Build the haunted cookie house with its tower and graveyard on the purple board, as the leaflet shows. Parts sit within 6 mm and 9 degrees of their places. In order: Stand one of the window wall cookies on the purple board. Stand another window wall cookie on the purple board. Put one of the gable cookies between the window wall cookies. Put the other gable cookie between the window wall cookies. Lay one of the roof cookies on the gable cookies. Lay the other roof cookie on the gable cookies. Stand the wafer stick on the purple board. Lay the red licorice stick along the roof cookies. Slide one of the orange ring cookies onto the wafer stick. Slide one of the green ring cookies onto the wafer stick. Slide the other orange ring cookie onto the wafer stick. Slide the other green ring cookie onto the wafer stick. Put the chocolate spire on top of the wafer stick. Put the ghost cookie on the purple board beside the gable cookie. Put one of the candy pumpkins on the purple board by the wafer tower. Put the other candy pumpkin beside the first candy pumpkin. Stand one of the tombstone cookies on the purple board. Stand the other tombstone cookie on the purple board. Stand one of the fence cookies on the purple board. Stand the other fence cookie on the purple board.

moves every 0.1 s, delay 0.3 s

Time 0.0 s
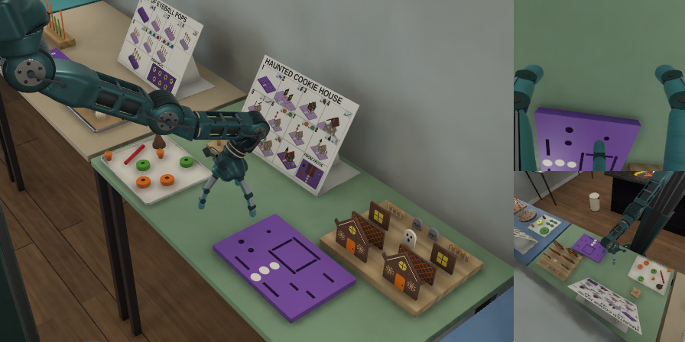C536 R484796618500600500595500530148t500416653i573542653m427542653e445714599

hold
R503498502501503499500t500506500i495497500m505497500
R508495505502509498500t500512500i490494500m510494500
R512491508503516497500t500511500i490494500m510494500
R515486511504522497500t500509500i491495500m509495500
R516483512505526498500t500506500i491495500m509495500
R515481512506528498500t500505500i491495500m509495500
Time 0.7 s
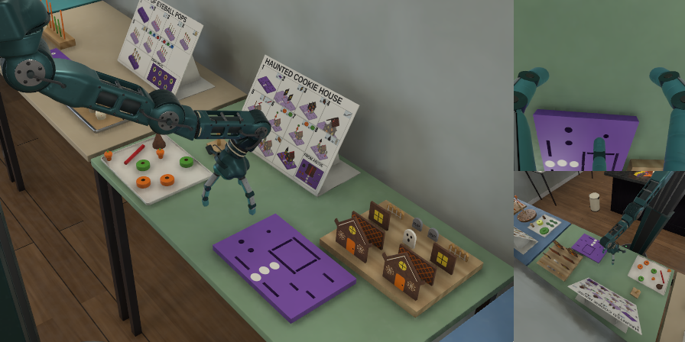C536 R488794620503600502598497517130t500427653i563537653m437537653e446713598

R512479511506528499500t500505500i491495500m509495500
R508478511505528501500t500507500i491495500m509495500
R505476510504528502500t500508500i490494500m510494500
R501476508504528504500t500508500i490494500m510494500
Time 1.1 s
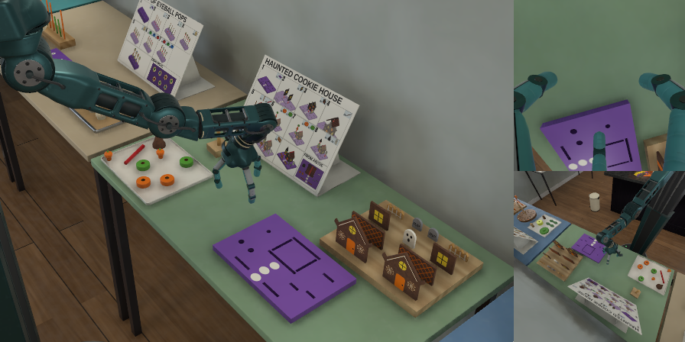C536 R494786626508599508597494477108t500434653i553530653m447530653e446715595

R499476508503528504500t500508500i490494500m510494500
R500475509502528503500t500508500i490494500m510494500
R502476510502528501500t500508500i489494500m511494500
R505478511503528499500t500510500i489494500m511494500
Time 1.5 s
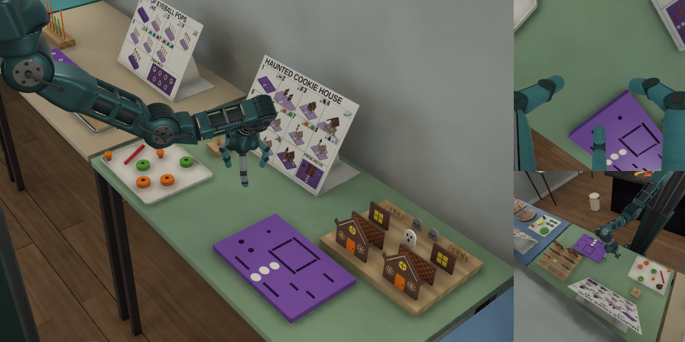C536 R495775630507599510579500439084t500444653i541524653m459524653e442720592

R507479513503529498500t500512500i490494500m510494500
R508479513502529497500t500512500i495497500m505497500
R507479513501528497500t500513499i497498499m503498499
R506480513501527497500t500505499i493496498m507496498
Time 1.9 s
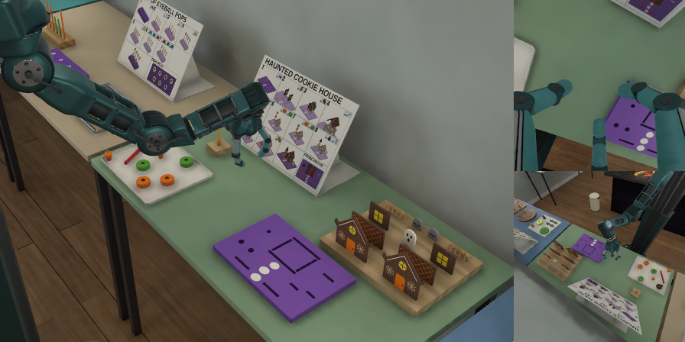C536 R497767634511599510551503414060t500455653i530517653m470517653e439724592

R505488511501523498500t500515494i479488490m521488490
R504499507501516498500t500504500i501500500m499500500
R503504504501509499500t500510498i492496497m508496497
Rt500497503i511506505m489506505
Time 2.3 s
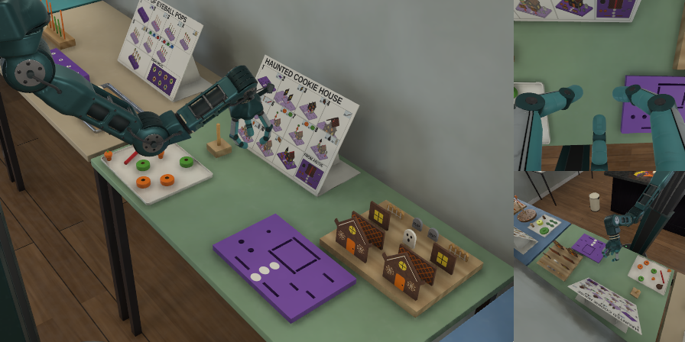C536 R500758640518598505509503400032t500470651i518511650m482511650e435726595

R500501500
Rt500495502
hold
B500500498
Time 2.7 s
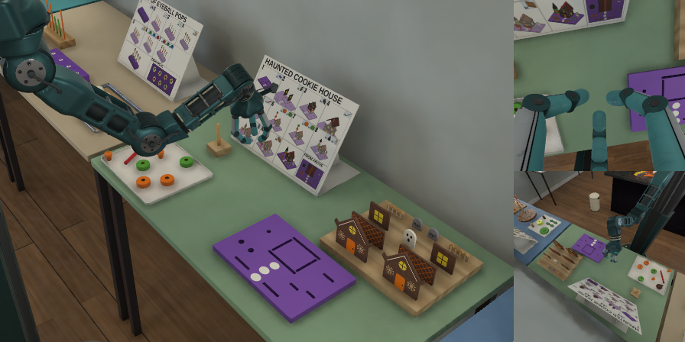C536 R501759641519598504501504400030t500474651i519511651m481511651e434727596

B500500492
B500500483
B500500473
B500500465
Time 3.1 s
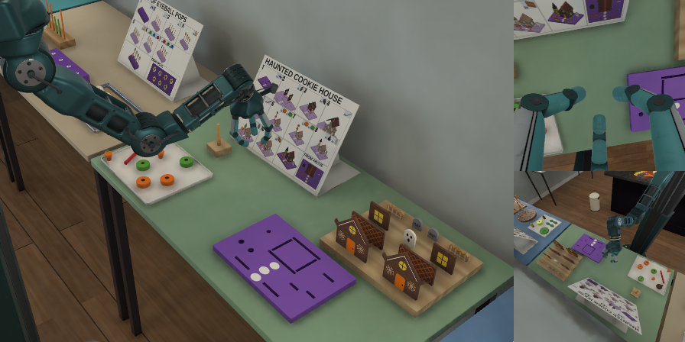C536 R501759640519598504501504400040t500471653i525514653m475514653e434727595

R501500498 B500500457
B500500450
B500500444
B500500438
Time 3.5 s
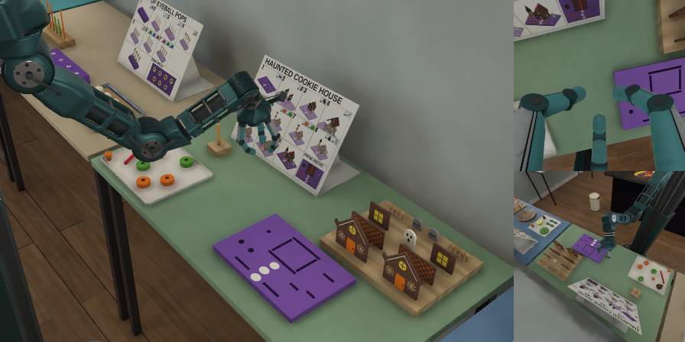C536 R508759625520598502491504401040t500471653i525514653m475514653e437727587

B500500432
R500500499 B500500427
B500500424
B500500421
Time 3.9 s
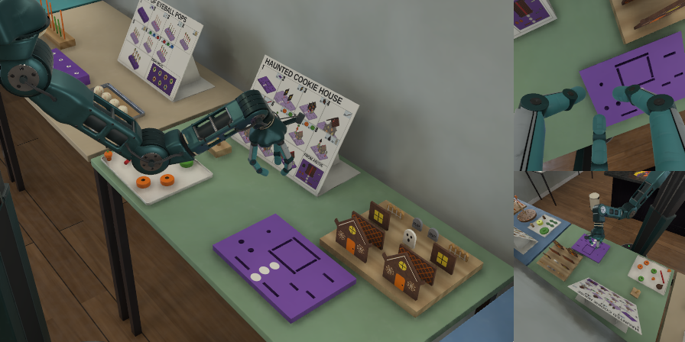C536 R517759597520598499473504404040t500471653i525514653m475514653e440727573

B500500418
B500500417
B500500416
B500500417
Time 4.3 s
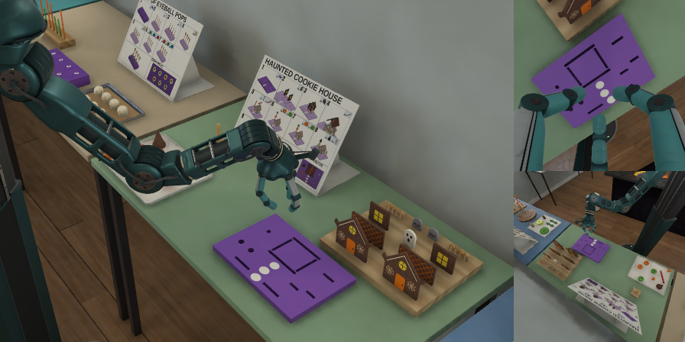C536 R520759559519598494451504413040t500471653i525514653m475514653e439727554

B500500419
B500500421
B500500424
B500500428
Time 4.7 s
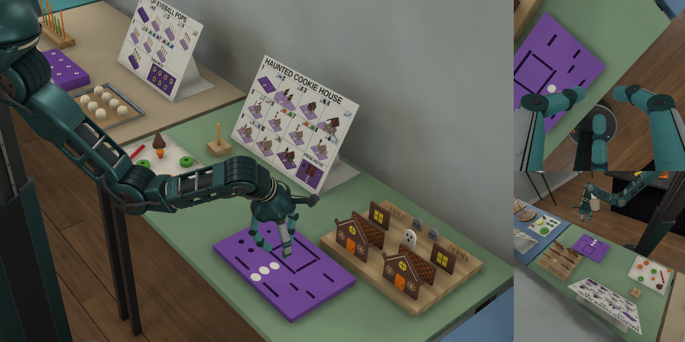C536 R514759520517598490431504428040t500471653i525514653m475514653e434727535

B500500433
B500500438
B500500445
B500500452
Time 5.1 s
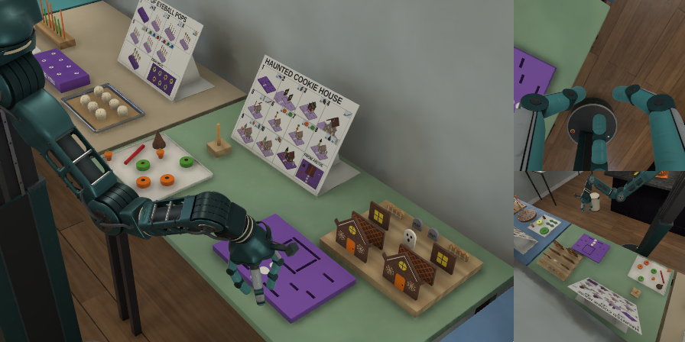C536 R500759488514598486417504444040t500471653i525514653m475514653e426727520

B500500460
R501500501 B500500468
B500500476
B500500484
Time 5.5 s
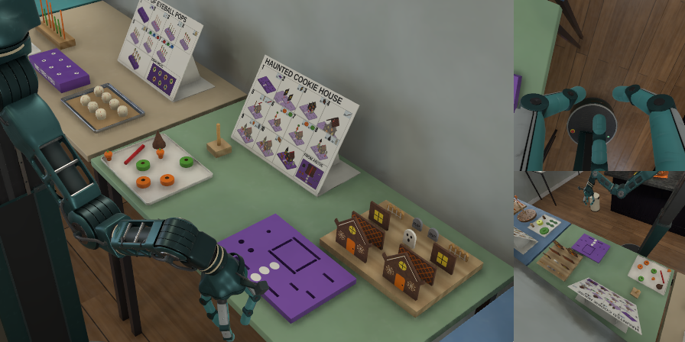C536 R487759468512598485410504457040t500471653i525514653m475514653e419727511

R501499502
B503500502
B510500512
R501501499 B520500524
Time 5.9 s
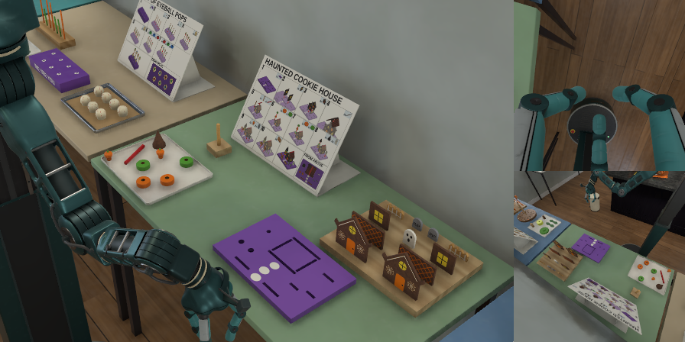C536 R482759462511598484408504462040t500471653i525514653m475514653e416727508

R503502498 B529501534
B536501544
B543502551
R502501500 B550503559
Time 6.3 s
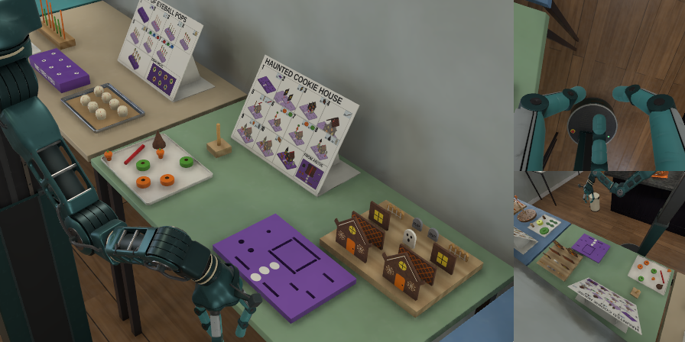C536 R493758465513598484410505456040t500471653i525514653m475514653e424727506

R501500502 B556503565
B561504570
B565505576
B567505579
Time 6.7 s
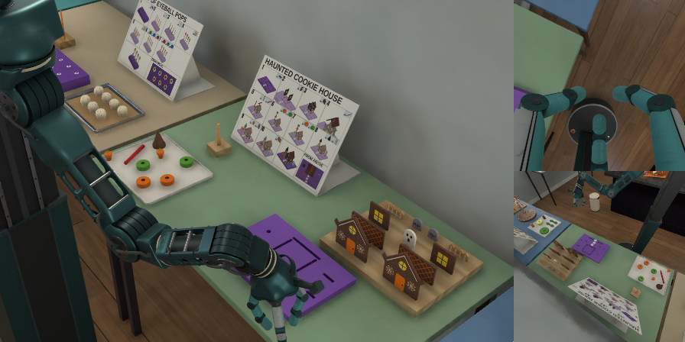C536 R523758474515598487419504442040t500471653i525514653m475514653e448727503

R502502501 B569505578
B569505579
B568505579
B565505576
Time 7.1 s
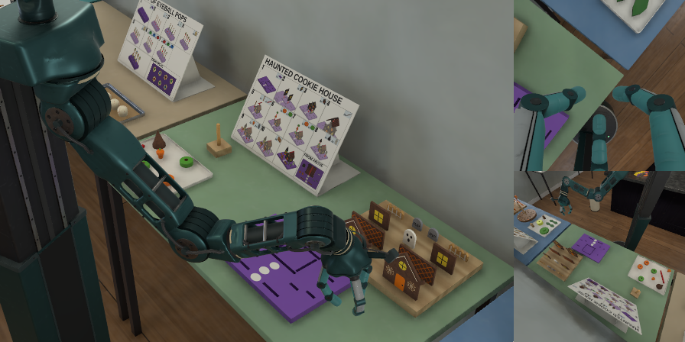C536 R561759494517598491435504424040t500471653i525514653m475514653e481727504

B563505572
B559504567
B553504560
R499499500 B546503554
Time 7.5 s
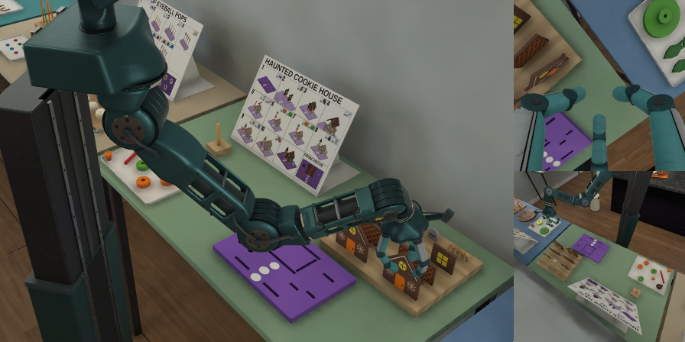C536 R589759519519598494452504413040t500471653i525514653m475514653e505727511

B540503545
B532502536
R498498499 B524501526
B515501515
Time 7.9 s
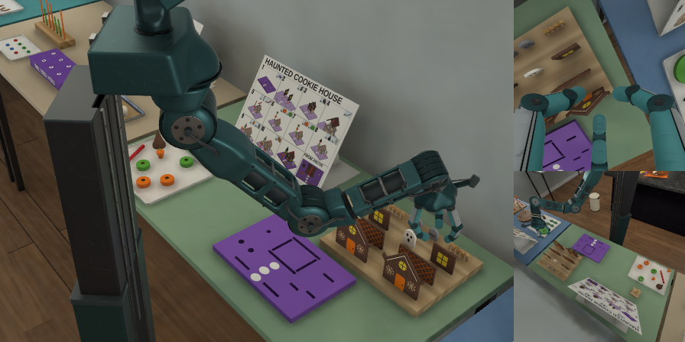C536 R611759547519598498470504405040t500471653i525514653m475514653e533727525

R498498497 B507501508
hold
hold
hold
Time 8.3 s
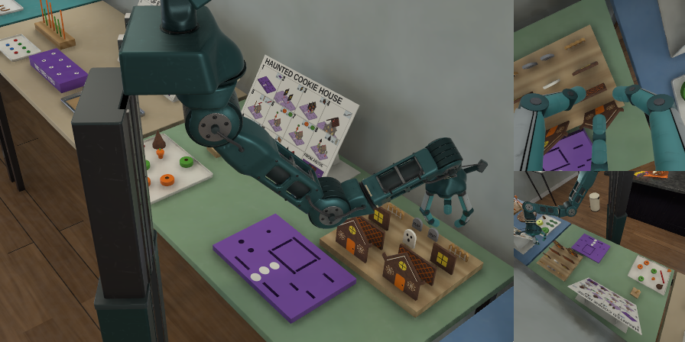C536 R617759555519598499475504403040t500471653i525514653m475514653e540727529

hold
hold
hold
R500500500
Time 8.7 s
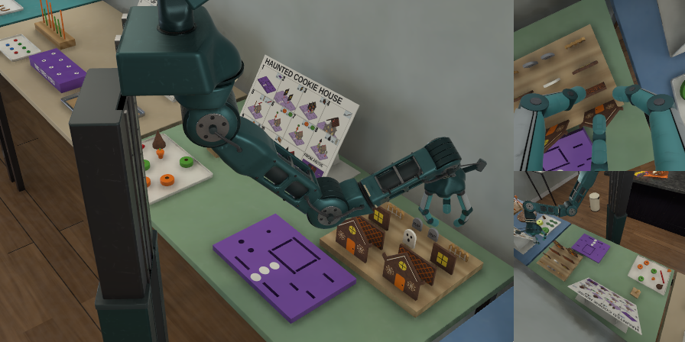C536 R616759555520598499475504403040t500471653i525514653m475514653e540727529

hold
hold
R501506502500504499500 B500500500
R503514504500510499500
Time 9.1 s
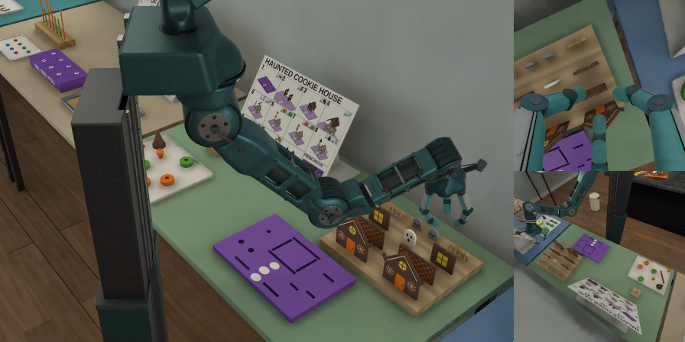C536 R616759555520598499475504403040t500471653i525514653m475514653e540727529

R505522507500516499500
R506526509499520498500
R506531511499522497500
R507533511499523497500
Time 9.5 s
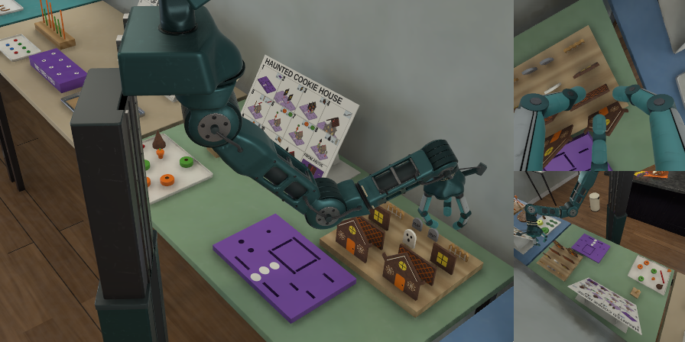C536 R617764557520598497462505407040t500471653i525514653m475514653e537729531

R507533510499523497500
R506532509499521497500
R504528507499515498500
R503522504499508499500
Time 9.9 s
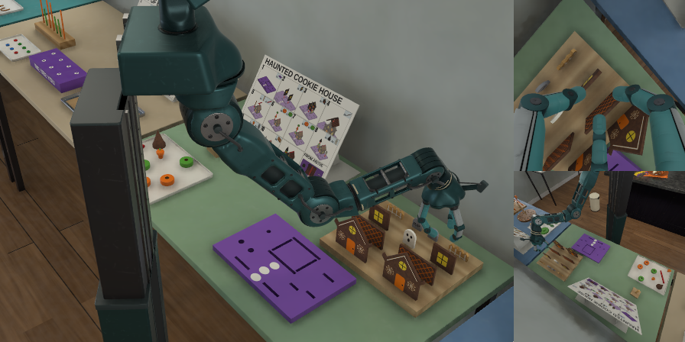C536 R620778561521597488434505425041t500471653i525514653m475514653e534731536

R501512502500503499500
R500504500500501499500
hold
hold
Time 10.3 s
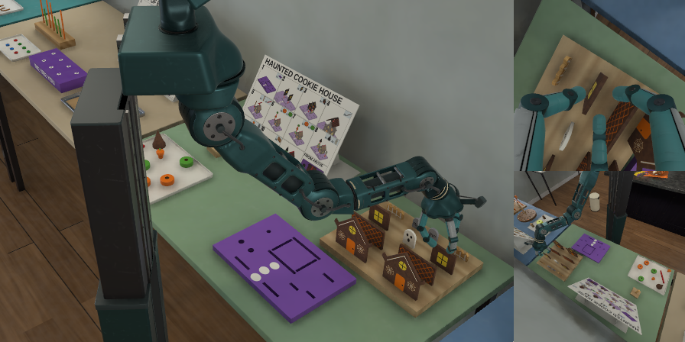C536 R622787563520597484424505435041t500471653i525514653m475514653e534730539

R500509500t500503500i497498500m503498500
R501518500t500505500i495497500m505497500
R501522500t500505500
R500519500t500505500i495497500m505497500
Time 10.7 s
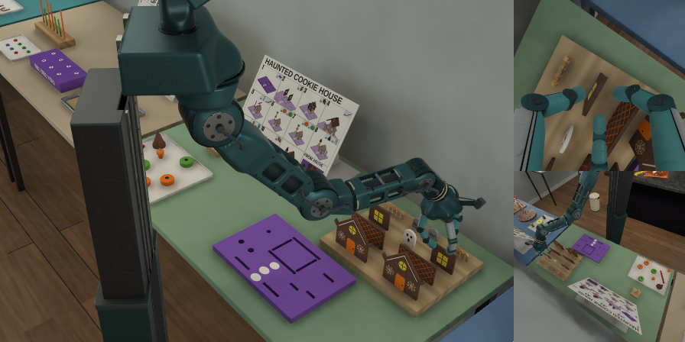C536 R621788563521597484424505436040t500471653i525514653m475514653e534730539

R499512500t500505500i495497500m505497500
R500504500t500505500i495497500m505497500
Rt500505500i495497500m505497500
Rt500505500i495497500m505497500
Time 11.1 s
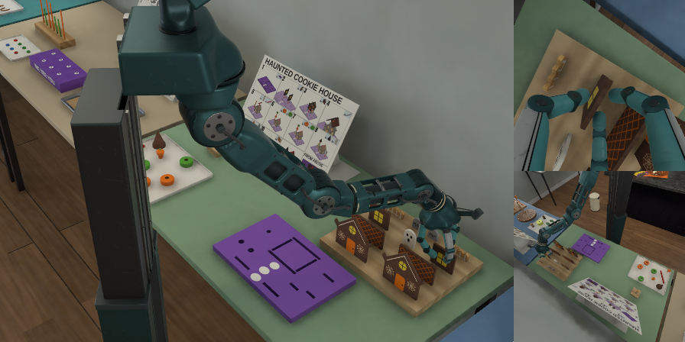C536 R621797563520597484424505436025t500479653i518510653m482510653e535729539

Rt500505500i495497500m505497500
Rt500505500i494497499m506497499
Rt500501500i494497499m506497499
Ri494497499m501499499
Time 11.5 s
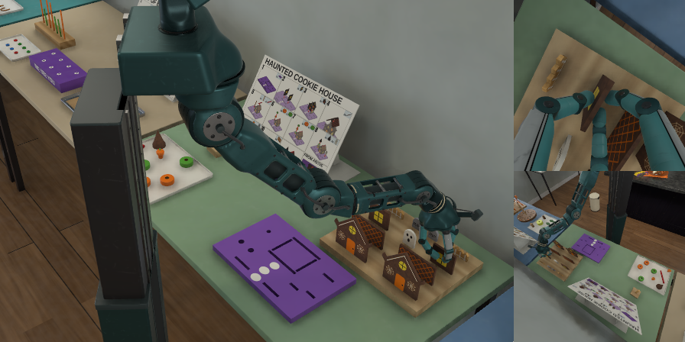C536 R622797563520597484424505436013t500485653i512507653m488507653e535729539

Rt500500499i494497499
R500499500t500503499i498499499m502499499
Rt500510496i491495494m510494495
R500498500t500516493i484491489m517490490
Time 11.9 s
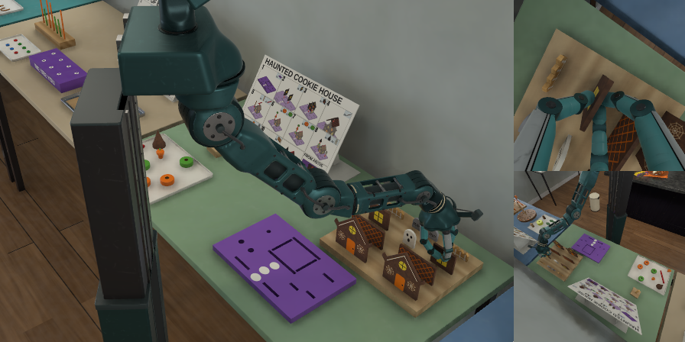C536 R622796563520597484424505436008t500484653i509505653m490506653e535729539

R500490500t500519490i480488485m520489487
R499479500
R497468500500499500500
R493461500500497500500m518490487
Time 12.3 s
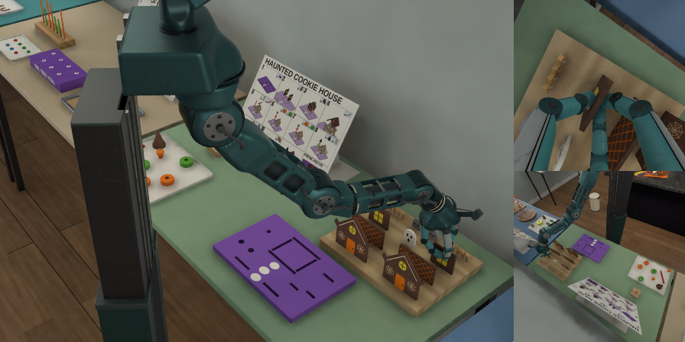C536 R622795563520597484424505436003t500485653i506504652m494504651e535729539

R481456500500490501500
R468456500500483501500
R456464500501477501500
R448477500501473502500
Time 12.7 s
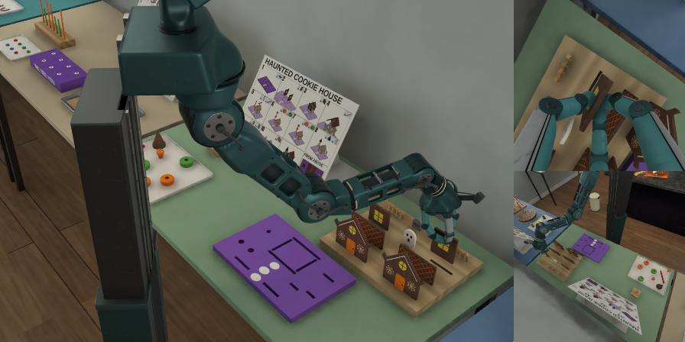C536 R618779563522597486428506431002t500486653i506503652m494503651e531733538

R444488500500471502500
R444494500500471502500
R445498501500471503500
R446499501500471503500
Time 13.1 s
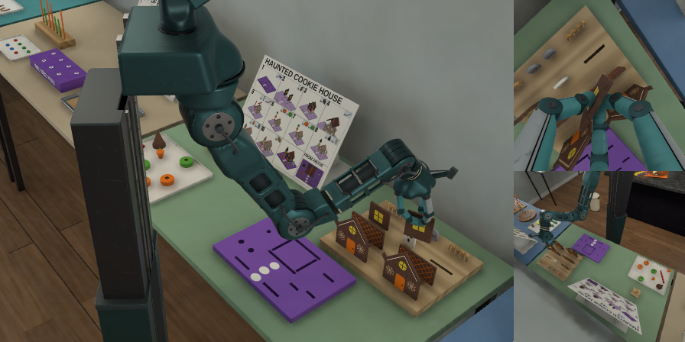C536 R597767564525597495459506409002t500486653i506503652m494503651e519741532

R445499501500471503500
R445499501500470503500
R445500501500470503500
R446504502500471502500
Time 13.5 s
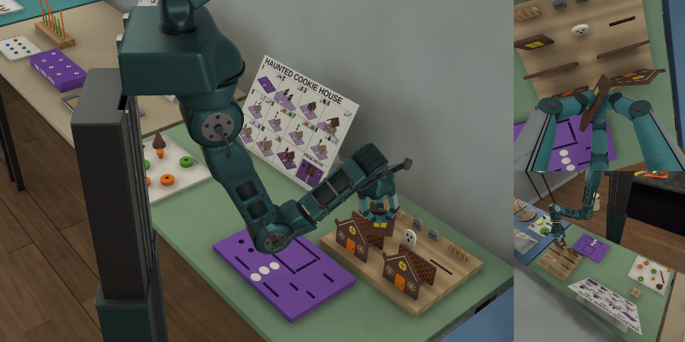C536 R576766564523597504495506400002t500486653i506503652m494503651e510746529

R448514506501473501500
R452526508502474500500
R461538502500479501500
R471544495497485503500
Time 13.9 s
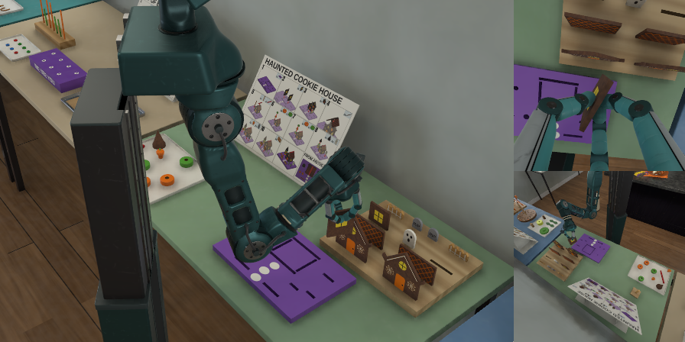C536 R550768566518597514541506409002t500486653i506503652m494503651e495750525

R484539495497491503500
R494530498
R499517500
hold
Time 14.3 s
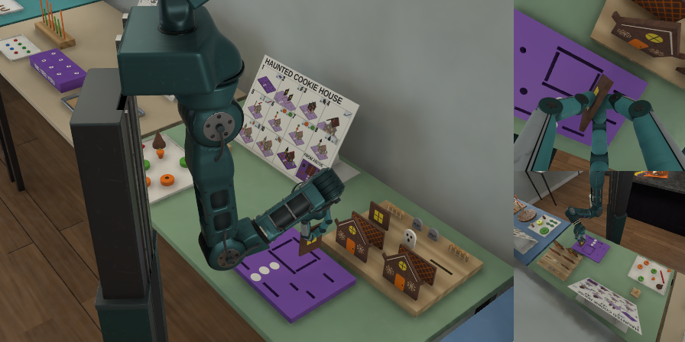C536 R537785565512598516561505421002t500486653i506503652m494503651e483751521

hold
hold
hold
R501503499500500502500
R502507499500500503500
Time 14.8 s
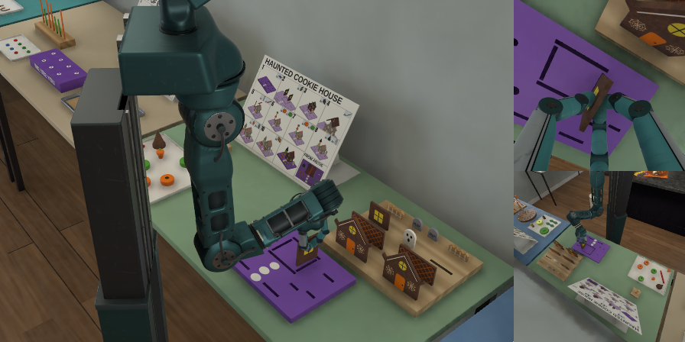C536 R537790565511598515562505422002t500486653i506503652m494503651e481751520

R502507499
R501504500
R500503500
R499504500
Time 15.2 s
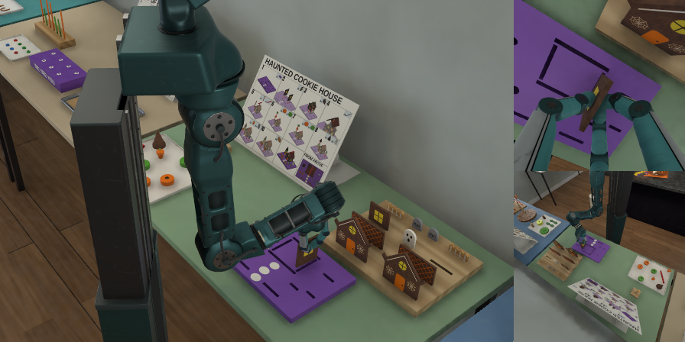C536 R537791565509598515562507422002t500486653i506503652m494503651e482751521

R500503500
R501502501
R501503500501500498500
R498503498502500496500
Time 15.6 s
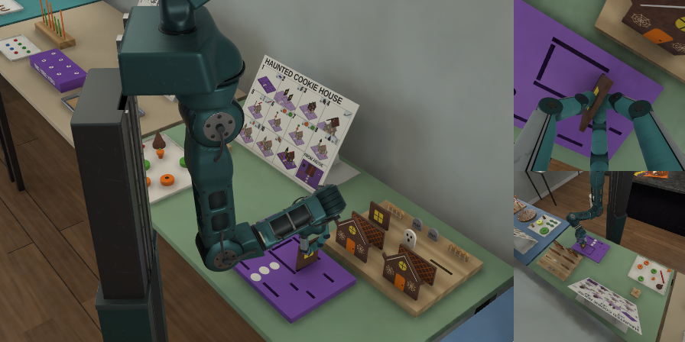C536 R537793565509598516562507422002t500486653i506503652m494503651e482751521

R496504497503500496500
R497505498503500496500
R498505499
R500505499
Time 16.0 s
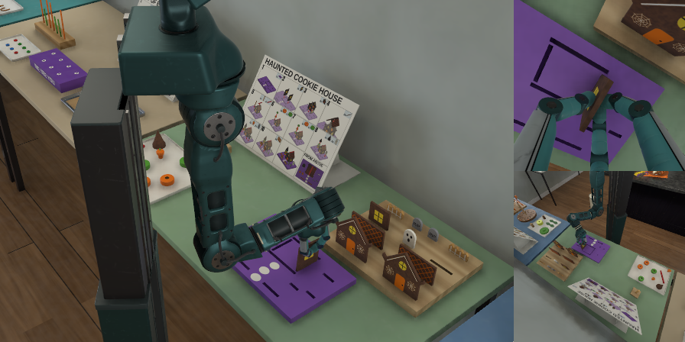C536 R537794565512598517562506422002t500486653i506503652m494503651e479751519

R500504500
hold
hold
hold
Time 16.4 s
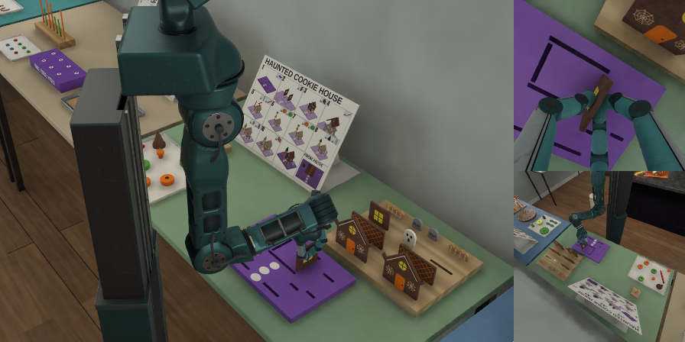C536 R536796564515597519562506422002t500486653i506503651m494503651e477751519

Rt500509496i490494494m509495494
Rt500501500i499500500m501500500
Rt500499500i501500500m499500500
Rt500499500i501501500m499501500
Rt500499499i502501499m498501499
Rt500498499i502501499m498501499
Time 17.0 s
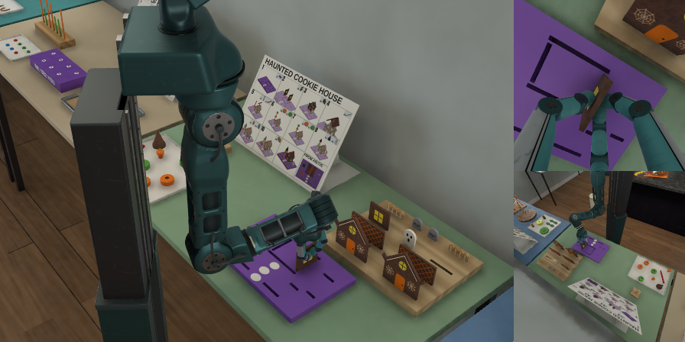C536 R536796564515597520562506422005t500484654i507504652m493504652e477751519

Rt500492499i511506500m490506501
Rt500487499i515509501m485509501
Ri514508501m486508501
Rt500496500m491505501
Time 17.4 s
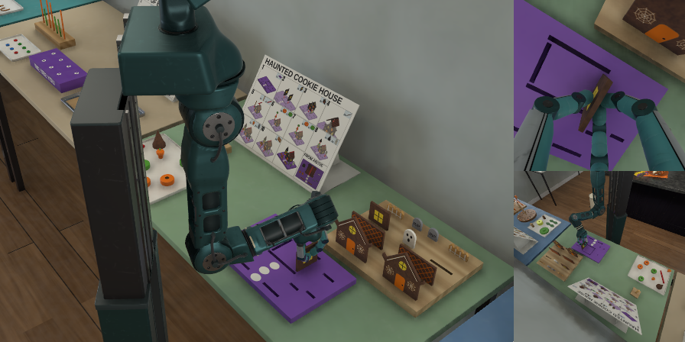C536 R536797564515597519562506422013t500480653i511506651m489506651e477751519

hold
hold
R500495500
R500486500
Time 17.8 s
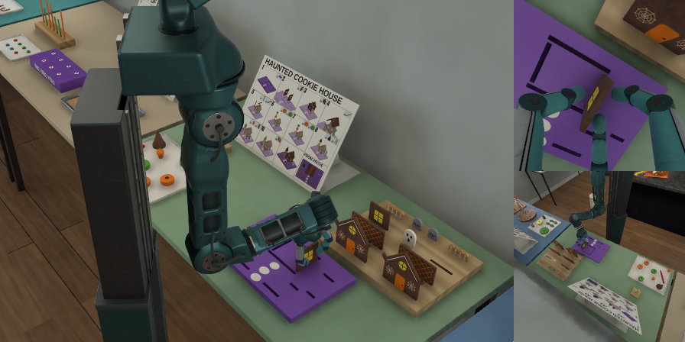C536 R536797564515597519562506422040t500470652i524514652m476514652e477751519

R503476498500502500500
R507468495500506500500
R514468490500512500500
R523473484500520500500
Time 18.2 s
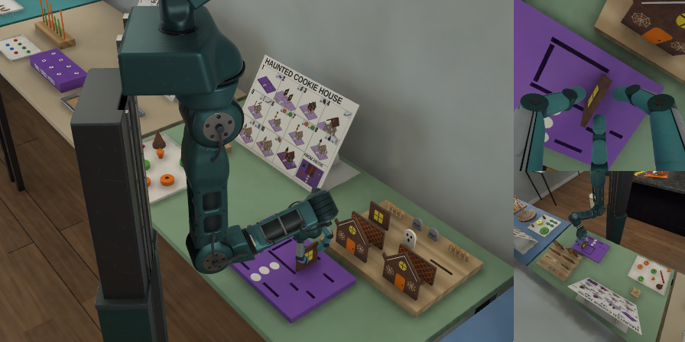C536 R537791564515597519561506421040t500471652i524514652m476514652e478751519

R529482479500526500500
R530490477500527499500
R530496476500527499500
R530498474500528499500
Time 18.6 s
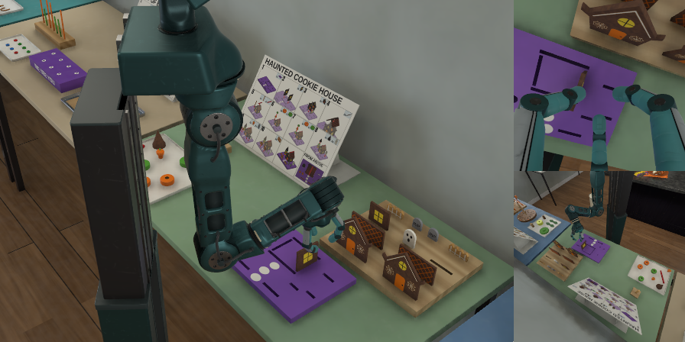C536 R546780558520597515538507408040t500471652i525514652m476514652e482751520

R529499473499528500500
R529499473499527500500
R529499472499527499500
R529498470499527499500
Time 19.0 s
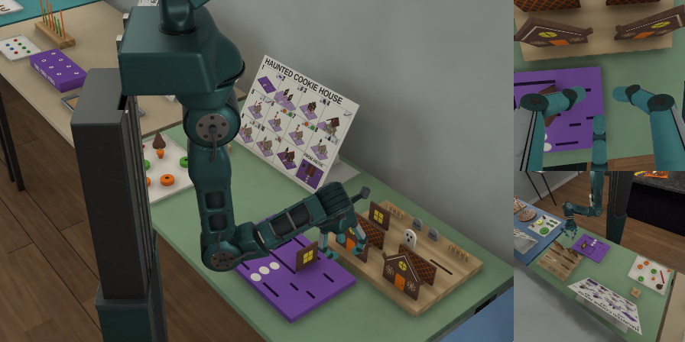C536 R558778546524597506497506400040t500471652i525514652m476514652e484751520

R527498469499527499500
R527499468499527499500
R526499467499528499500
R526498466499527499500
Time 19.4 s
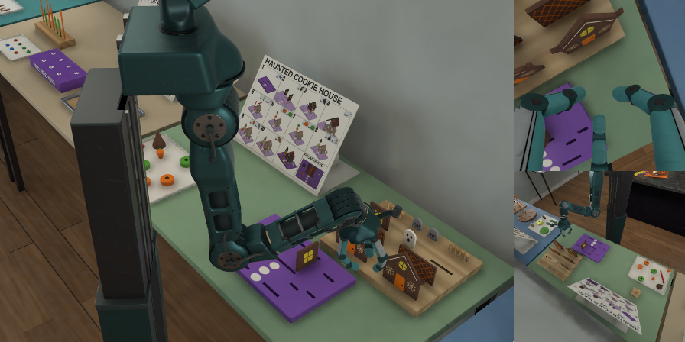C536 R571778533524597495458506409040t500471652i525514652m476514652e490751520

R524499466499526499500
R522500467499526500500
R518504472499522500500
R512510480499515499500
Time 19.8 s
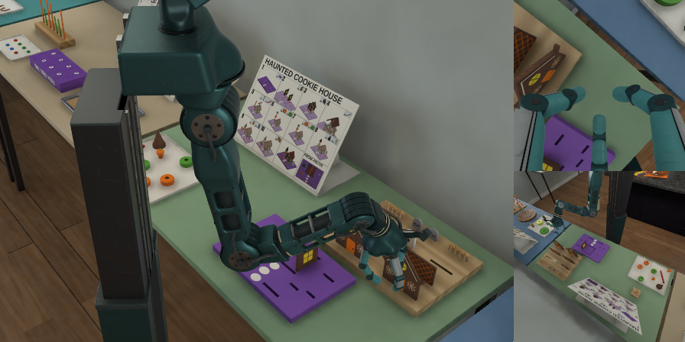C536 R582777518521597485426506433040t500471652i525514652m476514652e497750519

R506510489499508499500
R502505496
hold
hold
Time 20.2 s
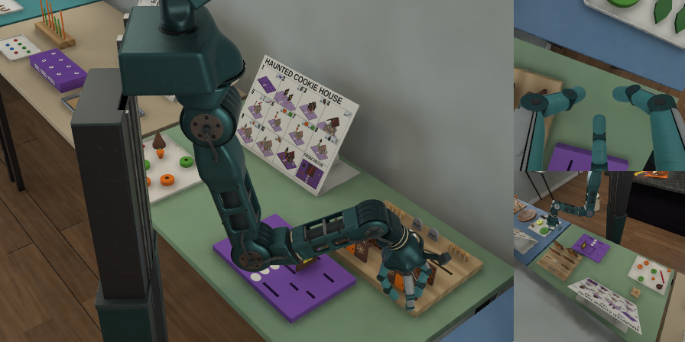C536 R587780509516597480412505453040t500471652i525514652m476514652e501749518

B499500501
B494500508
B484500521
R498499501 B473499536
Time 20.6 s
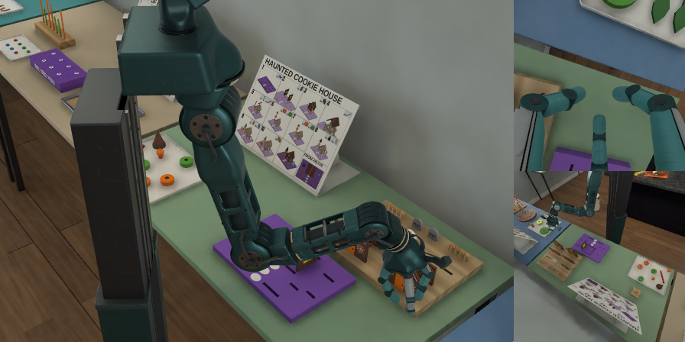C536 R587780509517597480412506453040t500471652i525514652m476514652e501749518

B462498550
R495498502 B454497560
B448497567
B444496571
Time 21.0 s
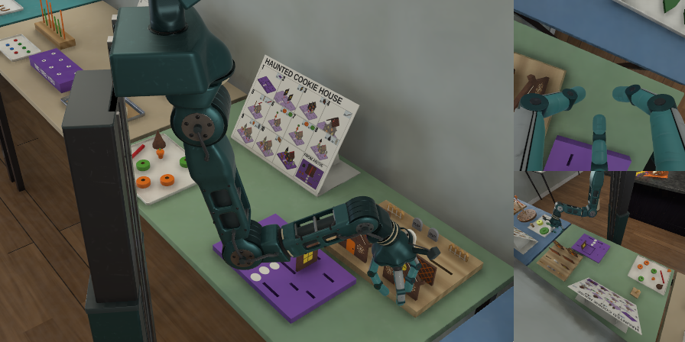C536 R581781518518597481415505447040t500471652i525514652m476514652e494749520

B443496573
B445496570
B449497564
B456498556
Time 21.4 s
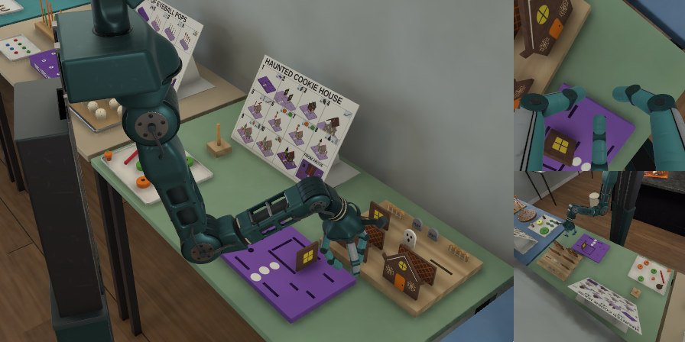C536 R555781540522596485428505431040t500471652i525514652m476514652e472749524

B465498545
R503501500 B475499533
R504502500500500501500 B486499516
B500500508
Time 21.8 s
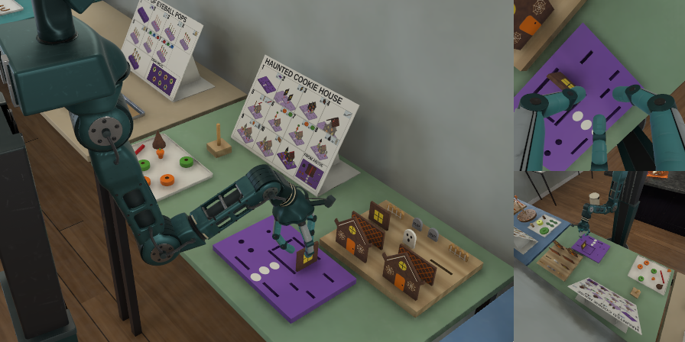C536 R526780554525596490444506418040t500471652i525514652m476514652e445749522

R503501500 B516500516
R503501502 B531500534
B544502551
R503503505 B553503562
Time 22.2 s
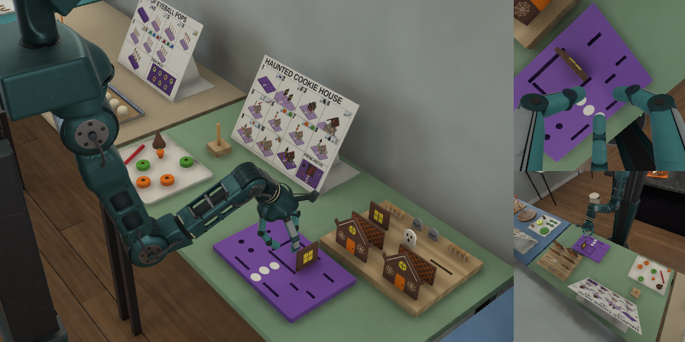C536 R523780558525597491447506415040t500471652i525514652m476514652e444749524

B556503564
B554503560
B546502552
B534501537
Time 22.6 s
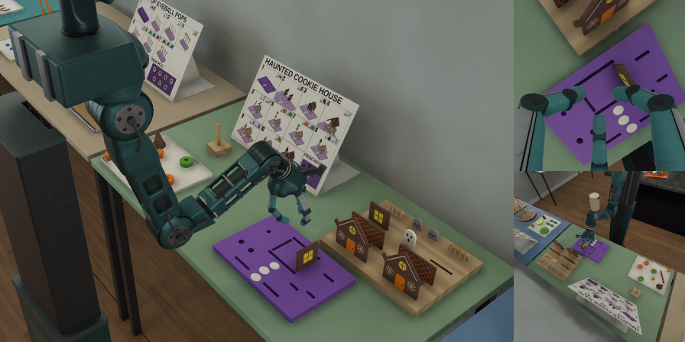C536 R530781586525597495460505409040t500471652i525514652m476514652e454749536

B518500520
R498498496
R498497495
hold
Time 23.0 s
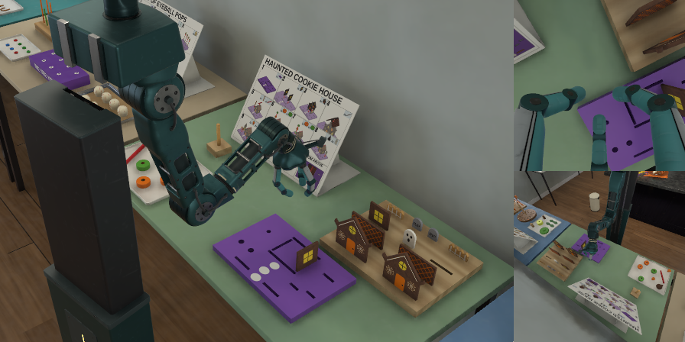C536 R532781614526597497473505404040t500471652i525514652m476514652e465749556

R500500499
hold
hold
hold
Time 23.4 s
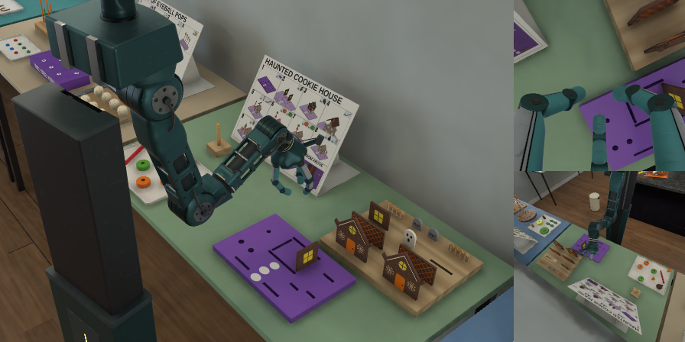C536 R531780612526597498473506404040t500471652i525514652m476514652e465749556

hold
hold
R502500500
R511501500500503500500
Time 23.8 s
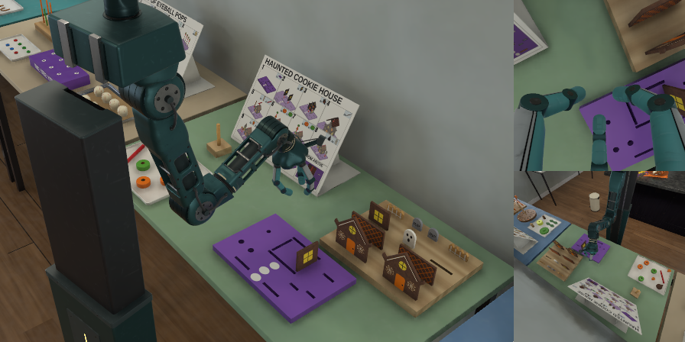C536 R532781612526597498473505404040t500471652i525514652m476514652e465749556

R523502498500507500500
R537503496500512500500
R547503495500515500500
R553503494500516500500
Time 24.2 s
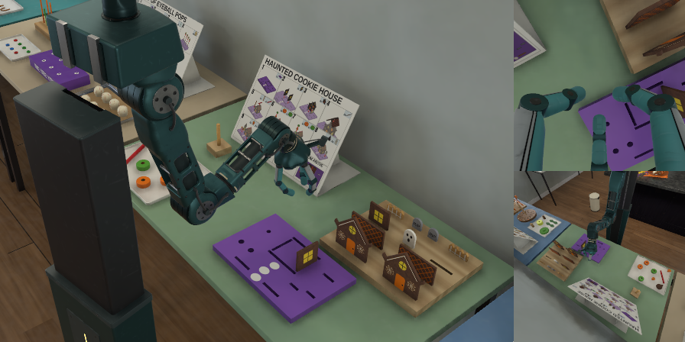C536 R535781612526597497470505405040t500471652i525514652m476514652e466749556

R556504494500517499500
R557504494500518499500
R556504494500518499500
R554504494500517499500
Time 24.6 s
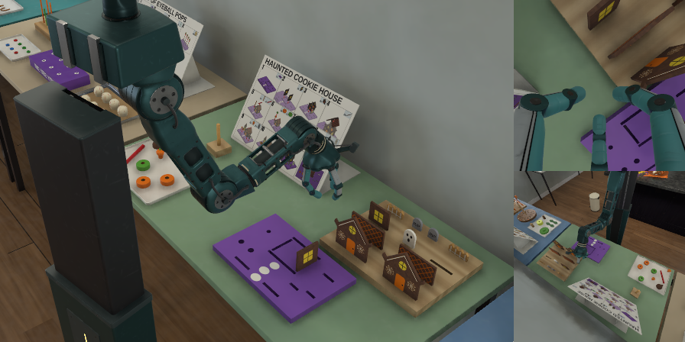C536 R558783609524597491447505415040t500471652i525514652m476514652e481742564

R550506495500515499500
R536510496500511499500
R521512498500506499500
R509509500500503499500
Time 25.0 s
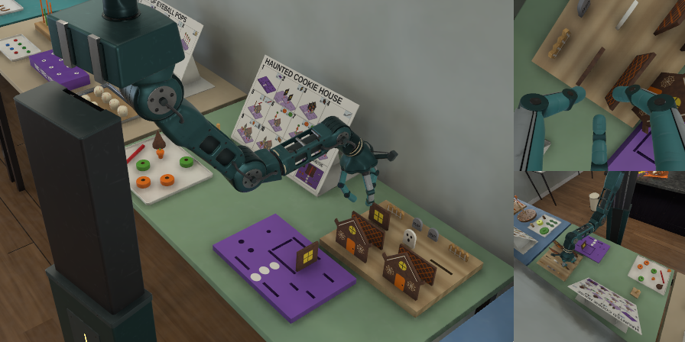C536 R581785606520597485427504431040t500471652i525514652m476514652e499730570

hold
hold
hold
R500508500t500503500i498499500m502499500
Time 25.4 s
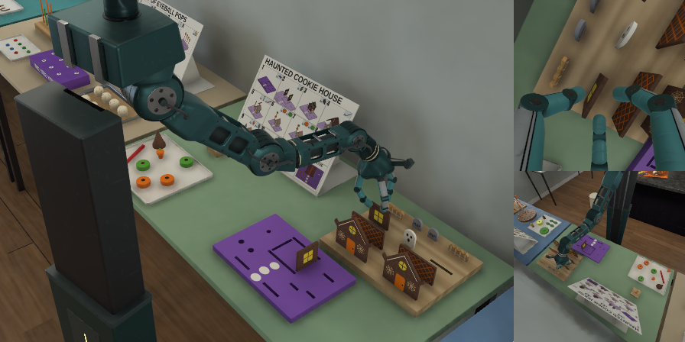C536 R587789605519597483423504436040t500471652i525514652m476514652e504724573

R500516500500499500500t500505500i496498500m504498500
R500519500t500505500m504498500
R500517500t500505500i496498500m504497500
R500510500t500505500i496498500m504497500
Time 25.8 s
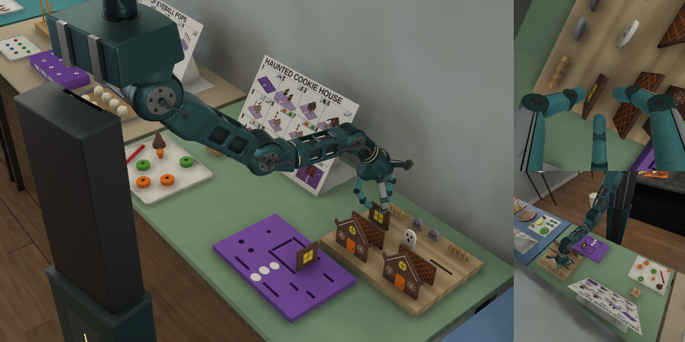C536 R587792605520597483424505436036t500474652i523513652m477513652e505724573

Rt500505500i496498500m504497500
Rt500505500i496498500m504497500
Rt500505500i496498500m505497500
Rt500505500i496498500m505497500
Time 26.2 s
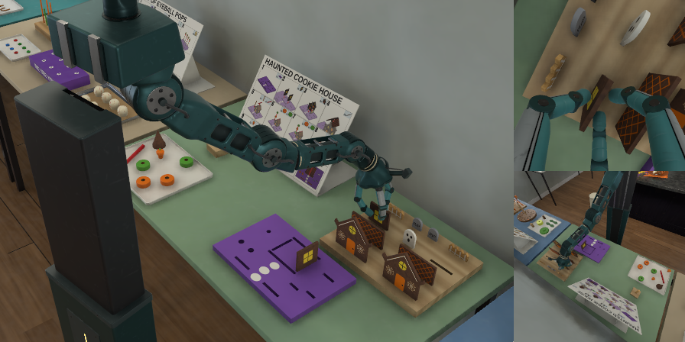C536 R587797605520597483424505435025t500480652i518511652m482510653e506722574

Rt500505500i496498500m505497500
Rt500505500i496498500m505497500
Rt500500499i496497500m501500500
Rt500499499i495497500
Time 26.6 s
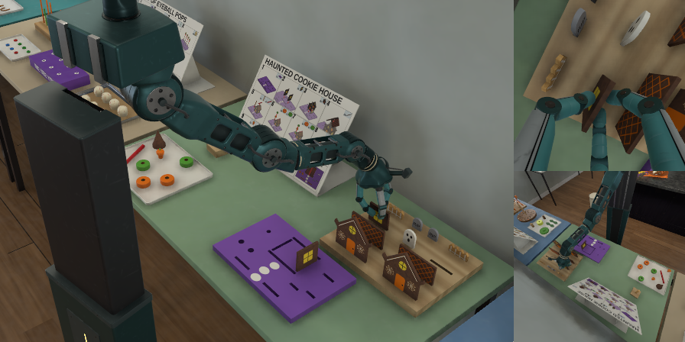C536 R587796605520597483424505435014t500486653i514508653m487507653e506722573

R500500500i495497499m500500499
Ri494497499
R500497500i494497500
R500489500
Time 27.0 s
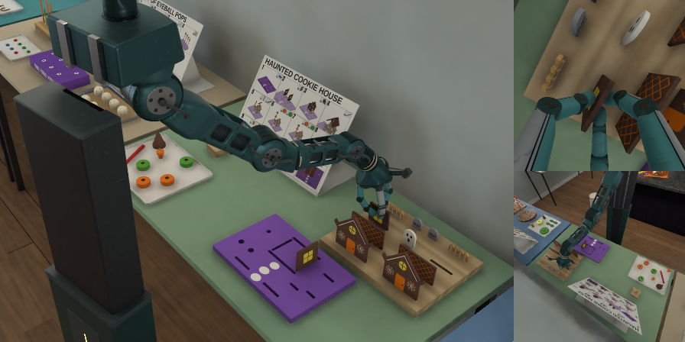C536 R587796605520597483424505435011t500484653i510506653m488507653e506722573

R499479500t500505498i495497497m505497498
R497468500500499500500t500511495i488493491m512493493
R493461498500496500500t500517491i482489485m518489488
R483461495499489499500t500517491i482489486
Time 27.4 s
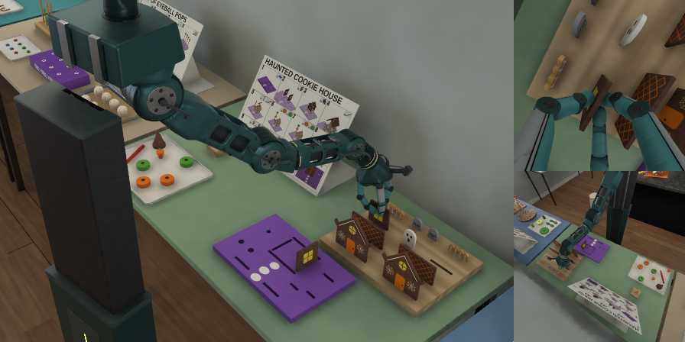C536 R587793606520597484424505435009t500484653i508504654m488507653e505723573

R472465492499482499500t500517491m514492491
R463476490499477500500i483489488m515491490
R458490488499473500500i483489488
R456502486499471499500i484489488
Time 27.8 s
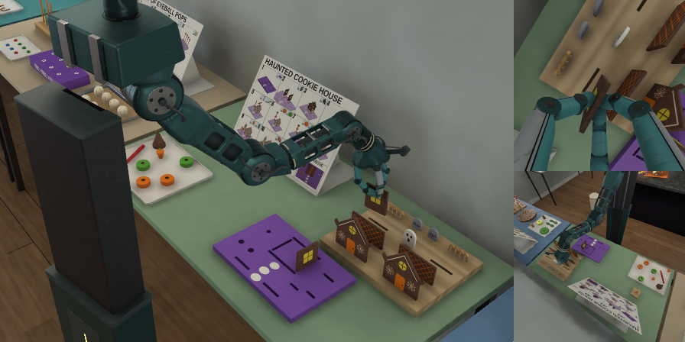C536 R580776604524596487435506425002t500485652i505503652m493504650e497733568

R455508486499470499500
R455511485499471499500i484489487
R456512485499471500500i484489487
R457513484499471500500i484489488
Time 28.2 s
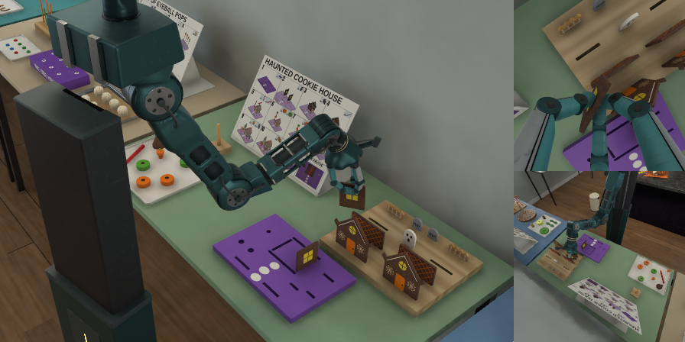C536 R561774599530595497471506404002t500485652i506503652m493504650e483743558

R457513484500470499500i484489488
R457512483500470499500i484489488
R457512482500471500500i484489488
R458513482500471500500i484489488
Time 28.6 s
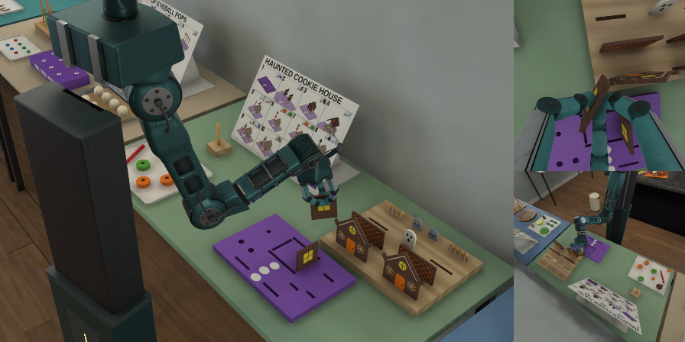C536 R543779593531595509514505401002t500485652i506503651m493504650e469749549

R460515483501472500500i484489488
R470519487501479500500i485488488
R484523493500488501500i485488488
R493518497499495501500i485488488
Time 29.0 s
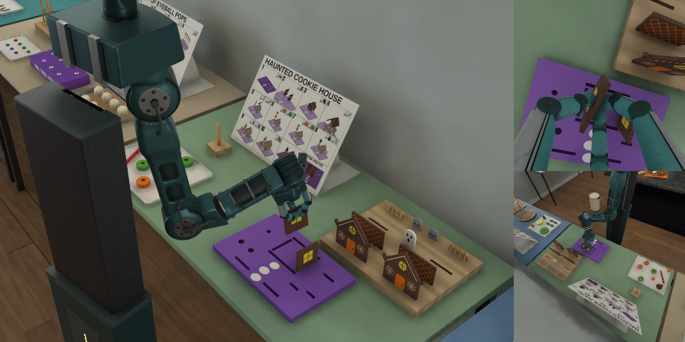C536 R527783586527594521550505413002t500485652i506503651m493504650e460751545

Ri485488488
Ri485488488
Ri485488489
Ri485488489
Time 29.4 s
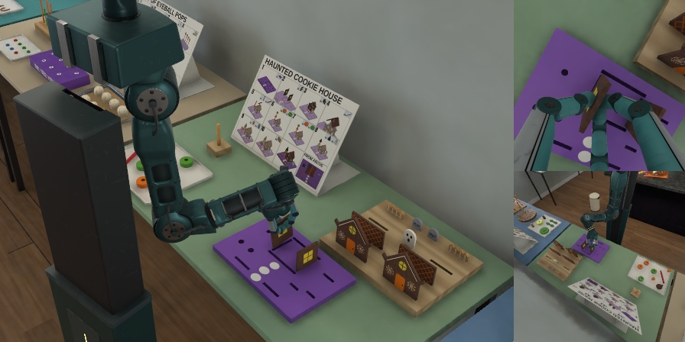C536 R520791584523594525563505423002t500485652i506503651m493504650e454751544

R501501500499501502500i485488489
R503502501498503505500t499517491i485488489
R504502501499503505500i486488489
R502503501i486488489
R500504500t499517491i486488489
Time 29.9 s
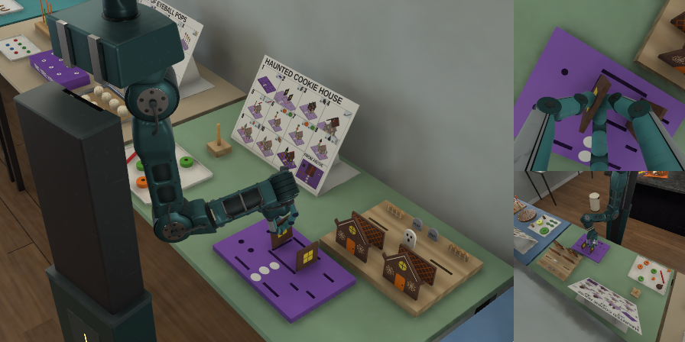C536 R520791584522594524562505422002t500485652i506503652m493504650e455751544

R499504500t499517491i486488489m515491490
R499503499t499517491i486488489m515490489
R498502499t499517491i486488489m515490489
R500502500499500502500t499517491i486488489m515490489
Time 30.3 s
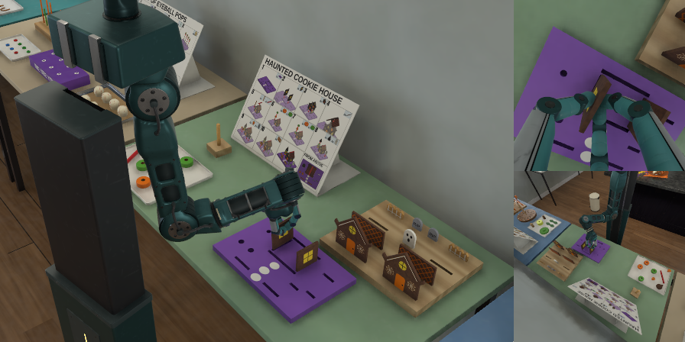C536 R521793584519596523560507420002t500485652i506503652m494504650e457751544

R502503501497500503500t499517491i486488489m515490489
R503504502496500504500t499517491i486487489m515490489
R503505503497500504500t499517491i487487489m515490489
R502505502498500503500t499517491i487487489m515489489
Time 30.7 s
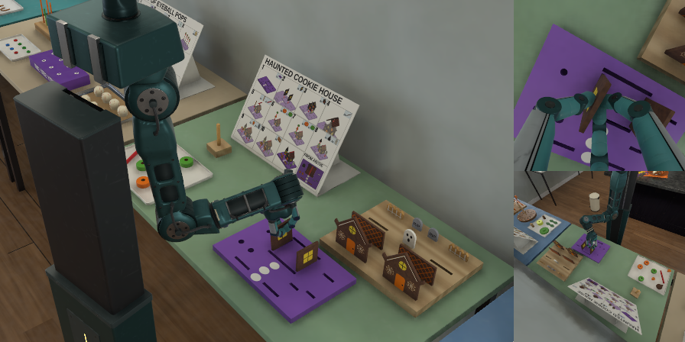C536 R520793584518596522560508420002t500485652i506503652m494504650e457751544

R501505501t499517491i487487489m515489489
R500504500t499517491i487487490m515489489
Rt499517491i487487489m515491489
Rt499517491i487487489
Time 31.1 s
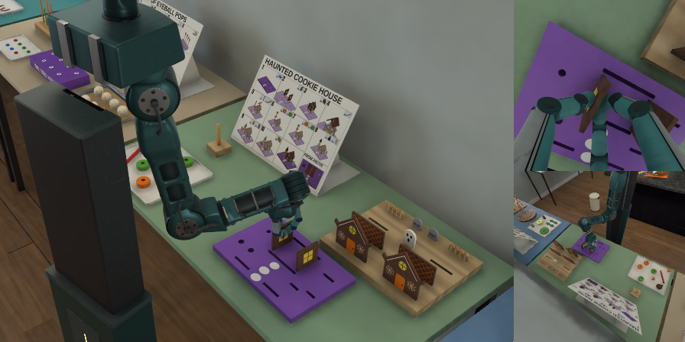C536 R521796585512598518560507420002t500485652i506503652m494504650e461750545

Rt499517491i487487489
Rt499516492i488489491m514492491
Rt500507497i495494496m506496496
Rt500499500i501500500m499500500
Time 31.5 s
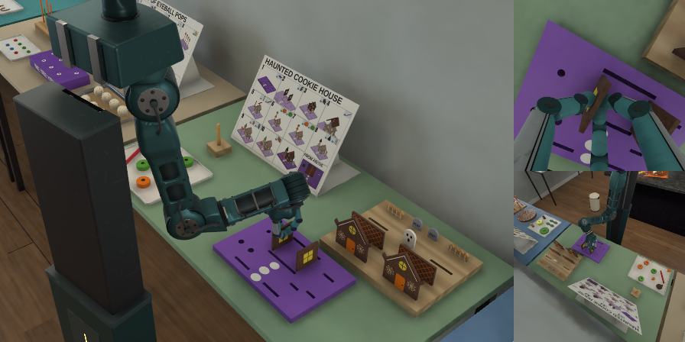C536 R521796585513598518560507420002t500485652i506503652m494504650e461750545

Rt500499500
Rt500499500i501501500m499501500
Rt500499500i502501500m498501500
Rt500497500i503502500m497502500
Rt500490499i514508500m488507501
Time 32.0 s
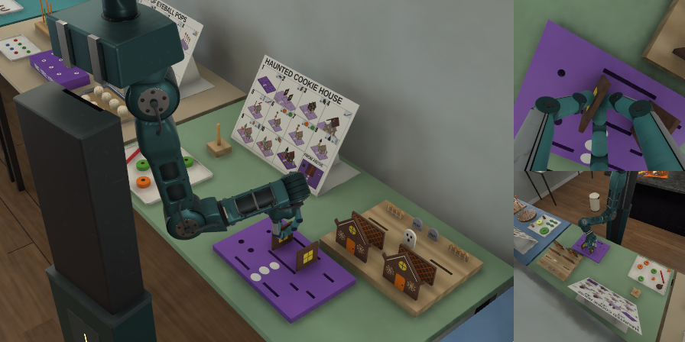C536 R521796585513598518560507420006t500483653i507504652m492504650e461750545

Rt500486500i517510501m485509502
Rt500491500
Rt500498500i507504500
hold
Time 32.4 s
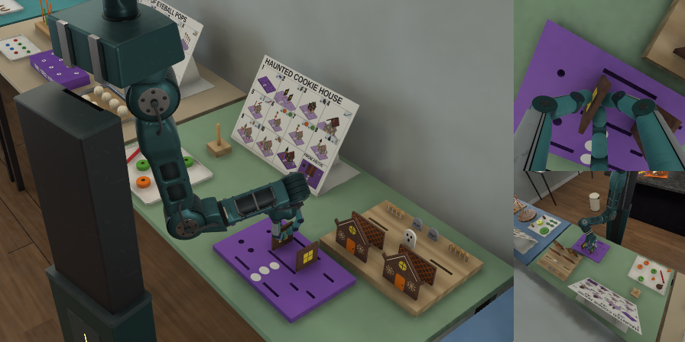C536 R521797585512598518560507420022t500476652i515508652m485509651e461750545

hold
R500493500
R500484500
R504474499500502500500m499500500
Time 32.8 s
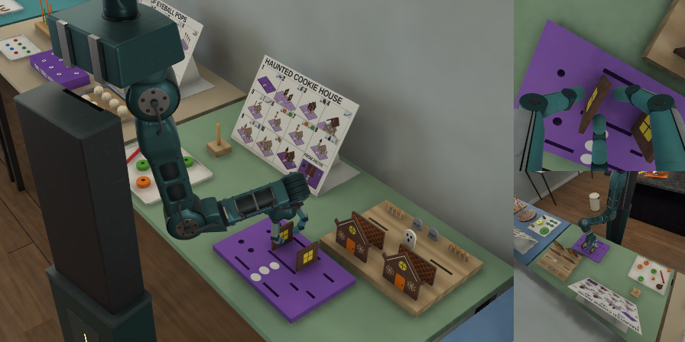C536 R521797585512598518560507420040t500471652i525514652m476514652e461750545

R510468497500506501500
R522467492499513502500
R534472487498521503500
R542479484498525503500
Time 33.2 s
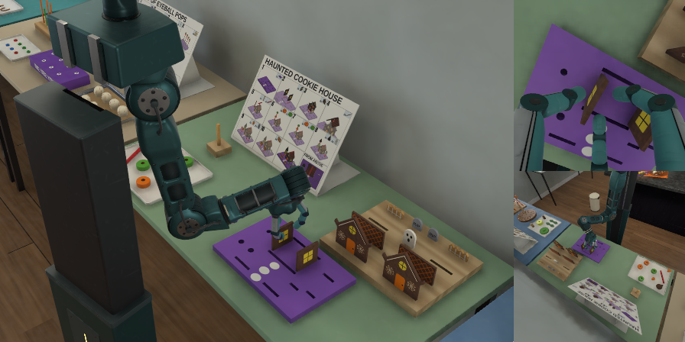C536 R522790584513598518559507419040t500471652i525514652m476514652e462750546

R545487483498526503500
R545491481499527503500
R544493479499527503500
R544494478499527503500
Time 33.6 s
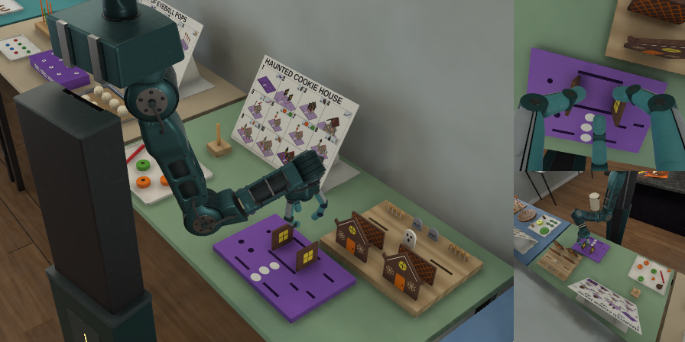C536 R538778578513599511530507405041t500471652i525514652m475514652e477747546

R544494476500527503500
R544495474500527503500
R544495473500527503500
R543494473501527502500
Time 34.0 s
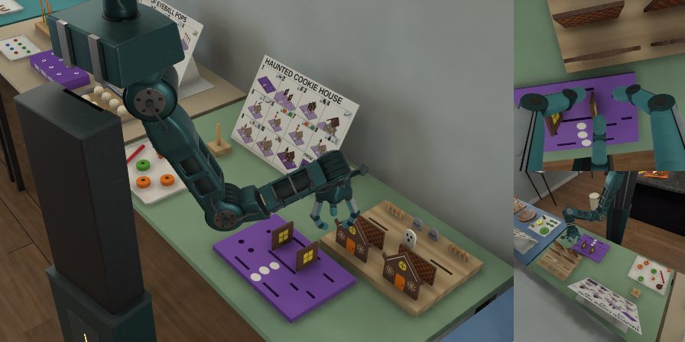C536 R557775569510599505489506401041t500471652i525514652m475514652e489742545

R542494471501527502500
R541495470501526502500
R539496470501525502500
R530502476501520501500
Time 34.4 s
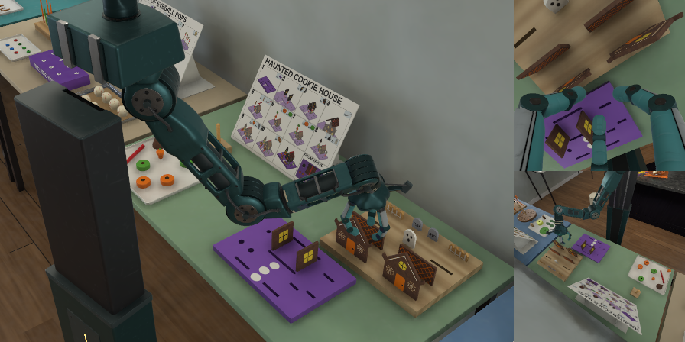C536 R575772557507600503451506413041t500471652i525514652m475514652e501734541

R520509484501513500500
R509510492500506500500
R503504497
hold
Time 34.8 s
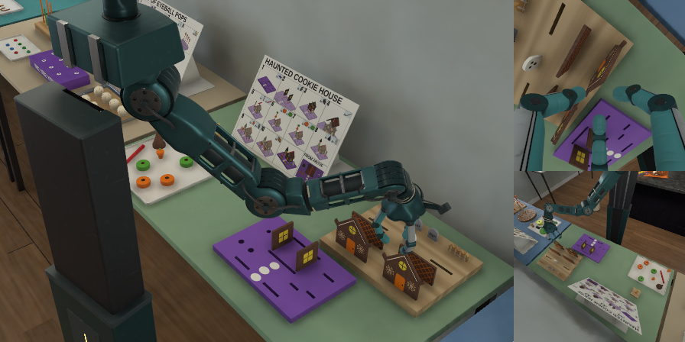C536 R590772546504600504425505434041t500471652i525514652m475514652e510726537

R499500500500500499500
hold
R500501500
R501505501t500505500i496498500m504498500
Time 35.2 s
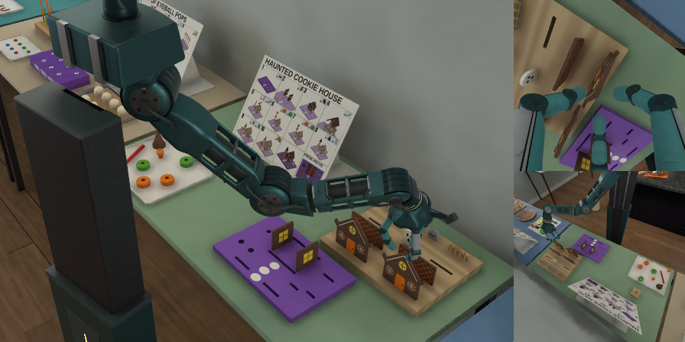C536 R591774544504600503423505437041t500471652i525514652m475514652e510726537

R501511501
R500516501t500505500i496498500m504498500
R500519500500501500500t500505500i496498500m504498500
R500519500t500504500i496498500m504498500
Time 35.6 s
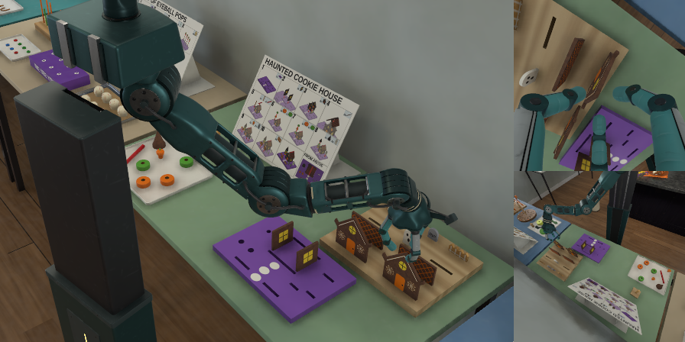C536 R592775544504600504423506437039t500472652i524514652m476514652e510726537

R500517500t500504500i496498500m504498500
R500510500t500504500i496498500m504498500
R500504500t500504500i496498500m504498500
Rt500504500i496498500m504498500
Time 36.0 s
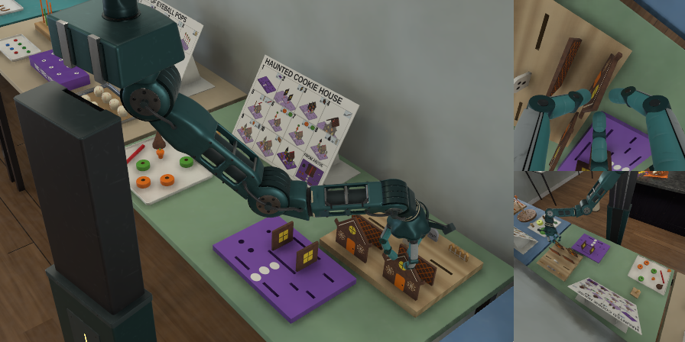C536 R592782544504600504422505437027t500479652i519511652m481511652e510727537

Rt500504500i496498500m504498500
Rt500504500i496498500m504498500
R500499500t500505500i496498500m504498500
Rt500499500i499500500m505497500
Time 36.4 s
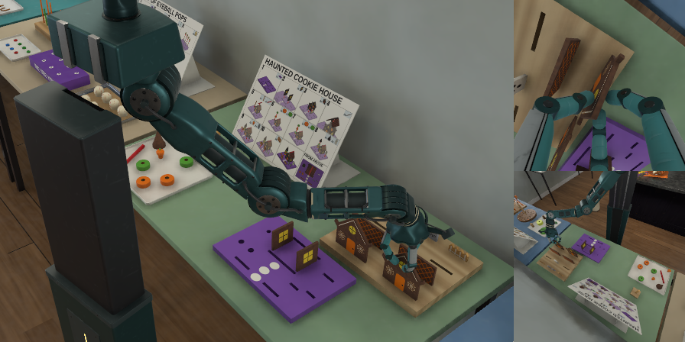C536 R592785544504600504422506437017t500484652i515509652m485509652e510727537

Rm505497499
Rm506496499
Rm506497499
R500493500m506497499
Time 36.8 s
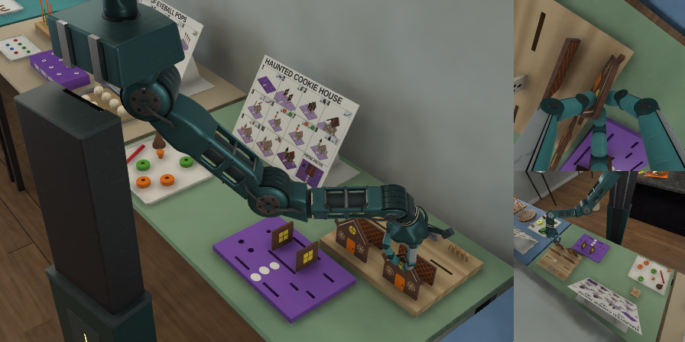C536 R592785544504600504422506437012t500485653i512507653m489507653e510727537

R499484500t500507497i494496497m506496496
R494476501499501501500t500513494i486492492m513492490
R486473504499502503500t500518491i481489487m519489485
R473472507498503505500t500517491i484491489
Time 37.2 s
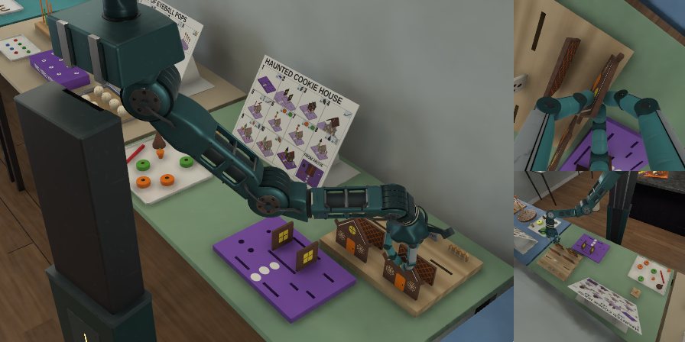C536 R592783544504600504422506437009t500483653i512507653m493504653e510727537

R460473510497505508500t500517491i485491490
R452475511497505510500
R449478511497504510500
R447482509498503509500
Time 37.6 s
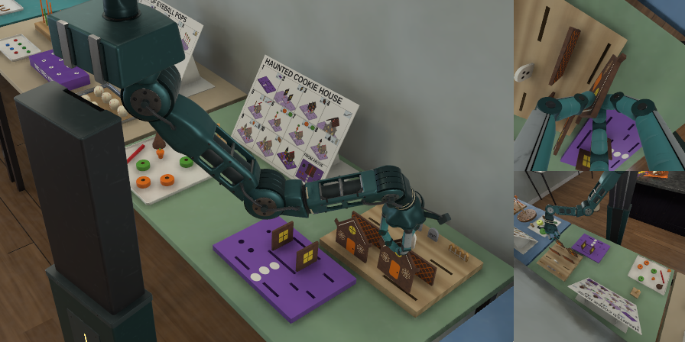C536 R586773546501600502420502439002t500485652i507504650m494503651e507730539

R445486509498501509500
R444491508498499508500
R444495508499497507500
R444500509500495504500
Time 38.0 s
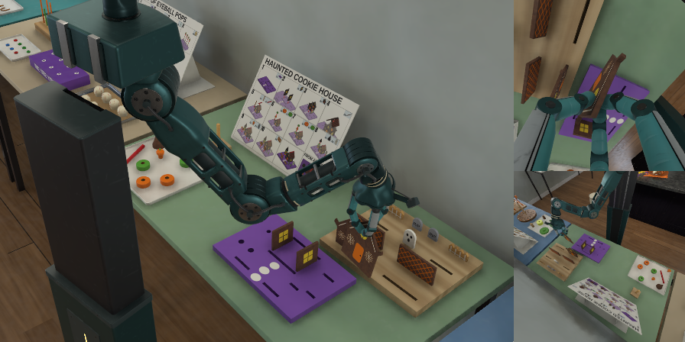C536 R564763550489599498417490445002t500485652i506504650m494503651e498736542

R444505512501493501500
R446510516503493497500
R449514520505495494500
R462523523507499490500
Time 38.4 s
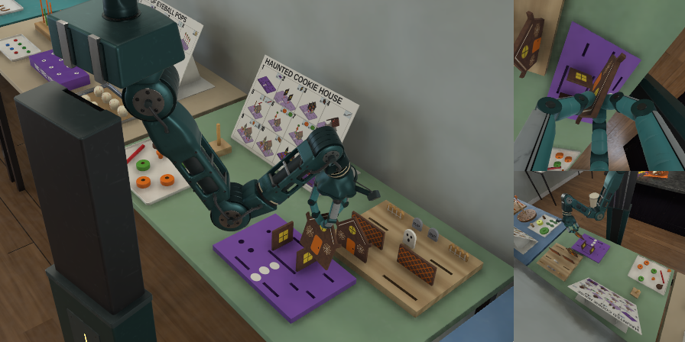C536 R537761554482598496421483441002t500485652i506504650m494503651e481745544

R480533524508504488500
R492534517506504490500t500517491m517490488
R498529508503502495500
R501518502
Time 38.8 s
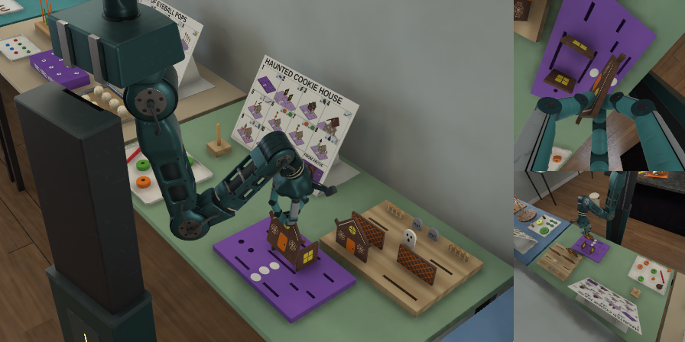C536 R520767562492600501423495436002t500485652i506504650m494503651e460751544

hold
hold
R500500500
hold
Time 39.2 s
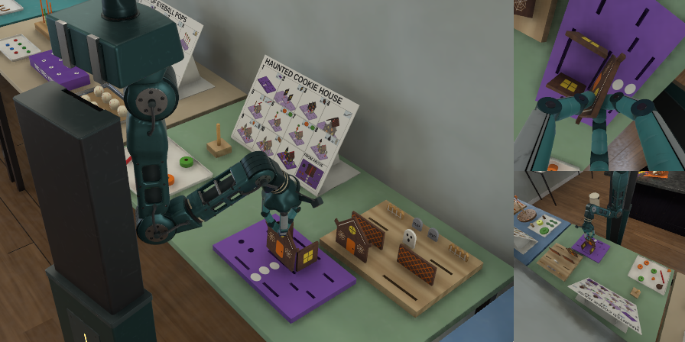C536 R518779567501600507421505439002t500485652i506504650m494503651e445751542

R500501501500499499500
R501502502501498498500
R501503502501498499500
R501503501
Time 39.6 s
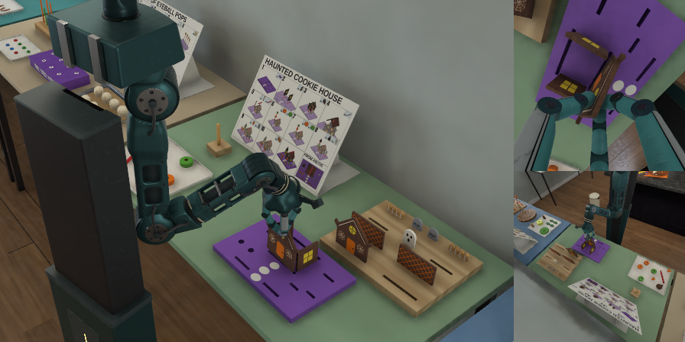C536 R518779567501600507421505439002t500485652i506504650m494503651e445751542

R500504500500499499500
R500504500
R500503499500500500500
R501502498
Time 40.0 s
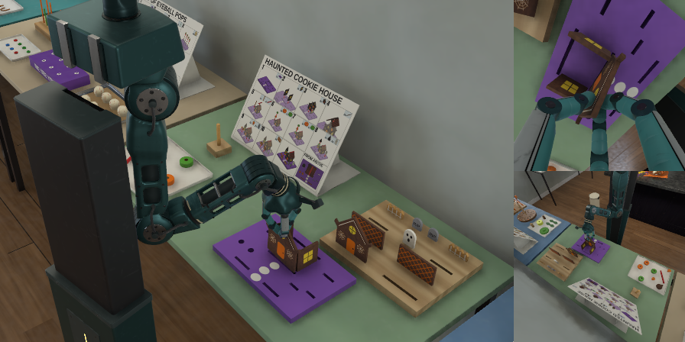C536 R519781568503600508422507437002t500485652i506504650m494503651e443751542

R501502500499500499500
R499503502498500498500
R497504503497500498500
R497505503497500498500
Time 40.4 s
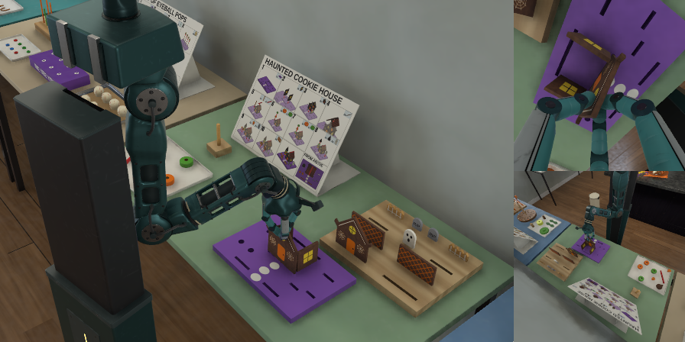C536 R519782567503600508423507437002t500485652i506504650m494503651e443751542

R498505503
R499505501
R500504500t500518490m516490489
hold
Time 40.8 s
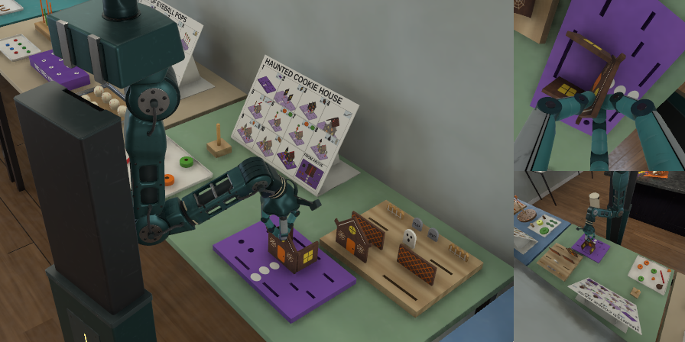C536 R518784568506600504423507437002t500485652i506504650m494503651e441751541

hold
Rt500512494i490494494m511494493
Rt500503499i498499499m503498499
Rt500499500i501500500m499500500
Rt500499500i501501500m499501500
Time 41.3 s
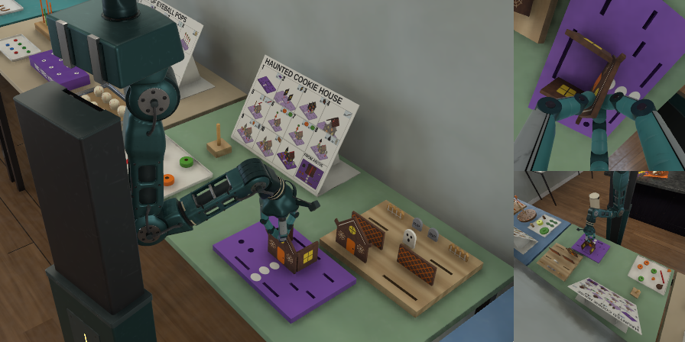C536 R518785568506600504423507437003t500485652i507504650m494503652e440751540

Rt500499500i502501500m498501500
Rt500498500i502501500m498501500
Rt500494500i507504501m491505500
Rt500487499i513507502m483510500
Ri514508501
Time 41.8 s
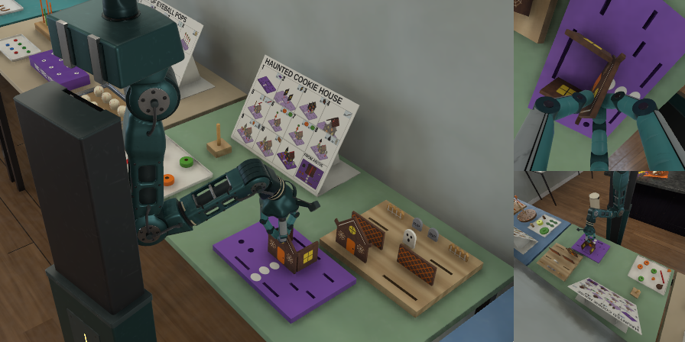C536 R518785568506600504423507437007t500483653i508505650m493504652e440751540

Rt500495499i510506501
hold
hold
R500497500t500501501
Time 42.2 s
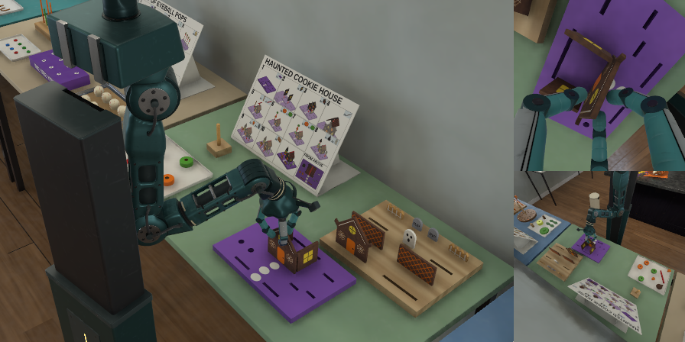C536 R518786568506600504423507437037t500470652i521512652m478513652e440751540

R500489500
R500481500
R501476500
R507475501
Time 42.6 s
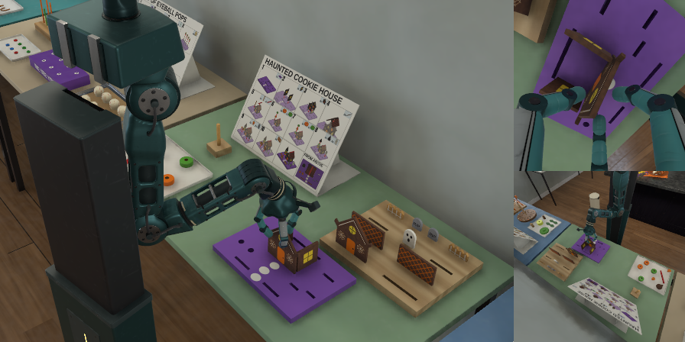C536 R518785568506600504423507437040t500471652i524514652m475514652e441751541

R521476504
R537479507
R549488509
R554496511500500501500
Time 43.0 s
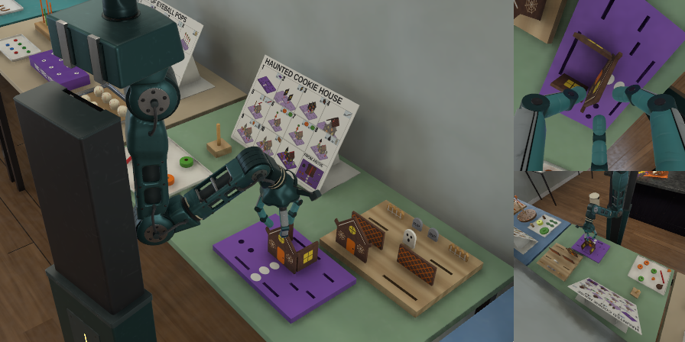C536 R520775569506600504423507437040t500472653i524514652m475514652e450751543

R555499511500500501500
R554499511
R552501510500500500500
R546503509
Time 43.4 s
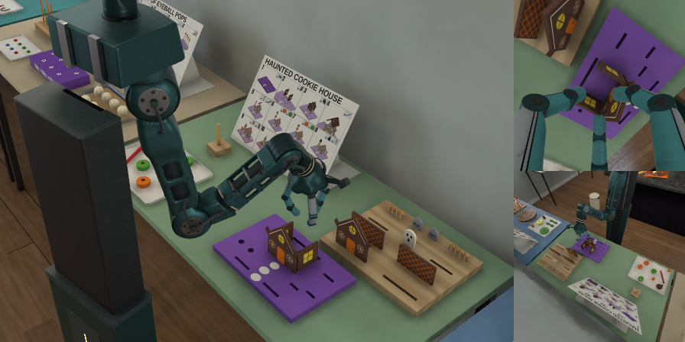C536 R541770573505600504423506437040t500472653i524514652m475514652e472748548

R532509506
R518512504
R507508502
hold
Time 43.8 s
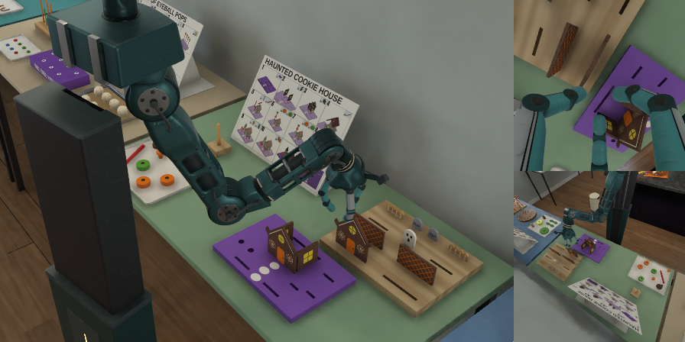C536 R560771576503600503423505437040t500472653i524514652m475514652e486743551

hold
hold
R500507500t500505500i498499501m502499501
R500514500t500506500i497498501m503498501
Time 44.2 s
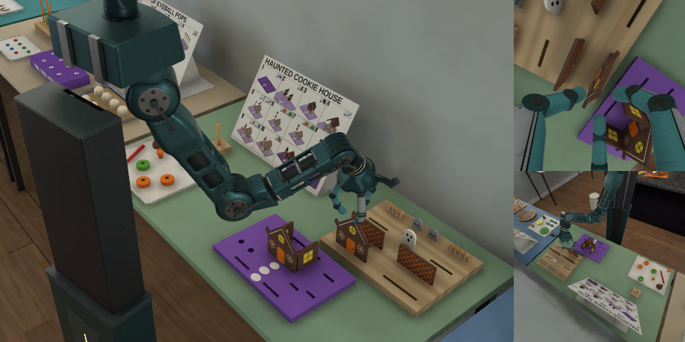C536 R565774577504600504423505437040t500472653i524514652m475514652e489741551

R500519500t500506499i496498500m504498500
R500519500t500506500i495497500m505497500
R500518500t500505500i495497500m505497500
R499515500t500505500i495497500m505497500
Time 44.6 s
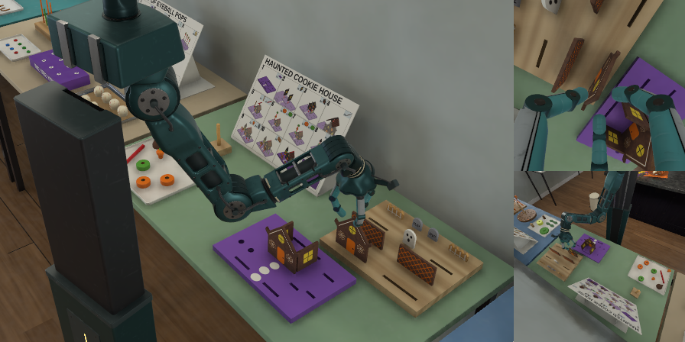C536 R565778577504600504423506437034t500477653i522513653m477513653e487742551

R499509500t500506500i495497500m505497500
R500503500t500505500i495497500m505497500
Rt500505500i495497500m505497500
Rt500506500i495497500m505497500
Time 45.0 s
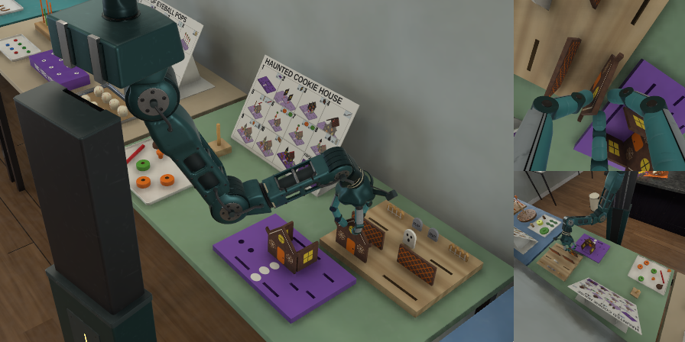C536 R565785577504600504423505437021t500483653i517510653m483510653e485743551

Rt500500499i494497499m506497499
Rt500500499i493496499m506496499
R500500500i493496499m507496499
Ri494496499m506497499
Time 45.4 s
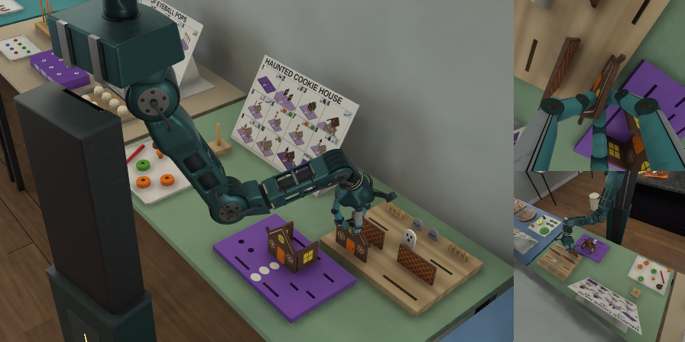C536 R565785577504600504423506437012t500487654i513507654m487508654e485743551

Ri497498498m502499498
R500498500t500509496i490494494m509495494
R500491500t500516492i483490488m516491489
R499482500t500519490i479488485m520488486
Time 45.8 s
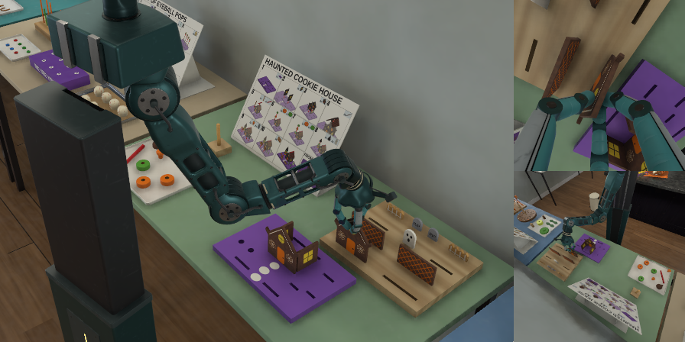C536 R565785577504600504423506437006t500484654i508505654m492505654e485743550

R491478501500501500500
R480479503501501501500
R465485505501501502500
R453492506502501502500
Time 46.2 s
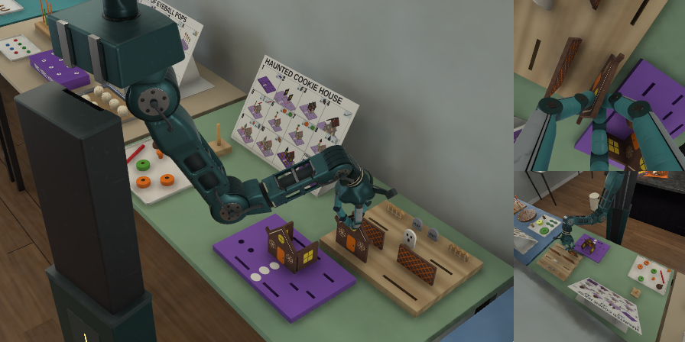C536 R564780577505600504423506437002t500485653i506503652m494503651e486743551

R448498506502501502500
R452502506502501502500
R469510504501501502500
R486516502
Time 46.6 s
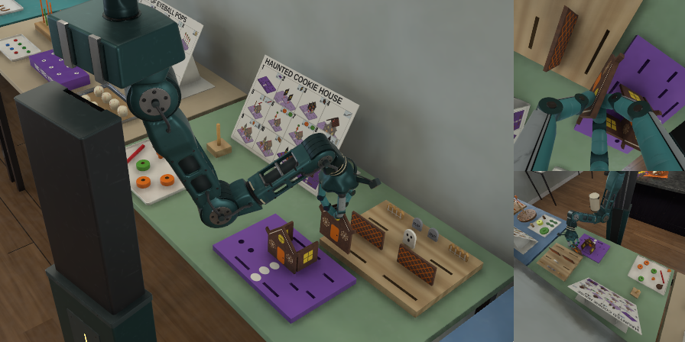C536 R548775580503600506421506438002t500485653i506503652m494503651e473748549

R496512501
R500505500
hold
hold
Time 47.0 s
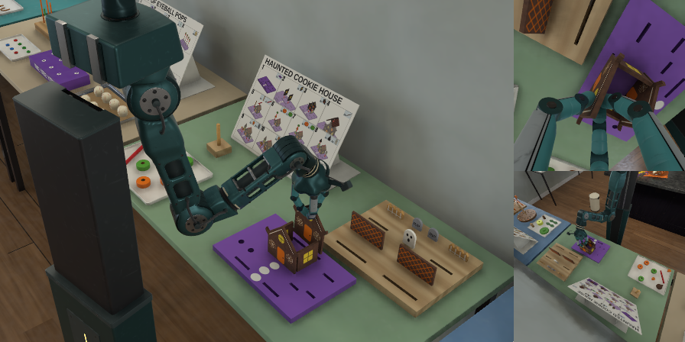C536 R536779581501600507421505439002t500485653i506503652m494503651e464750548

R498501499501500500500
R497502498501500499500
R498503498
R499504499
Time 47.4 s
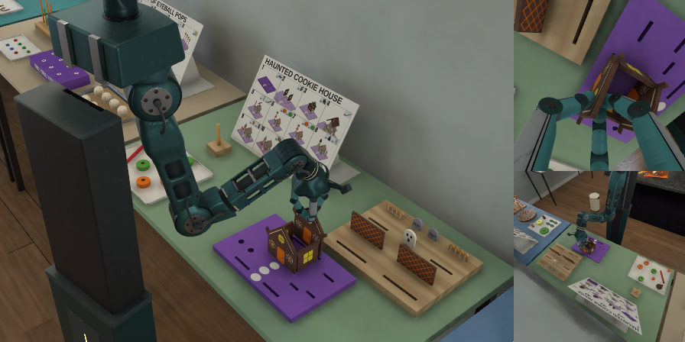C536 R536779581501600507421505439002t500485653i506503652m494503651e464750547

R499505500
R500504500
R501503499
R501502498
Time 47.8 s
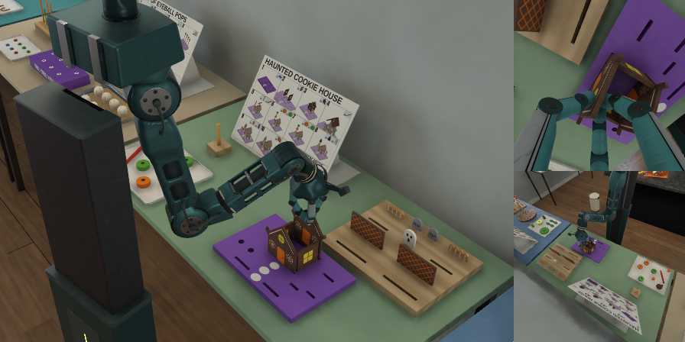C536 R536781580502600508421506439002t500485653i506503652m494503651e462750547

R500503500499499499500
R499505502498500498500
R498507502497500498500
R498508501497500498500
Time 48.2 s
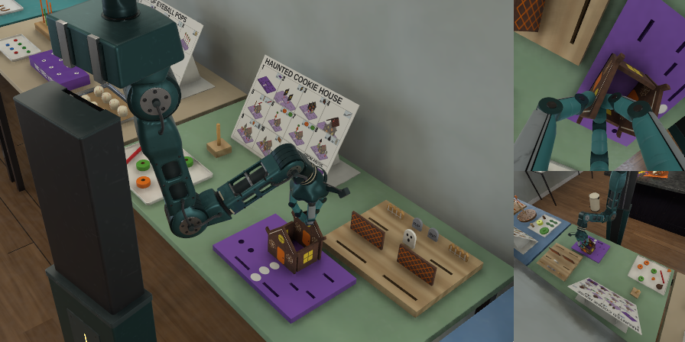C536 R536782580502600508421507439002t500485653i506503652m494503651e462750547

R499509501
R500506501
hold
hold
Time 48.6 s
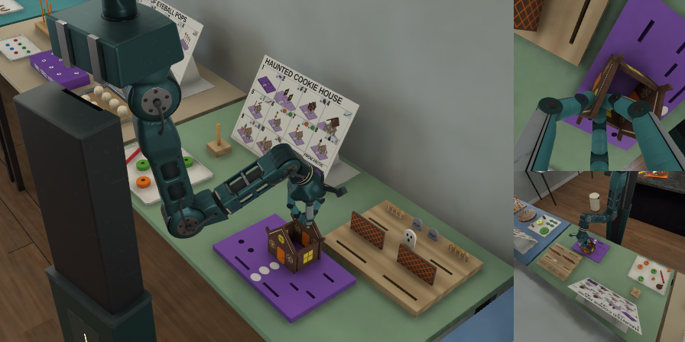C536 R535784581505600504421507439002t500485653i506503652m494503651e460751546

hold
hold
Rt500514493i485491490m514492491
Rt500505498i495497497m505497497
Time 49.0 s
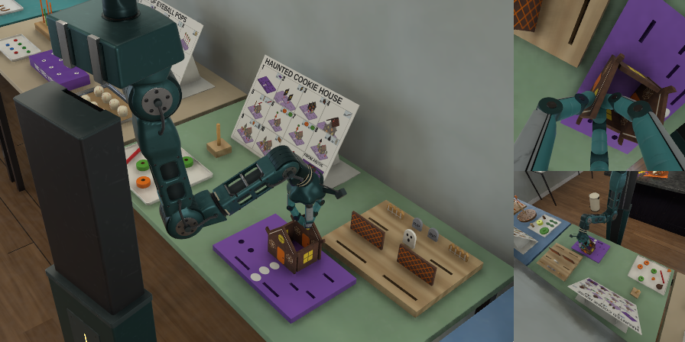C536 R535785581506600505421507439002t500485653i506503652m494503651e459751546

Rt500499500i501500500m499500500
Rt500499500m499501500
Rt500499500i501501500m498501500
Rt500498500i502501500m498501500
R500501500t500495499i506504499m494503500
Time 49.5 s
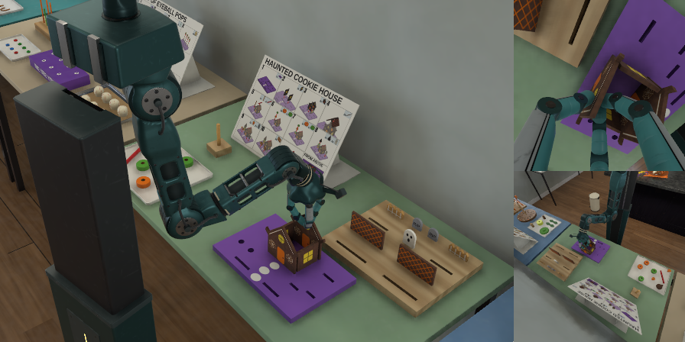C536 R535785581506600505421507439006t500483654i507504653m493504652e459751546

Rt500489498i514508499m488507500
Rt500487499i516509500m485509501
Rt500493500
Rt500499501
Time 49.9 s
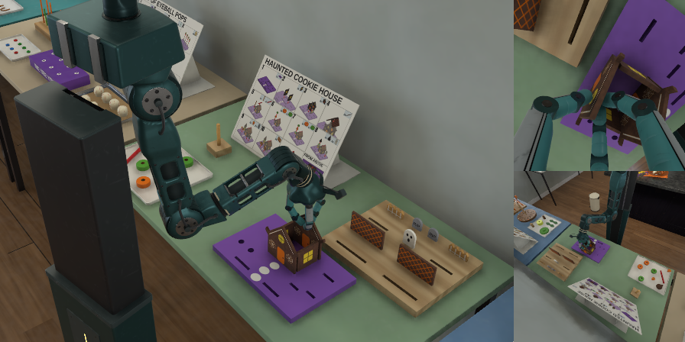C536 R535786581505600504421507439014t500479653i511506652m489506652e459751546

Rt500502500
R500498500t500501500
R500491500
R500483500
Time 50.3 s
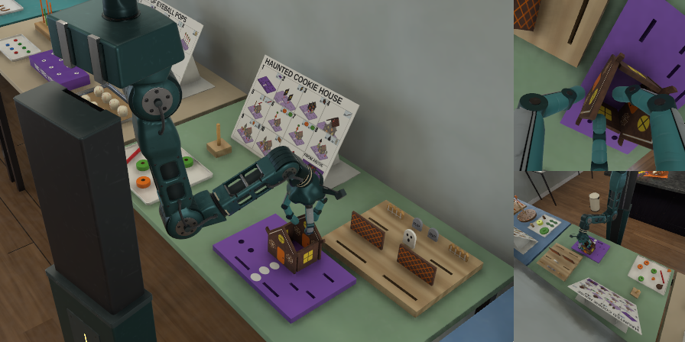C536 R535786581505600504421507439040t500470653i525514652m476514653e459751546

R500477500
R503475501499500500500
R516476504498500499500
R530481508496500498500
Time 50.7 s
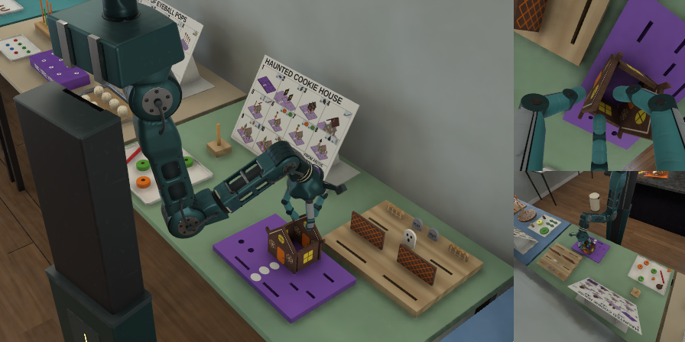C536 R535779581506600505421507439041t500471653i525515652m476514653e461750547

R542494510494499496500
R549508512493499495500
R550517513493499495500
R549521512493499494500
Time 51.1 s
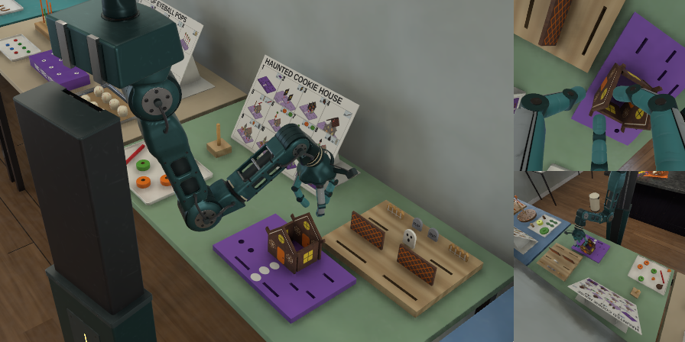C536 R546772584509600499422506438041t500471653i525515652m476514653e474747552

R546523511493499494500
R541524510494499495500
R529522507497499496500
R516519504499500497500
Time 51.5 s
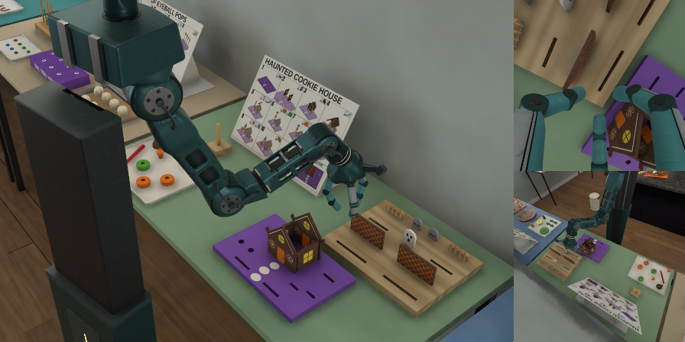C536 R568780589515598488423505436041t500471653i525515652m475514653e487741559

R506512501
hold
R499500500500500499500
hold
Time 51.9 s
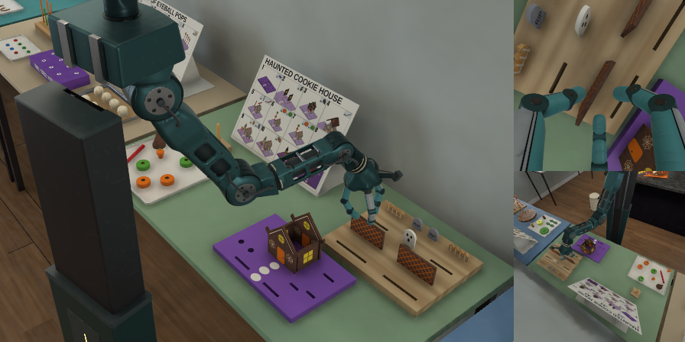C536 R576788591519597485423505436041t500471653i525515652m475514653e492738561

hold
R501509500t500503500i498499500m503498500
R501516500t500506500i496498500m505497500
R501518499
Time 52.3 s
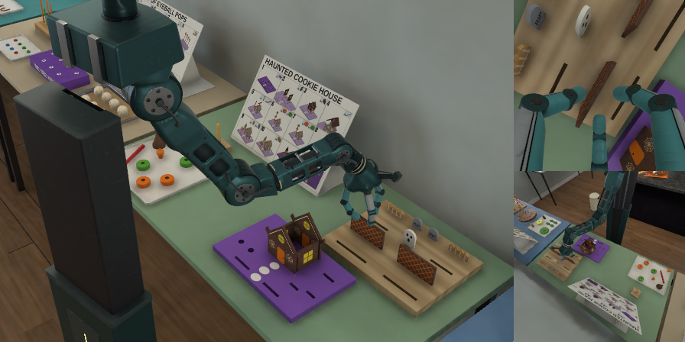C536 R576788591519597485423505436041t500471653i525515652m475514653e491738561

R501516500t500506500i496498500m505497500
R500510500t500506500i496498500m505497500
Rt500506500i496498500m505497500
Rt500506500i496498500m505497500
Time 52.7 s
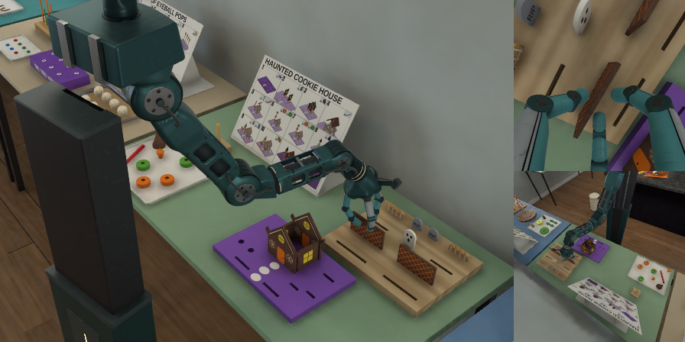C536 R577795591519597485423505436030t500478653i521512652m480511653e492738561

Rt500506500i496498500m505497500
Rt500506500i496498500m505497500
Rt500506499i496498500m506497499
Rt500500499i496498500m501499499
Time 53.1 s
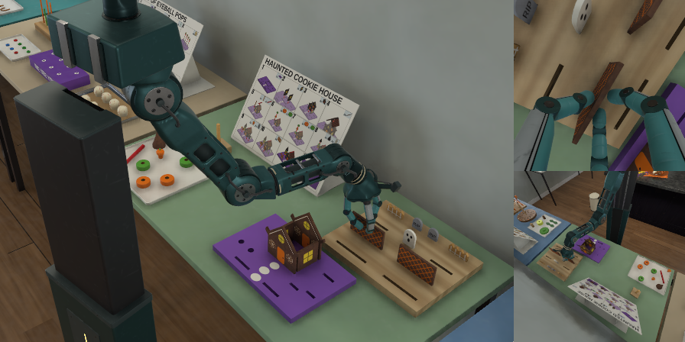C536 R577796591519597485423505436017t500485653i517510652m486508653e491738561

Ri496497500
Ri495497500
Ri495497500
R500499500i495497500
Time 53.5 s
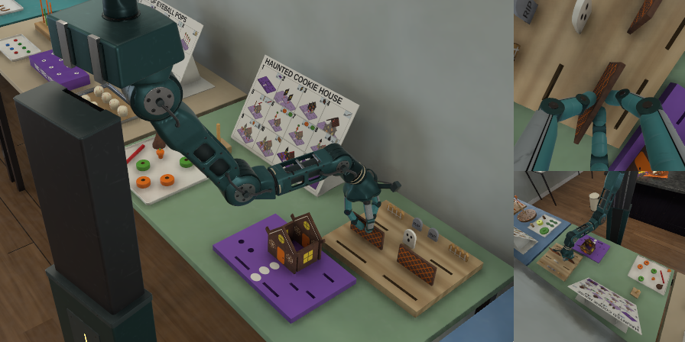C536 R576796591519597485423505436013t500486653i513508653m487507653e491738561

Ri494497499
Ri497498498m501499499
R500498500t500508497i490494494m509495496
R500490500t500514493i484491489m516491491
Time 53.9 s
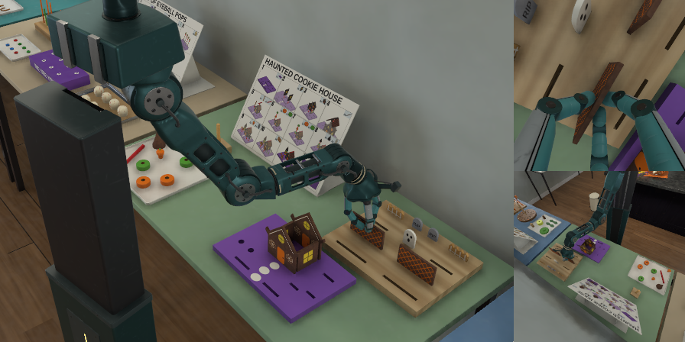C536 R577796591519597485423505436010t500485653i510505654m488507653e491738561

R498480501500499500500t500518491i480488486m518489488
R491473506501495499500t500518490i482489487m514492490
R481470512502489498500i483490488m513492491
R469471520504483496500t500517491i484490488
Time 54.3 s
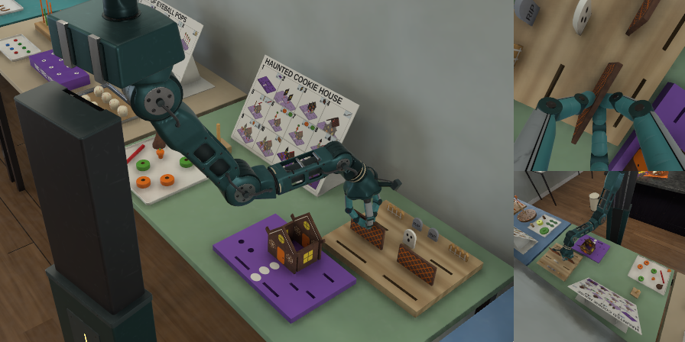C536 R576791591520597485424506436003t500485653i506504652m493504650e491738561

R459472527506477496500i484489488m512492491
R454473529507475496500i484489488m512492491
R455473530508474496500i484489489m512491492
R455474530508474497500i485489489m512491492
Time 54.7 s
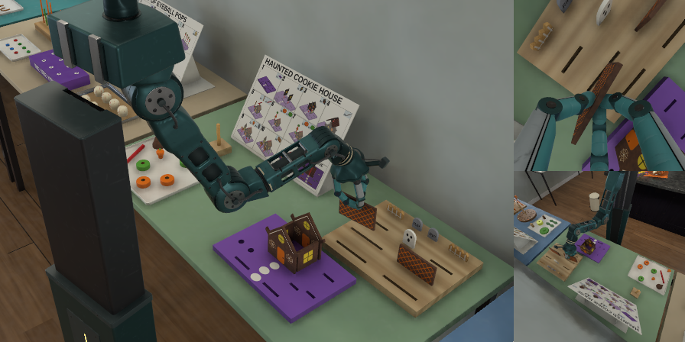C536 R564779599527596496442513420003t500486653i506503652m494504650e482744559

R455474530508474499500i485488489m512491492
R456473530509474500500i485488488m512491491
R456473530509474500500t500518490i485488488m511491491
R457475530508474500500i485488488m511491491
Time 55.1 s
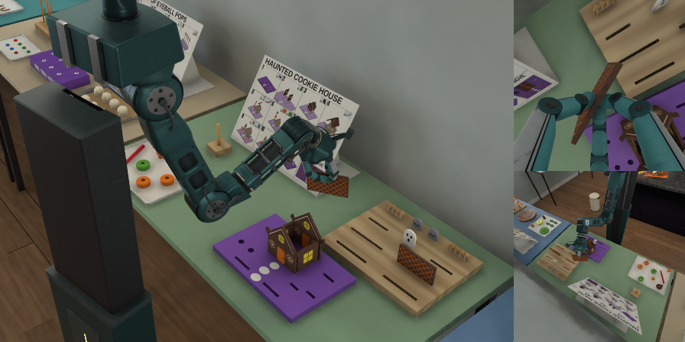C536 R545767612530594518476526406003t500486653i506503652m494504650e473747556

R459478528508476501500i486488489m511490492
R469488522507481502500i486487489m511490492
R480499514505488502500i486487489m511490492
R490503508502494502500i486487489m511490492
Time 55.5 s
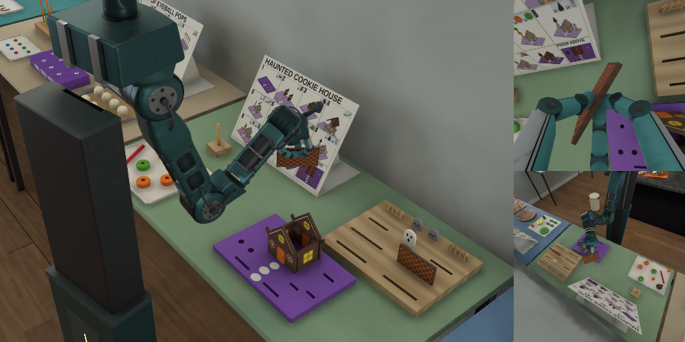C536 R526756625520590539511537408002t500486652i506503652m493504650e471747557

Ri487487489m511490492
Ri487486489m510489492
Ri487486489m510489492
Ri487486489m510489492 B499500499
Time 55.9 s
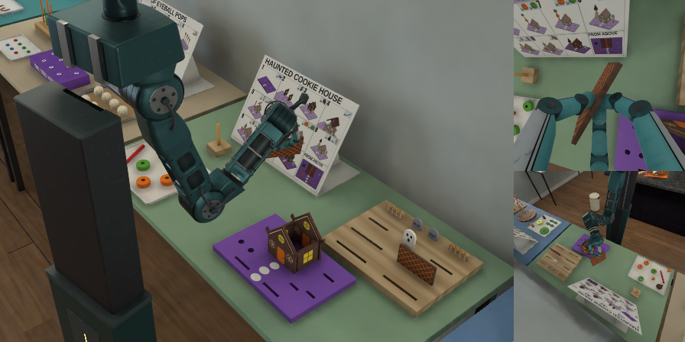C536 R521756629514589544521541411002t500486652i506503652m493504650e471747557

Ri487486489m510489492 B492500492
Ri487486489m510489492 B479500478
R499499497i488486489m509489492 B464501460
R497497494501500499500i488486489m509489492 B452503445
Ri488486489m509489492 B444504438
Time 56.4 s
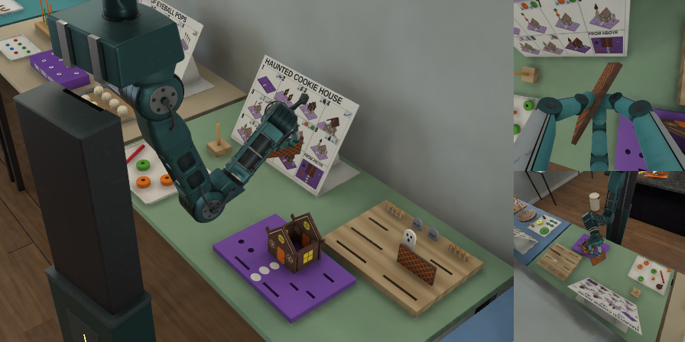C536 R521756629513589544520541411003t500486652i506503652m493504650e470747556

Ri488486490m509489493 B441504437
R499499500i488486490m509489493 B444504441
Ri489485490m508489493 B451504448
Rt500519489i489485490m508489493 B462503460
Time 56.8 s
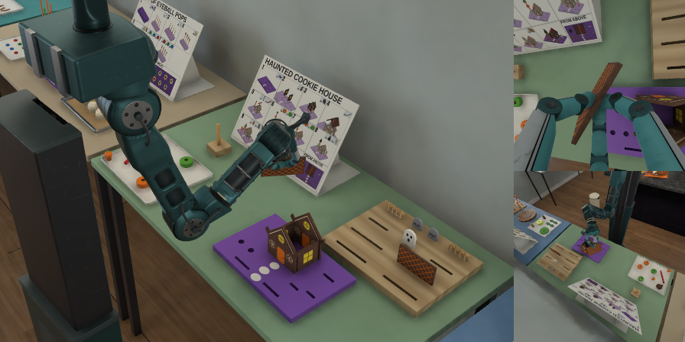C536 R520756603519589542509541409003t500486652i506503651m493504650e460747538

R502502503i489485490m508489493 B476502476
R502502503i489485490m508489493 B492501490
Ri489485490m508489493 B508501489
Ri489485490m508489493 B522501475
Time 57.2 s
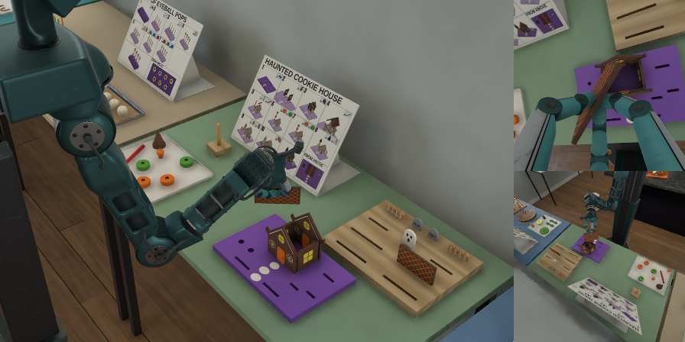C536 R514755572526588539494541409003t500486652i506504652m493504650e445747517

Ri490485490m508489493 B534500456
R504502501i490485490m507489493 B543499441
Ri490485490m507489493 B549498433
R502500498i490485491m507488494 B551498430
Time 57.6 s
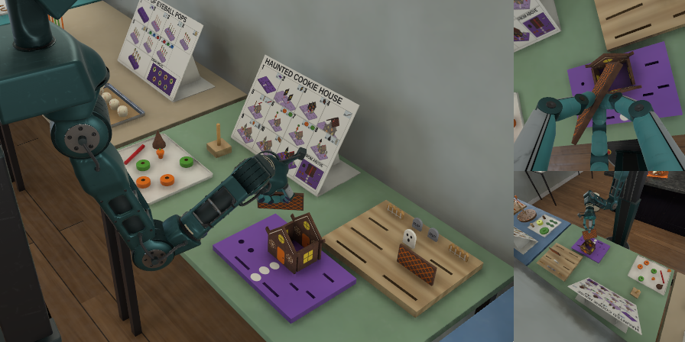C536 R522756569529588537489541410003t500486652i506504652m493504650e453748518

R501500498i490485491m507488494 B550498431
Ri490485491m507488494 B545498437
Ri490485491m507488494 B537499448
Ri490485491m506488494 B525500464
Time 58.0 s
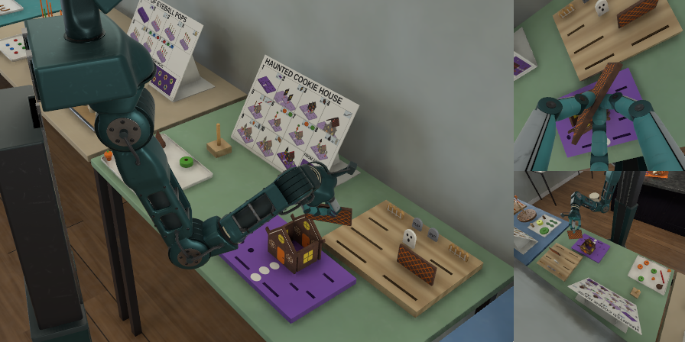C536 R553756554535589531472541413003t500486652i506504652m493504650e475747518

R496498500i490485491m506488494 B512500481
Ri490485491m506488494
R495497501t500519489i490485491m506488494
Ri490485491m506488494
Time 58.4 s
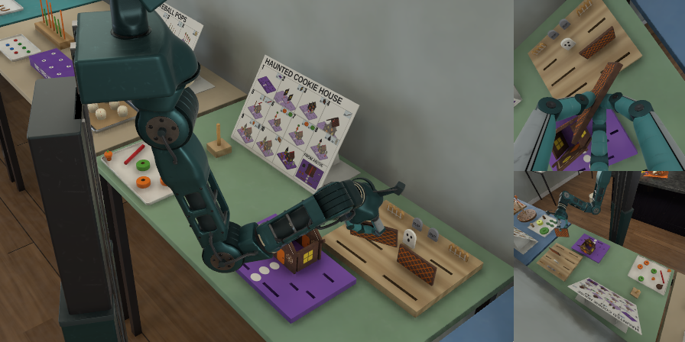C536 R571757541538589526461541417003t500486652i506504652m493504650e485747516

Ri490485491m506488494
Ri491485491m506487494
Ri491485491m505487494
Rt500520488i491485491m505487493
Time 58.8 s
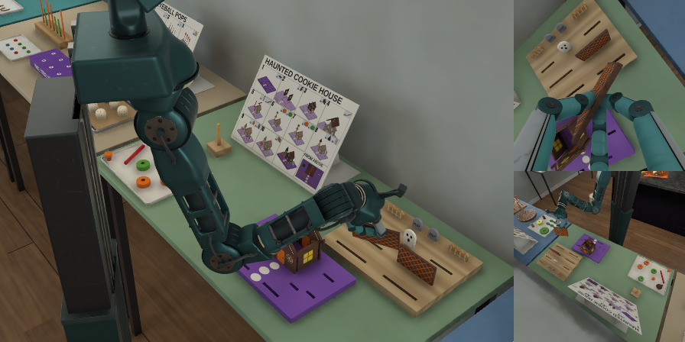C536 R570756540539589526460541418003t500486652i506504652m493504650e486747515

Ri491485491m505487494
Ri491485491m505487494
Ri491485491m505487494
R497496506501496500500i491485491m505487494
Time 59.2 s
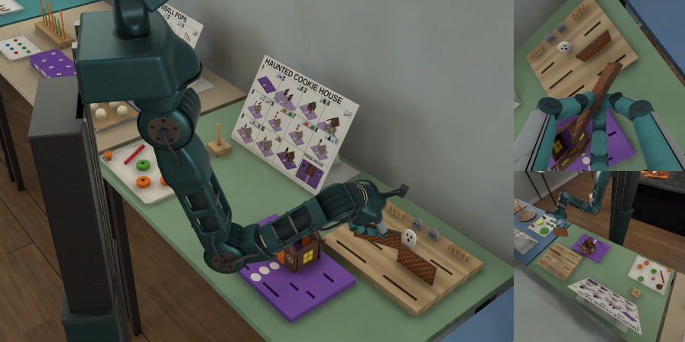C536 R571756540538589526460541418003t500486652i506504652m493504650e486747515

R492492515503492499500i491485491m505487494
R484495526505485498500i491486491m505487494
R475503536507478498500i491486491m505487494
R468509540509474498500i491486491m505487494
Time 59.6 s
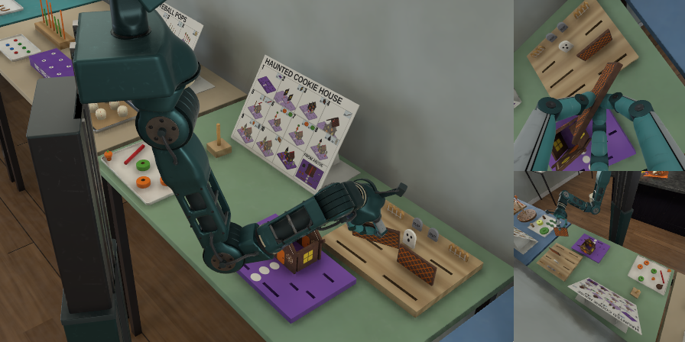C536 R570755542538588528464542417003t500486652i506504652m493504650e486747516

R466510539509472499500i491486491m505487494
R465511534510472500500i491486491m505487494
R463511530510472501500i491486491m505487494
R461513526510472502500i491486491m505487494
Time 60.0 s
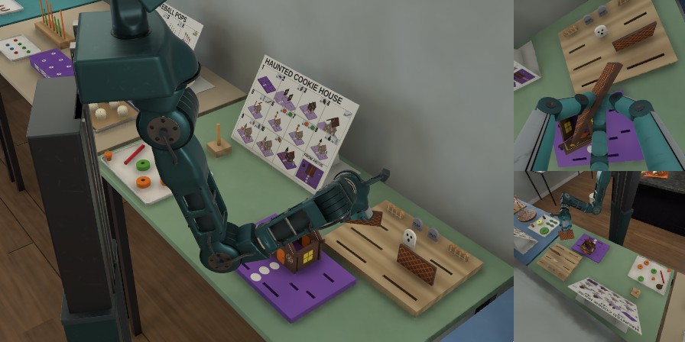C536 R560756556530584545489550414003t500486652i506504651m493504650e483748517

R460515523509472503500i491486491m505487494
R461523518508473503500i491486491m505487494
R464531513508475504500i491486491m505487494
R474532508506482504500i491486491m505487494
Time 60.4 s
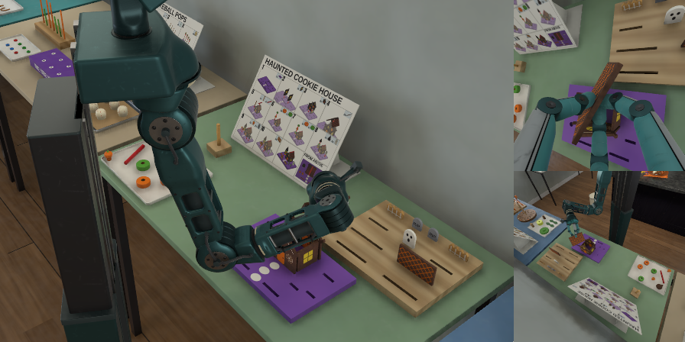C536 R541761571503575566526563427003t500486652i506504651m493504650e481749518

R487528504503490502500i491486492m505487494
R495518501i491486492m505487494
Ri491486492m505487494
Ri491486491m505487494
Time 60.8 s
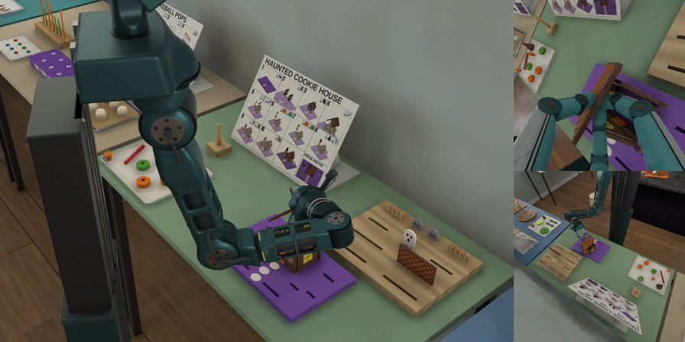C536 R528773576478568570543571445003t500486652i506504651m493504650e482749520

R500500500499500500500i491486491m505487494
Ri491486491m505487494
R501501500499499501500i491486492m505487494
R502502501498499501500i491486492m505487494
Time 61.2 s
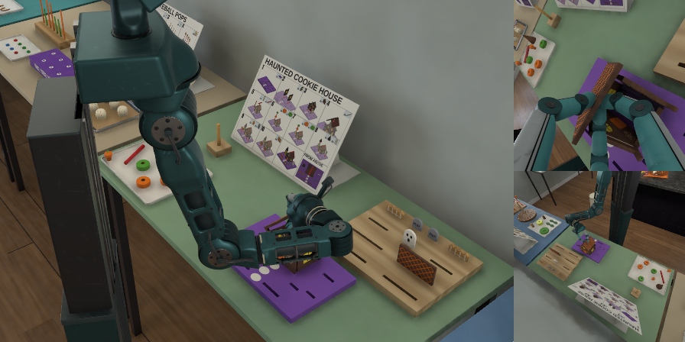C536 R527777576477568570544571445003t500486652i506504651m493504650e482749520

R502504501498499501500i491486492m505487494
R500505501i491486491m505487494
R500505500i491486491m505487494
R500505500i491486491m505487494
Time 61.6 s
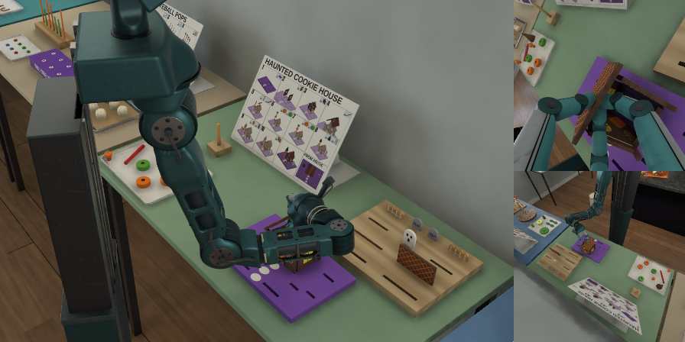C536 R527777577476569568544571444003t500486652i506504651m493504650e484748520

Ri491486492m505487494
Ri491486492m505487494
Ri491486492m505487494
Ri490486491m505487494
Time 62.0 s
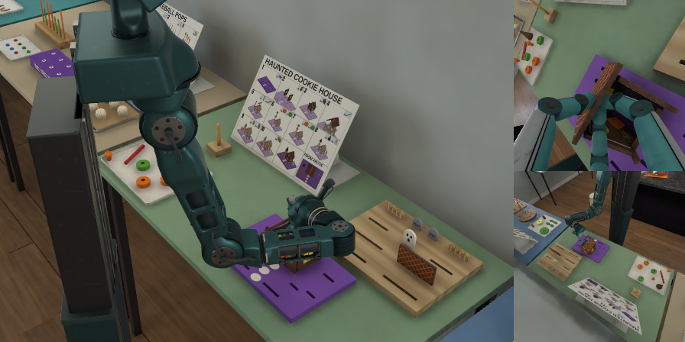C536 R527779577475569568544571444003t500486652i506504651m493504650e484748520

Rt501517490i491488493m505490495
Rt500507496i497495497m502495498
Rt500499500i501500500m499500500
hold
Rt500499500i502501500m498501500
Rt500499500i502501500m498501500
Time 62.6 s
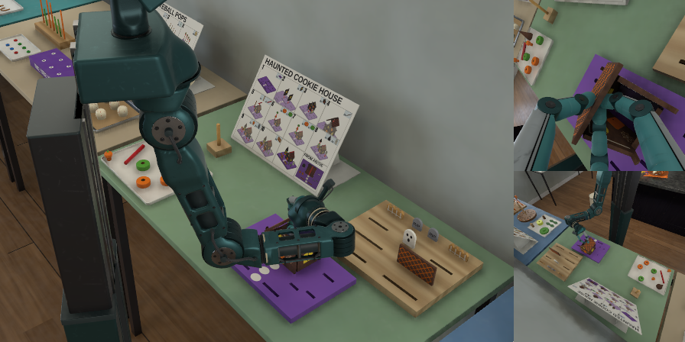C536 R527780577475569568544571444004t500485652i507504652m493504650e484748520

Rt500497499i505503500m495503500
Rt500495499i509505500m493504501
Rt500497500m494504502
Rt500500501i505503501
Rm497501501
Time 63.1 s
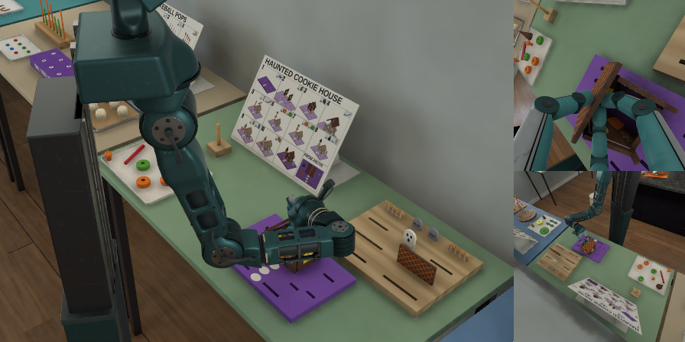C536 R527780577475569568544571444012t500481652i511506652m489506650e484748520

R501499499t500501500
R502497497
R503493495
R504490494
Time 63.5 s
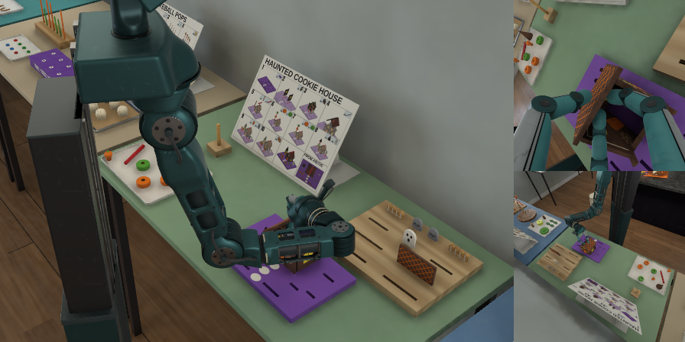C536 R527779577475569568544571444022t500480653i517510652m484509652e484748520

R506486493499501500500
R509483492499503499500
R518487492497510497500
R528495493494518494500
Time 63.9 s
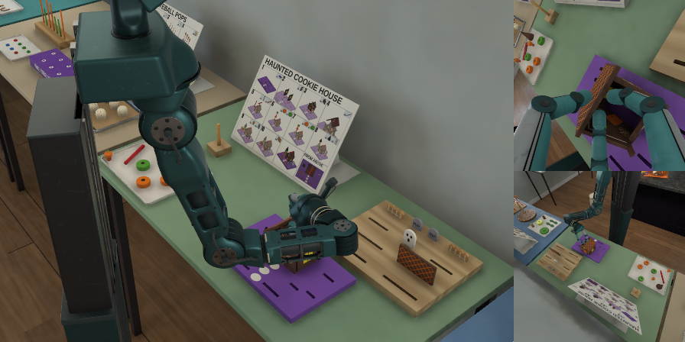C536 R529775574476569568543570443023t500480652i517510652m483510652e485748519

R535502493492523493500
R538505493490525493500
R539507493489526494500
R538508493489526494500
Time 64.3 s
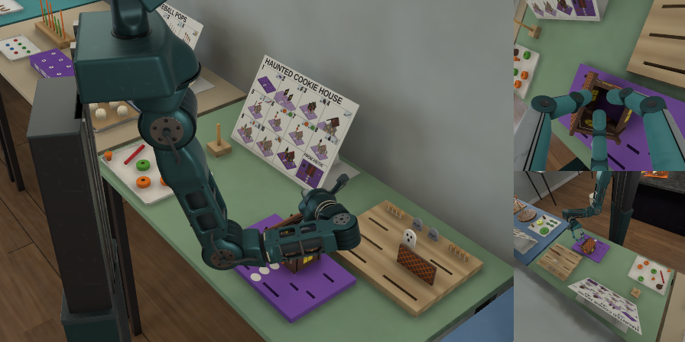C536 R541773571496576565533562429023t500480652i517510652m483510652e483748518

R539508493488526495500
R540507494488526496500
R540507494488526496500
R540508494487526497500
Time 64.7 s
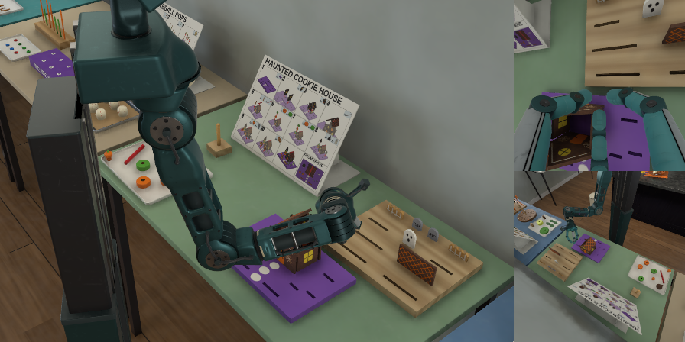C536 R558776567524585547507547412023t500480652i517510652m483510652e481749519

R540508494487526499500
R541508495487527500500
R541508495488527501500
R542508495488526502500
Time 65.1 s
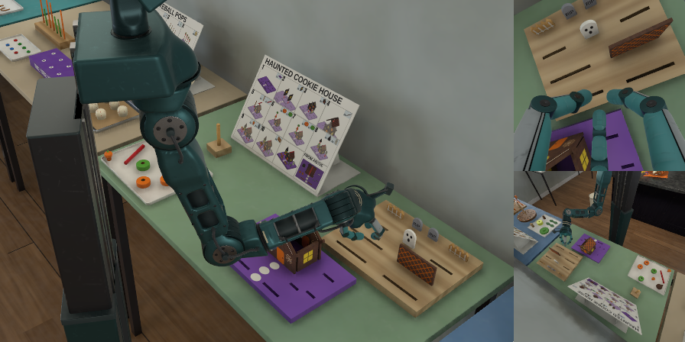C536 R576779563539590519473531409023t500480652i517510652m483510652e486747523

R541508495488525503500
R539509495488524504500
R531512496491519503500
R520515498494513502500
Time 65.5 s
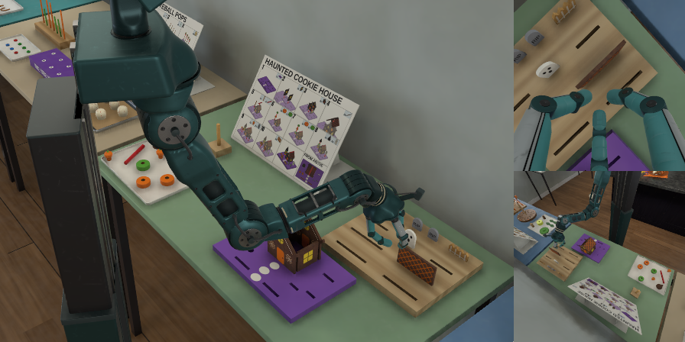C536 R594783560537592488439514422023t500480652i517510652m483510652e500741531

R509511499
R502504500499502500500
hold
hold
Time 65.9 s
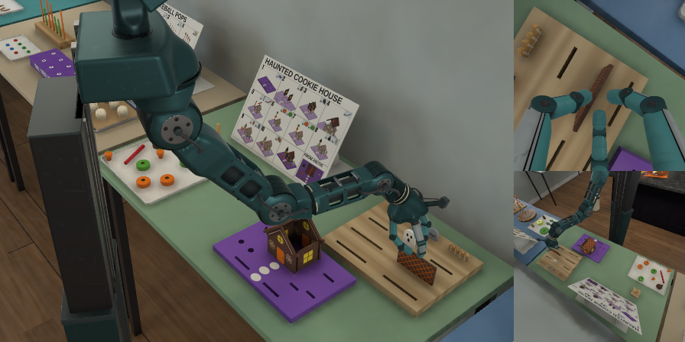C536 R604788558529592472424504435023t500480652i517510652m483510652e512731538

R499508501
R499516501
R499518500
R500516500
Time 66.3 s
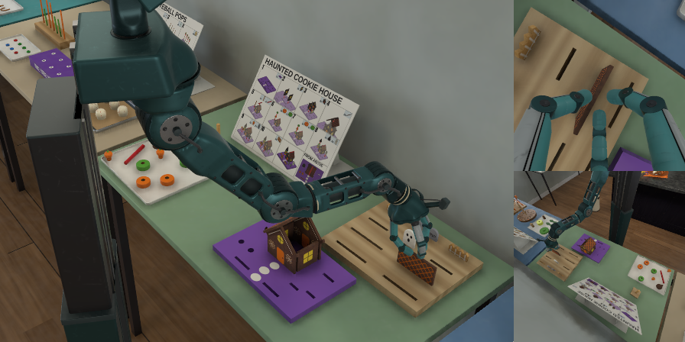C536 R603789558529591472424504435023t500480652i517510652m483510652e512731538

R500509500
hold
R500500500
hold
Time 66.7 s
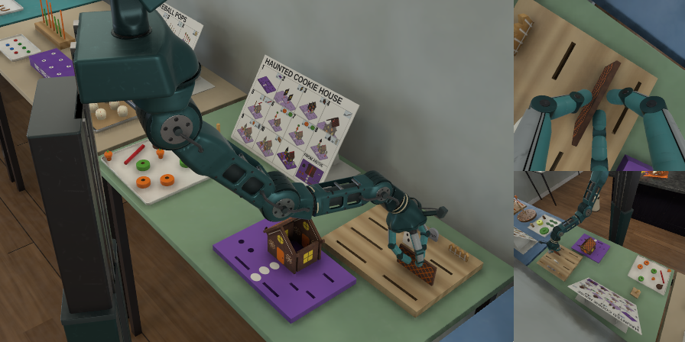C536 R603796558529591472424504435023t500480652i517510652m483510652e513730539

Rt500503500i498499500m502499500
Rt500505500i496498500m504498500
Rt500505500i496497500
Rt500505500i496497500m504498500
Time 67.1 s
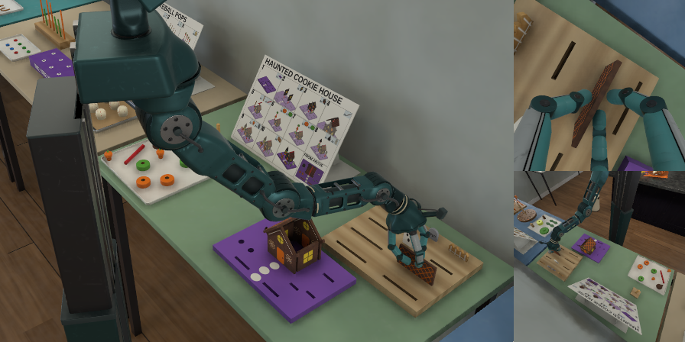C536 R603796558529591472424504435023t500480652i517510652m483510652e513730539

Rt500505500i495497500m504498500
Rt500500499i495497500m504498500
Rt500499499i494497499m499500500
Ri494496499
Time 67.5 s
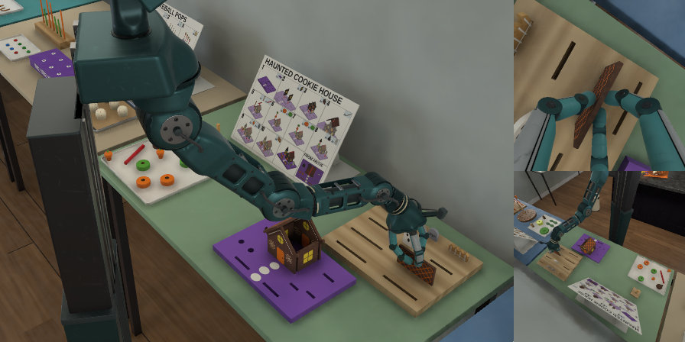C536 R603796558529591472424504435012t500486653i513507653m487507652e513730539

Ri494497499
Ri498499498m501499499
Rt500508496i492495494m509495495
Rt500514493i485491489m517490490
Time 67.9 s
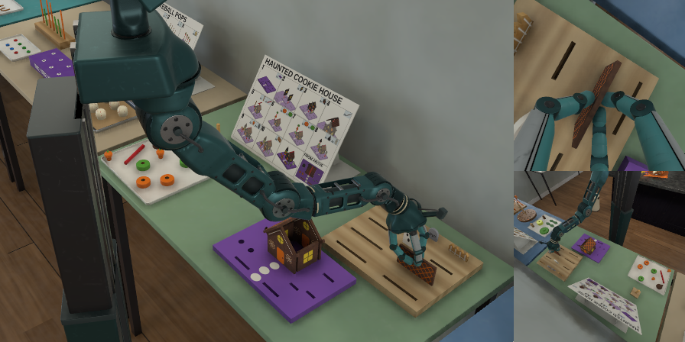C536 R603796558529591472424504435011t500484653i509505653m487507652e513730539

R500498500t500517491i481489486m518489488
R500490500i482489488m514492492
R498481500500499500500i483490488m512493492
R491476501499494501500i484490489m514492491
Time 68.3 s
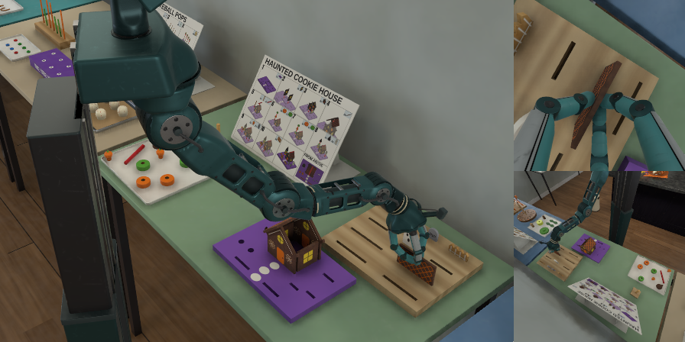C536 R603796558529591472424504435003t500485652i506503651m494504649e513731539

R481476502498489502500i484490489
R470481504496482504500
R461486506495476505500
R458489506494473505500t500516492i482490487
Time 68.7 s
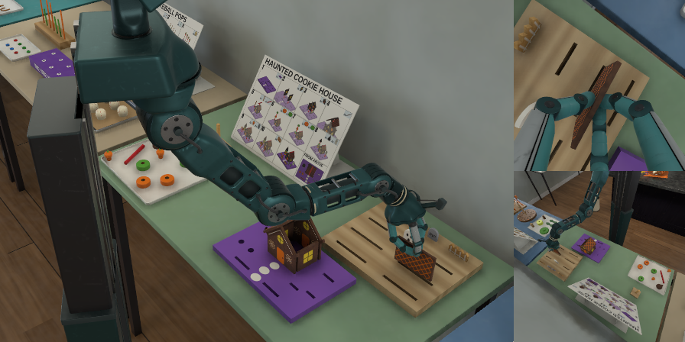C536 R599787558530591473429502429002t500485652i506503651m494504649e508735537

R457490506494473504500
R457490506493473503500
R457490506493474503500
R457490506492474503500
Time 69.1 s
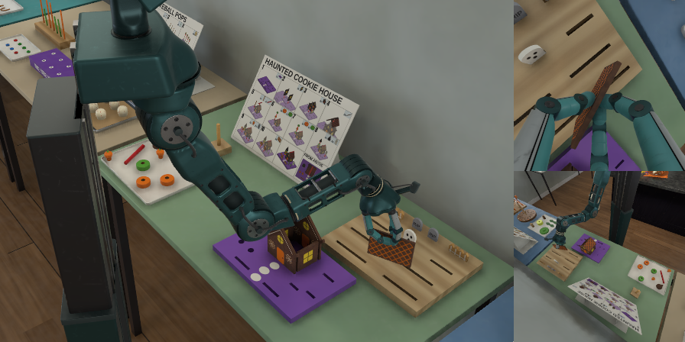C536 R584781561534591477456494410002t500485652i506503651m494504649e499741533

R457490506492473502500
R457490507493473501500
R457490506493473500500
R458490506492474499500
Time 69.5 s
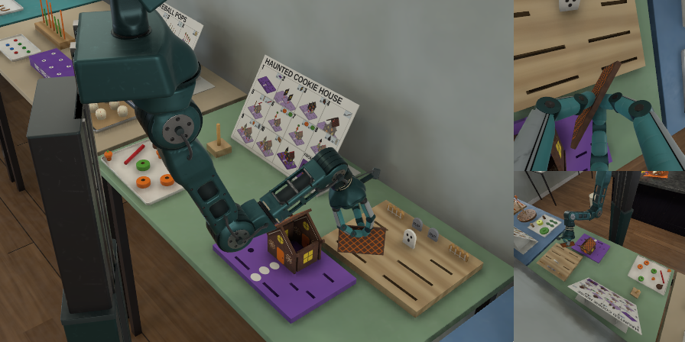C536 R564776564540590483499481402002t500485652i506503651m494504649e486747530

R458490506492474499500
R459491506493474498500
R462494505494476498500
R471501504496482498500
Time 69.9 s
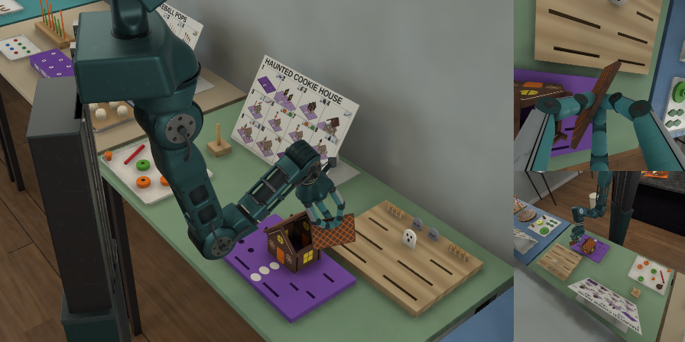C536 R545772567548587490536471412002t500485652i506503651m494504649e476749527

R481508502497489499500
R491507501498495500500
hold
hold
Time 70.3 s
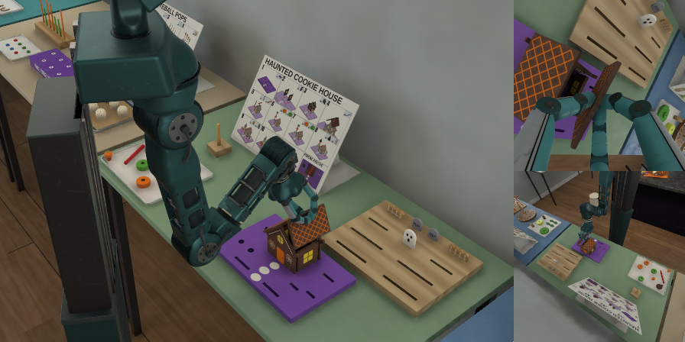C536 R533771569552585498557464426002t500485652i506503651m494504649e470751524

hold
hold
R500502500500500501500
R501504500500501501500
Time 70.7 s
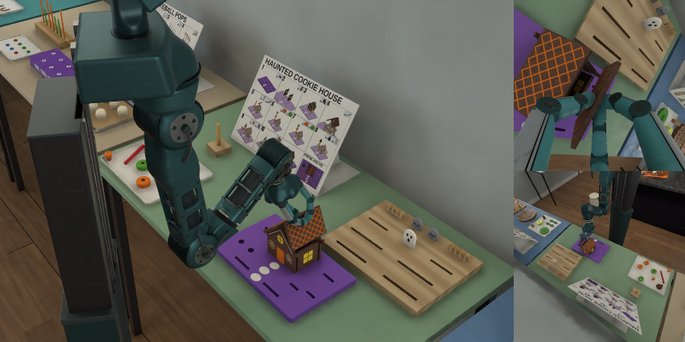C536 R532772569552585499559463428002t500485652i506503651m494504649e468751523

R501505500
R500506500
R500506500
R500504500
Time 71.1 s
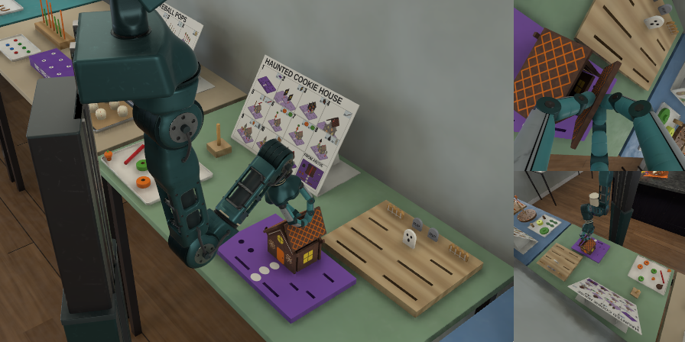C536 R532774569551586498558464427002t500485652i506503651m494504649e468751523

hold
hold
R500500500
hold
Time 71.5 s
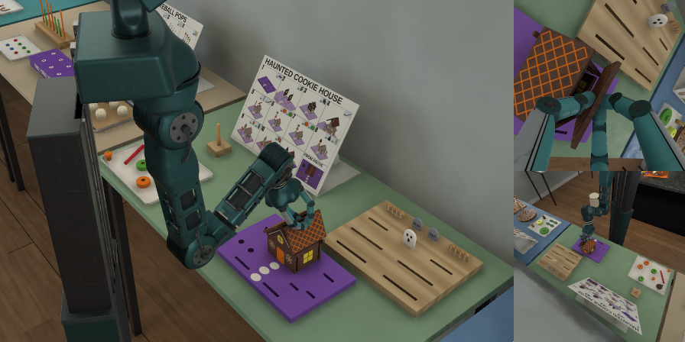C536 R532775569551586498558464427002t500485652i506503651m494504649e467751522

Rt500512494i486492491m511494493
R501500499501500501500t500504498i495497497m504498498
R502499498502500502500t500499500i501500500m499500500
R502499498503500503500t500499500i501501500m499501500
R501499498503500503500t500499500i501501500m498501500
R501499498t500499500i502501500m498501500
R501499499501500500500t500496500i506503500m495503501
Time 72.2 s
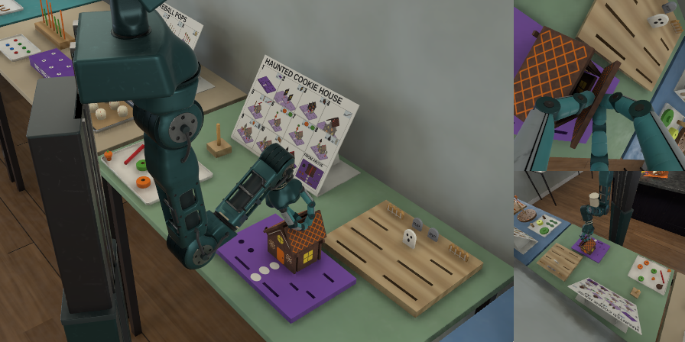C536 R533775569550587500559466427006t500483652i507504652m493504650e468751522

R500500500501500500500t500495499i509505500m494504501
Rt500497500m494504502
R499498501i505503501
R498496502m497502502
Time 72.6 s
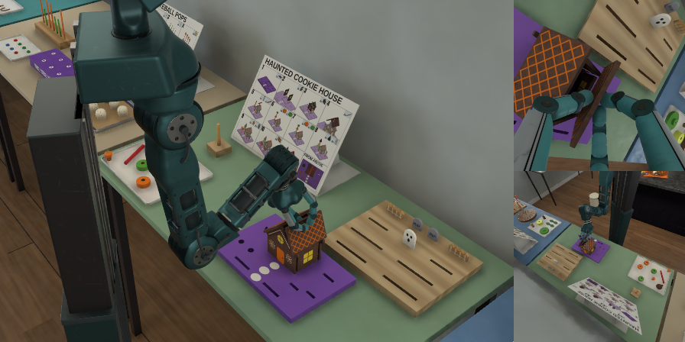C536 R533775568548588502560469426013t500480653i511506652m489506650e468751522

R497493505m498501501
R495490507
R496485507500501500500
R499481507500504501500
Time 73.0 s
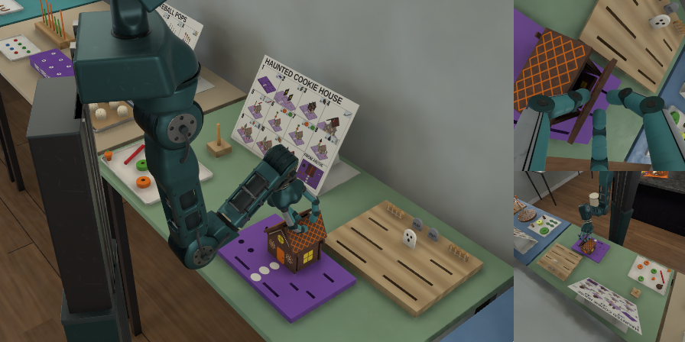C536 R533774569548588503560470426023t500478653i517510652m484509652e468751522

R511483508500512504500t500501500
R524488507500520506500t500502500
R532493505501525507500t500502500
R534496504502527508500
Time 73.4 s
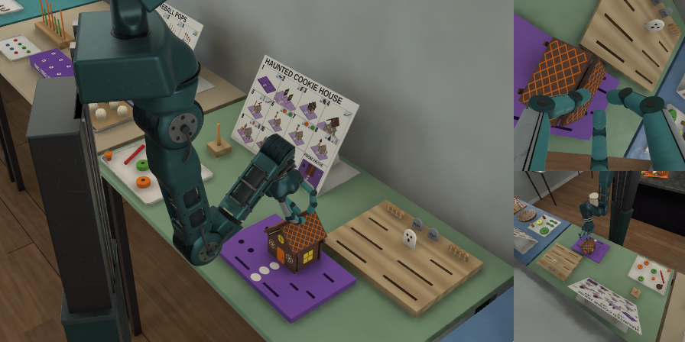C536 R532767572547588500557470423024t500478653i517510652m483510653e474750527

R534496502503527507500
R534496500504527507500
R535496498505527506500
R536496496505527505500
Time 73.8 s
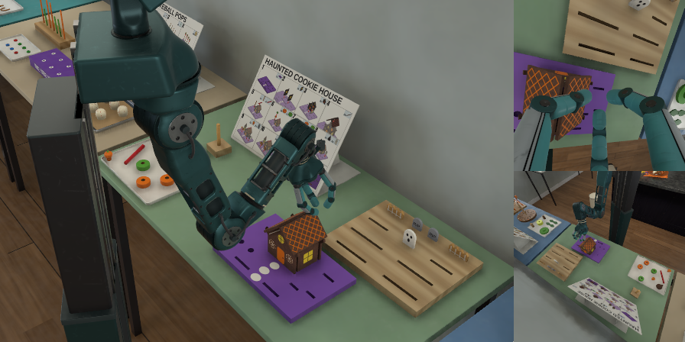C536 R545765574534593487527477407023t500480653i517510652m483510653e488745535

R536496494505527505500
R536496493506527505500
R535497491507526504500
R533499489506524502500
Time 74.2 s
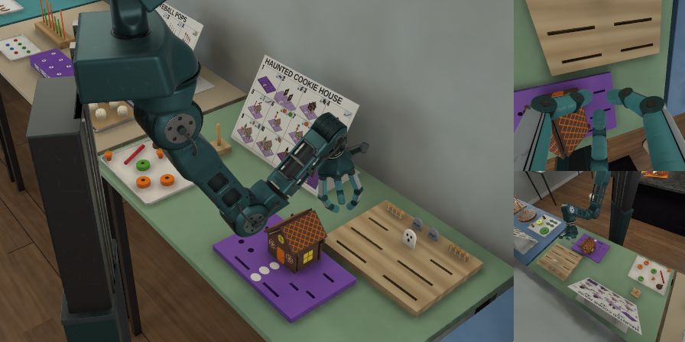C536 R558763573520596482494483402023t500480653i517510652m483510653e497740538

R524505491505519501500
R515510494503512500500
R507508497501505500500
hold
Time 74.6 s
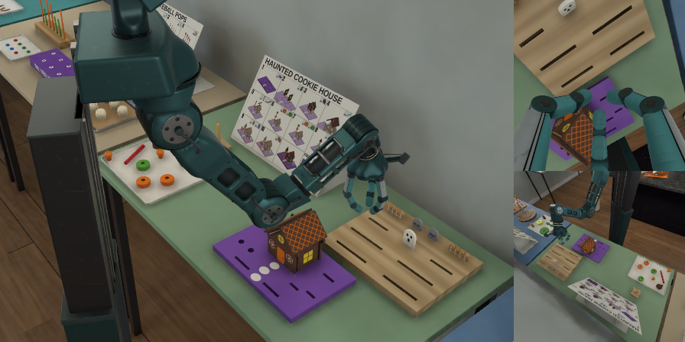C536 R573762569506599486457490410023t500480653i517510652m483510653e508734538

hold
R500500500500500499500
R500500500
B499500501
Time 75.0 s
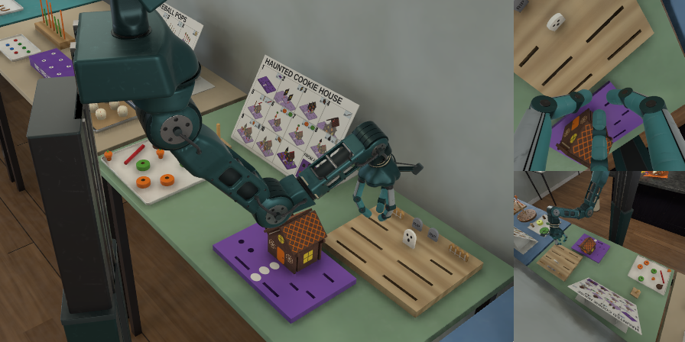C536 R577765567504599488447492415023t500480653i517510652m483510653e509734537

B494500508
B484500521
R497499501 B472499537
B462498553
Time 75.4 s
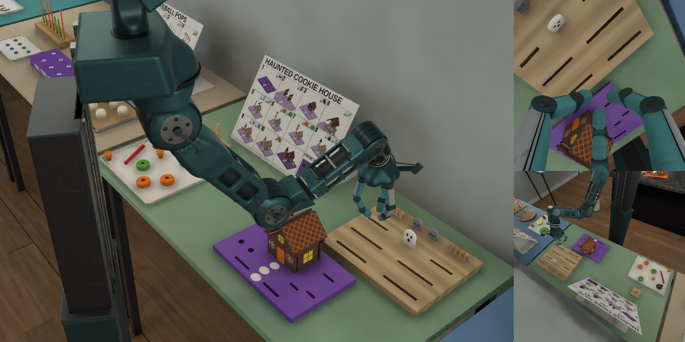C536 R577765567505599488447492415023t500480653i517510652m483510653e509734537

B454497564
B448496570
R499499500 B444496574
B443496575
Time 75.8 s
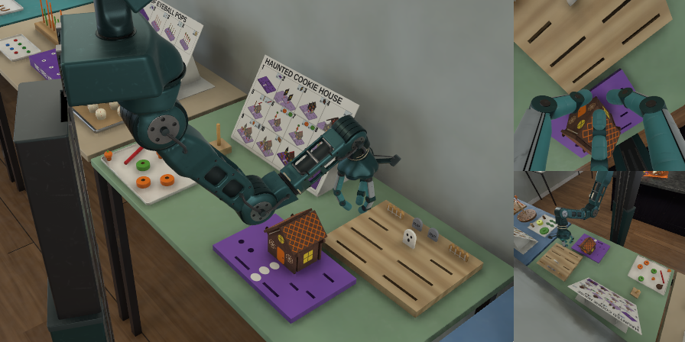C536 R557766580506599489458492410023t500480653i517510652m483510653e490734543

B444496572
B449496567
R500500499 B456497557
B465498544
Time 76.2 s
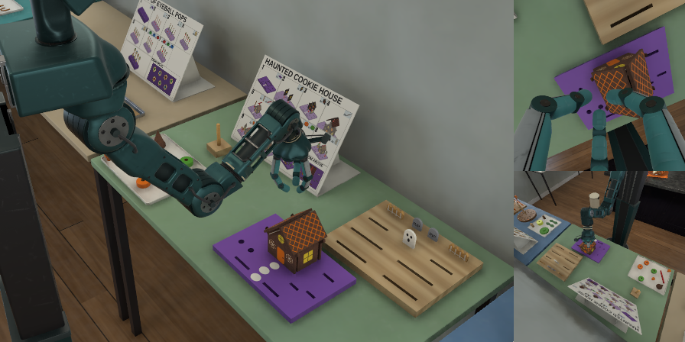C536 R516765597508599490478492403023t500480653i517510652m483510653e459734546

R504502500 B476498530
R505502500500500501500 B488499515
R505502500 B500499506
B512499511
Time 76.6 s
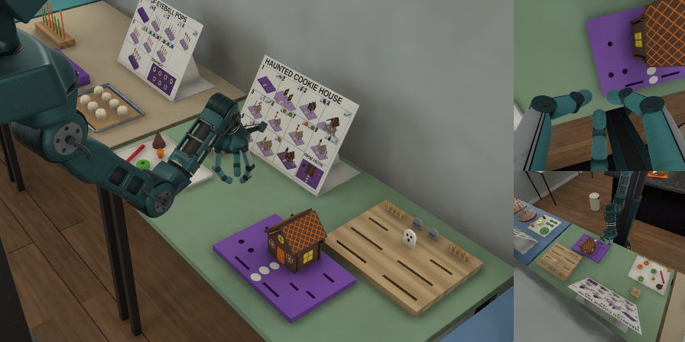C536 R484765604510599492494492400023t500480653i517510652m483510653e439734545

B524499525
R501502503 B536500540
R501502504 B546501552
B554502561
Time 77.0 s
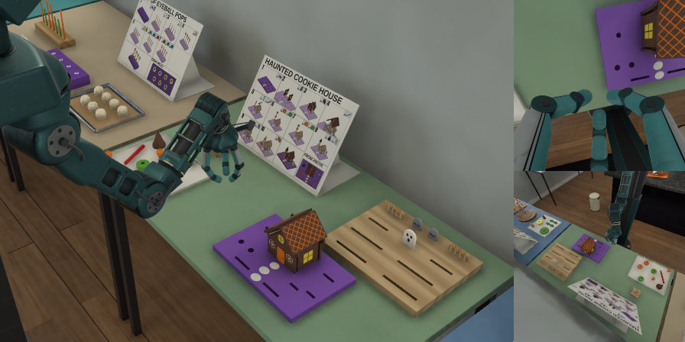C536 R482765605510599492496493400023t500480653i517510652m483510653e439734546

R501502504 B560503566
B565504571
R499500501 B566504572
B565504570
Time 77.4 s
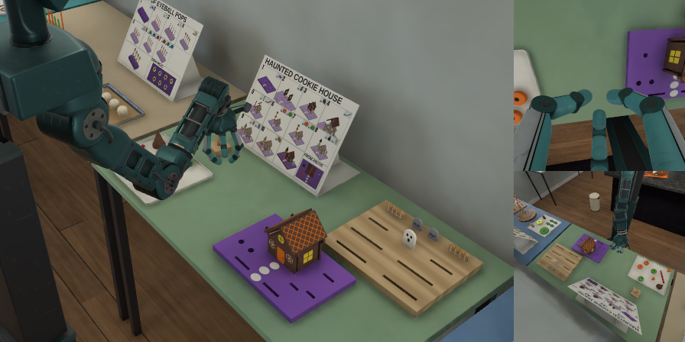C536 R479765634511599494512493401023t500480653i517510652m483510653e447734571

B562504567
B556504562
B549503553
B540502541
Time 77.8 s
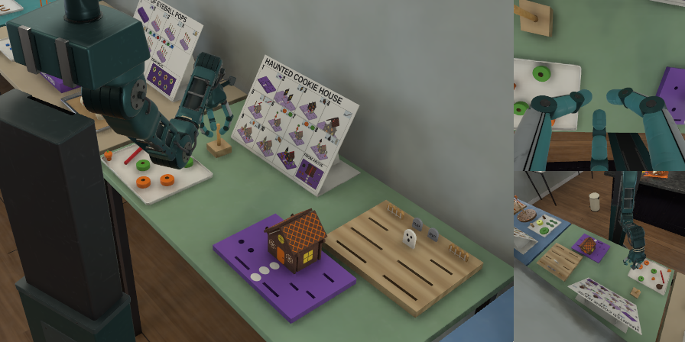C536 R469765669512599496532492406023t500480653i517510652m483510653e449734600

B529502529
R500498497 B516501518
R501498496
hold
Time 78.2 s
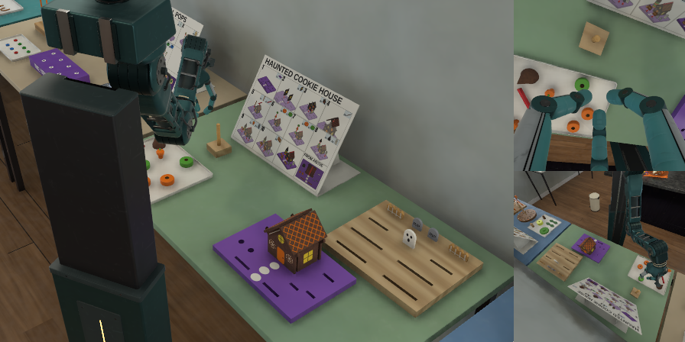C536 R457766692512599497545492411023t500480653i517510652m483510653e448734619

hold
hold
hold
hold
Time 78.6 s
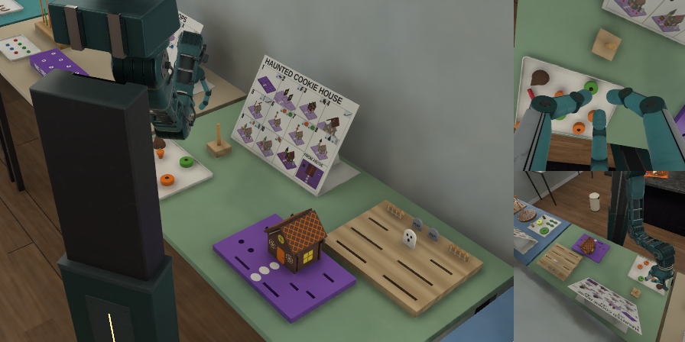C536 R455765694512599498547492412023t500480653i517510652m483510653e448734620

R500500501
hold
hold
hold
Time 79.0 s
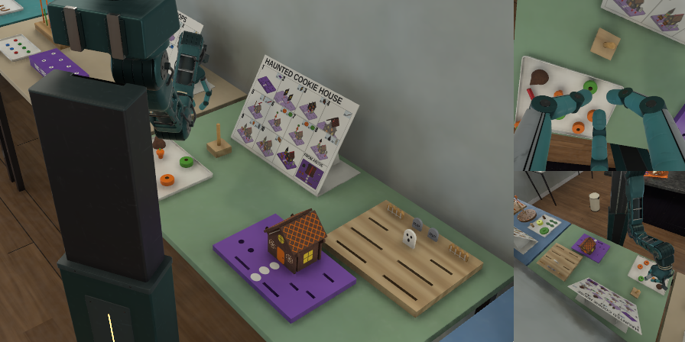C536 R455765694512599498547492412023t500480653i517510652m483510653e448734620

R506505504500505501500t500501500
R513511509501510503500
R521517513502515504500
R527521516502520505500
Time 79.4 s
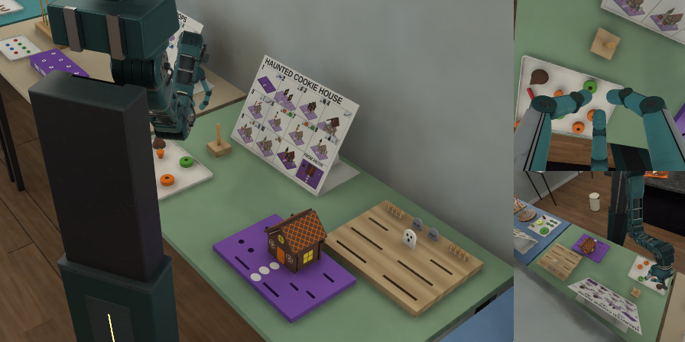C536 R455765694512599498546493412023t500480653i517510652m483510653e448734620

R529524517502522505500
R527526516503521505500
R519524512503515503500
R511520507502508501500
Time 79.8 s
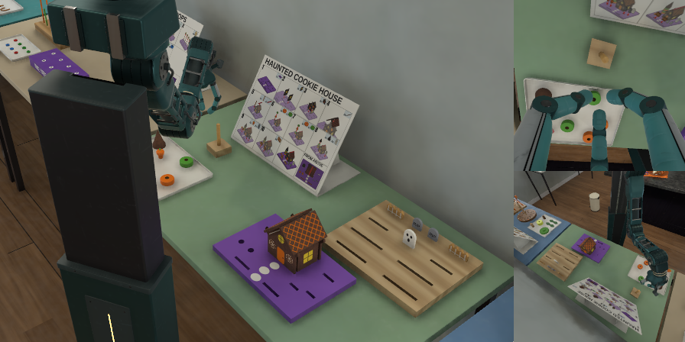C536 R463772699506600497527496404022t500481653i517510652m483510653e451732622

R505511503502504500500
hold
hold
R499500500
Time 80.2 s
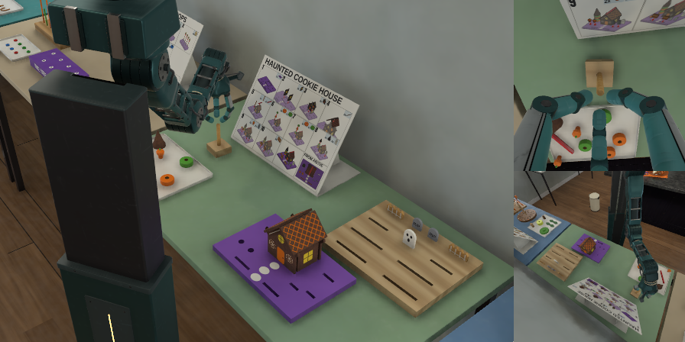C536 R472783705500600499505499400022t500481653i517510652m483510653e455730624

R499502500
R500508500
R500514499
R500517499
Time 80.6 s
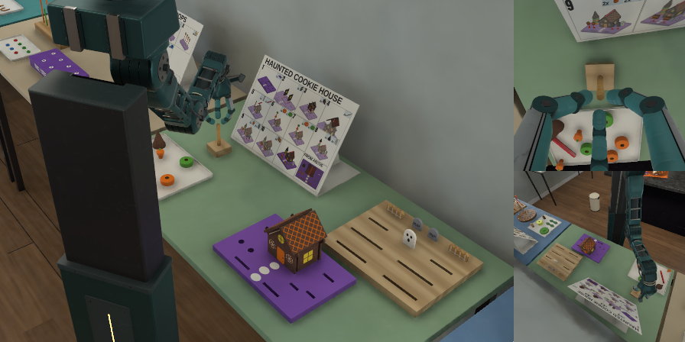C536 R472783705501600500504500400022t500481653i517510652m483510653e455731623

R500516499
R500510499
hold
hold
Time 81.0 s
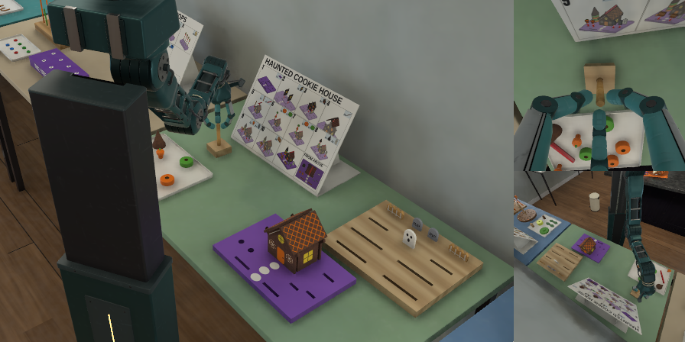C536 R472788704501600500504500400022t500481653i517510652m483510653e455731623

hold
Rt500505500i496498500m504497500
hold
Rt500505500i495497500m505497500
Rt500505500i495497500m505497500
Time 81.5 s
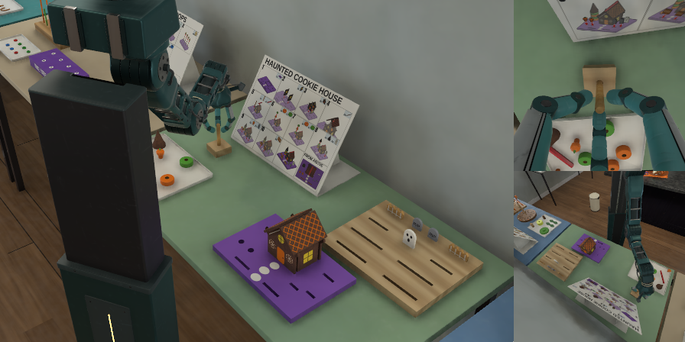C536 R472790704501600500504500400022t500481653i517510652m483510653e455731623

Rt500505500i495497500m505497500
Rt500501500i499500500m503498500
Rt500506497i492495495m508495495
Rt500512493i484491490m515491490
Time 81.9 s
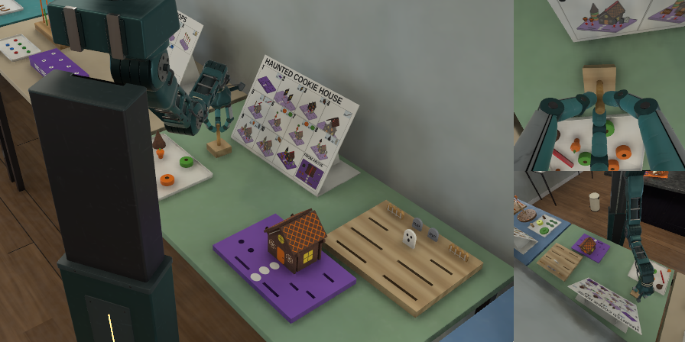C536 R472790704501600500504500400009t500488653i512507653m489507653e455731623

Rt500516490i479488485m520488485
Ri480488486m519489486
R500494500m519489487
R500485500t500514492
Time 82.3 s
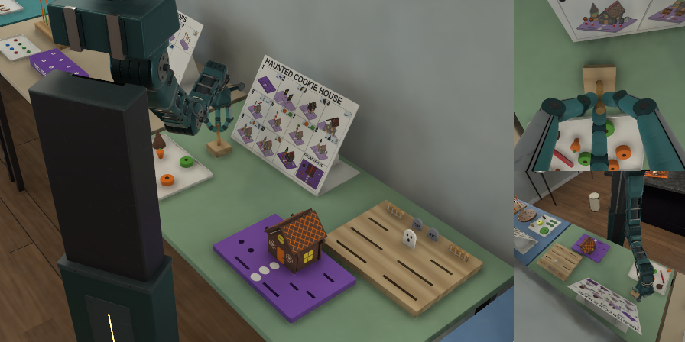C536 R472790704501600500504500400006t500490652i511506652m490506652e455731623

R502479495
R506477486
R511482471500501500500
R517491455500502500500
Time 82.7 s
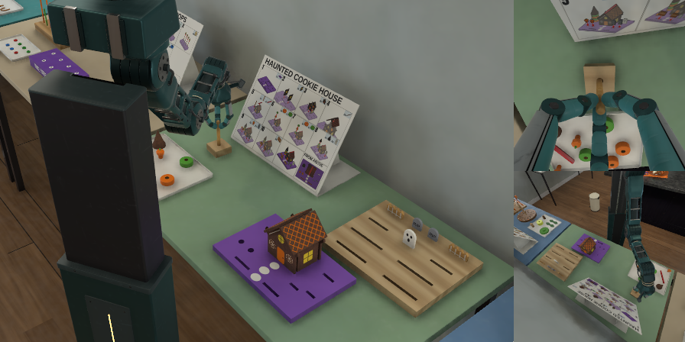C536 R472785704501600501504501400005t500490651i510506652m491505652e455732622

R521498445499502501500
R523499442499503501500
R522500442499503500500
R522501442499503500500
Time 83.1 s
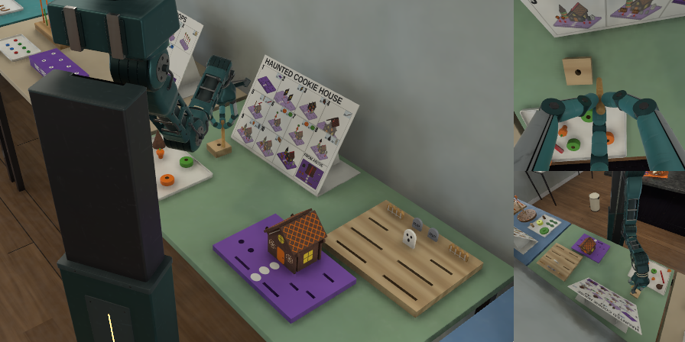C536 R478780686500600501502501400005t500490651i510506652m491505652e456740609

R522501443499502500500
R522500443499502500500
R522500442499503500500
R522500442499503500500
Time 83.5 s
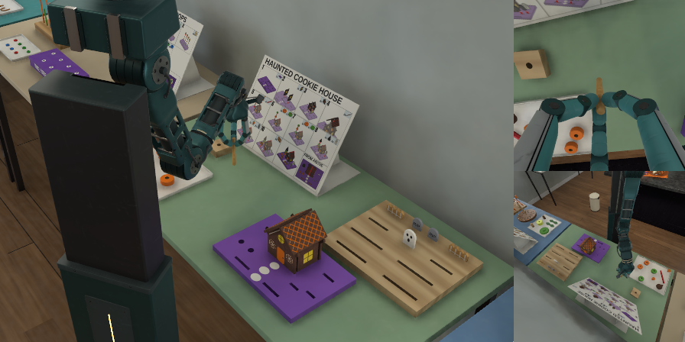C536 R488780662500600501498501400005t500490651i510506652m491505652e454747591

R522500442499503500500
R522500443
R523501443499502500500
R523501443499503500500
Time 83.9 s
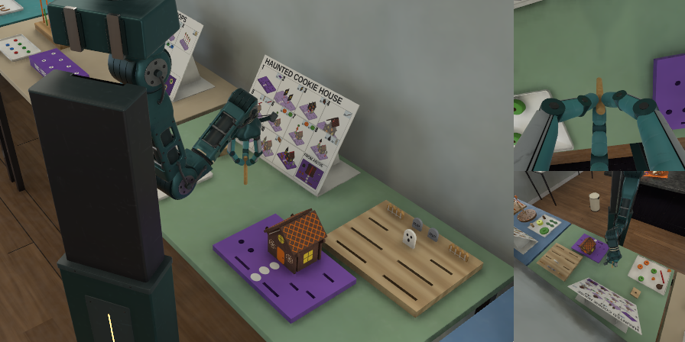C536 R497780637500600501493501400005t500490651i510506652m491505652e451750578

R522501443498503500500
R521502445499503500500
R517508456499502500500
R510517473
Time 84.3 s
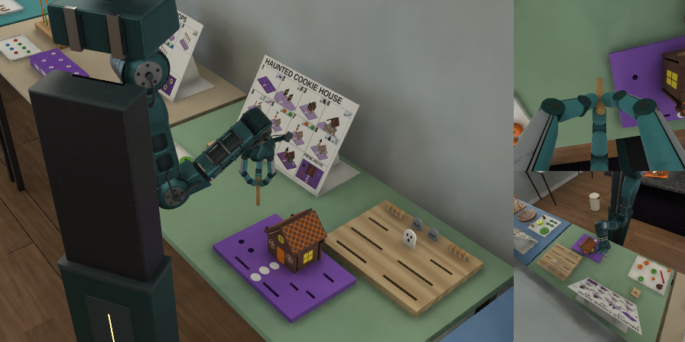C536 R506780612500600501490501401005t500490651i510506652m491505652e449751572

R505517488
hold
R501502500
hold
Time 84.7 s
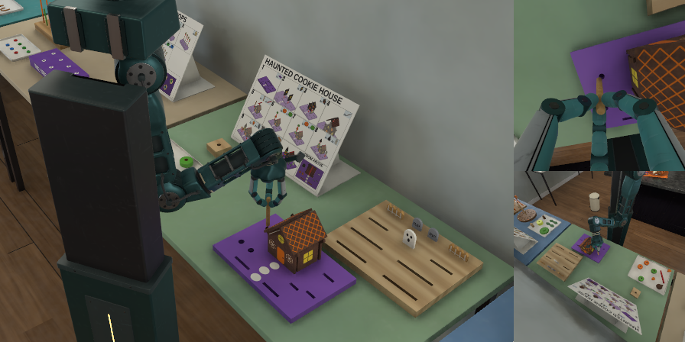C536 R511785599500600501488501401005t500490651i510506652m491505652e448751570

hold
hold
R501500501498500500500
R501501502497500500500
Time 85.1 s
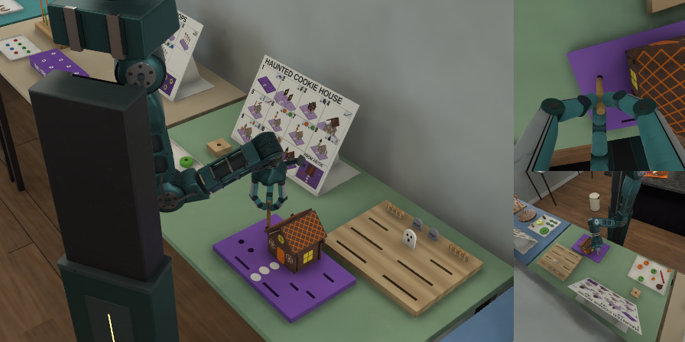C536 R511785599500600500488500401005t500490651i510506652m491505652e448751570

R501503502
R500504501
R500503500
R500503499
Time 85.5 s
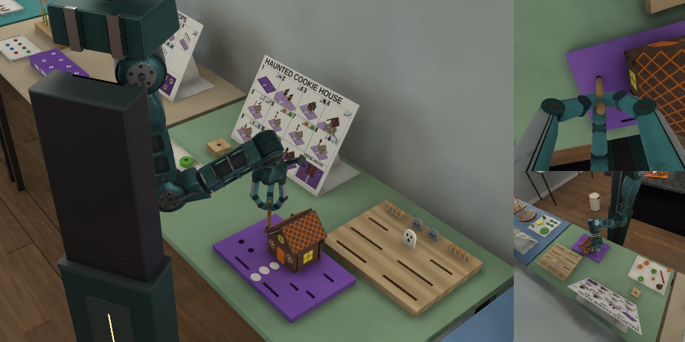C536 R511786600500600498488498401005t500490651i510506652m491505652e449751571

R500504500
R500505500
R500505500
R500505500
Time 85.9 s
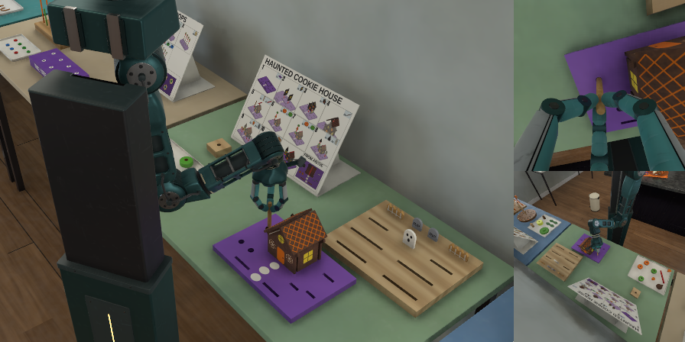C536 R511787600500600498488498401005t500490651i510506652m491505652e448751571

R500504500
R500503500
hold
hold
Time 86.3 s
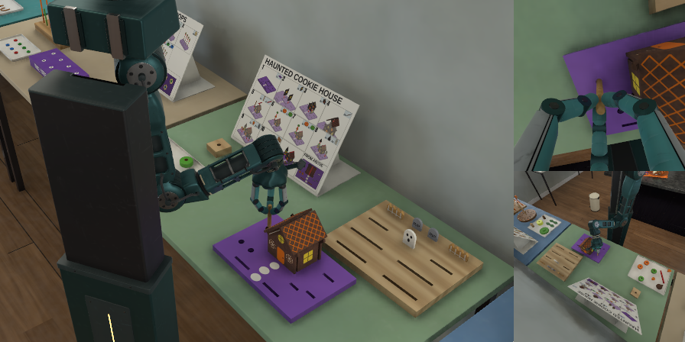C536 R511790600500600498488498401005t500490651i510506652m491505652e447751571

hold
Rt500507496i490493494m510495494
Rt500501500i499500500m501500500
Rt500499500i501500500m499500500
Rt500499500i501501500m499501500
Rt500498499i501501499m499501499
Rt500498499i502501499m498501499
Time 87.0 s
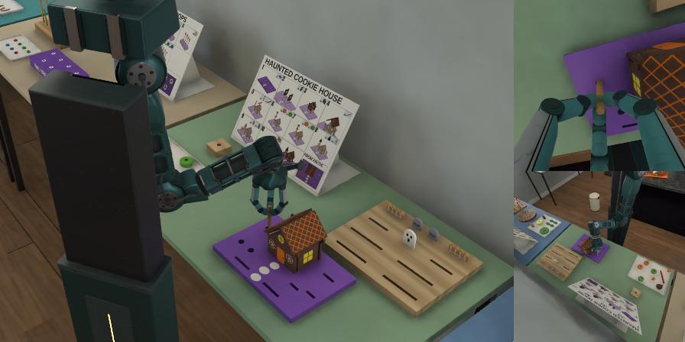C536 R511790600500600498488498401008t500489652i512507653m490506652e447751571

Rt500491500i508504500m492505500
Rt500490501m491505501
hold
hold
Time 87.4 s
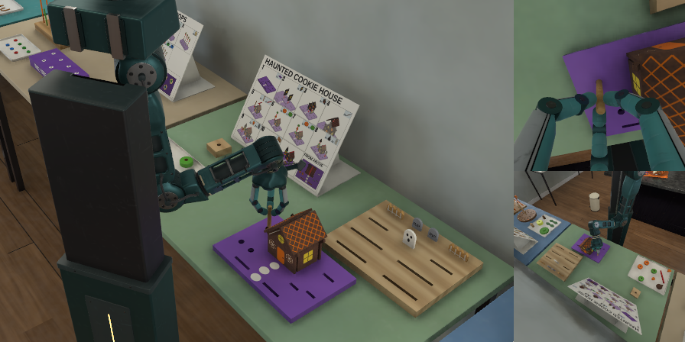C536 R511790600500600498488498401013t500486651i514508652m488507652e447751571

hold
hold
R500495500
R499486500
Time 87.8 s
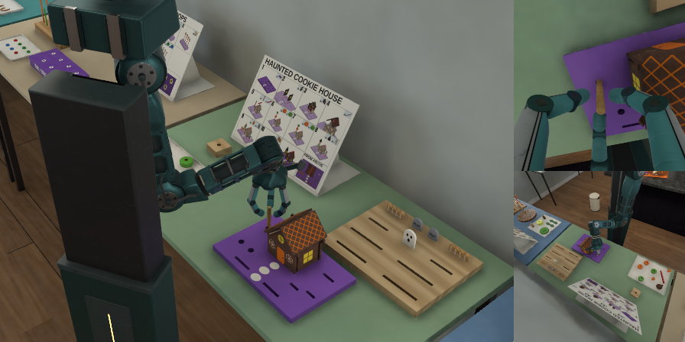C536 R511790600500600498488498401030t500477652i520512652m480512653e447751571

R497476505500499500500
R494469514500496500500
R487473527500491500500
R478486541500487500500
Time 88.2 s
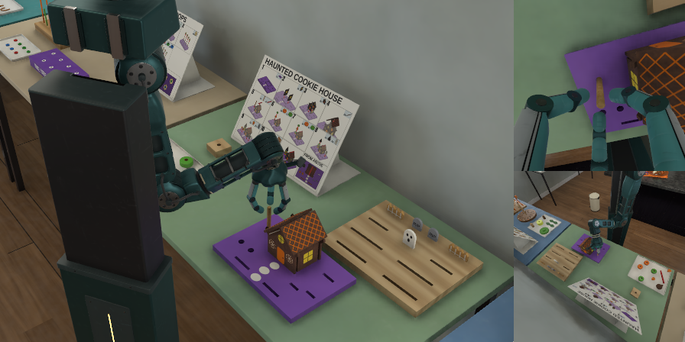C536 R511784600500600498489498401030t500477652i520512652m479512653e449751571

R472498549500484501500
R469505551501484501500
R468509549501484501500
R466511548501484500500
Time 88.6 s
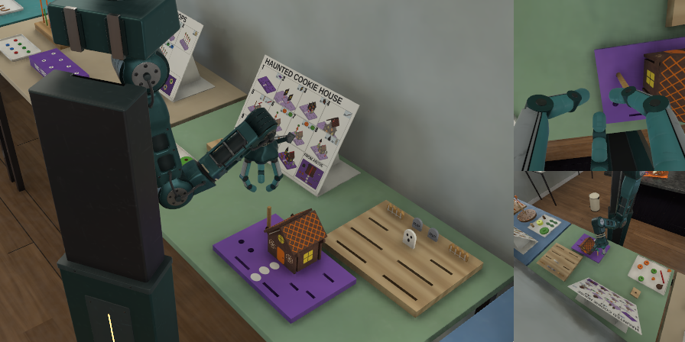C536 R503777616501600497507497400030t500477652i520512652m479512653e451750574

R465511547501485500500
R463511546501485501500
R462511544502485501500
R460511543502485501500
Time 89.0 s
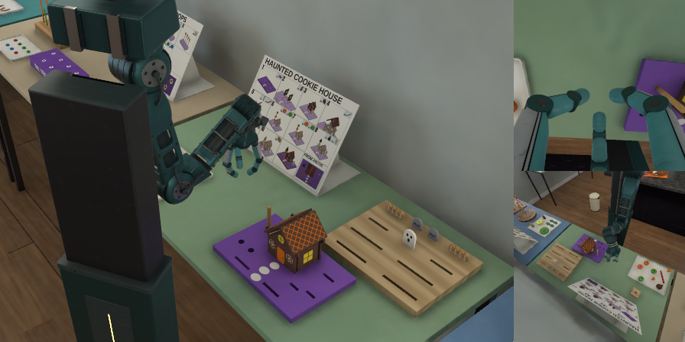C536 R488781637502600497529497404030t500477652i520512652m479512653e450750579

R458510542501486501500
R457510540501486501500
R456510539501486501500
R454510538501486501500
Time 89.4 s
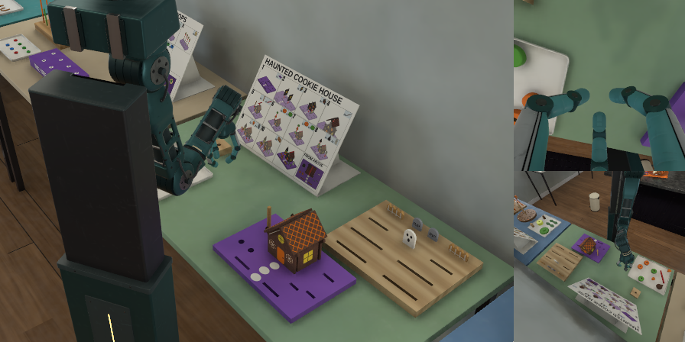C536 R473785654501600498548498412030t500477652i520512652m479512653e450749584

R453510536501486501500
R452510534502486501500
R451510532502486501500
R450510530501487501500
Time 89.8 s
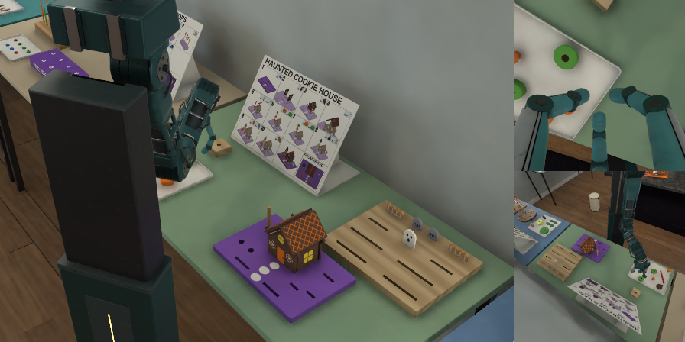C536 R451790672501600498567498426030t500477652i520512652m479512653e447746597

R448509528501487501500
R447509527501486501500
R448510524501486501500
R449511522501487501500
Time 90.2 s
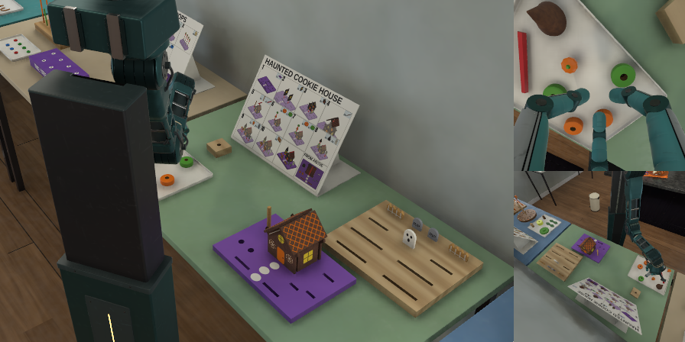C536 R430794685501600499580499440030t500477652i520512652m479512653e442741609

R458513517501490501500
R472515511501493500500
R486513505
R495506502501499501500
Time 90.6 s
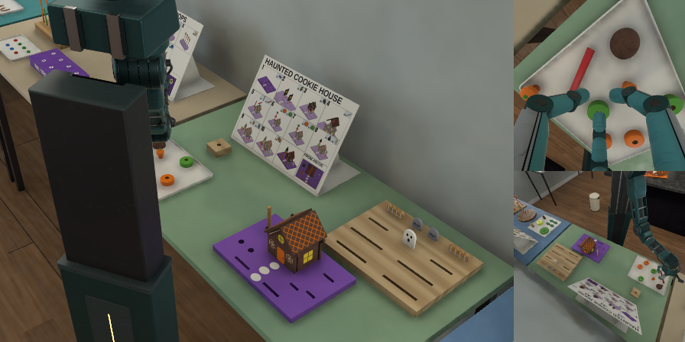C536 R408799694500600500590500456030t500477652i520512652m479512653e433733622

hold
hold
R501500500500500500500
hold
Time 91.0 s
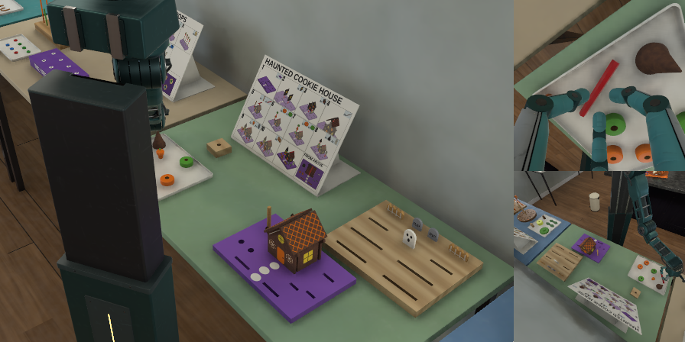C536 R404802696500600500591500459030t500477652i520512652m479512653e431730625

R500500500
R500504499
R501512497
R501517497
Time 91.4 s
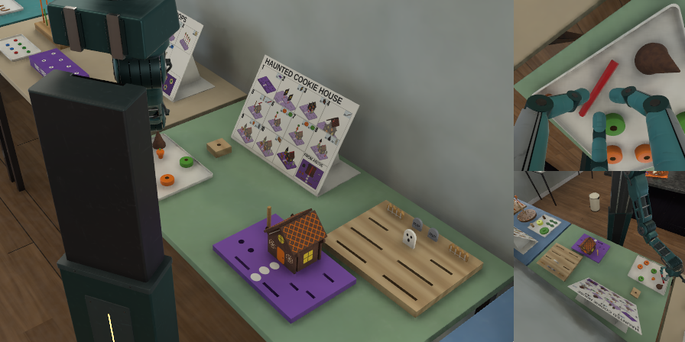C536 R405802696500600500591500459030t500477652i520512652m479512653e431730624

R501518499499500500500
R501513500
R500507500
R500502500
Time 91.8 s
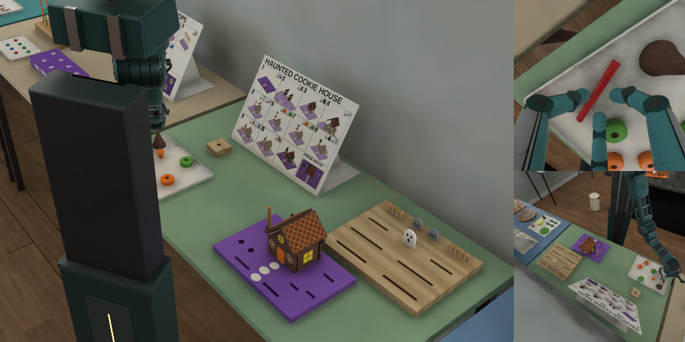C536 R405807695500600500591500459030t500477652i520512652m479512653e431730625

hold
hold
Rt500505500i496498500m504498500
hold
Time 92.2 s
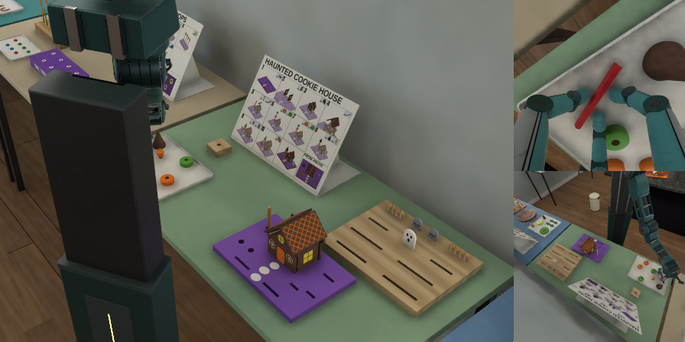C536 R405810695500600500591500459030t500477652i520512652m480512652e431728627

Rt500505500i496498500m504497500
Rt500505500i496498500m504497500
Rt500505500i496498500m504498500
Rt500502500i496498500m504497500
Rt500499500i495497500m505497500
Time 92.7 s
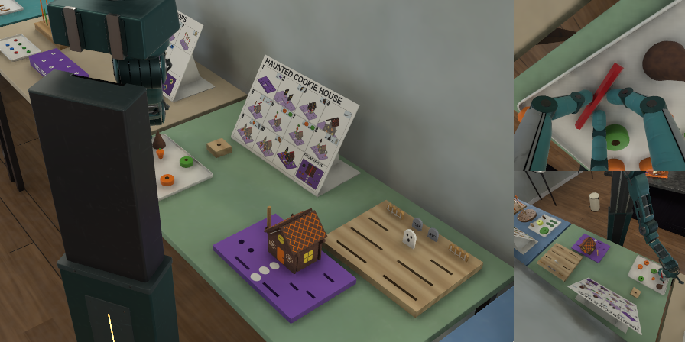C536 R405810695500600500591500459021t500482652i516510652m483510652e431728627

Rm505497500
Ri494497499m506497499
Ri494497499m506497499
Ri495497499m506497499
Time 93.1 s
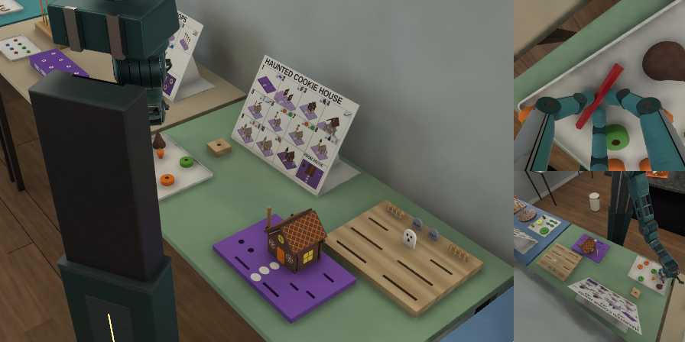C536 R405809695500600500591500459016t500483653i514508653m486508653e431728627

Ri495497499m506497499
Ri494497499m506497499
Rt500505498i496498497m504497497
Rt500508497i493496495m508496495
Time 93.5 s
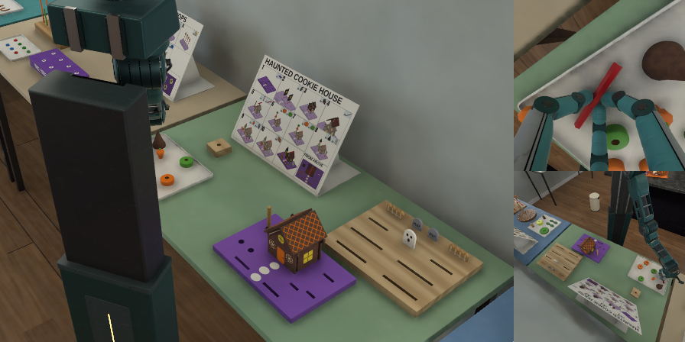C536 R405809695500600500591500459010t500481653i510506653m491505653e431728627

hold
R501496499500499500500t500508497
R504485497500498500500
R512476489500493500500
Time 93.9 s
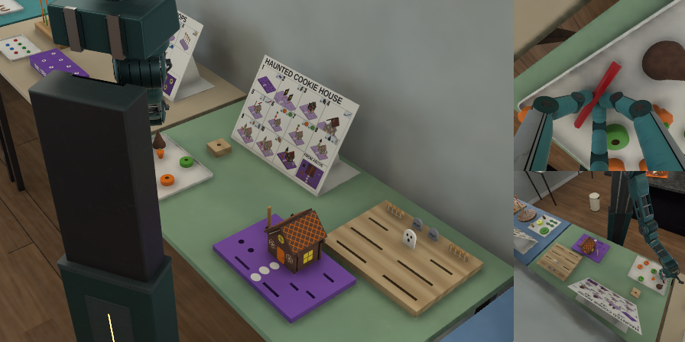C536 R405809695500600500591500459007t500481653i507504652m493504653e431728627

R525473475500485500500
R535477465500478499500
R541482460499475499500
R543486459499473499500
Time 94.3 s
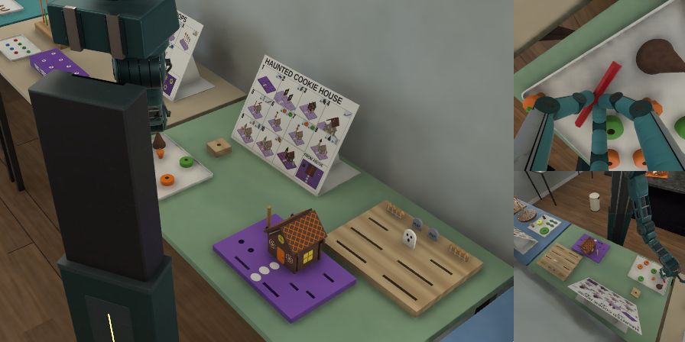C536 R408802692500600500594500467005t500483653i507504652m494504652e435735619

R543489459499473499500
R543489469503476499500
R543488485511481499500
R545487499517485497500
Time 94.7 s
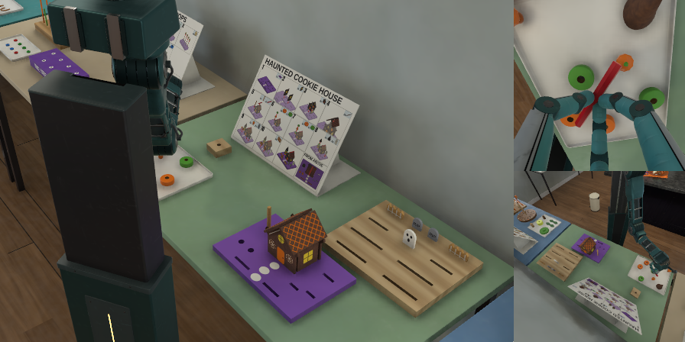C536 R426795675501600501600499503005t500483653i507504652m494504652e442742607

R547486508521487493500
R548486511522488489500
R548486510520488486500
R548487506517487483500
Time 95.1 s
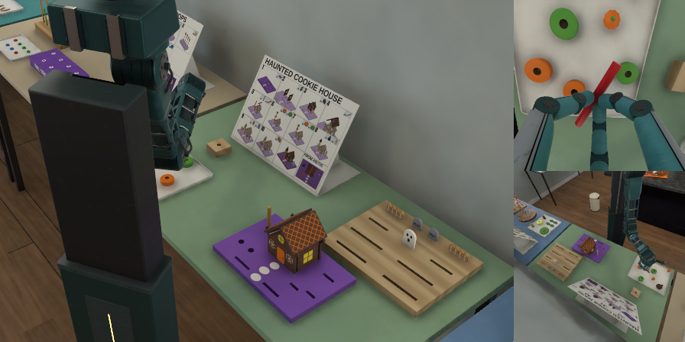C536 R442790669501599517596495527005t500483653i507504652m494504652e447745601

R548488503514486480500
R546489499510485478500
R545490495507485477500
R542491492503485476500
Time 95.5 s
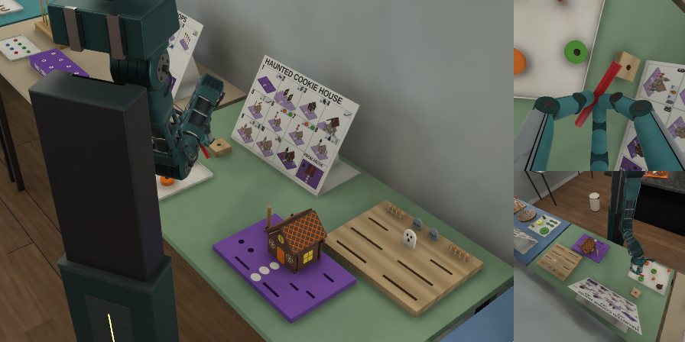C536 R466783674515586549584463540005t500483653i507504652m494504652e450747594

R540492489499484476500
R538492485495484477500
R536493481493484477500
R534494478490484478500
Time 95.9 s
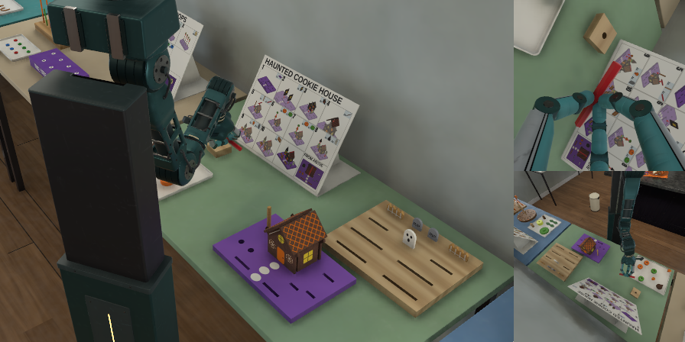C536 R483779673527575560560438551005t500483653i507504652m494504652e451748591

R532494475487485480500
R531495471484486482500
R529495467482486483500
R527495463480487485500
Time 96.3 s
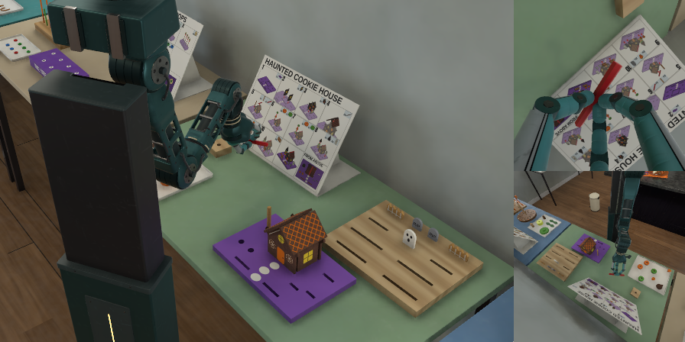C536 R501775663537571561518431570005t500483653i507504652m494504652e452748588

R525495459478487488500
R524494454476488491500
R521494449475490493500
R517494446475491497500
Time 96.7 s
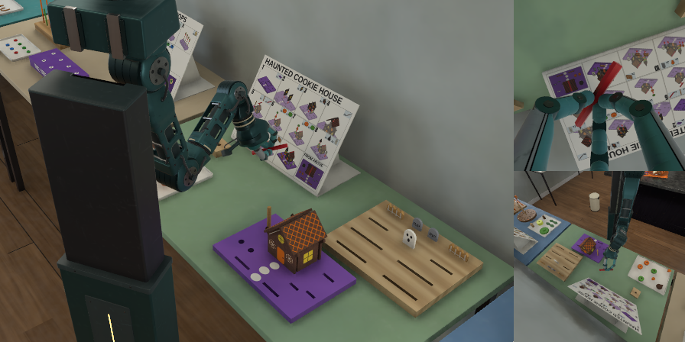C536 R512774650541576551490448585005t500483653i507504652m494504652e453749587

R514494444476492501500
R510493443478493505500
R507494442480494508500
R504495441484493512500
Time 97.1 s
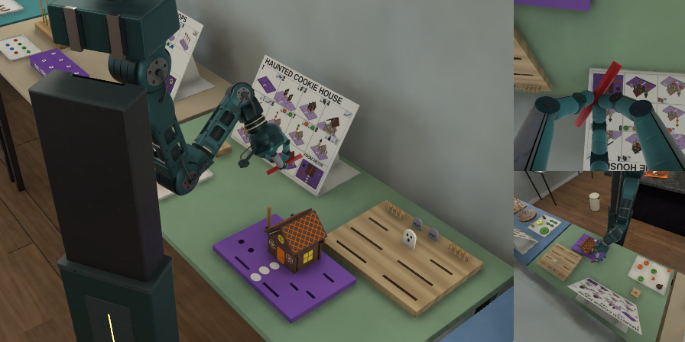C536 R521771628542586529472482594005t500483653i507504652m494504652e454749584

R502496441488491517500
R501496444492488519500
R502496449496486520500
R505500460499486516500
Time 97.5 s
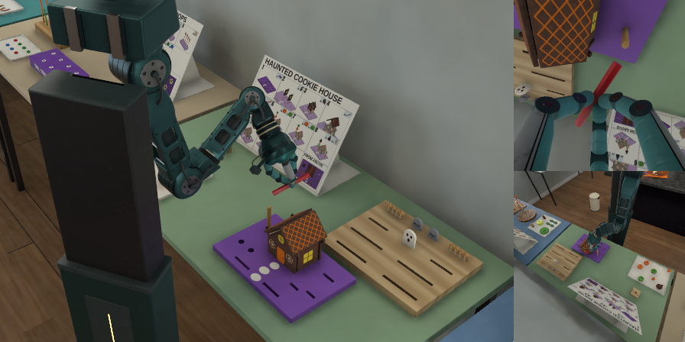C536 R524769602528596507462504592005t500483653i507504652m494504652e456749581

R509506474499488508500
R509508487499492502500
R504505496
hold
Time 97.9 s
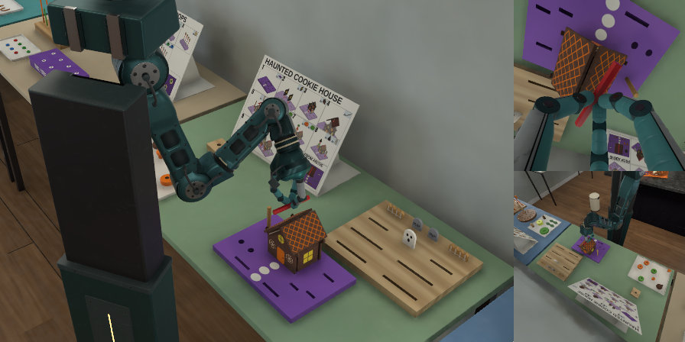C536 R525769579499600504443496582005t500483653i507504652m494504652e463748576

hold
hold
R501501499501501498500
R501502499502501497500
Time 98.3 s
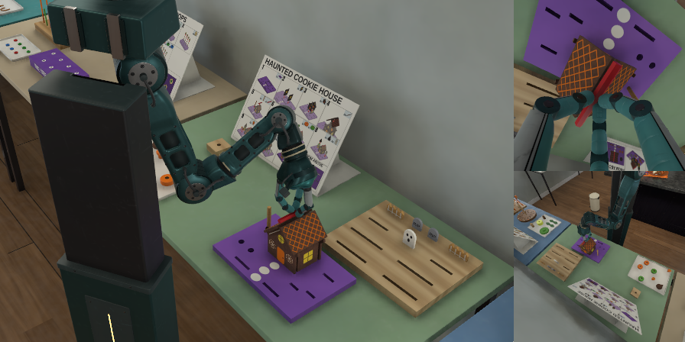C536 R526770577498600503439496579005t500483653i507504652m494504652e463748575

R500504500
R500505500
R500506500
R500505500
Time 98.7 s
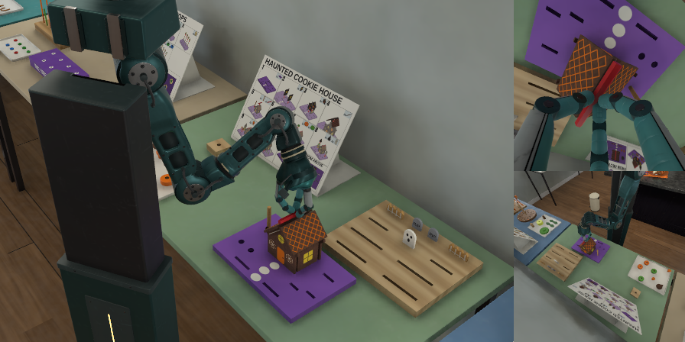C536 R527771577500600504439497579005t500483653i507504652m494504652e462748575

R500504500
R500503500
hold
hold
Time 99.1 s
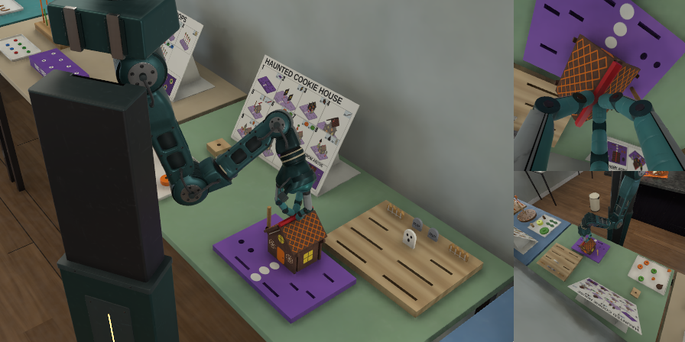C536 R527773577501600505439497580005t500483653i507504652m494504652e461749574

R500501500
Rt500500498i501501499m499500498
Rt500491500i513508501m487508501
Rt500485500i521512501m479512501
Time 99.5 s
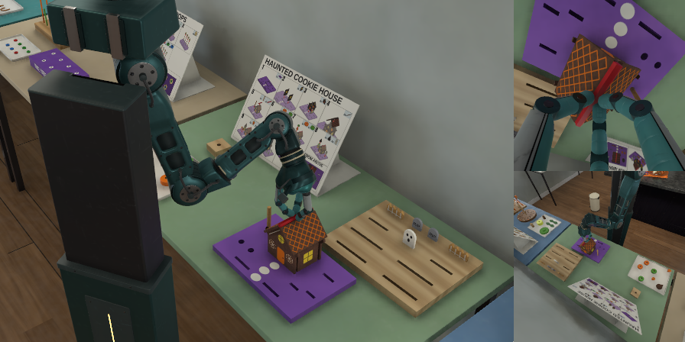C536 R527774577501600505439497579004t500483653i507504652m494504652e460749574

Rt500485500i520512501m480512501
Rt500492500
Ri505503500
Rm498501500
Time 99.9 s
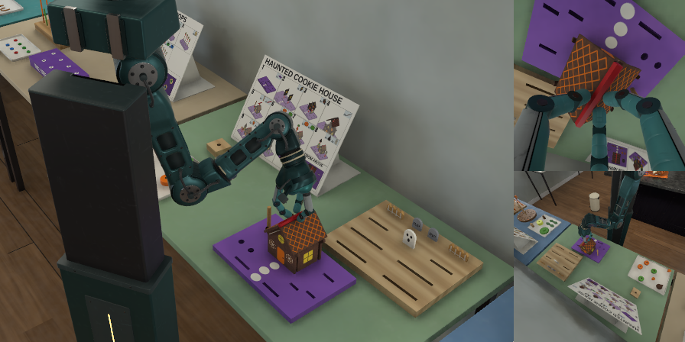C536 R527774577501600505439497579034t500472652i521512652m480512653e460749574

R500498500
R500490500
R498481502
R488479511500497500500
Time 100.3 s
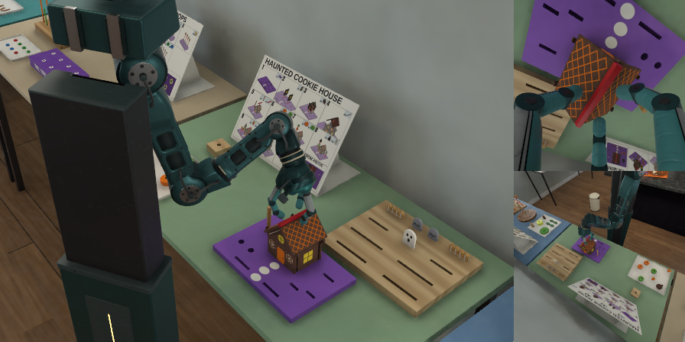C536 R527774577501600505439497579050t500467652i529517652m471517652e460749574

R476483522500493500500
R465496531499490500500
R458508537499488500500
R455515539500487501500
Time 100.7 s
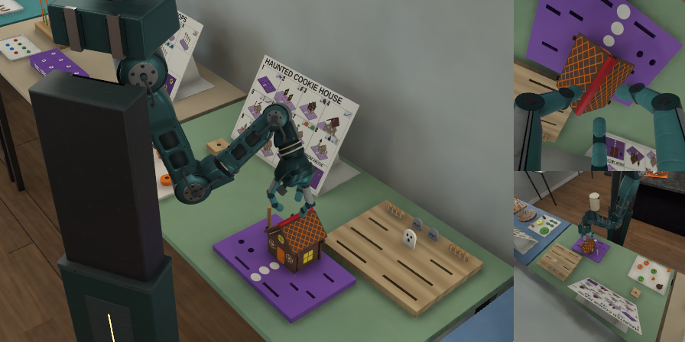C536 R524767580501600505437497578050t500467652i529517652m471517652e461749576

R456517539500486501500
R457517540500486500500
R458517541501486499500
R459517542501486500500
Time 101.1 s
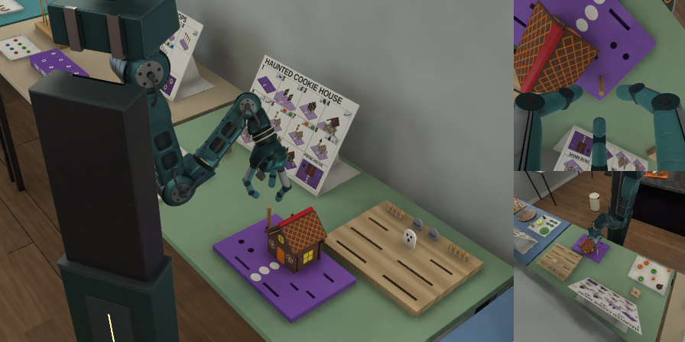C536 R506770596500600503424498565050t500467652i529517652m471517652e447751574

R459517542501486500500
R458517543502486500500
R458517543502486500500
R458517542501486500500
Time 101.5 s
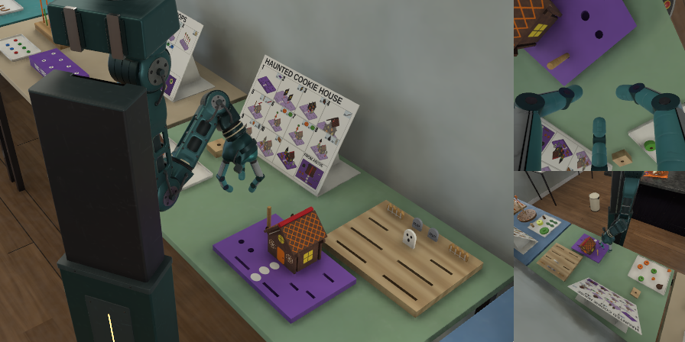C536 R490776611501600503413500550050t500467652i529517652m471517652e442751571

R456517540501487501500
R454517538500488502500
R453517537499488502500
R453518537498488502500
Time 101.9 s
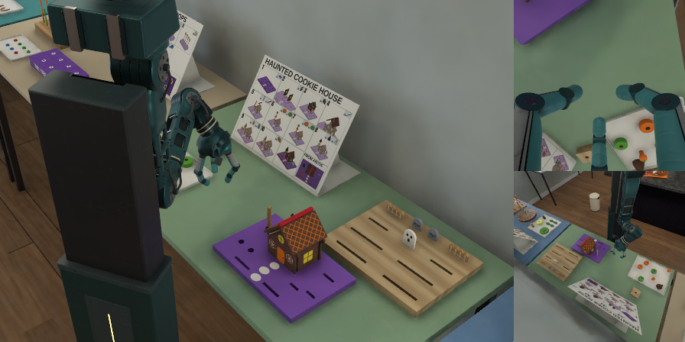C536 R470784631502600503404501529050t500467652i529517652m471517652e441751575

R453518536498489502500
R455518536499489501500
R460518535500489501500
R471518526500491501500
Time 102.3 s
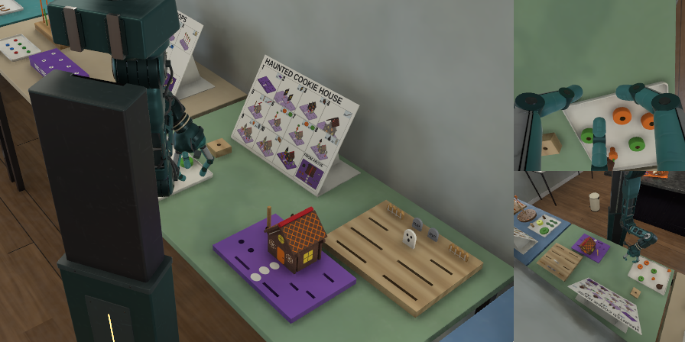C536 R450792647501600501401500511050t500467652i529517652m471517652e438749586

R483518516501495501500
R493512508501498501500
hold
hold
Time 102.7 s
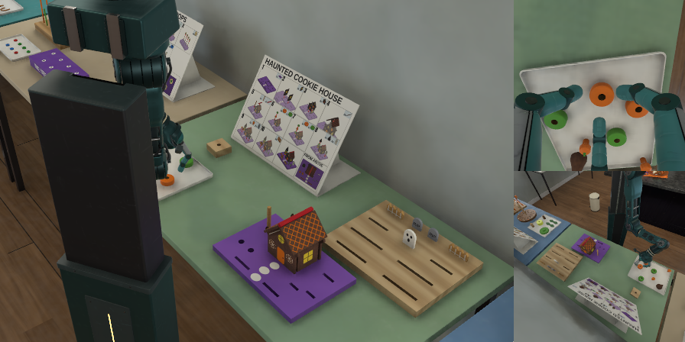C536 R435800659500600499400500497050t500467652i529517652m471517652e433747595

hold
R500507500
R500515499
R501517499
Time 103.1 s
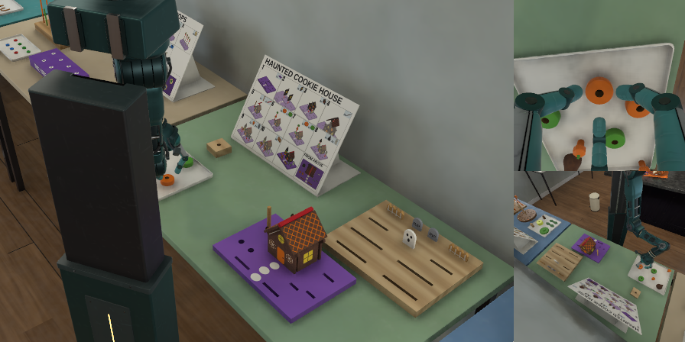C536 R434801660500600500400500496050t500467652i529517652m471517652e433747596

R501516499
hold
R500503500
hold
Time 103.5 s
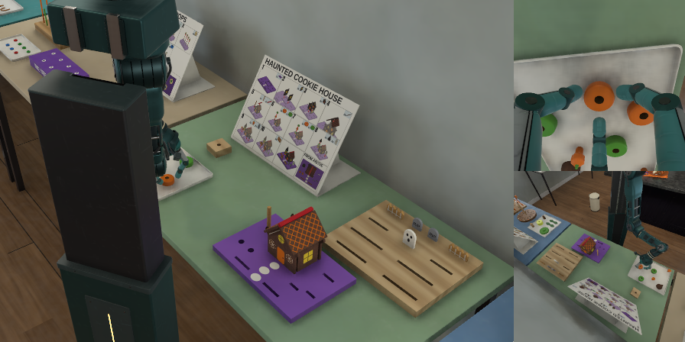C536 R434807660500600500400500496050t500467652i529517652m471517652e434747595

hold
Rt500503500i498499500m502499500
Rt500505500i496498500m504498500
hold
Rt500505500i496498500m504498500
Rt500505500i496498500m504498500
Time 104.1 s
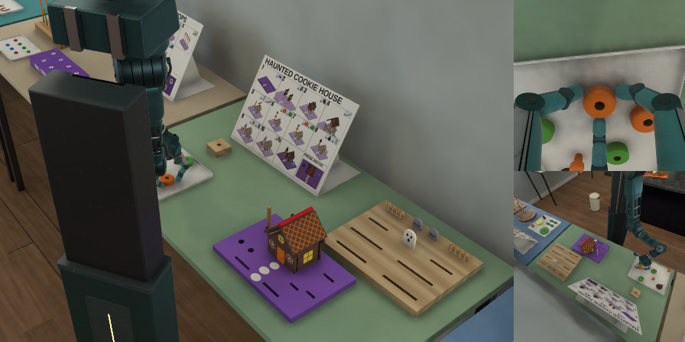C536 R434809660500600500400500496047t500468652i528516652m472516652e433747595

Rt500499500i501500500m504498500
Rt500504498i495497498m505497498
Rt500510496i487493495m512493495
R500499499t500513495i485491493m514492493
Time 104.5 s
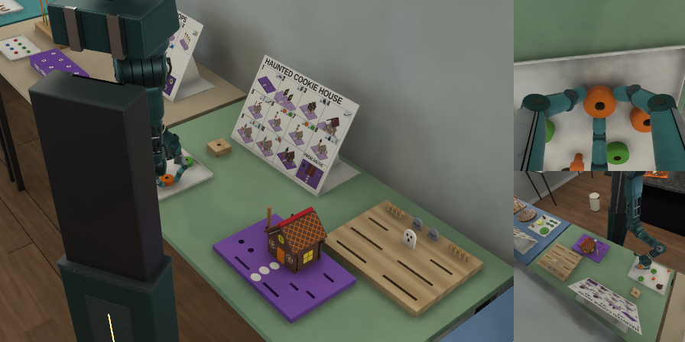C536 R434809660500600500400500496040t500472653i525515653m475514653e434747595

R503490497i486492494
R509482493500499499500t500511496
R522479483
R534481474500499500500t500512496i486491494m514492494
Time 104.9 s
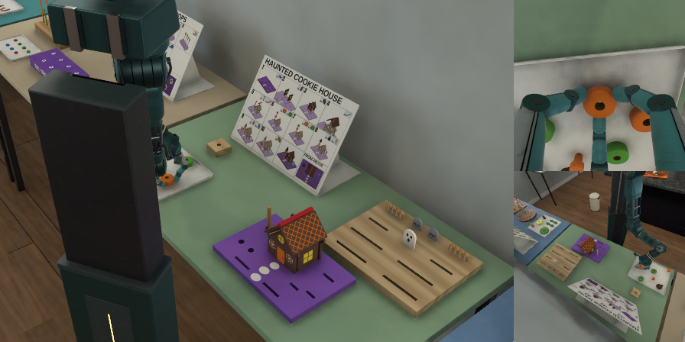C536 R434807660500600500400500496037t500474652i524514652m477513652e434747595

R541483468t500513495i485491493m515492493
R544484466499498500500t500514494i483489492m517490492
R544484465t500516494i481488491m519489491
R543485465500498499500
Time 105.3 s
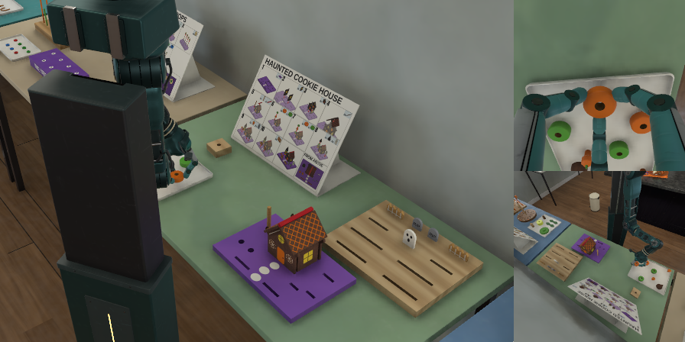C536 R445800652500600501400500495037t500474652i524514652m477513652e437749587

R543485466
R544484466500499499500
R544484466499499499500
R544485466499498499500
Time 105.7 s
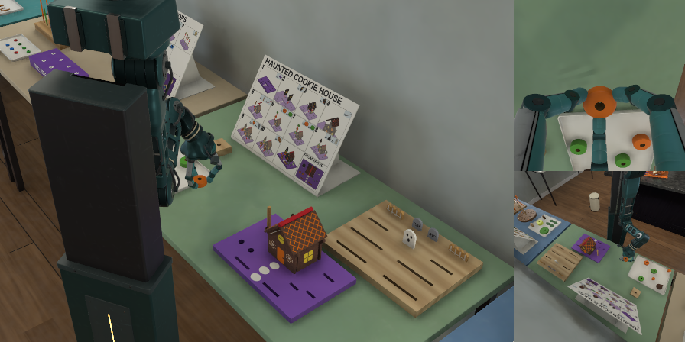C536 R466792635500600501400500492036t500474652i524514652m477513652e441751570

R544485467
R544485466500499499500
R544484466500498499500
R544485467
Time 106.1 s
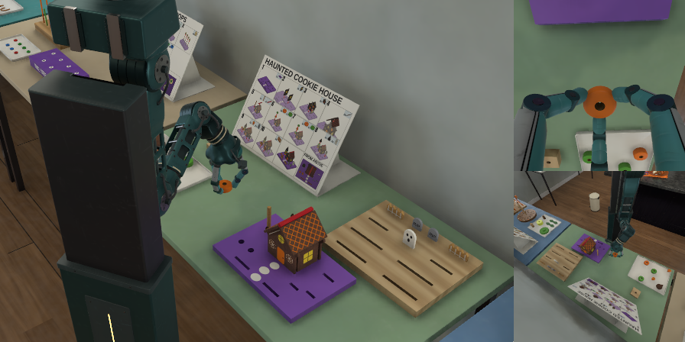C536 R483786622500600500401500490036t500474652i524514652m477513652e438751564

R543487468499499499500
R540491470499499500500
R528502480
R514512490500499499500
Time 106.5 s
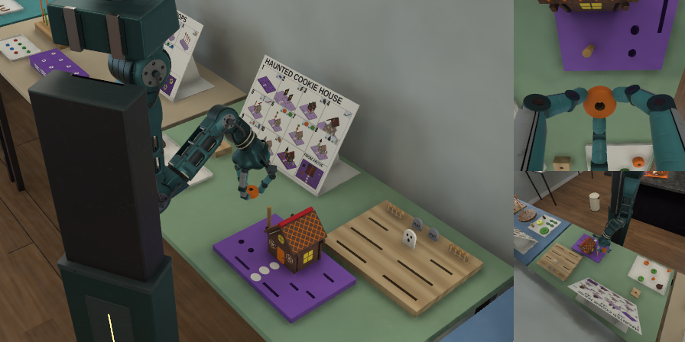C536 R501779607500600500401500488036t500474652i524514652m477513652e437751566

R503511496
hold
hold
hold
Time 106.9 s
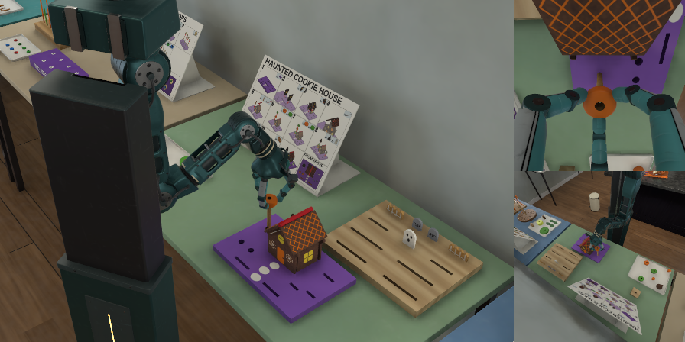C536 R511781599500600500401500486036t500474652i524514652m477513652e441751569

R501500501
hold
R501501500
R500502501
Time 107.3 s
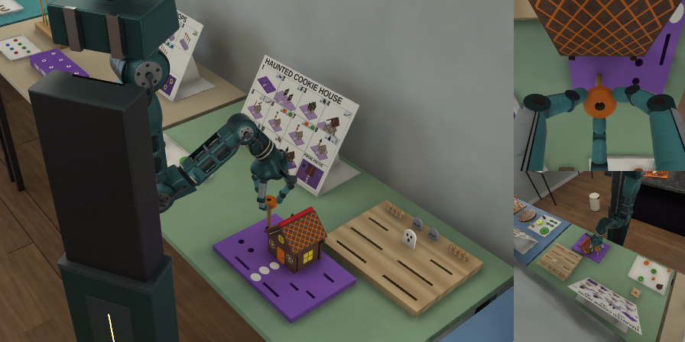C536 R511781599500600500401500486036t500474652i524514652m477513652e440751569

R500503501
R501503500
R501504500
R500504500
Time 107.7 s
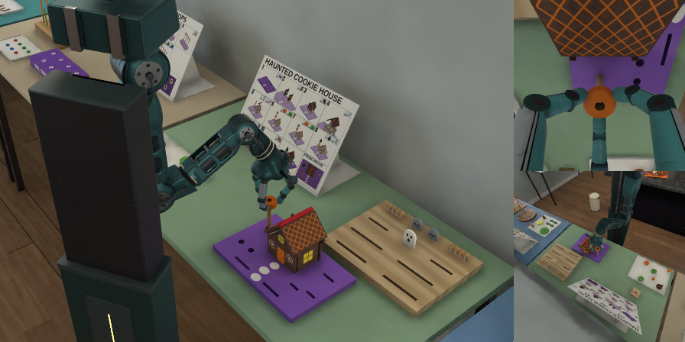C536 R511782600500600500401500486036t500474652i524514652m477513652e440751569

R499505500
R500506500
R500505500
Ri481488490m519490491
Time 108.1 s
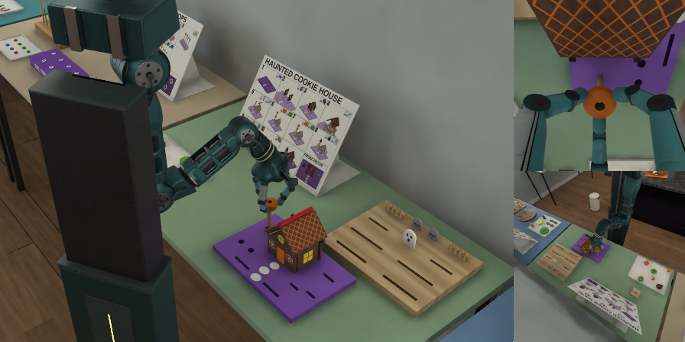C536 R511784599500600500401500486036t500474652i524514652m477513652e440751569

Ri481488490m519490491
Ri481488490m519490491
Ri481488491m519490491
R500505500i481488491m519490491
R500513500i481488491m519490491
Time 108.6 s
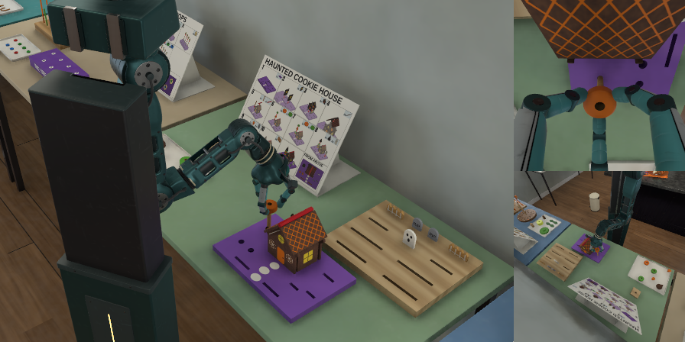C536 R512785599500600500401500486036t500474652i523514652m477513652e439751568

R500519500i481488491m519490491
R500522500i481488491m519490491
R500524500i481488491m519490491
R500524500i481488491m519490491
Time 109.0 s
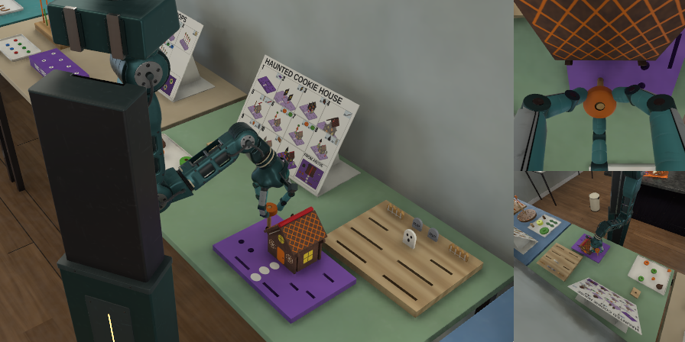C536 R512790599500600500401500486036t500474652i523514652m477513652e438751568

R500522500t500516493i481488491m519490491
R500521500i481488491m519490491
R499517500i481488491m519490491
R499510500i481488491m519490491
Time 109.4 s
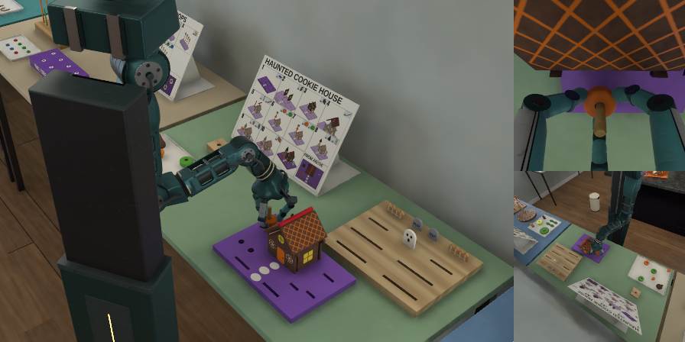C536 R512800600500600500401500486036t500474652i523514652m477513652e436751567

R500505500i481487491m519490491
Ri481487491m519490491
Ri481487491m519490491
Ri481487491m519490491
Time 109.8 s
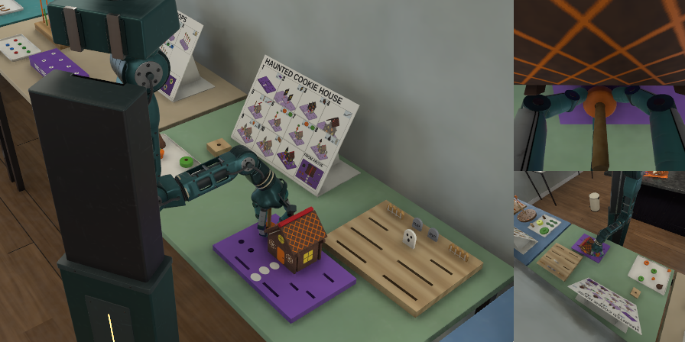C536 R511805600500600500401500486036t500474652i523514652m477513652e435751566

Ri481487491m519490491
Rt500508497i490493496m510495496
Rt500499500i499500500m501500500
Ri501500500m499500500
Rt500499500i501501500m499501500
Rt500499500i501501500m499501500
Rt500498500i502501500m498501500
Rt500496500i503502500m497502500
Rm498501500
Ri501501500m498501500
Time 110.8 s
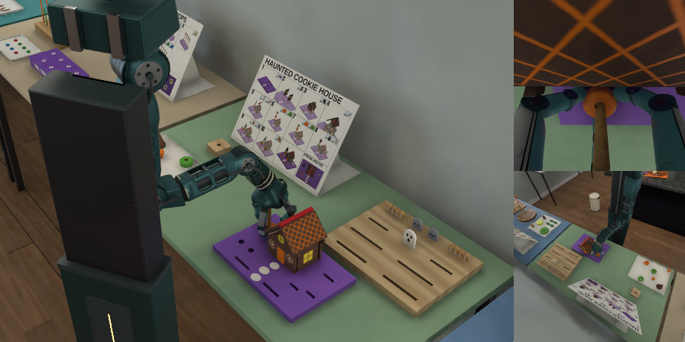C536 R511806600500600500401500486042t500471652i526515652m474515652e435751566

Rt500499500
R500495500t500499500
R500485500
R500477500
R500474500i501500500
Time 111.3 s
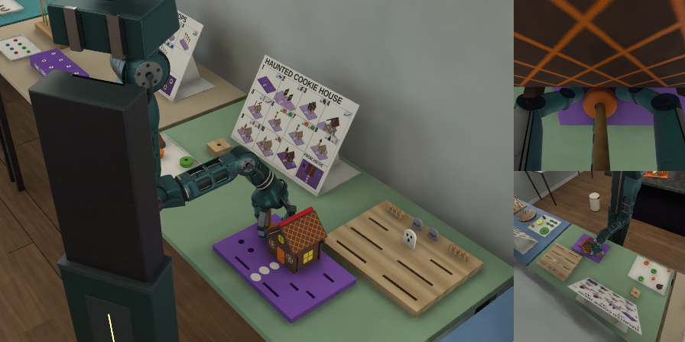C536 R511806599500600500401500486048t500468652i528516652m472516652e435751566

R500473500
R500473500
R500473500
R500473500
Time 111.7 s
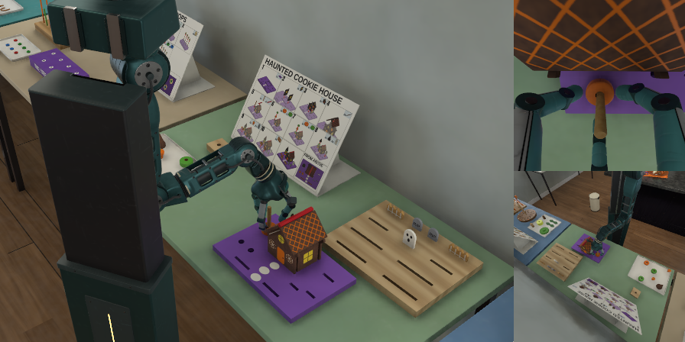C536 R511796599501600500401501486049t500467652i529516652m472516652e437751567

R495476504
R486480512
R474489522500499501500
R461500531500498501500
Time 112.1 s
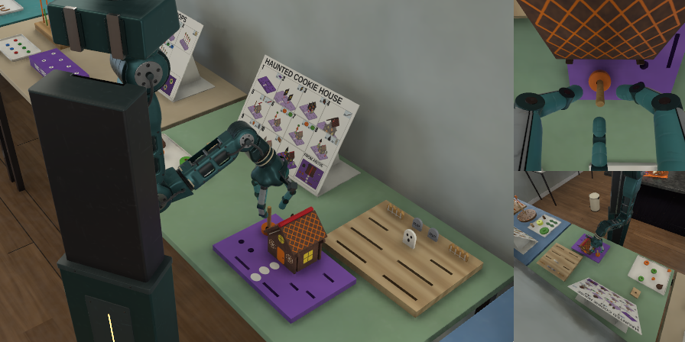C536 R511784600501600500401501486049t500467652i529517652m472516652e439751569

R454507536500498500500
R453509538500498500500
R453510538500497501500
R453510538500497501500
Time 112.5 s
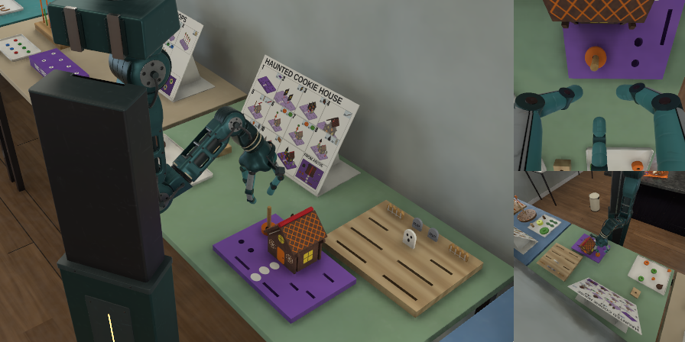C536 R498781610500600500401500484049t500467652i529517652m472516652e437751565

R453510539
R453510539500498501500
R453510539500498501500
R452510539501498501500
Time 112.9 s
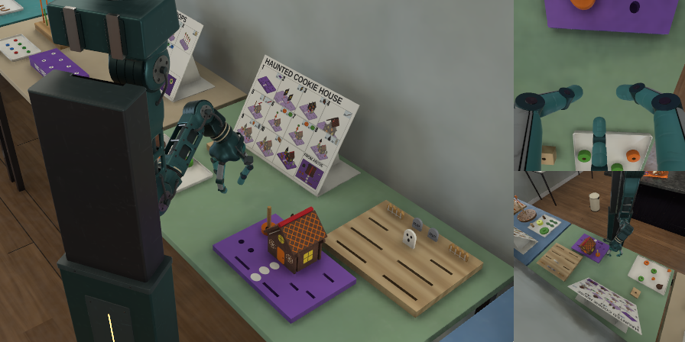C536 R478785626501600499402501481049t500467652i529517652m472516652e440751566

R453510539501497501500
R453509538
R453509539500498502500
R453509539500498501500
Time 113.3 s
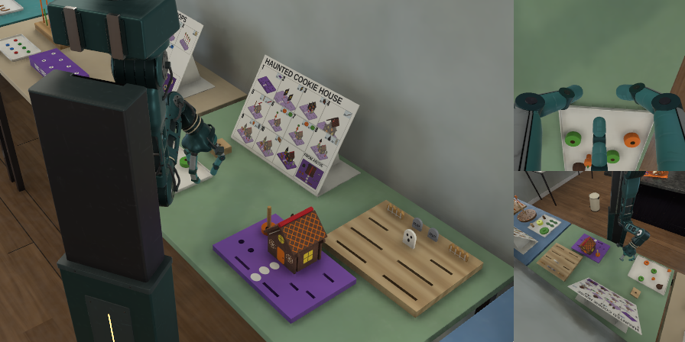C536 R458789643501600500402501478049t500467652i529517652m472516652e440751578

R453509538500497501500
R453509538
R454509538501498501500
R455509537501498501500
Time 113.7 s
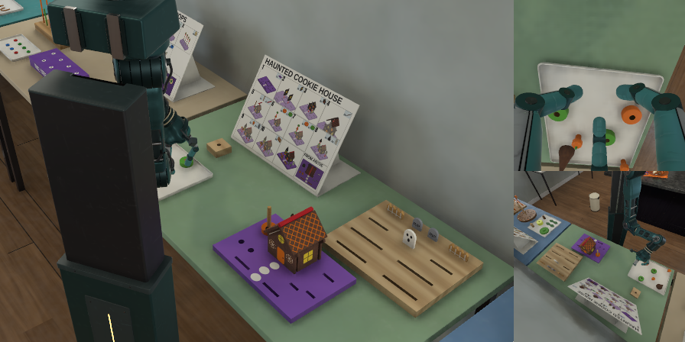C536 R437793659501600499403501475049t500467652i529517652m472516652e434747594

R463512529500498501500
R476515519
R488513510
R495506503
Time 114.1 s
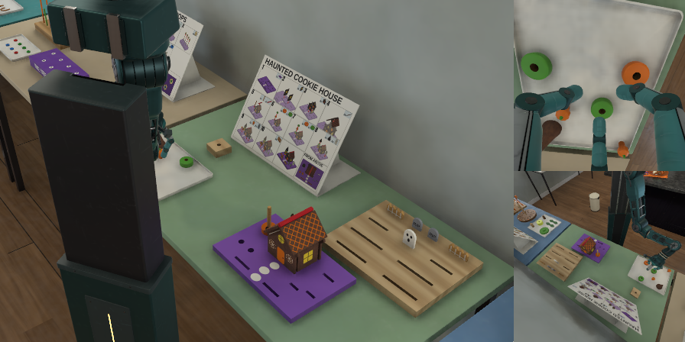C536 R418797676500600500404500472049t500467652i529517652m472516652e424739611

hold
R501500499
hold
R501500500500499500500
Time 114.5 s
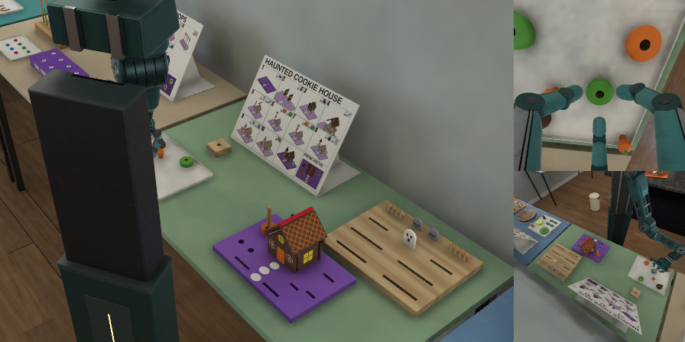C536 R413802679500600499404500471049t500467652i529517652m472516652e421736614

R500501500
R500508500
R500514501
R500517501501499500500
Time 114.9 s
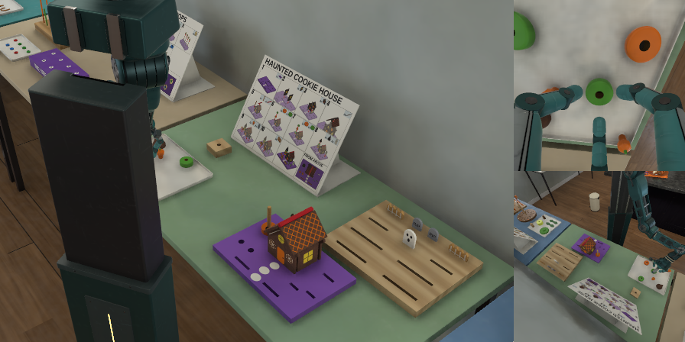C536 R413802679500600500405500470049t500467652i529517652m472516652e422736614

R500516500
R500510500
hold
R500499500
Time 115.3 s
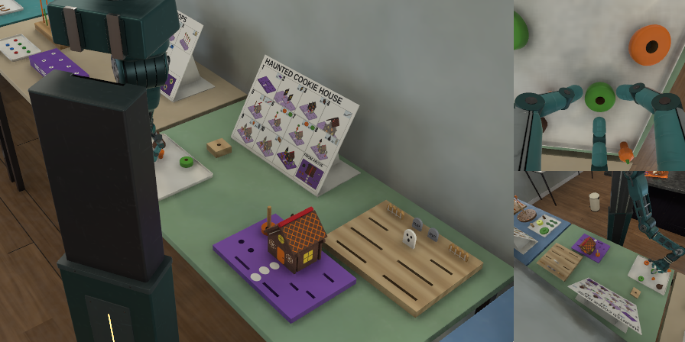C536 R413808679500600500405500469049t500467652i529517652m472516652e421736615

hold
hold
Rt500502500i498499500m502499500
Rt500505500i496498500m504498500
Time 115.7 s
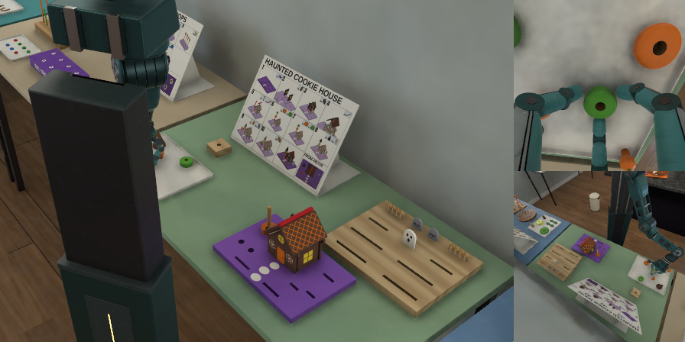C536 R413809679500600500405500469049t500467652i529517652m472516652e421735615

hold
Rt500505500i496498500m504498500
Rt500504500i496498500m504498500
Rt500501500i499500500m501500500
Rt500506498i492496497m508496497
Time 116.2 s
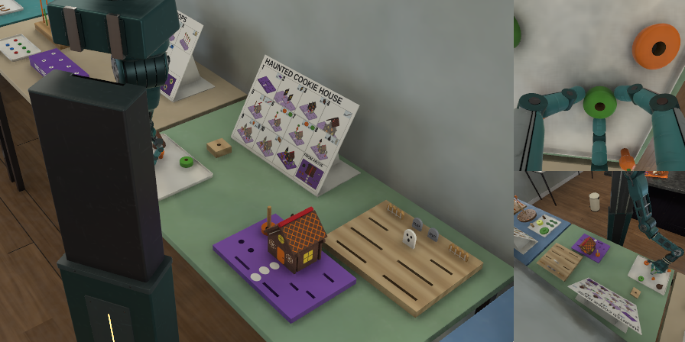C536 R413809679500600500405500469041t500472652i526515652m475514652e421735615

Rt500512495i485491493m515491493
R500499500t500516493i479488490m521488490
R503491498
R509482493500501500500i481489491m519489491
R523480481
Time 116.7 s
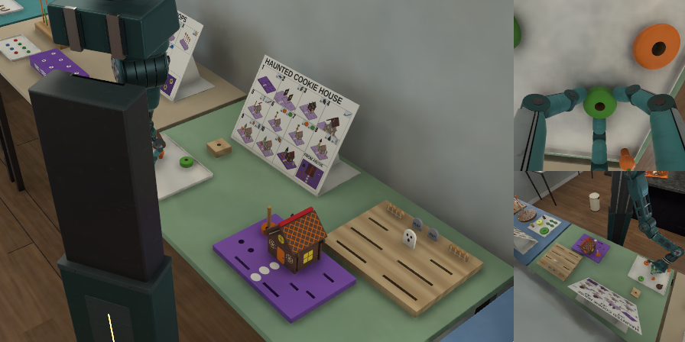C536 R413809679500600500405500469038t500473652i524514652m476514652e421735615

R536483471500502500500
R543486465
R545487463499502500500
R546488463499502499500
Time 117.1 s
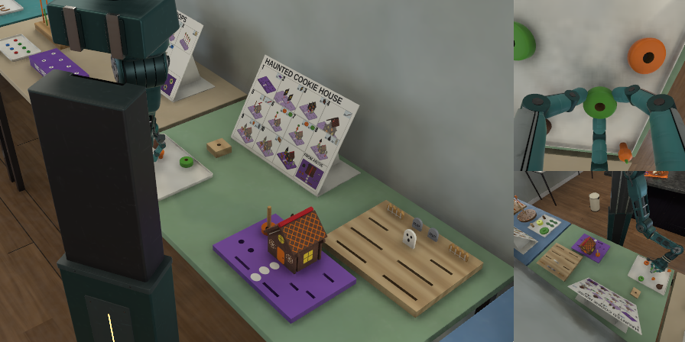C536 R417803676500600501405500470036t500474652i524514652m477513652e425740609

R545488464499502499500
R545488464499503500500
R545488464500503500500
R545488463500502499500
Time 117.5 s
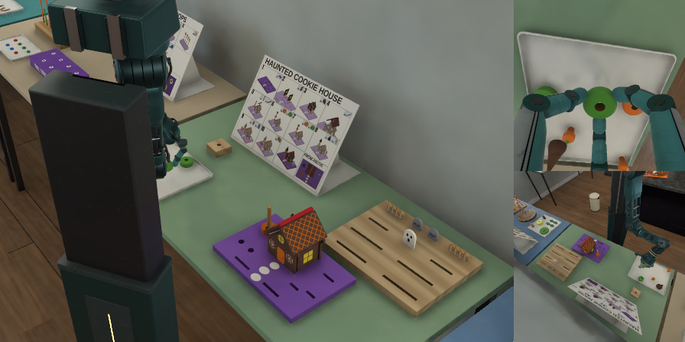C536 R439796659500600501404500473036t500474652i524514652m477513652e437749588

R545488463499502499500
R545488464499502499500
R544488465500502499500
R544488465500502499500
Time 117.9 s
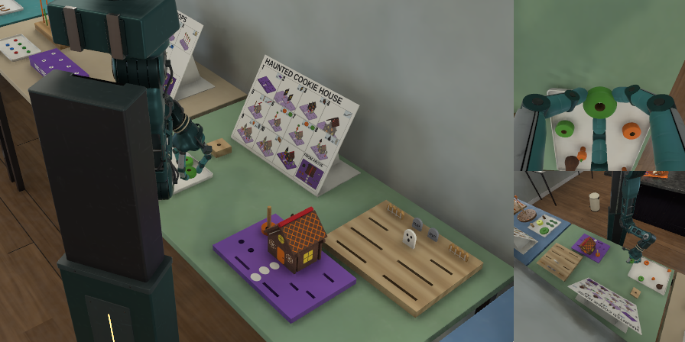C536 R458791643499600500403500477036t500474652i524514652m477513652e441751573

R544488464500502499500
R545488464499502499500
R545488464499503499500
R545487465
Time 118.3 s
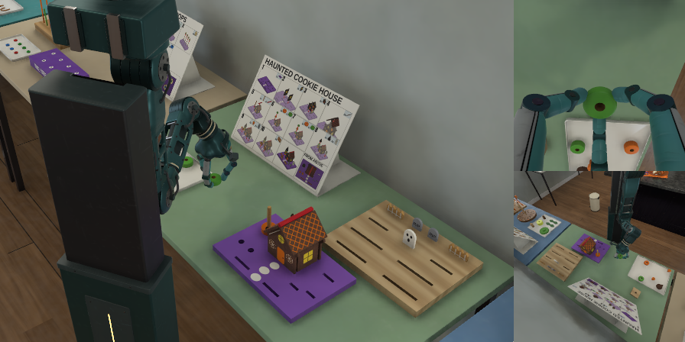C536 R477786627499600501402500480036t500474652i524514652m477513652e439751565

R545488465500502499500
R545489466500502499500
R541494468499502499500
R528504478
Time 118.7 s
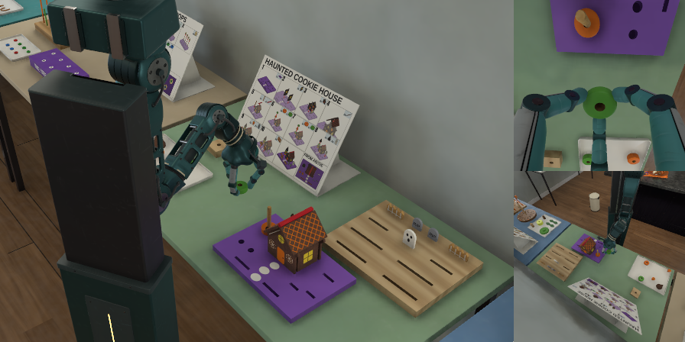C536 R496780612500600501401500483036t500474652i524514652m477513652e438751566

R514513489500501500500
R504512497
hold
hold
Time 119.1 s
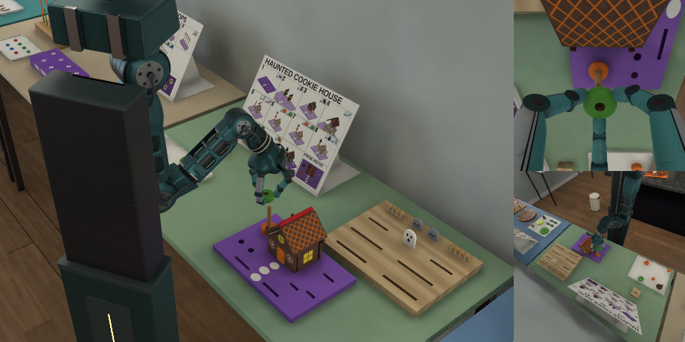C536 R510779600500600500401500485036t500474652i524514652m477513652e441751569

hold
R501501499
R502502499
R501503499
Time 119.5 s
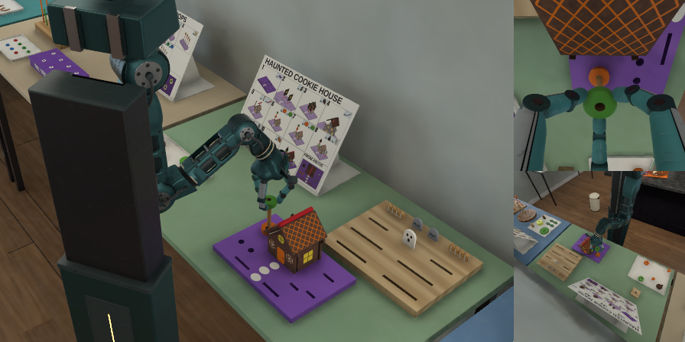C536 R511782600500600500401500486036t500474652i524514652m477513652e440751569

R500503500
R500504500
R500504500
R500505500
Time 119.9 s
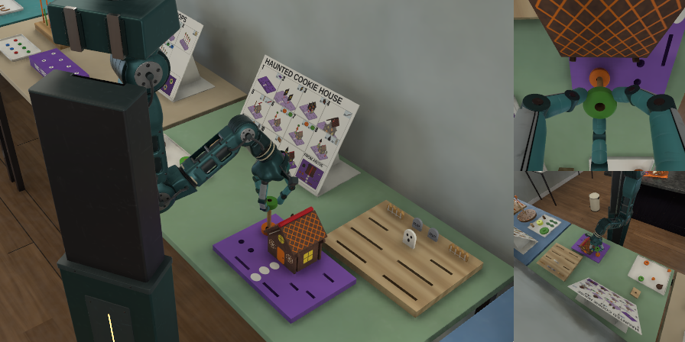C536 R512783599500600500401500486036t500474652i524514652m477513652e440751569

R500506500
R500504500
hold
hold
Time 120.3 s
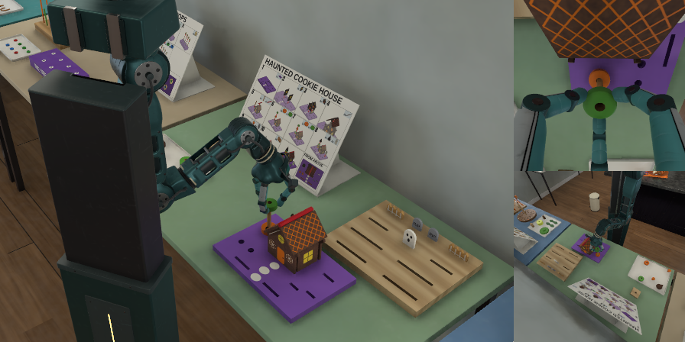C536 R512785599500600500401500486036t500474652i524514652m477513652e440751569

R500509500
R500518500
R500523500
R500524500
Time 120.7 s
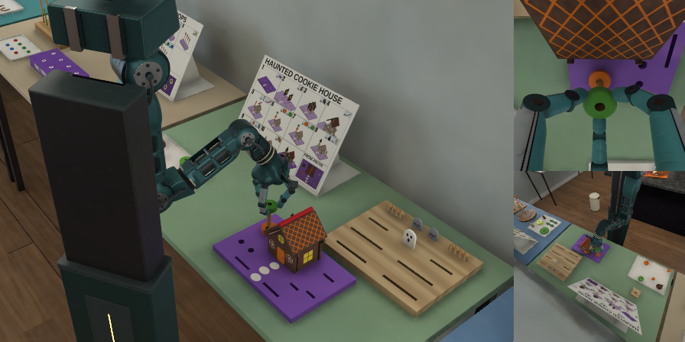C536 R512786599500600501401500486036t500474652i524514652m477513652e439751568

R500523500
R499520500
R499514500500500499500
R500508500
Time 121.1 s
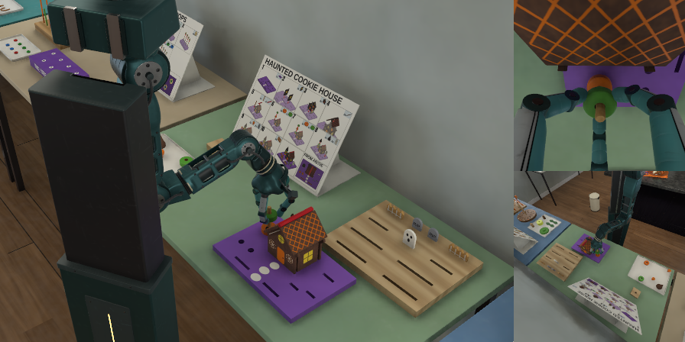C536 R512796599500600500401500486036t500474652i524514652m477513652e436751567

hold
hold
R500500500
hold
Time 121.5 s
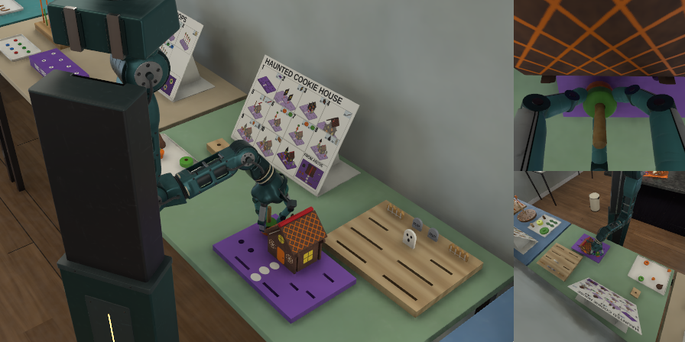C536 R511801599500600500401500486036t500474652i524514652m477513652e435751567

Rt500511496i486491494m515491494
Rt500504499i495497498m505497498
Rt500499500i501500500m499500500
Rt500499500
Rt500498500i501501500m499501500
Rt500498500i502501500m498501500
Rt500497500i503502500m497502500
hold
Rt500498500
Rt500498500m499501500
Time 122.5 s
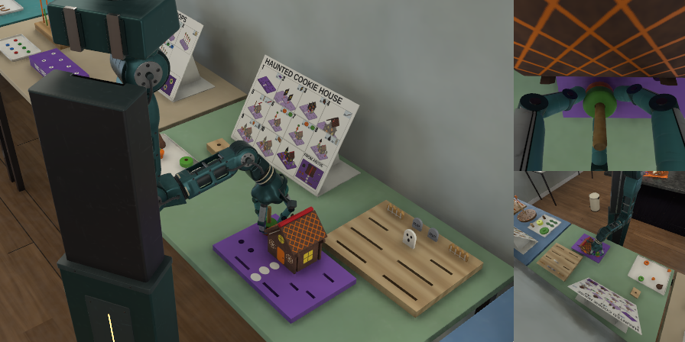C536 R511801599500600500401500486044t500470652i527516652m474515652e435751567

R500498500
R500490500
R500481500
R500475500
R500474500
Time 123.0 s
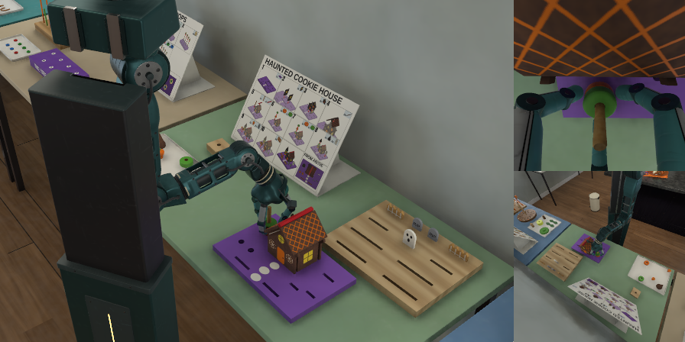C536 R511801599500600500401500486049t500467652i528516652m472516652e436751567

R500473500
R499473501
R494475505
R485480510500499501500
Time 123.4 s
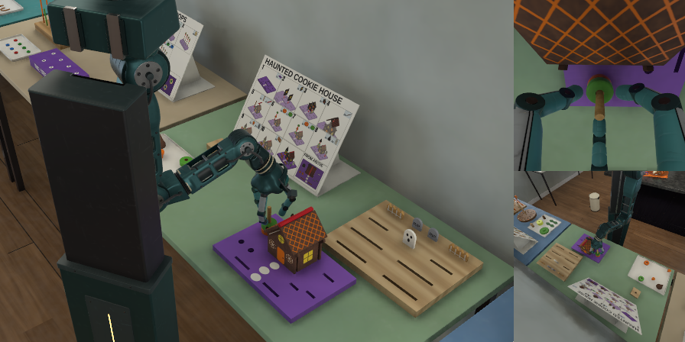C536 R511790599501600500401501486049t500467652i528516652m472516652e438751568

R469491519500498501500
R455503526499498500500
R449509530499498500500
R448510531500498500500
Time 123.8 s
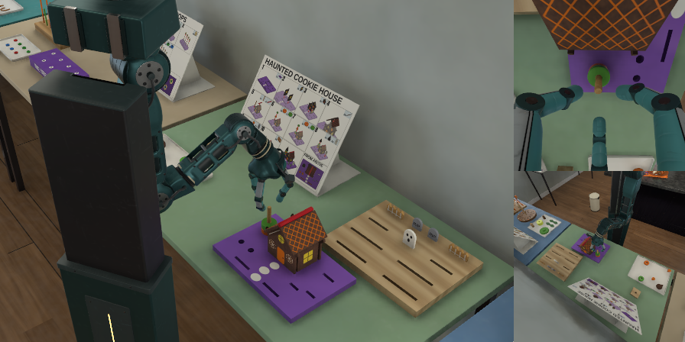C536 R509781601501600501401501485049t500467652i528516652m472516652e439751568

R448511531501497501500
R448512531501497501500
R448511532500498501500
R448511532500498501500
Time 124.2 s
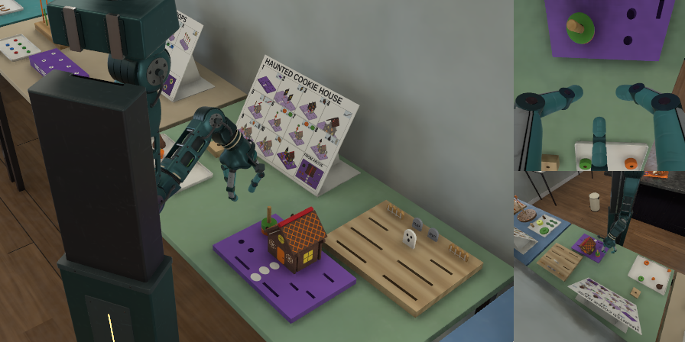C536 R485784615502600500402501482049t500467652i529516652m472516652e435750559

R448511532500497502500
R448511533500497502500
R447511533500498501500
R448511532500498501500
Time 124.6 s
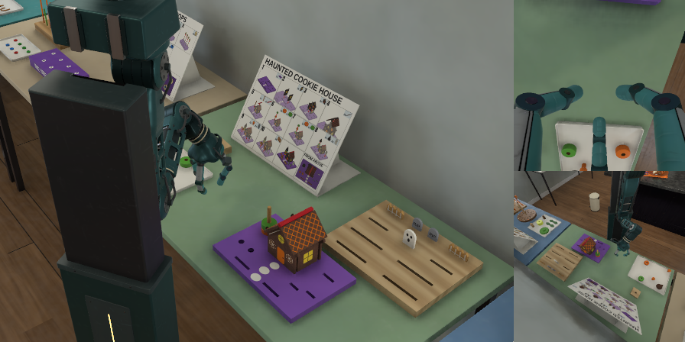C536 R463788628502600500402502478049t500467652i528516652m472516652e440751563

R448510532500497501500
R448510532500497501500
R448511531
R453512529500498502500
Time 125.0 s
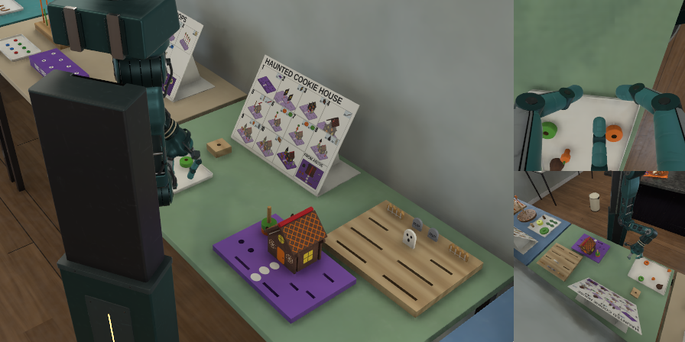C536 R441793642502600499403501474049t500467652i529516652m472516652e438751578

R465514521
R479515512501499501500
R491510505
R498503502
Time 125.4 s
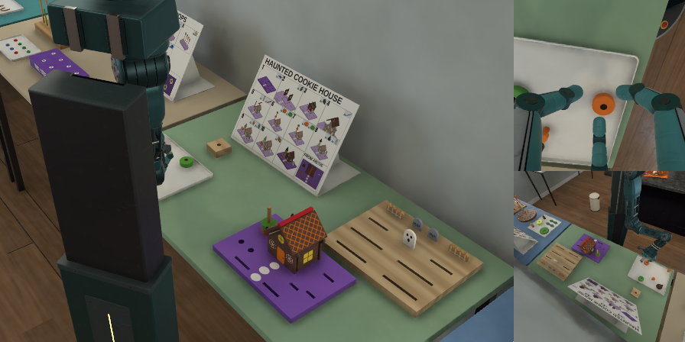C536 R420798655501600499404501471049t500467652i528516652m472516652e430747592

hold
R501500500
hold
hold
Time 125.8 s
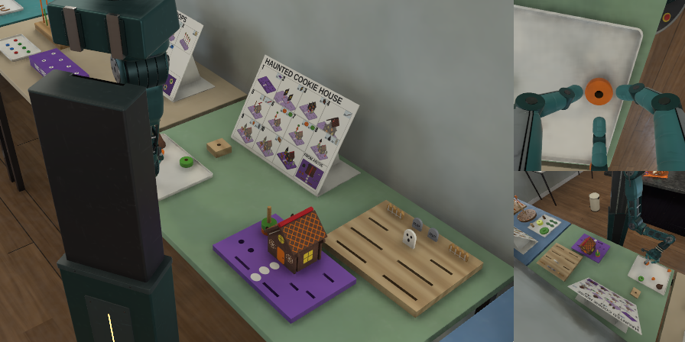C536 R416801657501600500404501471049t500467652i529516652m472516652e428747593

R500507500499499500500
R500515500
R501518500
R501516500
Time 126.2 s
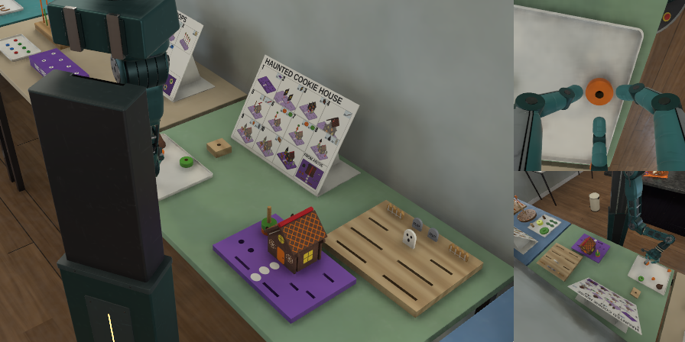C536 R416802657501600500404501470049t500467652i528516652m472516652e429747593

R500509500
hold
hold
hold
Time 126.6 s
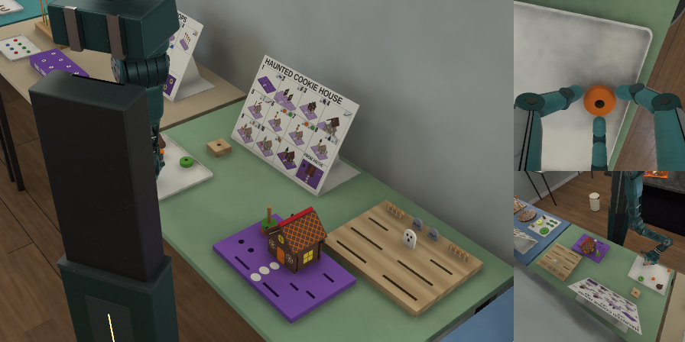C536 R416809657501600499405500470049t500467652i529516652m472516652e428747593

Rt500505500i496498500m504498500
hold
Rt500505500i496498500m504498500
Rt500505500i496498500m504498500
Rt500503499i496498499m504498499
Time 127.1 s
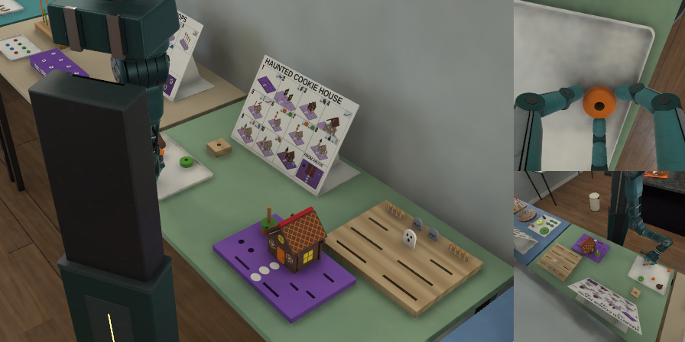C536 R416809657501600499405500470047t500468652i528516652m472516652e428747593

Rt500509496i489493495m512493495
Rt500515494i481489491m519489491
Rt500516493i480489490m520488490
R502495499t500515494i481489491
R506486497
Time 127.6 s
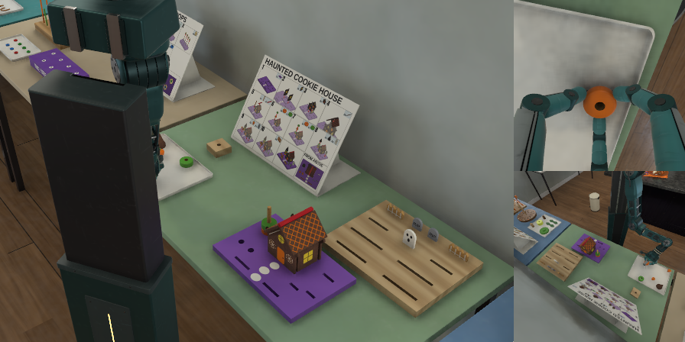C536 R416809657501600499405500470039t500473652i524514652m476514652e428747593

R516481490500501500500
R531481481500502500500
R542483474500502500500
R547485471500502500500
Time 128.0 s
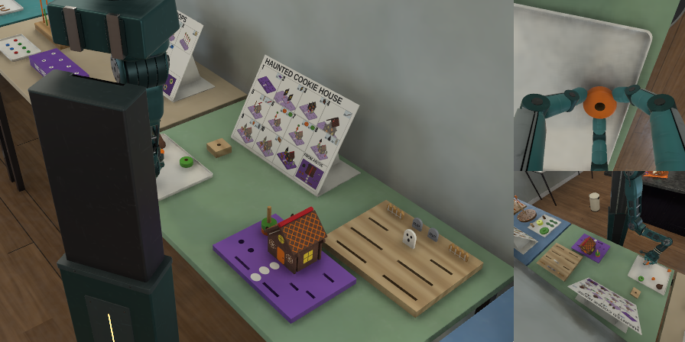C536 R418805656500600499405500470037t500474652i524514652m476514652e430748590

R548486471500502500500
R548487471500503500500
R547487471
R547486472500502499500
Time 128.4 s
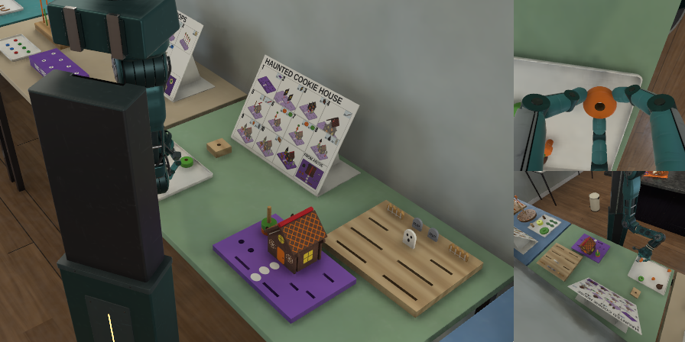C536 R436798645500600500404500473037t500474652i524514652m476514652e439751576

R548486471499503499500
R548486471499503499500
R549486472500502499500
R548487472500502499500
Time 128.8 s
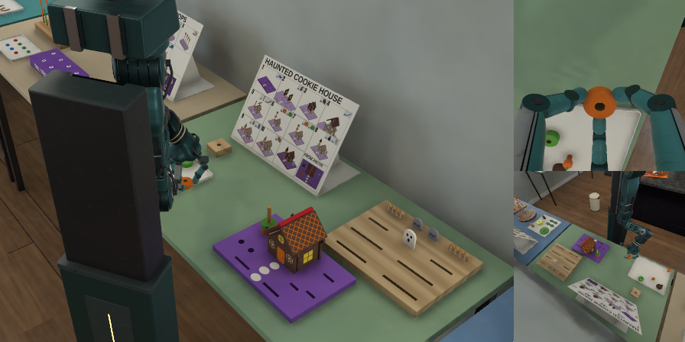C536 R456792632499600500403499476037t500474652i524514652m476514652e440751563

R548487472500503499500
R548486472
R549486472500502499500
R550486471499503499500
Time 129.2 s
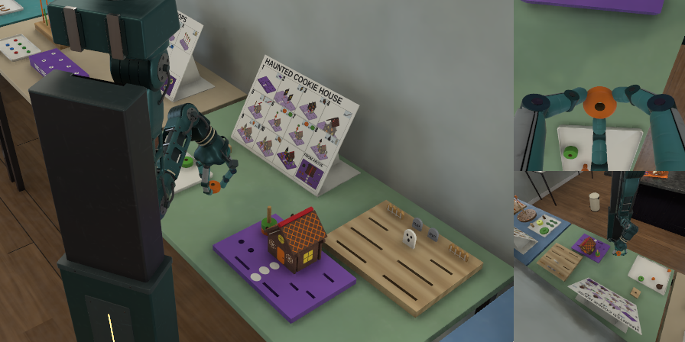C536 R477786620499600500402499480037t500474652i524514652m476514652e436751559

R549487472499503499500
R547490474500502499500
R537498479500502499500
R522509487
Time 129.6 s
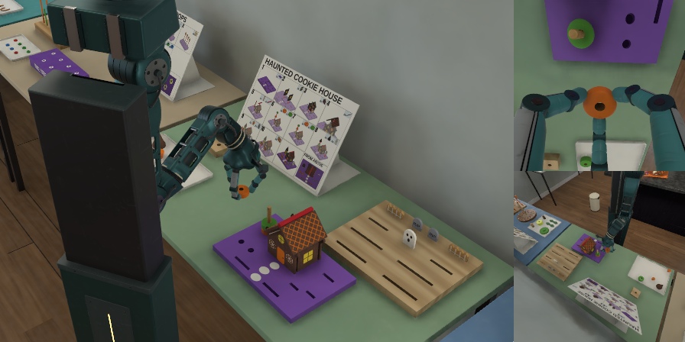C536 R498780607499600500401499484037t500474652i524514652m476514652e437751566

R509513495
R502507499
R500502500
hold
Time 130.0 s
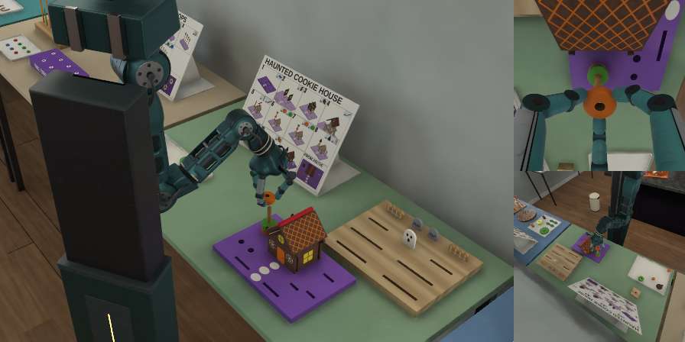C536 R511781599499600500401499486037t500474652i524514652m476514652e441751569

hold
R501501500500500499500
R501502501500500498500
R501503501
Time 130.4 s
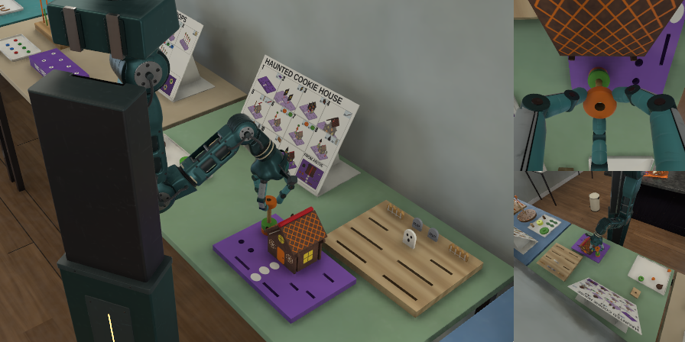C536 R511782599500600500401500486037t500474652i524514652m476514652e440751569

R500503500
R500504500
R500505500
R500506500
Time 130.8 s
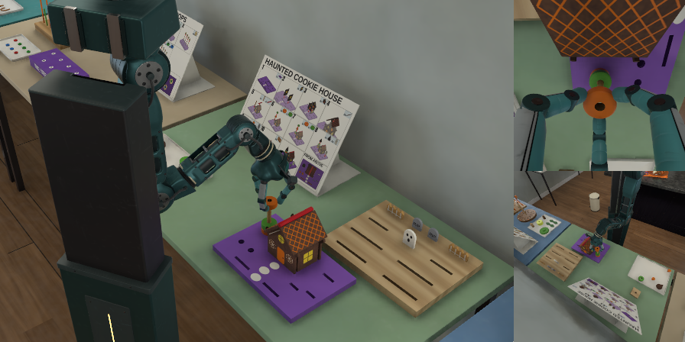C536 R512783599502600500401502486037t500474652i524514652m476514652e440751569

R500506500
hold
hold
R500500500
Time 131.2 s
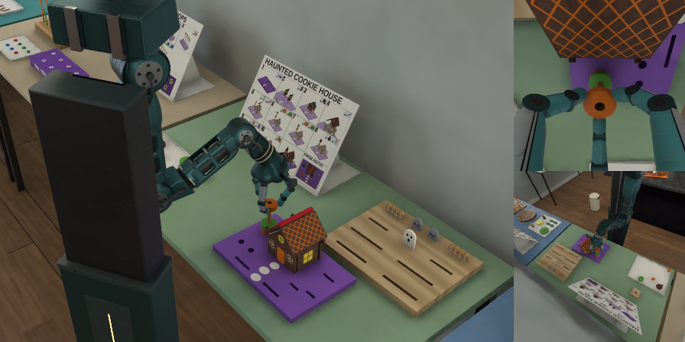C536 R512785599501600500401501486037t500474652i524514652m476514652e439751568

hold
R500502500
R500510500
R500519500
R500522500
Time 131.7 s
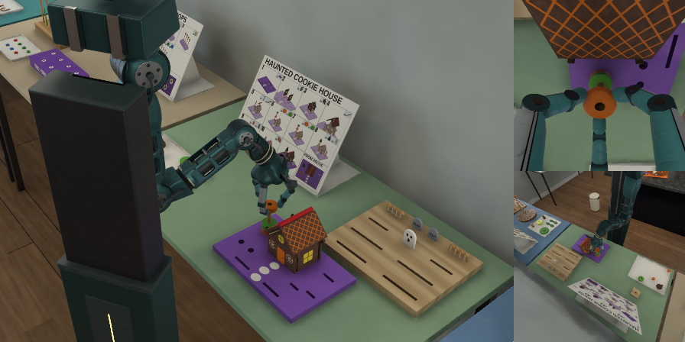C536 R512786599502600500401502486037t500474652i524514652m476514652e438751568

R500521500
R500515500
R500508500
R500503500
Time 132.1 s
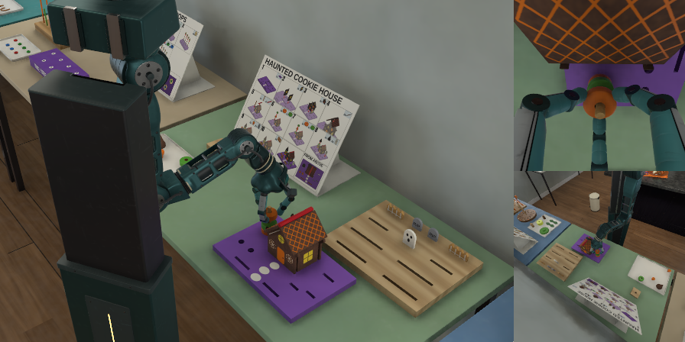C536 R512795599501600500401501486037t500474652i524514652m476514652e436751567

hold
hold
Rt500508497i490495496m510494496
Rt500501500i499500500m501500500
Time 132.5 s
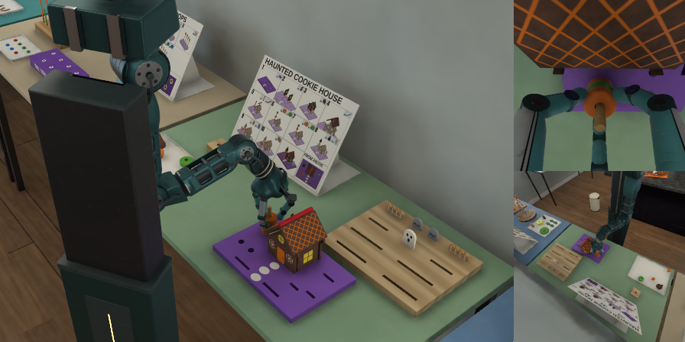C536 R512797599502600500401502486039t500473652i524514652m476514652e436751567

Rt500499500i501500500m499500500
Rt500499500i501501500m499501500
Rt500498500i501501500m499501500
Rt500498500i502501500m498501500
Rt500497500i502501500m498501500
R500500500
Rt500498500i501501500m498501500
Ri501501500
R500495500t500499500
R500485500t500499500
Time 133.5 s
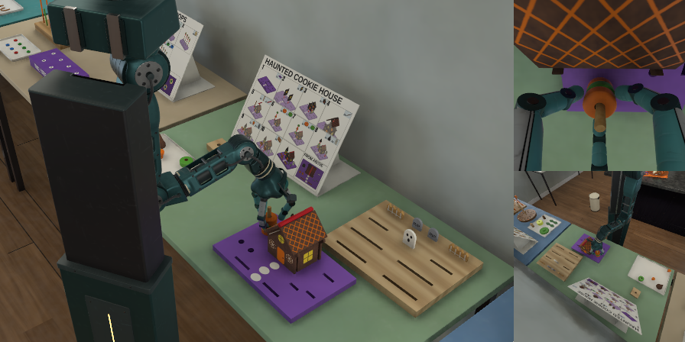C536 R512797599502600500401501486047t500468652i528516652m472516652e436751567

R500478500
R500474500
R499473501
R498473504
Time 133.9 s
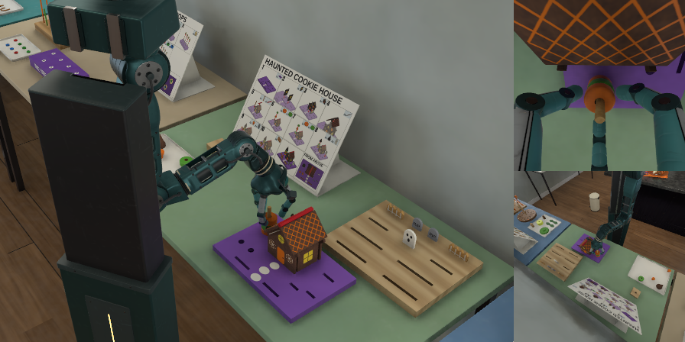C536 R511793599502600500401502486049t500467652i528516652m471517652e436751567

R490481514500503501500
R478493529500507501500
R469503541499509501500
R464508546499510500500
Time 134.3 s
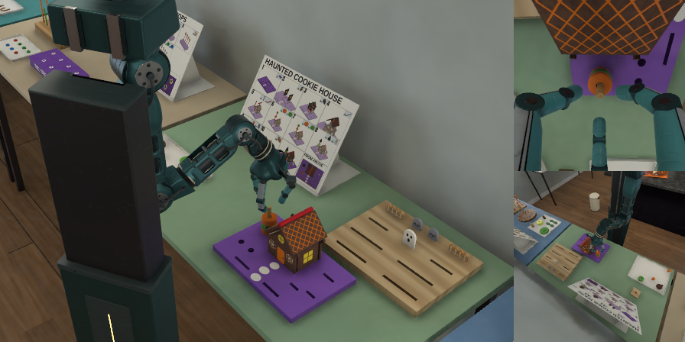C536 R510781602502600500401502488050t500467652i528516652m471517652e440751569

R463510547500510500500
R463511547501510501500
R464511548501510501500
R464511548501510501500
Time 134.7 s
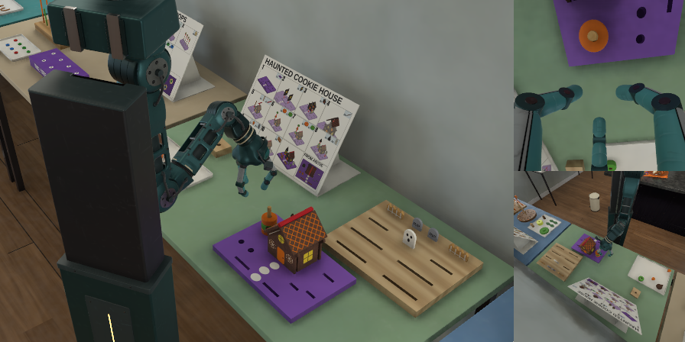C536 R497783618502600499400502500050t500467652i528516652m471517652e441751570

R464511548501510501500
R463511548500510501500
R464511547500510501500
R464510547501510502500
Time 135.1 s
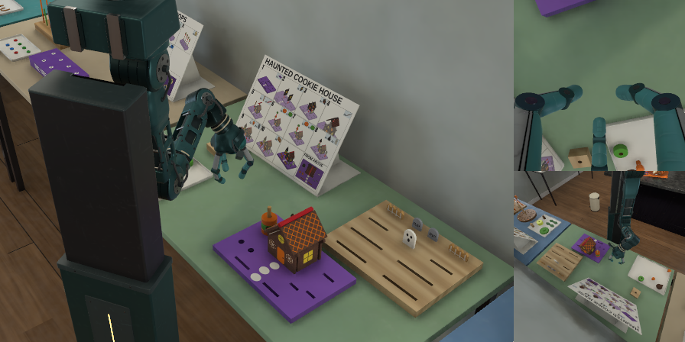C536 R481788639502600499401502515050t500467652i528516652m471517652e444750580

R464510547501510501500
R463510548501510501500
R464511547500510501500
R465511545500509501500
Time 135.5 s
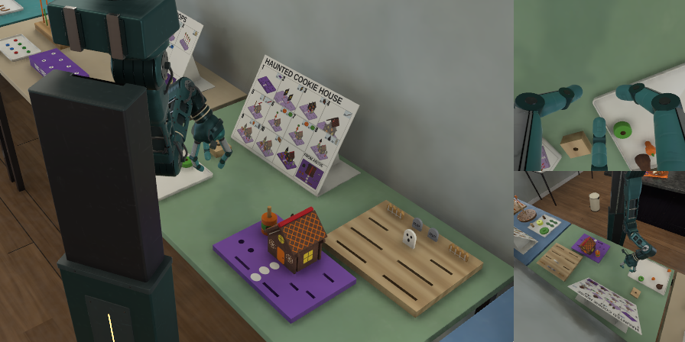C536 R466792659501600499405501530050t500467652i528516652m471517652e443746597

R471513537501508501500
R482516524501505501500
R491514511500503500500
R497507503
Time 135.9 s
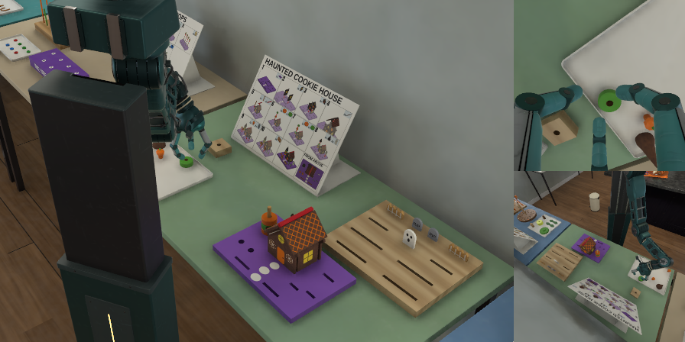C536 R450797679500600499410501543050t500467652i528516652m471517652e438735619

hold
hold
R500507500501500501500
R500515500
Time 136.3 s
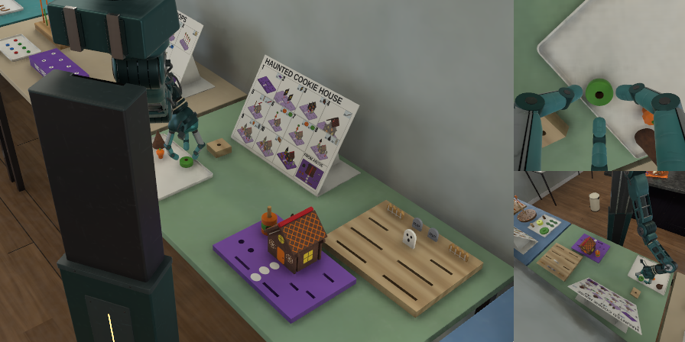C536 R447802684500600499412501547050t500467652i528516652m471517652e436727629

R500517500501499500500
R500515501501499500500
R500509500
hold
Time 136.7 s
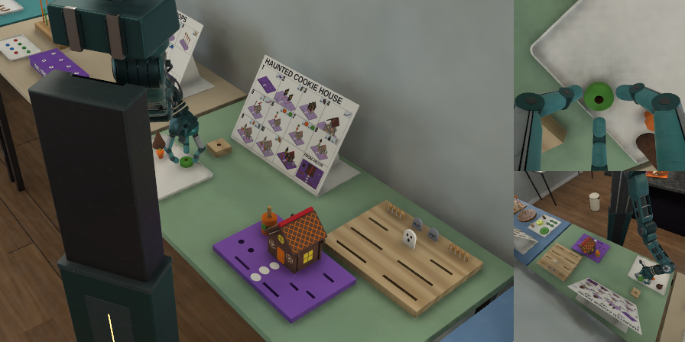C536 R447806684500600500411500546050t500467652i528516652m471517652e436726630

hold
hold
Rt500505500i497498500m504498500
hold
Rt500505500i497498500m504498500
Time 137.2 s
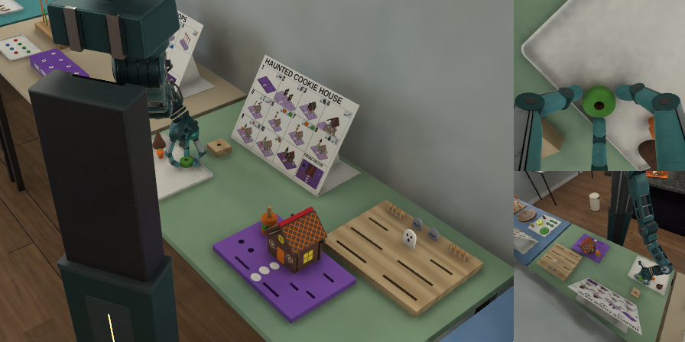C536 R447809684500600501411499546050t500467652i528516652m471517652e436724631

Rt500505500i497498500m504498500
Rt500505500i497498500m504498500
Rt500501500i499500500m501499500
Rt500506497i492495497m509495496
R500501500t500513494i484491493m516491492
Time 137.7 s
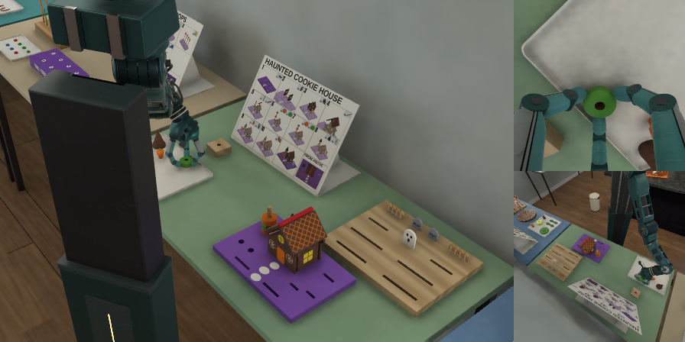C536 R447809684500600501411499546040t500473653i525515652m475514653e436724631

Rt500517493i480488490m521488490
Rm520489491
R502494498t500515494
R505485494
R512480485500501500500
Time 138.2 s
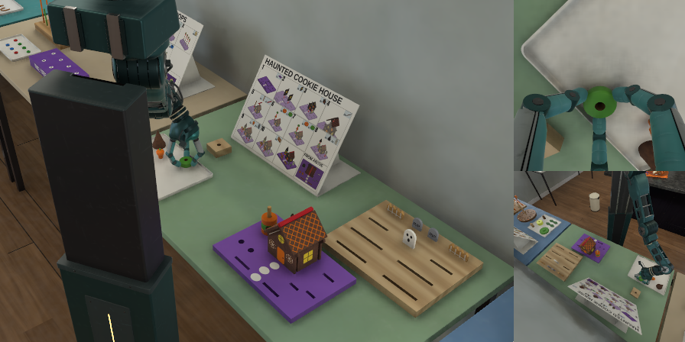C536 R447809684500600501411499546037t500474652i524514652m477513652e436724631

R521482473500502500500
R528484463500502500500
R534485458501502500500
R539485456
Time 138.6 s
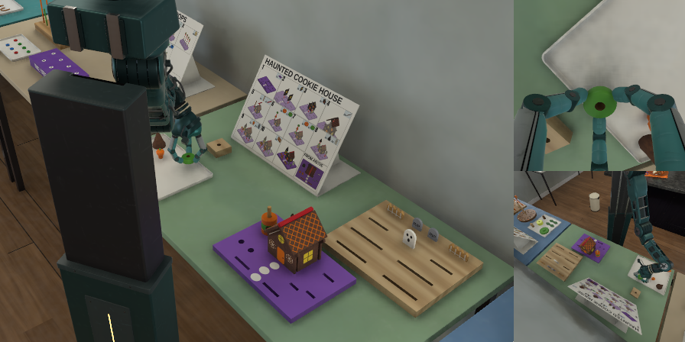C536 R452802678500600501412499547036t500474652i524514652m477513652e439734620

R541485455502501499500
R542484456502501498500
R540484455500501498500
R538485453499502499500
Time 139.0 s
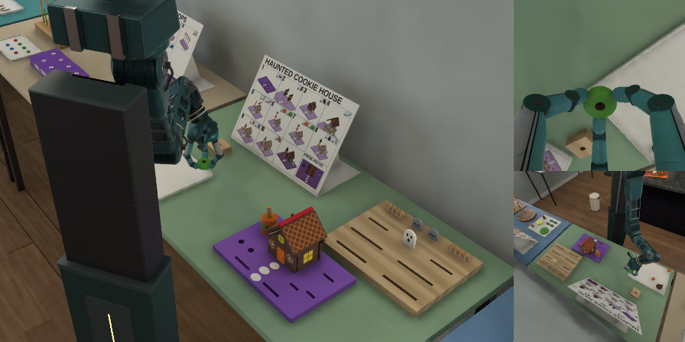C536 R467795659500600504413498549036t500474652i524514652m477513652e444745601

R535486452498504499500
R533486450498504500500
R531485449497505501500
R531485449497505501500
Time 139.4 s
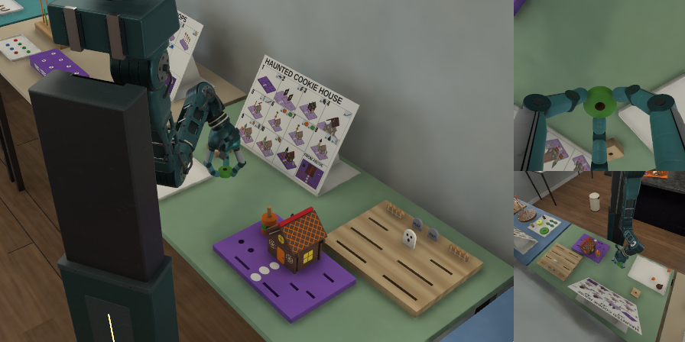C536 R484788639501600504414499552036t500474652i524514652m477513652e447749587

R534485451498504501500
R536486452499503500500
R536487454499503499500
R533491458499503499500
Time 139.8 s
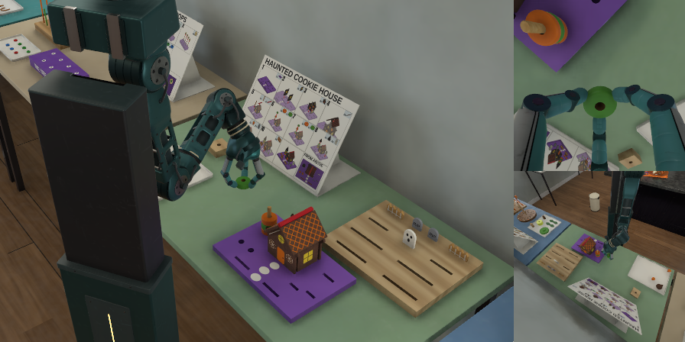C536 R497782618499600501418498557036t500474652i524514652m477513652e447750578

R522503472
R511513486
R504512495
hold
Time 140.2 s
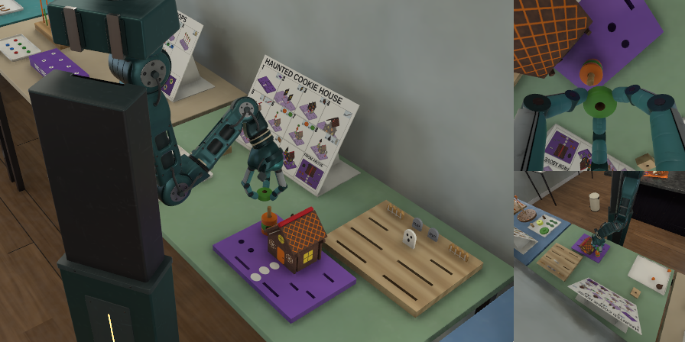C536 R510779601499600502420498560036t500474652i524514652m477513652e449751576

hold
hold
R501501500
hold
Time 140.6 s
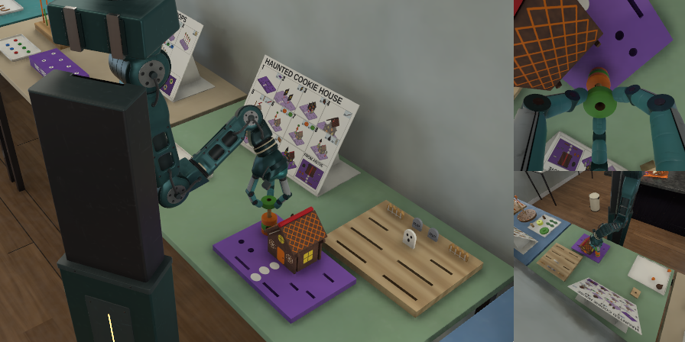C536 R511782599499600501420499560036t500474652i524514652m477513652e448751575

R501502500
R500503500
R500504500
R500505500
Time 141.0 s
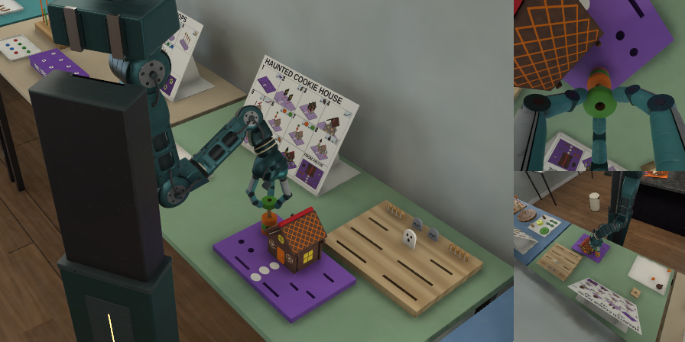C536 R511782599500600501420499560036t500474652i524514652m477513652e448751575

R500506500
R500506500
hold
R500501500
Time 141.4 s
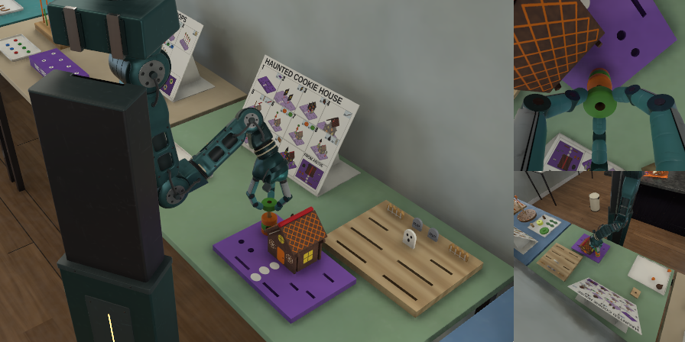C536 R512784599500600501420499560036t500474652i524514652m477513652e448751574

hold
hold
R500505500
R500511500
R499513500
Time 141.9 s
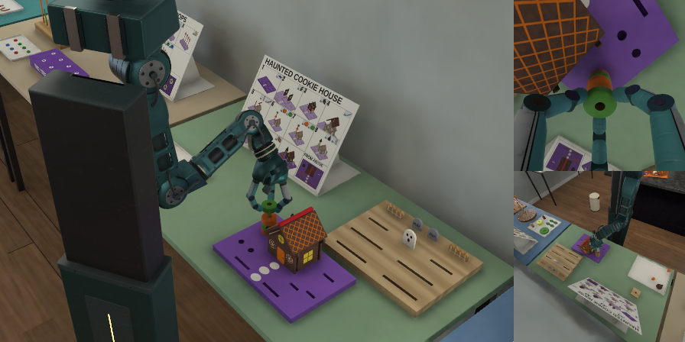C536 R512785599500600501420499560036t500474652i524514652m477513652e447751574

R500512500
R500509500
R500506500
R500503500
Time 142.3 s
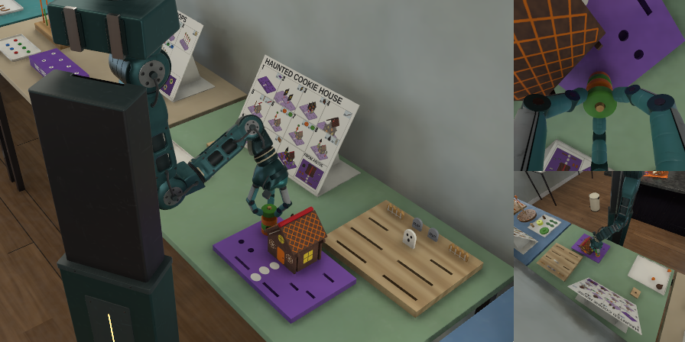C536 R511790599500600501420499560036t500474652i524514652m477513652e446751573

hold
hold
Rt500508497i490494496m510495496
Rt500501500i499500500m501500500
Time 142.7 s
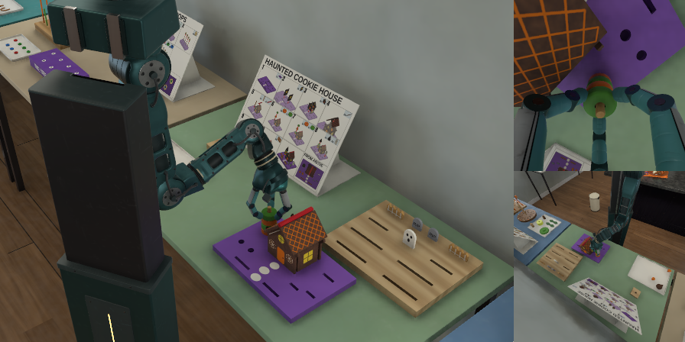C536 R512792599500600501420499560038t500474652i524514652m476514652e445751573

Rt500499500i501500500m499500500
Rt500498500i501501500m499501500
Rt500498500i501501500m499501500
Rt500498500i502501500m498501500
Rt500498500i502501500m498501500
Rt500497500
Rm499501500
Rt500498500
R500495500
R500485500i501500500
R500477500m499500500
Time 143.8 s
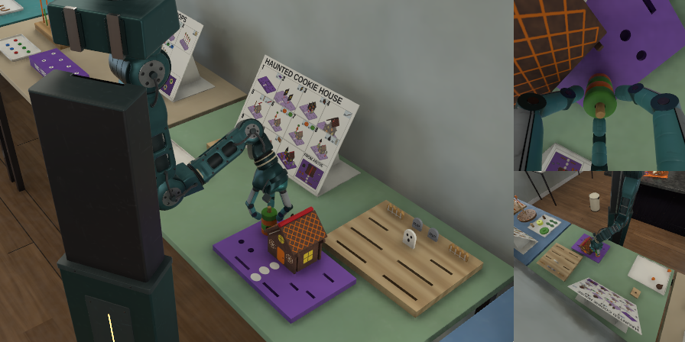C536 R512792599500600501420499560047t500468652i528516652m473516652e445751573

R500474501
R504477507500506500500
R510483517500515500500
R518490528500521499500
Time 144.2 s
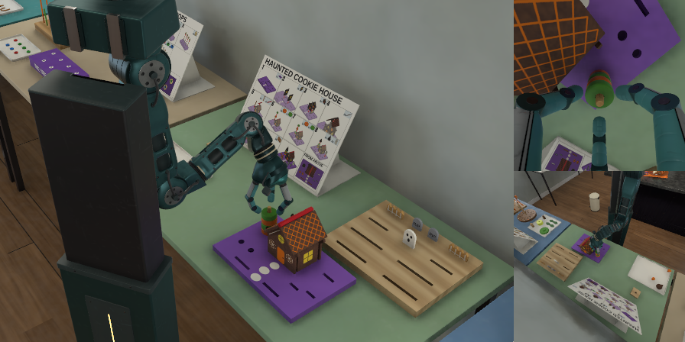C536 R511784599500600501420499560048t500467652i528516652m472516652e448751574

R527496537501523496500
R532499543504522493500
R534500547506520491500
R532501550508520491500
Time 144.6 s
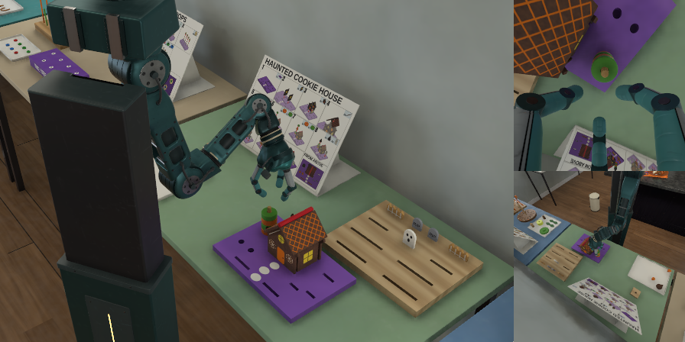C536 R517779608502600501436500577048t500467652i528516652m472516652e456749581

R528502552511520493500
R522503554513521495500
R515504554515523497500
R508505552516524499500
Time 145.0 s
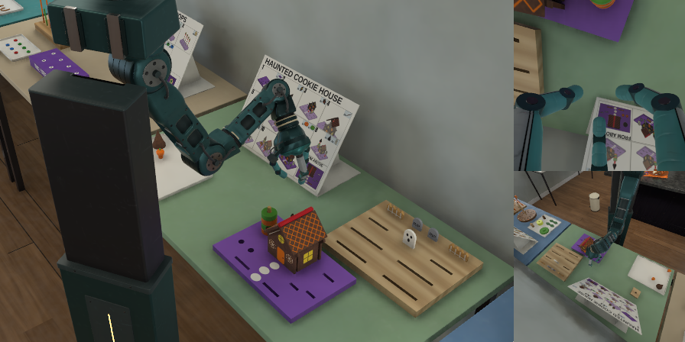C536 R533779632516598509466497594048t500467652i528516652m472516652e472740599

R502505547515525502500
R496505542514525505500
R491505537512525506500
R486504532510526508500
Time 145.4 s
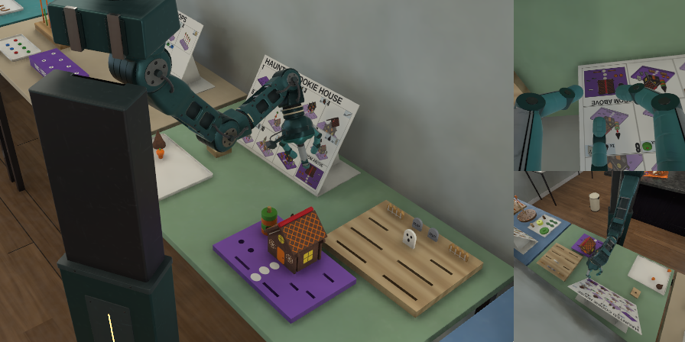C536 R538781652524595521496479598049t500467652i528516652m472516652e477732608

R483503528507526510500
R480503523505526511500
R476502519502526511500
R472501515499526512500
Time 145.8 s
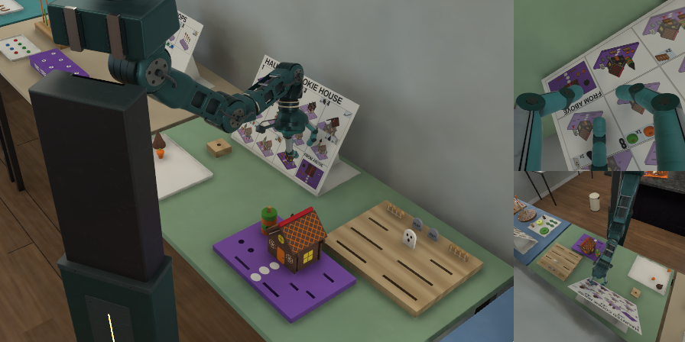C536 R532783669523594526540466585049t500467652i528516652m472516652e483721619

R469499513496525513500
R465498510493524513500
R462497507491524513500
R459497508491524512500
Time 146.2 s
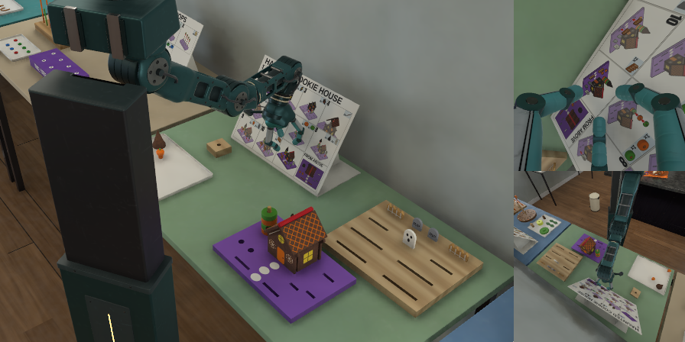C536 R522784675517597519571474566049t500467652i528516652m472516652e484716623

R459497513493525509500
R460498520495526506500
R463500526498527503500
R463501529500528501500
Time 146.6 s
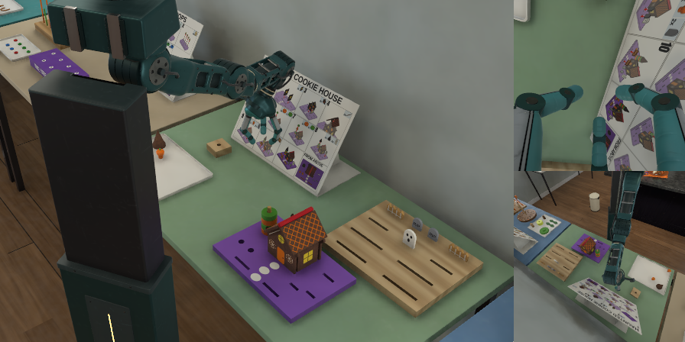C536 R502783680503600502594497533049t500467652i528516652m472516652e482707632

R461503528501529501500
R458502526501529500500
R456502525501529500500
R453502523501529500500
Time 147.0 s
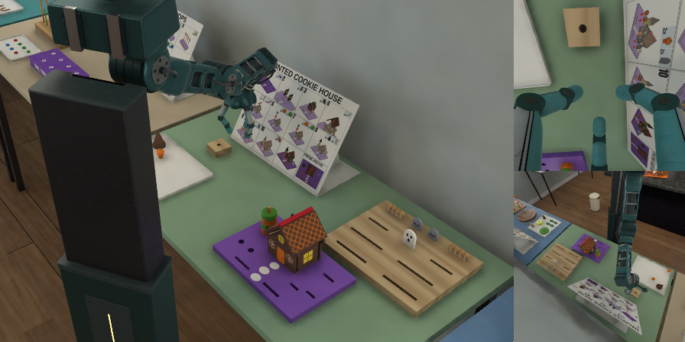C536 R486783692500600499600500492049t500467652i528516652m472516652e474712633

R451502521501529500500
R449502519501529500500
R447502516501529500500
R445502513501528500500
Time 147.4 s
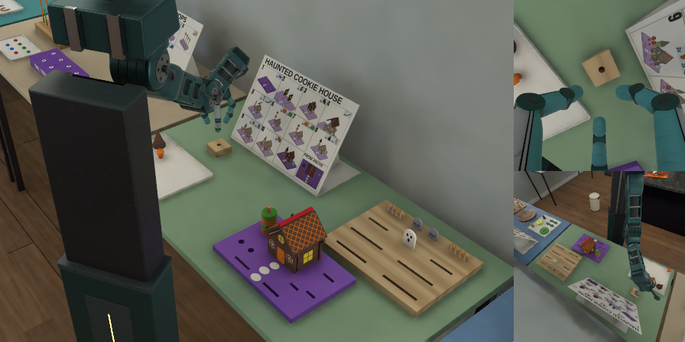C536 R468784701500600499590500456049t500467652i528516652m472516652e464719632

R442503511501529500500
R442505509500528500500
R443509506500526500500
R454515503501521500500
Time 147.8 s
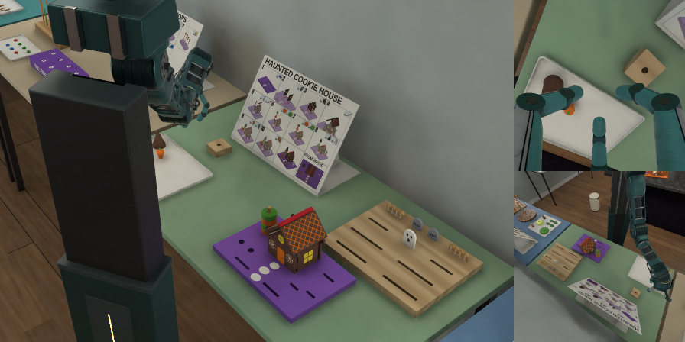C536 R442785708500600500559500419049t500467652i528516652m472516652e446727628

R472520501501513500500
R487517500501507500500
R496507500
R500502500500500501500
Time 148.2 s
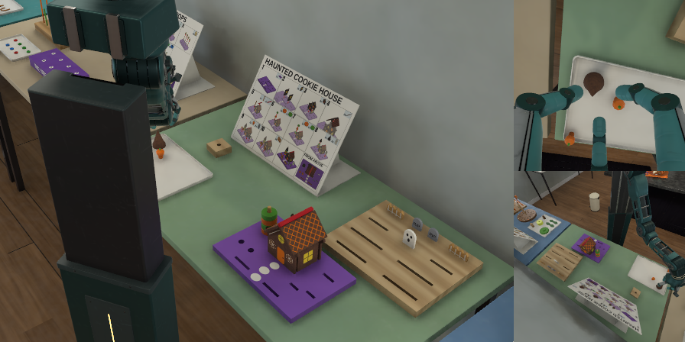C536 R424790710500600500533500406049t500467652i528516652m472516652e436728628

hold
hold
hold
R499509499
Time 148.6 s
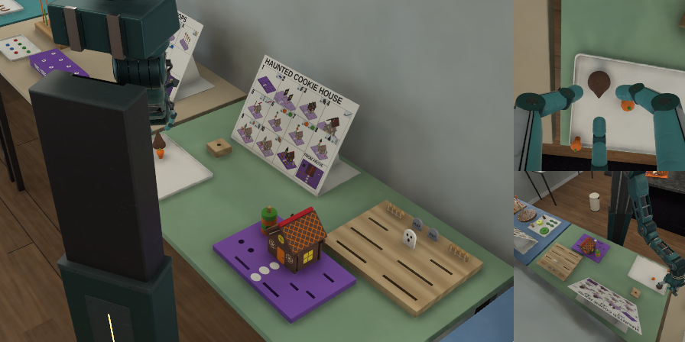C536 R422793710500600500530500405049t500467652i528516652m472516652e434728628

R499518499
R500523500
R500524501
R500523501
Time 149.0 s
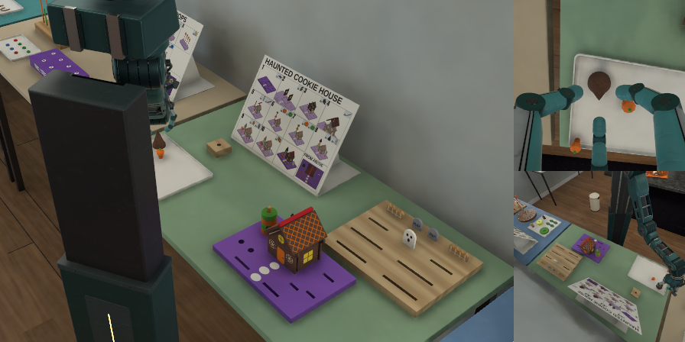C536 R422796710500600500530500405049t500467652i528516652m472516652e434727628

R499520500
R500512500
hold
hold
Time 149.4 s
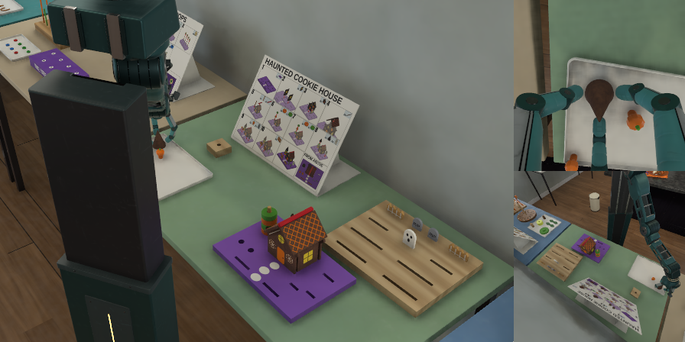C536 R422806710500600500530500405049t500467652i528516652m472516652e434724632

hold
Rt500503500i498499500m502499500
Rt500505500i496498500m504498500
Rt500505500
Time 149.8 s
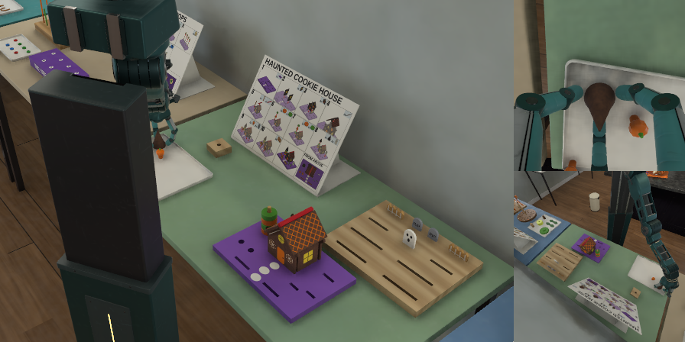C536 R422807710500600500530500405049t500467652i528516652m472516652e433721634

Rt500505500i496498500m504498500
Rt500505500i496498500m504498500
Rt500505500m504498500
Rt500505500i496498500m504498500
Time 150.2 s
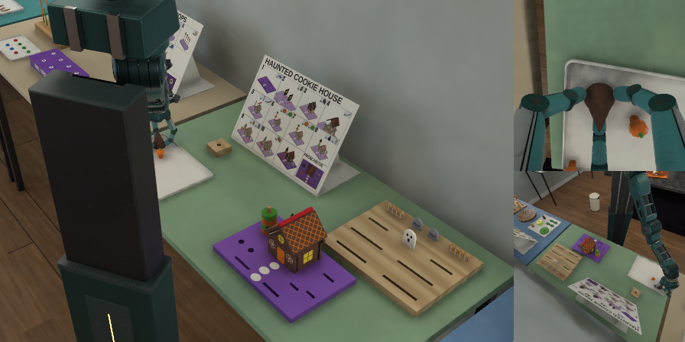C536 R421808710500600500530500405040t500473652i525514652m475514652e433721634

Rt500502500i496498500m504498500
Rt500502499i498499499m503498499
Rt500506497i493496496m508495496
Rt500511495i488493494m513493493
Ri487492494m513492493
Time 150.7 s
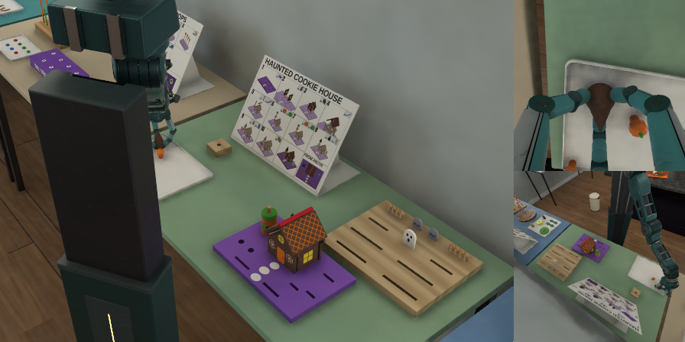C536 R422807710500600500530500405032t500477653i522513653m479512653e433721634

R500498500
R502488498500501500500
R505479494
R513477484500503500500
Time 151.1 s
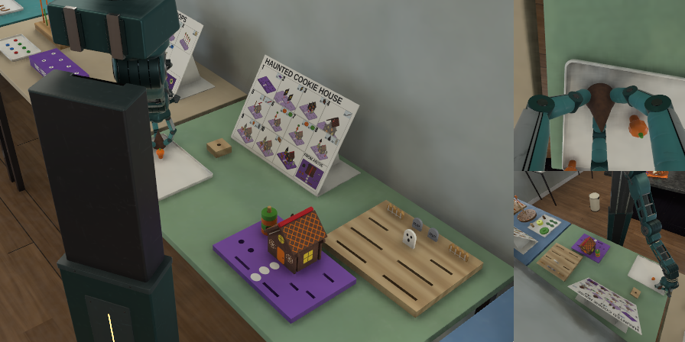C536 R422807710500600500530500405030t500479652i521512652m480512652e433721634

R520480475500505500500
R526482469499506500500
R531484462499507500500
R536487456499508500500
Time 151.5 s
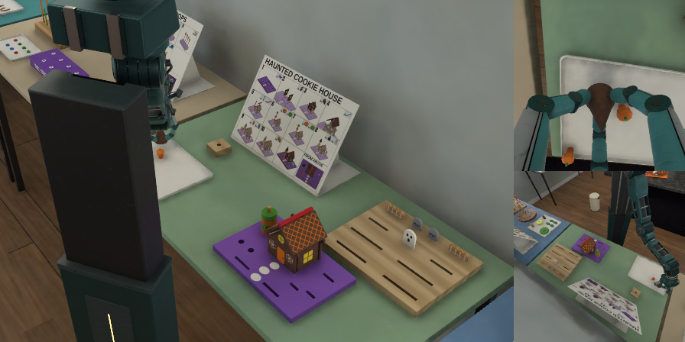C536 R425799706500600501527501404030t500479652i521512652m480512652e435730625

R538489453499508500500
R539489453499508500500
R539489453499508499500
R539489454499509499500
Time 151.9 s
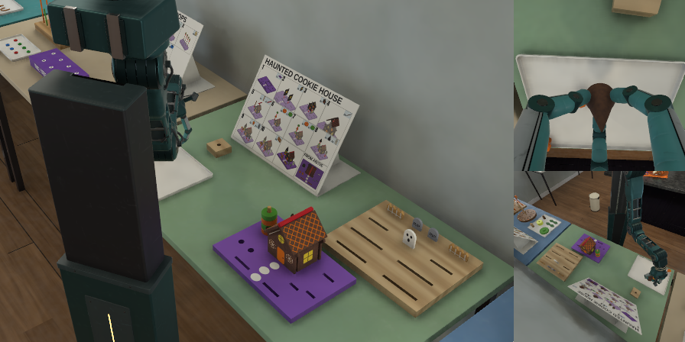C536 R439793689500600501517501401030t500479652i521512652m480512652e440742608

R538489454499509500500
R538489454499508500500
R538489454499508499500
R539489454499508499500
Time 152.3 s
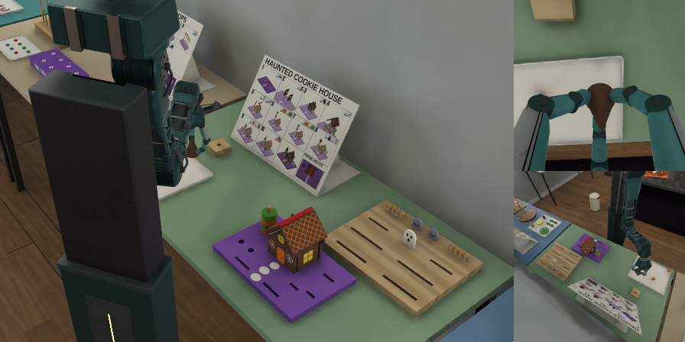C536 R457787666500600501502501400030t500479652i521512652m480512652e444749586

R539489453499508500500
R539489454499509500500
R539489454499509500500
R539488454499508500500
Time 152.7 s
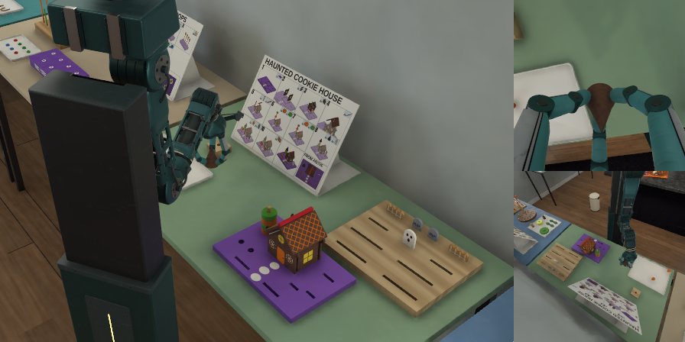C536 R473782646500600501490501400030t500479652i521512652m480512652e443751574

R539489454499508499500
R539489454499508499500i486492493m513494494
R539489454499509500500
R540491454499509500500
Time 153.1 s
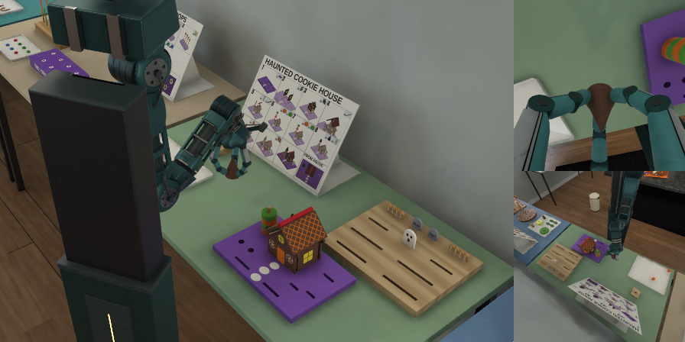C536 R490777626500600501478501403030t500479652i521512652m480512652e442751570

R538498455499508499500
R533506461499507499500m513494494
R521516476499504500500m513494494
R510520490m513494494
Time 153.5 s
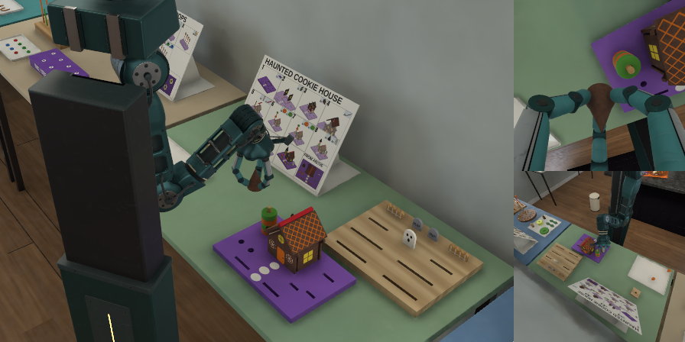C536 R504774608500600501467501406030t500479652i521512652m480512652e445751571

R503513498m513494494
Rm513494494
R500500500m513494494
Rm513494494
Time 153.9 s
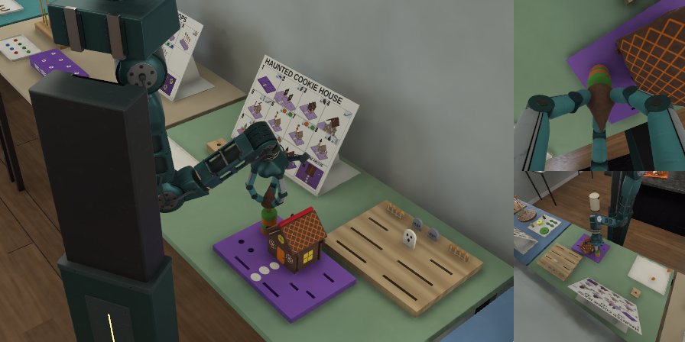C536 R511780599500600500462500407030t500479652i521512652m480512652e447751570

Rm513494494
R500502501499500499500i486491493m513494494
R500503502498500498500i486491493m513494494
R499504501i486491493m513494494
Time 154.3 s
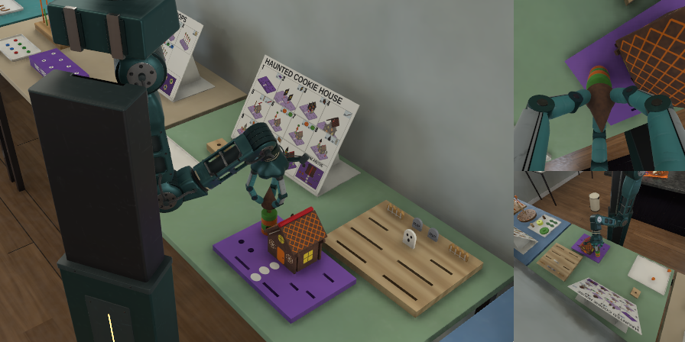C536 R511780599500600500462500407030t500479652i521512652m480512652e446751570

R500503501i486491493m513494494
R500504500i486491493m513495494
R501504500i486491493m513495494
R500506500i486491493m513495494
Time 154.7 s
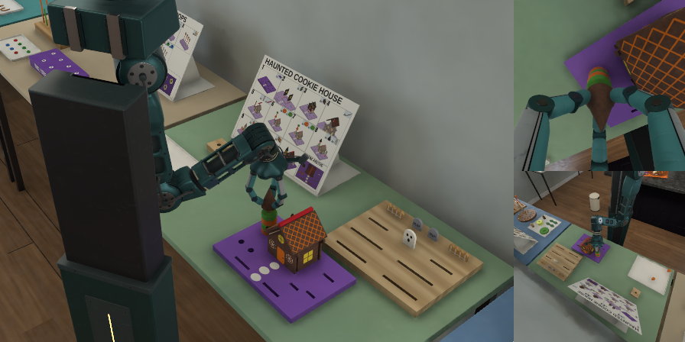C536 R511781600501600498462499407030t500479652i521512652m480512652e445751570

R500505500i486491493m513495494
R500503500i486491493m513495494
Ri486491493m513495494
Ri486491493m513495494
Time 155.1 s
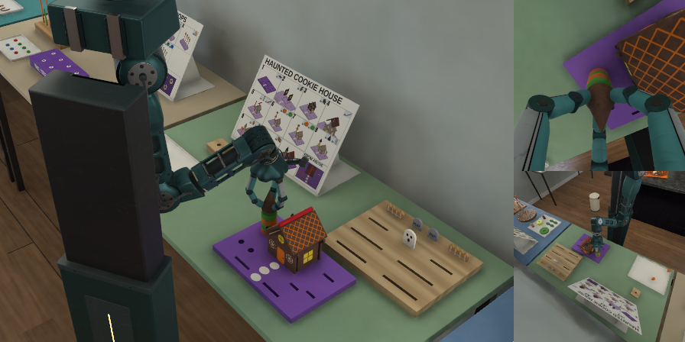C536 R511784600502600498462499407030t500479652i521512652m480512652e444751570

Ri486491493m513495494
R499501500i486491493m513495494
R499502500i486491493m513495495
R500504500i486491493m513495495
R500505500i486491493m513495495
R500505500i486491493m513495494
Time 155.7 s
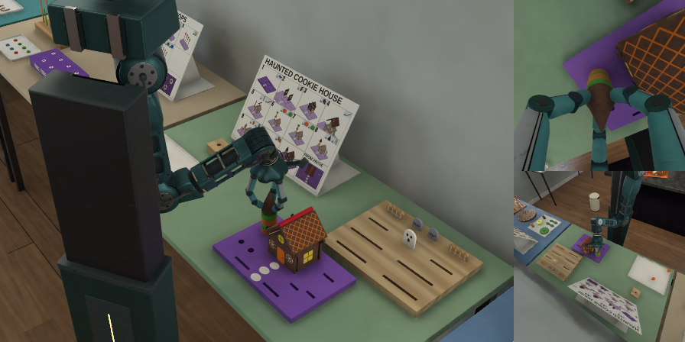C536 R511784600502600498462499407030t500479652i521512652m480512652e444751570

Ri486491493m513495494
Ri486491493m513495494
Ri486491493m513495495
Ri486491493m513495495
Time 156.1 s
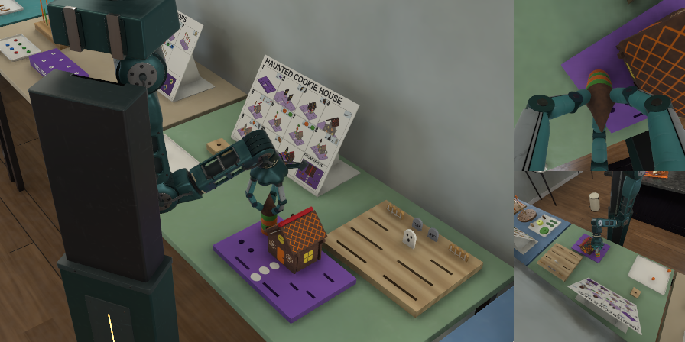C536 R511786600502600498462499407030t500479652i521512652m480512652e443751570

Rt500506498i491494496m509497497
Rt500501499i498499499m502499499
Rt500499500i501500500m499500500
Rt500499500i501501500m499501500
Rt500498500i502501500m498501500
Rt500498500i502501500m498501500
Rt500497500i503502500m497501500
Rt500496500i501501500
hold
Rt500498500
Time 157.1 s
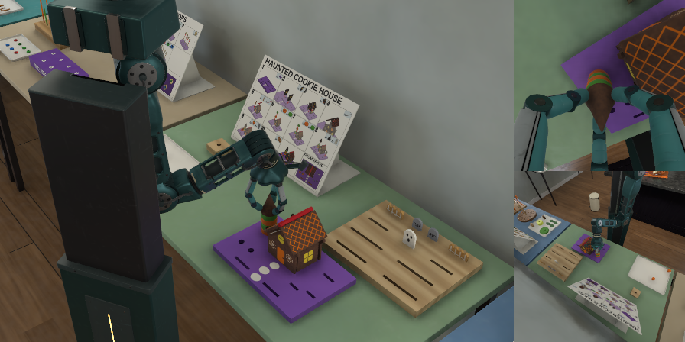C536 R511786600502600498462499407036t500475652i524514652m477513652e443751570

R500497500t500499500
R500488500
R500480500
R500475500m499500500
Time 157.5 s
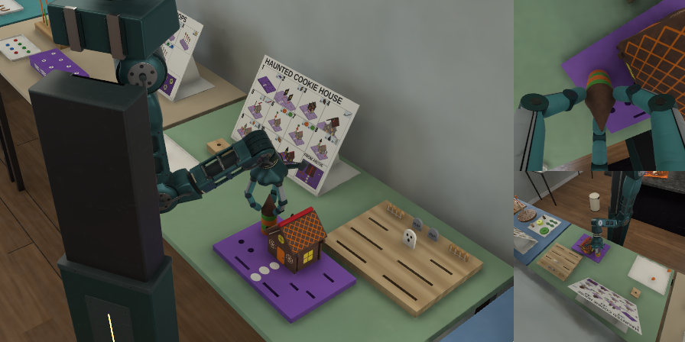C536 R511786600502600498462499407040t500472652i525514652m475514652e443751570

R502472500500501501500
R509469499500502501500
R520468497500503500500
R536470494500505500500
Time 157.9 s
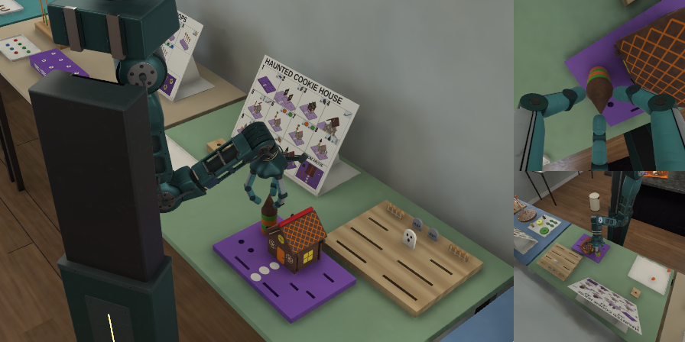C536 R511777600502600498462499407041t500471652i525514652m475514652e448751571

R549473492501508500500
R556478491501509500500
R558481490501509500500
R558481490501509499500
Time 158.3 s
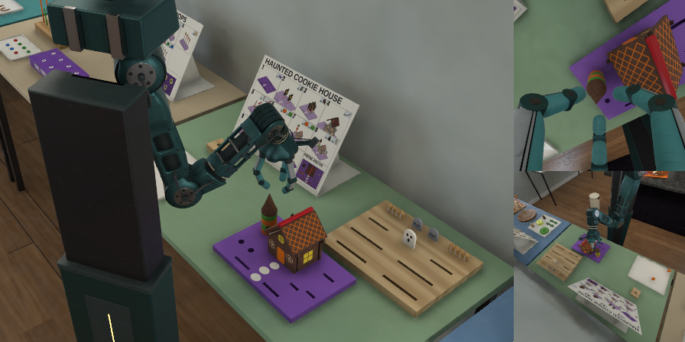C536 R522764598502600499457499410041t500471652i525514652m475515652e466747574

R557481491501509499500
R557482491501509499500
R557482490501508498500
R557482490501508498500
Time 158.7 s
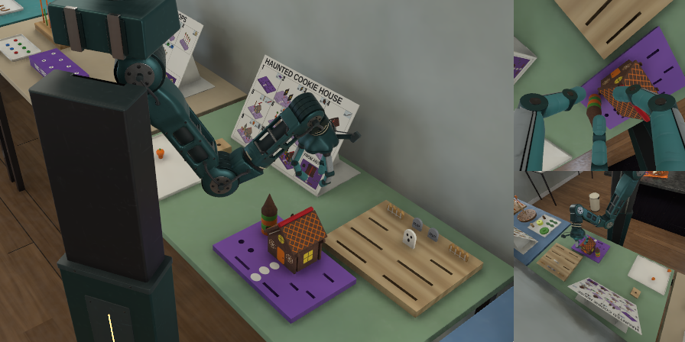C536 R547756594501600500445501417041t500471652i525514652m475515652e488737573

R558482491501509498500
R558482491501509498500
R556482491501509498500
R552484491501508498500
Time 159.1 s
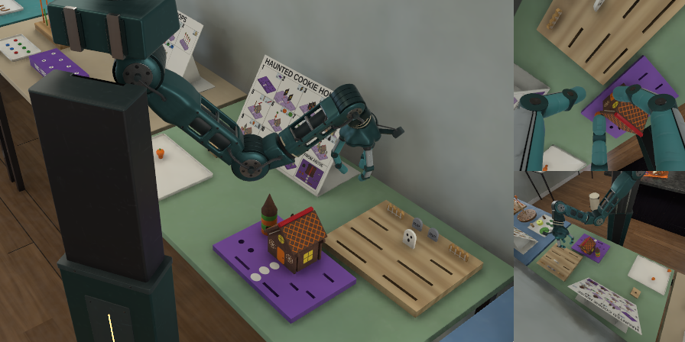C536 R572748589501600502435502424041t500471652i525514652m475515652e505722572

R548487493501507498500
R538495494500506498500
R526504496500504498500
R513507498500502498500
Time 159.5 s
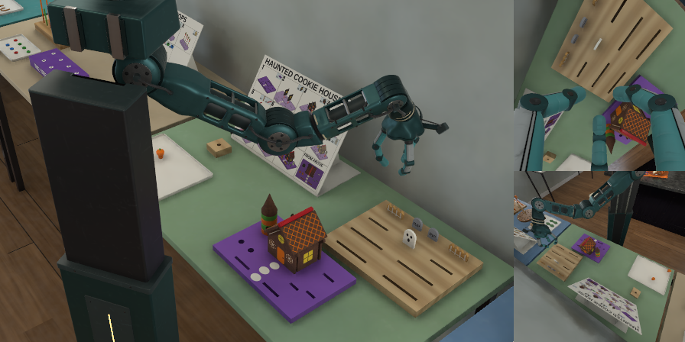C536 R595740585502600503426503433041t500471652i525514652m475515652e519700570

hold
hold
hold
hold
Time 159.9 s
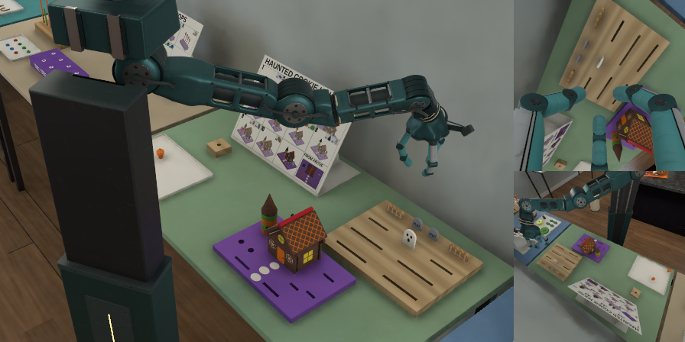C536 R604741584503600503422504437041t500471652i525514652m475515652e523689570

hold
R500501501
R500504501e500506500
R500510500e500511500
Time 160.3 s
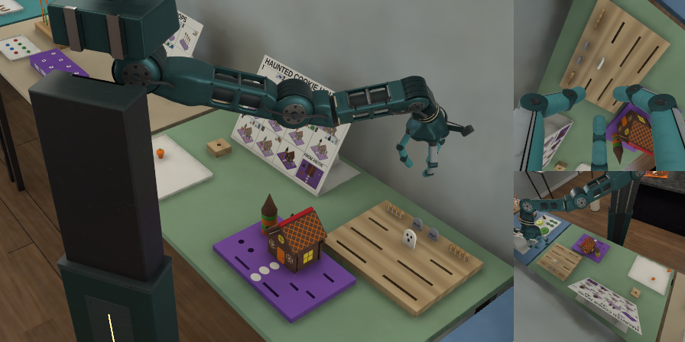C536 R604741584504600503422505437041t500471652i525514652m475515652e523690570

R500515500e500516500
R500519500e500520500
R500525500e499524500
R500529500e499525500
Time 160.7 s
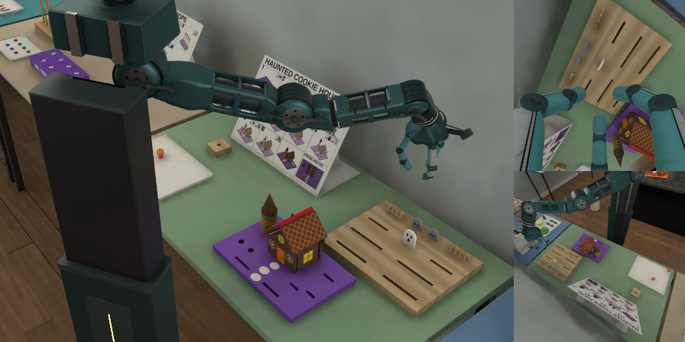C536 R605745584504600503422505437041t500471652i525514652m475515652e523694570

R500528500e499524500
R500524500e499524500
R500523500e500524500
R500522500e500523500
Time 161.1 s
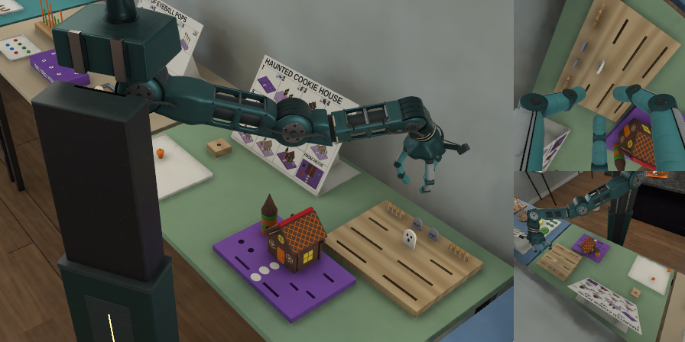C536 R605756584504600503422505437041t500471652i525514652m475515652e523702570

R500522500e500523500
R500523500e500524500
R500523500e499524500
R500523500e500524500
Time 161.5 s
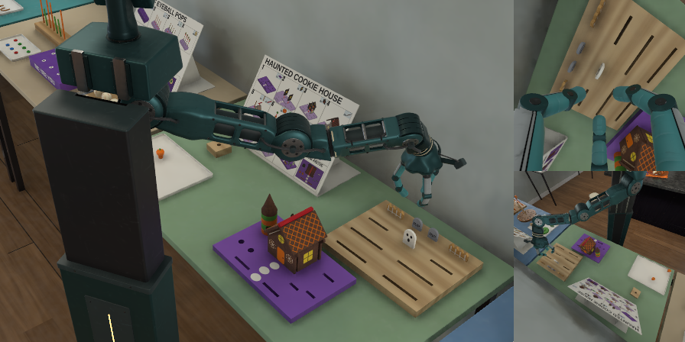C536 R605767584504600503422505437041t500471652i525514652m475515652e523715570

R500521500e500523500
R500522500e500523500
R500523500e500523500
R500522500e500524500
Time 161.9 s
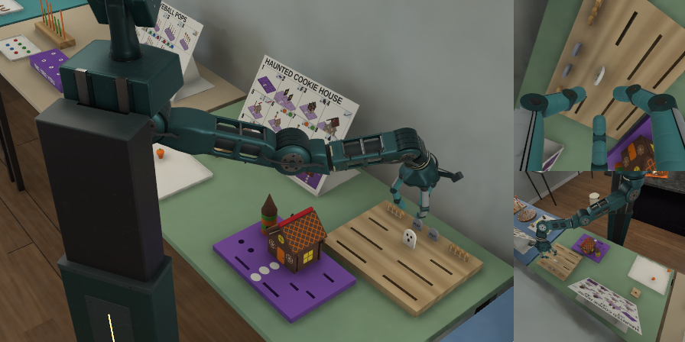C536 R605776584504600503422505437041t500471652i525514652m475515652e523722570

R500521501e500523500
R500519500e500523500
R500515500e500520500
R500509500
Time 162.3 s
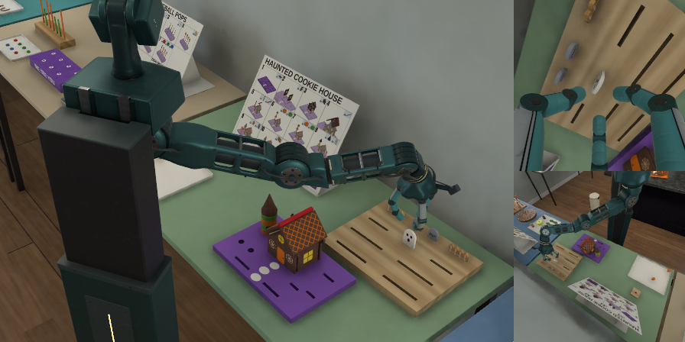C536 R605785584504600503422505437041t500471652i525514652m475515652e523732570

hold
hold
hold
hold
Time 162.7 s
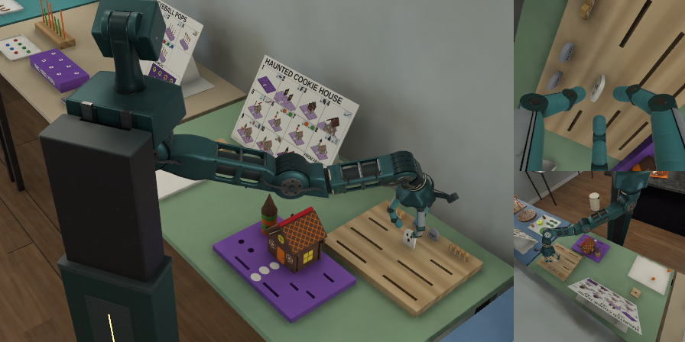C536 R605791584504600503422505437041t500471652i525514652m475515652e523740570

R500501500
R500502500t500502500i498499500m502499500
R499509500t500504500i496498500m504498500
R499516500
R499519500t500504500i496498500m504498500
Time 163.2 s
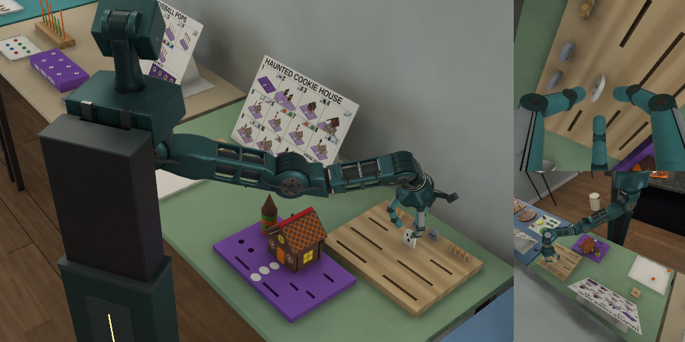C536 R605791584504600503422505437041t500471652i525514652m475515652e523740570

R500518501t500504500i496498500m504498500
R500511500t500504500i496498500m504498500
R500503500t500504500i496498500m504498500
Rt500504500i496498500m504498500
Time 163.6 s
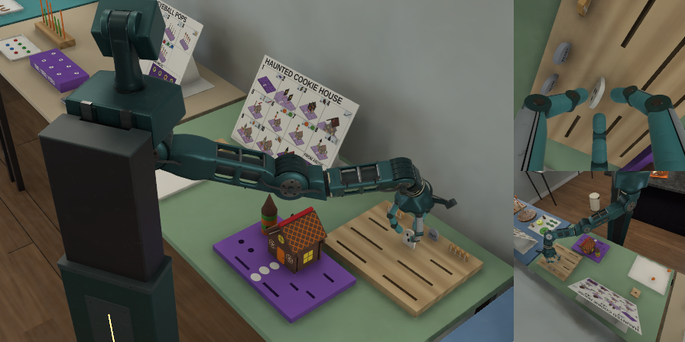C536 R604796584504600503422505437033t500476652i521512652m478513652e522741570

Rt500504500i496498500m504498500
Rt500504500i496498500m504498500
Rt500504500i496498500m504498500
Rt500504500i496498500m504498500
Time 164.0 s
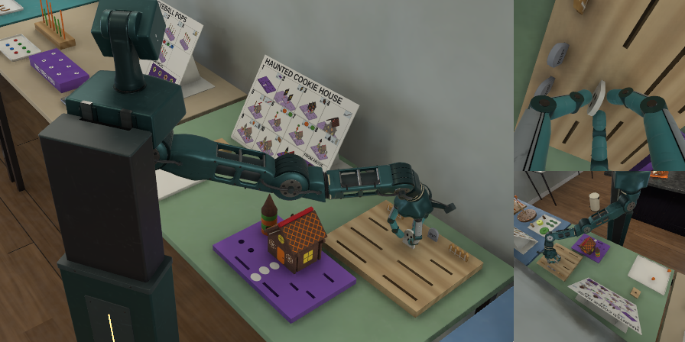C536 R604799584504600503423505437021t500482652i516509652m483510652e522741570

Rt500504500i496498500m504498500
Rt500499500i499500500m504497500
Rm505497500
R500500500m505497500
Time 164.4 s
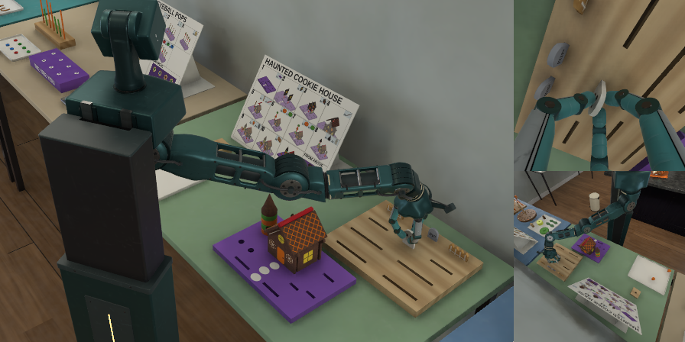C536 R604799584504600503422505437013t500485652i513507653m487507652e522741570

R500498500t500505498i495497497m504498497
R500493500t500512495i487493493m510494493
R500487500t500517491i481489488m516490487
R499484500t500517491m517490488
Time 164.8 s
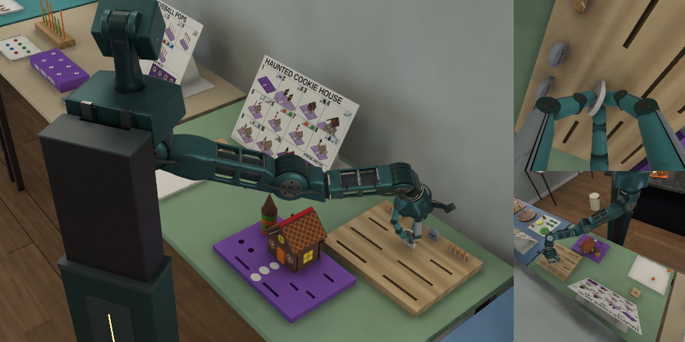C536 R604799584504600503423505437010t500484653i512507652m491505654e522741570

R499485500i484491489m517490488
R499491500
hold
hold
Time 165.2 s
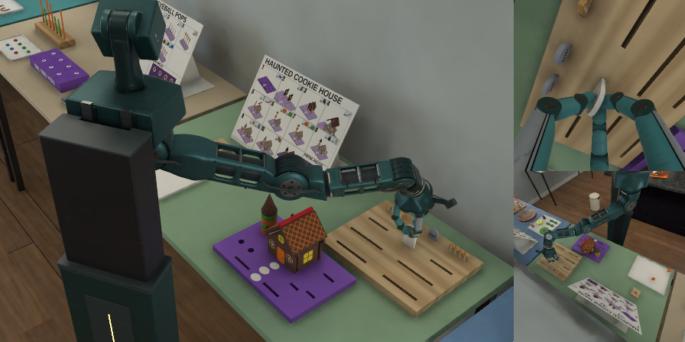C536 R604794584504600503422505437003t500486652i507504650m494504651e522741570

hold
R500498500
R500494500e500495500
R500487500e500488500
R500481500e500482500
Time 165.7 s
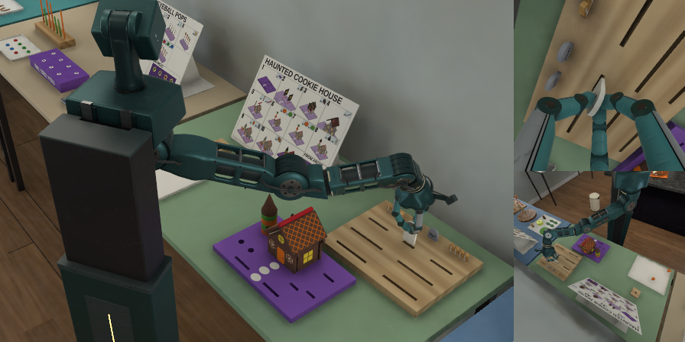C536 R604792584504600503422505437003t500486652i506504650m494504650e522741570

R500476500e500480500
R500477500e500481500
R500481500e500483500
R500485501e499485500
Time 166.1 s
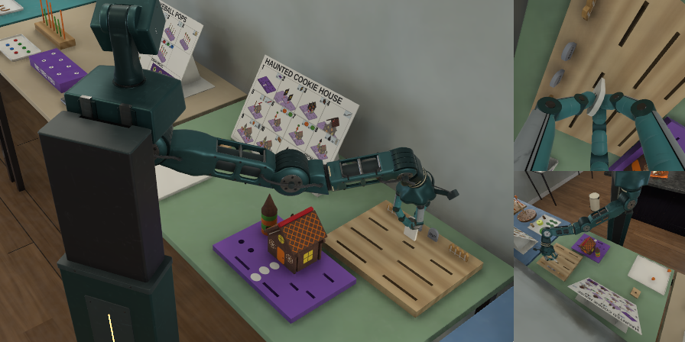C536 R604787584504600503422505437003t500486652i506504650m494504650e522736570

R500487501e499486500
R500487500e499486500
R499486500e499486500
R499483500e499484500
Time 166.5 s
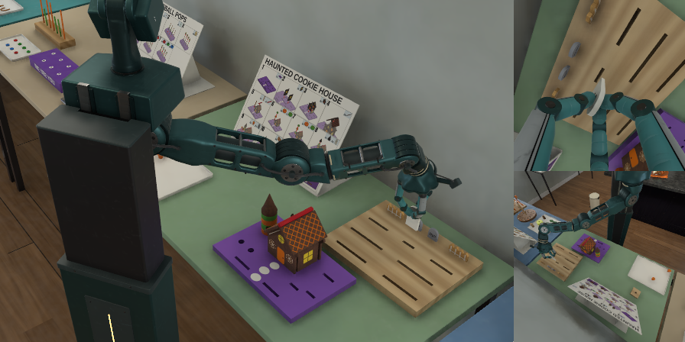C536 R604778584504600503422505437003t500486652i506504650m494504650e523727570

R500482500e499482500
R500482500e500482500
R500483500e500483500
R500484500e499484500
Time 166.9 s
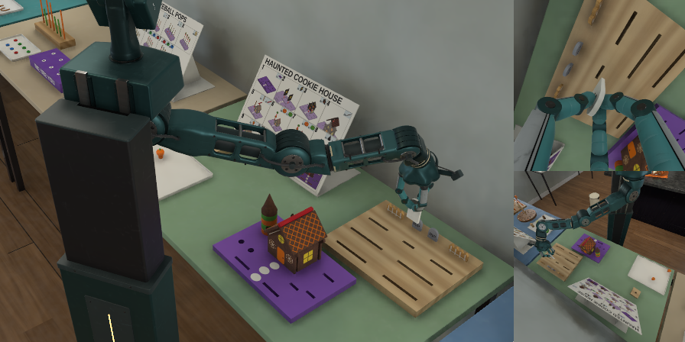C536 R604772584504600503422505437003t500486652i506504650m494504650e523722570

R500484500e499484500
R500483500e499484500
R500484500e499484500
R500484500e499484500
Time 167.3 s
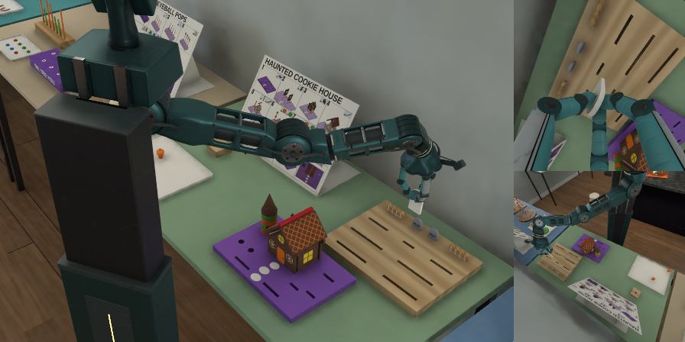C536 R604764584504600503422505437003t500486652i506504650m494504650e523713570

R500485500e499484499
R499488500e499485500
Re499490500
R500499500
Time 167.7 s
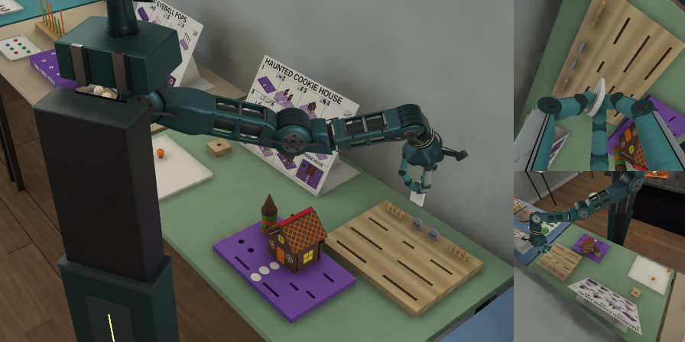C536 R604758584504600503422505437003t500486652i506504650m494504650e523708570

hold
hold
hold
R490505495
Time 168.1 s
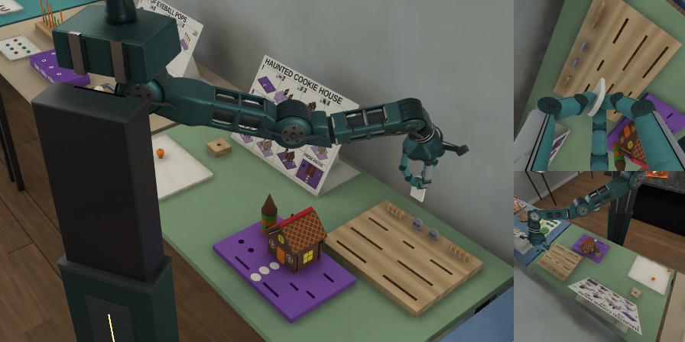C536 R604755584504600503422505437003t500486652i506504650m494504650e523703570

R479511489501500500500
R467520481502501501500
R459524476502501502500
R453528473503501503500
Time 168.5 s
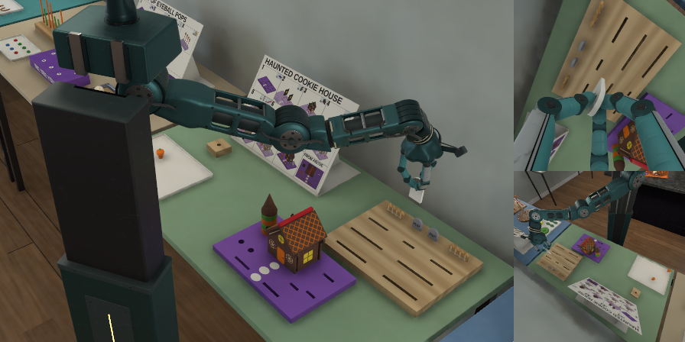C536 R600757582504600504423505437003t500486652i506504650m494504650e519713569

R452528472503500503500
R451529473502500503500
R452529473502501503500
R452529473502501503500
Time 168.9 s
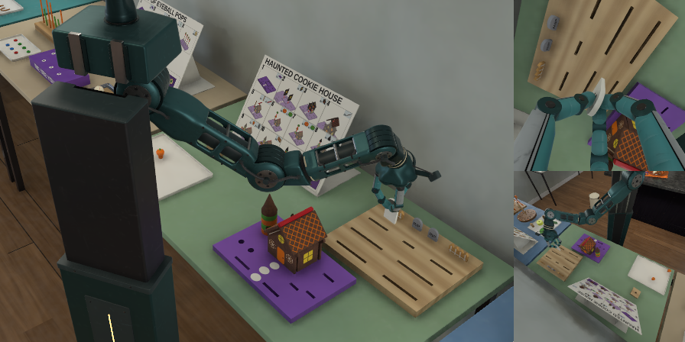C536 R582768571502600507422506438003t500486652i506504650m494504650e505734562

R452528473502500503500
R454529474502500503500
R459530476502501502500
R473528485502501502500
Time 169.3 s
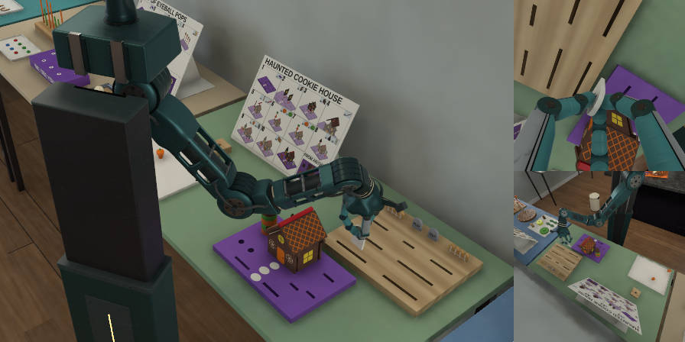C536 R561780560499599510421506439003t500486652i506504650m494504650e488749558

R487524493
R496515498
hold
Ri486490490m515490489
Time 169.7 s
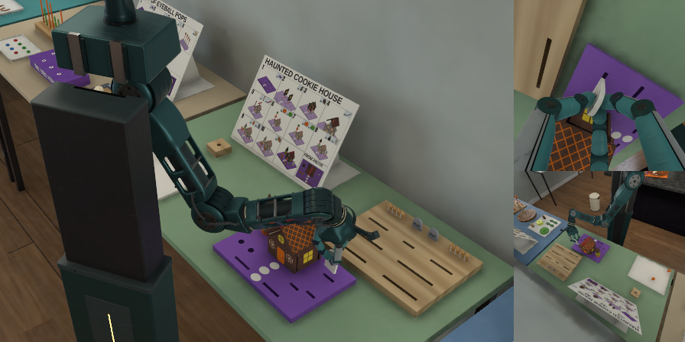C536 R548792553497599513420506440003t500486652i506504650m494504650e476755556

hold
R500500500
R500501500499499499500
R501503500498498498500
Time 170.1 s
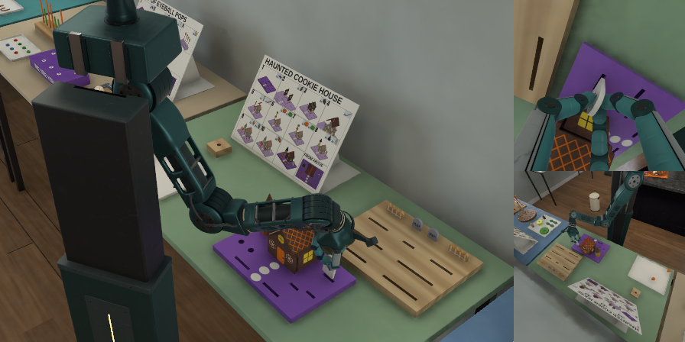C536 R548794553497599513420505440003t500486652i506504650m494504650e476755556

R501503500
R500503500
R500504500
R500505500
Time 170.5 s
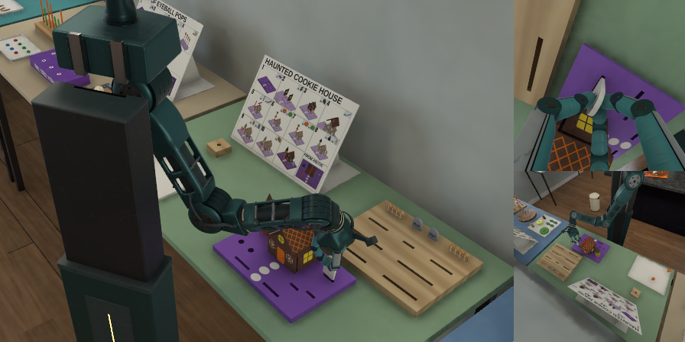C536 R549795553498599511421506438003t500486652i506504650m494504650e476755557

R500503499
R501502499
R500502501497500498500i486490490m515490489
R498503503494500495500i486490490m515490489
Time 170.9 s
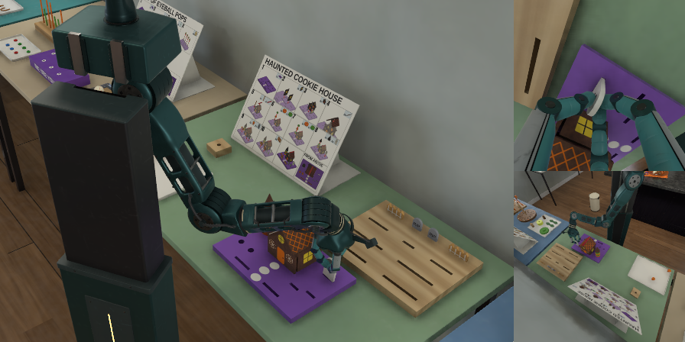C536 R549796553498599511421506438003t500486652i506504650m494504650e475756557

R496504504493500494500i486490490m515490489
R496504504494500495500i486490490m515490489
R498504502i486490490m515490489
R500505501i486490490m515490489
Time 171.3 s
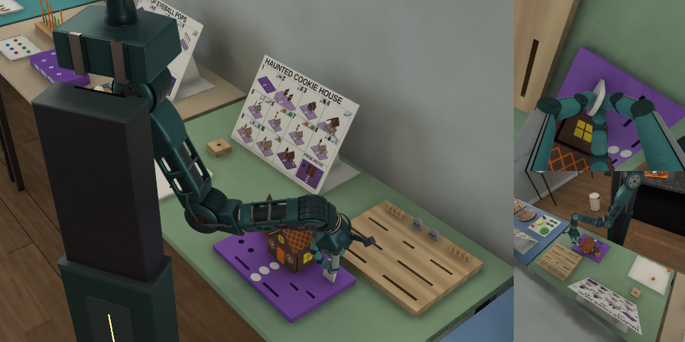C536 R548798553504600505422506438002t500486652i506504650m494504650e471758559

Ri486490490m515490489
Ri486490490m515490489
Ri486490490m515490489
Ri486490490m515490489
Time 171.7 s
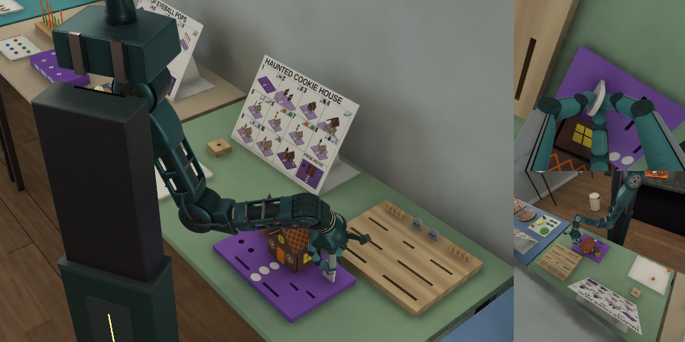C536 R548799554506600502422506438002t500486652i506504650m494504650e469759560

Rt500513494i489492493m511492493
Rt500504498i496497498m504497498
Rt500499500i501500500m499500500
R500501500t500499500i501501500
Rt500499500i502501500m499501500
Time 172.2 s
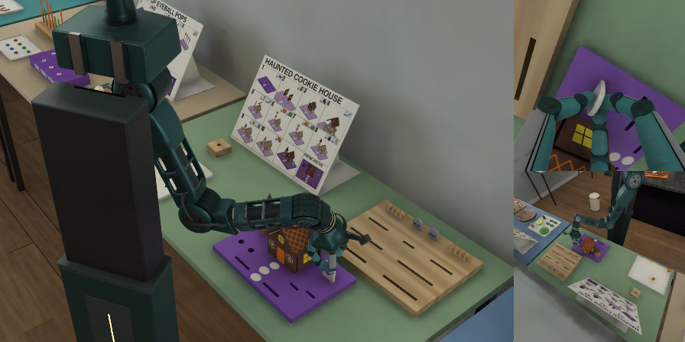C536 R548799554506600502422506438003t500485652i506504650m494504651e469759560

Rt500498500i502501500m498501500
Rt500496499i506504500m494504500
Rt500495499i508505501m491505500
Rt500498500i507504502m493504501
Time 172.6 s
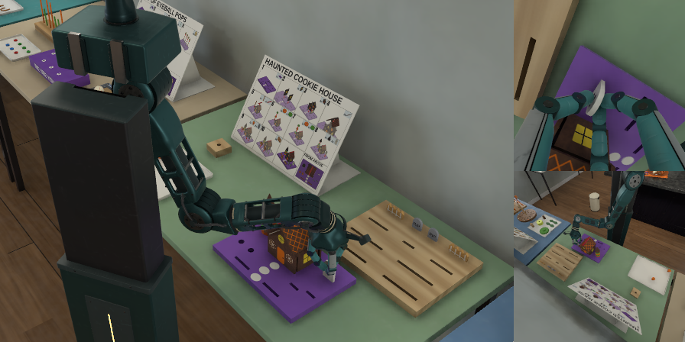C536 R548799554506600502422506438008t500482653i508505650m492505651e469759560

Rt500501501
R500498500m498501501
R500490500t500501500
R500479500
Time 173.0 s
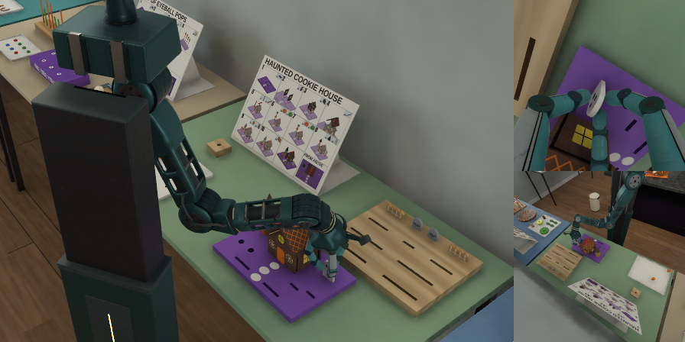C536 R548799554506600502422506438022t500478652i516509652m484509651e469759560

R501467503
R503459509500499500500
R505458522500495501500
R507461536500492501500
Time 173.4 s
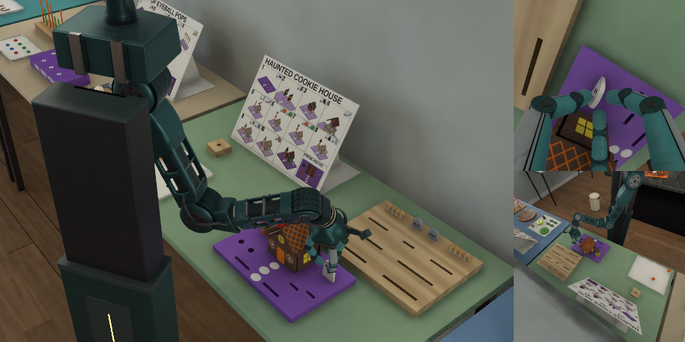C536 R548791554506600502422506438022t500480652i516509652m483510652e471758560

R508473549501490501500
R507487557501489501500
R504497560501488501500
R500502561501488501500
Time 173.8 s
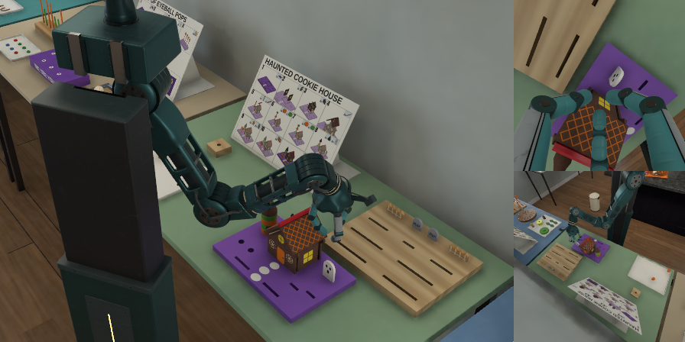C536 R551775569505600503429506430022t500480652i516509652m483510652e480754563

R496505561501488501500
R493505560501489501500
R489505559501489501500
R486505559501488500500
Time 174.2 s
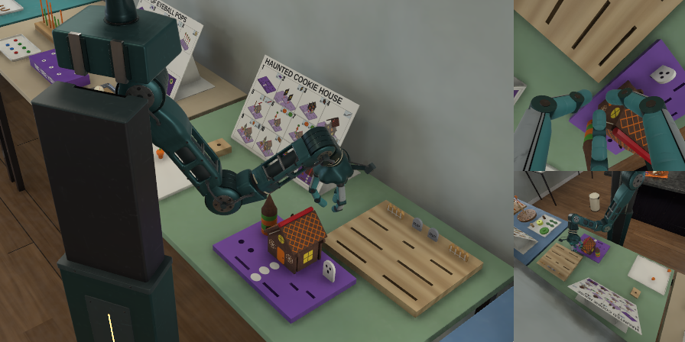C536 R551775595503600504442505419022t500480652i516509652m483510652e483753573

R482505558501488500500
R479505556500488500500
R476505555500488501500
R473505554501489501500
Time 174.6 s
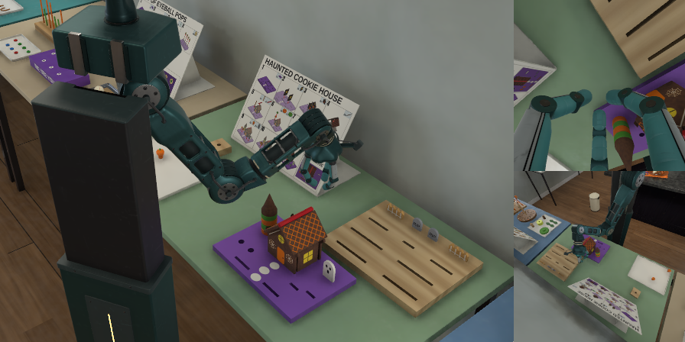C536 R545778621501600504457505410022t500480652i516509652m483510652e482752583

R469505552501489501500
R466505550500489500500
R464505548500489500500
R461505546500488501500
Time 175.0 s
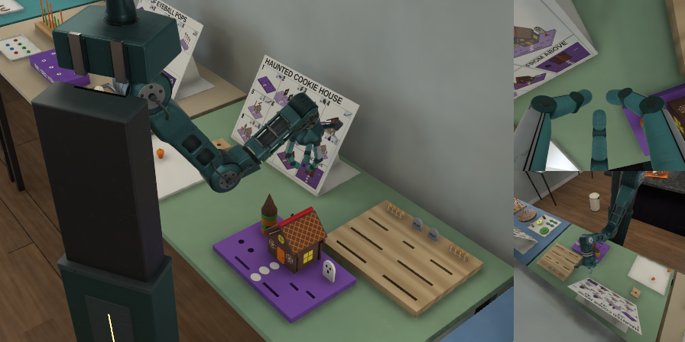C536 R533780644499600504473504404022t500480652i516509652m483510652e479751593

R459505544501488501500
R457505542501489500500
R454505539500489500500
R451505536500489500500
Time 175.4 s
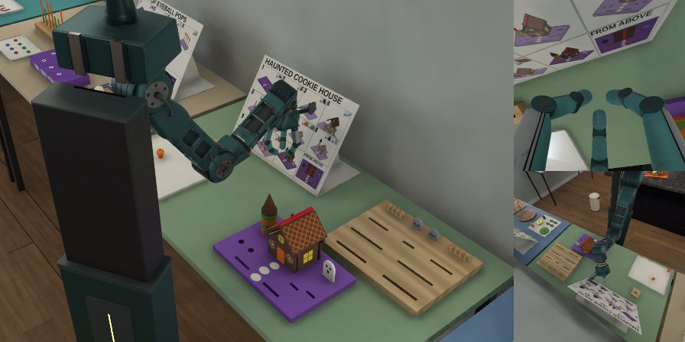C536 R517782664498600503491503400022t500480652i516509652m483510652e473750602

R449505534500489500500
R448505531500488500500
R447505528500488501500
R446505526500489501500
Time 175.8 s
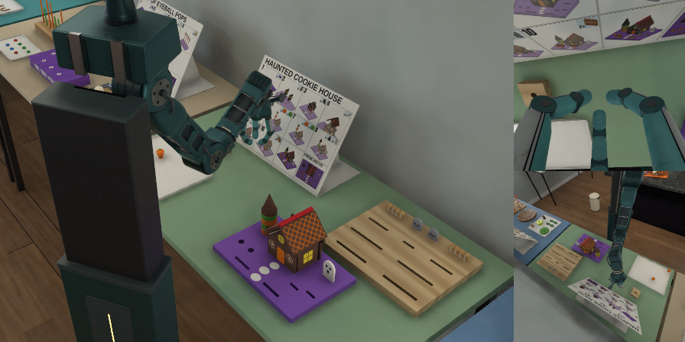C536 R496785680498600502507502400022t500480652i516509652m483510652e465750609

R444505523500489500500
R442505520500489500500
R441505516500489500500
R441505513500489500500
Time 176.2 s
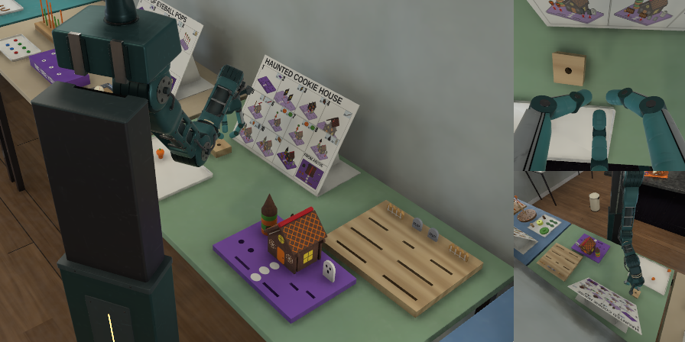C536 R473787692498600501524501403022t500480652i516509652m483510652e457749615

R441505509500489500500
R440505507500489500500
R440505504501489500500
R439505501501488500500
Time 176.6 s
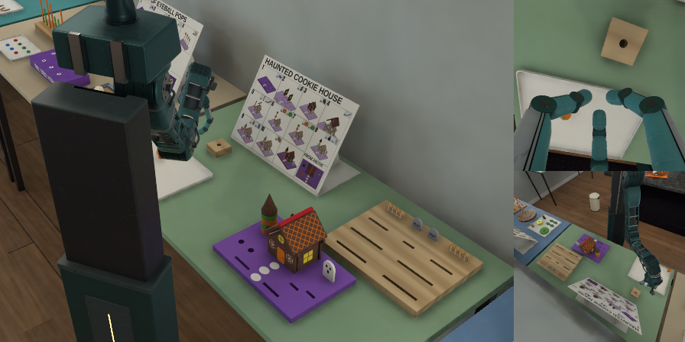C536 R447789698498600500540500408022t500480652i516509652m483510652e447748618

R439505497500488500500
R440505494500489500500
R441505491500489500500
R441505488500489500500
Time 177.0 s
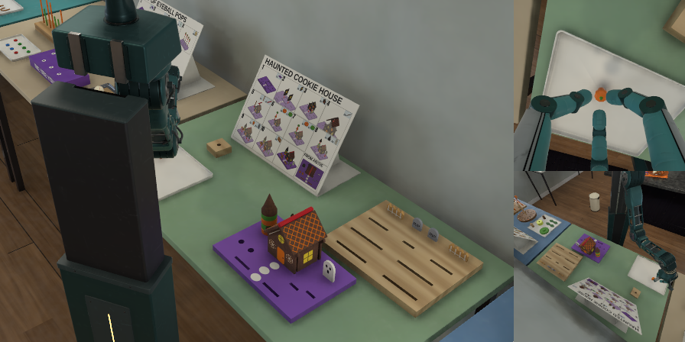C536 R424791699499600500554501416022t500480652i516509652m483510652e439748619

R442506485500489500500
R448507484500490500500
R463510488500493500500
R478513492501496501500
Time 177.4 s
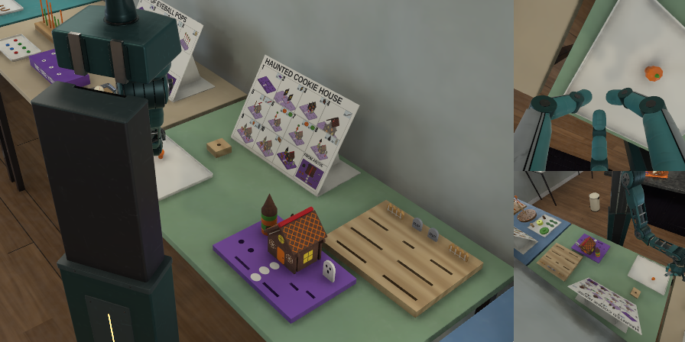C536 R398794695500600500567500426022t500480652i516509652m483510652e428747619

R490509496501498501500
R498504499
hold
hold
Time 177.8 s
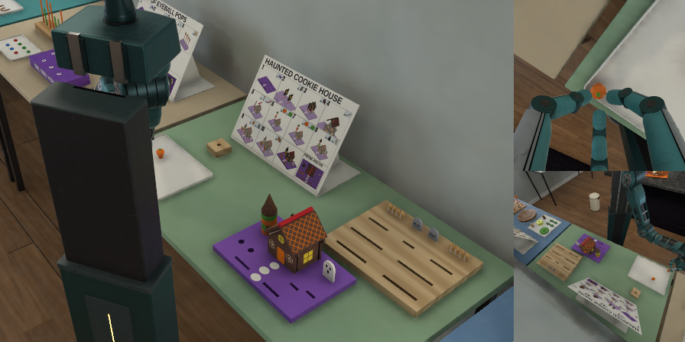C536 R383798690500600500574500432022t500480652i516509652m483510652e421747617

Rt500497500i503502500m497502500
Rt500493500i507504500m494504500
hold
hold
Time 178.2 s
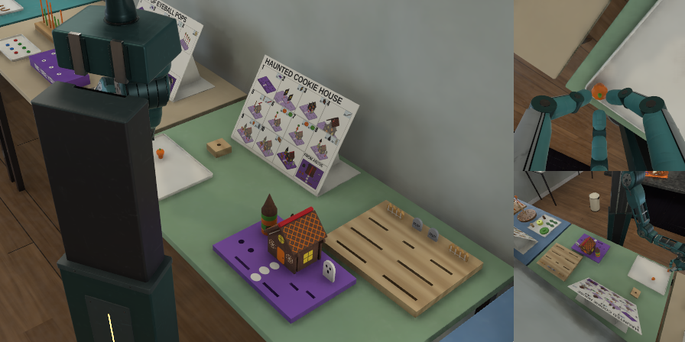C536 R384799690500600500574500432024t500479652i517510652m483510652e421747617

hold
R500507500499500500500
R500515500
R501518500
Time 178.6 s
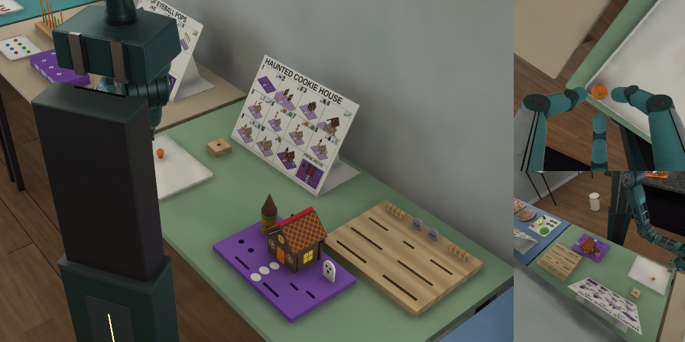C536 R384799690500600500574500432036t500473653i523513652m477513652e421747617

R501516500
R500509500
R500503500
hold
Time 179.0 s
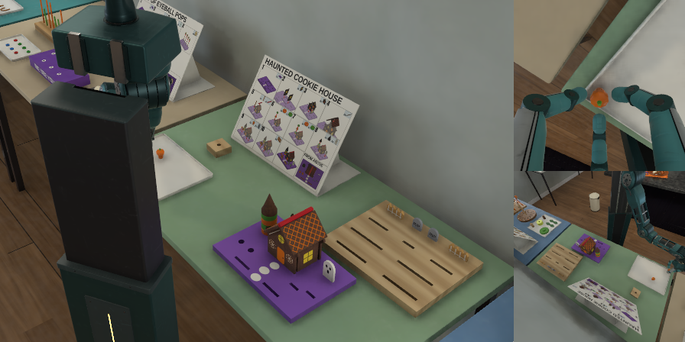C536 R384805690500600499574499432037t500473652i523513652m477513652e421747617

hold
Rt500505500i496498500m503498500
hold
Rt500505500i496498500m503498500
Rt500505500i496498500m504498500
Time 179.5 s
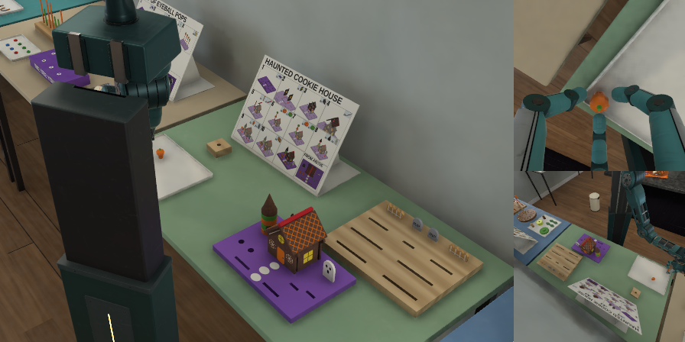C536 R384806690500600500574500432035t500474653i523513652m478513652e421747617

Rt500505500i496498500
Rt500505500i496498500m504498500
Rt500503499i497498499m503498499
Rt500508496i490494495m511494495
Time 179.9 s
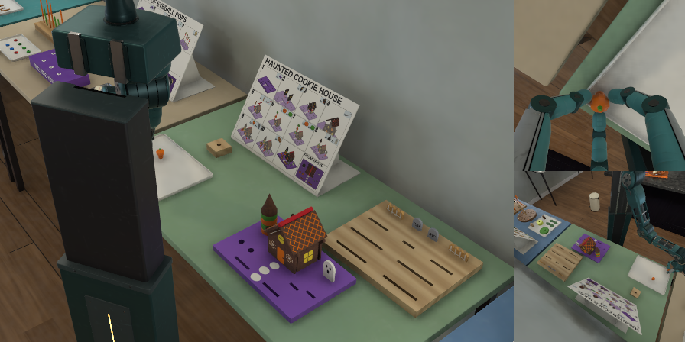C536 R384806690500600500574500432025t500481653i518511652m481511652e421747617

Rt500514493i482490490m518490490
Rt500516492i480489488m520489488
R503495499t500515492
R508486498500501500500
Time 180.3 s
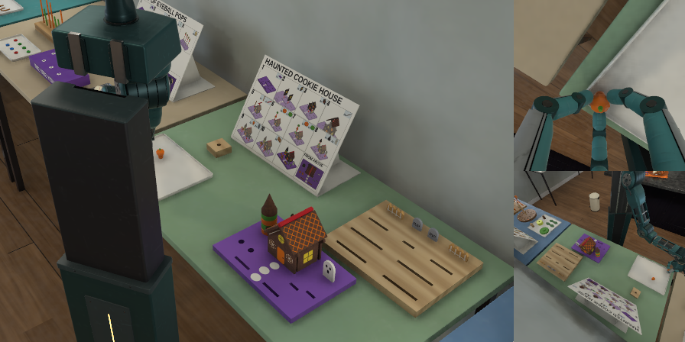C536 R384806690500600500574500432021t500483652i517510652m483510652e421747617

R521484494500505500500
R538489489500508500500
R550494484500510500500
R555496481500511500500
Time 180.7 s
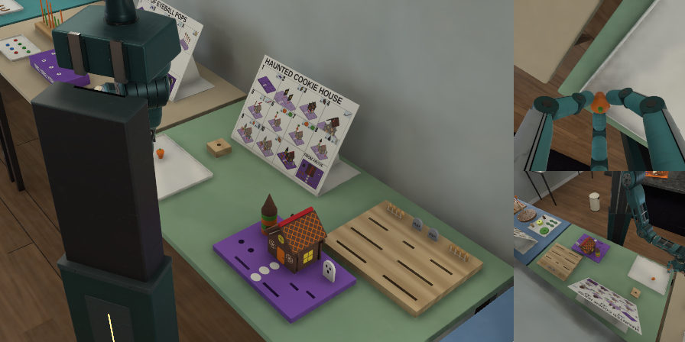C536 R388802689500600500571500430020t500483652i516509652m483510652e424749615

R555498478499512500500
R554499476499512499500
R552499473499512499500
R551499471499512499500
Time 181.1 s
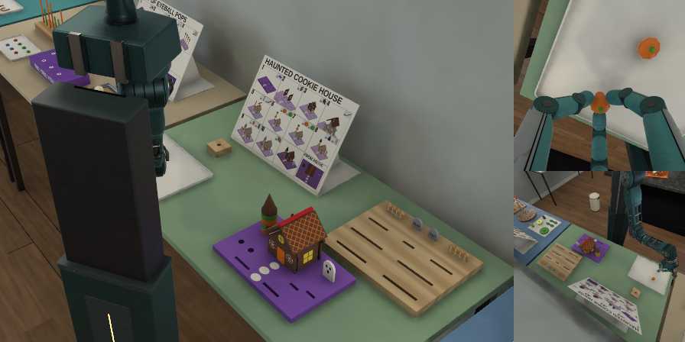C536 R410800681499600500559501419020t500483652i516509652m483510652e434757603

R550498469500512499500
R549498467500512499500
R548499465499512500500
R546499463499512500500
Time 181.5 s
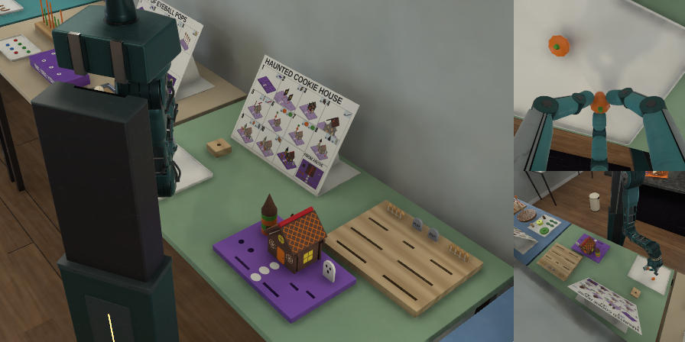C536 R430799670499600500546500411020t500483652i516509652m483510652e439760593

R544498461499513499500
R543498460499513499500
R541499458499513499500
R539499456500513499500
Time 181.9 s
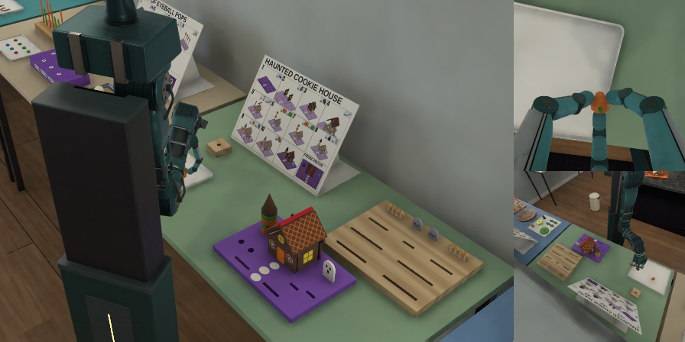C536 R452798652499600500527500404020t500483652i516509652m483510652e442764575

R537498454500513499500
R536498453499513499500
R534498452499514499500
R532498451499514499500
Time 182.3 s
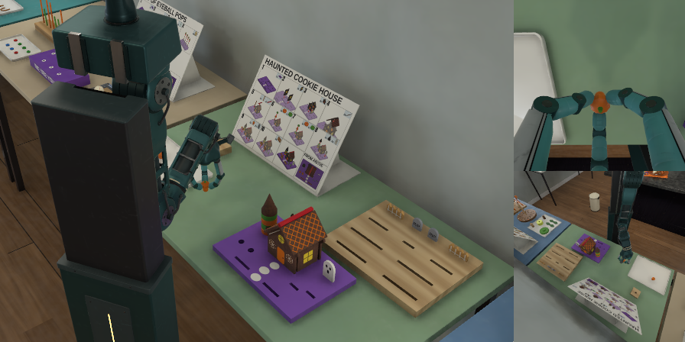C536 R469797633499600501507501400020t500483652i516509652m483510652e437764564

R529499449499515500500
R527499447499516500500
R525499447499516499500
R522500449498515499500
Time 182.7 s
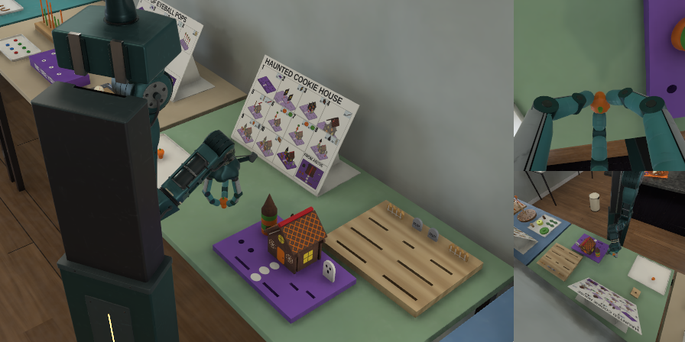C536 R482796612499600501486501401020t500483652i516509652m483510652e428763562

R517506459498512500500t500514493i481490489
R510515476499508500500
R504517490
Ri481491489
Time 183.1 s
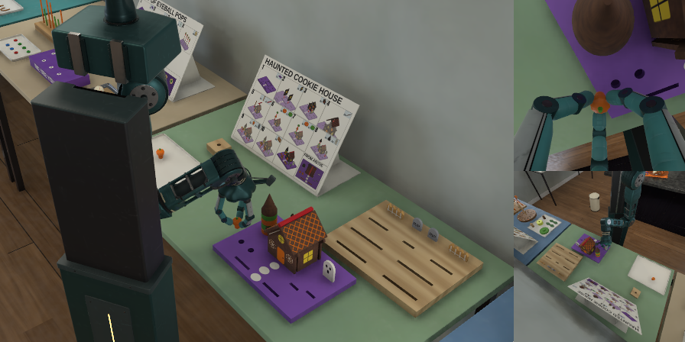C536 R491796591499600501465501406020t500483652i516509652m483510652e424762567

Ri481491489
R501500500i481491490
Ri481491490
R501502500499500500500i481491490
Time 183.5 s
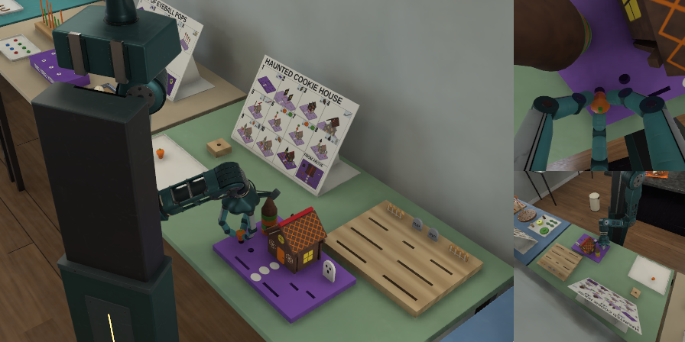C536 R492801589499600500462500407020t500483652i516509652m483510652e423762568

R501504501498500501500i481491490
R501504502498500501500i481491489
R501504501i481491489
R501504500i481491489
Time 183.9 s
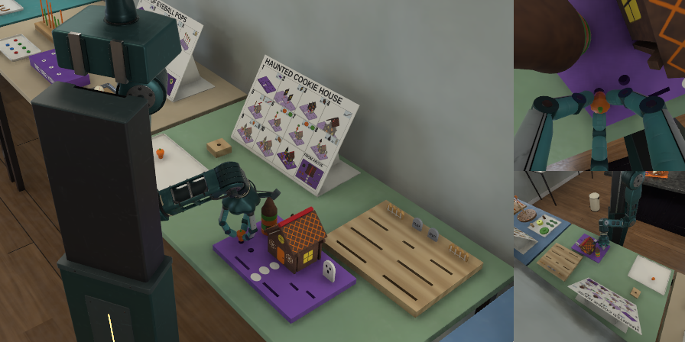C536 R492802589499600499462498407020t500483652i516509652m483510652e423762568

R500503500i481491489
R500503500i481491490
R500504500i481491489
R500505500i481491489
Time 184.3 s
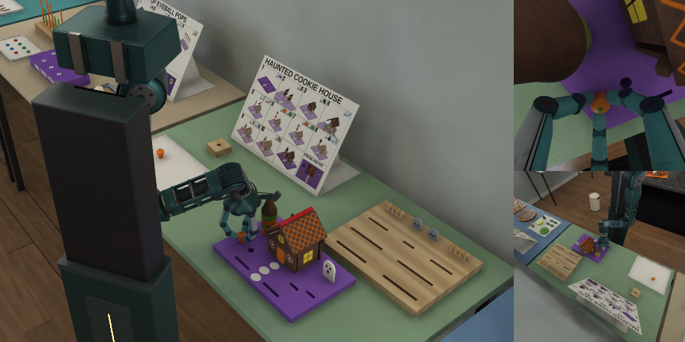C536 R493803589498600498462497407020t500483652i516509652m483510652e424762567

R500505500i481491489
R500505500i481491489
R500504500i481491489
R500502500i481491489
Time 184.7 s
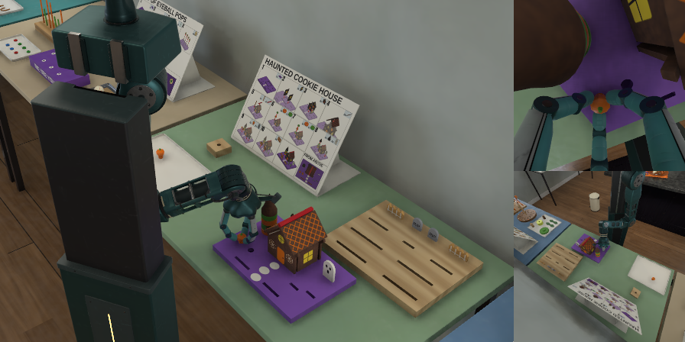C536 R493805589499600498462498407020t500483652i516509652m483510652e423762567

Ri481491490m520489489
Ri481491490m520489489
Ri481491490m520489489
Ri481491489m520489488
Rt500507497i490495495m510494495
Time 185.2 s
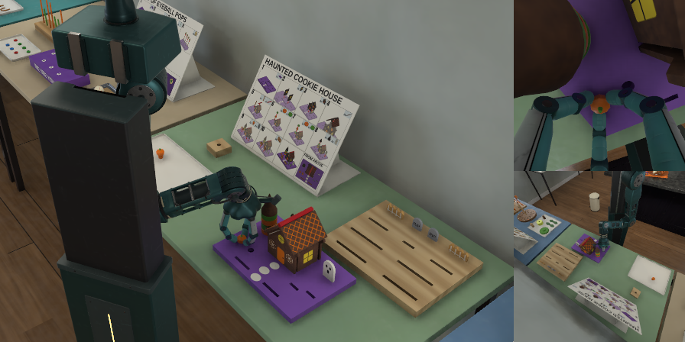C536 R493806589499600498462498407021t500483652i517510652m483510652e423762567

Rt500501500i499500500m501500500
Rt500499500i501500500m499500500
Rt500499500i501501500m499501500
Rt500498500i501501500m499501500
Rt500497500i502501500m498501500
Rt500495500i503502500m497502500
Ri502501500m498501500
Rt500496500m500500499
Rm501499500
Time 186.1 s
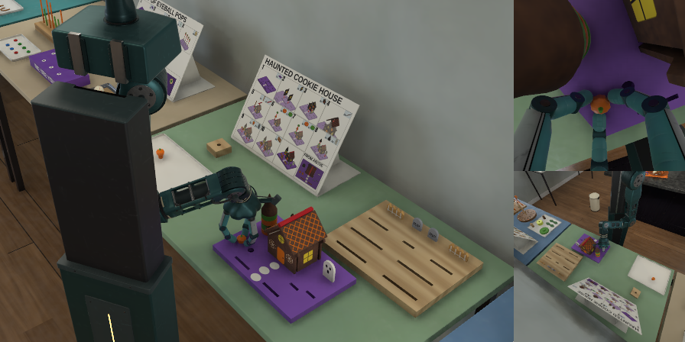C536 R493806589499600498462498407027t500480652i519511652m480512652e423762567

R500495500
R500486500
R497476505500499500500m499500500
R492469513500497500500i501500500
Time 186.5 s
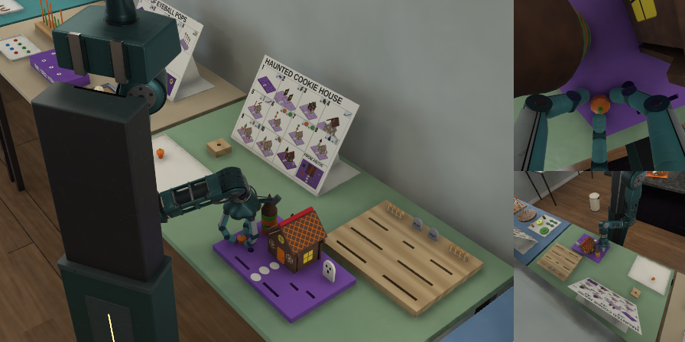C536 R493806589498600498462498407031t500476652i521512652m479512652e423762567

R484470525500493500500
R475478538500490500500
R469488547500488501500t500499501
R467496550501487501500
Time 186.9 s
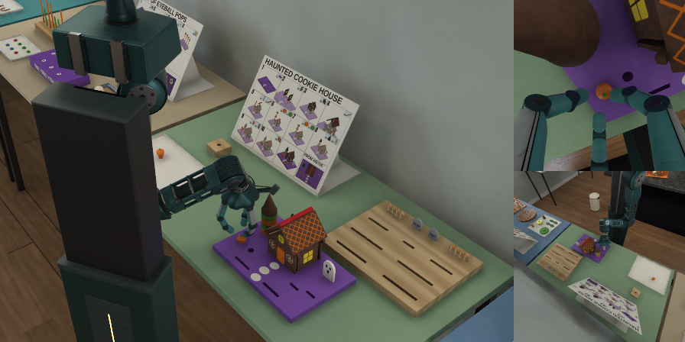C536 R490795593499600498465498406032t500476652i521512652m479512652e425762565

R467500551501487500500m499500500
R467502550501487500500
R467503551501487501500
R468503551501487501500
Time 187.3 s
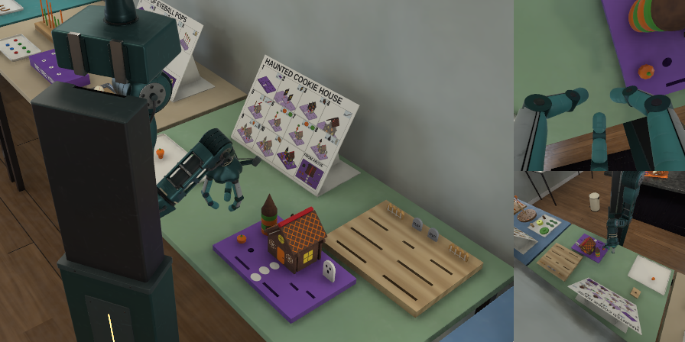C536 R479791610499600497481497402033t500475652i521512652m479512652e428763560

R467503551502486501500
R467503551502486500500
R467503551501487500500
R467503551501487501500
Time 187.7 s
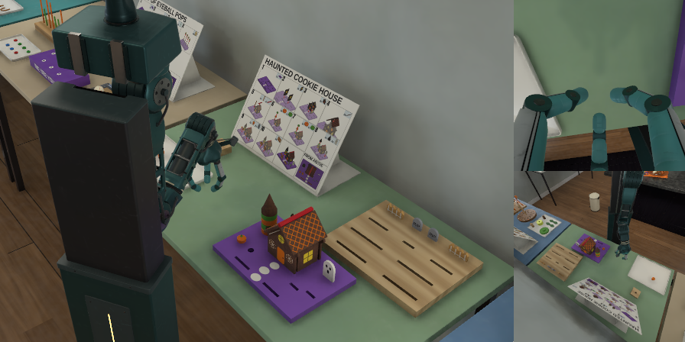C536 R465791632500600497500497400034t500475653i521512652m478513652e438764564

R468503551501487501500
R468503551501487501500
R468503551502487501500
R468503551502486501500
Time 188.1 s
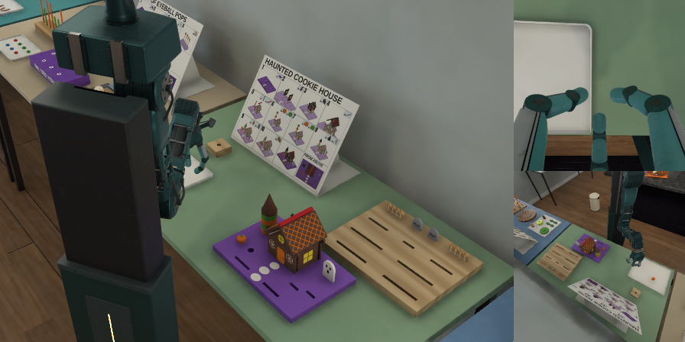C536 R449793656501600498522498403034t500475653i521512652m478513652e443763584

R468504550501486500500
R469504549501487500500
R475507540501490501500
R484512527501493501500
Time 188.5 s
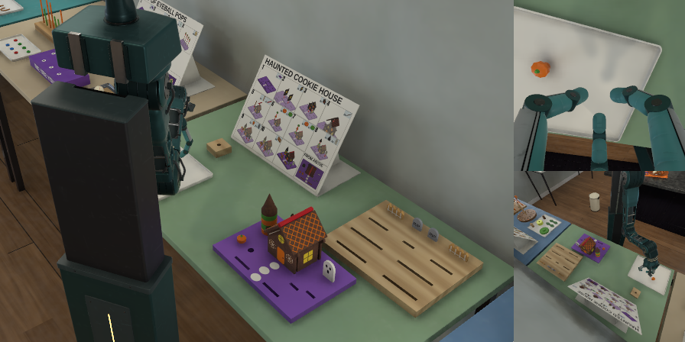C536 R435794678501600499541499409034t500475653i521512652m478513652e440757603

R492512514
R498506505
R501501501501499500500
hold
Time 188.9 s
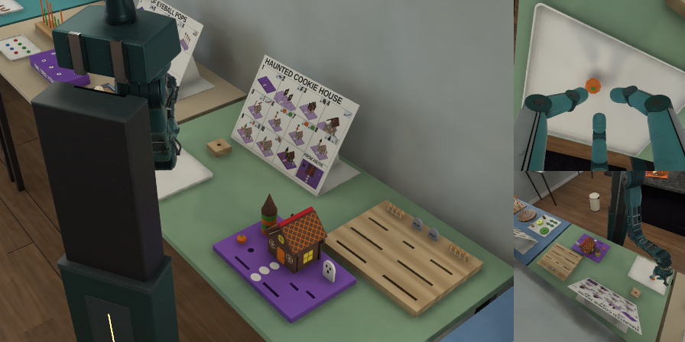C536 R425798692501600499553498415034t500475653i521512652m478513652e438752613

hold
R500509500
R500516500501501501500
R500518499
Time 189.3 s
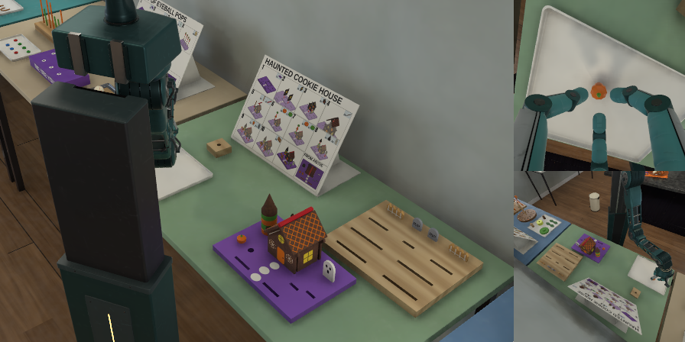C536 R425798693501600500554499416034t500475653i521512652m478513652e438752613

R501516500
R500510500
hold
hold
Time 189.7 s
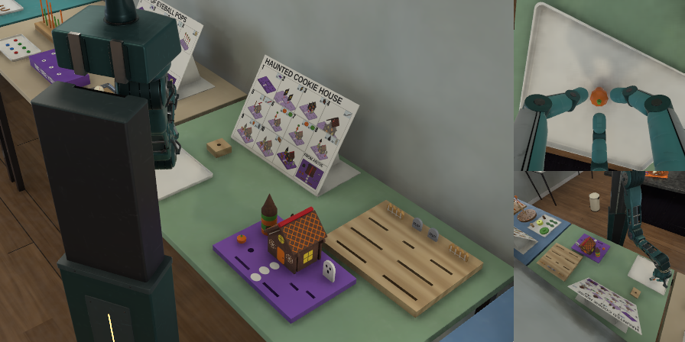C536 R425805693500600500553500415034t500475653i521512652m478513652e438752612

hold
Rt500505500i496498501m503498501
hold
Rt500506500i496498500m504498500
Rt500505500i494497500m505497500
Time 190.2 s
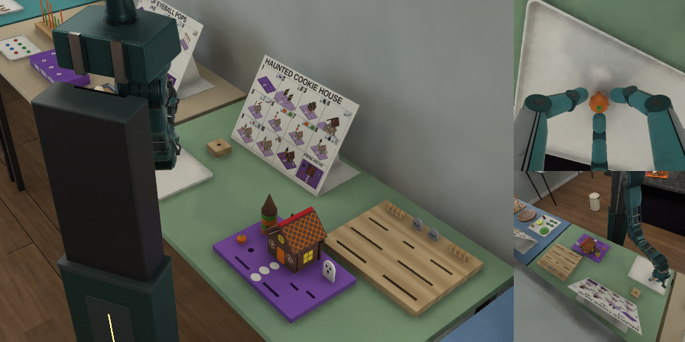C536 R425806693500600501553501415034t500475653i521512652m478513652e438752612

Rt500506500m505497500
Rt500503498i495497498m504498498
Rt500509495i488493493m512493493
Rt500515492i481489487m519489488
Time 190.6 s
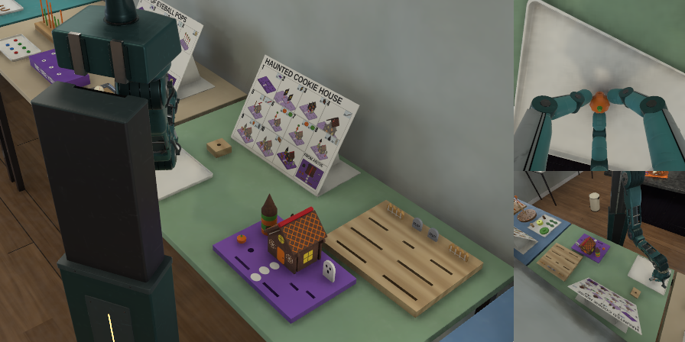C536 R425806693500600501553501415024t500481653i518510653m482511653e438752612

R502495498t500516492i479488487m520488488
R504485494500501500500
R512480483500504500500i480489488
R522483467500508500500
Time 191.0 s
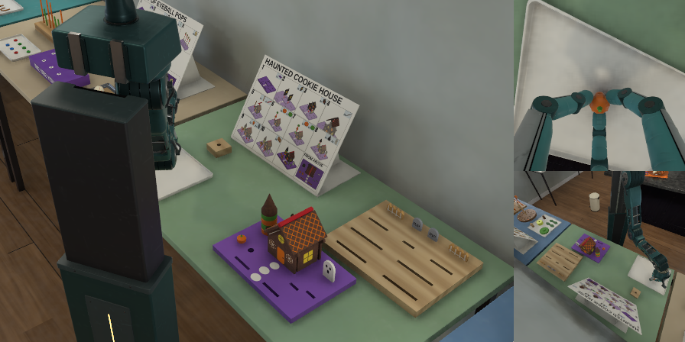C536 R425806693500600501553500415020t500482652i516509652m483510652e438753612

R529487455500511500500
R532489451499512500500
R533489450499512500500
R533490450499512500500
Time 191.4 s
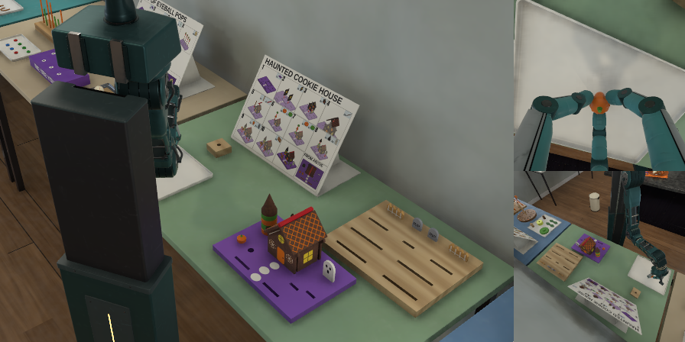C536 R432799683500600501546501411020t500482652i516509652m483510652e441758600

R534490450499512499500
R534490450499512499500
R533490450499512500500
R533490450499512500500
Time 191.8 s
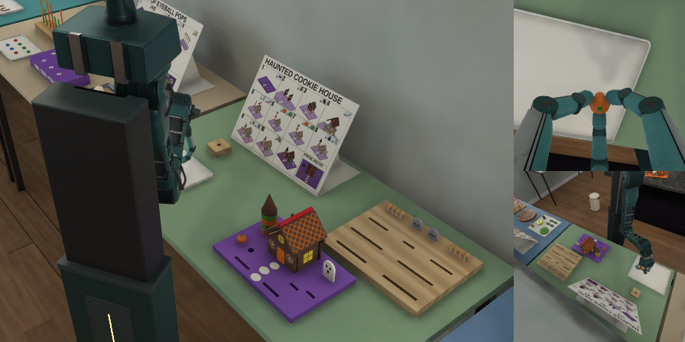C536 R446794662499600501530502404020t500482652i516509652m483510652e443763582

R533489449499513499500
R533489450499513499500
R533490450498512499500
R533490450498512500500
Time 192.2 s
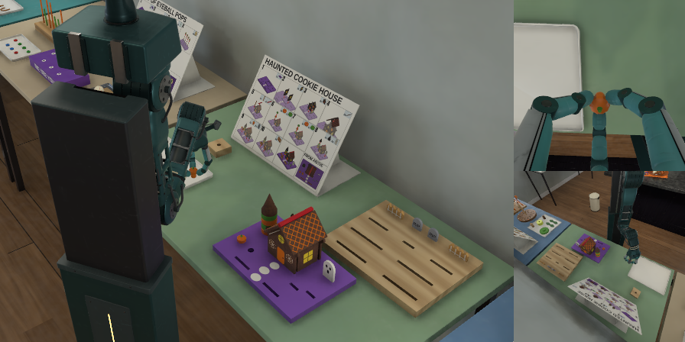C536 R458790643499600502514502401020t500482652i516509652m483510652e441764570

R534490450498512501500
R535490451497512502500
R534491450497512502500
R534493450499512501500
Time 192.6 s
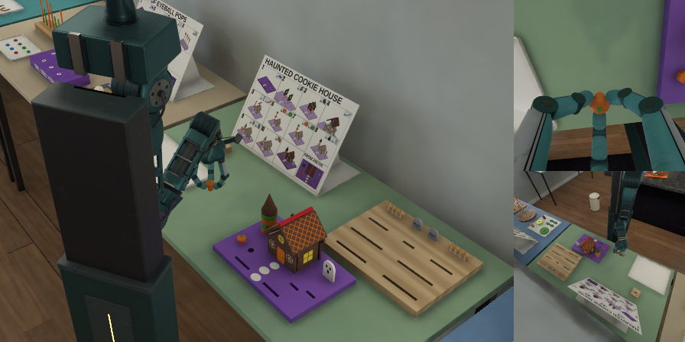C536 R474785619499600501493501400020t500482652i516509652m483510652e433763563

R534500450500512499500
R532510451499512497500
R528523457499510496500
R521537469499507498500
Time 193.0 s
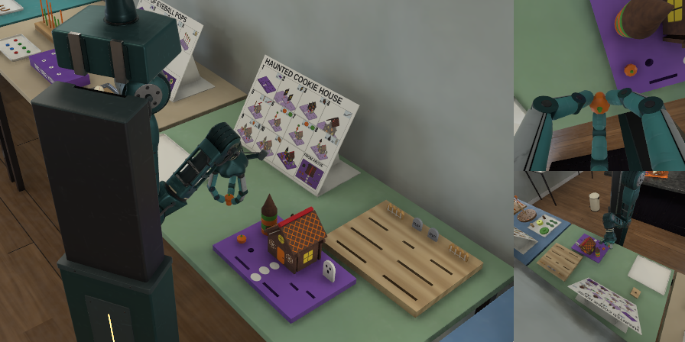C536 R488781598497600501476500403020t500482652i516509652m483510652e435764568

R513541481499504499500
R506536491
R502524497499501499500
hold
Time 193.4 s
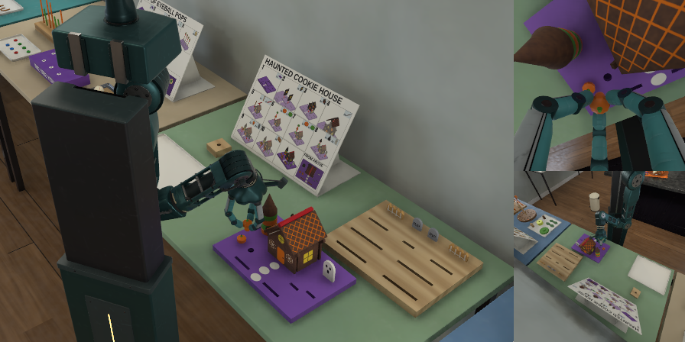C536 R498790583500600502464501407020t500482652i516509652m483510652e433764570

R499502500
R500500500
hold
hold
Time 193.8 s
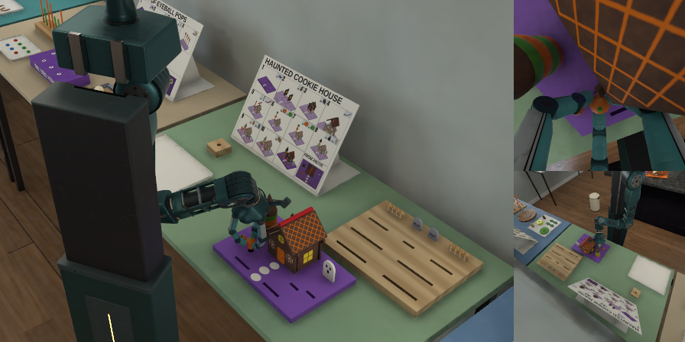C536 R499801580500600501462501407020t500482652i516509652m483510652e430763570

hold
R501500500
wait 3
R500501501
R500503501
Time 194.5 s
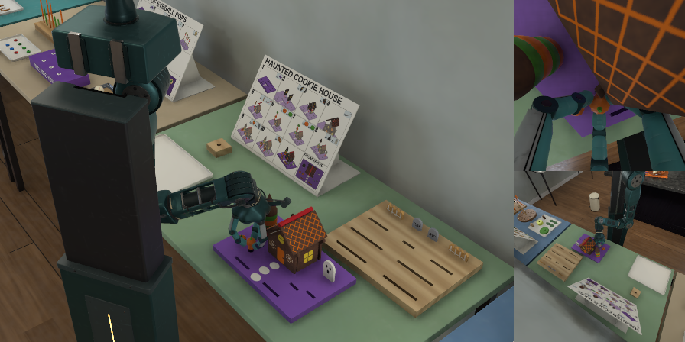C536 R499801580500600501462501407020t500482652i516509652m483510652e430763570

R499504500
R499503500
R500503500
R500504500
R500504500
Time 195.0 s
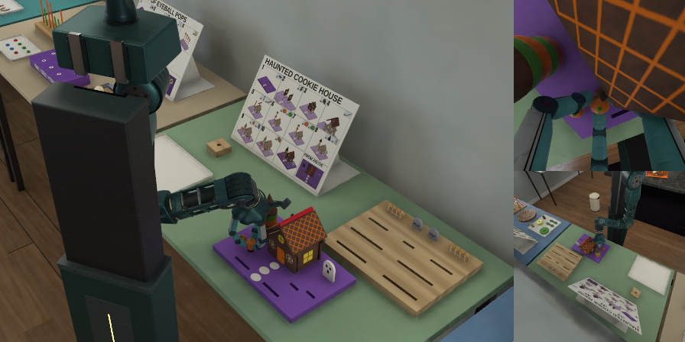C536 R499802581500600501462501407020t500482652i516509652m483510652e429763570

R500504500
R500505500
R500505500
R500504500
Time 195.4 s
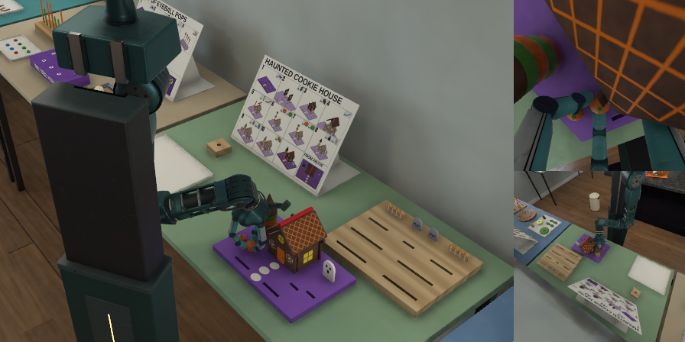C536 R499804581500600501462501407020t500482652i516509652m483510652e429763570

R500503500
R500502500
hold
hold
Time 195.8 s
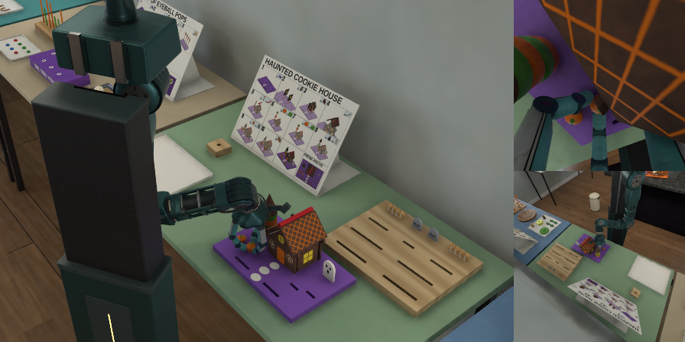C536 R499806581500600501462501407020t500482652i516509652m483510652e428763570

hold
Rt500511495i485491492m515491492
Rt500504499i495497498m505497498
Rt500499500i501500500m499500500
Rt500499500
Rt500498500i501501500m499501500
Ri502501500m498501500
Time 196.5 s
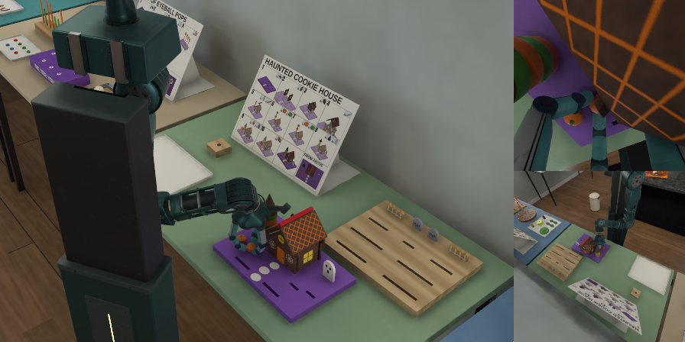C536 R499806581500600501462501407022t500481653i516510652m483510652e428763570

Rt500497500i503502500m497502500
Ri504502500m497502500
Rm497502500
Rt500498499
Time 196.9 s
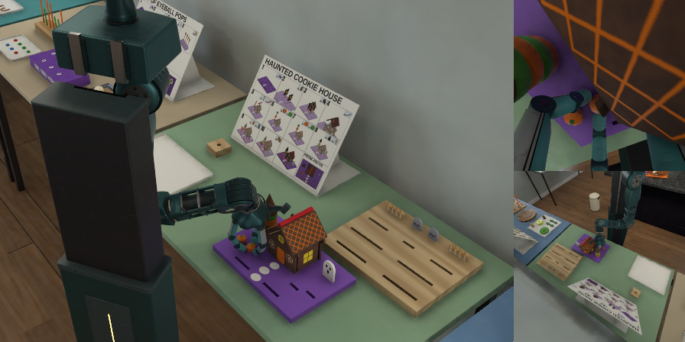C536 R499806581500600500462501407027t500479653i519511652m481511652e428763570

R500499500i502501500
R500491500
R500481500m501499500
R500471501t500500501i499500500
R499463502500499500500
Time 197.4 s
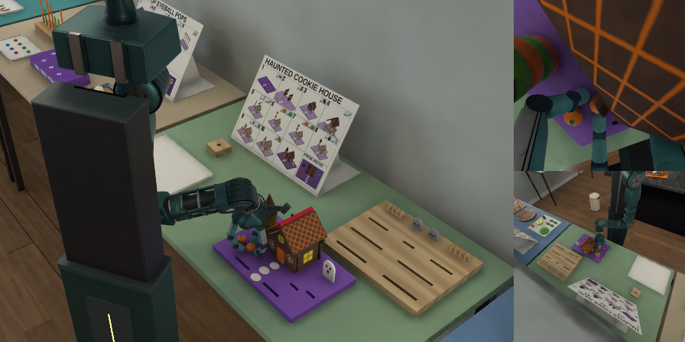C536 R499806581500600500462501407033t500476652i522513652m478513652e428763570

R494457507500495500500
R489458514500491501500
R483480523500487501500t500499500
R479506528500484501500
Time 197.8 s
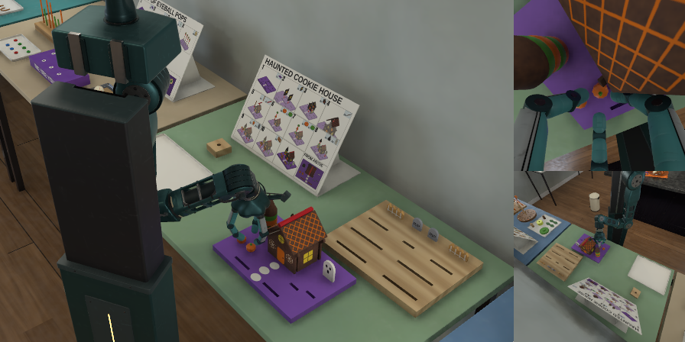C536 R499792581501600501464501407032t500476652i522512652m479512652e434764570

R482520521500487501500
R491521511500493500500
R497513504
hold
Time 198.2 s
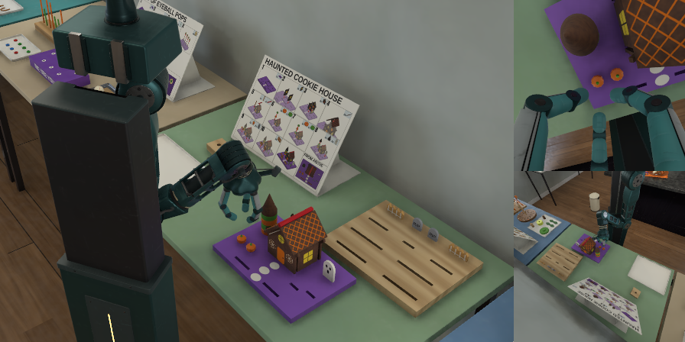C536 R491787591500600500483500402033t500475653i521512652m479512652e431763568

hold
hold
B500500499
B494500493
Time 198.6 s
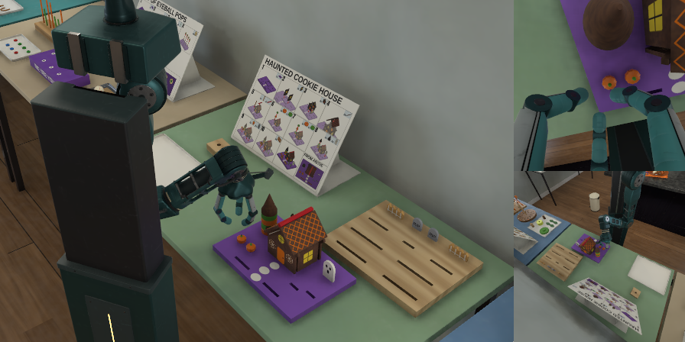C536 R490791592500600500486500401033t500475653i521512652m479512652e429763568

R500500500 B483500482
B470501473
B459501467
B449501459
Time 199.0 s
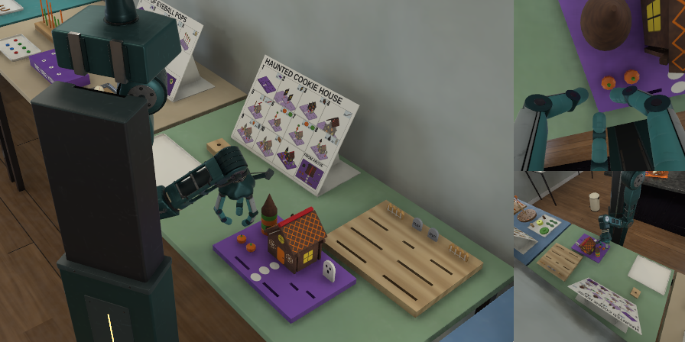C536 R490791590500600500483500401033t500475653i521512652m479512652e428763565

R498499497 B442501449
B438502441
B437502437
R500500500 B437502438
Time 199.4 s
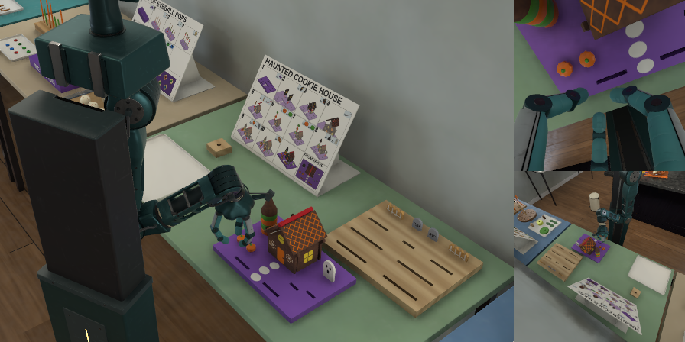C536 R487791564500600500470500404033t500475653i521512652m479512652e421763547

B439502439
B445502443
B453501451
B464500462
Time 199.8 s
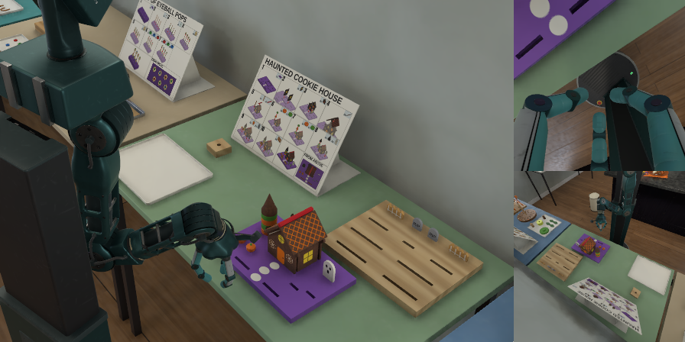C536 R478791533500600500455500411033t500475653i521512652m479512652e412763530

B475500473
B487500484
R502501503 B500499492
B512499493
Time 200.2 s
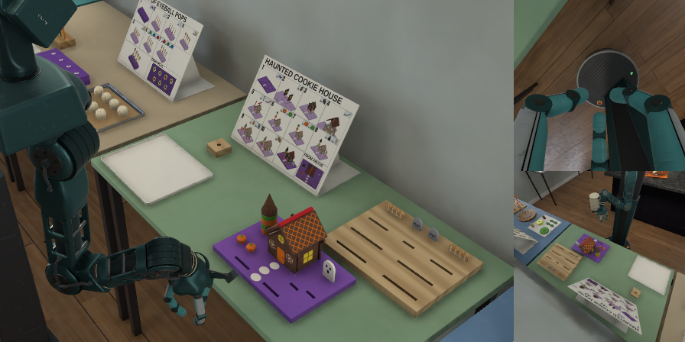C536 R465791506501600500442501419033t500475653i521512652m479512652e399763513

B523499487
B533499481
B542498476
B550498472
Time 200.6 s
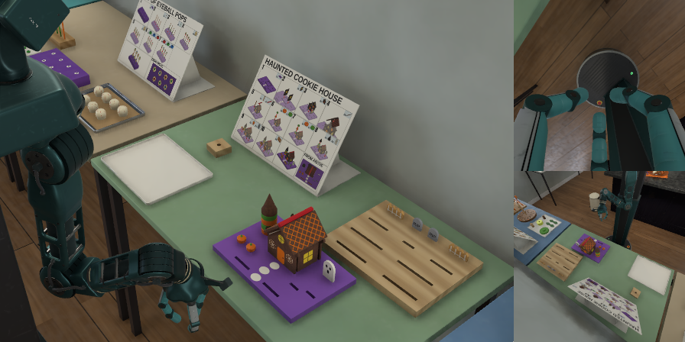C536 R466791505501600500440501420033t500475653i521512652m479512652e402763515

B557498471
B563497469
B566497467
B568497468
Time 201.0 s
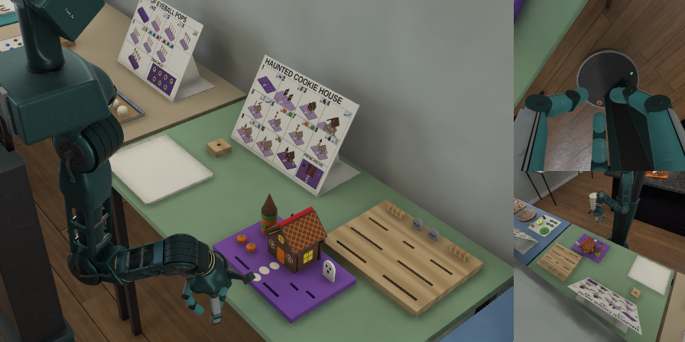C536 R481791512501600500434500425033t500475653i521512652m479512652e420763527

B567498469
B565498469
B561498470
B555498472
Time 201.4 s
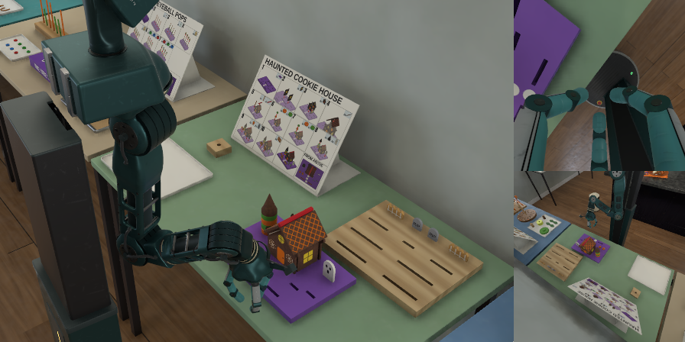C536 R503791520500600500427500431033t500475653i521512652m479512652e439763539

B547498477
B539499482
B529499488
R498499499 B518499492
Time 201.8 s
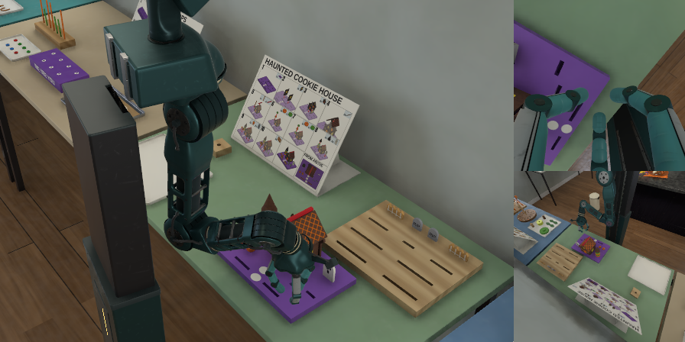C536 R528791527500600500421500439033t500475653i521512652m479512652e469763553

hold
hold
hold
hold
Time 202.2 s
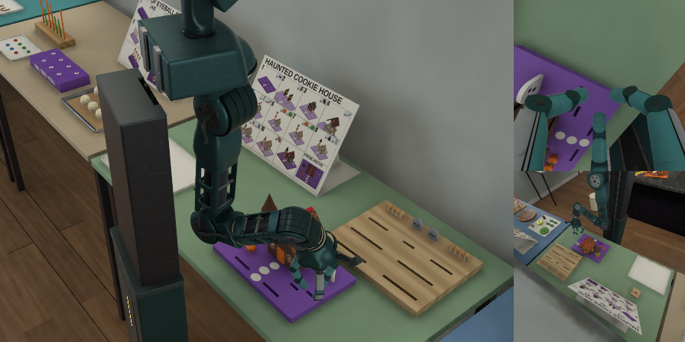C536 R538791529500600500419500442033t500475653i521512652m479512652e477763556

hold
hold
hold
hold
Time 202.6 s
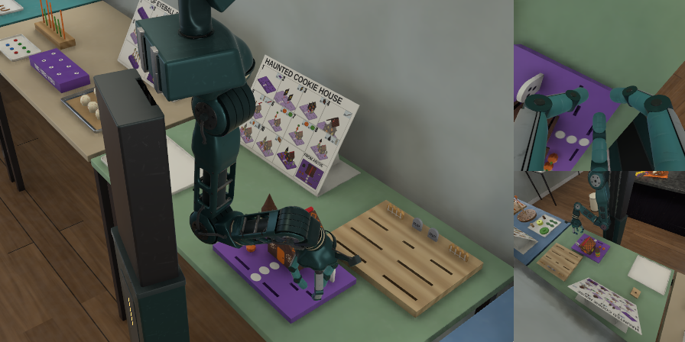C536 R537791529500600500419500442033t500475653i521512652m479512652e477763556

hold
R508500506t500496500i504502500m496502500 B500500500
R519500514
R531500522500499500500
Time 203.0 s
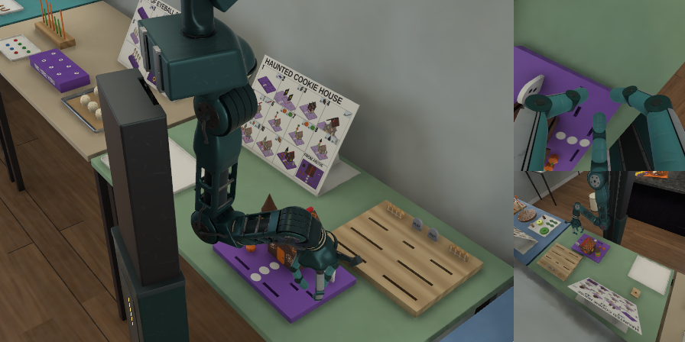C536 R537791529500600500419500442033t500475653i521512652m479512652e477763556

R539500528501499499500
R544500532
R545500533501499499500
R545499533
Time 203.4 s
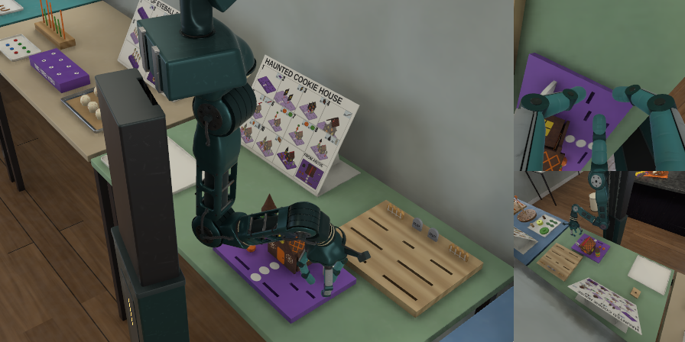C536 R547791535500600500419500441041t500471653i525514652m476514652e481764550

R546499534501499498500
R546500534
R546500534
R546499533501499499500
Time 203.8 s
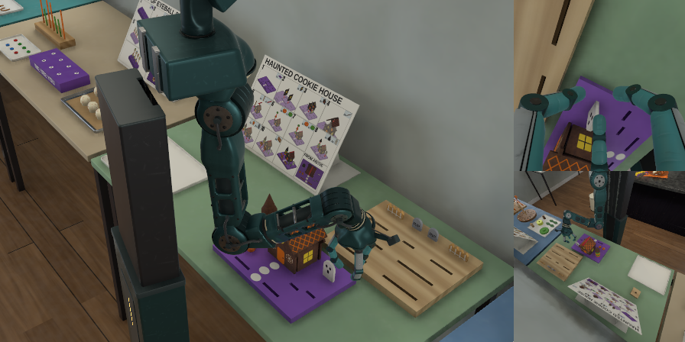C536 R566791549500600500420501440041t500471653i525514652m475514652e495763547

R546499533
R546500533501499498500
R546500533
R546500533501499498500
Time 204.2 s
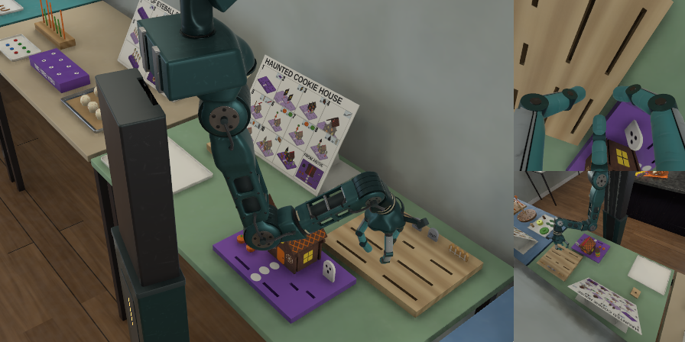C536 R583791562501600501421501439041t500471653i525515652m475514652e508761549

R545499533
R544500531501499499500
R541502528
R530507521
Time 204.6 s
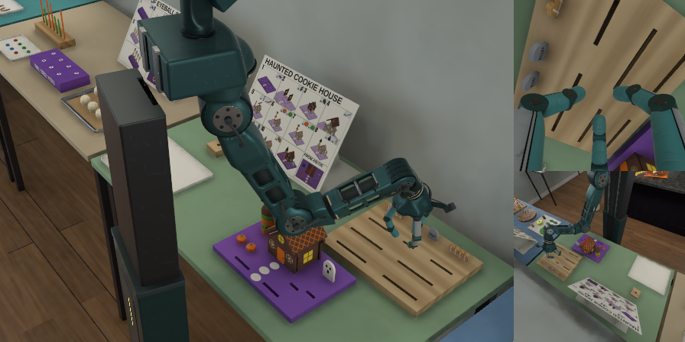C536 R603791577502600502421503438041t500471653i525515652m475514652e526754555

R517511512501500498500
R508509504
hold
R500500499
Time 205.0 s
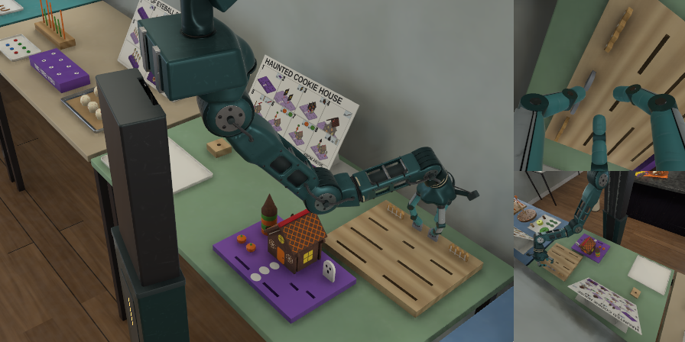C536 R620793590502600502422503437041t500471653i525515652m475514652e541742562

hold
hold
hold
hold
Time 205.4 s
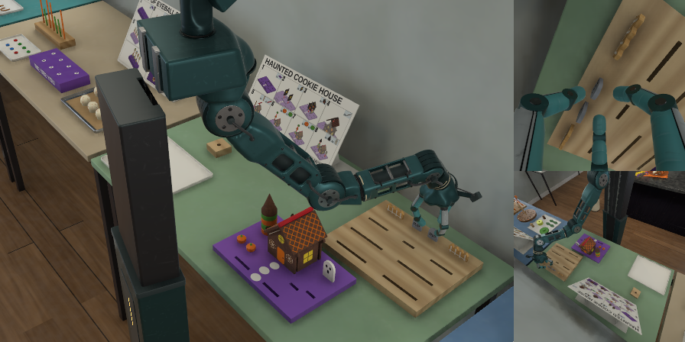C536 R621795590504600503422505438041t500471653i525515652m475514652e541742562

R499500500
hold
hold
hold
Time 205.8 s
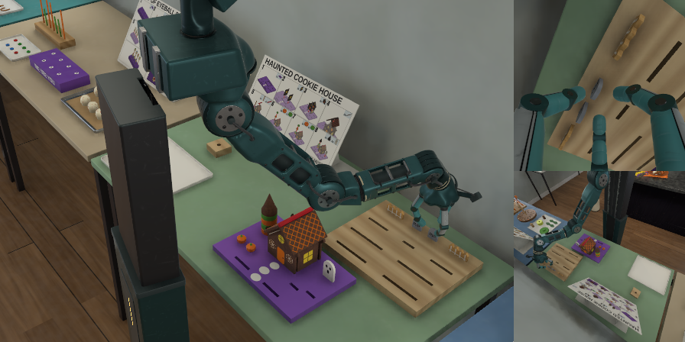C536 R621795590504600503422505438041t500471653i525515652m475514652e541742562

R501508501500499500500t500505500i496498500m504498500
R502515501
R502518500t500505500i496498500m504498500
R501516500t500505500i496498500m504498500
R500510500t500505500i496498500m504498500
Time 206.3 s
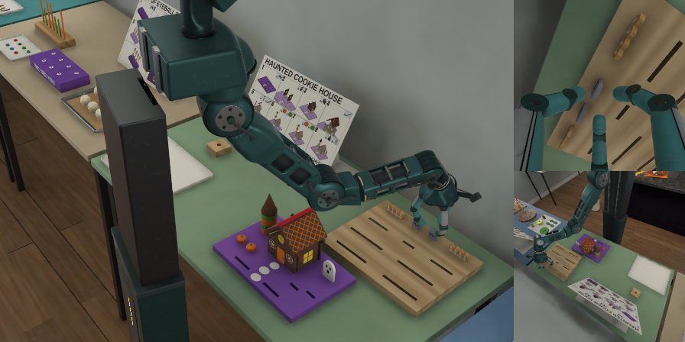C536 R621796590504600503422505437039t500472653i524514652m476514652e541742562

Rt500505500i496498500m504498500
Rt500505500i496498500m504498500
Rt500505500i496498500m504498500
Rt500505500i496498500m504498500
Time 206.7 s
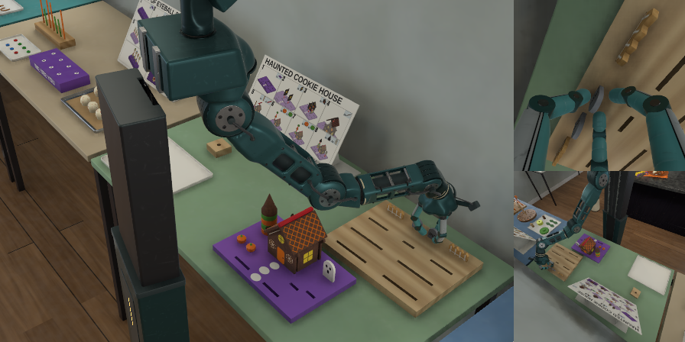C536 R622803590504600503423505437027t500479653i520511652m481511652e542742562

Rt500505500i496498500m504498500
Rt500501500i496498500m504498500
Ri496497500m504498500
Ri498499500m505497500
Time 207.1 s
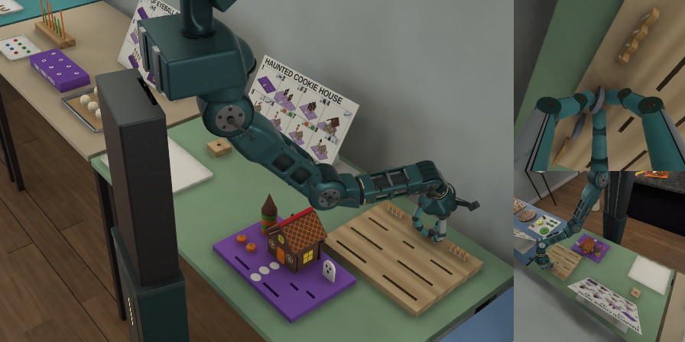C536 R622803590504600503423505437015t500485653i515508652m486508652e542742562

R500499500t500503499i499499499m502499499
Rt500509496i492495495m508495495
R500498500t500515492i484491490m514492490
R500491500t500518490i481489487m518489487
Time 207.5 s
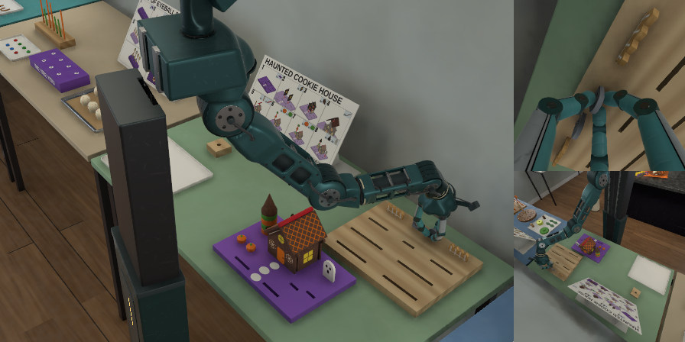C536 R622803590504600503423505437011t500485653i512507653m489506653e542742562

R499483499
R494479492i485491490
R486480482501500501500
R476487470
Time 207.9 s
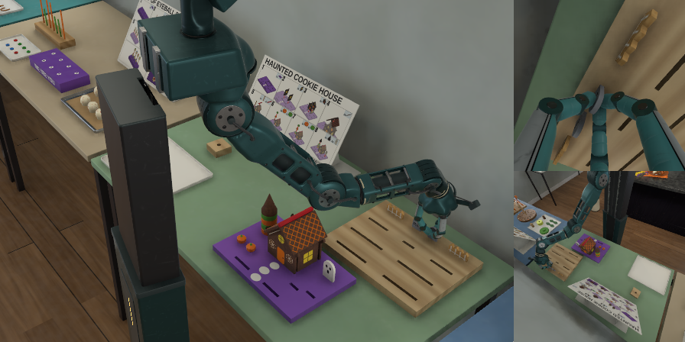C536 R622800590504600503423505437003t500486653i507504650m493504650e542742562

R468495461501500502500
R463499457501500502500
R460499458502500502500
R458500461502500502500
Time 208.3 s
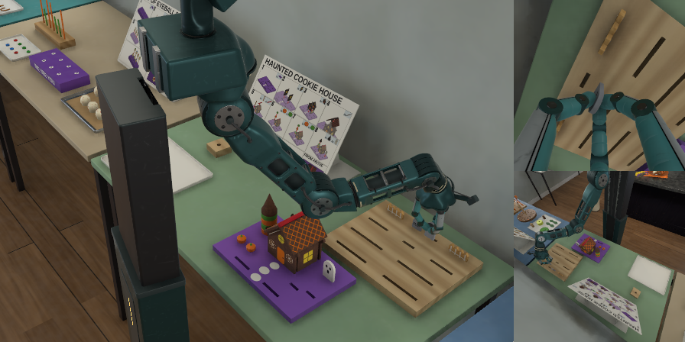C536 R614793581504600504423505437003t500486653i507504650m493504650e533750555

R457500463501500503500
R455500465501500503500
R453500467502501502500
R451500470502501502500
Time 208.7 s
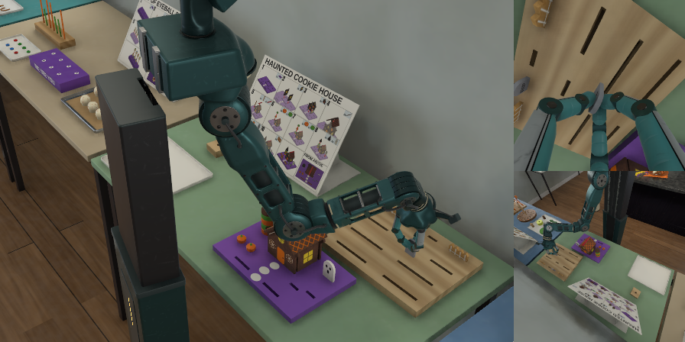C536 R599792566502600507422506437003t500486653i507504650m493504650e522756549

R450500472501500502500
R449500475501500503500
R447500479502500503500
R446500482502500502500
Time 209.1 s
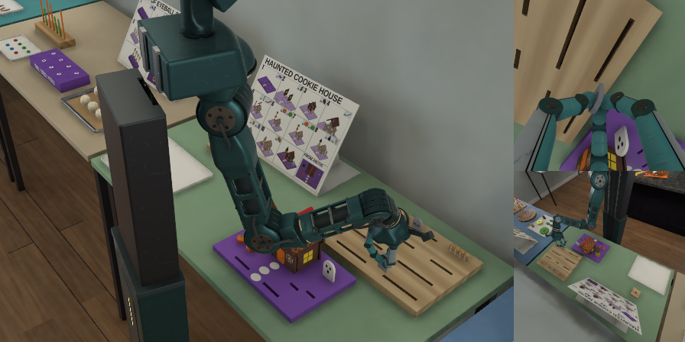C536 R577792550500600510422506438003t500486653i507504650m493504650e501763545

R446500484502500502500
R447502488501500503500i486491490m514491490
R451505492501500503500
R467512495501500502500
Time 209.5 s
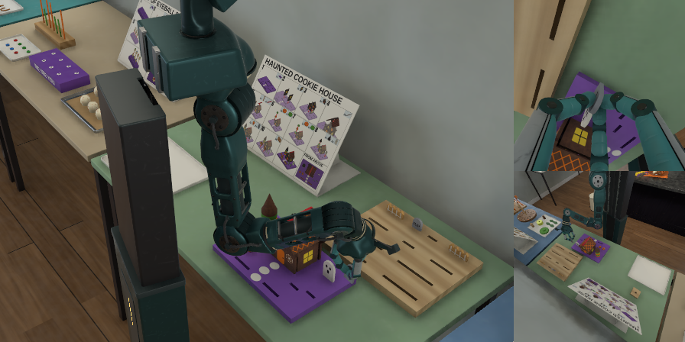C536 R554792542498599512421506439003t500486653i507504650m493504650e485764549

R485517498
R496513499
hold
R500501500
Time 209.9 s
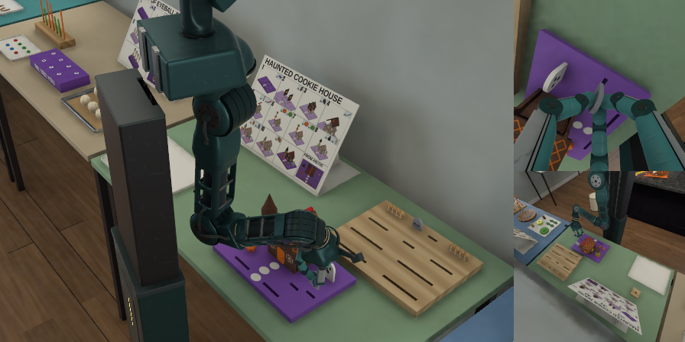C536 R536795539496599514421506439003t500486653i507504650m493504650e475763556

hold
hold
R500501500500501499500
R501503499499501499500
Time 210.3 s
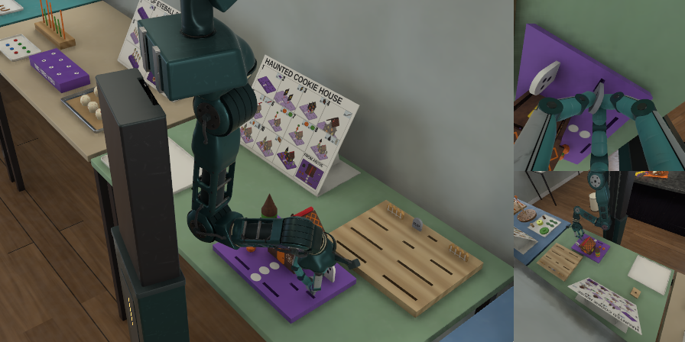C536 R536797538495599514421505439003t500486653i507504650m493504650e475763557

R501504500i486491490m514491490
R500504500500500499500i486491490m514491490
R499504500i486491490m513491490
R500504500i486491490m513491490
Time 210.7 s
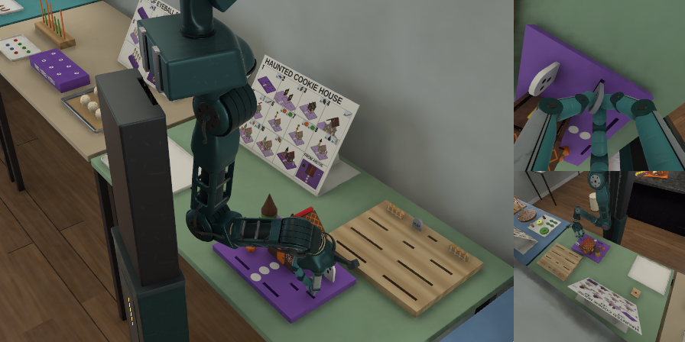C536 R536798538496599513420505440003t500486653i507504650m493504650e474763557

R501503499i486491490m513491490
R501502498499500500500i487490490m513491490
R500502500496500498500i487490490m513491490
R498502503494500495500i487490490m513491491
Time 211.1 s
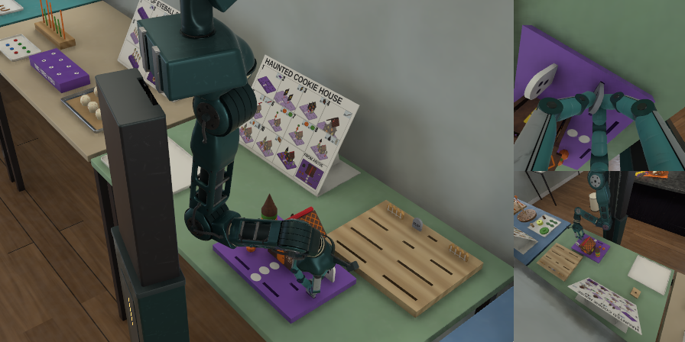C536 R536800538497599514420506440003t500486653i507504650m493504650e473762558

R497503504493500494500i487490490m513491491
R497505504493500494500i487490490m513491491
R498506503i487490490m513490491
R499505501m515491490
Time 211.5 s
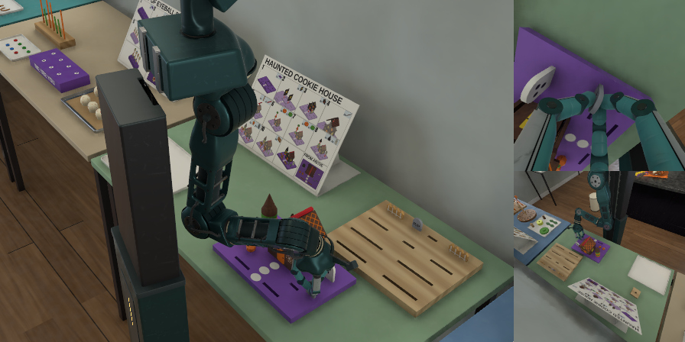C536 R536801539502600508421506439003t500486653i507504650m493504650e468761561

R500503500500500500500
hold
hold
Rt500515492i488493492m512493492
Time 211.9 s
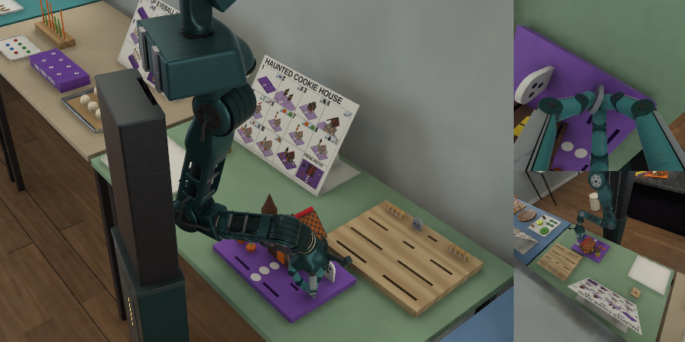C536 R535803539506600503421506439003t500486653i507504650m493504650e464760563

Rt500503496i500500497m500500497
Rt500490499i513508502m487508502
Rt500486500i518510503m482510503
Rt500486501i518511504m482511504
R500500500t500493501i509505502m491505502
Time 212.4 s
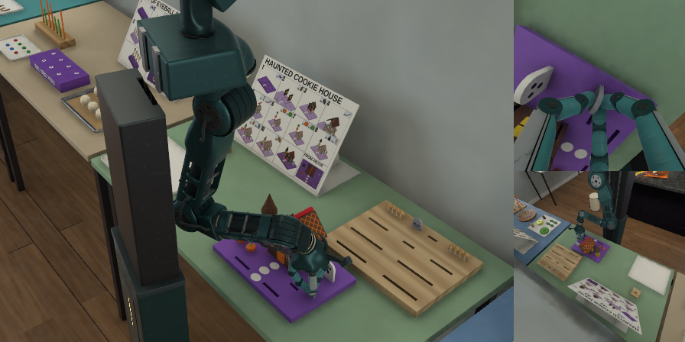C536 R535803539506600503421506439004t500485652i507504649m493504650e464760563

Rm497502500
Rt500501500
R500495500
R500485500
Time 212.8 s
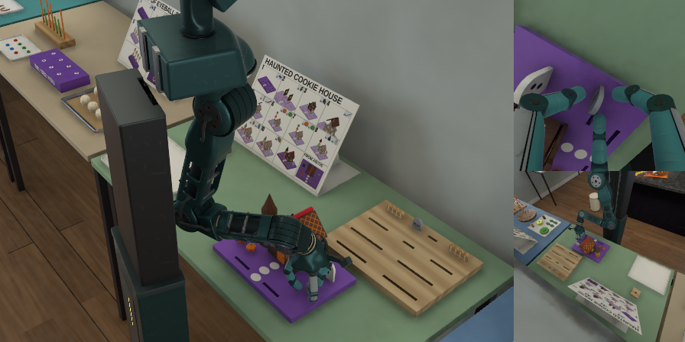C536 R535803539506600503421506439042t500470653i525514653m475514653e464760563

R505475503
R513469510501500501500
R525471519502500502500
R537479528503499503500
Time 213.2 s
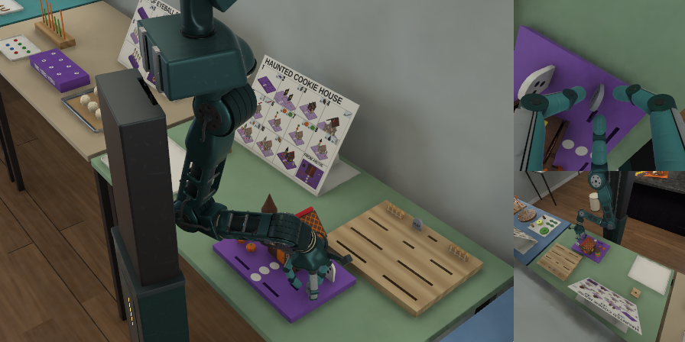C536 R535799539506600503421506439041t500471652i525515653m475514652e465760561

R545488535504499503500
R548496537504500503500
R548501538504500502500
R548503538504500502500
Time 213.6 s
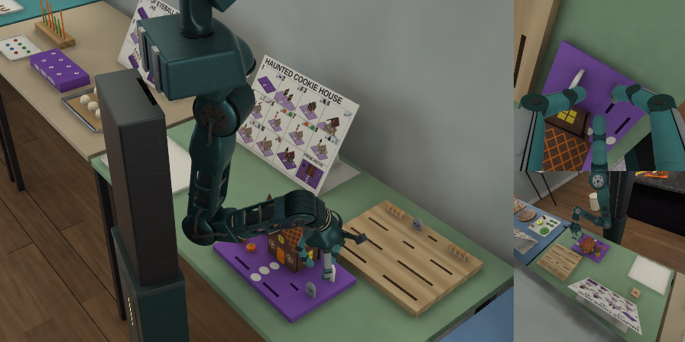C536 R548788549502600505421505438041t500471652i525515653m475514652e479764550

R548503537504500502500
R548504536504499502500
R548504536504499502500
R548504536504500502500
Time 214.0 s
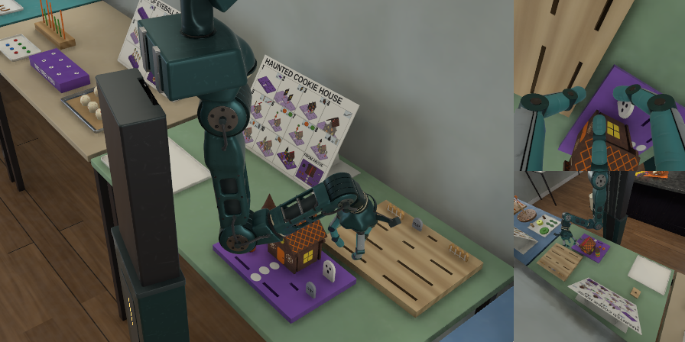C536 R568788565498599510421504439041t500471652i525515653m475514652e500763549

R548504536504500502500
R548504536504500502500
R547504536504500502500
R546505534504500502500
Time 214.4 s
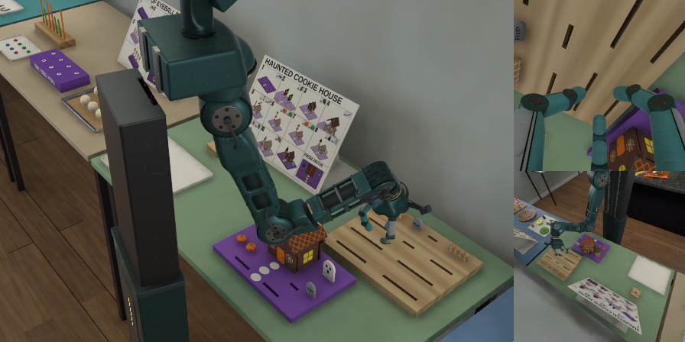C536 R586789579494599515421504438041t500471652i525515653m475514652e515759552

R538508527504500501500
R525513518
R513513508
R505508501
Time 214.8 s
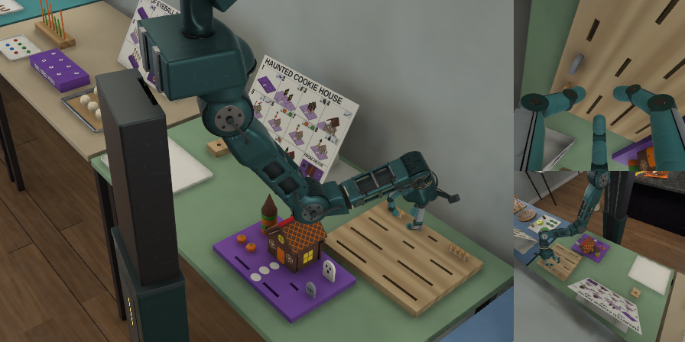C536 R606791595489597520422504438041t500471652i525515653m475514652e535748559

hold
hold
hold
hold
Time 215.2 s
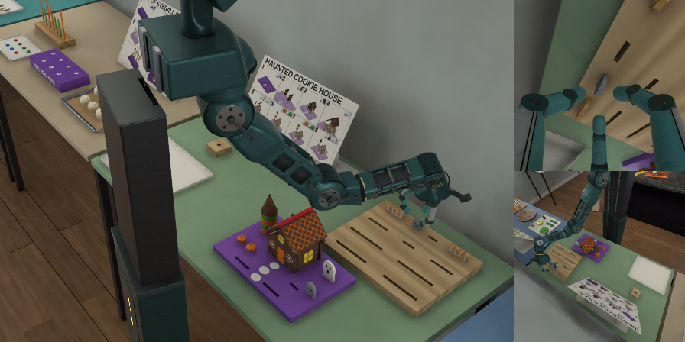C536 R613795601489597522422505438041t500471652i525515653m475514652e542742562

R501508500t500503500i497498500m502499500
R501515500t500505500i495497500m504498500
R500517500t500505500i495497500
R500515500t500505500i495497500m504498500
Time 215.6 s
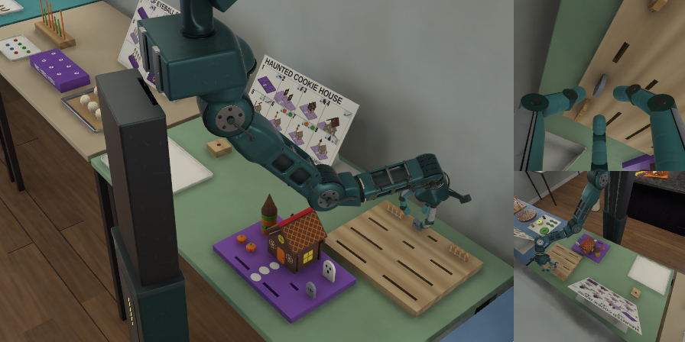C536 R613796601489597522422505438041t500471652i525515653m475514652e542742562

R500510500500499500500t500505500i495497499m504498500
Rt500505500i495497499m504498500
Rt500505500i495497500m504498500
Rt500505500i496498500m504498500
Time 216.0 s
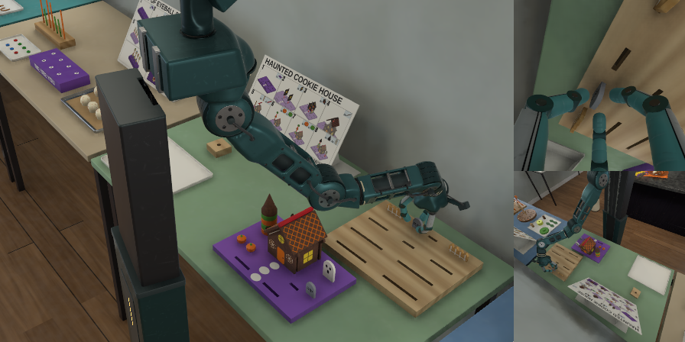C536 R613802601489597522422505438030t500477652i520512653m479512652e542742562

Rt500505500i496498500m504498500
Rt500505500i495497500m504497500
Rt500500499m504497500
R500499500t500499500i498499500m504497500
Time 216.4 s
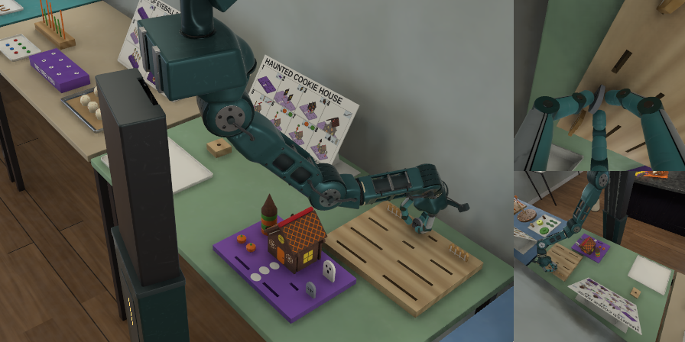C536 R613803601489597522422505438017t500484653i514508653m484509652e542742562

Ri500500499m505497500
Rm505497500
Rm505497500
R500498500t500504498i497498499m504498498
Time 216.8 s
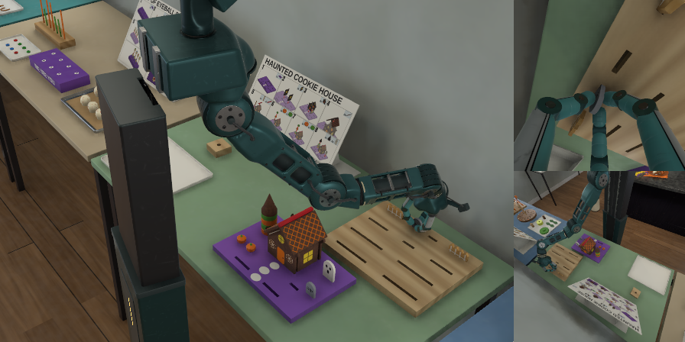C536 R613803601489597522422505438012t500484653i511506653m488507653e542742562

R500490500t500511495i489494494m510494493
R499481498t500517491i482490489m516490487
R492477490t500518491i483490489m518490487
R482478479i486491491
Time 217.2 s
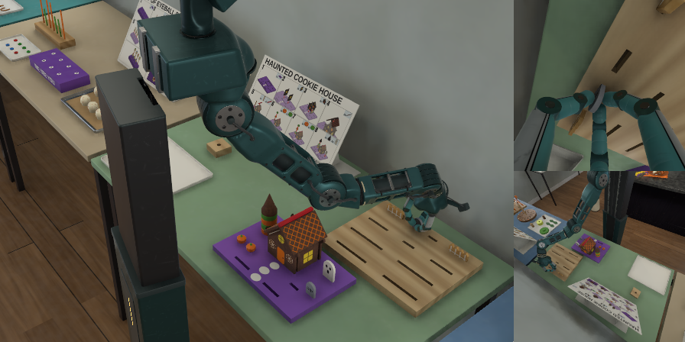C536 R613802601489597522422505438007t500484653i510506652m492505653e542742562

R471483466499501500500m516490489
R462488458498501499500t500517491m515490489
R457492455
R455492457498500500500i487491491m515490489
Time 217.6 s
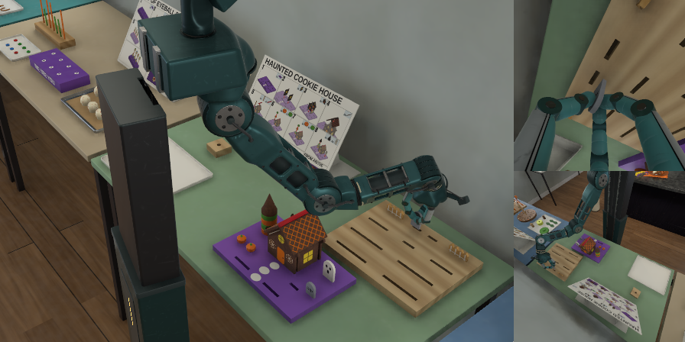C536 R609792595490597522422506438003t500486652i506504650m494503651e535748557

R453492460498500500500i487491491m515489489
R452492463498500500500i487491491m515489489
R449492464498500500500i487491491m515489489
R448492467498500500500i487491491m515489489
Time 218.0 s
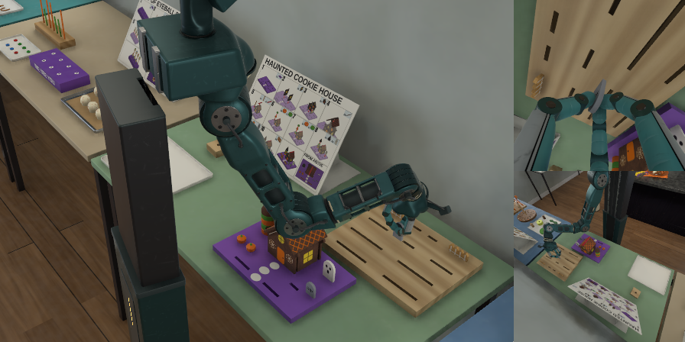C536 R590788576492598519421506439003t500486652i506504650m494503651e517758550

R446492469498500500500i487491491m514489489
R445492472498500500500i487490491m514488489
R443492475497500500500i487490491m514488489
R442494479i488490491m514488489
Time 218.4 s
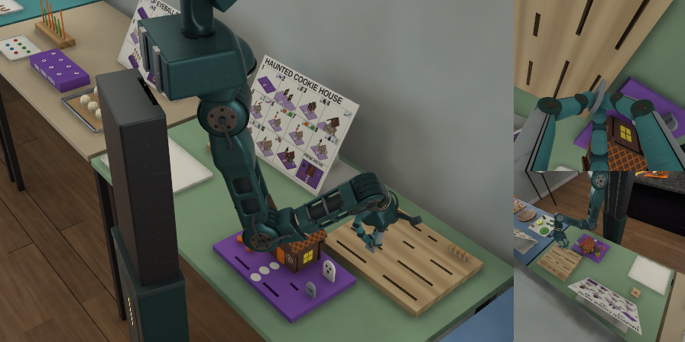C536 R569784561494598517421506439002t500486652i506504650m494503651e499763546

R442500482500500503500i488490491m514488489
R444508484501500506500i488490491m514488489
R452521489499500502500i488490491m513488490
R464532494496500496500i488490491m513487490
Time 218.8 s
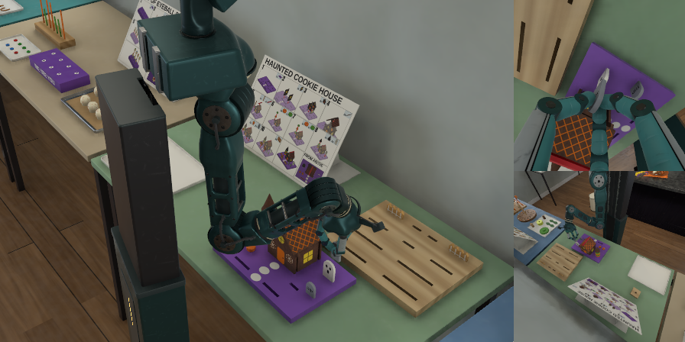C536 R547782552496599515421506439002t500486652i506504650m494503651e484764549

R478534498496500495500i488489491m513487490
R491528499i488489491m513487490
R498516499i488489491m513487489
R501506499i488489491m513487489
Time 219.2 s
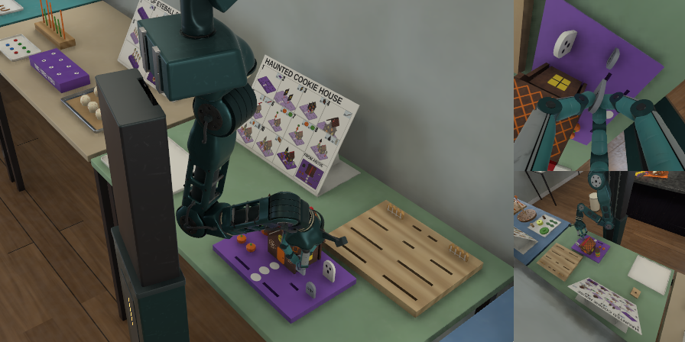C536 R526791547497599513420505440003t500486652i506504650m494503651e462759565

Rt500518490i488489491m512486489
Ri489489491m512486489
Ri489489491m512486489
Ri489489491m512486489
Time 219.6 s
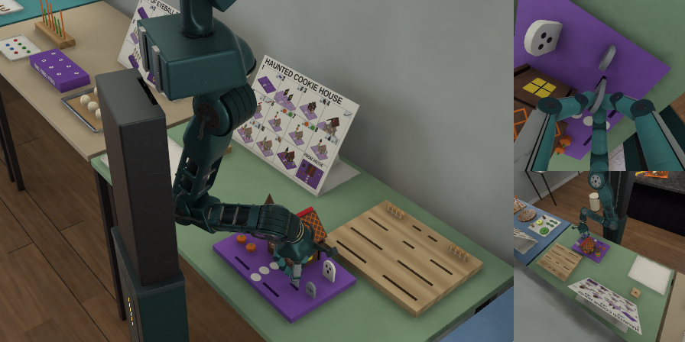C536 R525797547498599512421505439002t500486652i506504650m494503651e461758566

R500499500i489489491m512486489
R500499500i489489491m512486489
Ri489489491m512486489
Ri489489491m512486489
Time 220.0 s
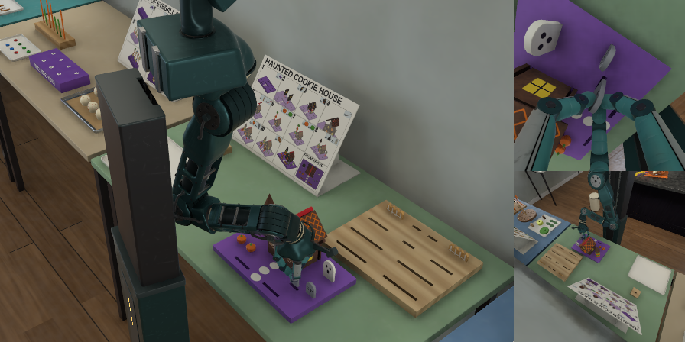C536 R525797547498599512421505439002t500486652i506504650m494503651e461758566

Ri490489492m511486490
Ri490489492m511486490
R500501500499499499500i490489492m511486490
R500502500498499498500i490489492m511486490
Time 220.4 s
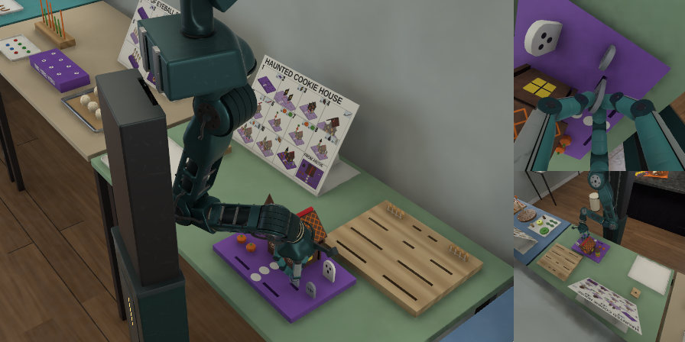C536 R525797547498599512421505439002t500486652i506504650m494503651e460758566

R499503500498499498500i490489492m511486490
R499503500i490489492m511486490
R500504500i490489492m511485490
R500504500i491489492m511485490
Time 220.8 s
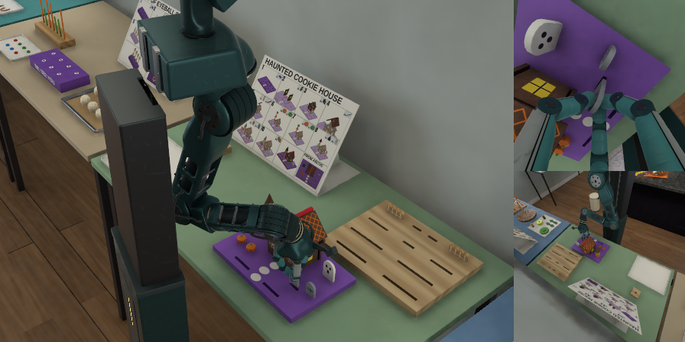C536 R525798547499600510421505439002t500486652i506504650m494503651e459757567

R500504501i491489492m510485490
R499503501i491489492m510485490
R499502500502500501500i491488492m510485490
R501502498505500503500i491488493m510485491
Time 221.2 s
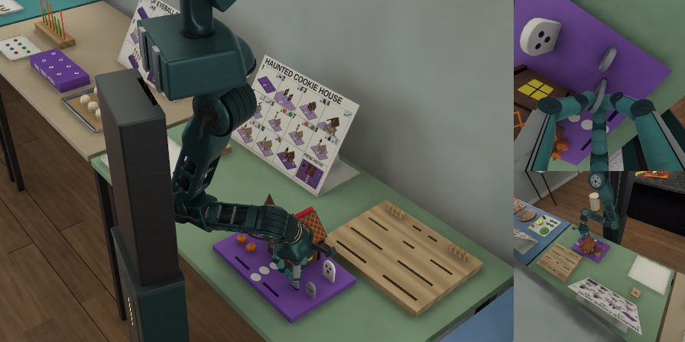C536 R525799547500600509422505438002t500486652i506504650m494503651e458757568

R503503497507500505500i491488493m510485491
R504505496508500506500i491488493m510485491
R503505497506500505500i492488492m510485490
R501505499i492488492m510485490
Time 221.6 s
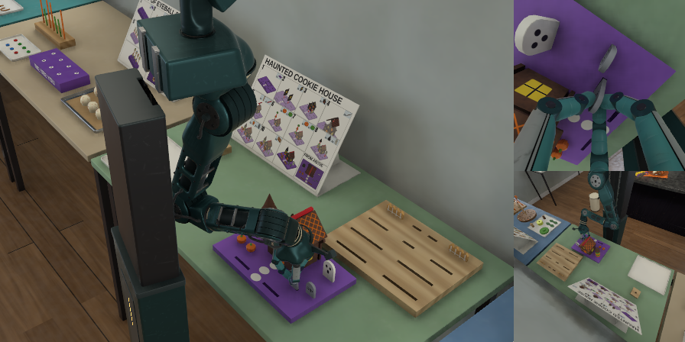C536 R525800547498599513421506438002t500486652i507504650m494503651e460758567

R500504500i492488492m510485490
Rt500519490i492488493m509485491
Ri492488493m509485490
Ri492488493m509485490
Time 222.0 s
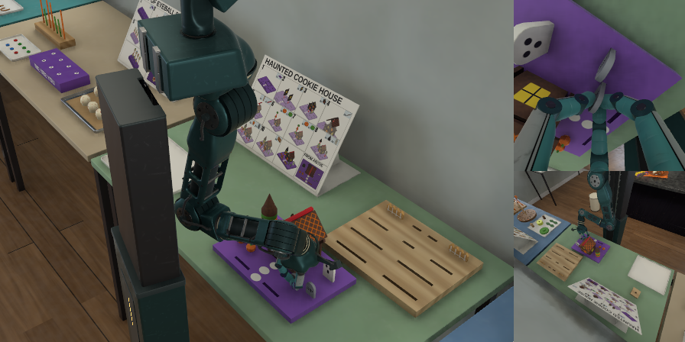C536 R525802546491597521421506439003t500486652i507504650m494503651e466760564

Ri492488493m510485490
Ri492488493m510485491
Rt500514492i493492495m508489493
Rt500505498i498497499m502496498
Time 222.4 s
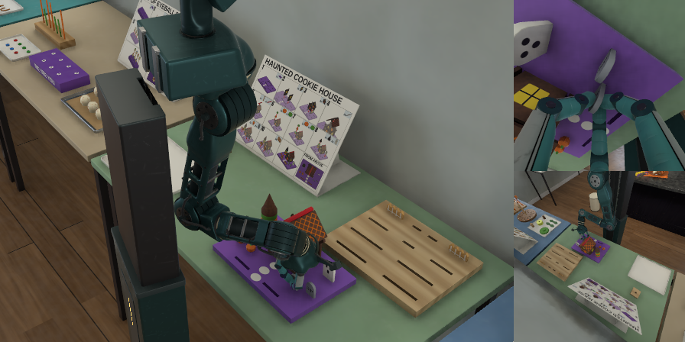C536 R525803546491598520421506439003t500486652i507504650m494504651e466760564

Rt500499500i501500500m499500500
Rt500499500i501501500m499501500
R500501500t500499500i502501500m499501500
Rt500499500i502501500m498501500
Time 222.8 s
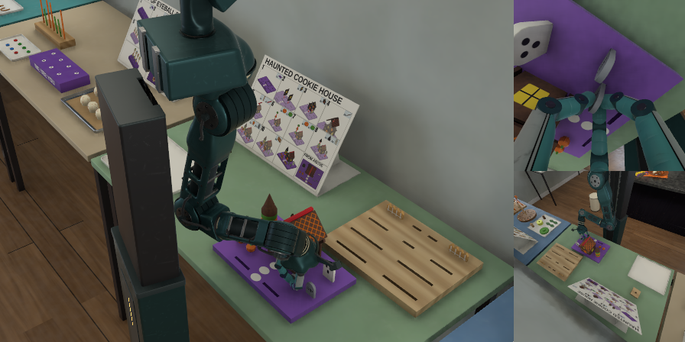C536 R525803546492598520421506439003t500485652i507504650m494504651e466760564

Rt500495499i507504500m493504500
Rt500488499i514508501m484509500
Rt500488500i515509502m485509501
Rt500494500
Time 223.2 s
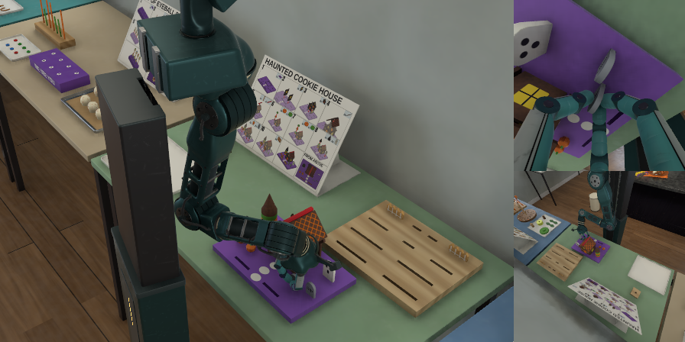C536 R525803546491598520421506439009t500482653i509505650m491505651e466760564

Ri505503501
hold
R500498500
R500490500
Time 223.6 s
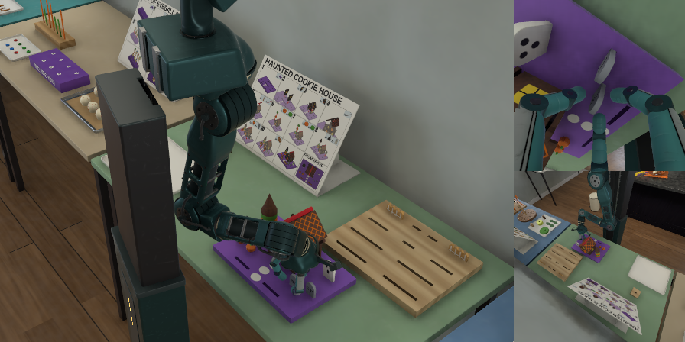C536 R525803546491598520421506439039t500471652i524514652m476514652e466760564

R502480500
R511471502499500499500
R523468504498500499500
R539475506497500498500
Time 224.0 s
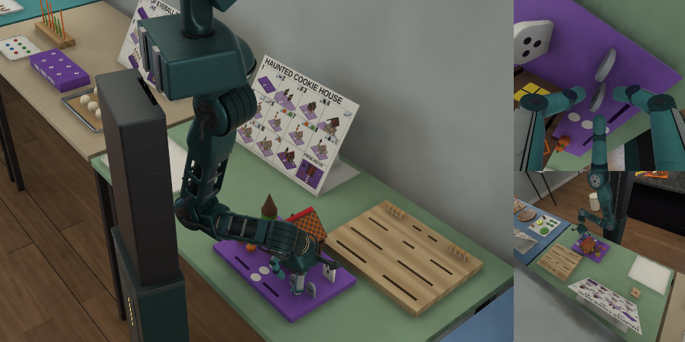C536 R525800546491598520421506439040t500471652i524514652m475514652e467760564

R553485509496500497500
R559494511495500496500
R560500512495500495500
R560503513495500495500
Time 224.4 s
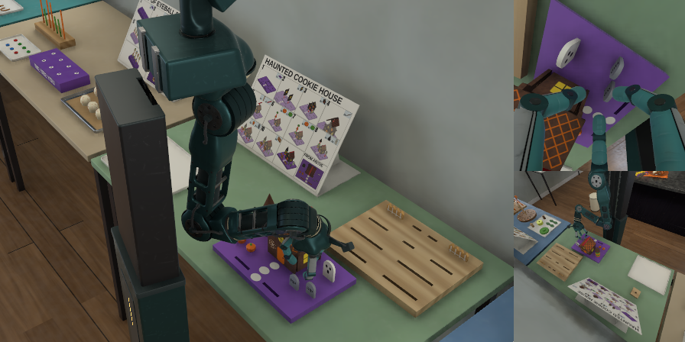C536 R538788548494598516421505439040t500471652i524514652m475514652e478763552

R559504514495500495500
R559505514495500495500
R559505514495499495500
R558505515495499495500
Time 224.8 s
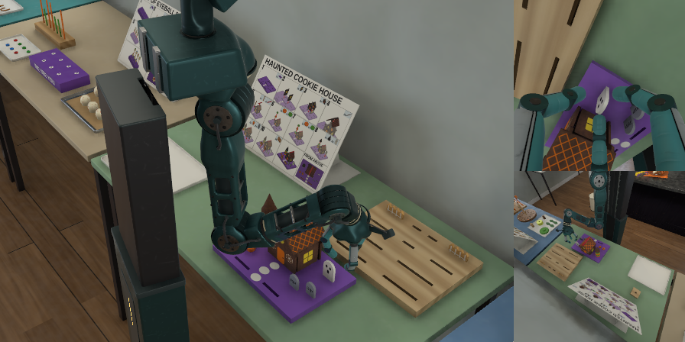C536 R561788552499600509422505438040t500471652i524514652m475514652e491764547

R558505515495500495500
R558505516495500495500
R558504517495500494500
R558505518495500494500
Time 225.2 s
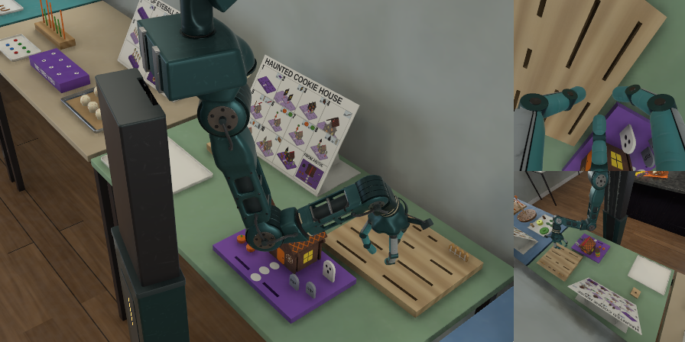C536 R589790559505600501423504437040t500471652i524514652m475514652e515759548

R557505518495500495500
R556506518495500495500
R551507517495499495500
R538511512496499496500
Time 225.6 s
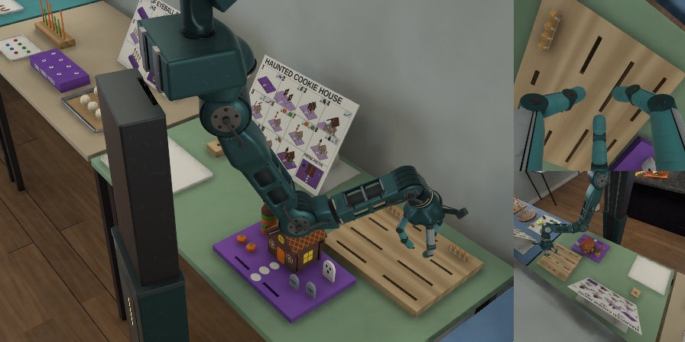C536 R611792566511599495423505437040t500471652i524514652m475514652e528753552

R523514507498500497500
R510511501
hold
R500501498
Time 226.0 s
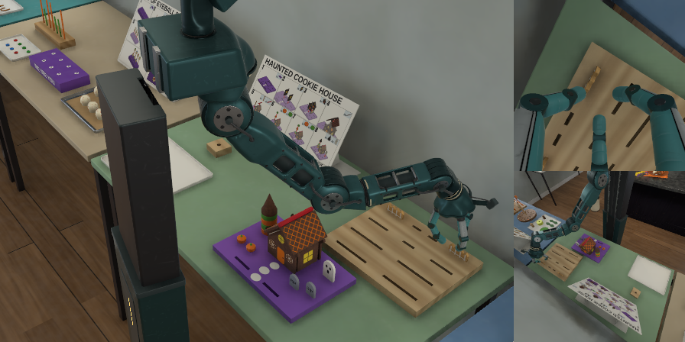C536 R634795574516598488423504436040t500471652i524514652m475514652e547738559

hold
R500502499t500502500i498499500m502499500
R500508499t500504500i496498500m504498500
R499515499t500504500
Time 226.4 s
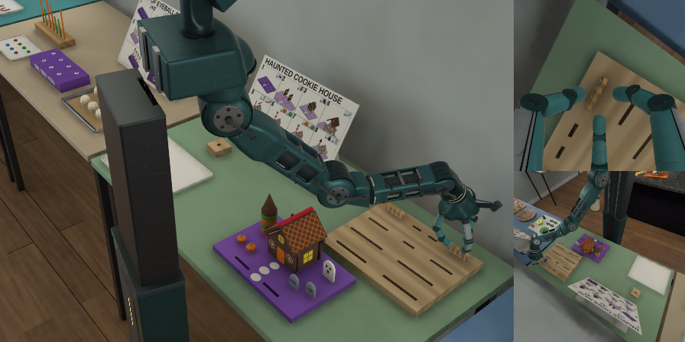C536 R635797574517598488423505436040t500471652i524514652m475514652e547738559

R499518499t500504500i496498500m504498500
R500517499t500504500i496498500m504498500
R500510499t500504500i496498500m504498500
R500503500t500504500i496498500m504498500
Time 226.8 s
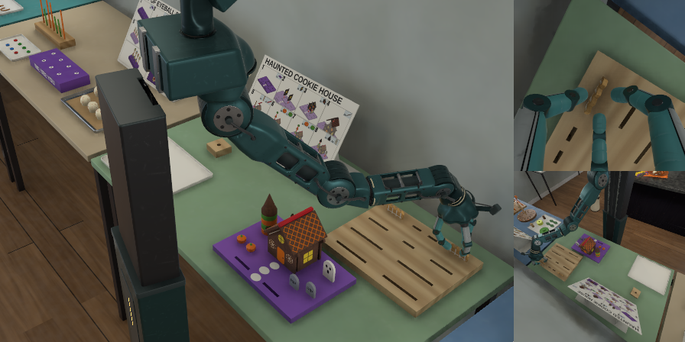C536 R635800574517598488423505436034t500475652i522512652m478513652e547738559

Rt500504500i496498500m503499501
Rt500504500i496498500m502499501
Rt500504500i496498500m503499501
Rt500504500i496498500m503498501
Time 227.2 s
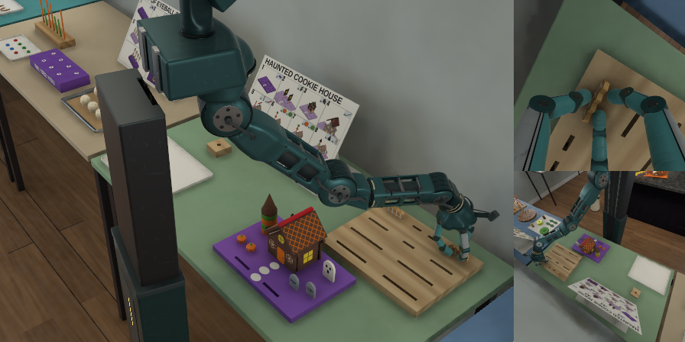C536 R635804574517598488423505436023t500480652i517510652m483510651e548737559

Rt500504500i496498500m503498501
Rt500499500i496497500m504498500
Rt500499500i495497500m504498500
R500501499i495497500m499500500
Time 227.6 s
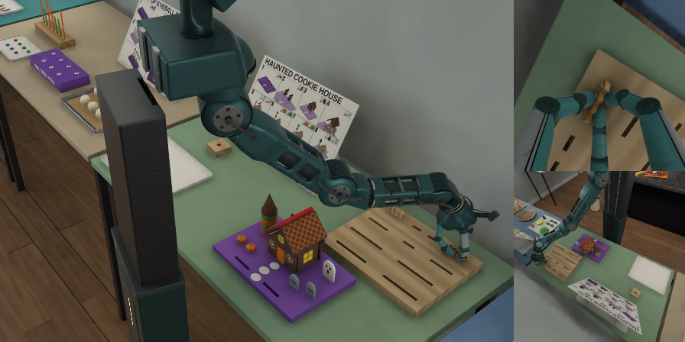C536 R635805574517598488423505436012t500485652i512507653m488507652e548737559

Ri495497499
R500499500t500504498i496498497m503498498
R500491500t500510495i489494492m512493494
R499481499t500516492i483490487m518489488
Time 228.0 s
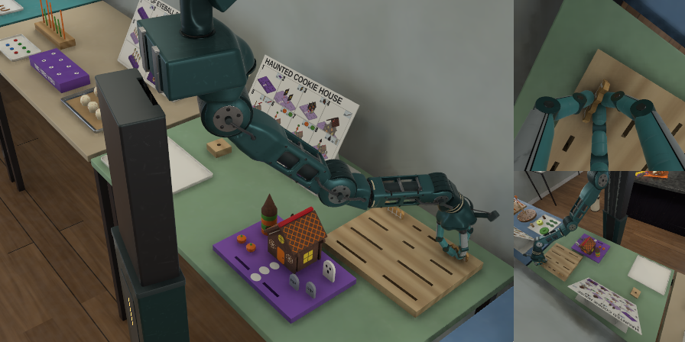C536 R635805574517598488423505436008t500483653i508505653m490506652e548737559

R494474493t500517492i481489487m517490489
R488472485500501500500t500516492m517490488
R479472474500502501500
R472473465500503501500
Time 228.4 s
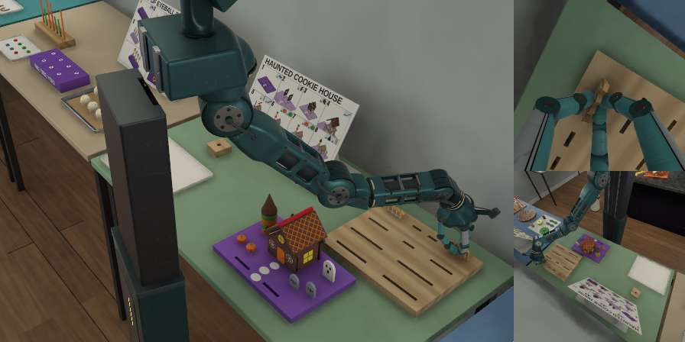C536 R635799573517598488423505436003t500485652i506503651m494504650e545739558

R468474459500504501500
R467475458500504501500
R467475459501503501500
R467475459501503502500
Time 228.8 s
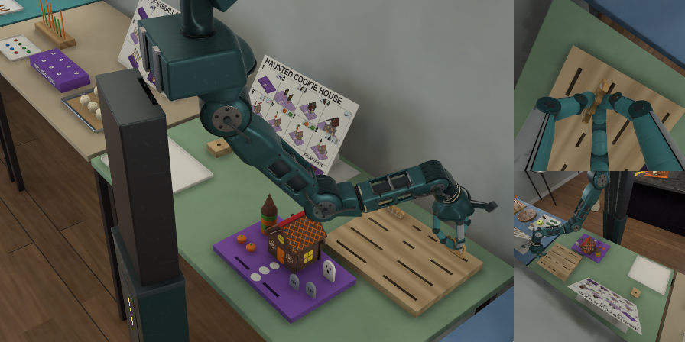C536 R625787561517598487421506438002t500485652i506503651m494503650e536748551

R467475459500503502500
R467475459500504501500
R467474458500504501500
R467474458500503502500
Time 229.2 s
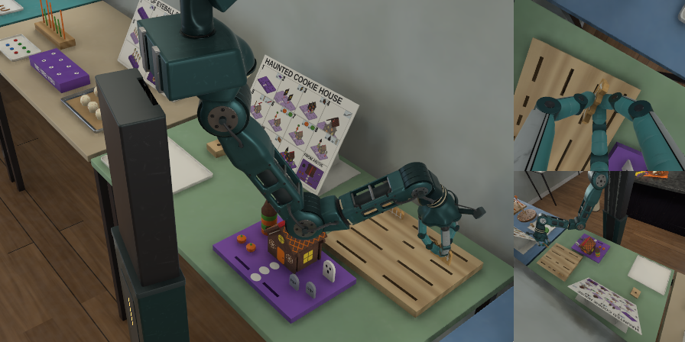C536 R612778546516598488419506442002t500485652i506503651m494503650e530752546

R468474459500503502500
R468475459501504501500
R469476460501503501500
R471479463500503501500
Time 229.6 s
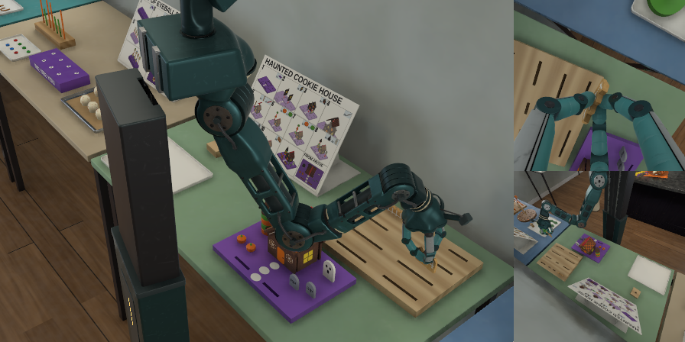C536 R596765526515598488416506446002t500485652i506503651m494503650e525754536

R478489471
R485500481500502501500
R493503491
hold
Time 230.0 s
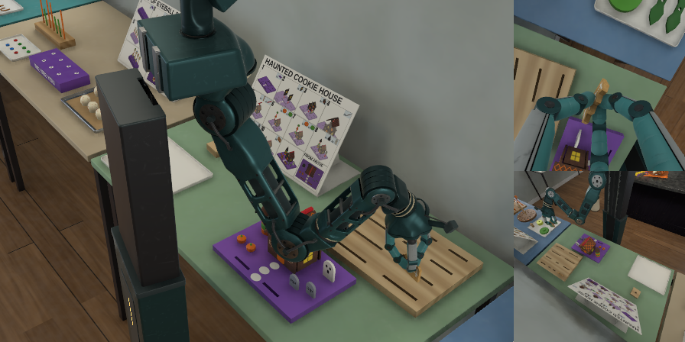C536 R583756510514598488413506451002t500485652i506503651m494503650e523752527

R501500500500500501500
hold
R500500500
hold
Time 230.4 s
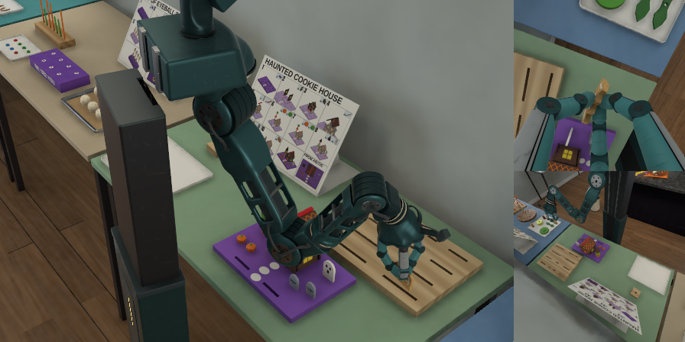C536 R580757507513598488413506452002t500485652i506503651m494503650e522753526

B494500505
B483500513
B471499523
B460499532
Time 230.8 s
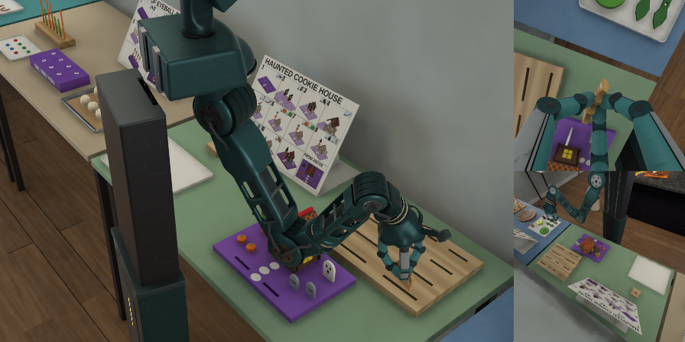C536 R580757506512598488413505452002t500485652i506503651m494503650e523753526

R495498499 B450498538
B443498543
B438497548
B435497550
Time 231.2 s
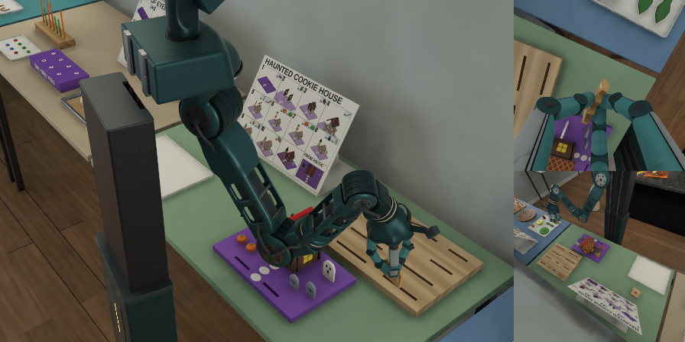C536 R571757509513599489416505445002t500485652i506503651m494503650e508753524

B434497550
B436497548
B440497546
B447498540
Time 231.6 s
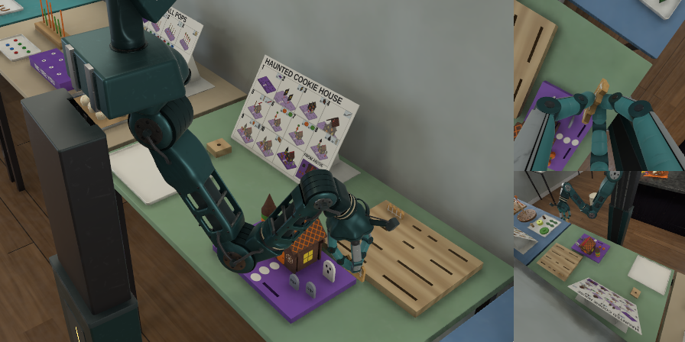C536 R552757512515598490424505435002t500485652i506503651m494503650e492753520

B455498533
B465499526
B476499517
R502501501 B489500508
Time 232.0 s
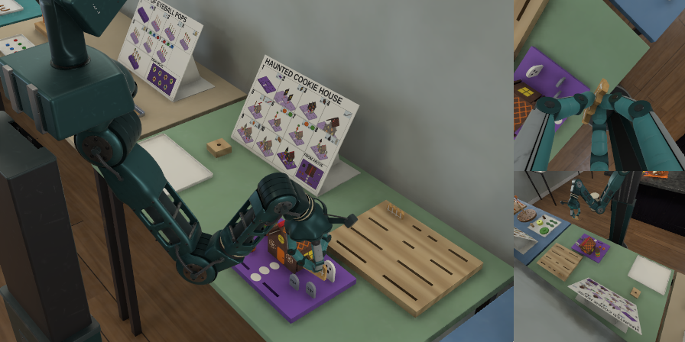C536 R532757512516598493434505425002t500485652i506503651m494503650e471753511

B501500506
B513500512
B524500524
B535501535
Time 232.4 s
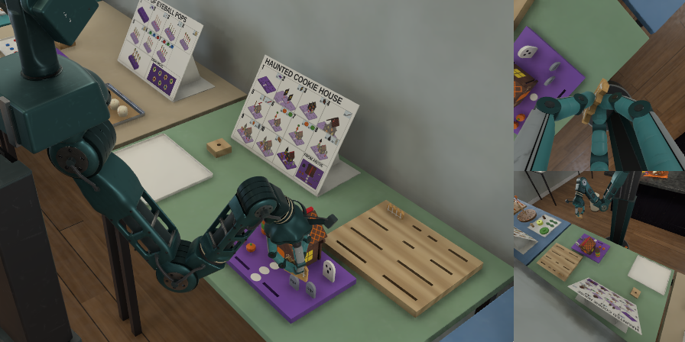C536 R523757510517598494438506422002t500485652i506503651m494503650e463753507

R502501504 B545502545
B553502552
B559503557
B563503562
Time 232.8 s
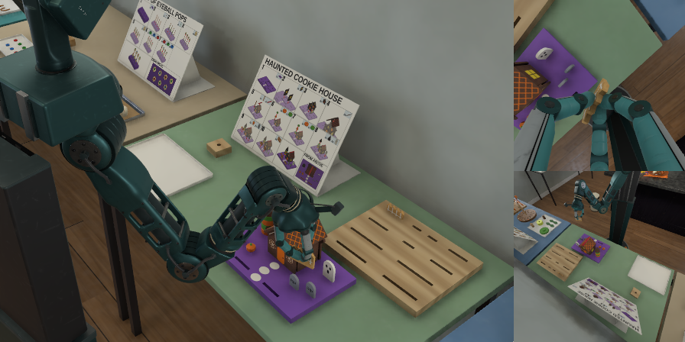C536 R530757528517598495444505417002t500485652i506503651m494503650e471753523

B566504564
B567504564
B566504562
B562503558
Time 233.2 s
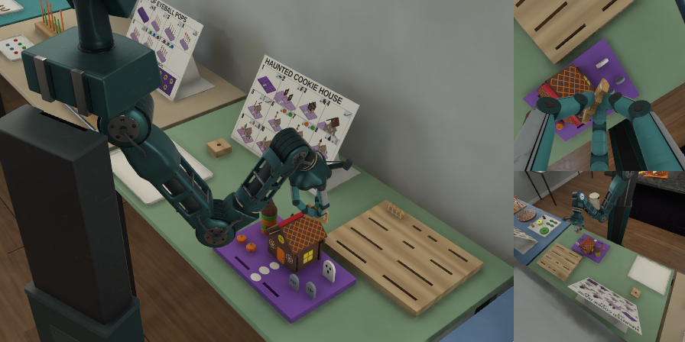C536 R540757569517598498459505409002t500485652i506503651m494503650e483753555

B556503554
B549503547
B540502538
B530501526
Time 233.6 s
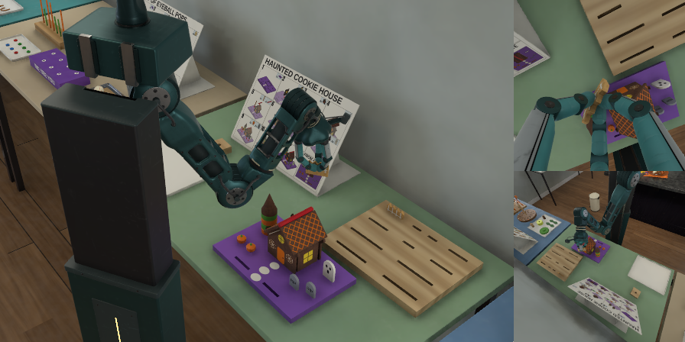C536 R542757609517599500475505403002t500485652i506503651m494503650e488753581

B519501516
R500499496
B501501494
B499501481
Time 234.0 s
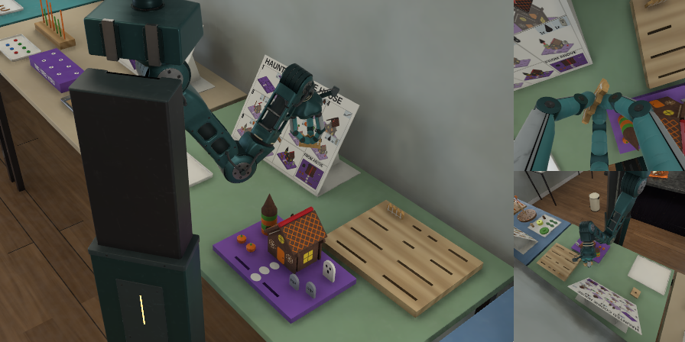C536 R539757639517598502486505401002t500485652i506503651m494503650e489753603

B500501467
R501500500 B500501454
B500501443
R501500500 B500501435
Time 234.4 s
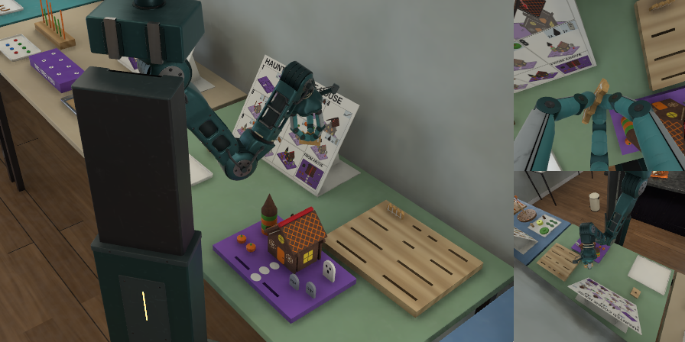C536 R541757637517598502484505401002t500485652i506503651m494503650e491753603

B500501428
B500501425
B500501424
R500500500 B500501427
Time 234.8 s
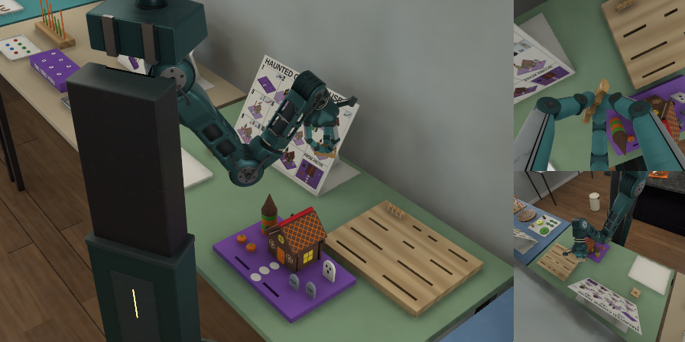C536 R552757620517598499467505406002t500485652i506503651m494503650e497753594

B501501431
B501501438
B500501447
B500501459
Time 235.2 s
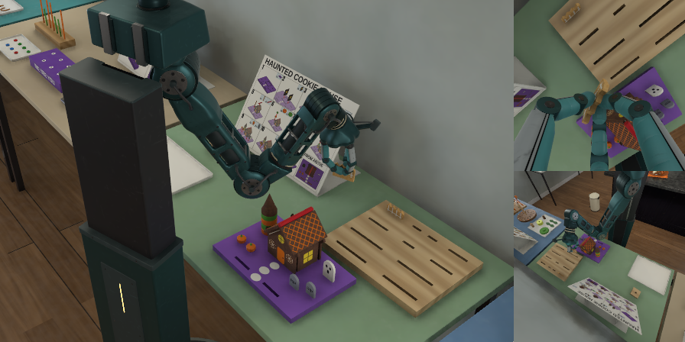C536 R561757594517598495447505415002t500485652i506503651m494503650e501753582

B501501472
R499500502 B501501486
R500500503
hold
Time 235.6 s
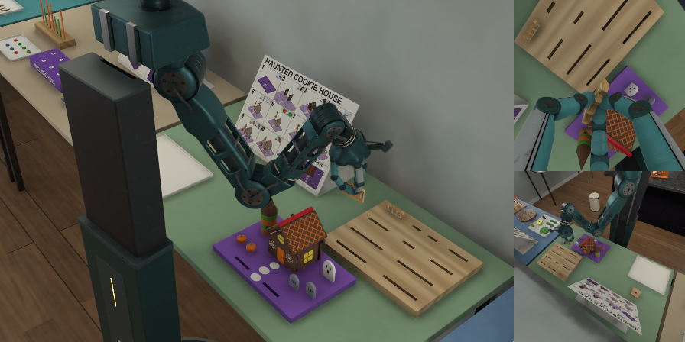C536 R563757577516598493435505424002t500485652i506503651m494503650e502753575

hold
hold
R499500498 B500500500
R494504492500501500500
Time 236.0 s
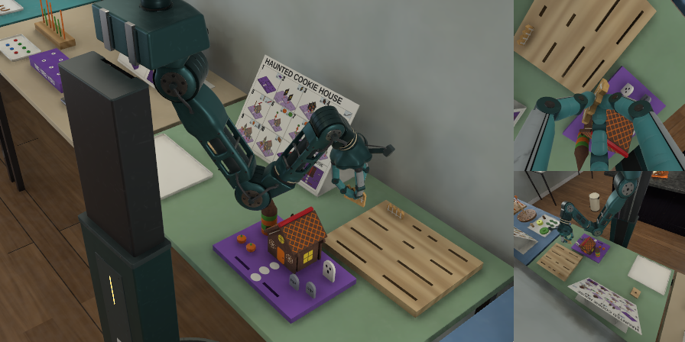C536 R563757576516598493434505425002t500485652i506503651m494503650e502753575

R487508484
R478513475500502500500
R471516468501504501500
R465519465501504501500
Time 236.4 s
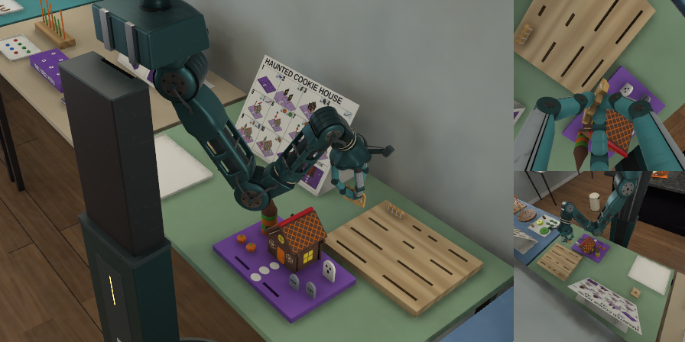C536 R562758574516598493434505425002t500485652i506503651m494503650e501753574

R462521466501504500500
R460522468500505500500
R458522471500505500500
R456523475500505501500
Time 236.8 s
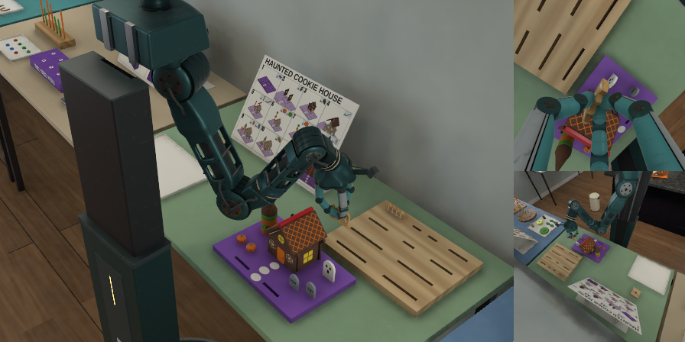C536 R548765560515599493430506429002t500485652i506503651m494503650e485759570

R456525478500505501500
R457528483500504502500
R458532488500503503500
R464537493500502502500
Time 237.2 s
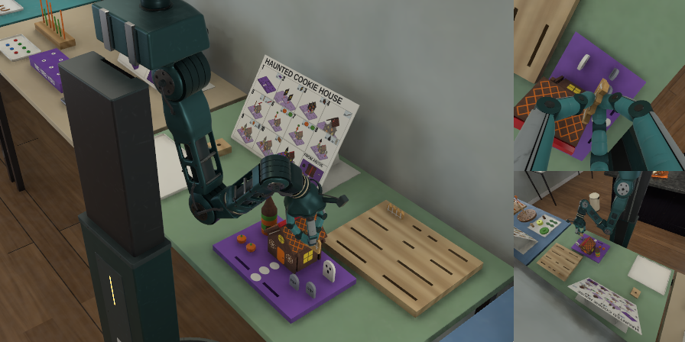C536 R530775548515599493425507434002t500485652i506503651m494503650e469763575

R473540496500502501500
R485535498
R494525499500501501500
R499514500
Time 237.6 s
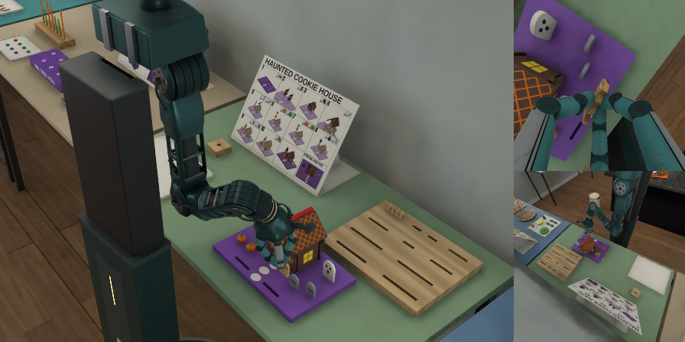C536 R515788544513599493422506437002t500485652i506503651m494503650e460764583

hold
hold
hold
R500501500501500501500
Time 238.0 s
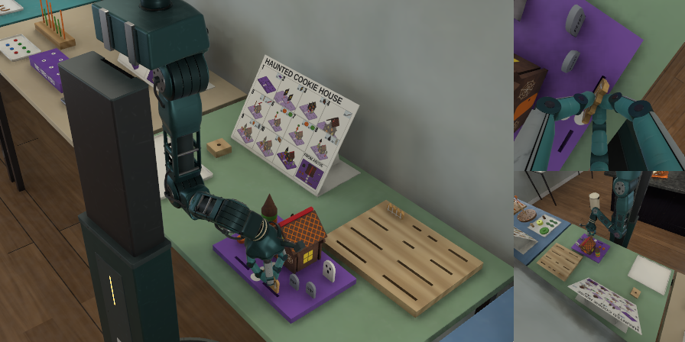C536 R510799543512599494421506439002t500485652i506503651m494503650e456764589

R500503499502500501500
R500503499
R500503500
R500504500
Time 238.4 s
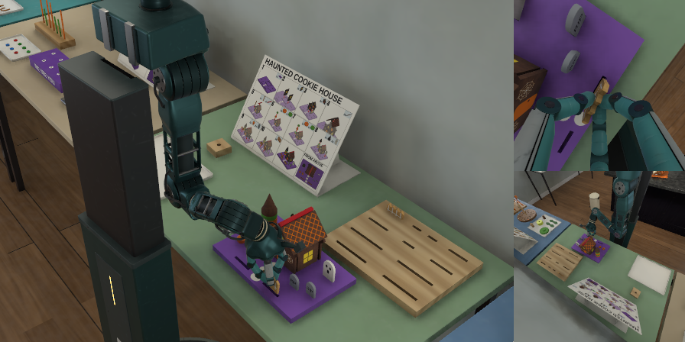C536 R510800543511599494421506439002t500485652i506503651m494503650e457764588

R500504500
R501503499
R501502499
R501503500498500498500
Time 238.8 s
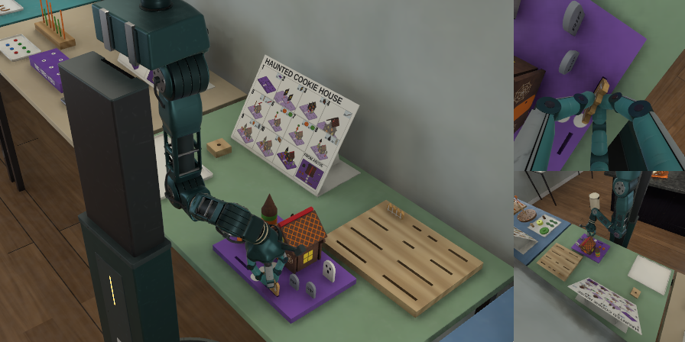C536 R510801543511599495421506439002t500485652i506503651m494503650e457764589

R499504501496500497500
R498504502495500496500
R498504502496500497500
R499505501498500498500
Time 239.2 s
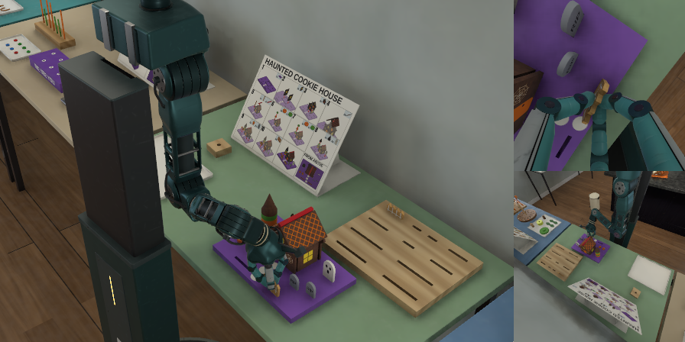C536 R511803543513599494421506439002t500485652i506503651m494503650e455763591

R500505500
R500504500
hold
hold
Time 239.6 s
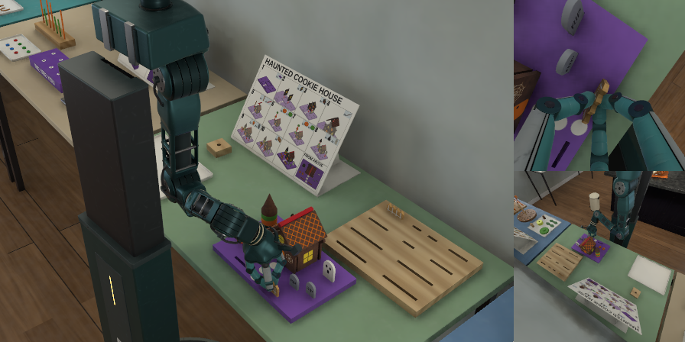C536 R510805543517598489422506438002t500485652i506503651m494503650e454763594

Rt500508497i490494494m509495495
Rt500500499i499500500m501500500
Rt500499500i501500500m499500500
Rt500499500i501501500m499501500
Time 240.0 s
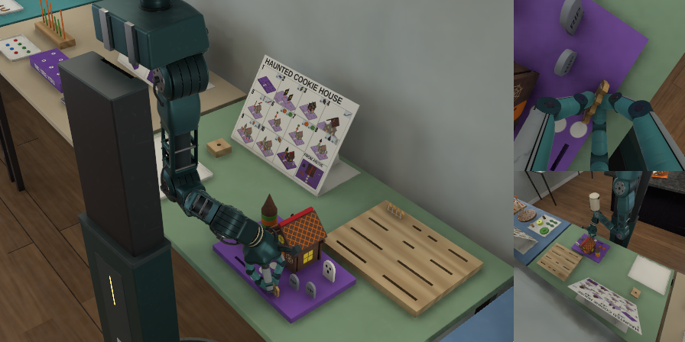C536 R510805543517598489422506438002t500485652i506503651m494503650e454763594

Rt500499499i502501499m498501499
Rt500498499i502501499m498501499
Rt500491500i512507500m489506501
Rt500485501i517510501m484509502
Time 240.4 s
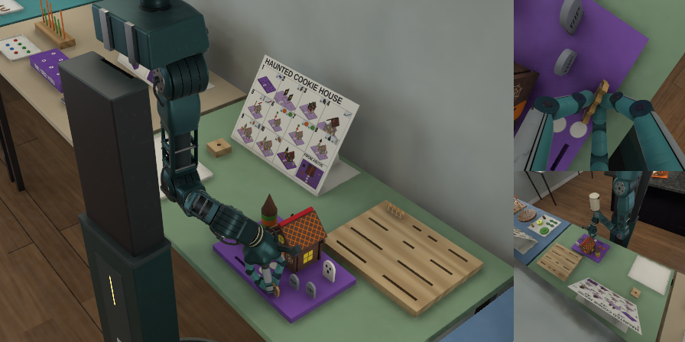C536 R510805543517598489422506438007t500483652i507504652m492505651e454763594

Rt500490501
Rt500497500
Rt500502500m495503501
hold
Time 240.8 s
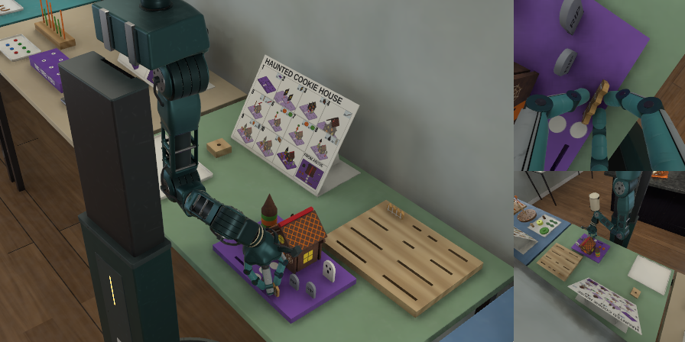C536 R510805543517598489422506438027t500474652i517510652m483510651e453763594

R500495500m496502501
R500486500m496502501
R502475500m499501500
R504465500
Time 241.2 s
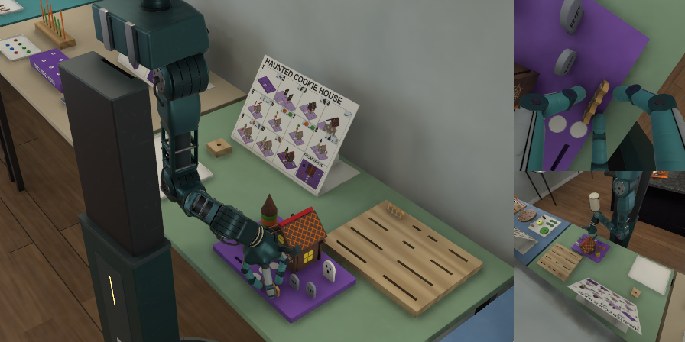C536 R510805543516598489422506438040t500471653i525514652m477514652e454763594

R514460500m501499500
R528460501501500501500
R541468503502500502500
R550482506503499502500
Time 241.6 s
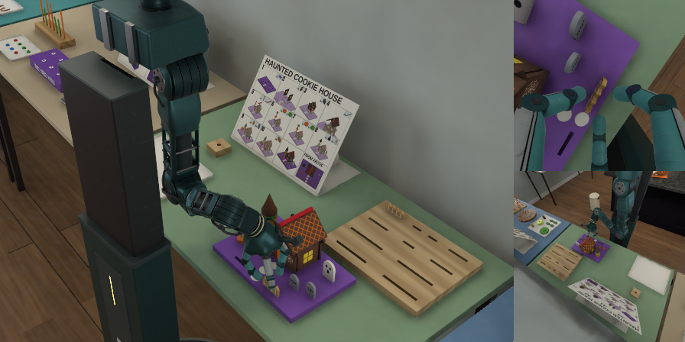C536 R512793543517598489421506438042t500471653i525515652m474515652e457764589

R555495511503499502500
R556503517
R554507521502500501500
R552508524502500501500
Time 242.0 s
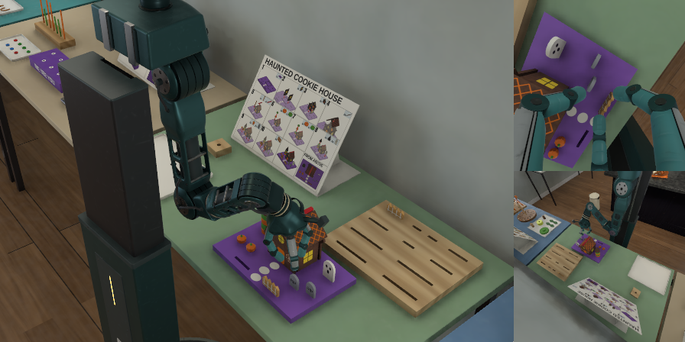C536 R527782545514599491422506438041t500471653i525515652m475514652e466764577

R550508527502499501500
R548508531502499501500
R546508534502500501500
R544508537502500500500
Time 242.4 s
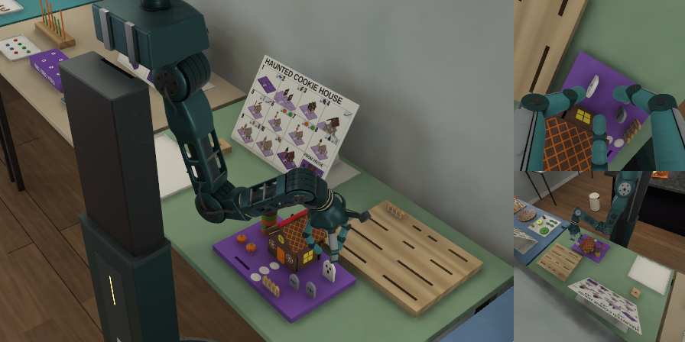C536 R553784555510599494422505438041t500471653i525515652m475514652e484760572

R541508540502499500500
R538508542502499500500
R536507544502500501500
R533507546502500501500
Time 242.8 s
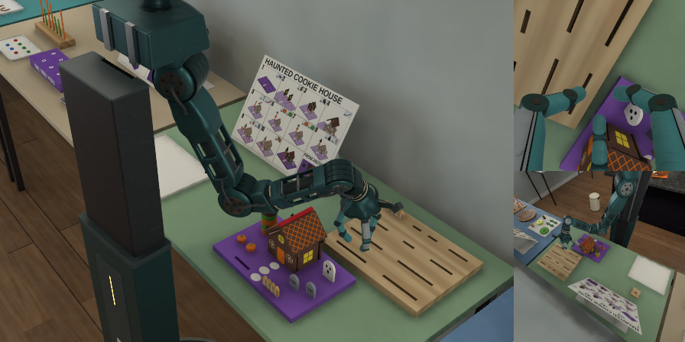C536 R570787568508600497422504438041t500471653i525515652m475514652e493757574

R531507547502499500500
R528508549502499500500
R525508549502500500500
R522509548501500501500
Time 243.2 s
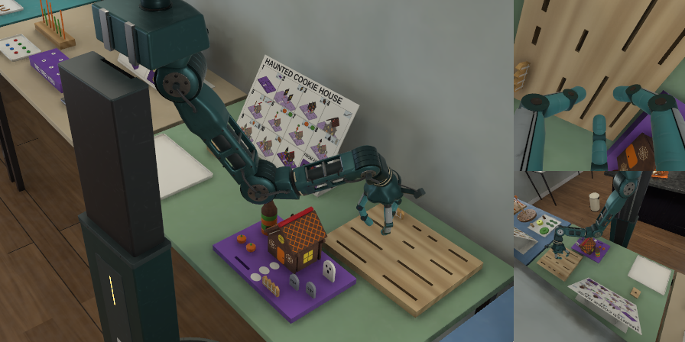C536 R588790590505600500422504437041t500471653i525515652m475514652e509749582

R517511540501500501500
R511514527
R505514513
hold
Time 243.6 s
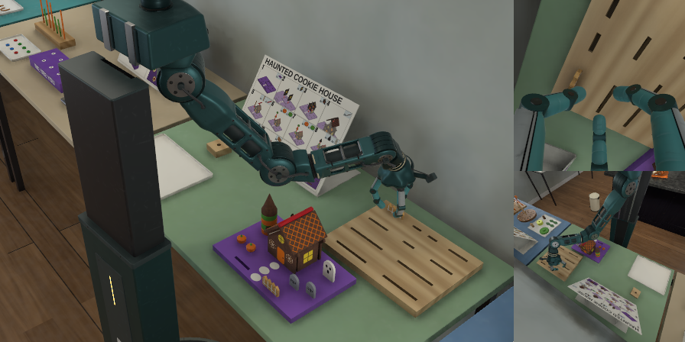C536 R598793611503600502423504437041t500471653i525515652m475514652e518741591

hold
R499500499
hold
R500505500t500505500i496498500m504498500
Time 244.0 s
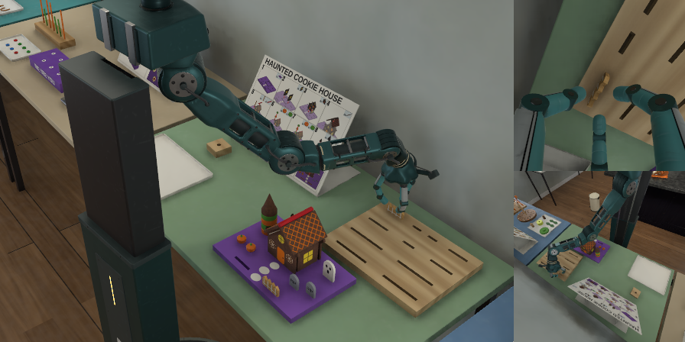C536 R601797616503600502423504437041t500471653i525515652m475514652e520739593

R500512500
R500517500t500505500i496498500m504498500
R500518500t500505500i496498500m504498500
R500513500t500505500i496498500m504498500
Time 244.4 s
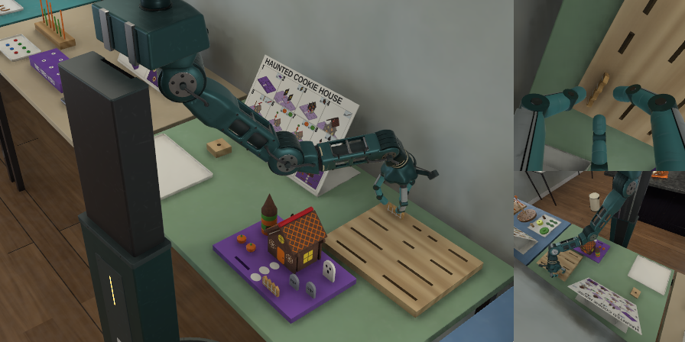C536 R600799616504600503423504437037t500474653i524514652m477513652e520739593

Rt500505500i496498500m504497500
Rt500505500i496498500m504497500
Rt500505500i496498500m504497500
Rt500505500i496498500m505497500
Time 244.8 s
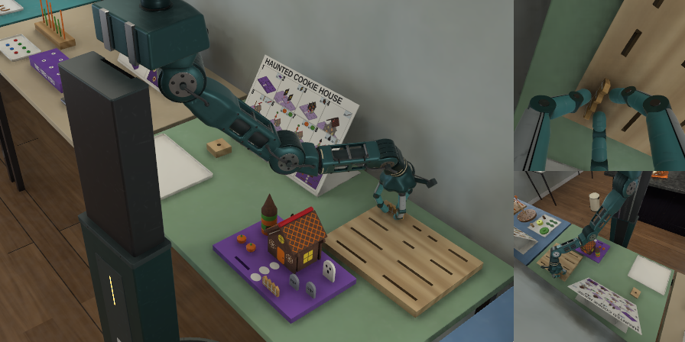C536 R600805616504600503423504437025t500480653i519511652m481511653e520739593

Rt500501500i496498500m505497500
Ri496498500m505497500
Ri496498500m505497500
Ri496498500m505497499
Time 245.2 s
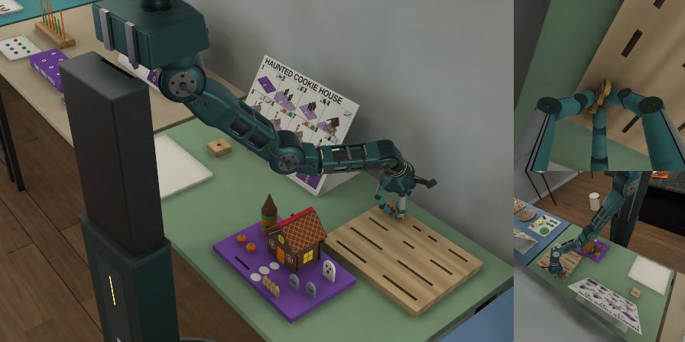C536 R601805616504600503423505437016t500485653i515509652m486508653e520739593

Ri496497500m506497499
Ri495497500m501499499
hold
Rt500502499m502499499
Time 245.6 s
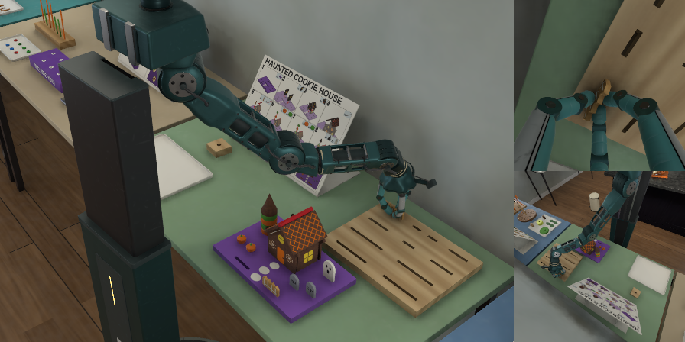C536 R600805616504600503423504437009t500484653i510506653m491505653e520739593

Rt500509496i492496495m510494495
R500496500t500514493i485491489m517490490
R500489500t500518490i480488484m521488485
R500485500i481489486
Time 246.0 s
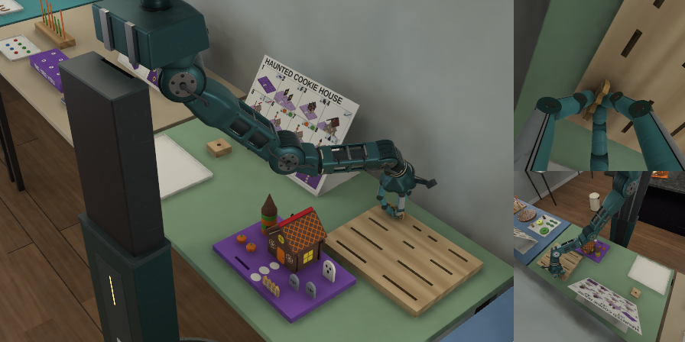C536 R600805616504600503423504437006t500484653i508504653m492505653e520739593

R500484500t500517491
R500488500m519489486
R500494500
hold
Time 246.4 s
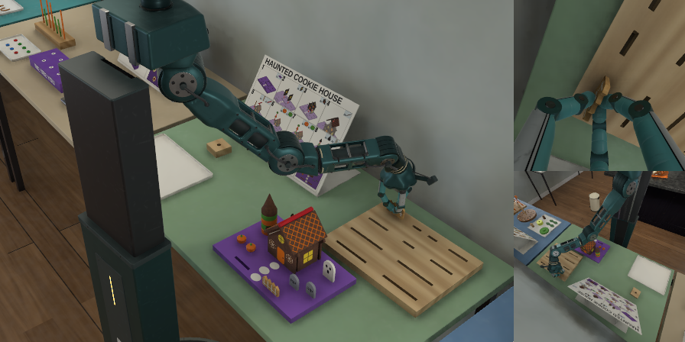C536 R600801616504600503423505437002t500485652i506503652m494503652e520739593

hold
R500499500
R500495500e500495500
R500487500e500487500
R500479500e500481500
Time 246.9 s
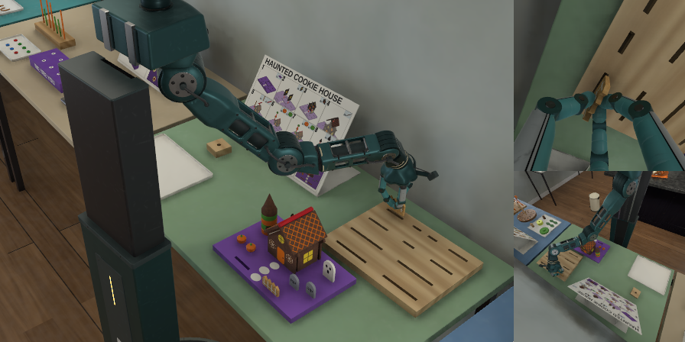C536 R600798616504600503423504437002t500485652i506503652m494503652e519739593

R500475500e500479500
R500475500e500479500
R500478500e500480500
R500484500e500481500
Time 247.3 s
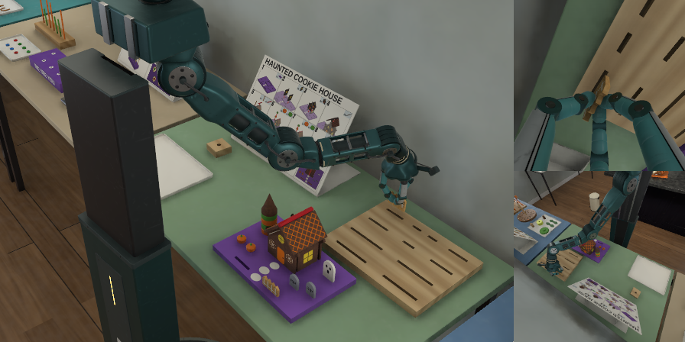C536 R600791616504600503423505437002t500485652i506503652m494503652e519732593

R500492500e500484500
hold
hold
hold
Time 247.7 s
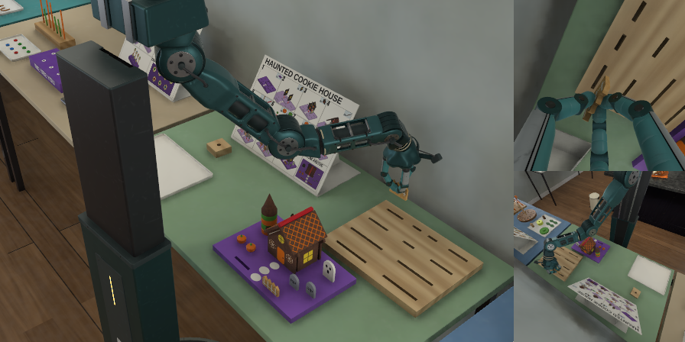C536 R601783616504600503423505437002t500485652i506503652m494503652e520724593

R500499500
R499499499
R494497492
R487495482501500500500
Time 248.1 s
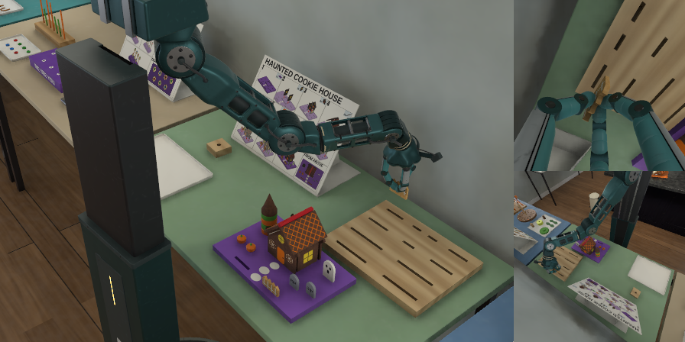C536 R600783616504600503423504437002t500485652i506503652m494503652e519724593

R477493469
R469490460501500501500
R462489456
R458488456501500501500
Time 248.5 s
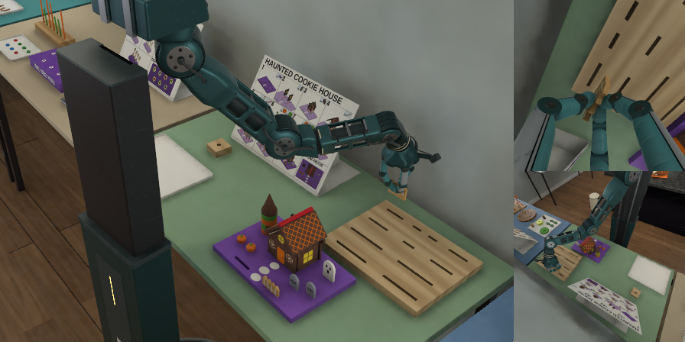C536 R597781611504600503423505437002t500485652i506503652m494503652e514730589

R456488458
R455488461501500502500
R452488463
R450488466
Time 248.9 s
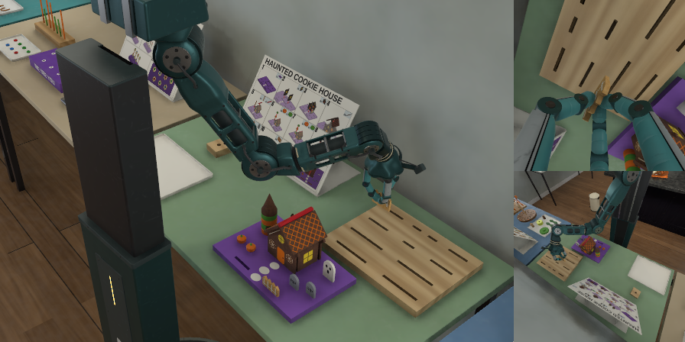C536 R582777595504600505422506437002t500485652i506503652m494503652e503737582

R448488469501501502500
R446487472
R444487476501500502500
R443487479
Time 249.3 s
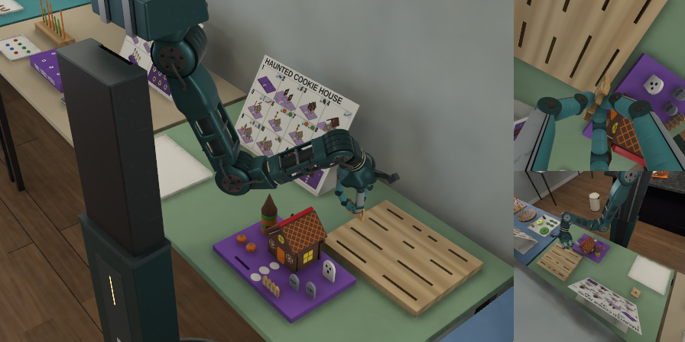C536 R559771577503600506422506438002t500485652i506503652m494503652e485745576

R444484482501502500500
R445481485502504497500
R445488487503507494500
R448500490505509494500
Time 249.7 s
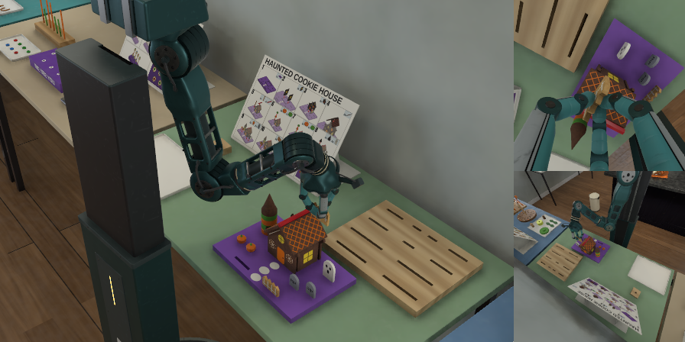C536 R538766568503600508422507438002t500485652i506503652m494503652e474747576

R451518495501505498500
R455533500495500503500
R460544506495496507500
R465549509499493509500
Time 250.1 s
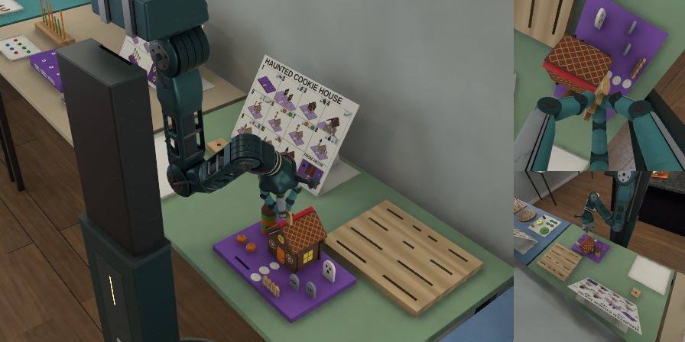C536 R513762563513598512417518448002t500485652i506503652m494503652e455748589

R474552508501493508500
R483553506502496506500
R491545504501498503500
R496533502500499501500
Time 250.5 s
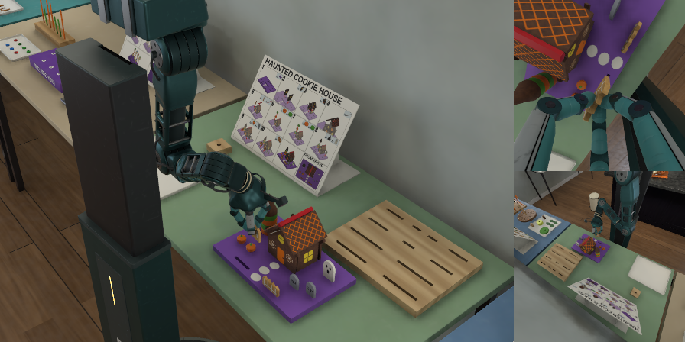C536 R496781565503600509419508441002t500485652i506503652m494503652e448745605

R499519501
hold
hold
hold
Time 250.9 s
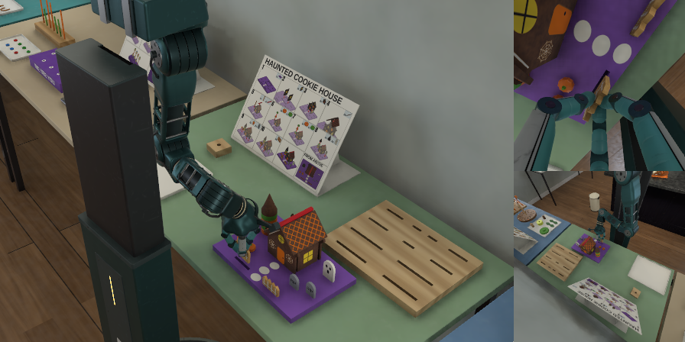C536 R492799567499599511421506439002t500485652i506503652m494503652e446744608

hold
hold
R500501500501500500500
R499503500
R500504499
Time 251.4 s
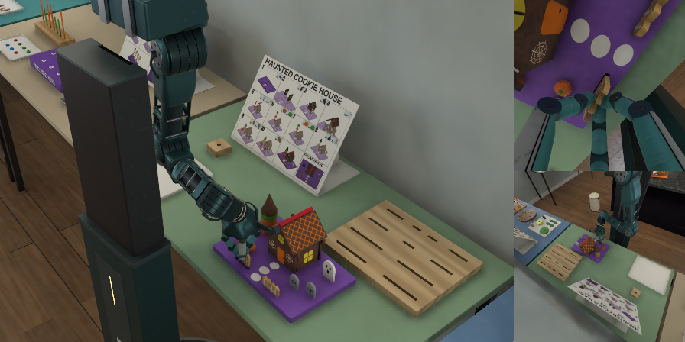C536 R492799567499599510421506439002t500485652i506503652m494503652e446744608

R500503500
R500503500
R500504500
R501504499
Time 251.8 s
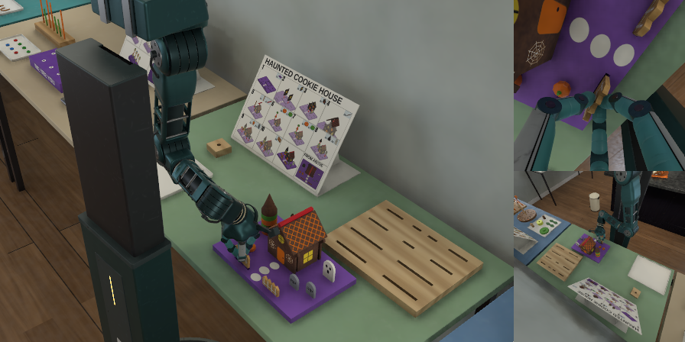C536 R492800567499599511421506439002t500485652i506503652m494503652e447744607

R501502498
R500502499498500499500
R499503501496500497500
R499504502495500496500
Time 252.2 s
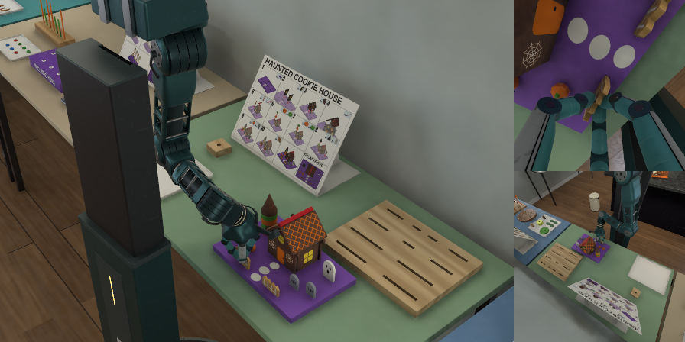C536 R492802567499599511421506439002t500485652i506503652m494503652e447744607

R499505502496500497500
R499505501498500498500
R500505501499500499500
R500503500
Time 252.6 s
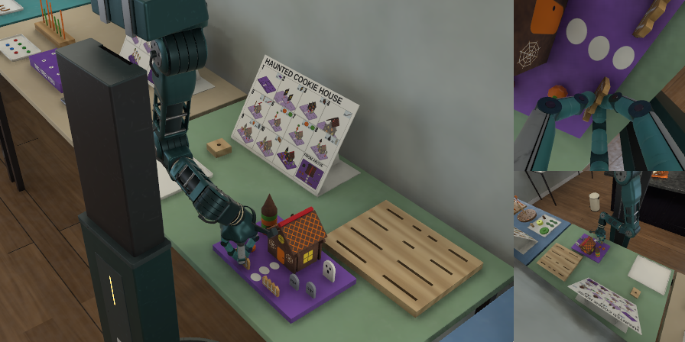C536 R492804567503600505421506439002t500485652i506503652m494503652e445743611

hold
R500501500
hold
Rt500513494i486492491m515492491
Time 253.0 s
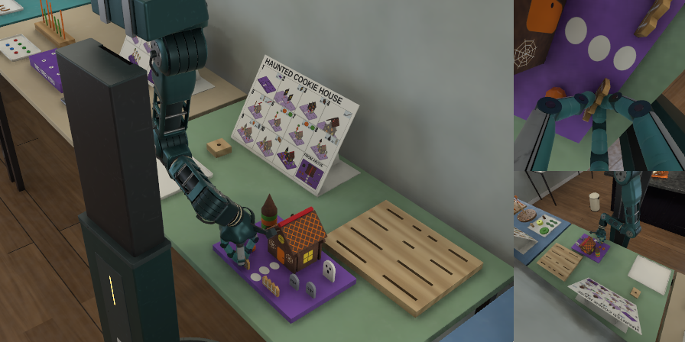C536 R492805567504600504421506439002t500485652i506503652m494503652e445742612

Rt500504498i495497497m505497497
Rt500499500i501500500m499500500
Rt500499500
Rt500499500i501501500m499501500
Rt500498500i502501500m498501500
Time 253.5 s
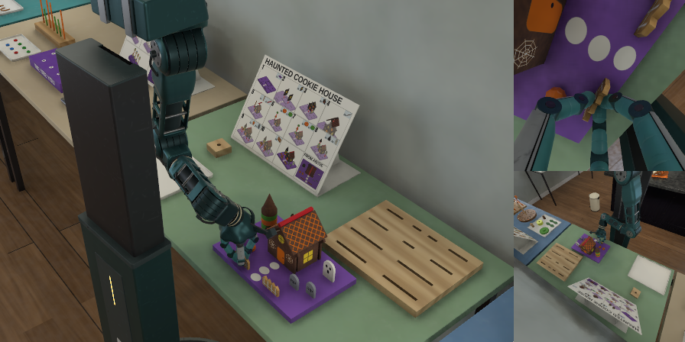C536 R492805567504600504421506439003t500485653i506504652m494503652e445742612

Rt500495500i506504500m493504500
Rt500489499i514508500m485509500
Rt500487499i516509500m484509500
Rt500492500
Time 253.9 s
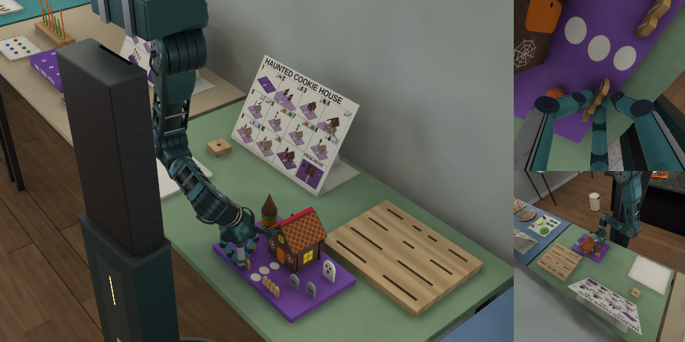C536 R492805567504600504421506439009t500481653i509505652m492505652e445742612

Rt500499500
hold
R500498500
R500491500
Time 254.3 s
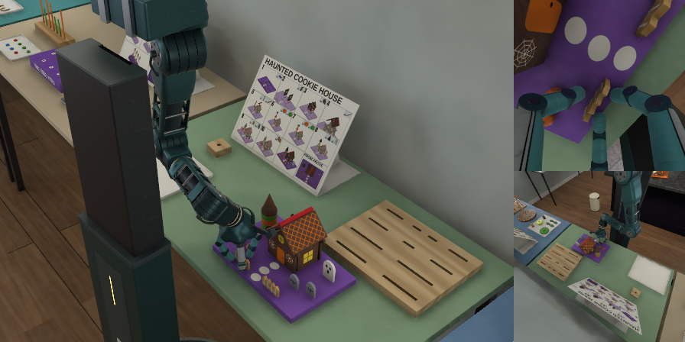C536 R492805567504600504421506439039t500469652i523513652m477513652e445742612

R501481499
R505470496501502498500
R510462491501504496500
R516457484501506494500
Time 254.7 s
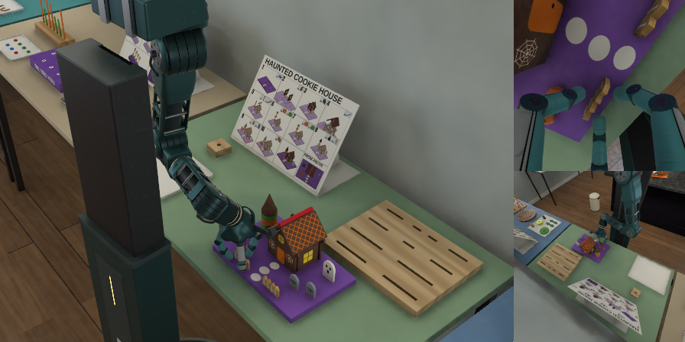C536 R492804567504600504421506439042t500471652i525515652m475515652e445742612

R520453479502507493500
R521452476502508492500
R520452476502508491500
R519453476502508491500
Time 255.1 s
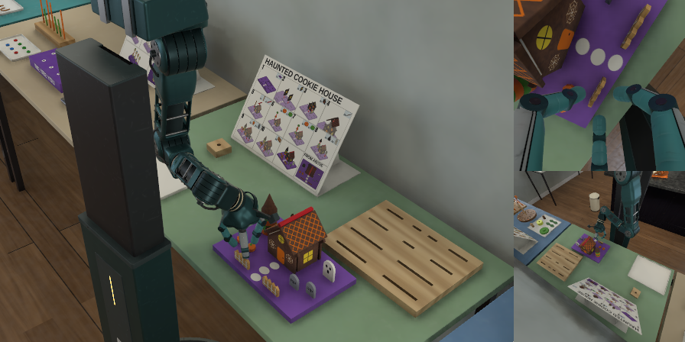C536 R497786562512599505418512444042t500471652i525515652m475515652e450745606

R517457477501508492500
R513471480500506493500
R509487485500504495500
R505496492501503497500
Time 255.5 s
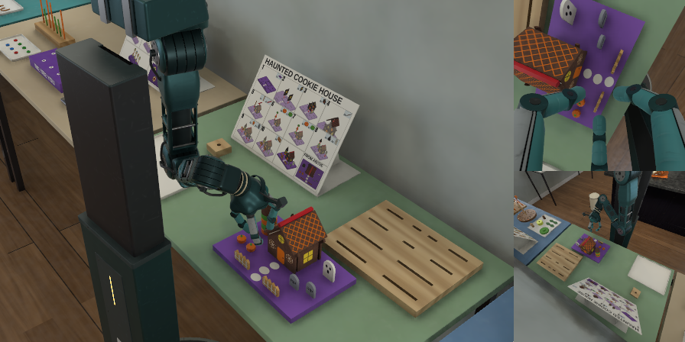C536 R506765552525597505414524455042t500471652i525515652m475515652e457748591

hold
hold
hold
hold
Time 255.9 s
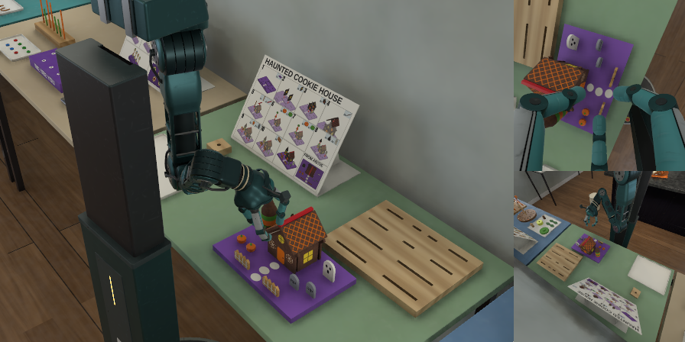C536 R509759546531595504413530460042t500471652i525515652m475515652e459749587

hold
hold
R500501500
hold
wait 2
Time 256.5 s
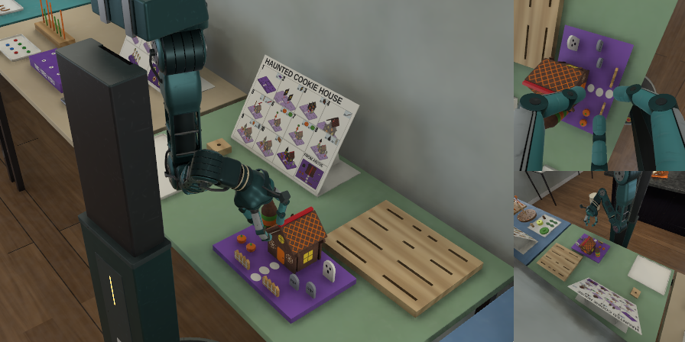C536 R509759547531595504413530460042t500471652i525515652m475515652e459749588

hold
hold
hold
hold
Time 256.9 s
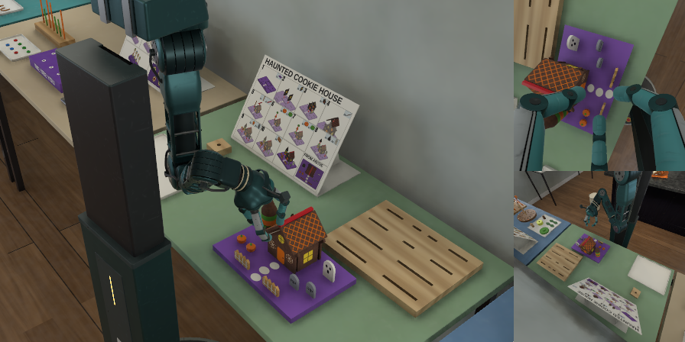C536 R509760547531595504413530460042t500471652i525515652m475515652e459749588

hold
hold
hold
hold
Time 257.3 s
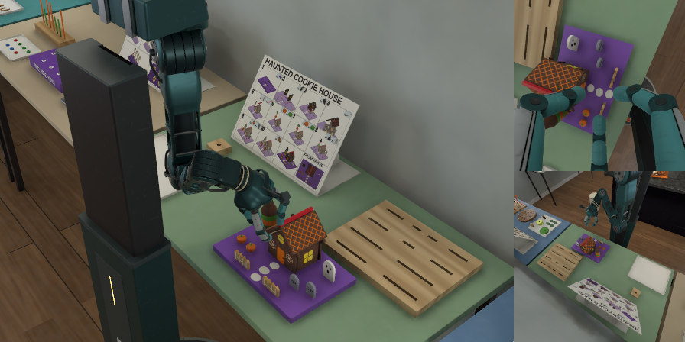C536 R509759547531595504413530460042t500471652i525515652m475515652e459749588

done
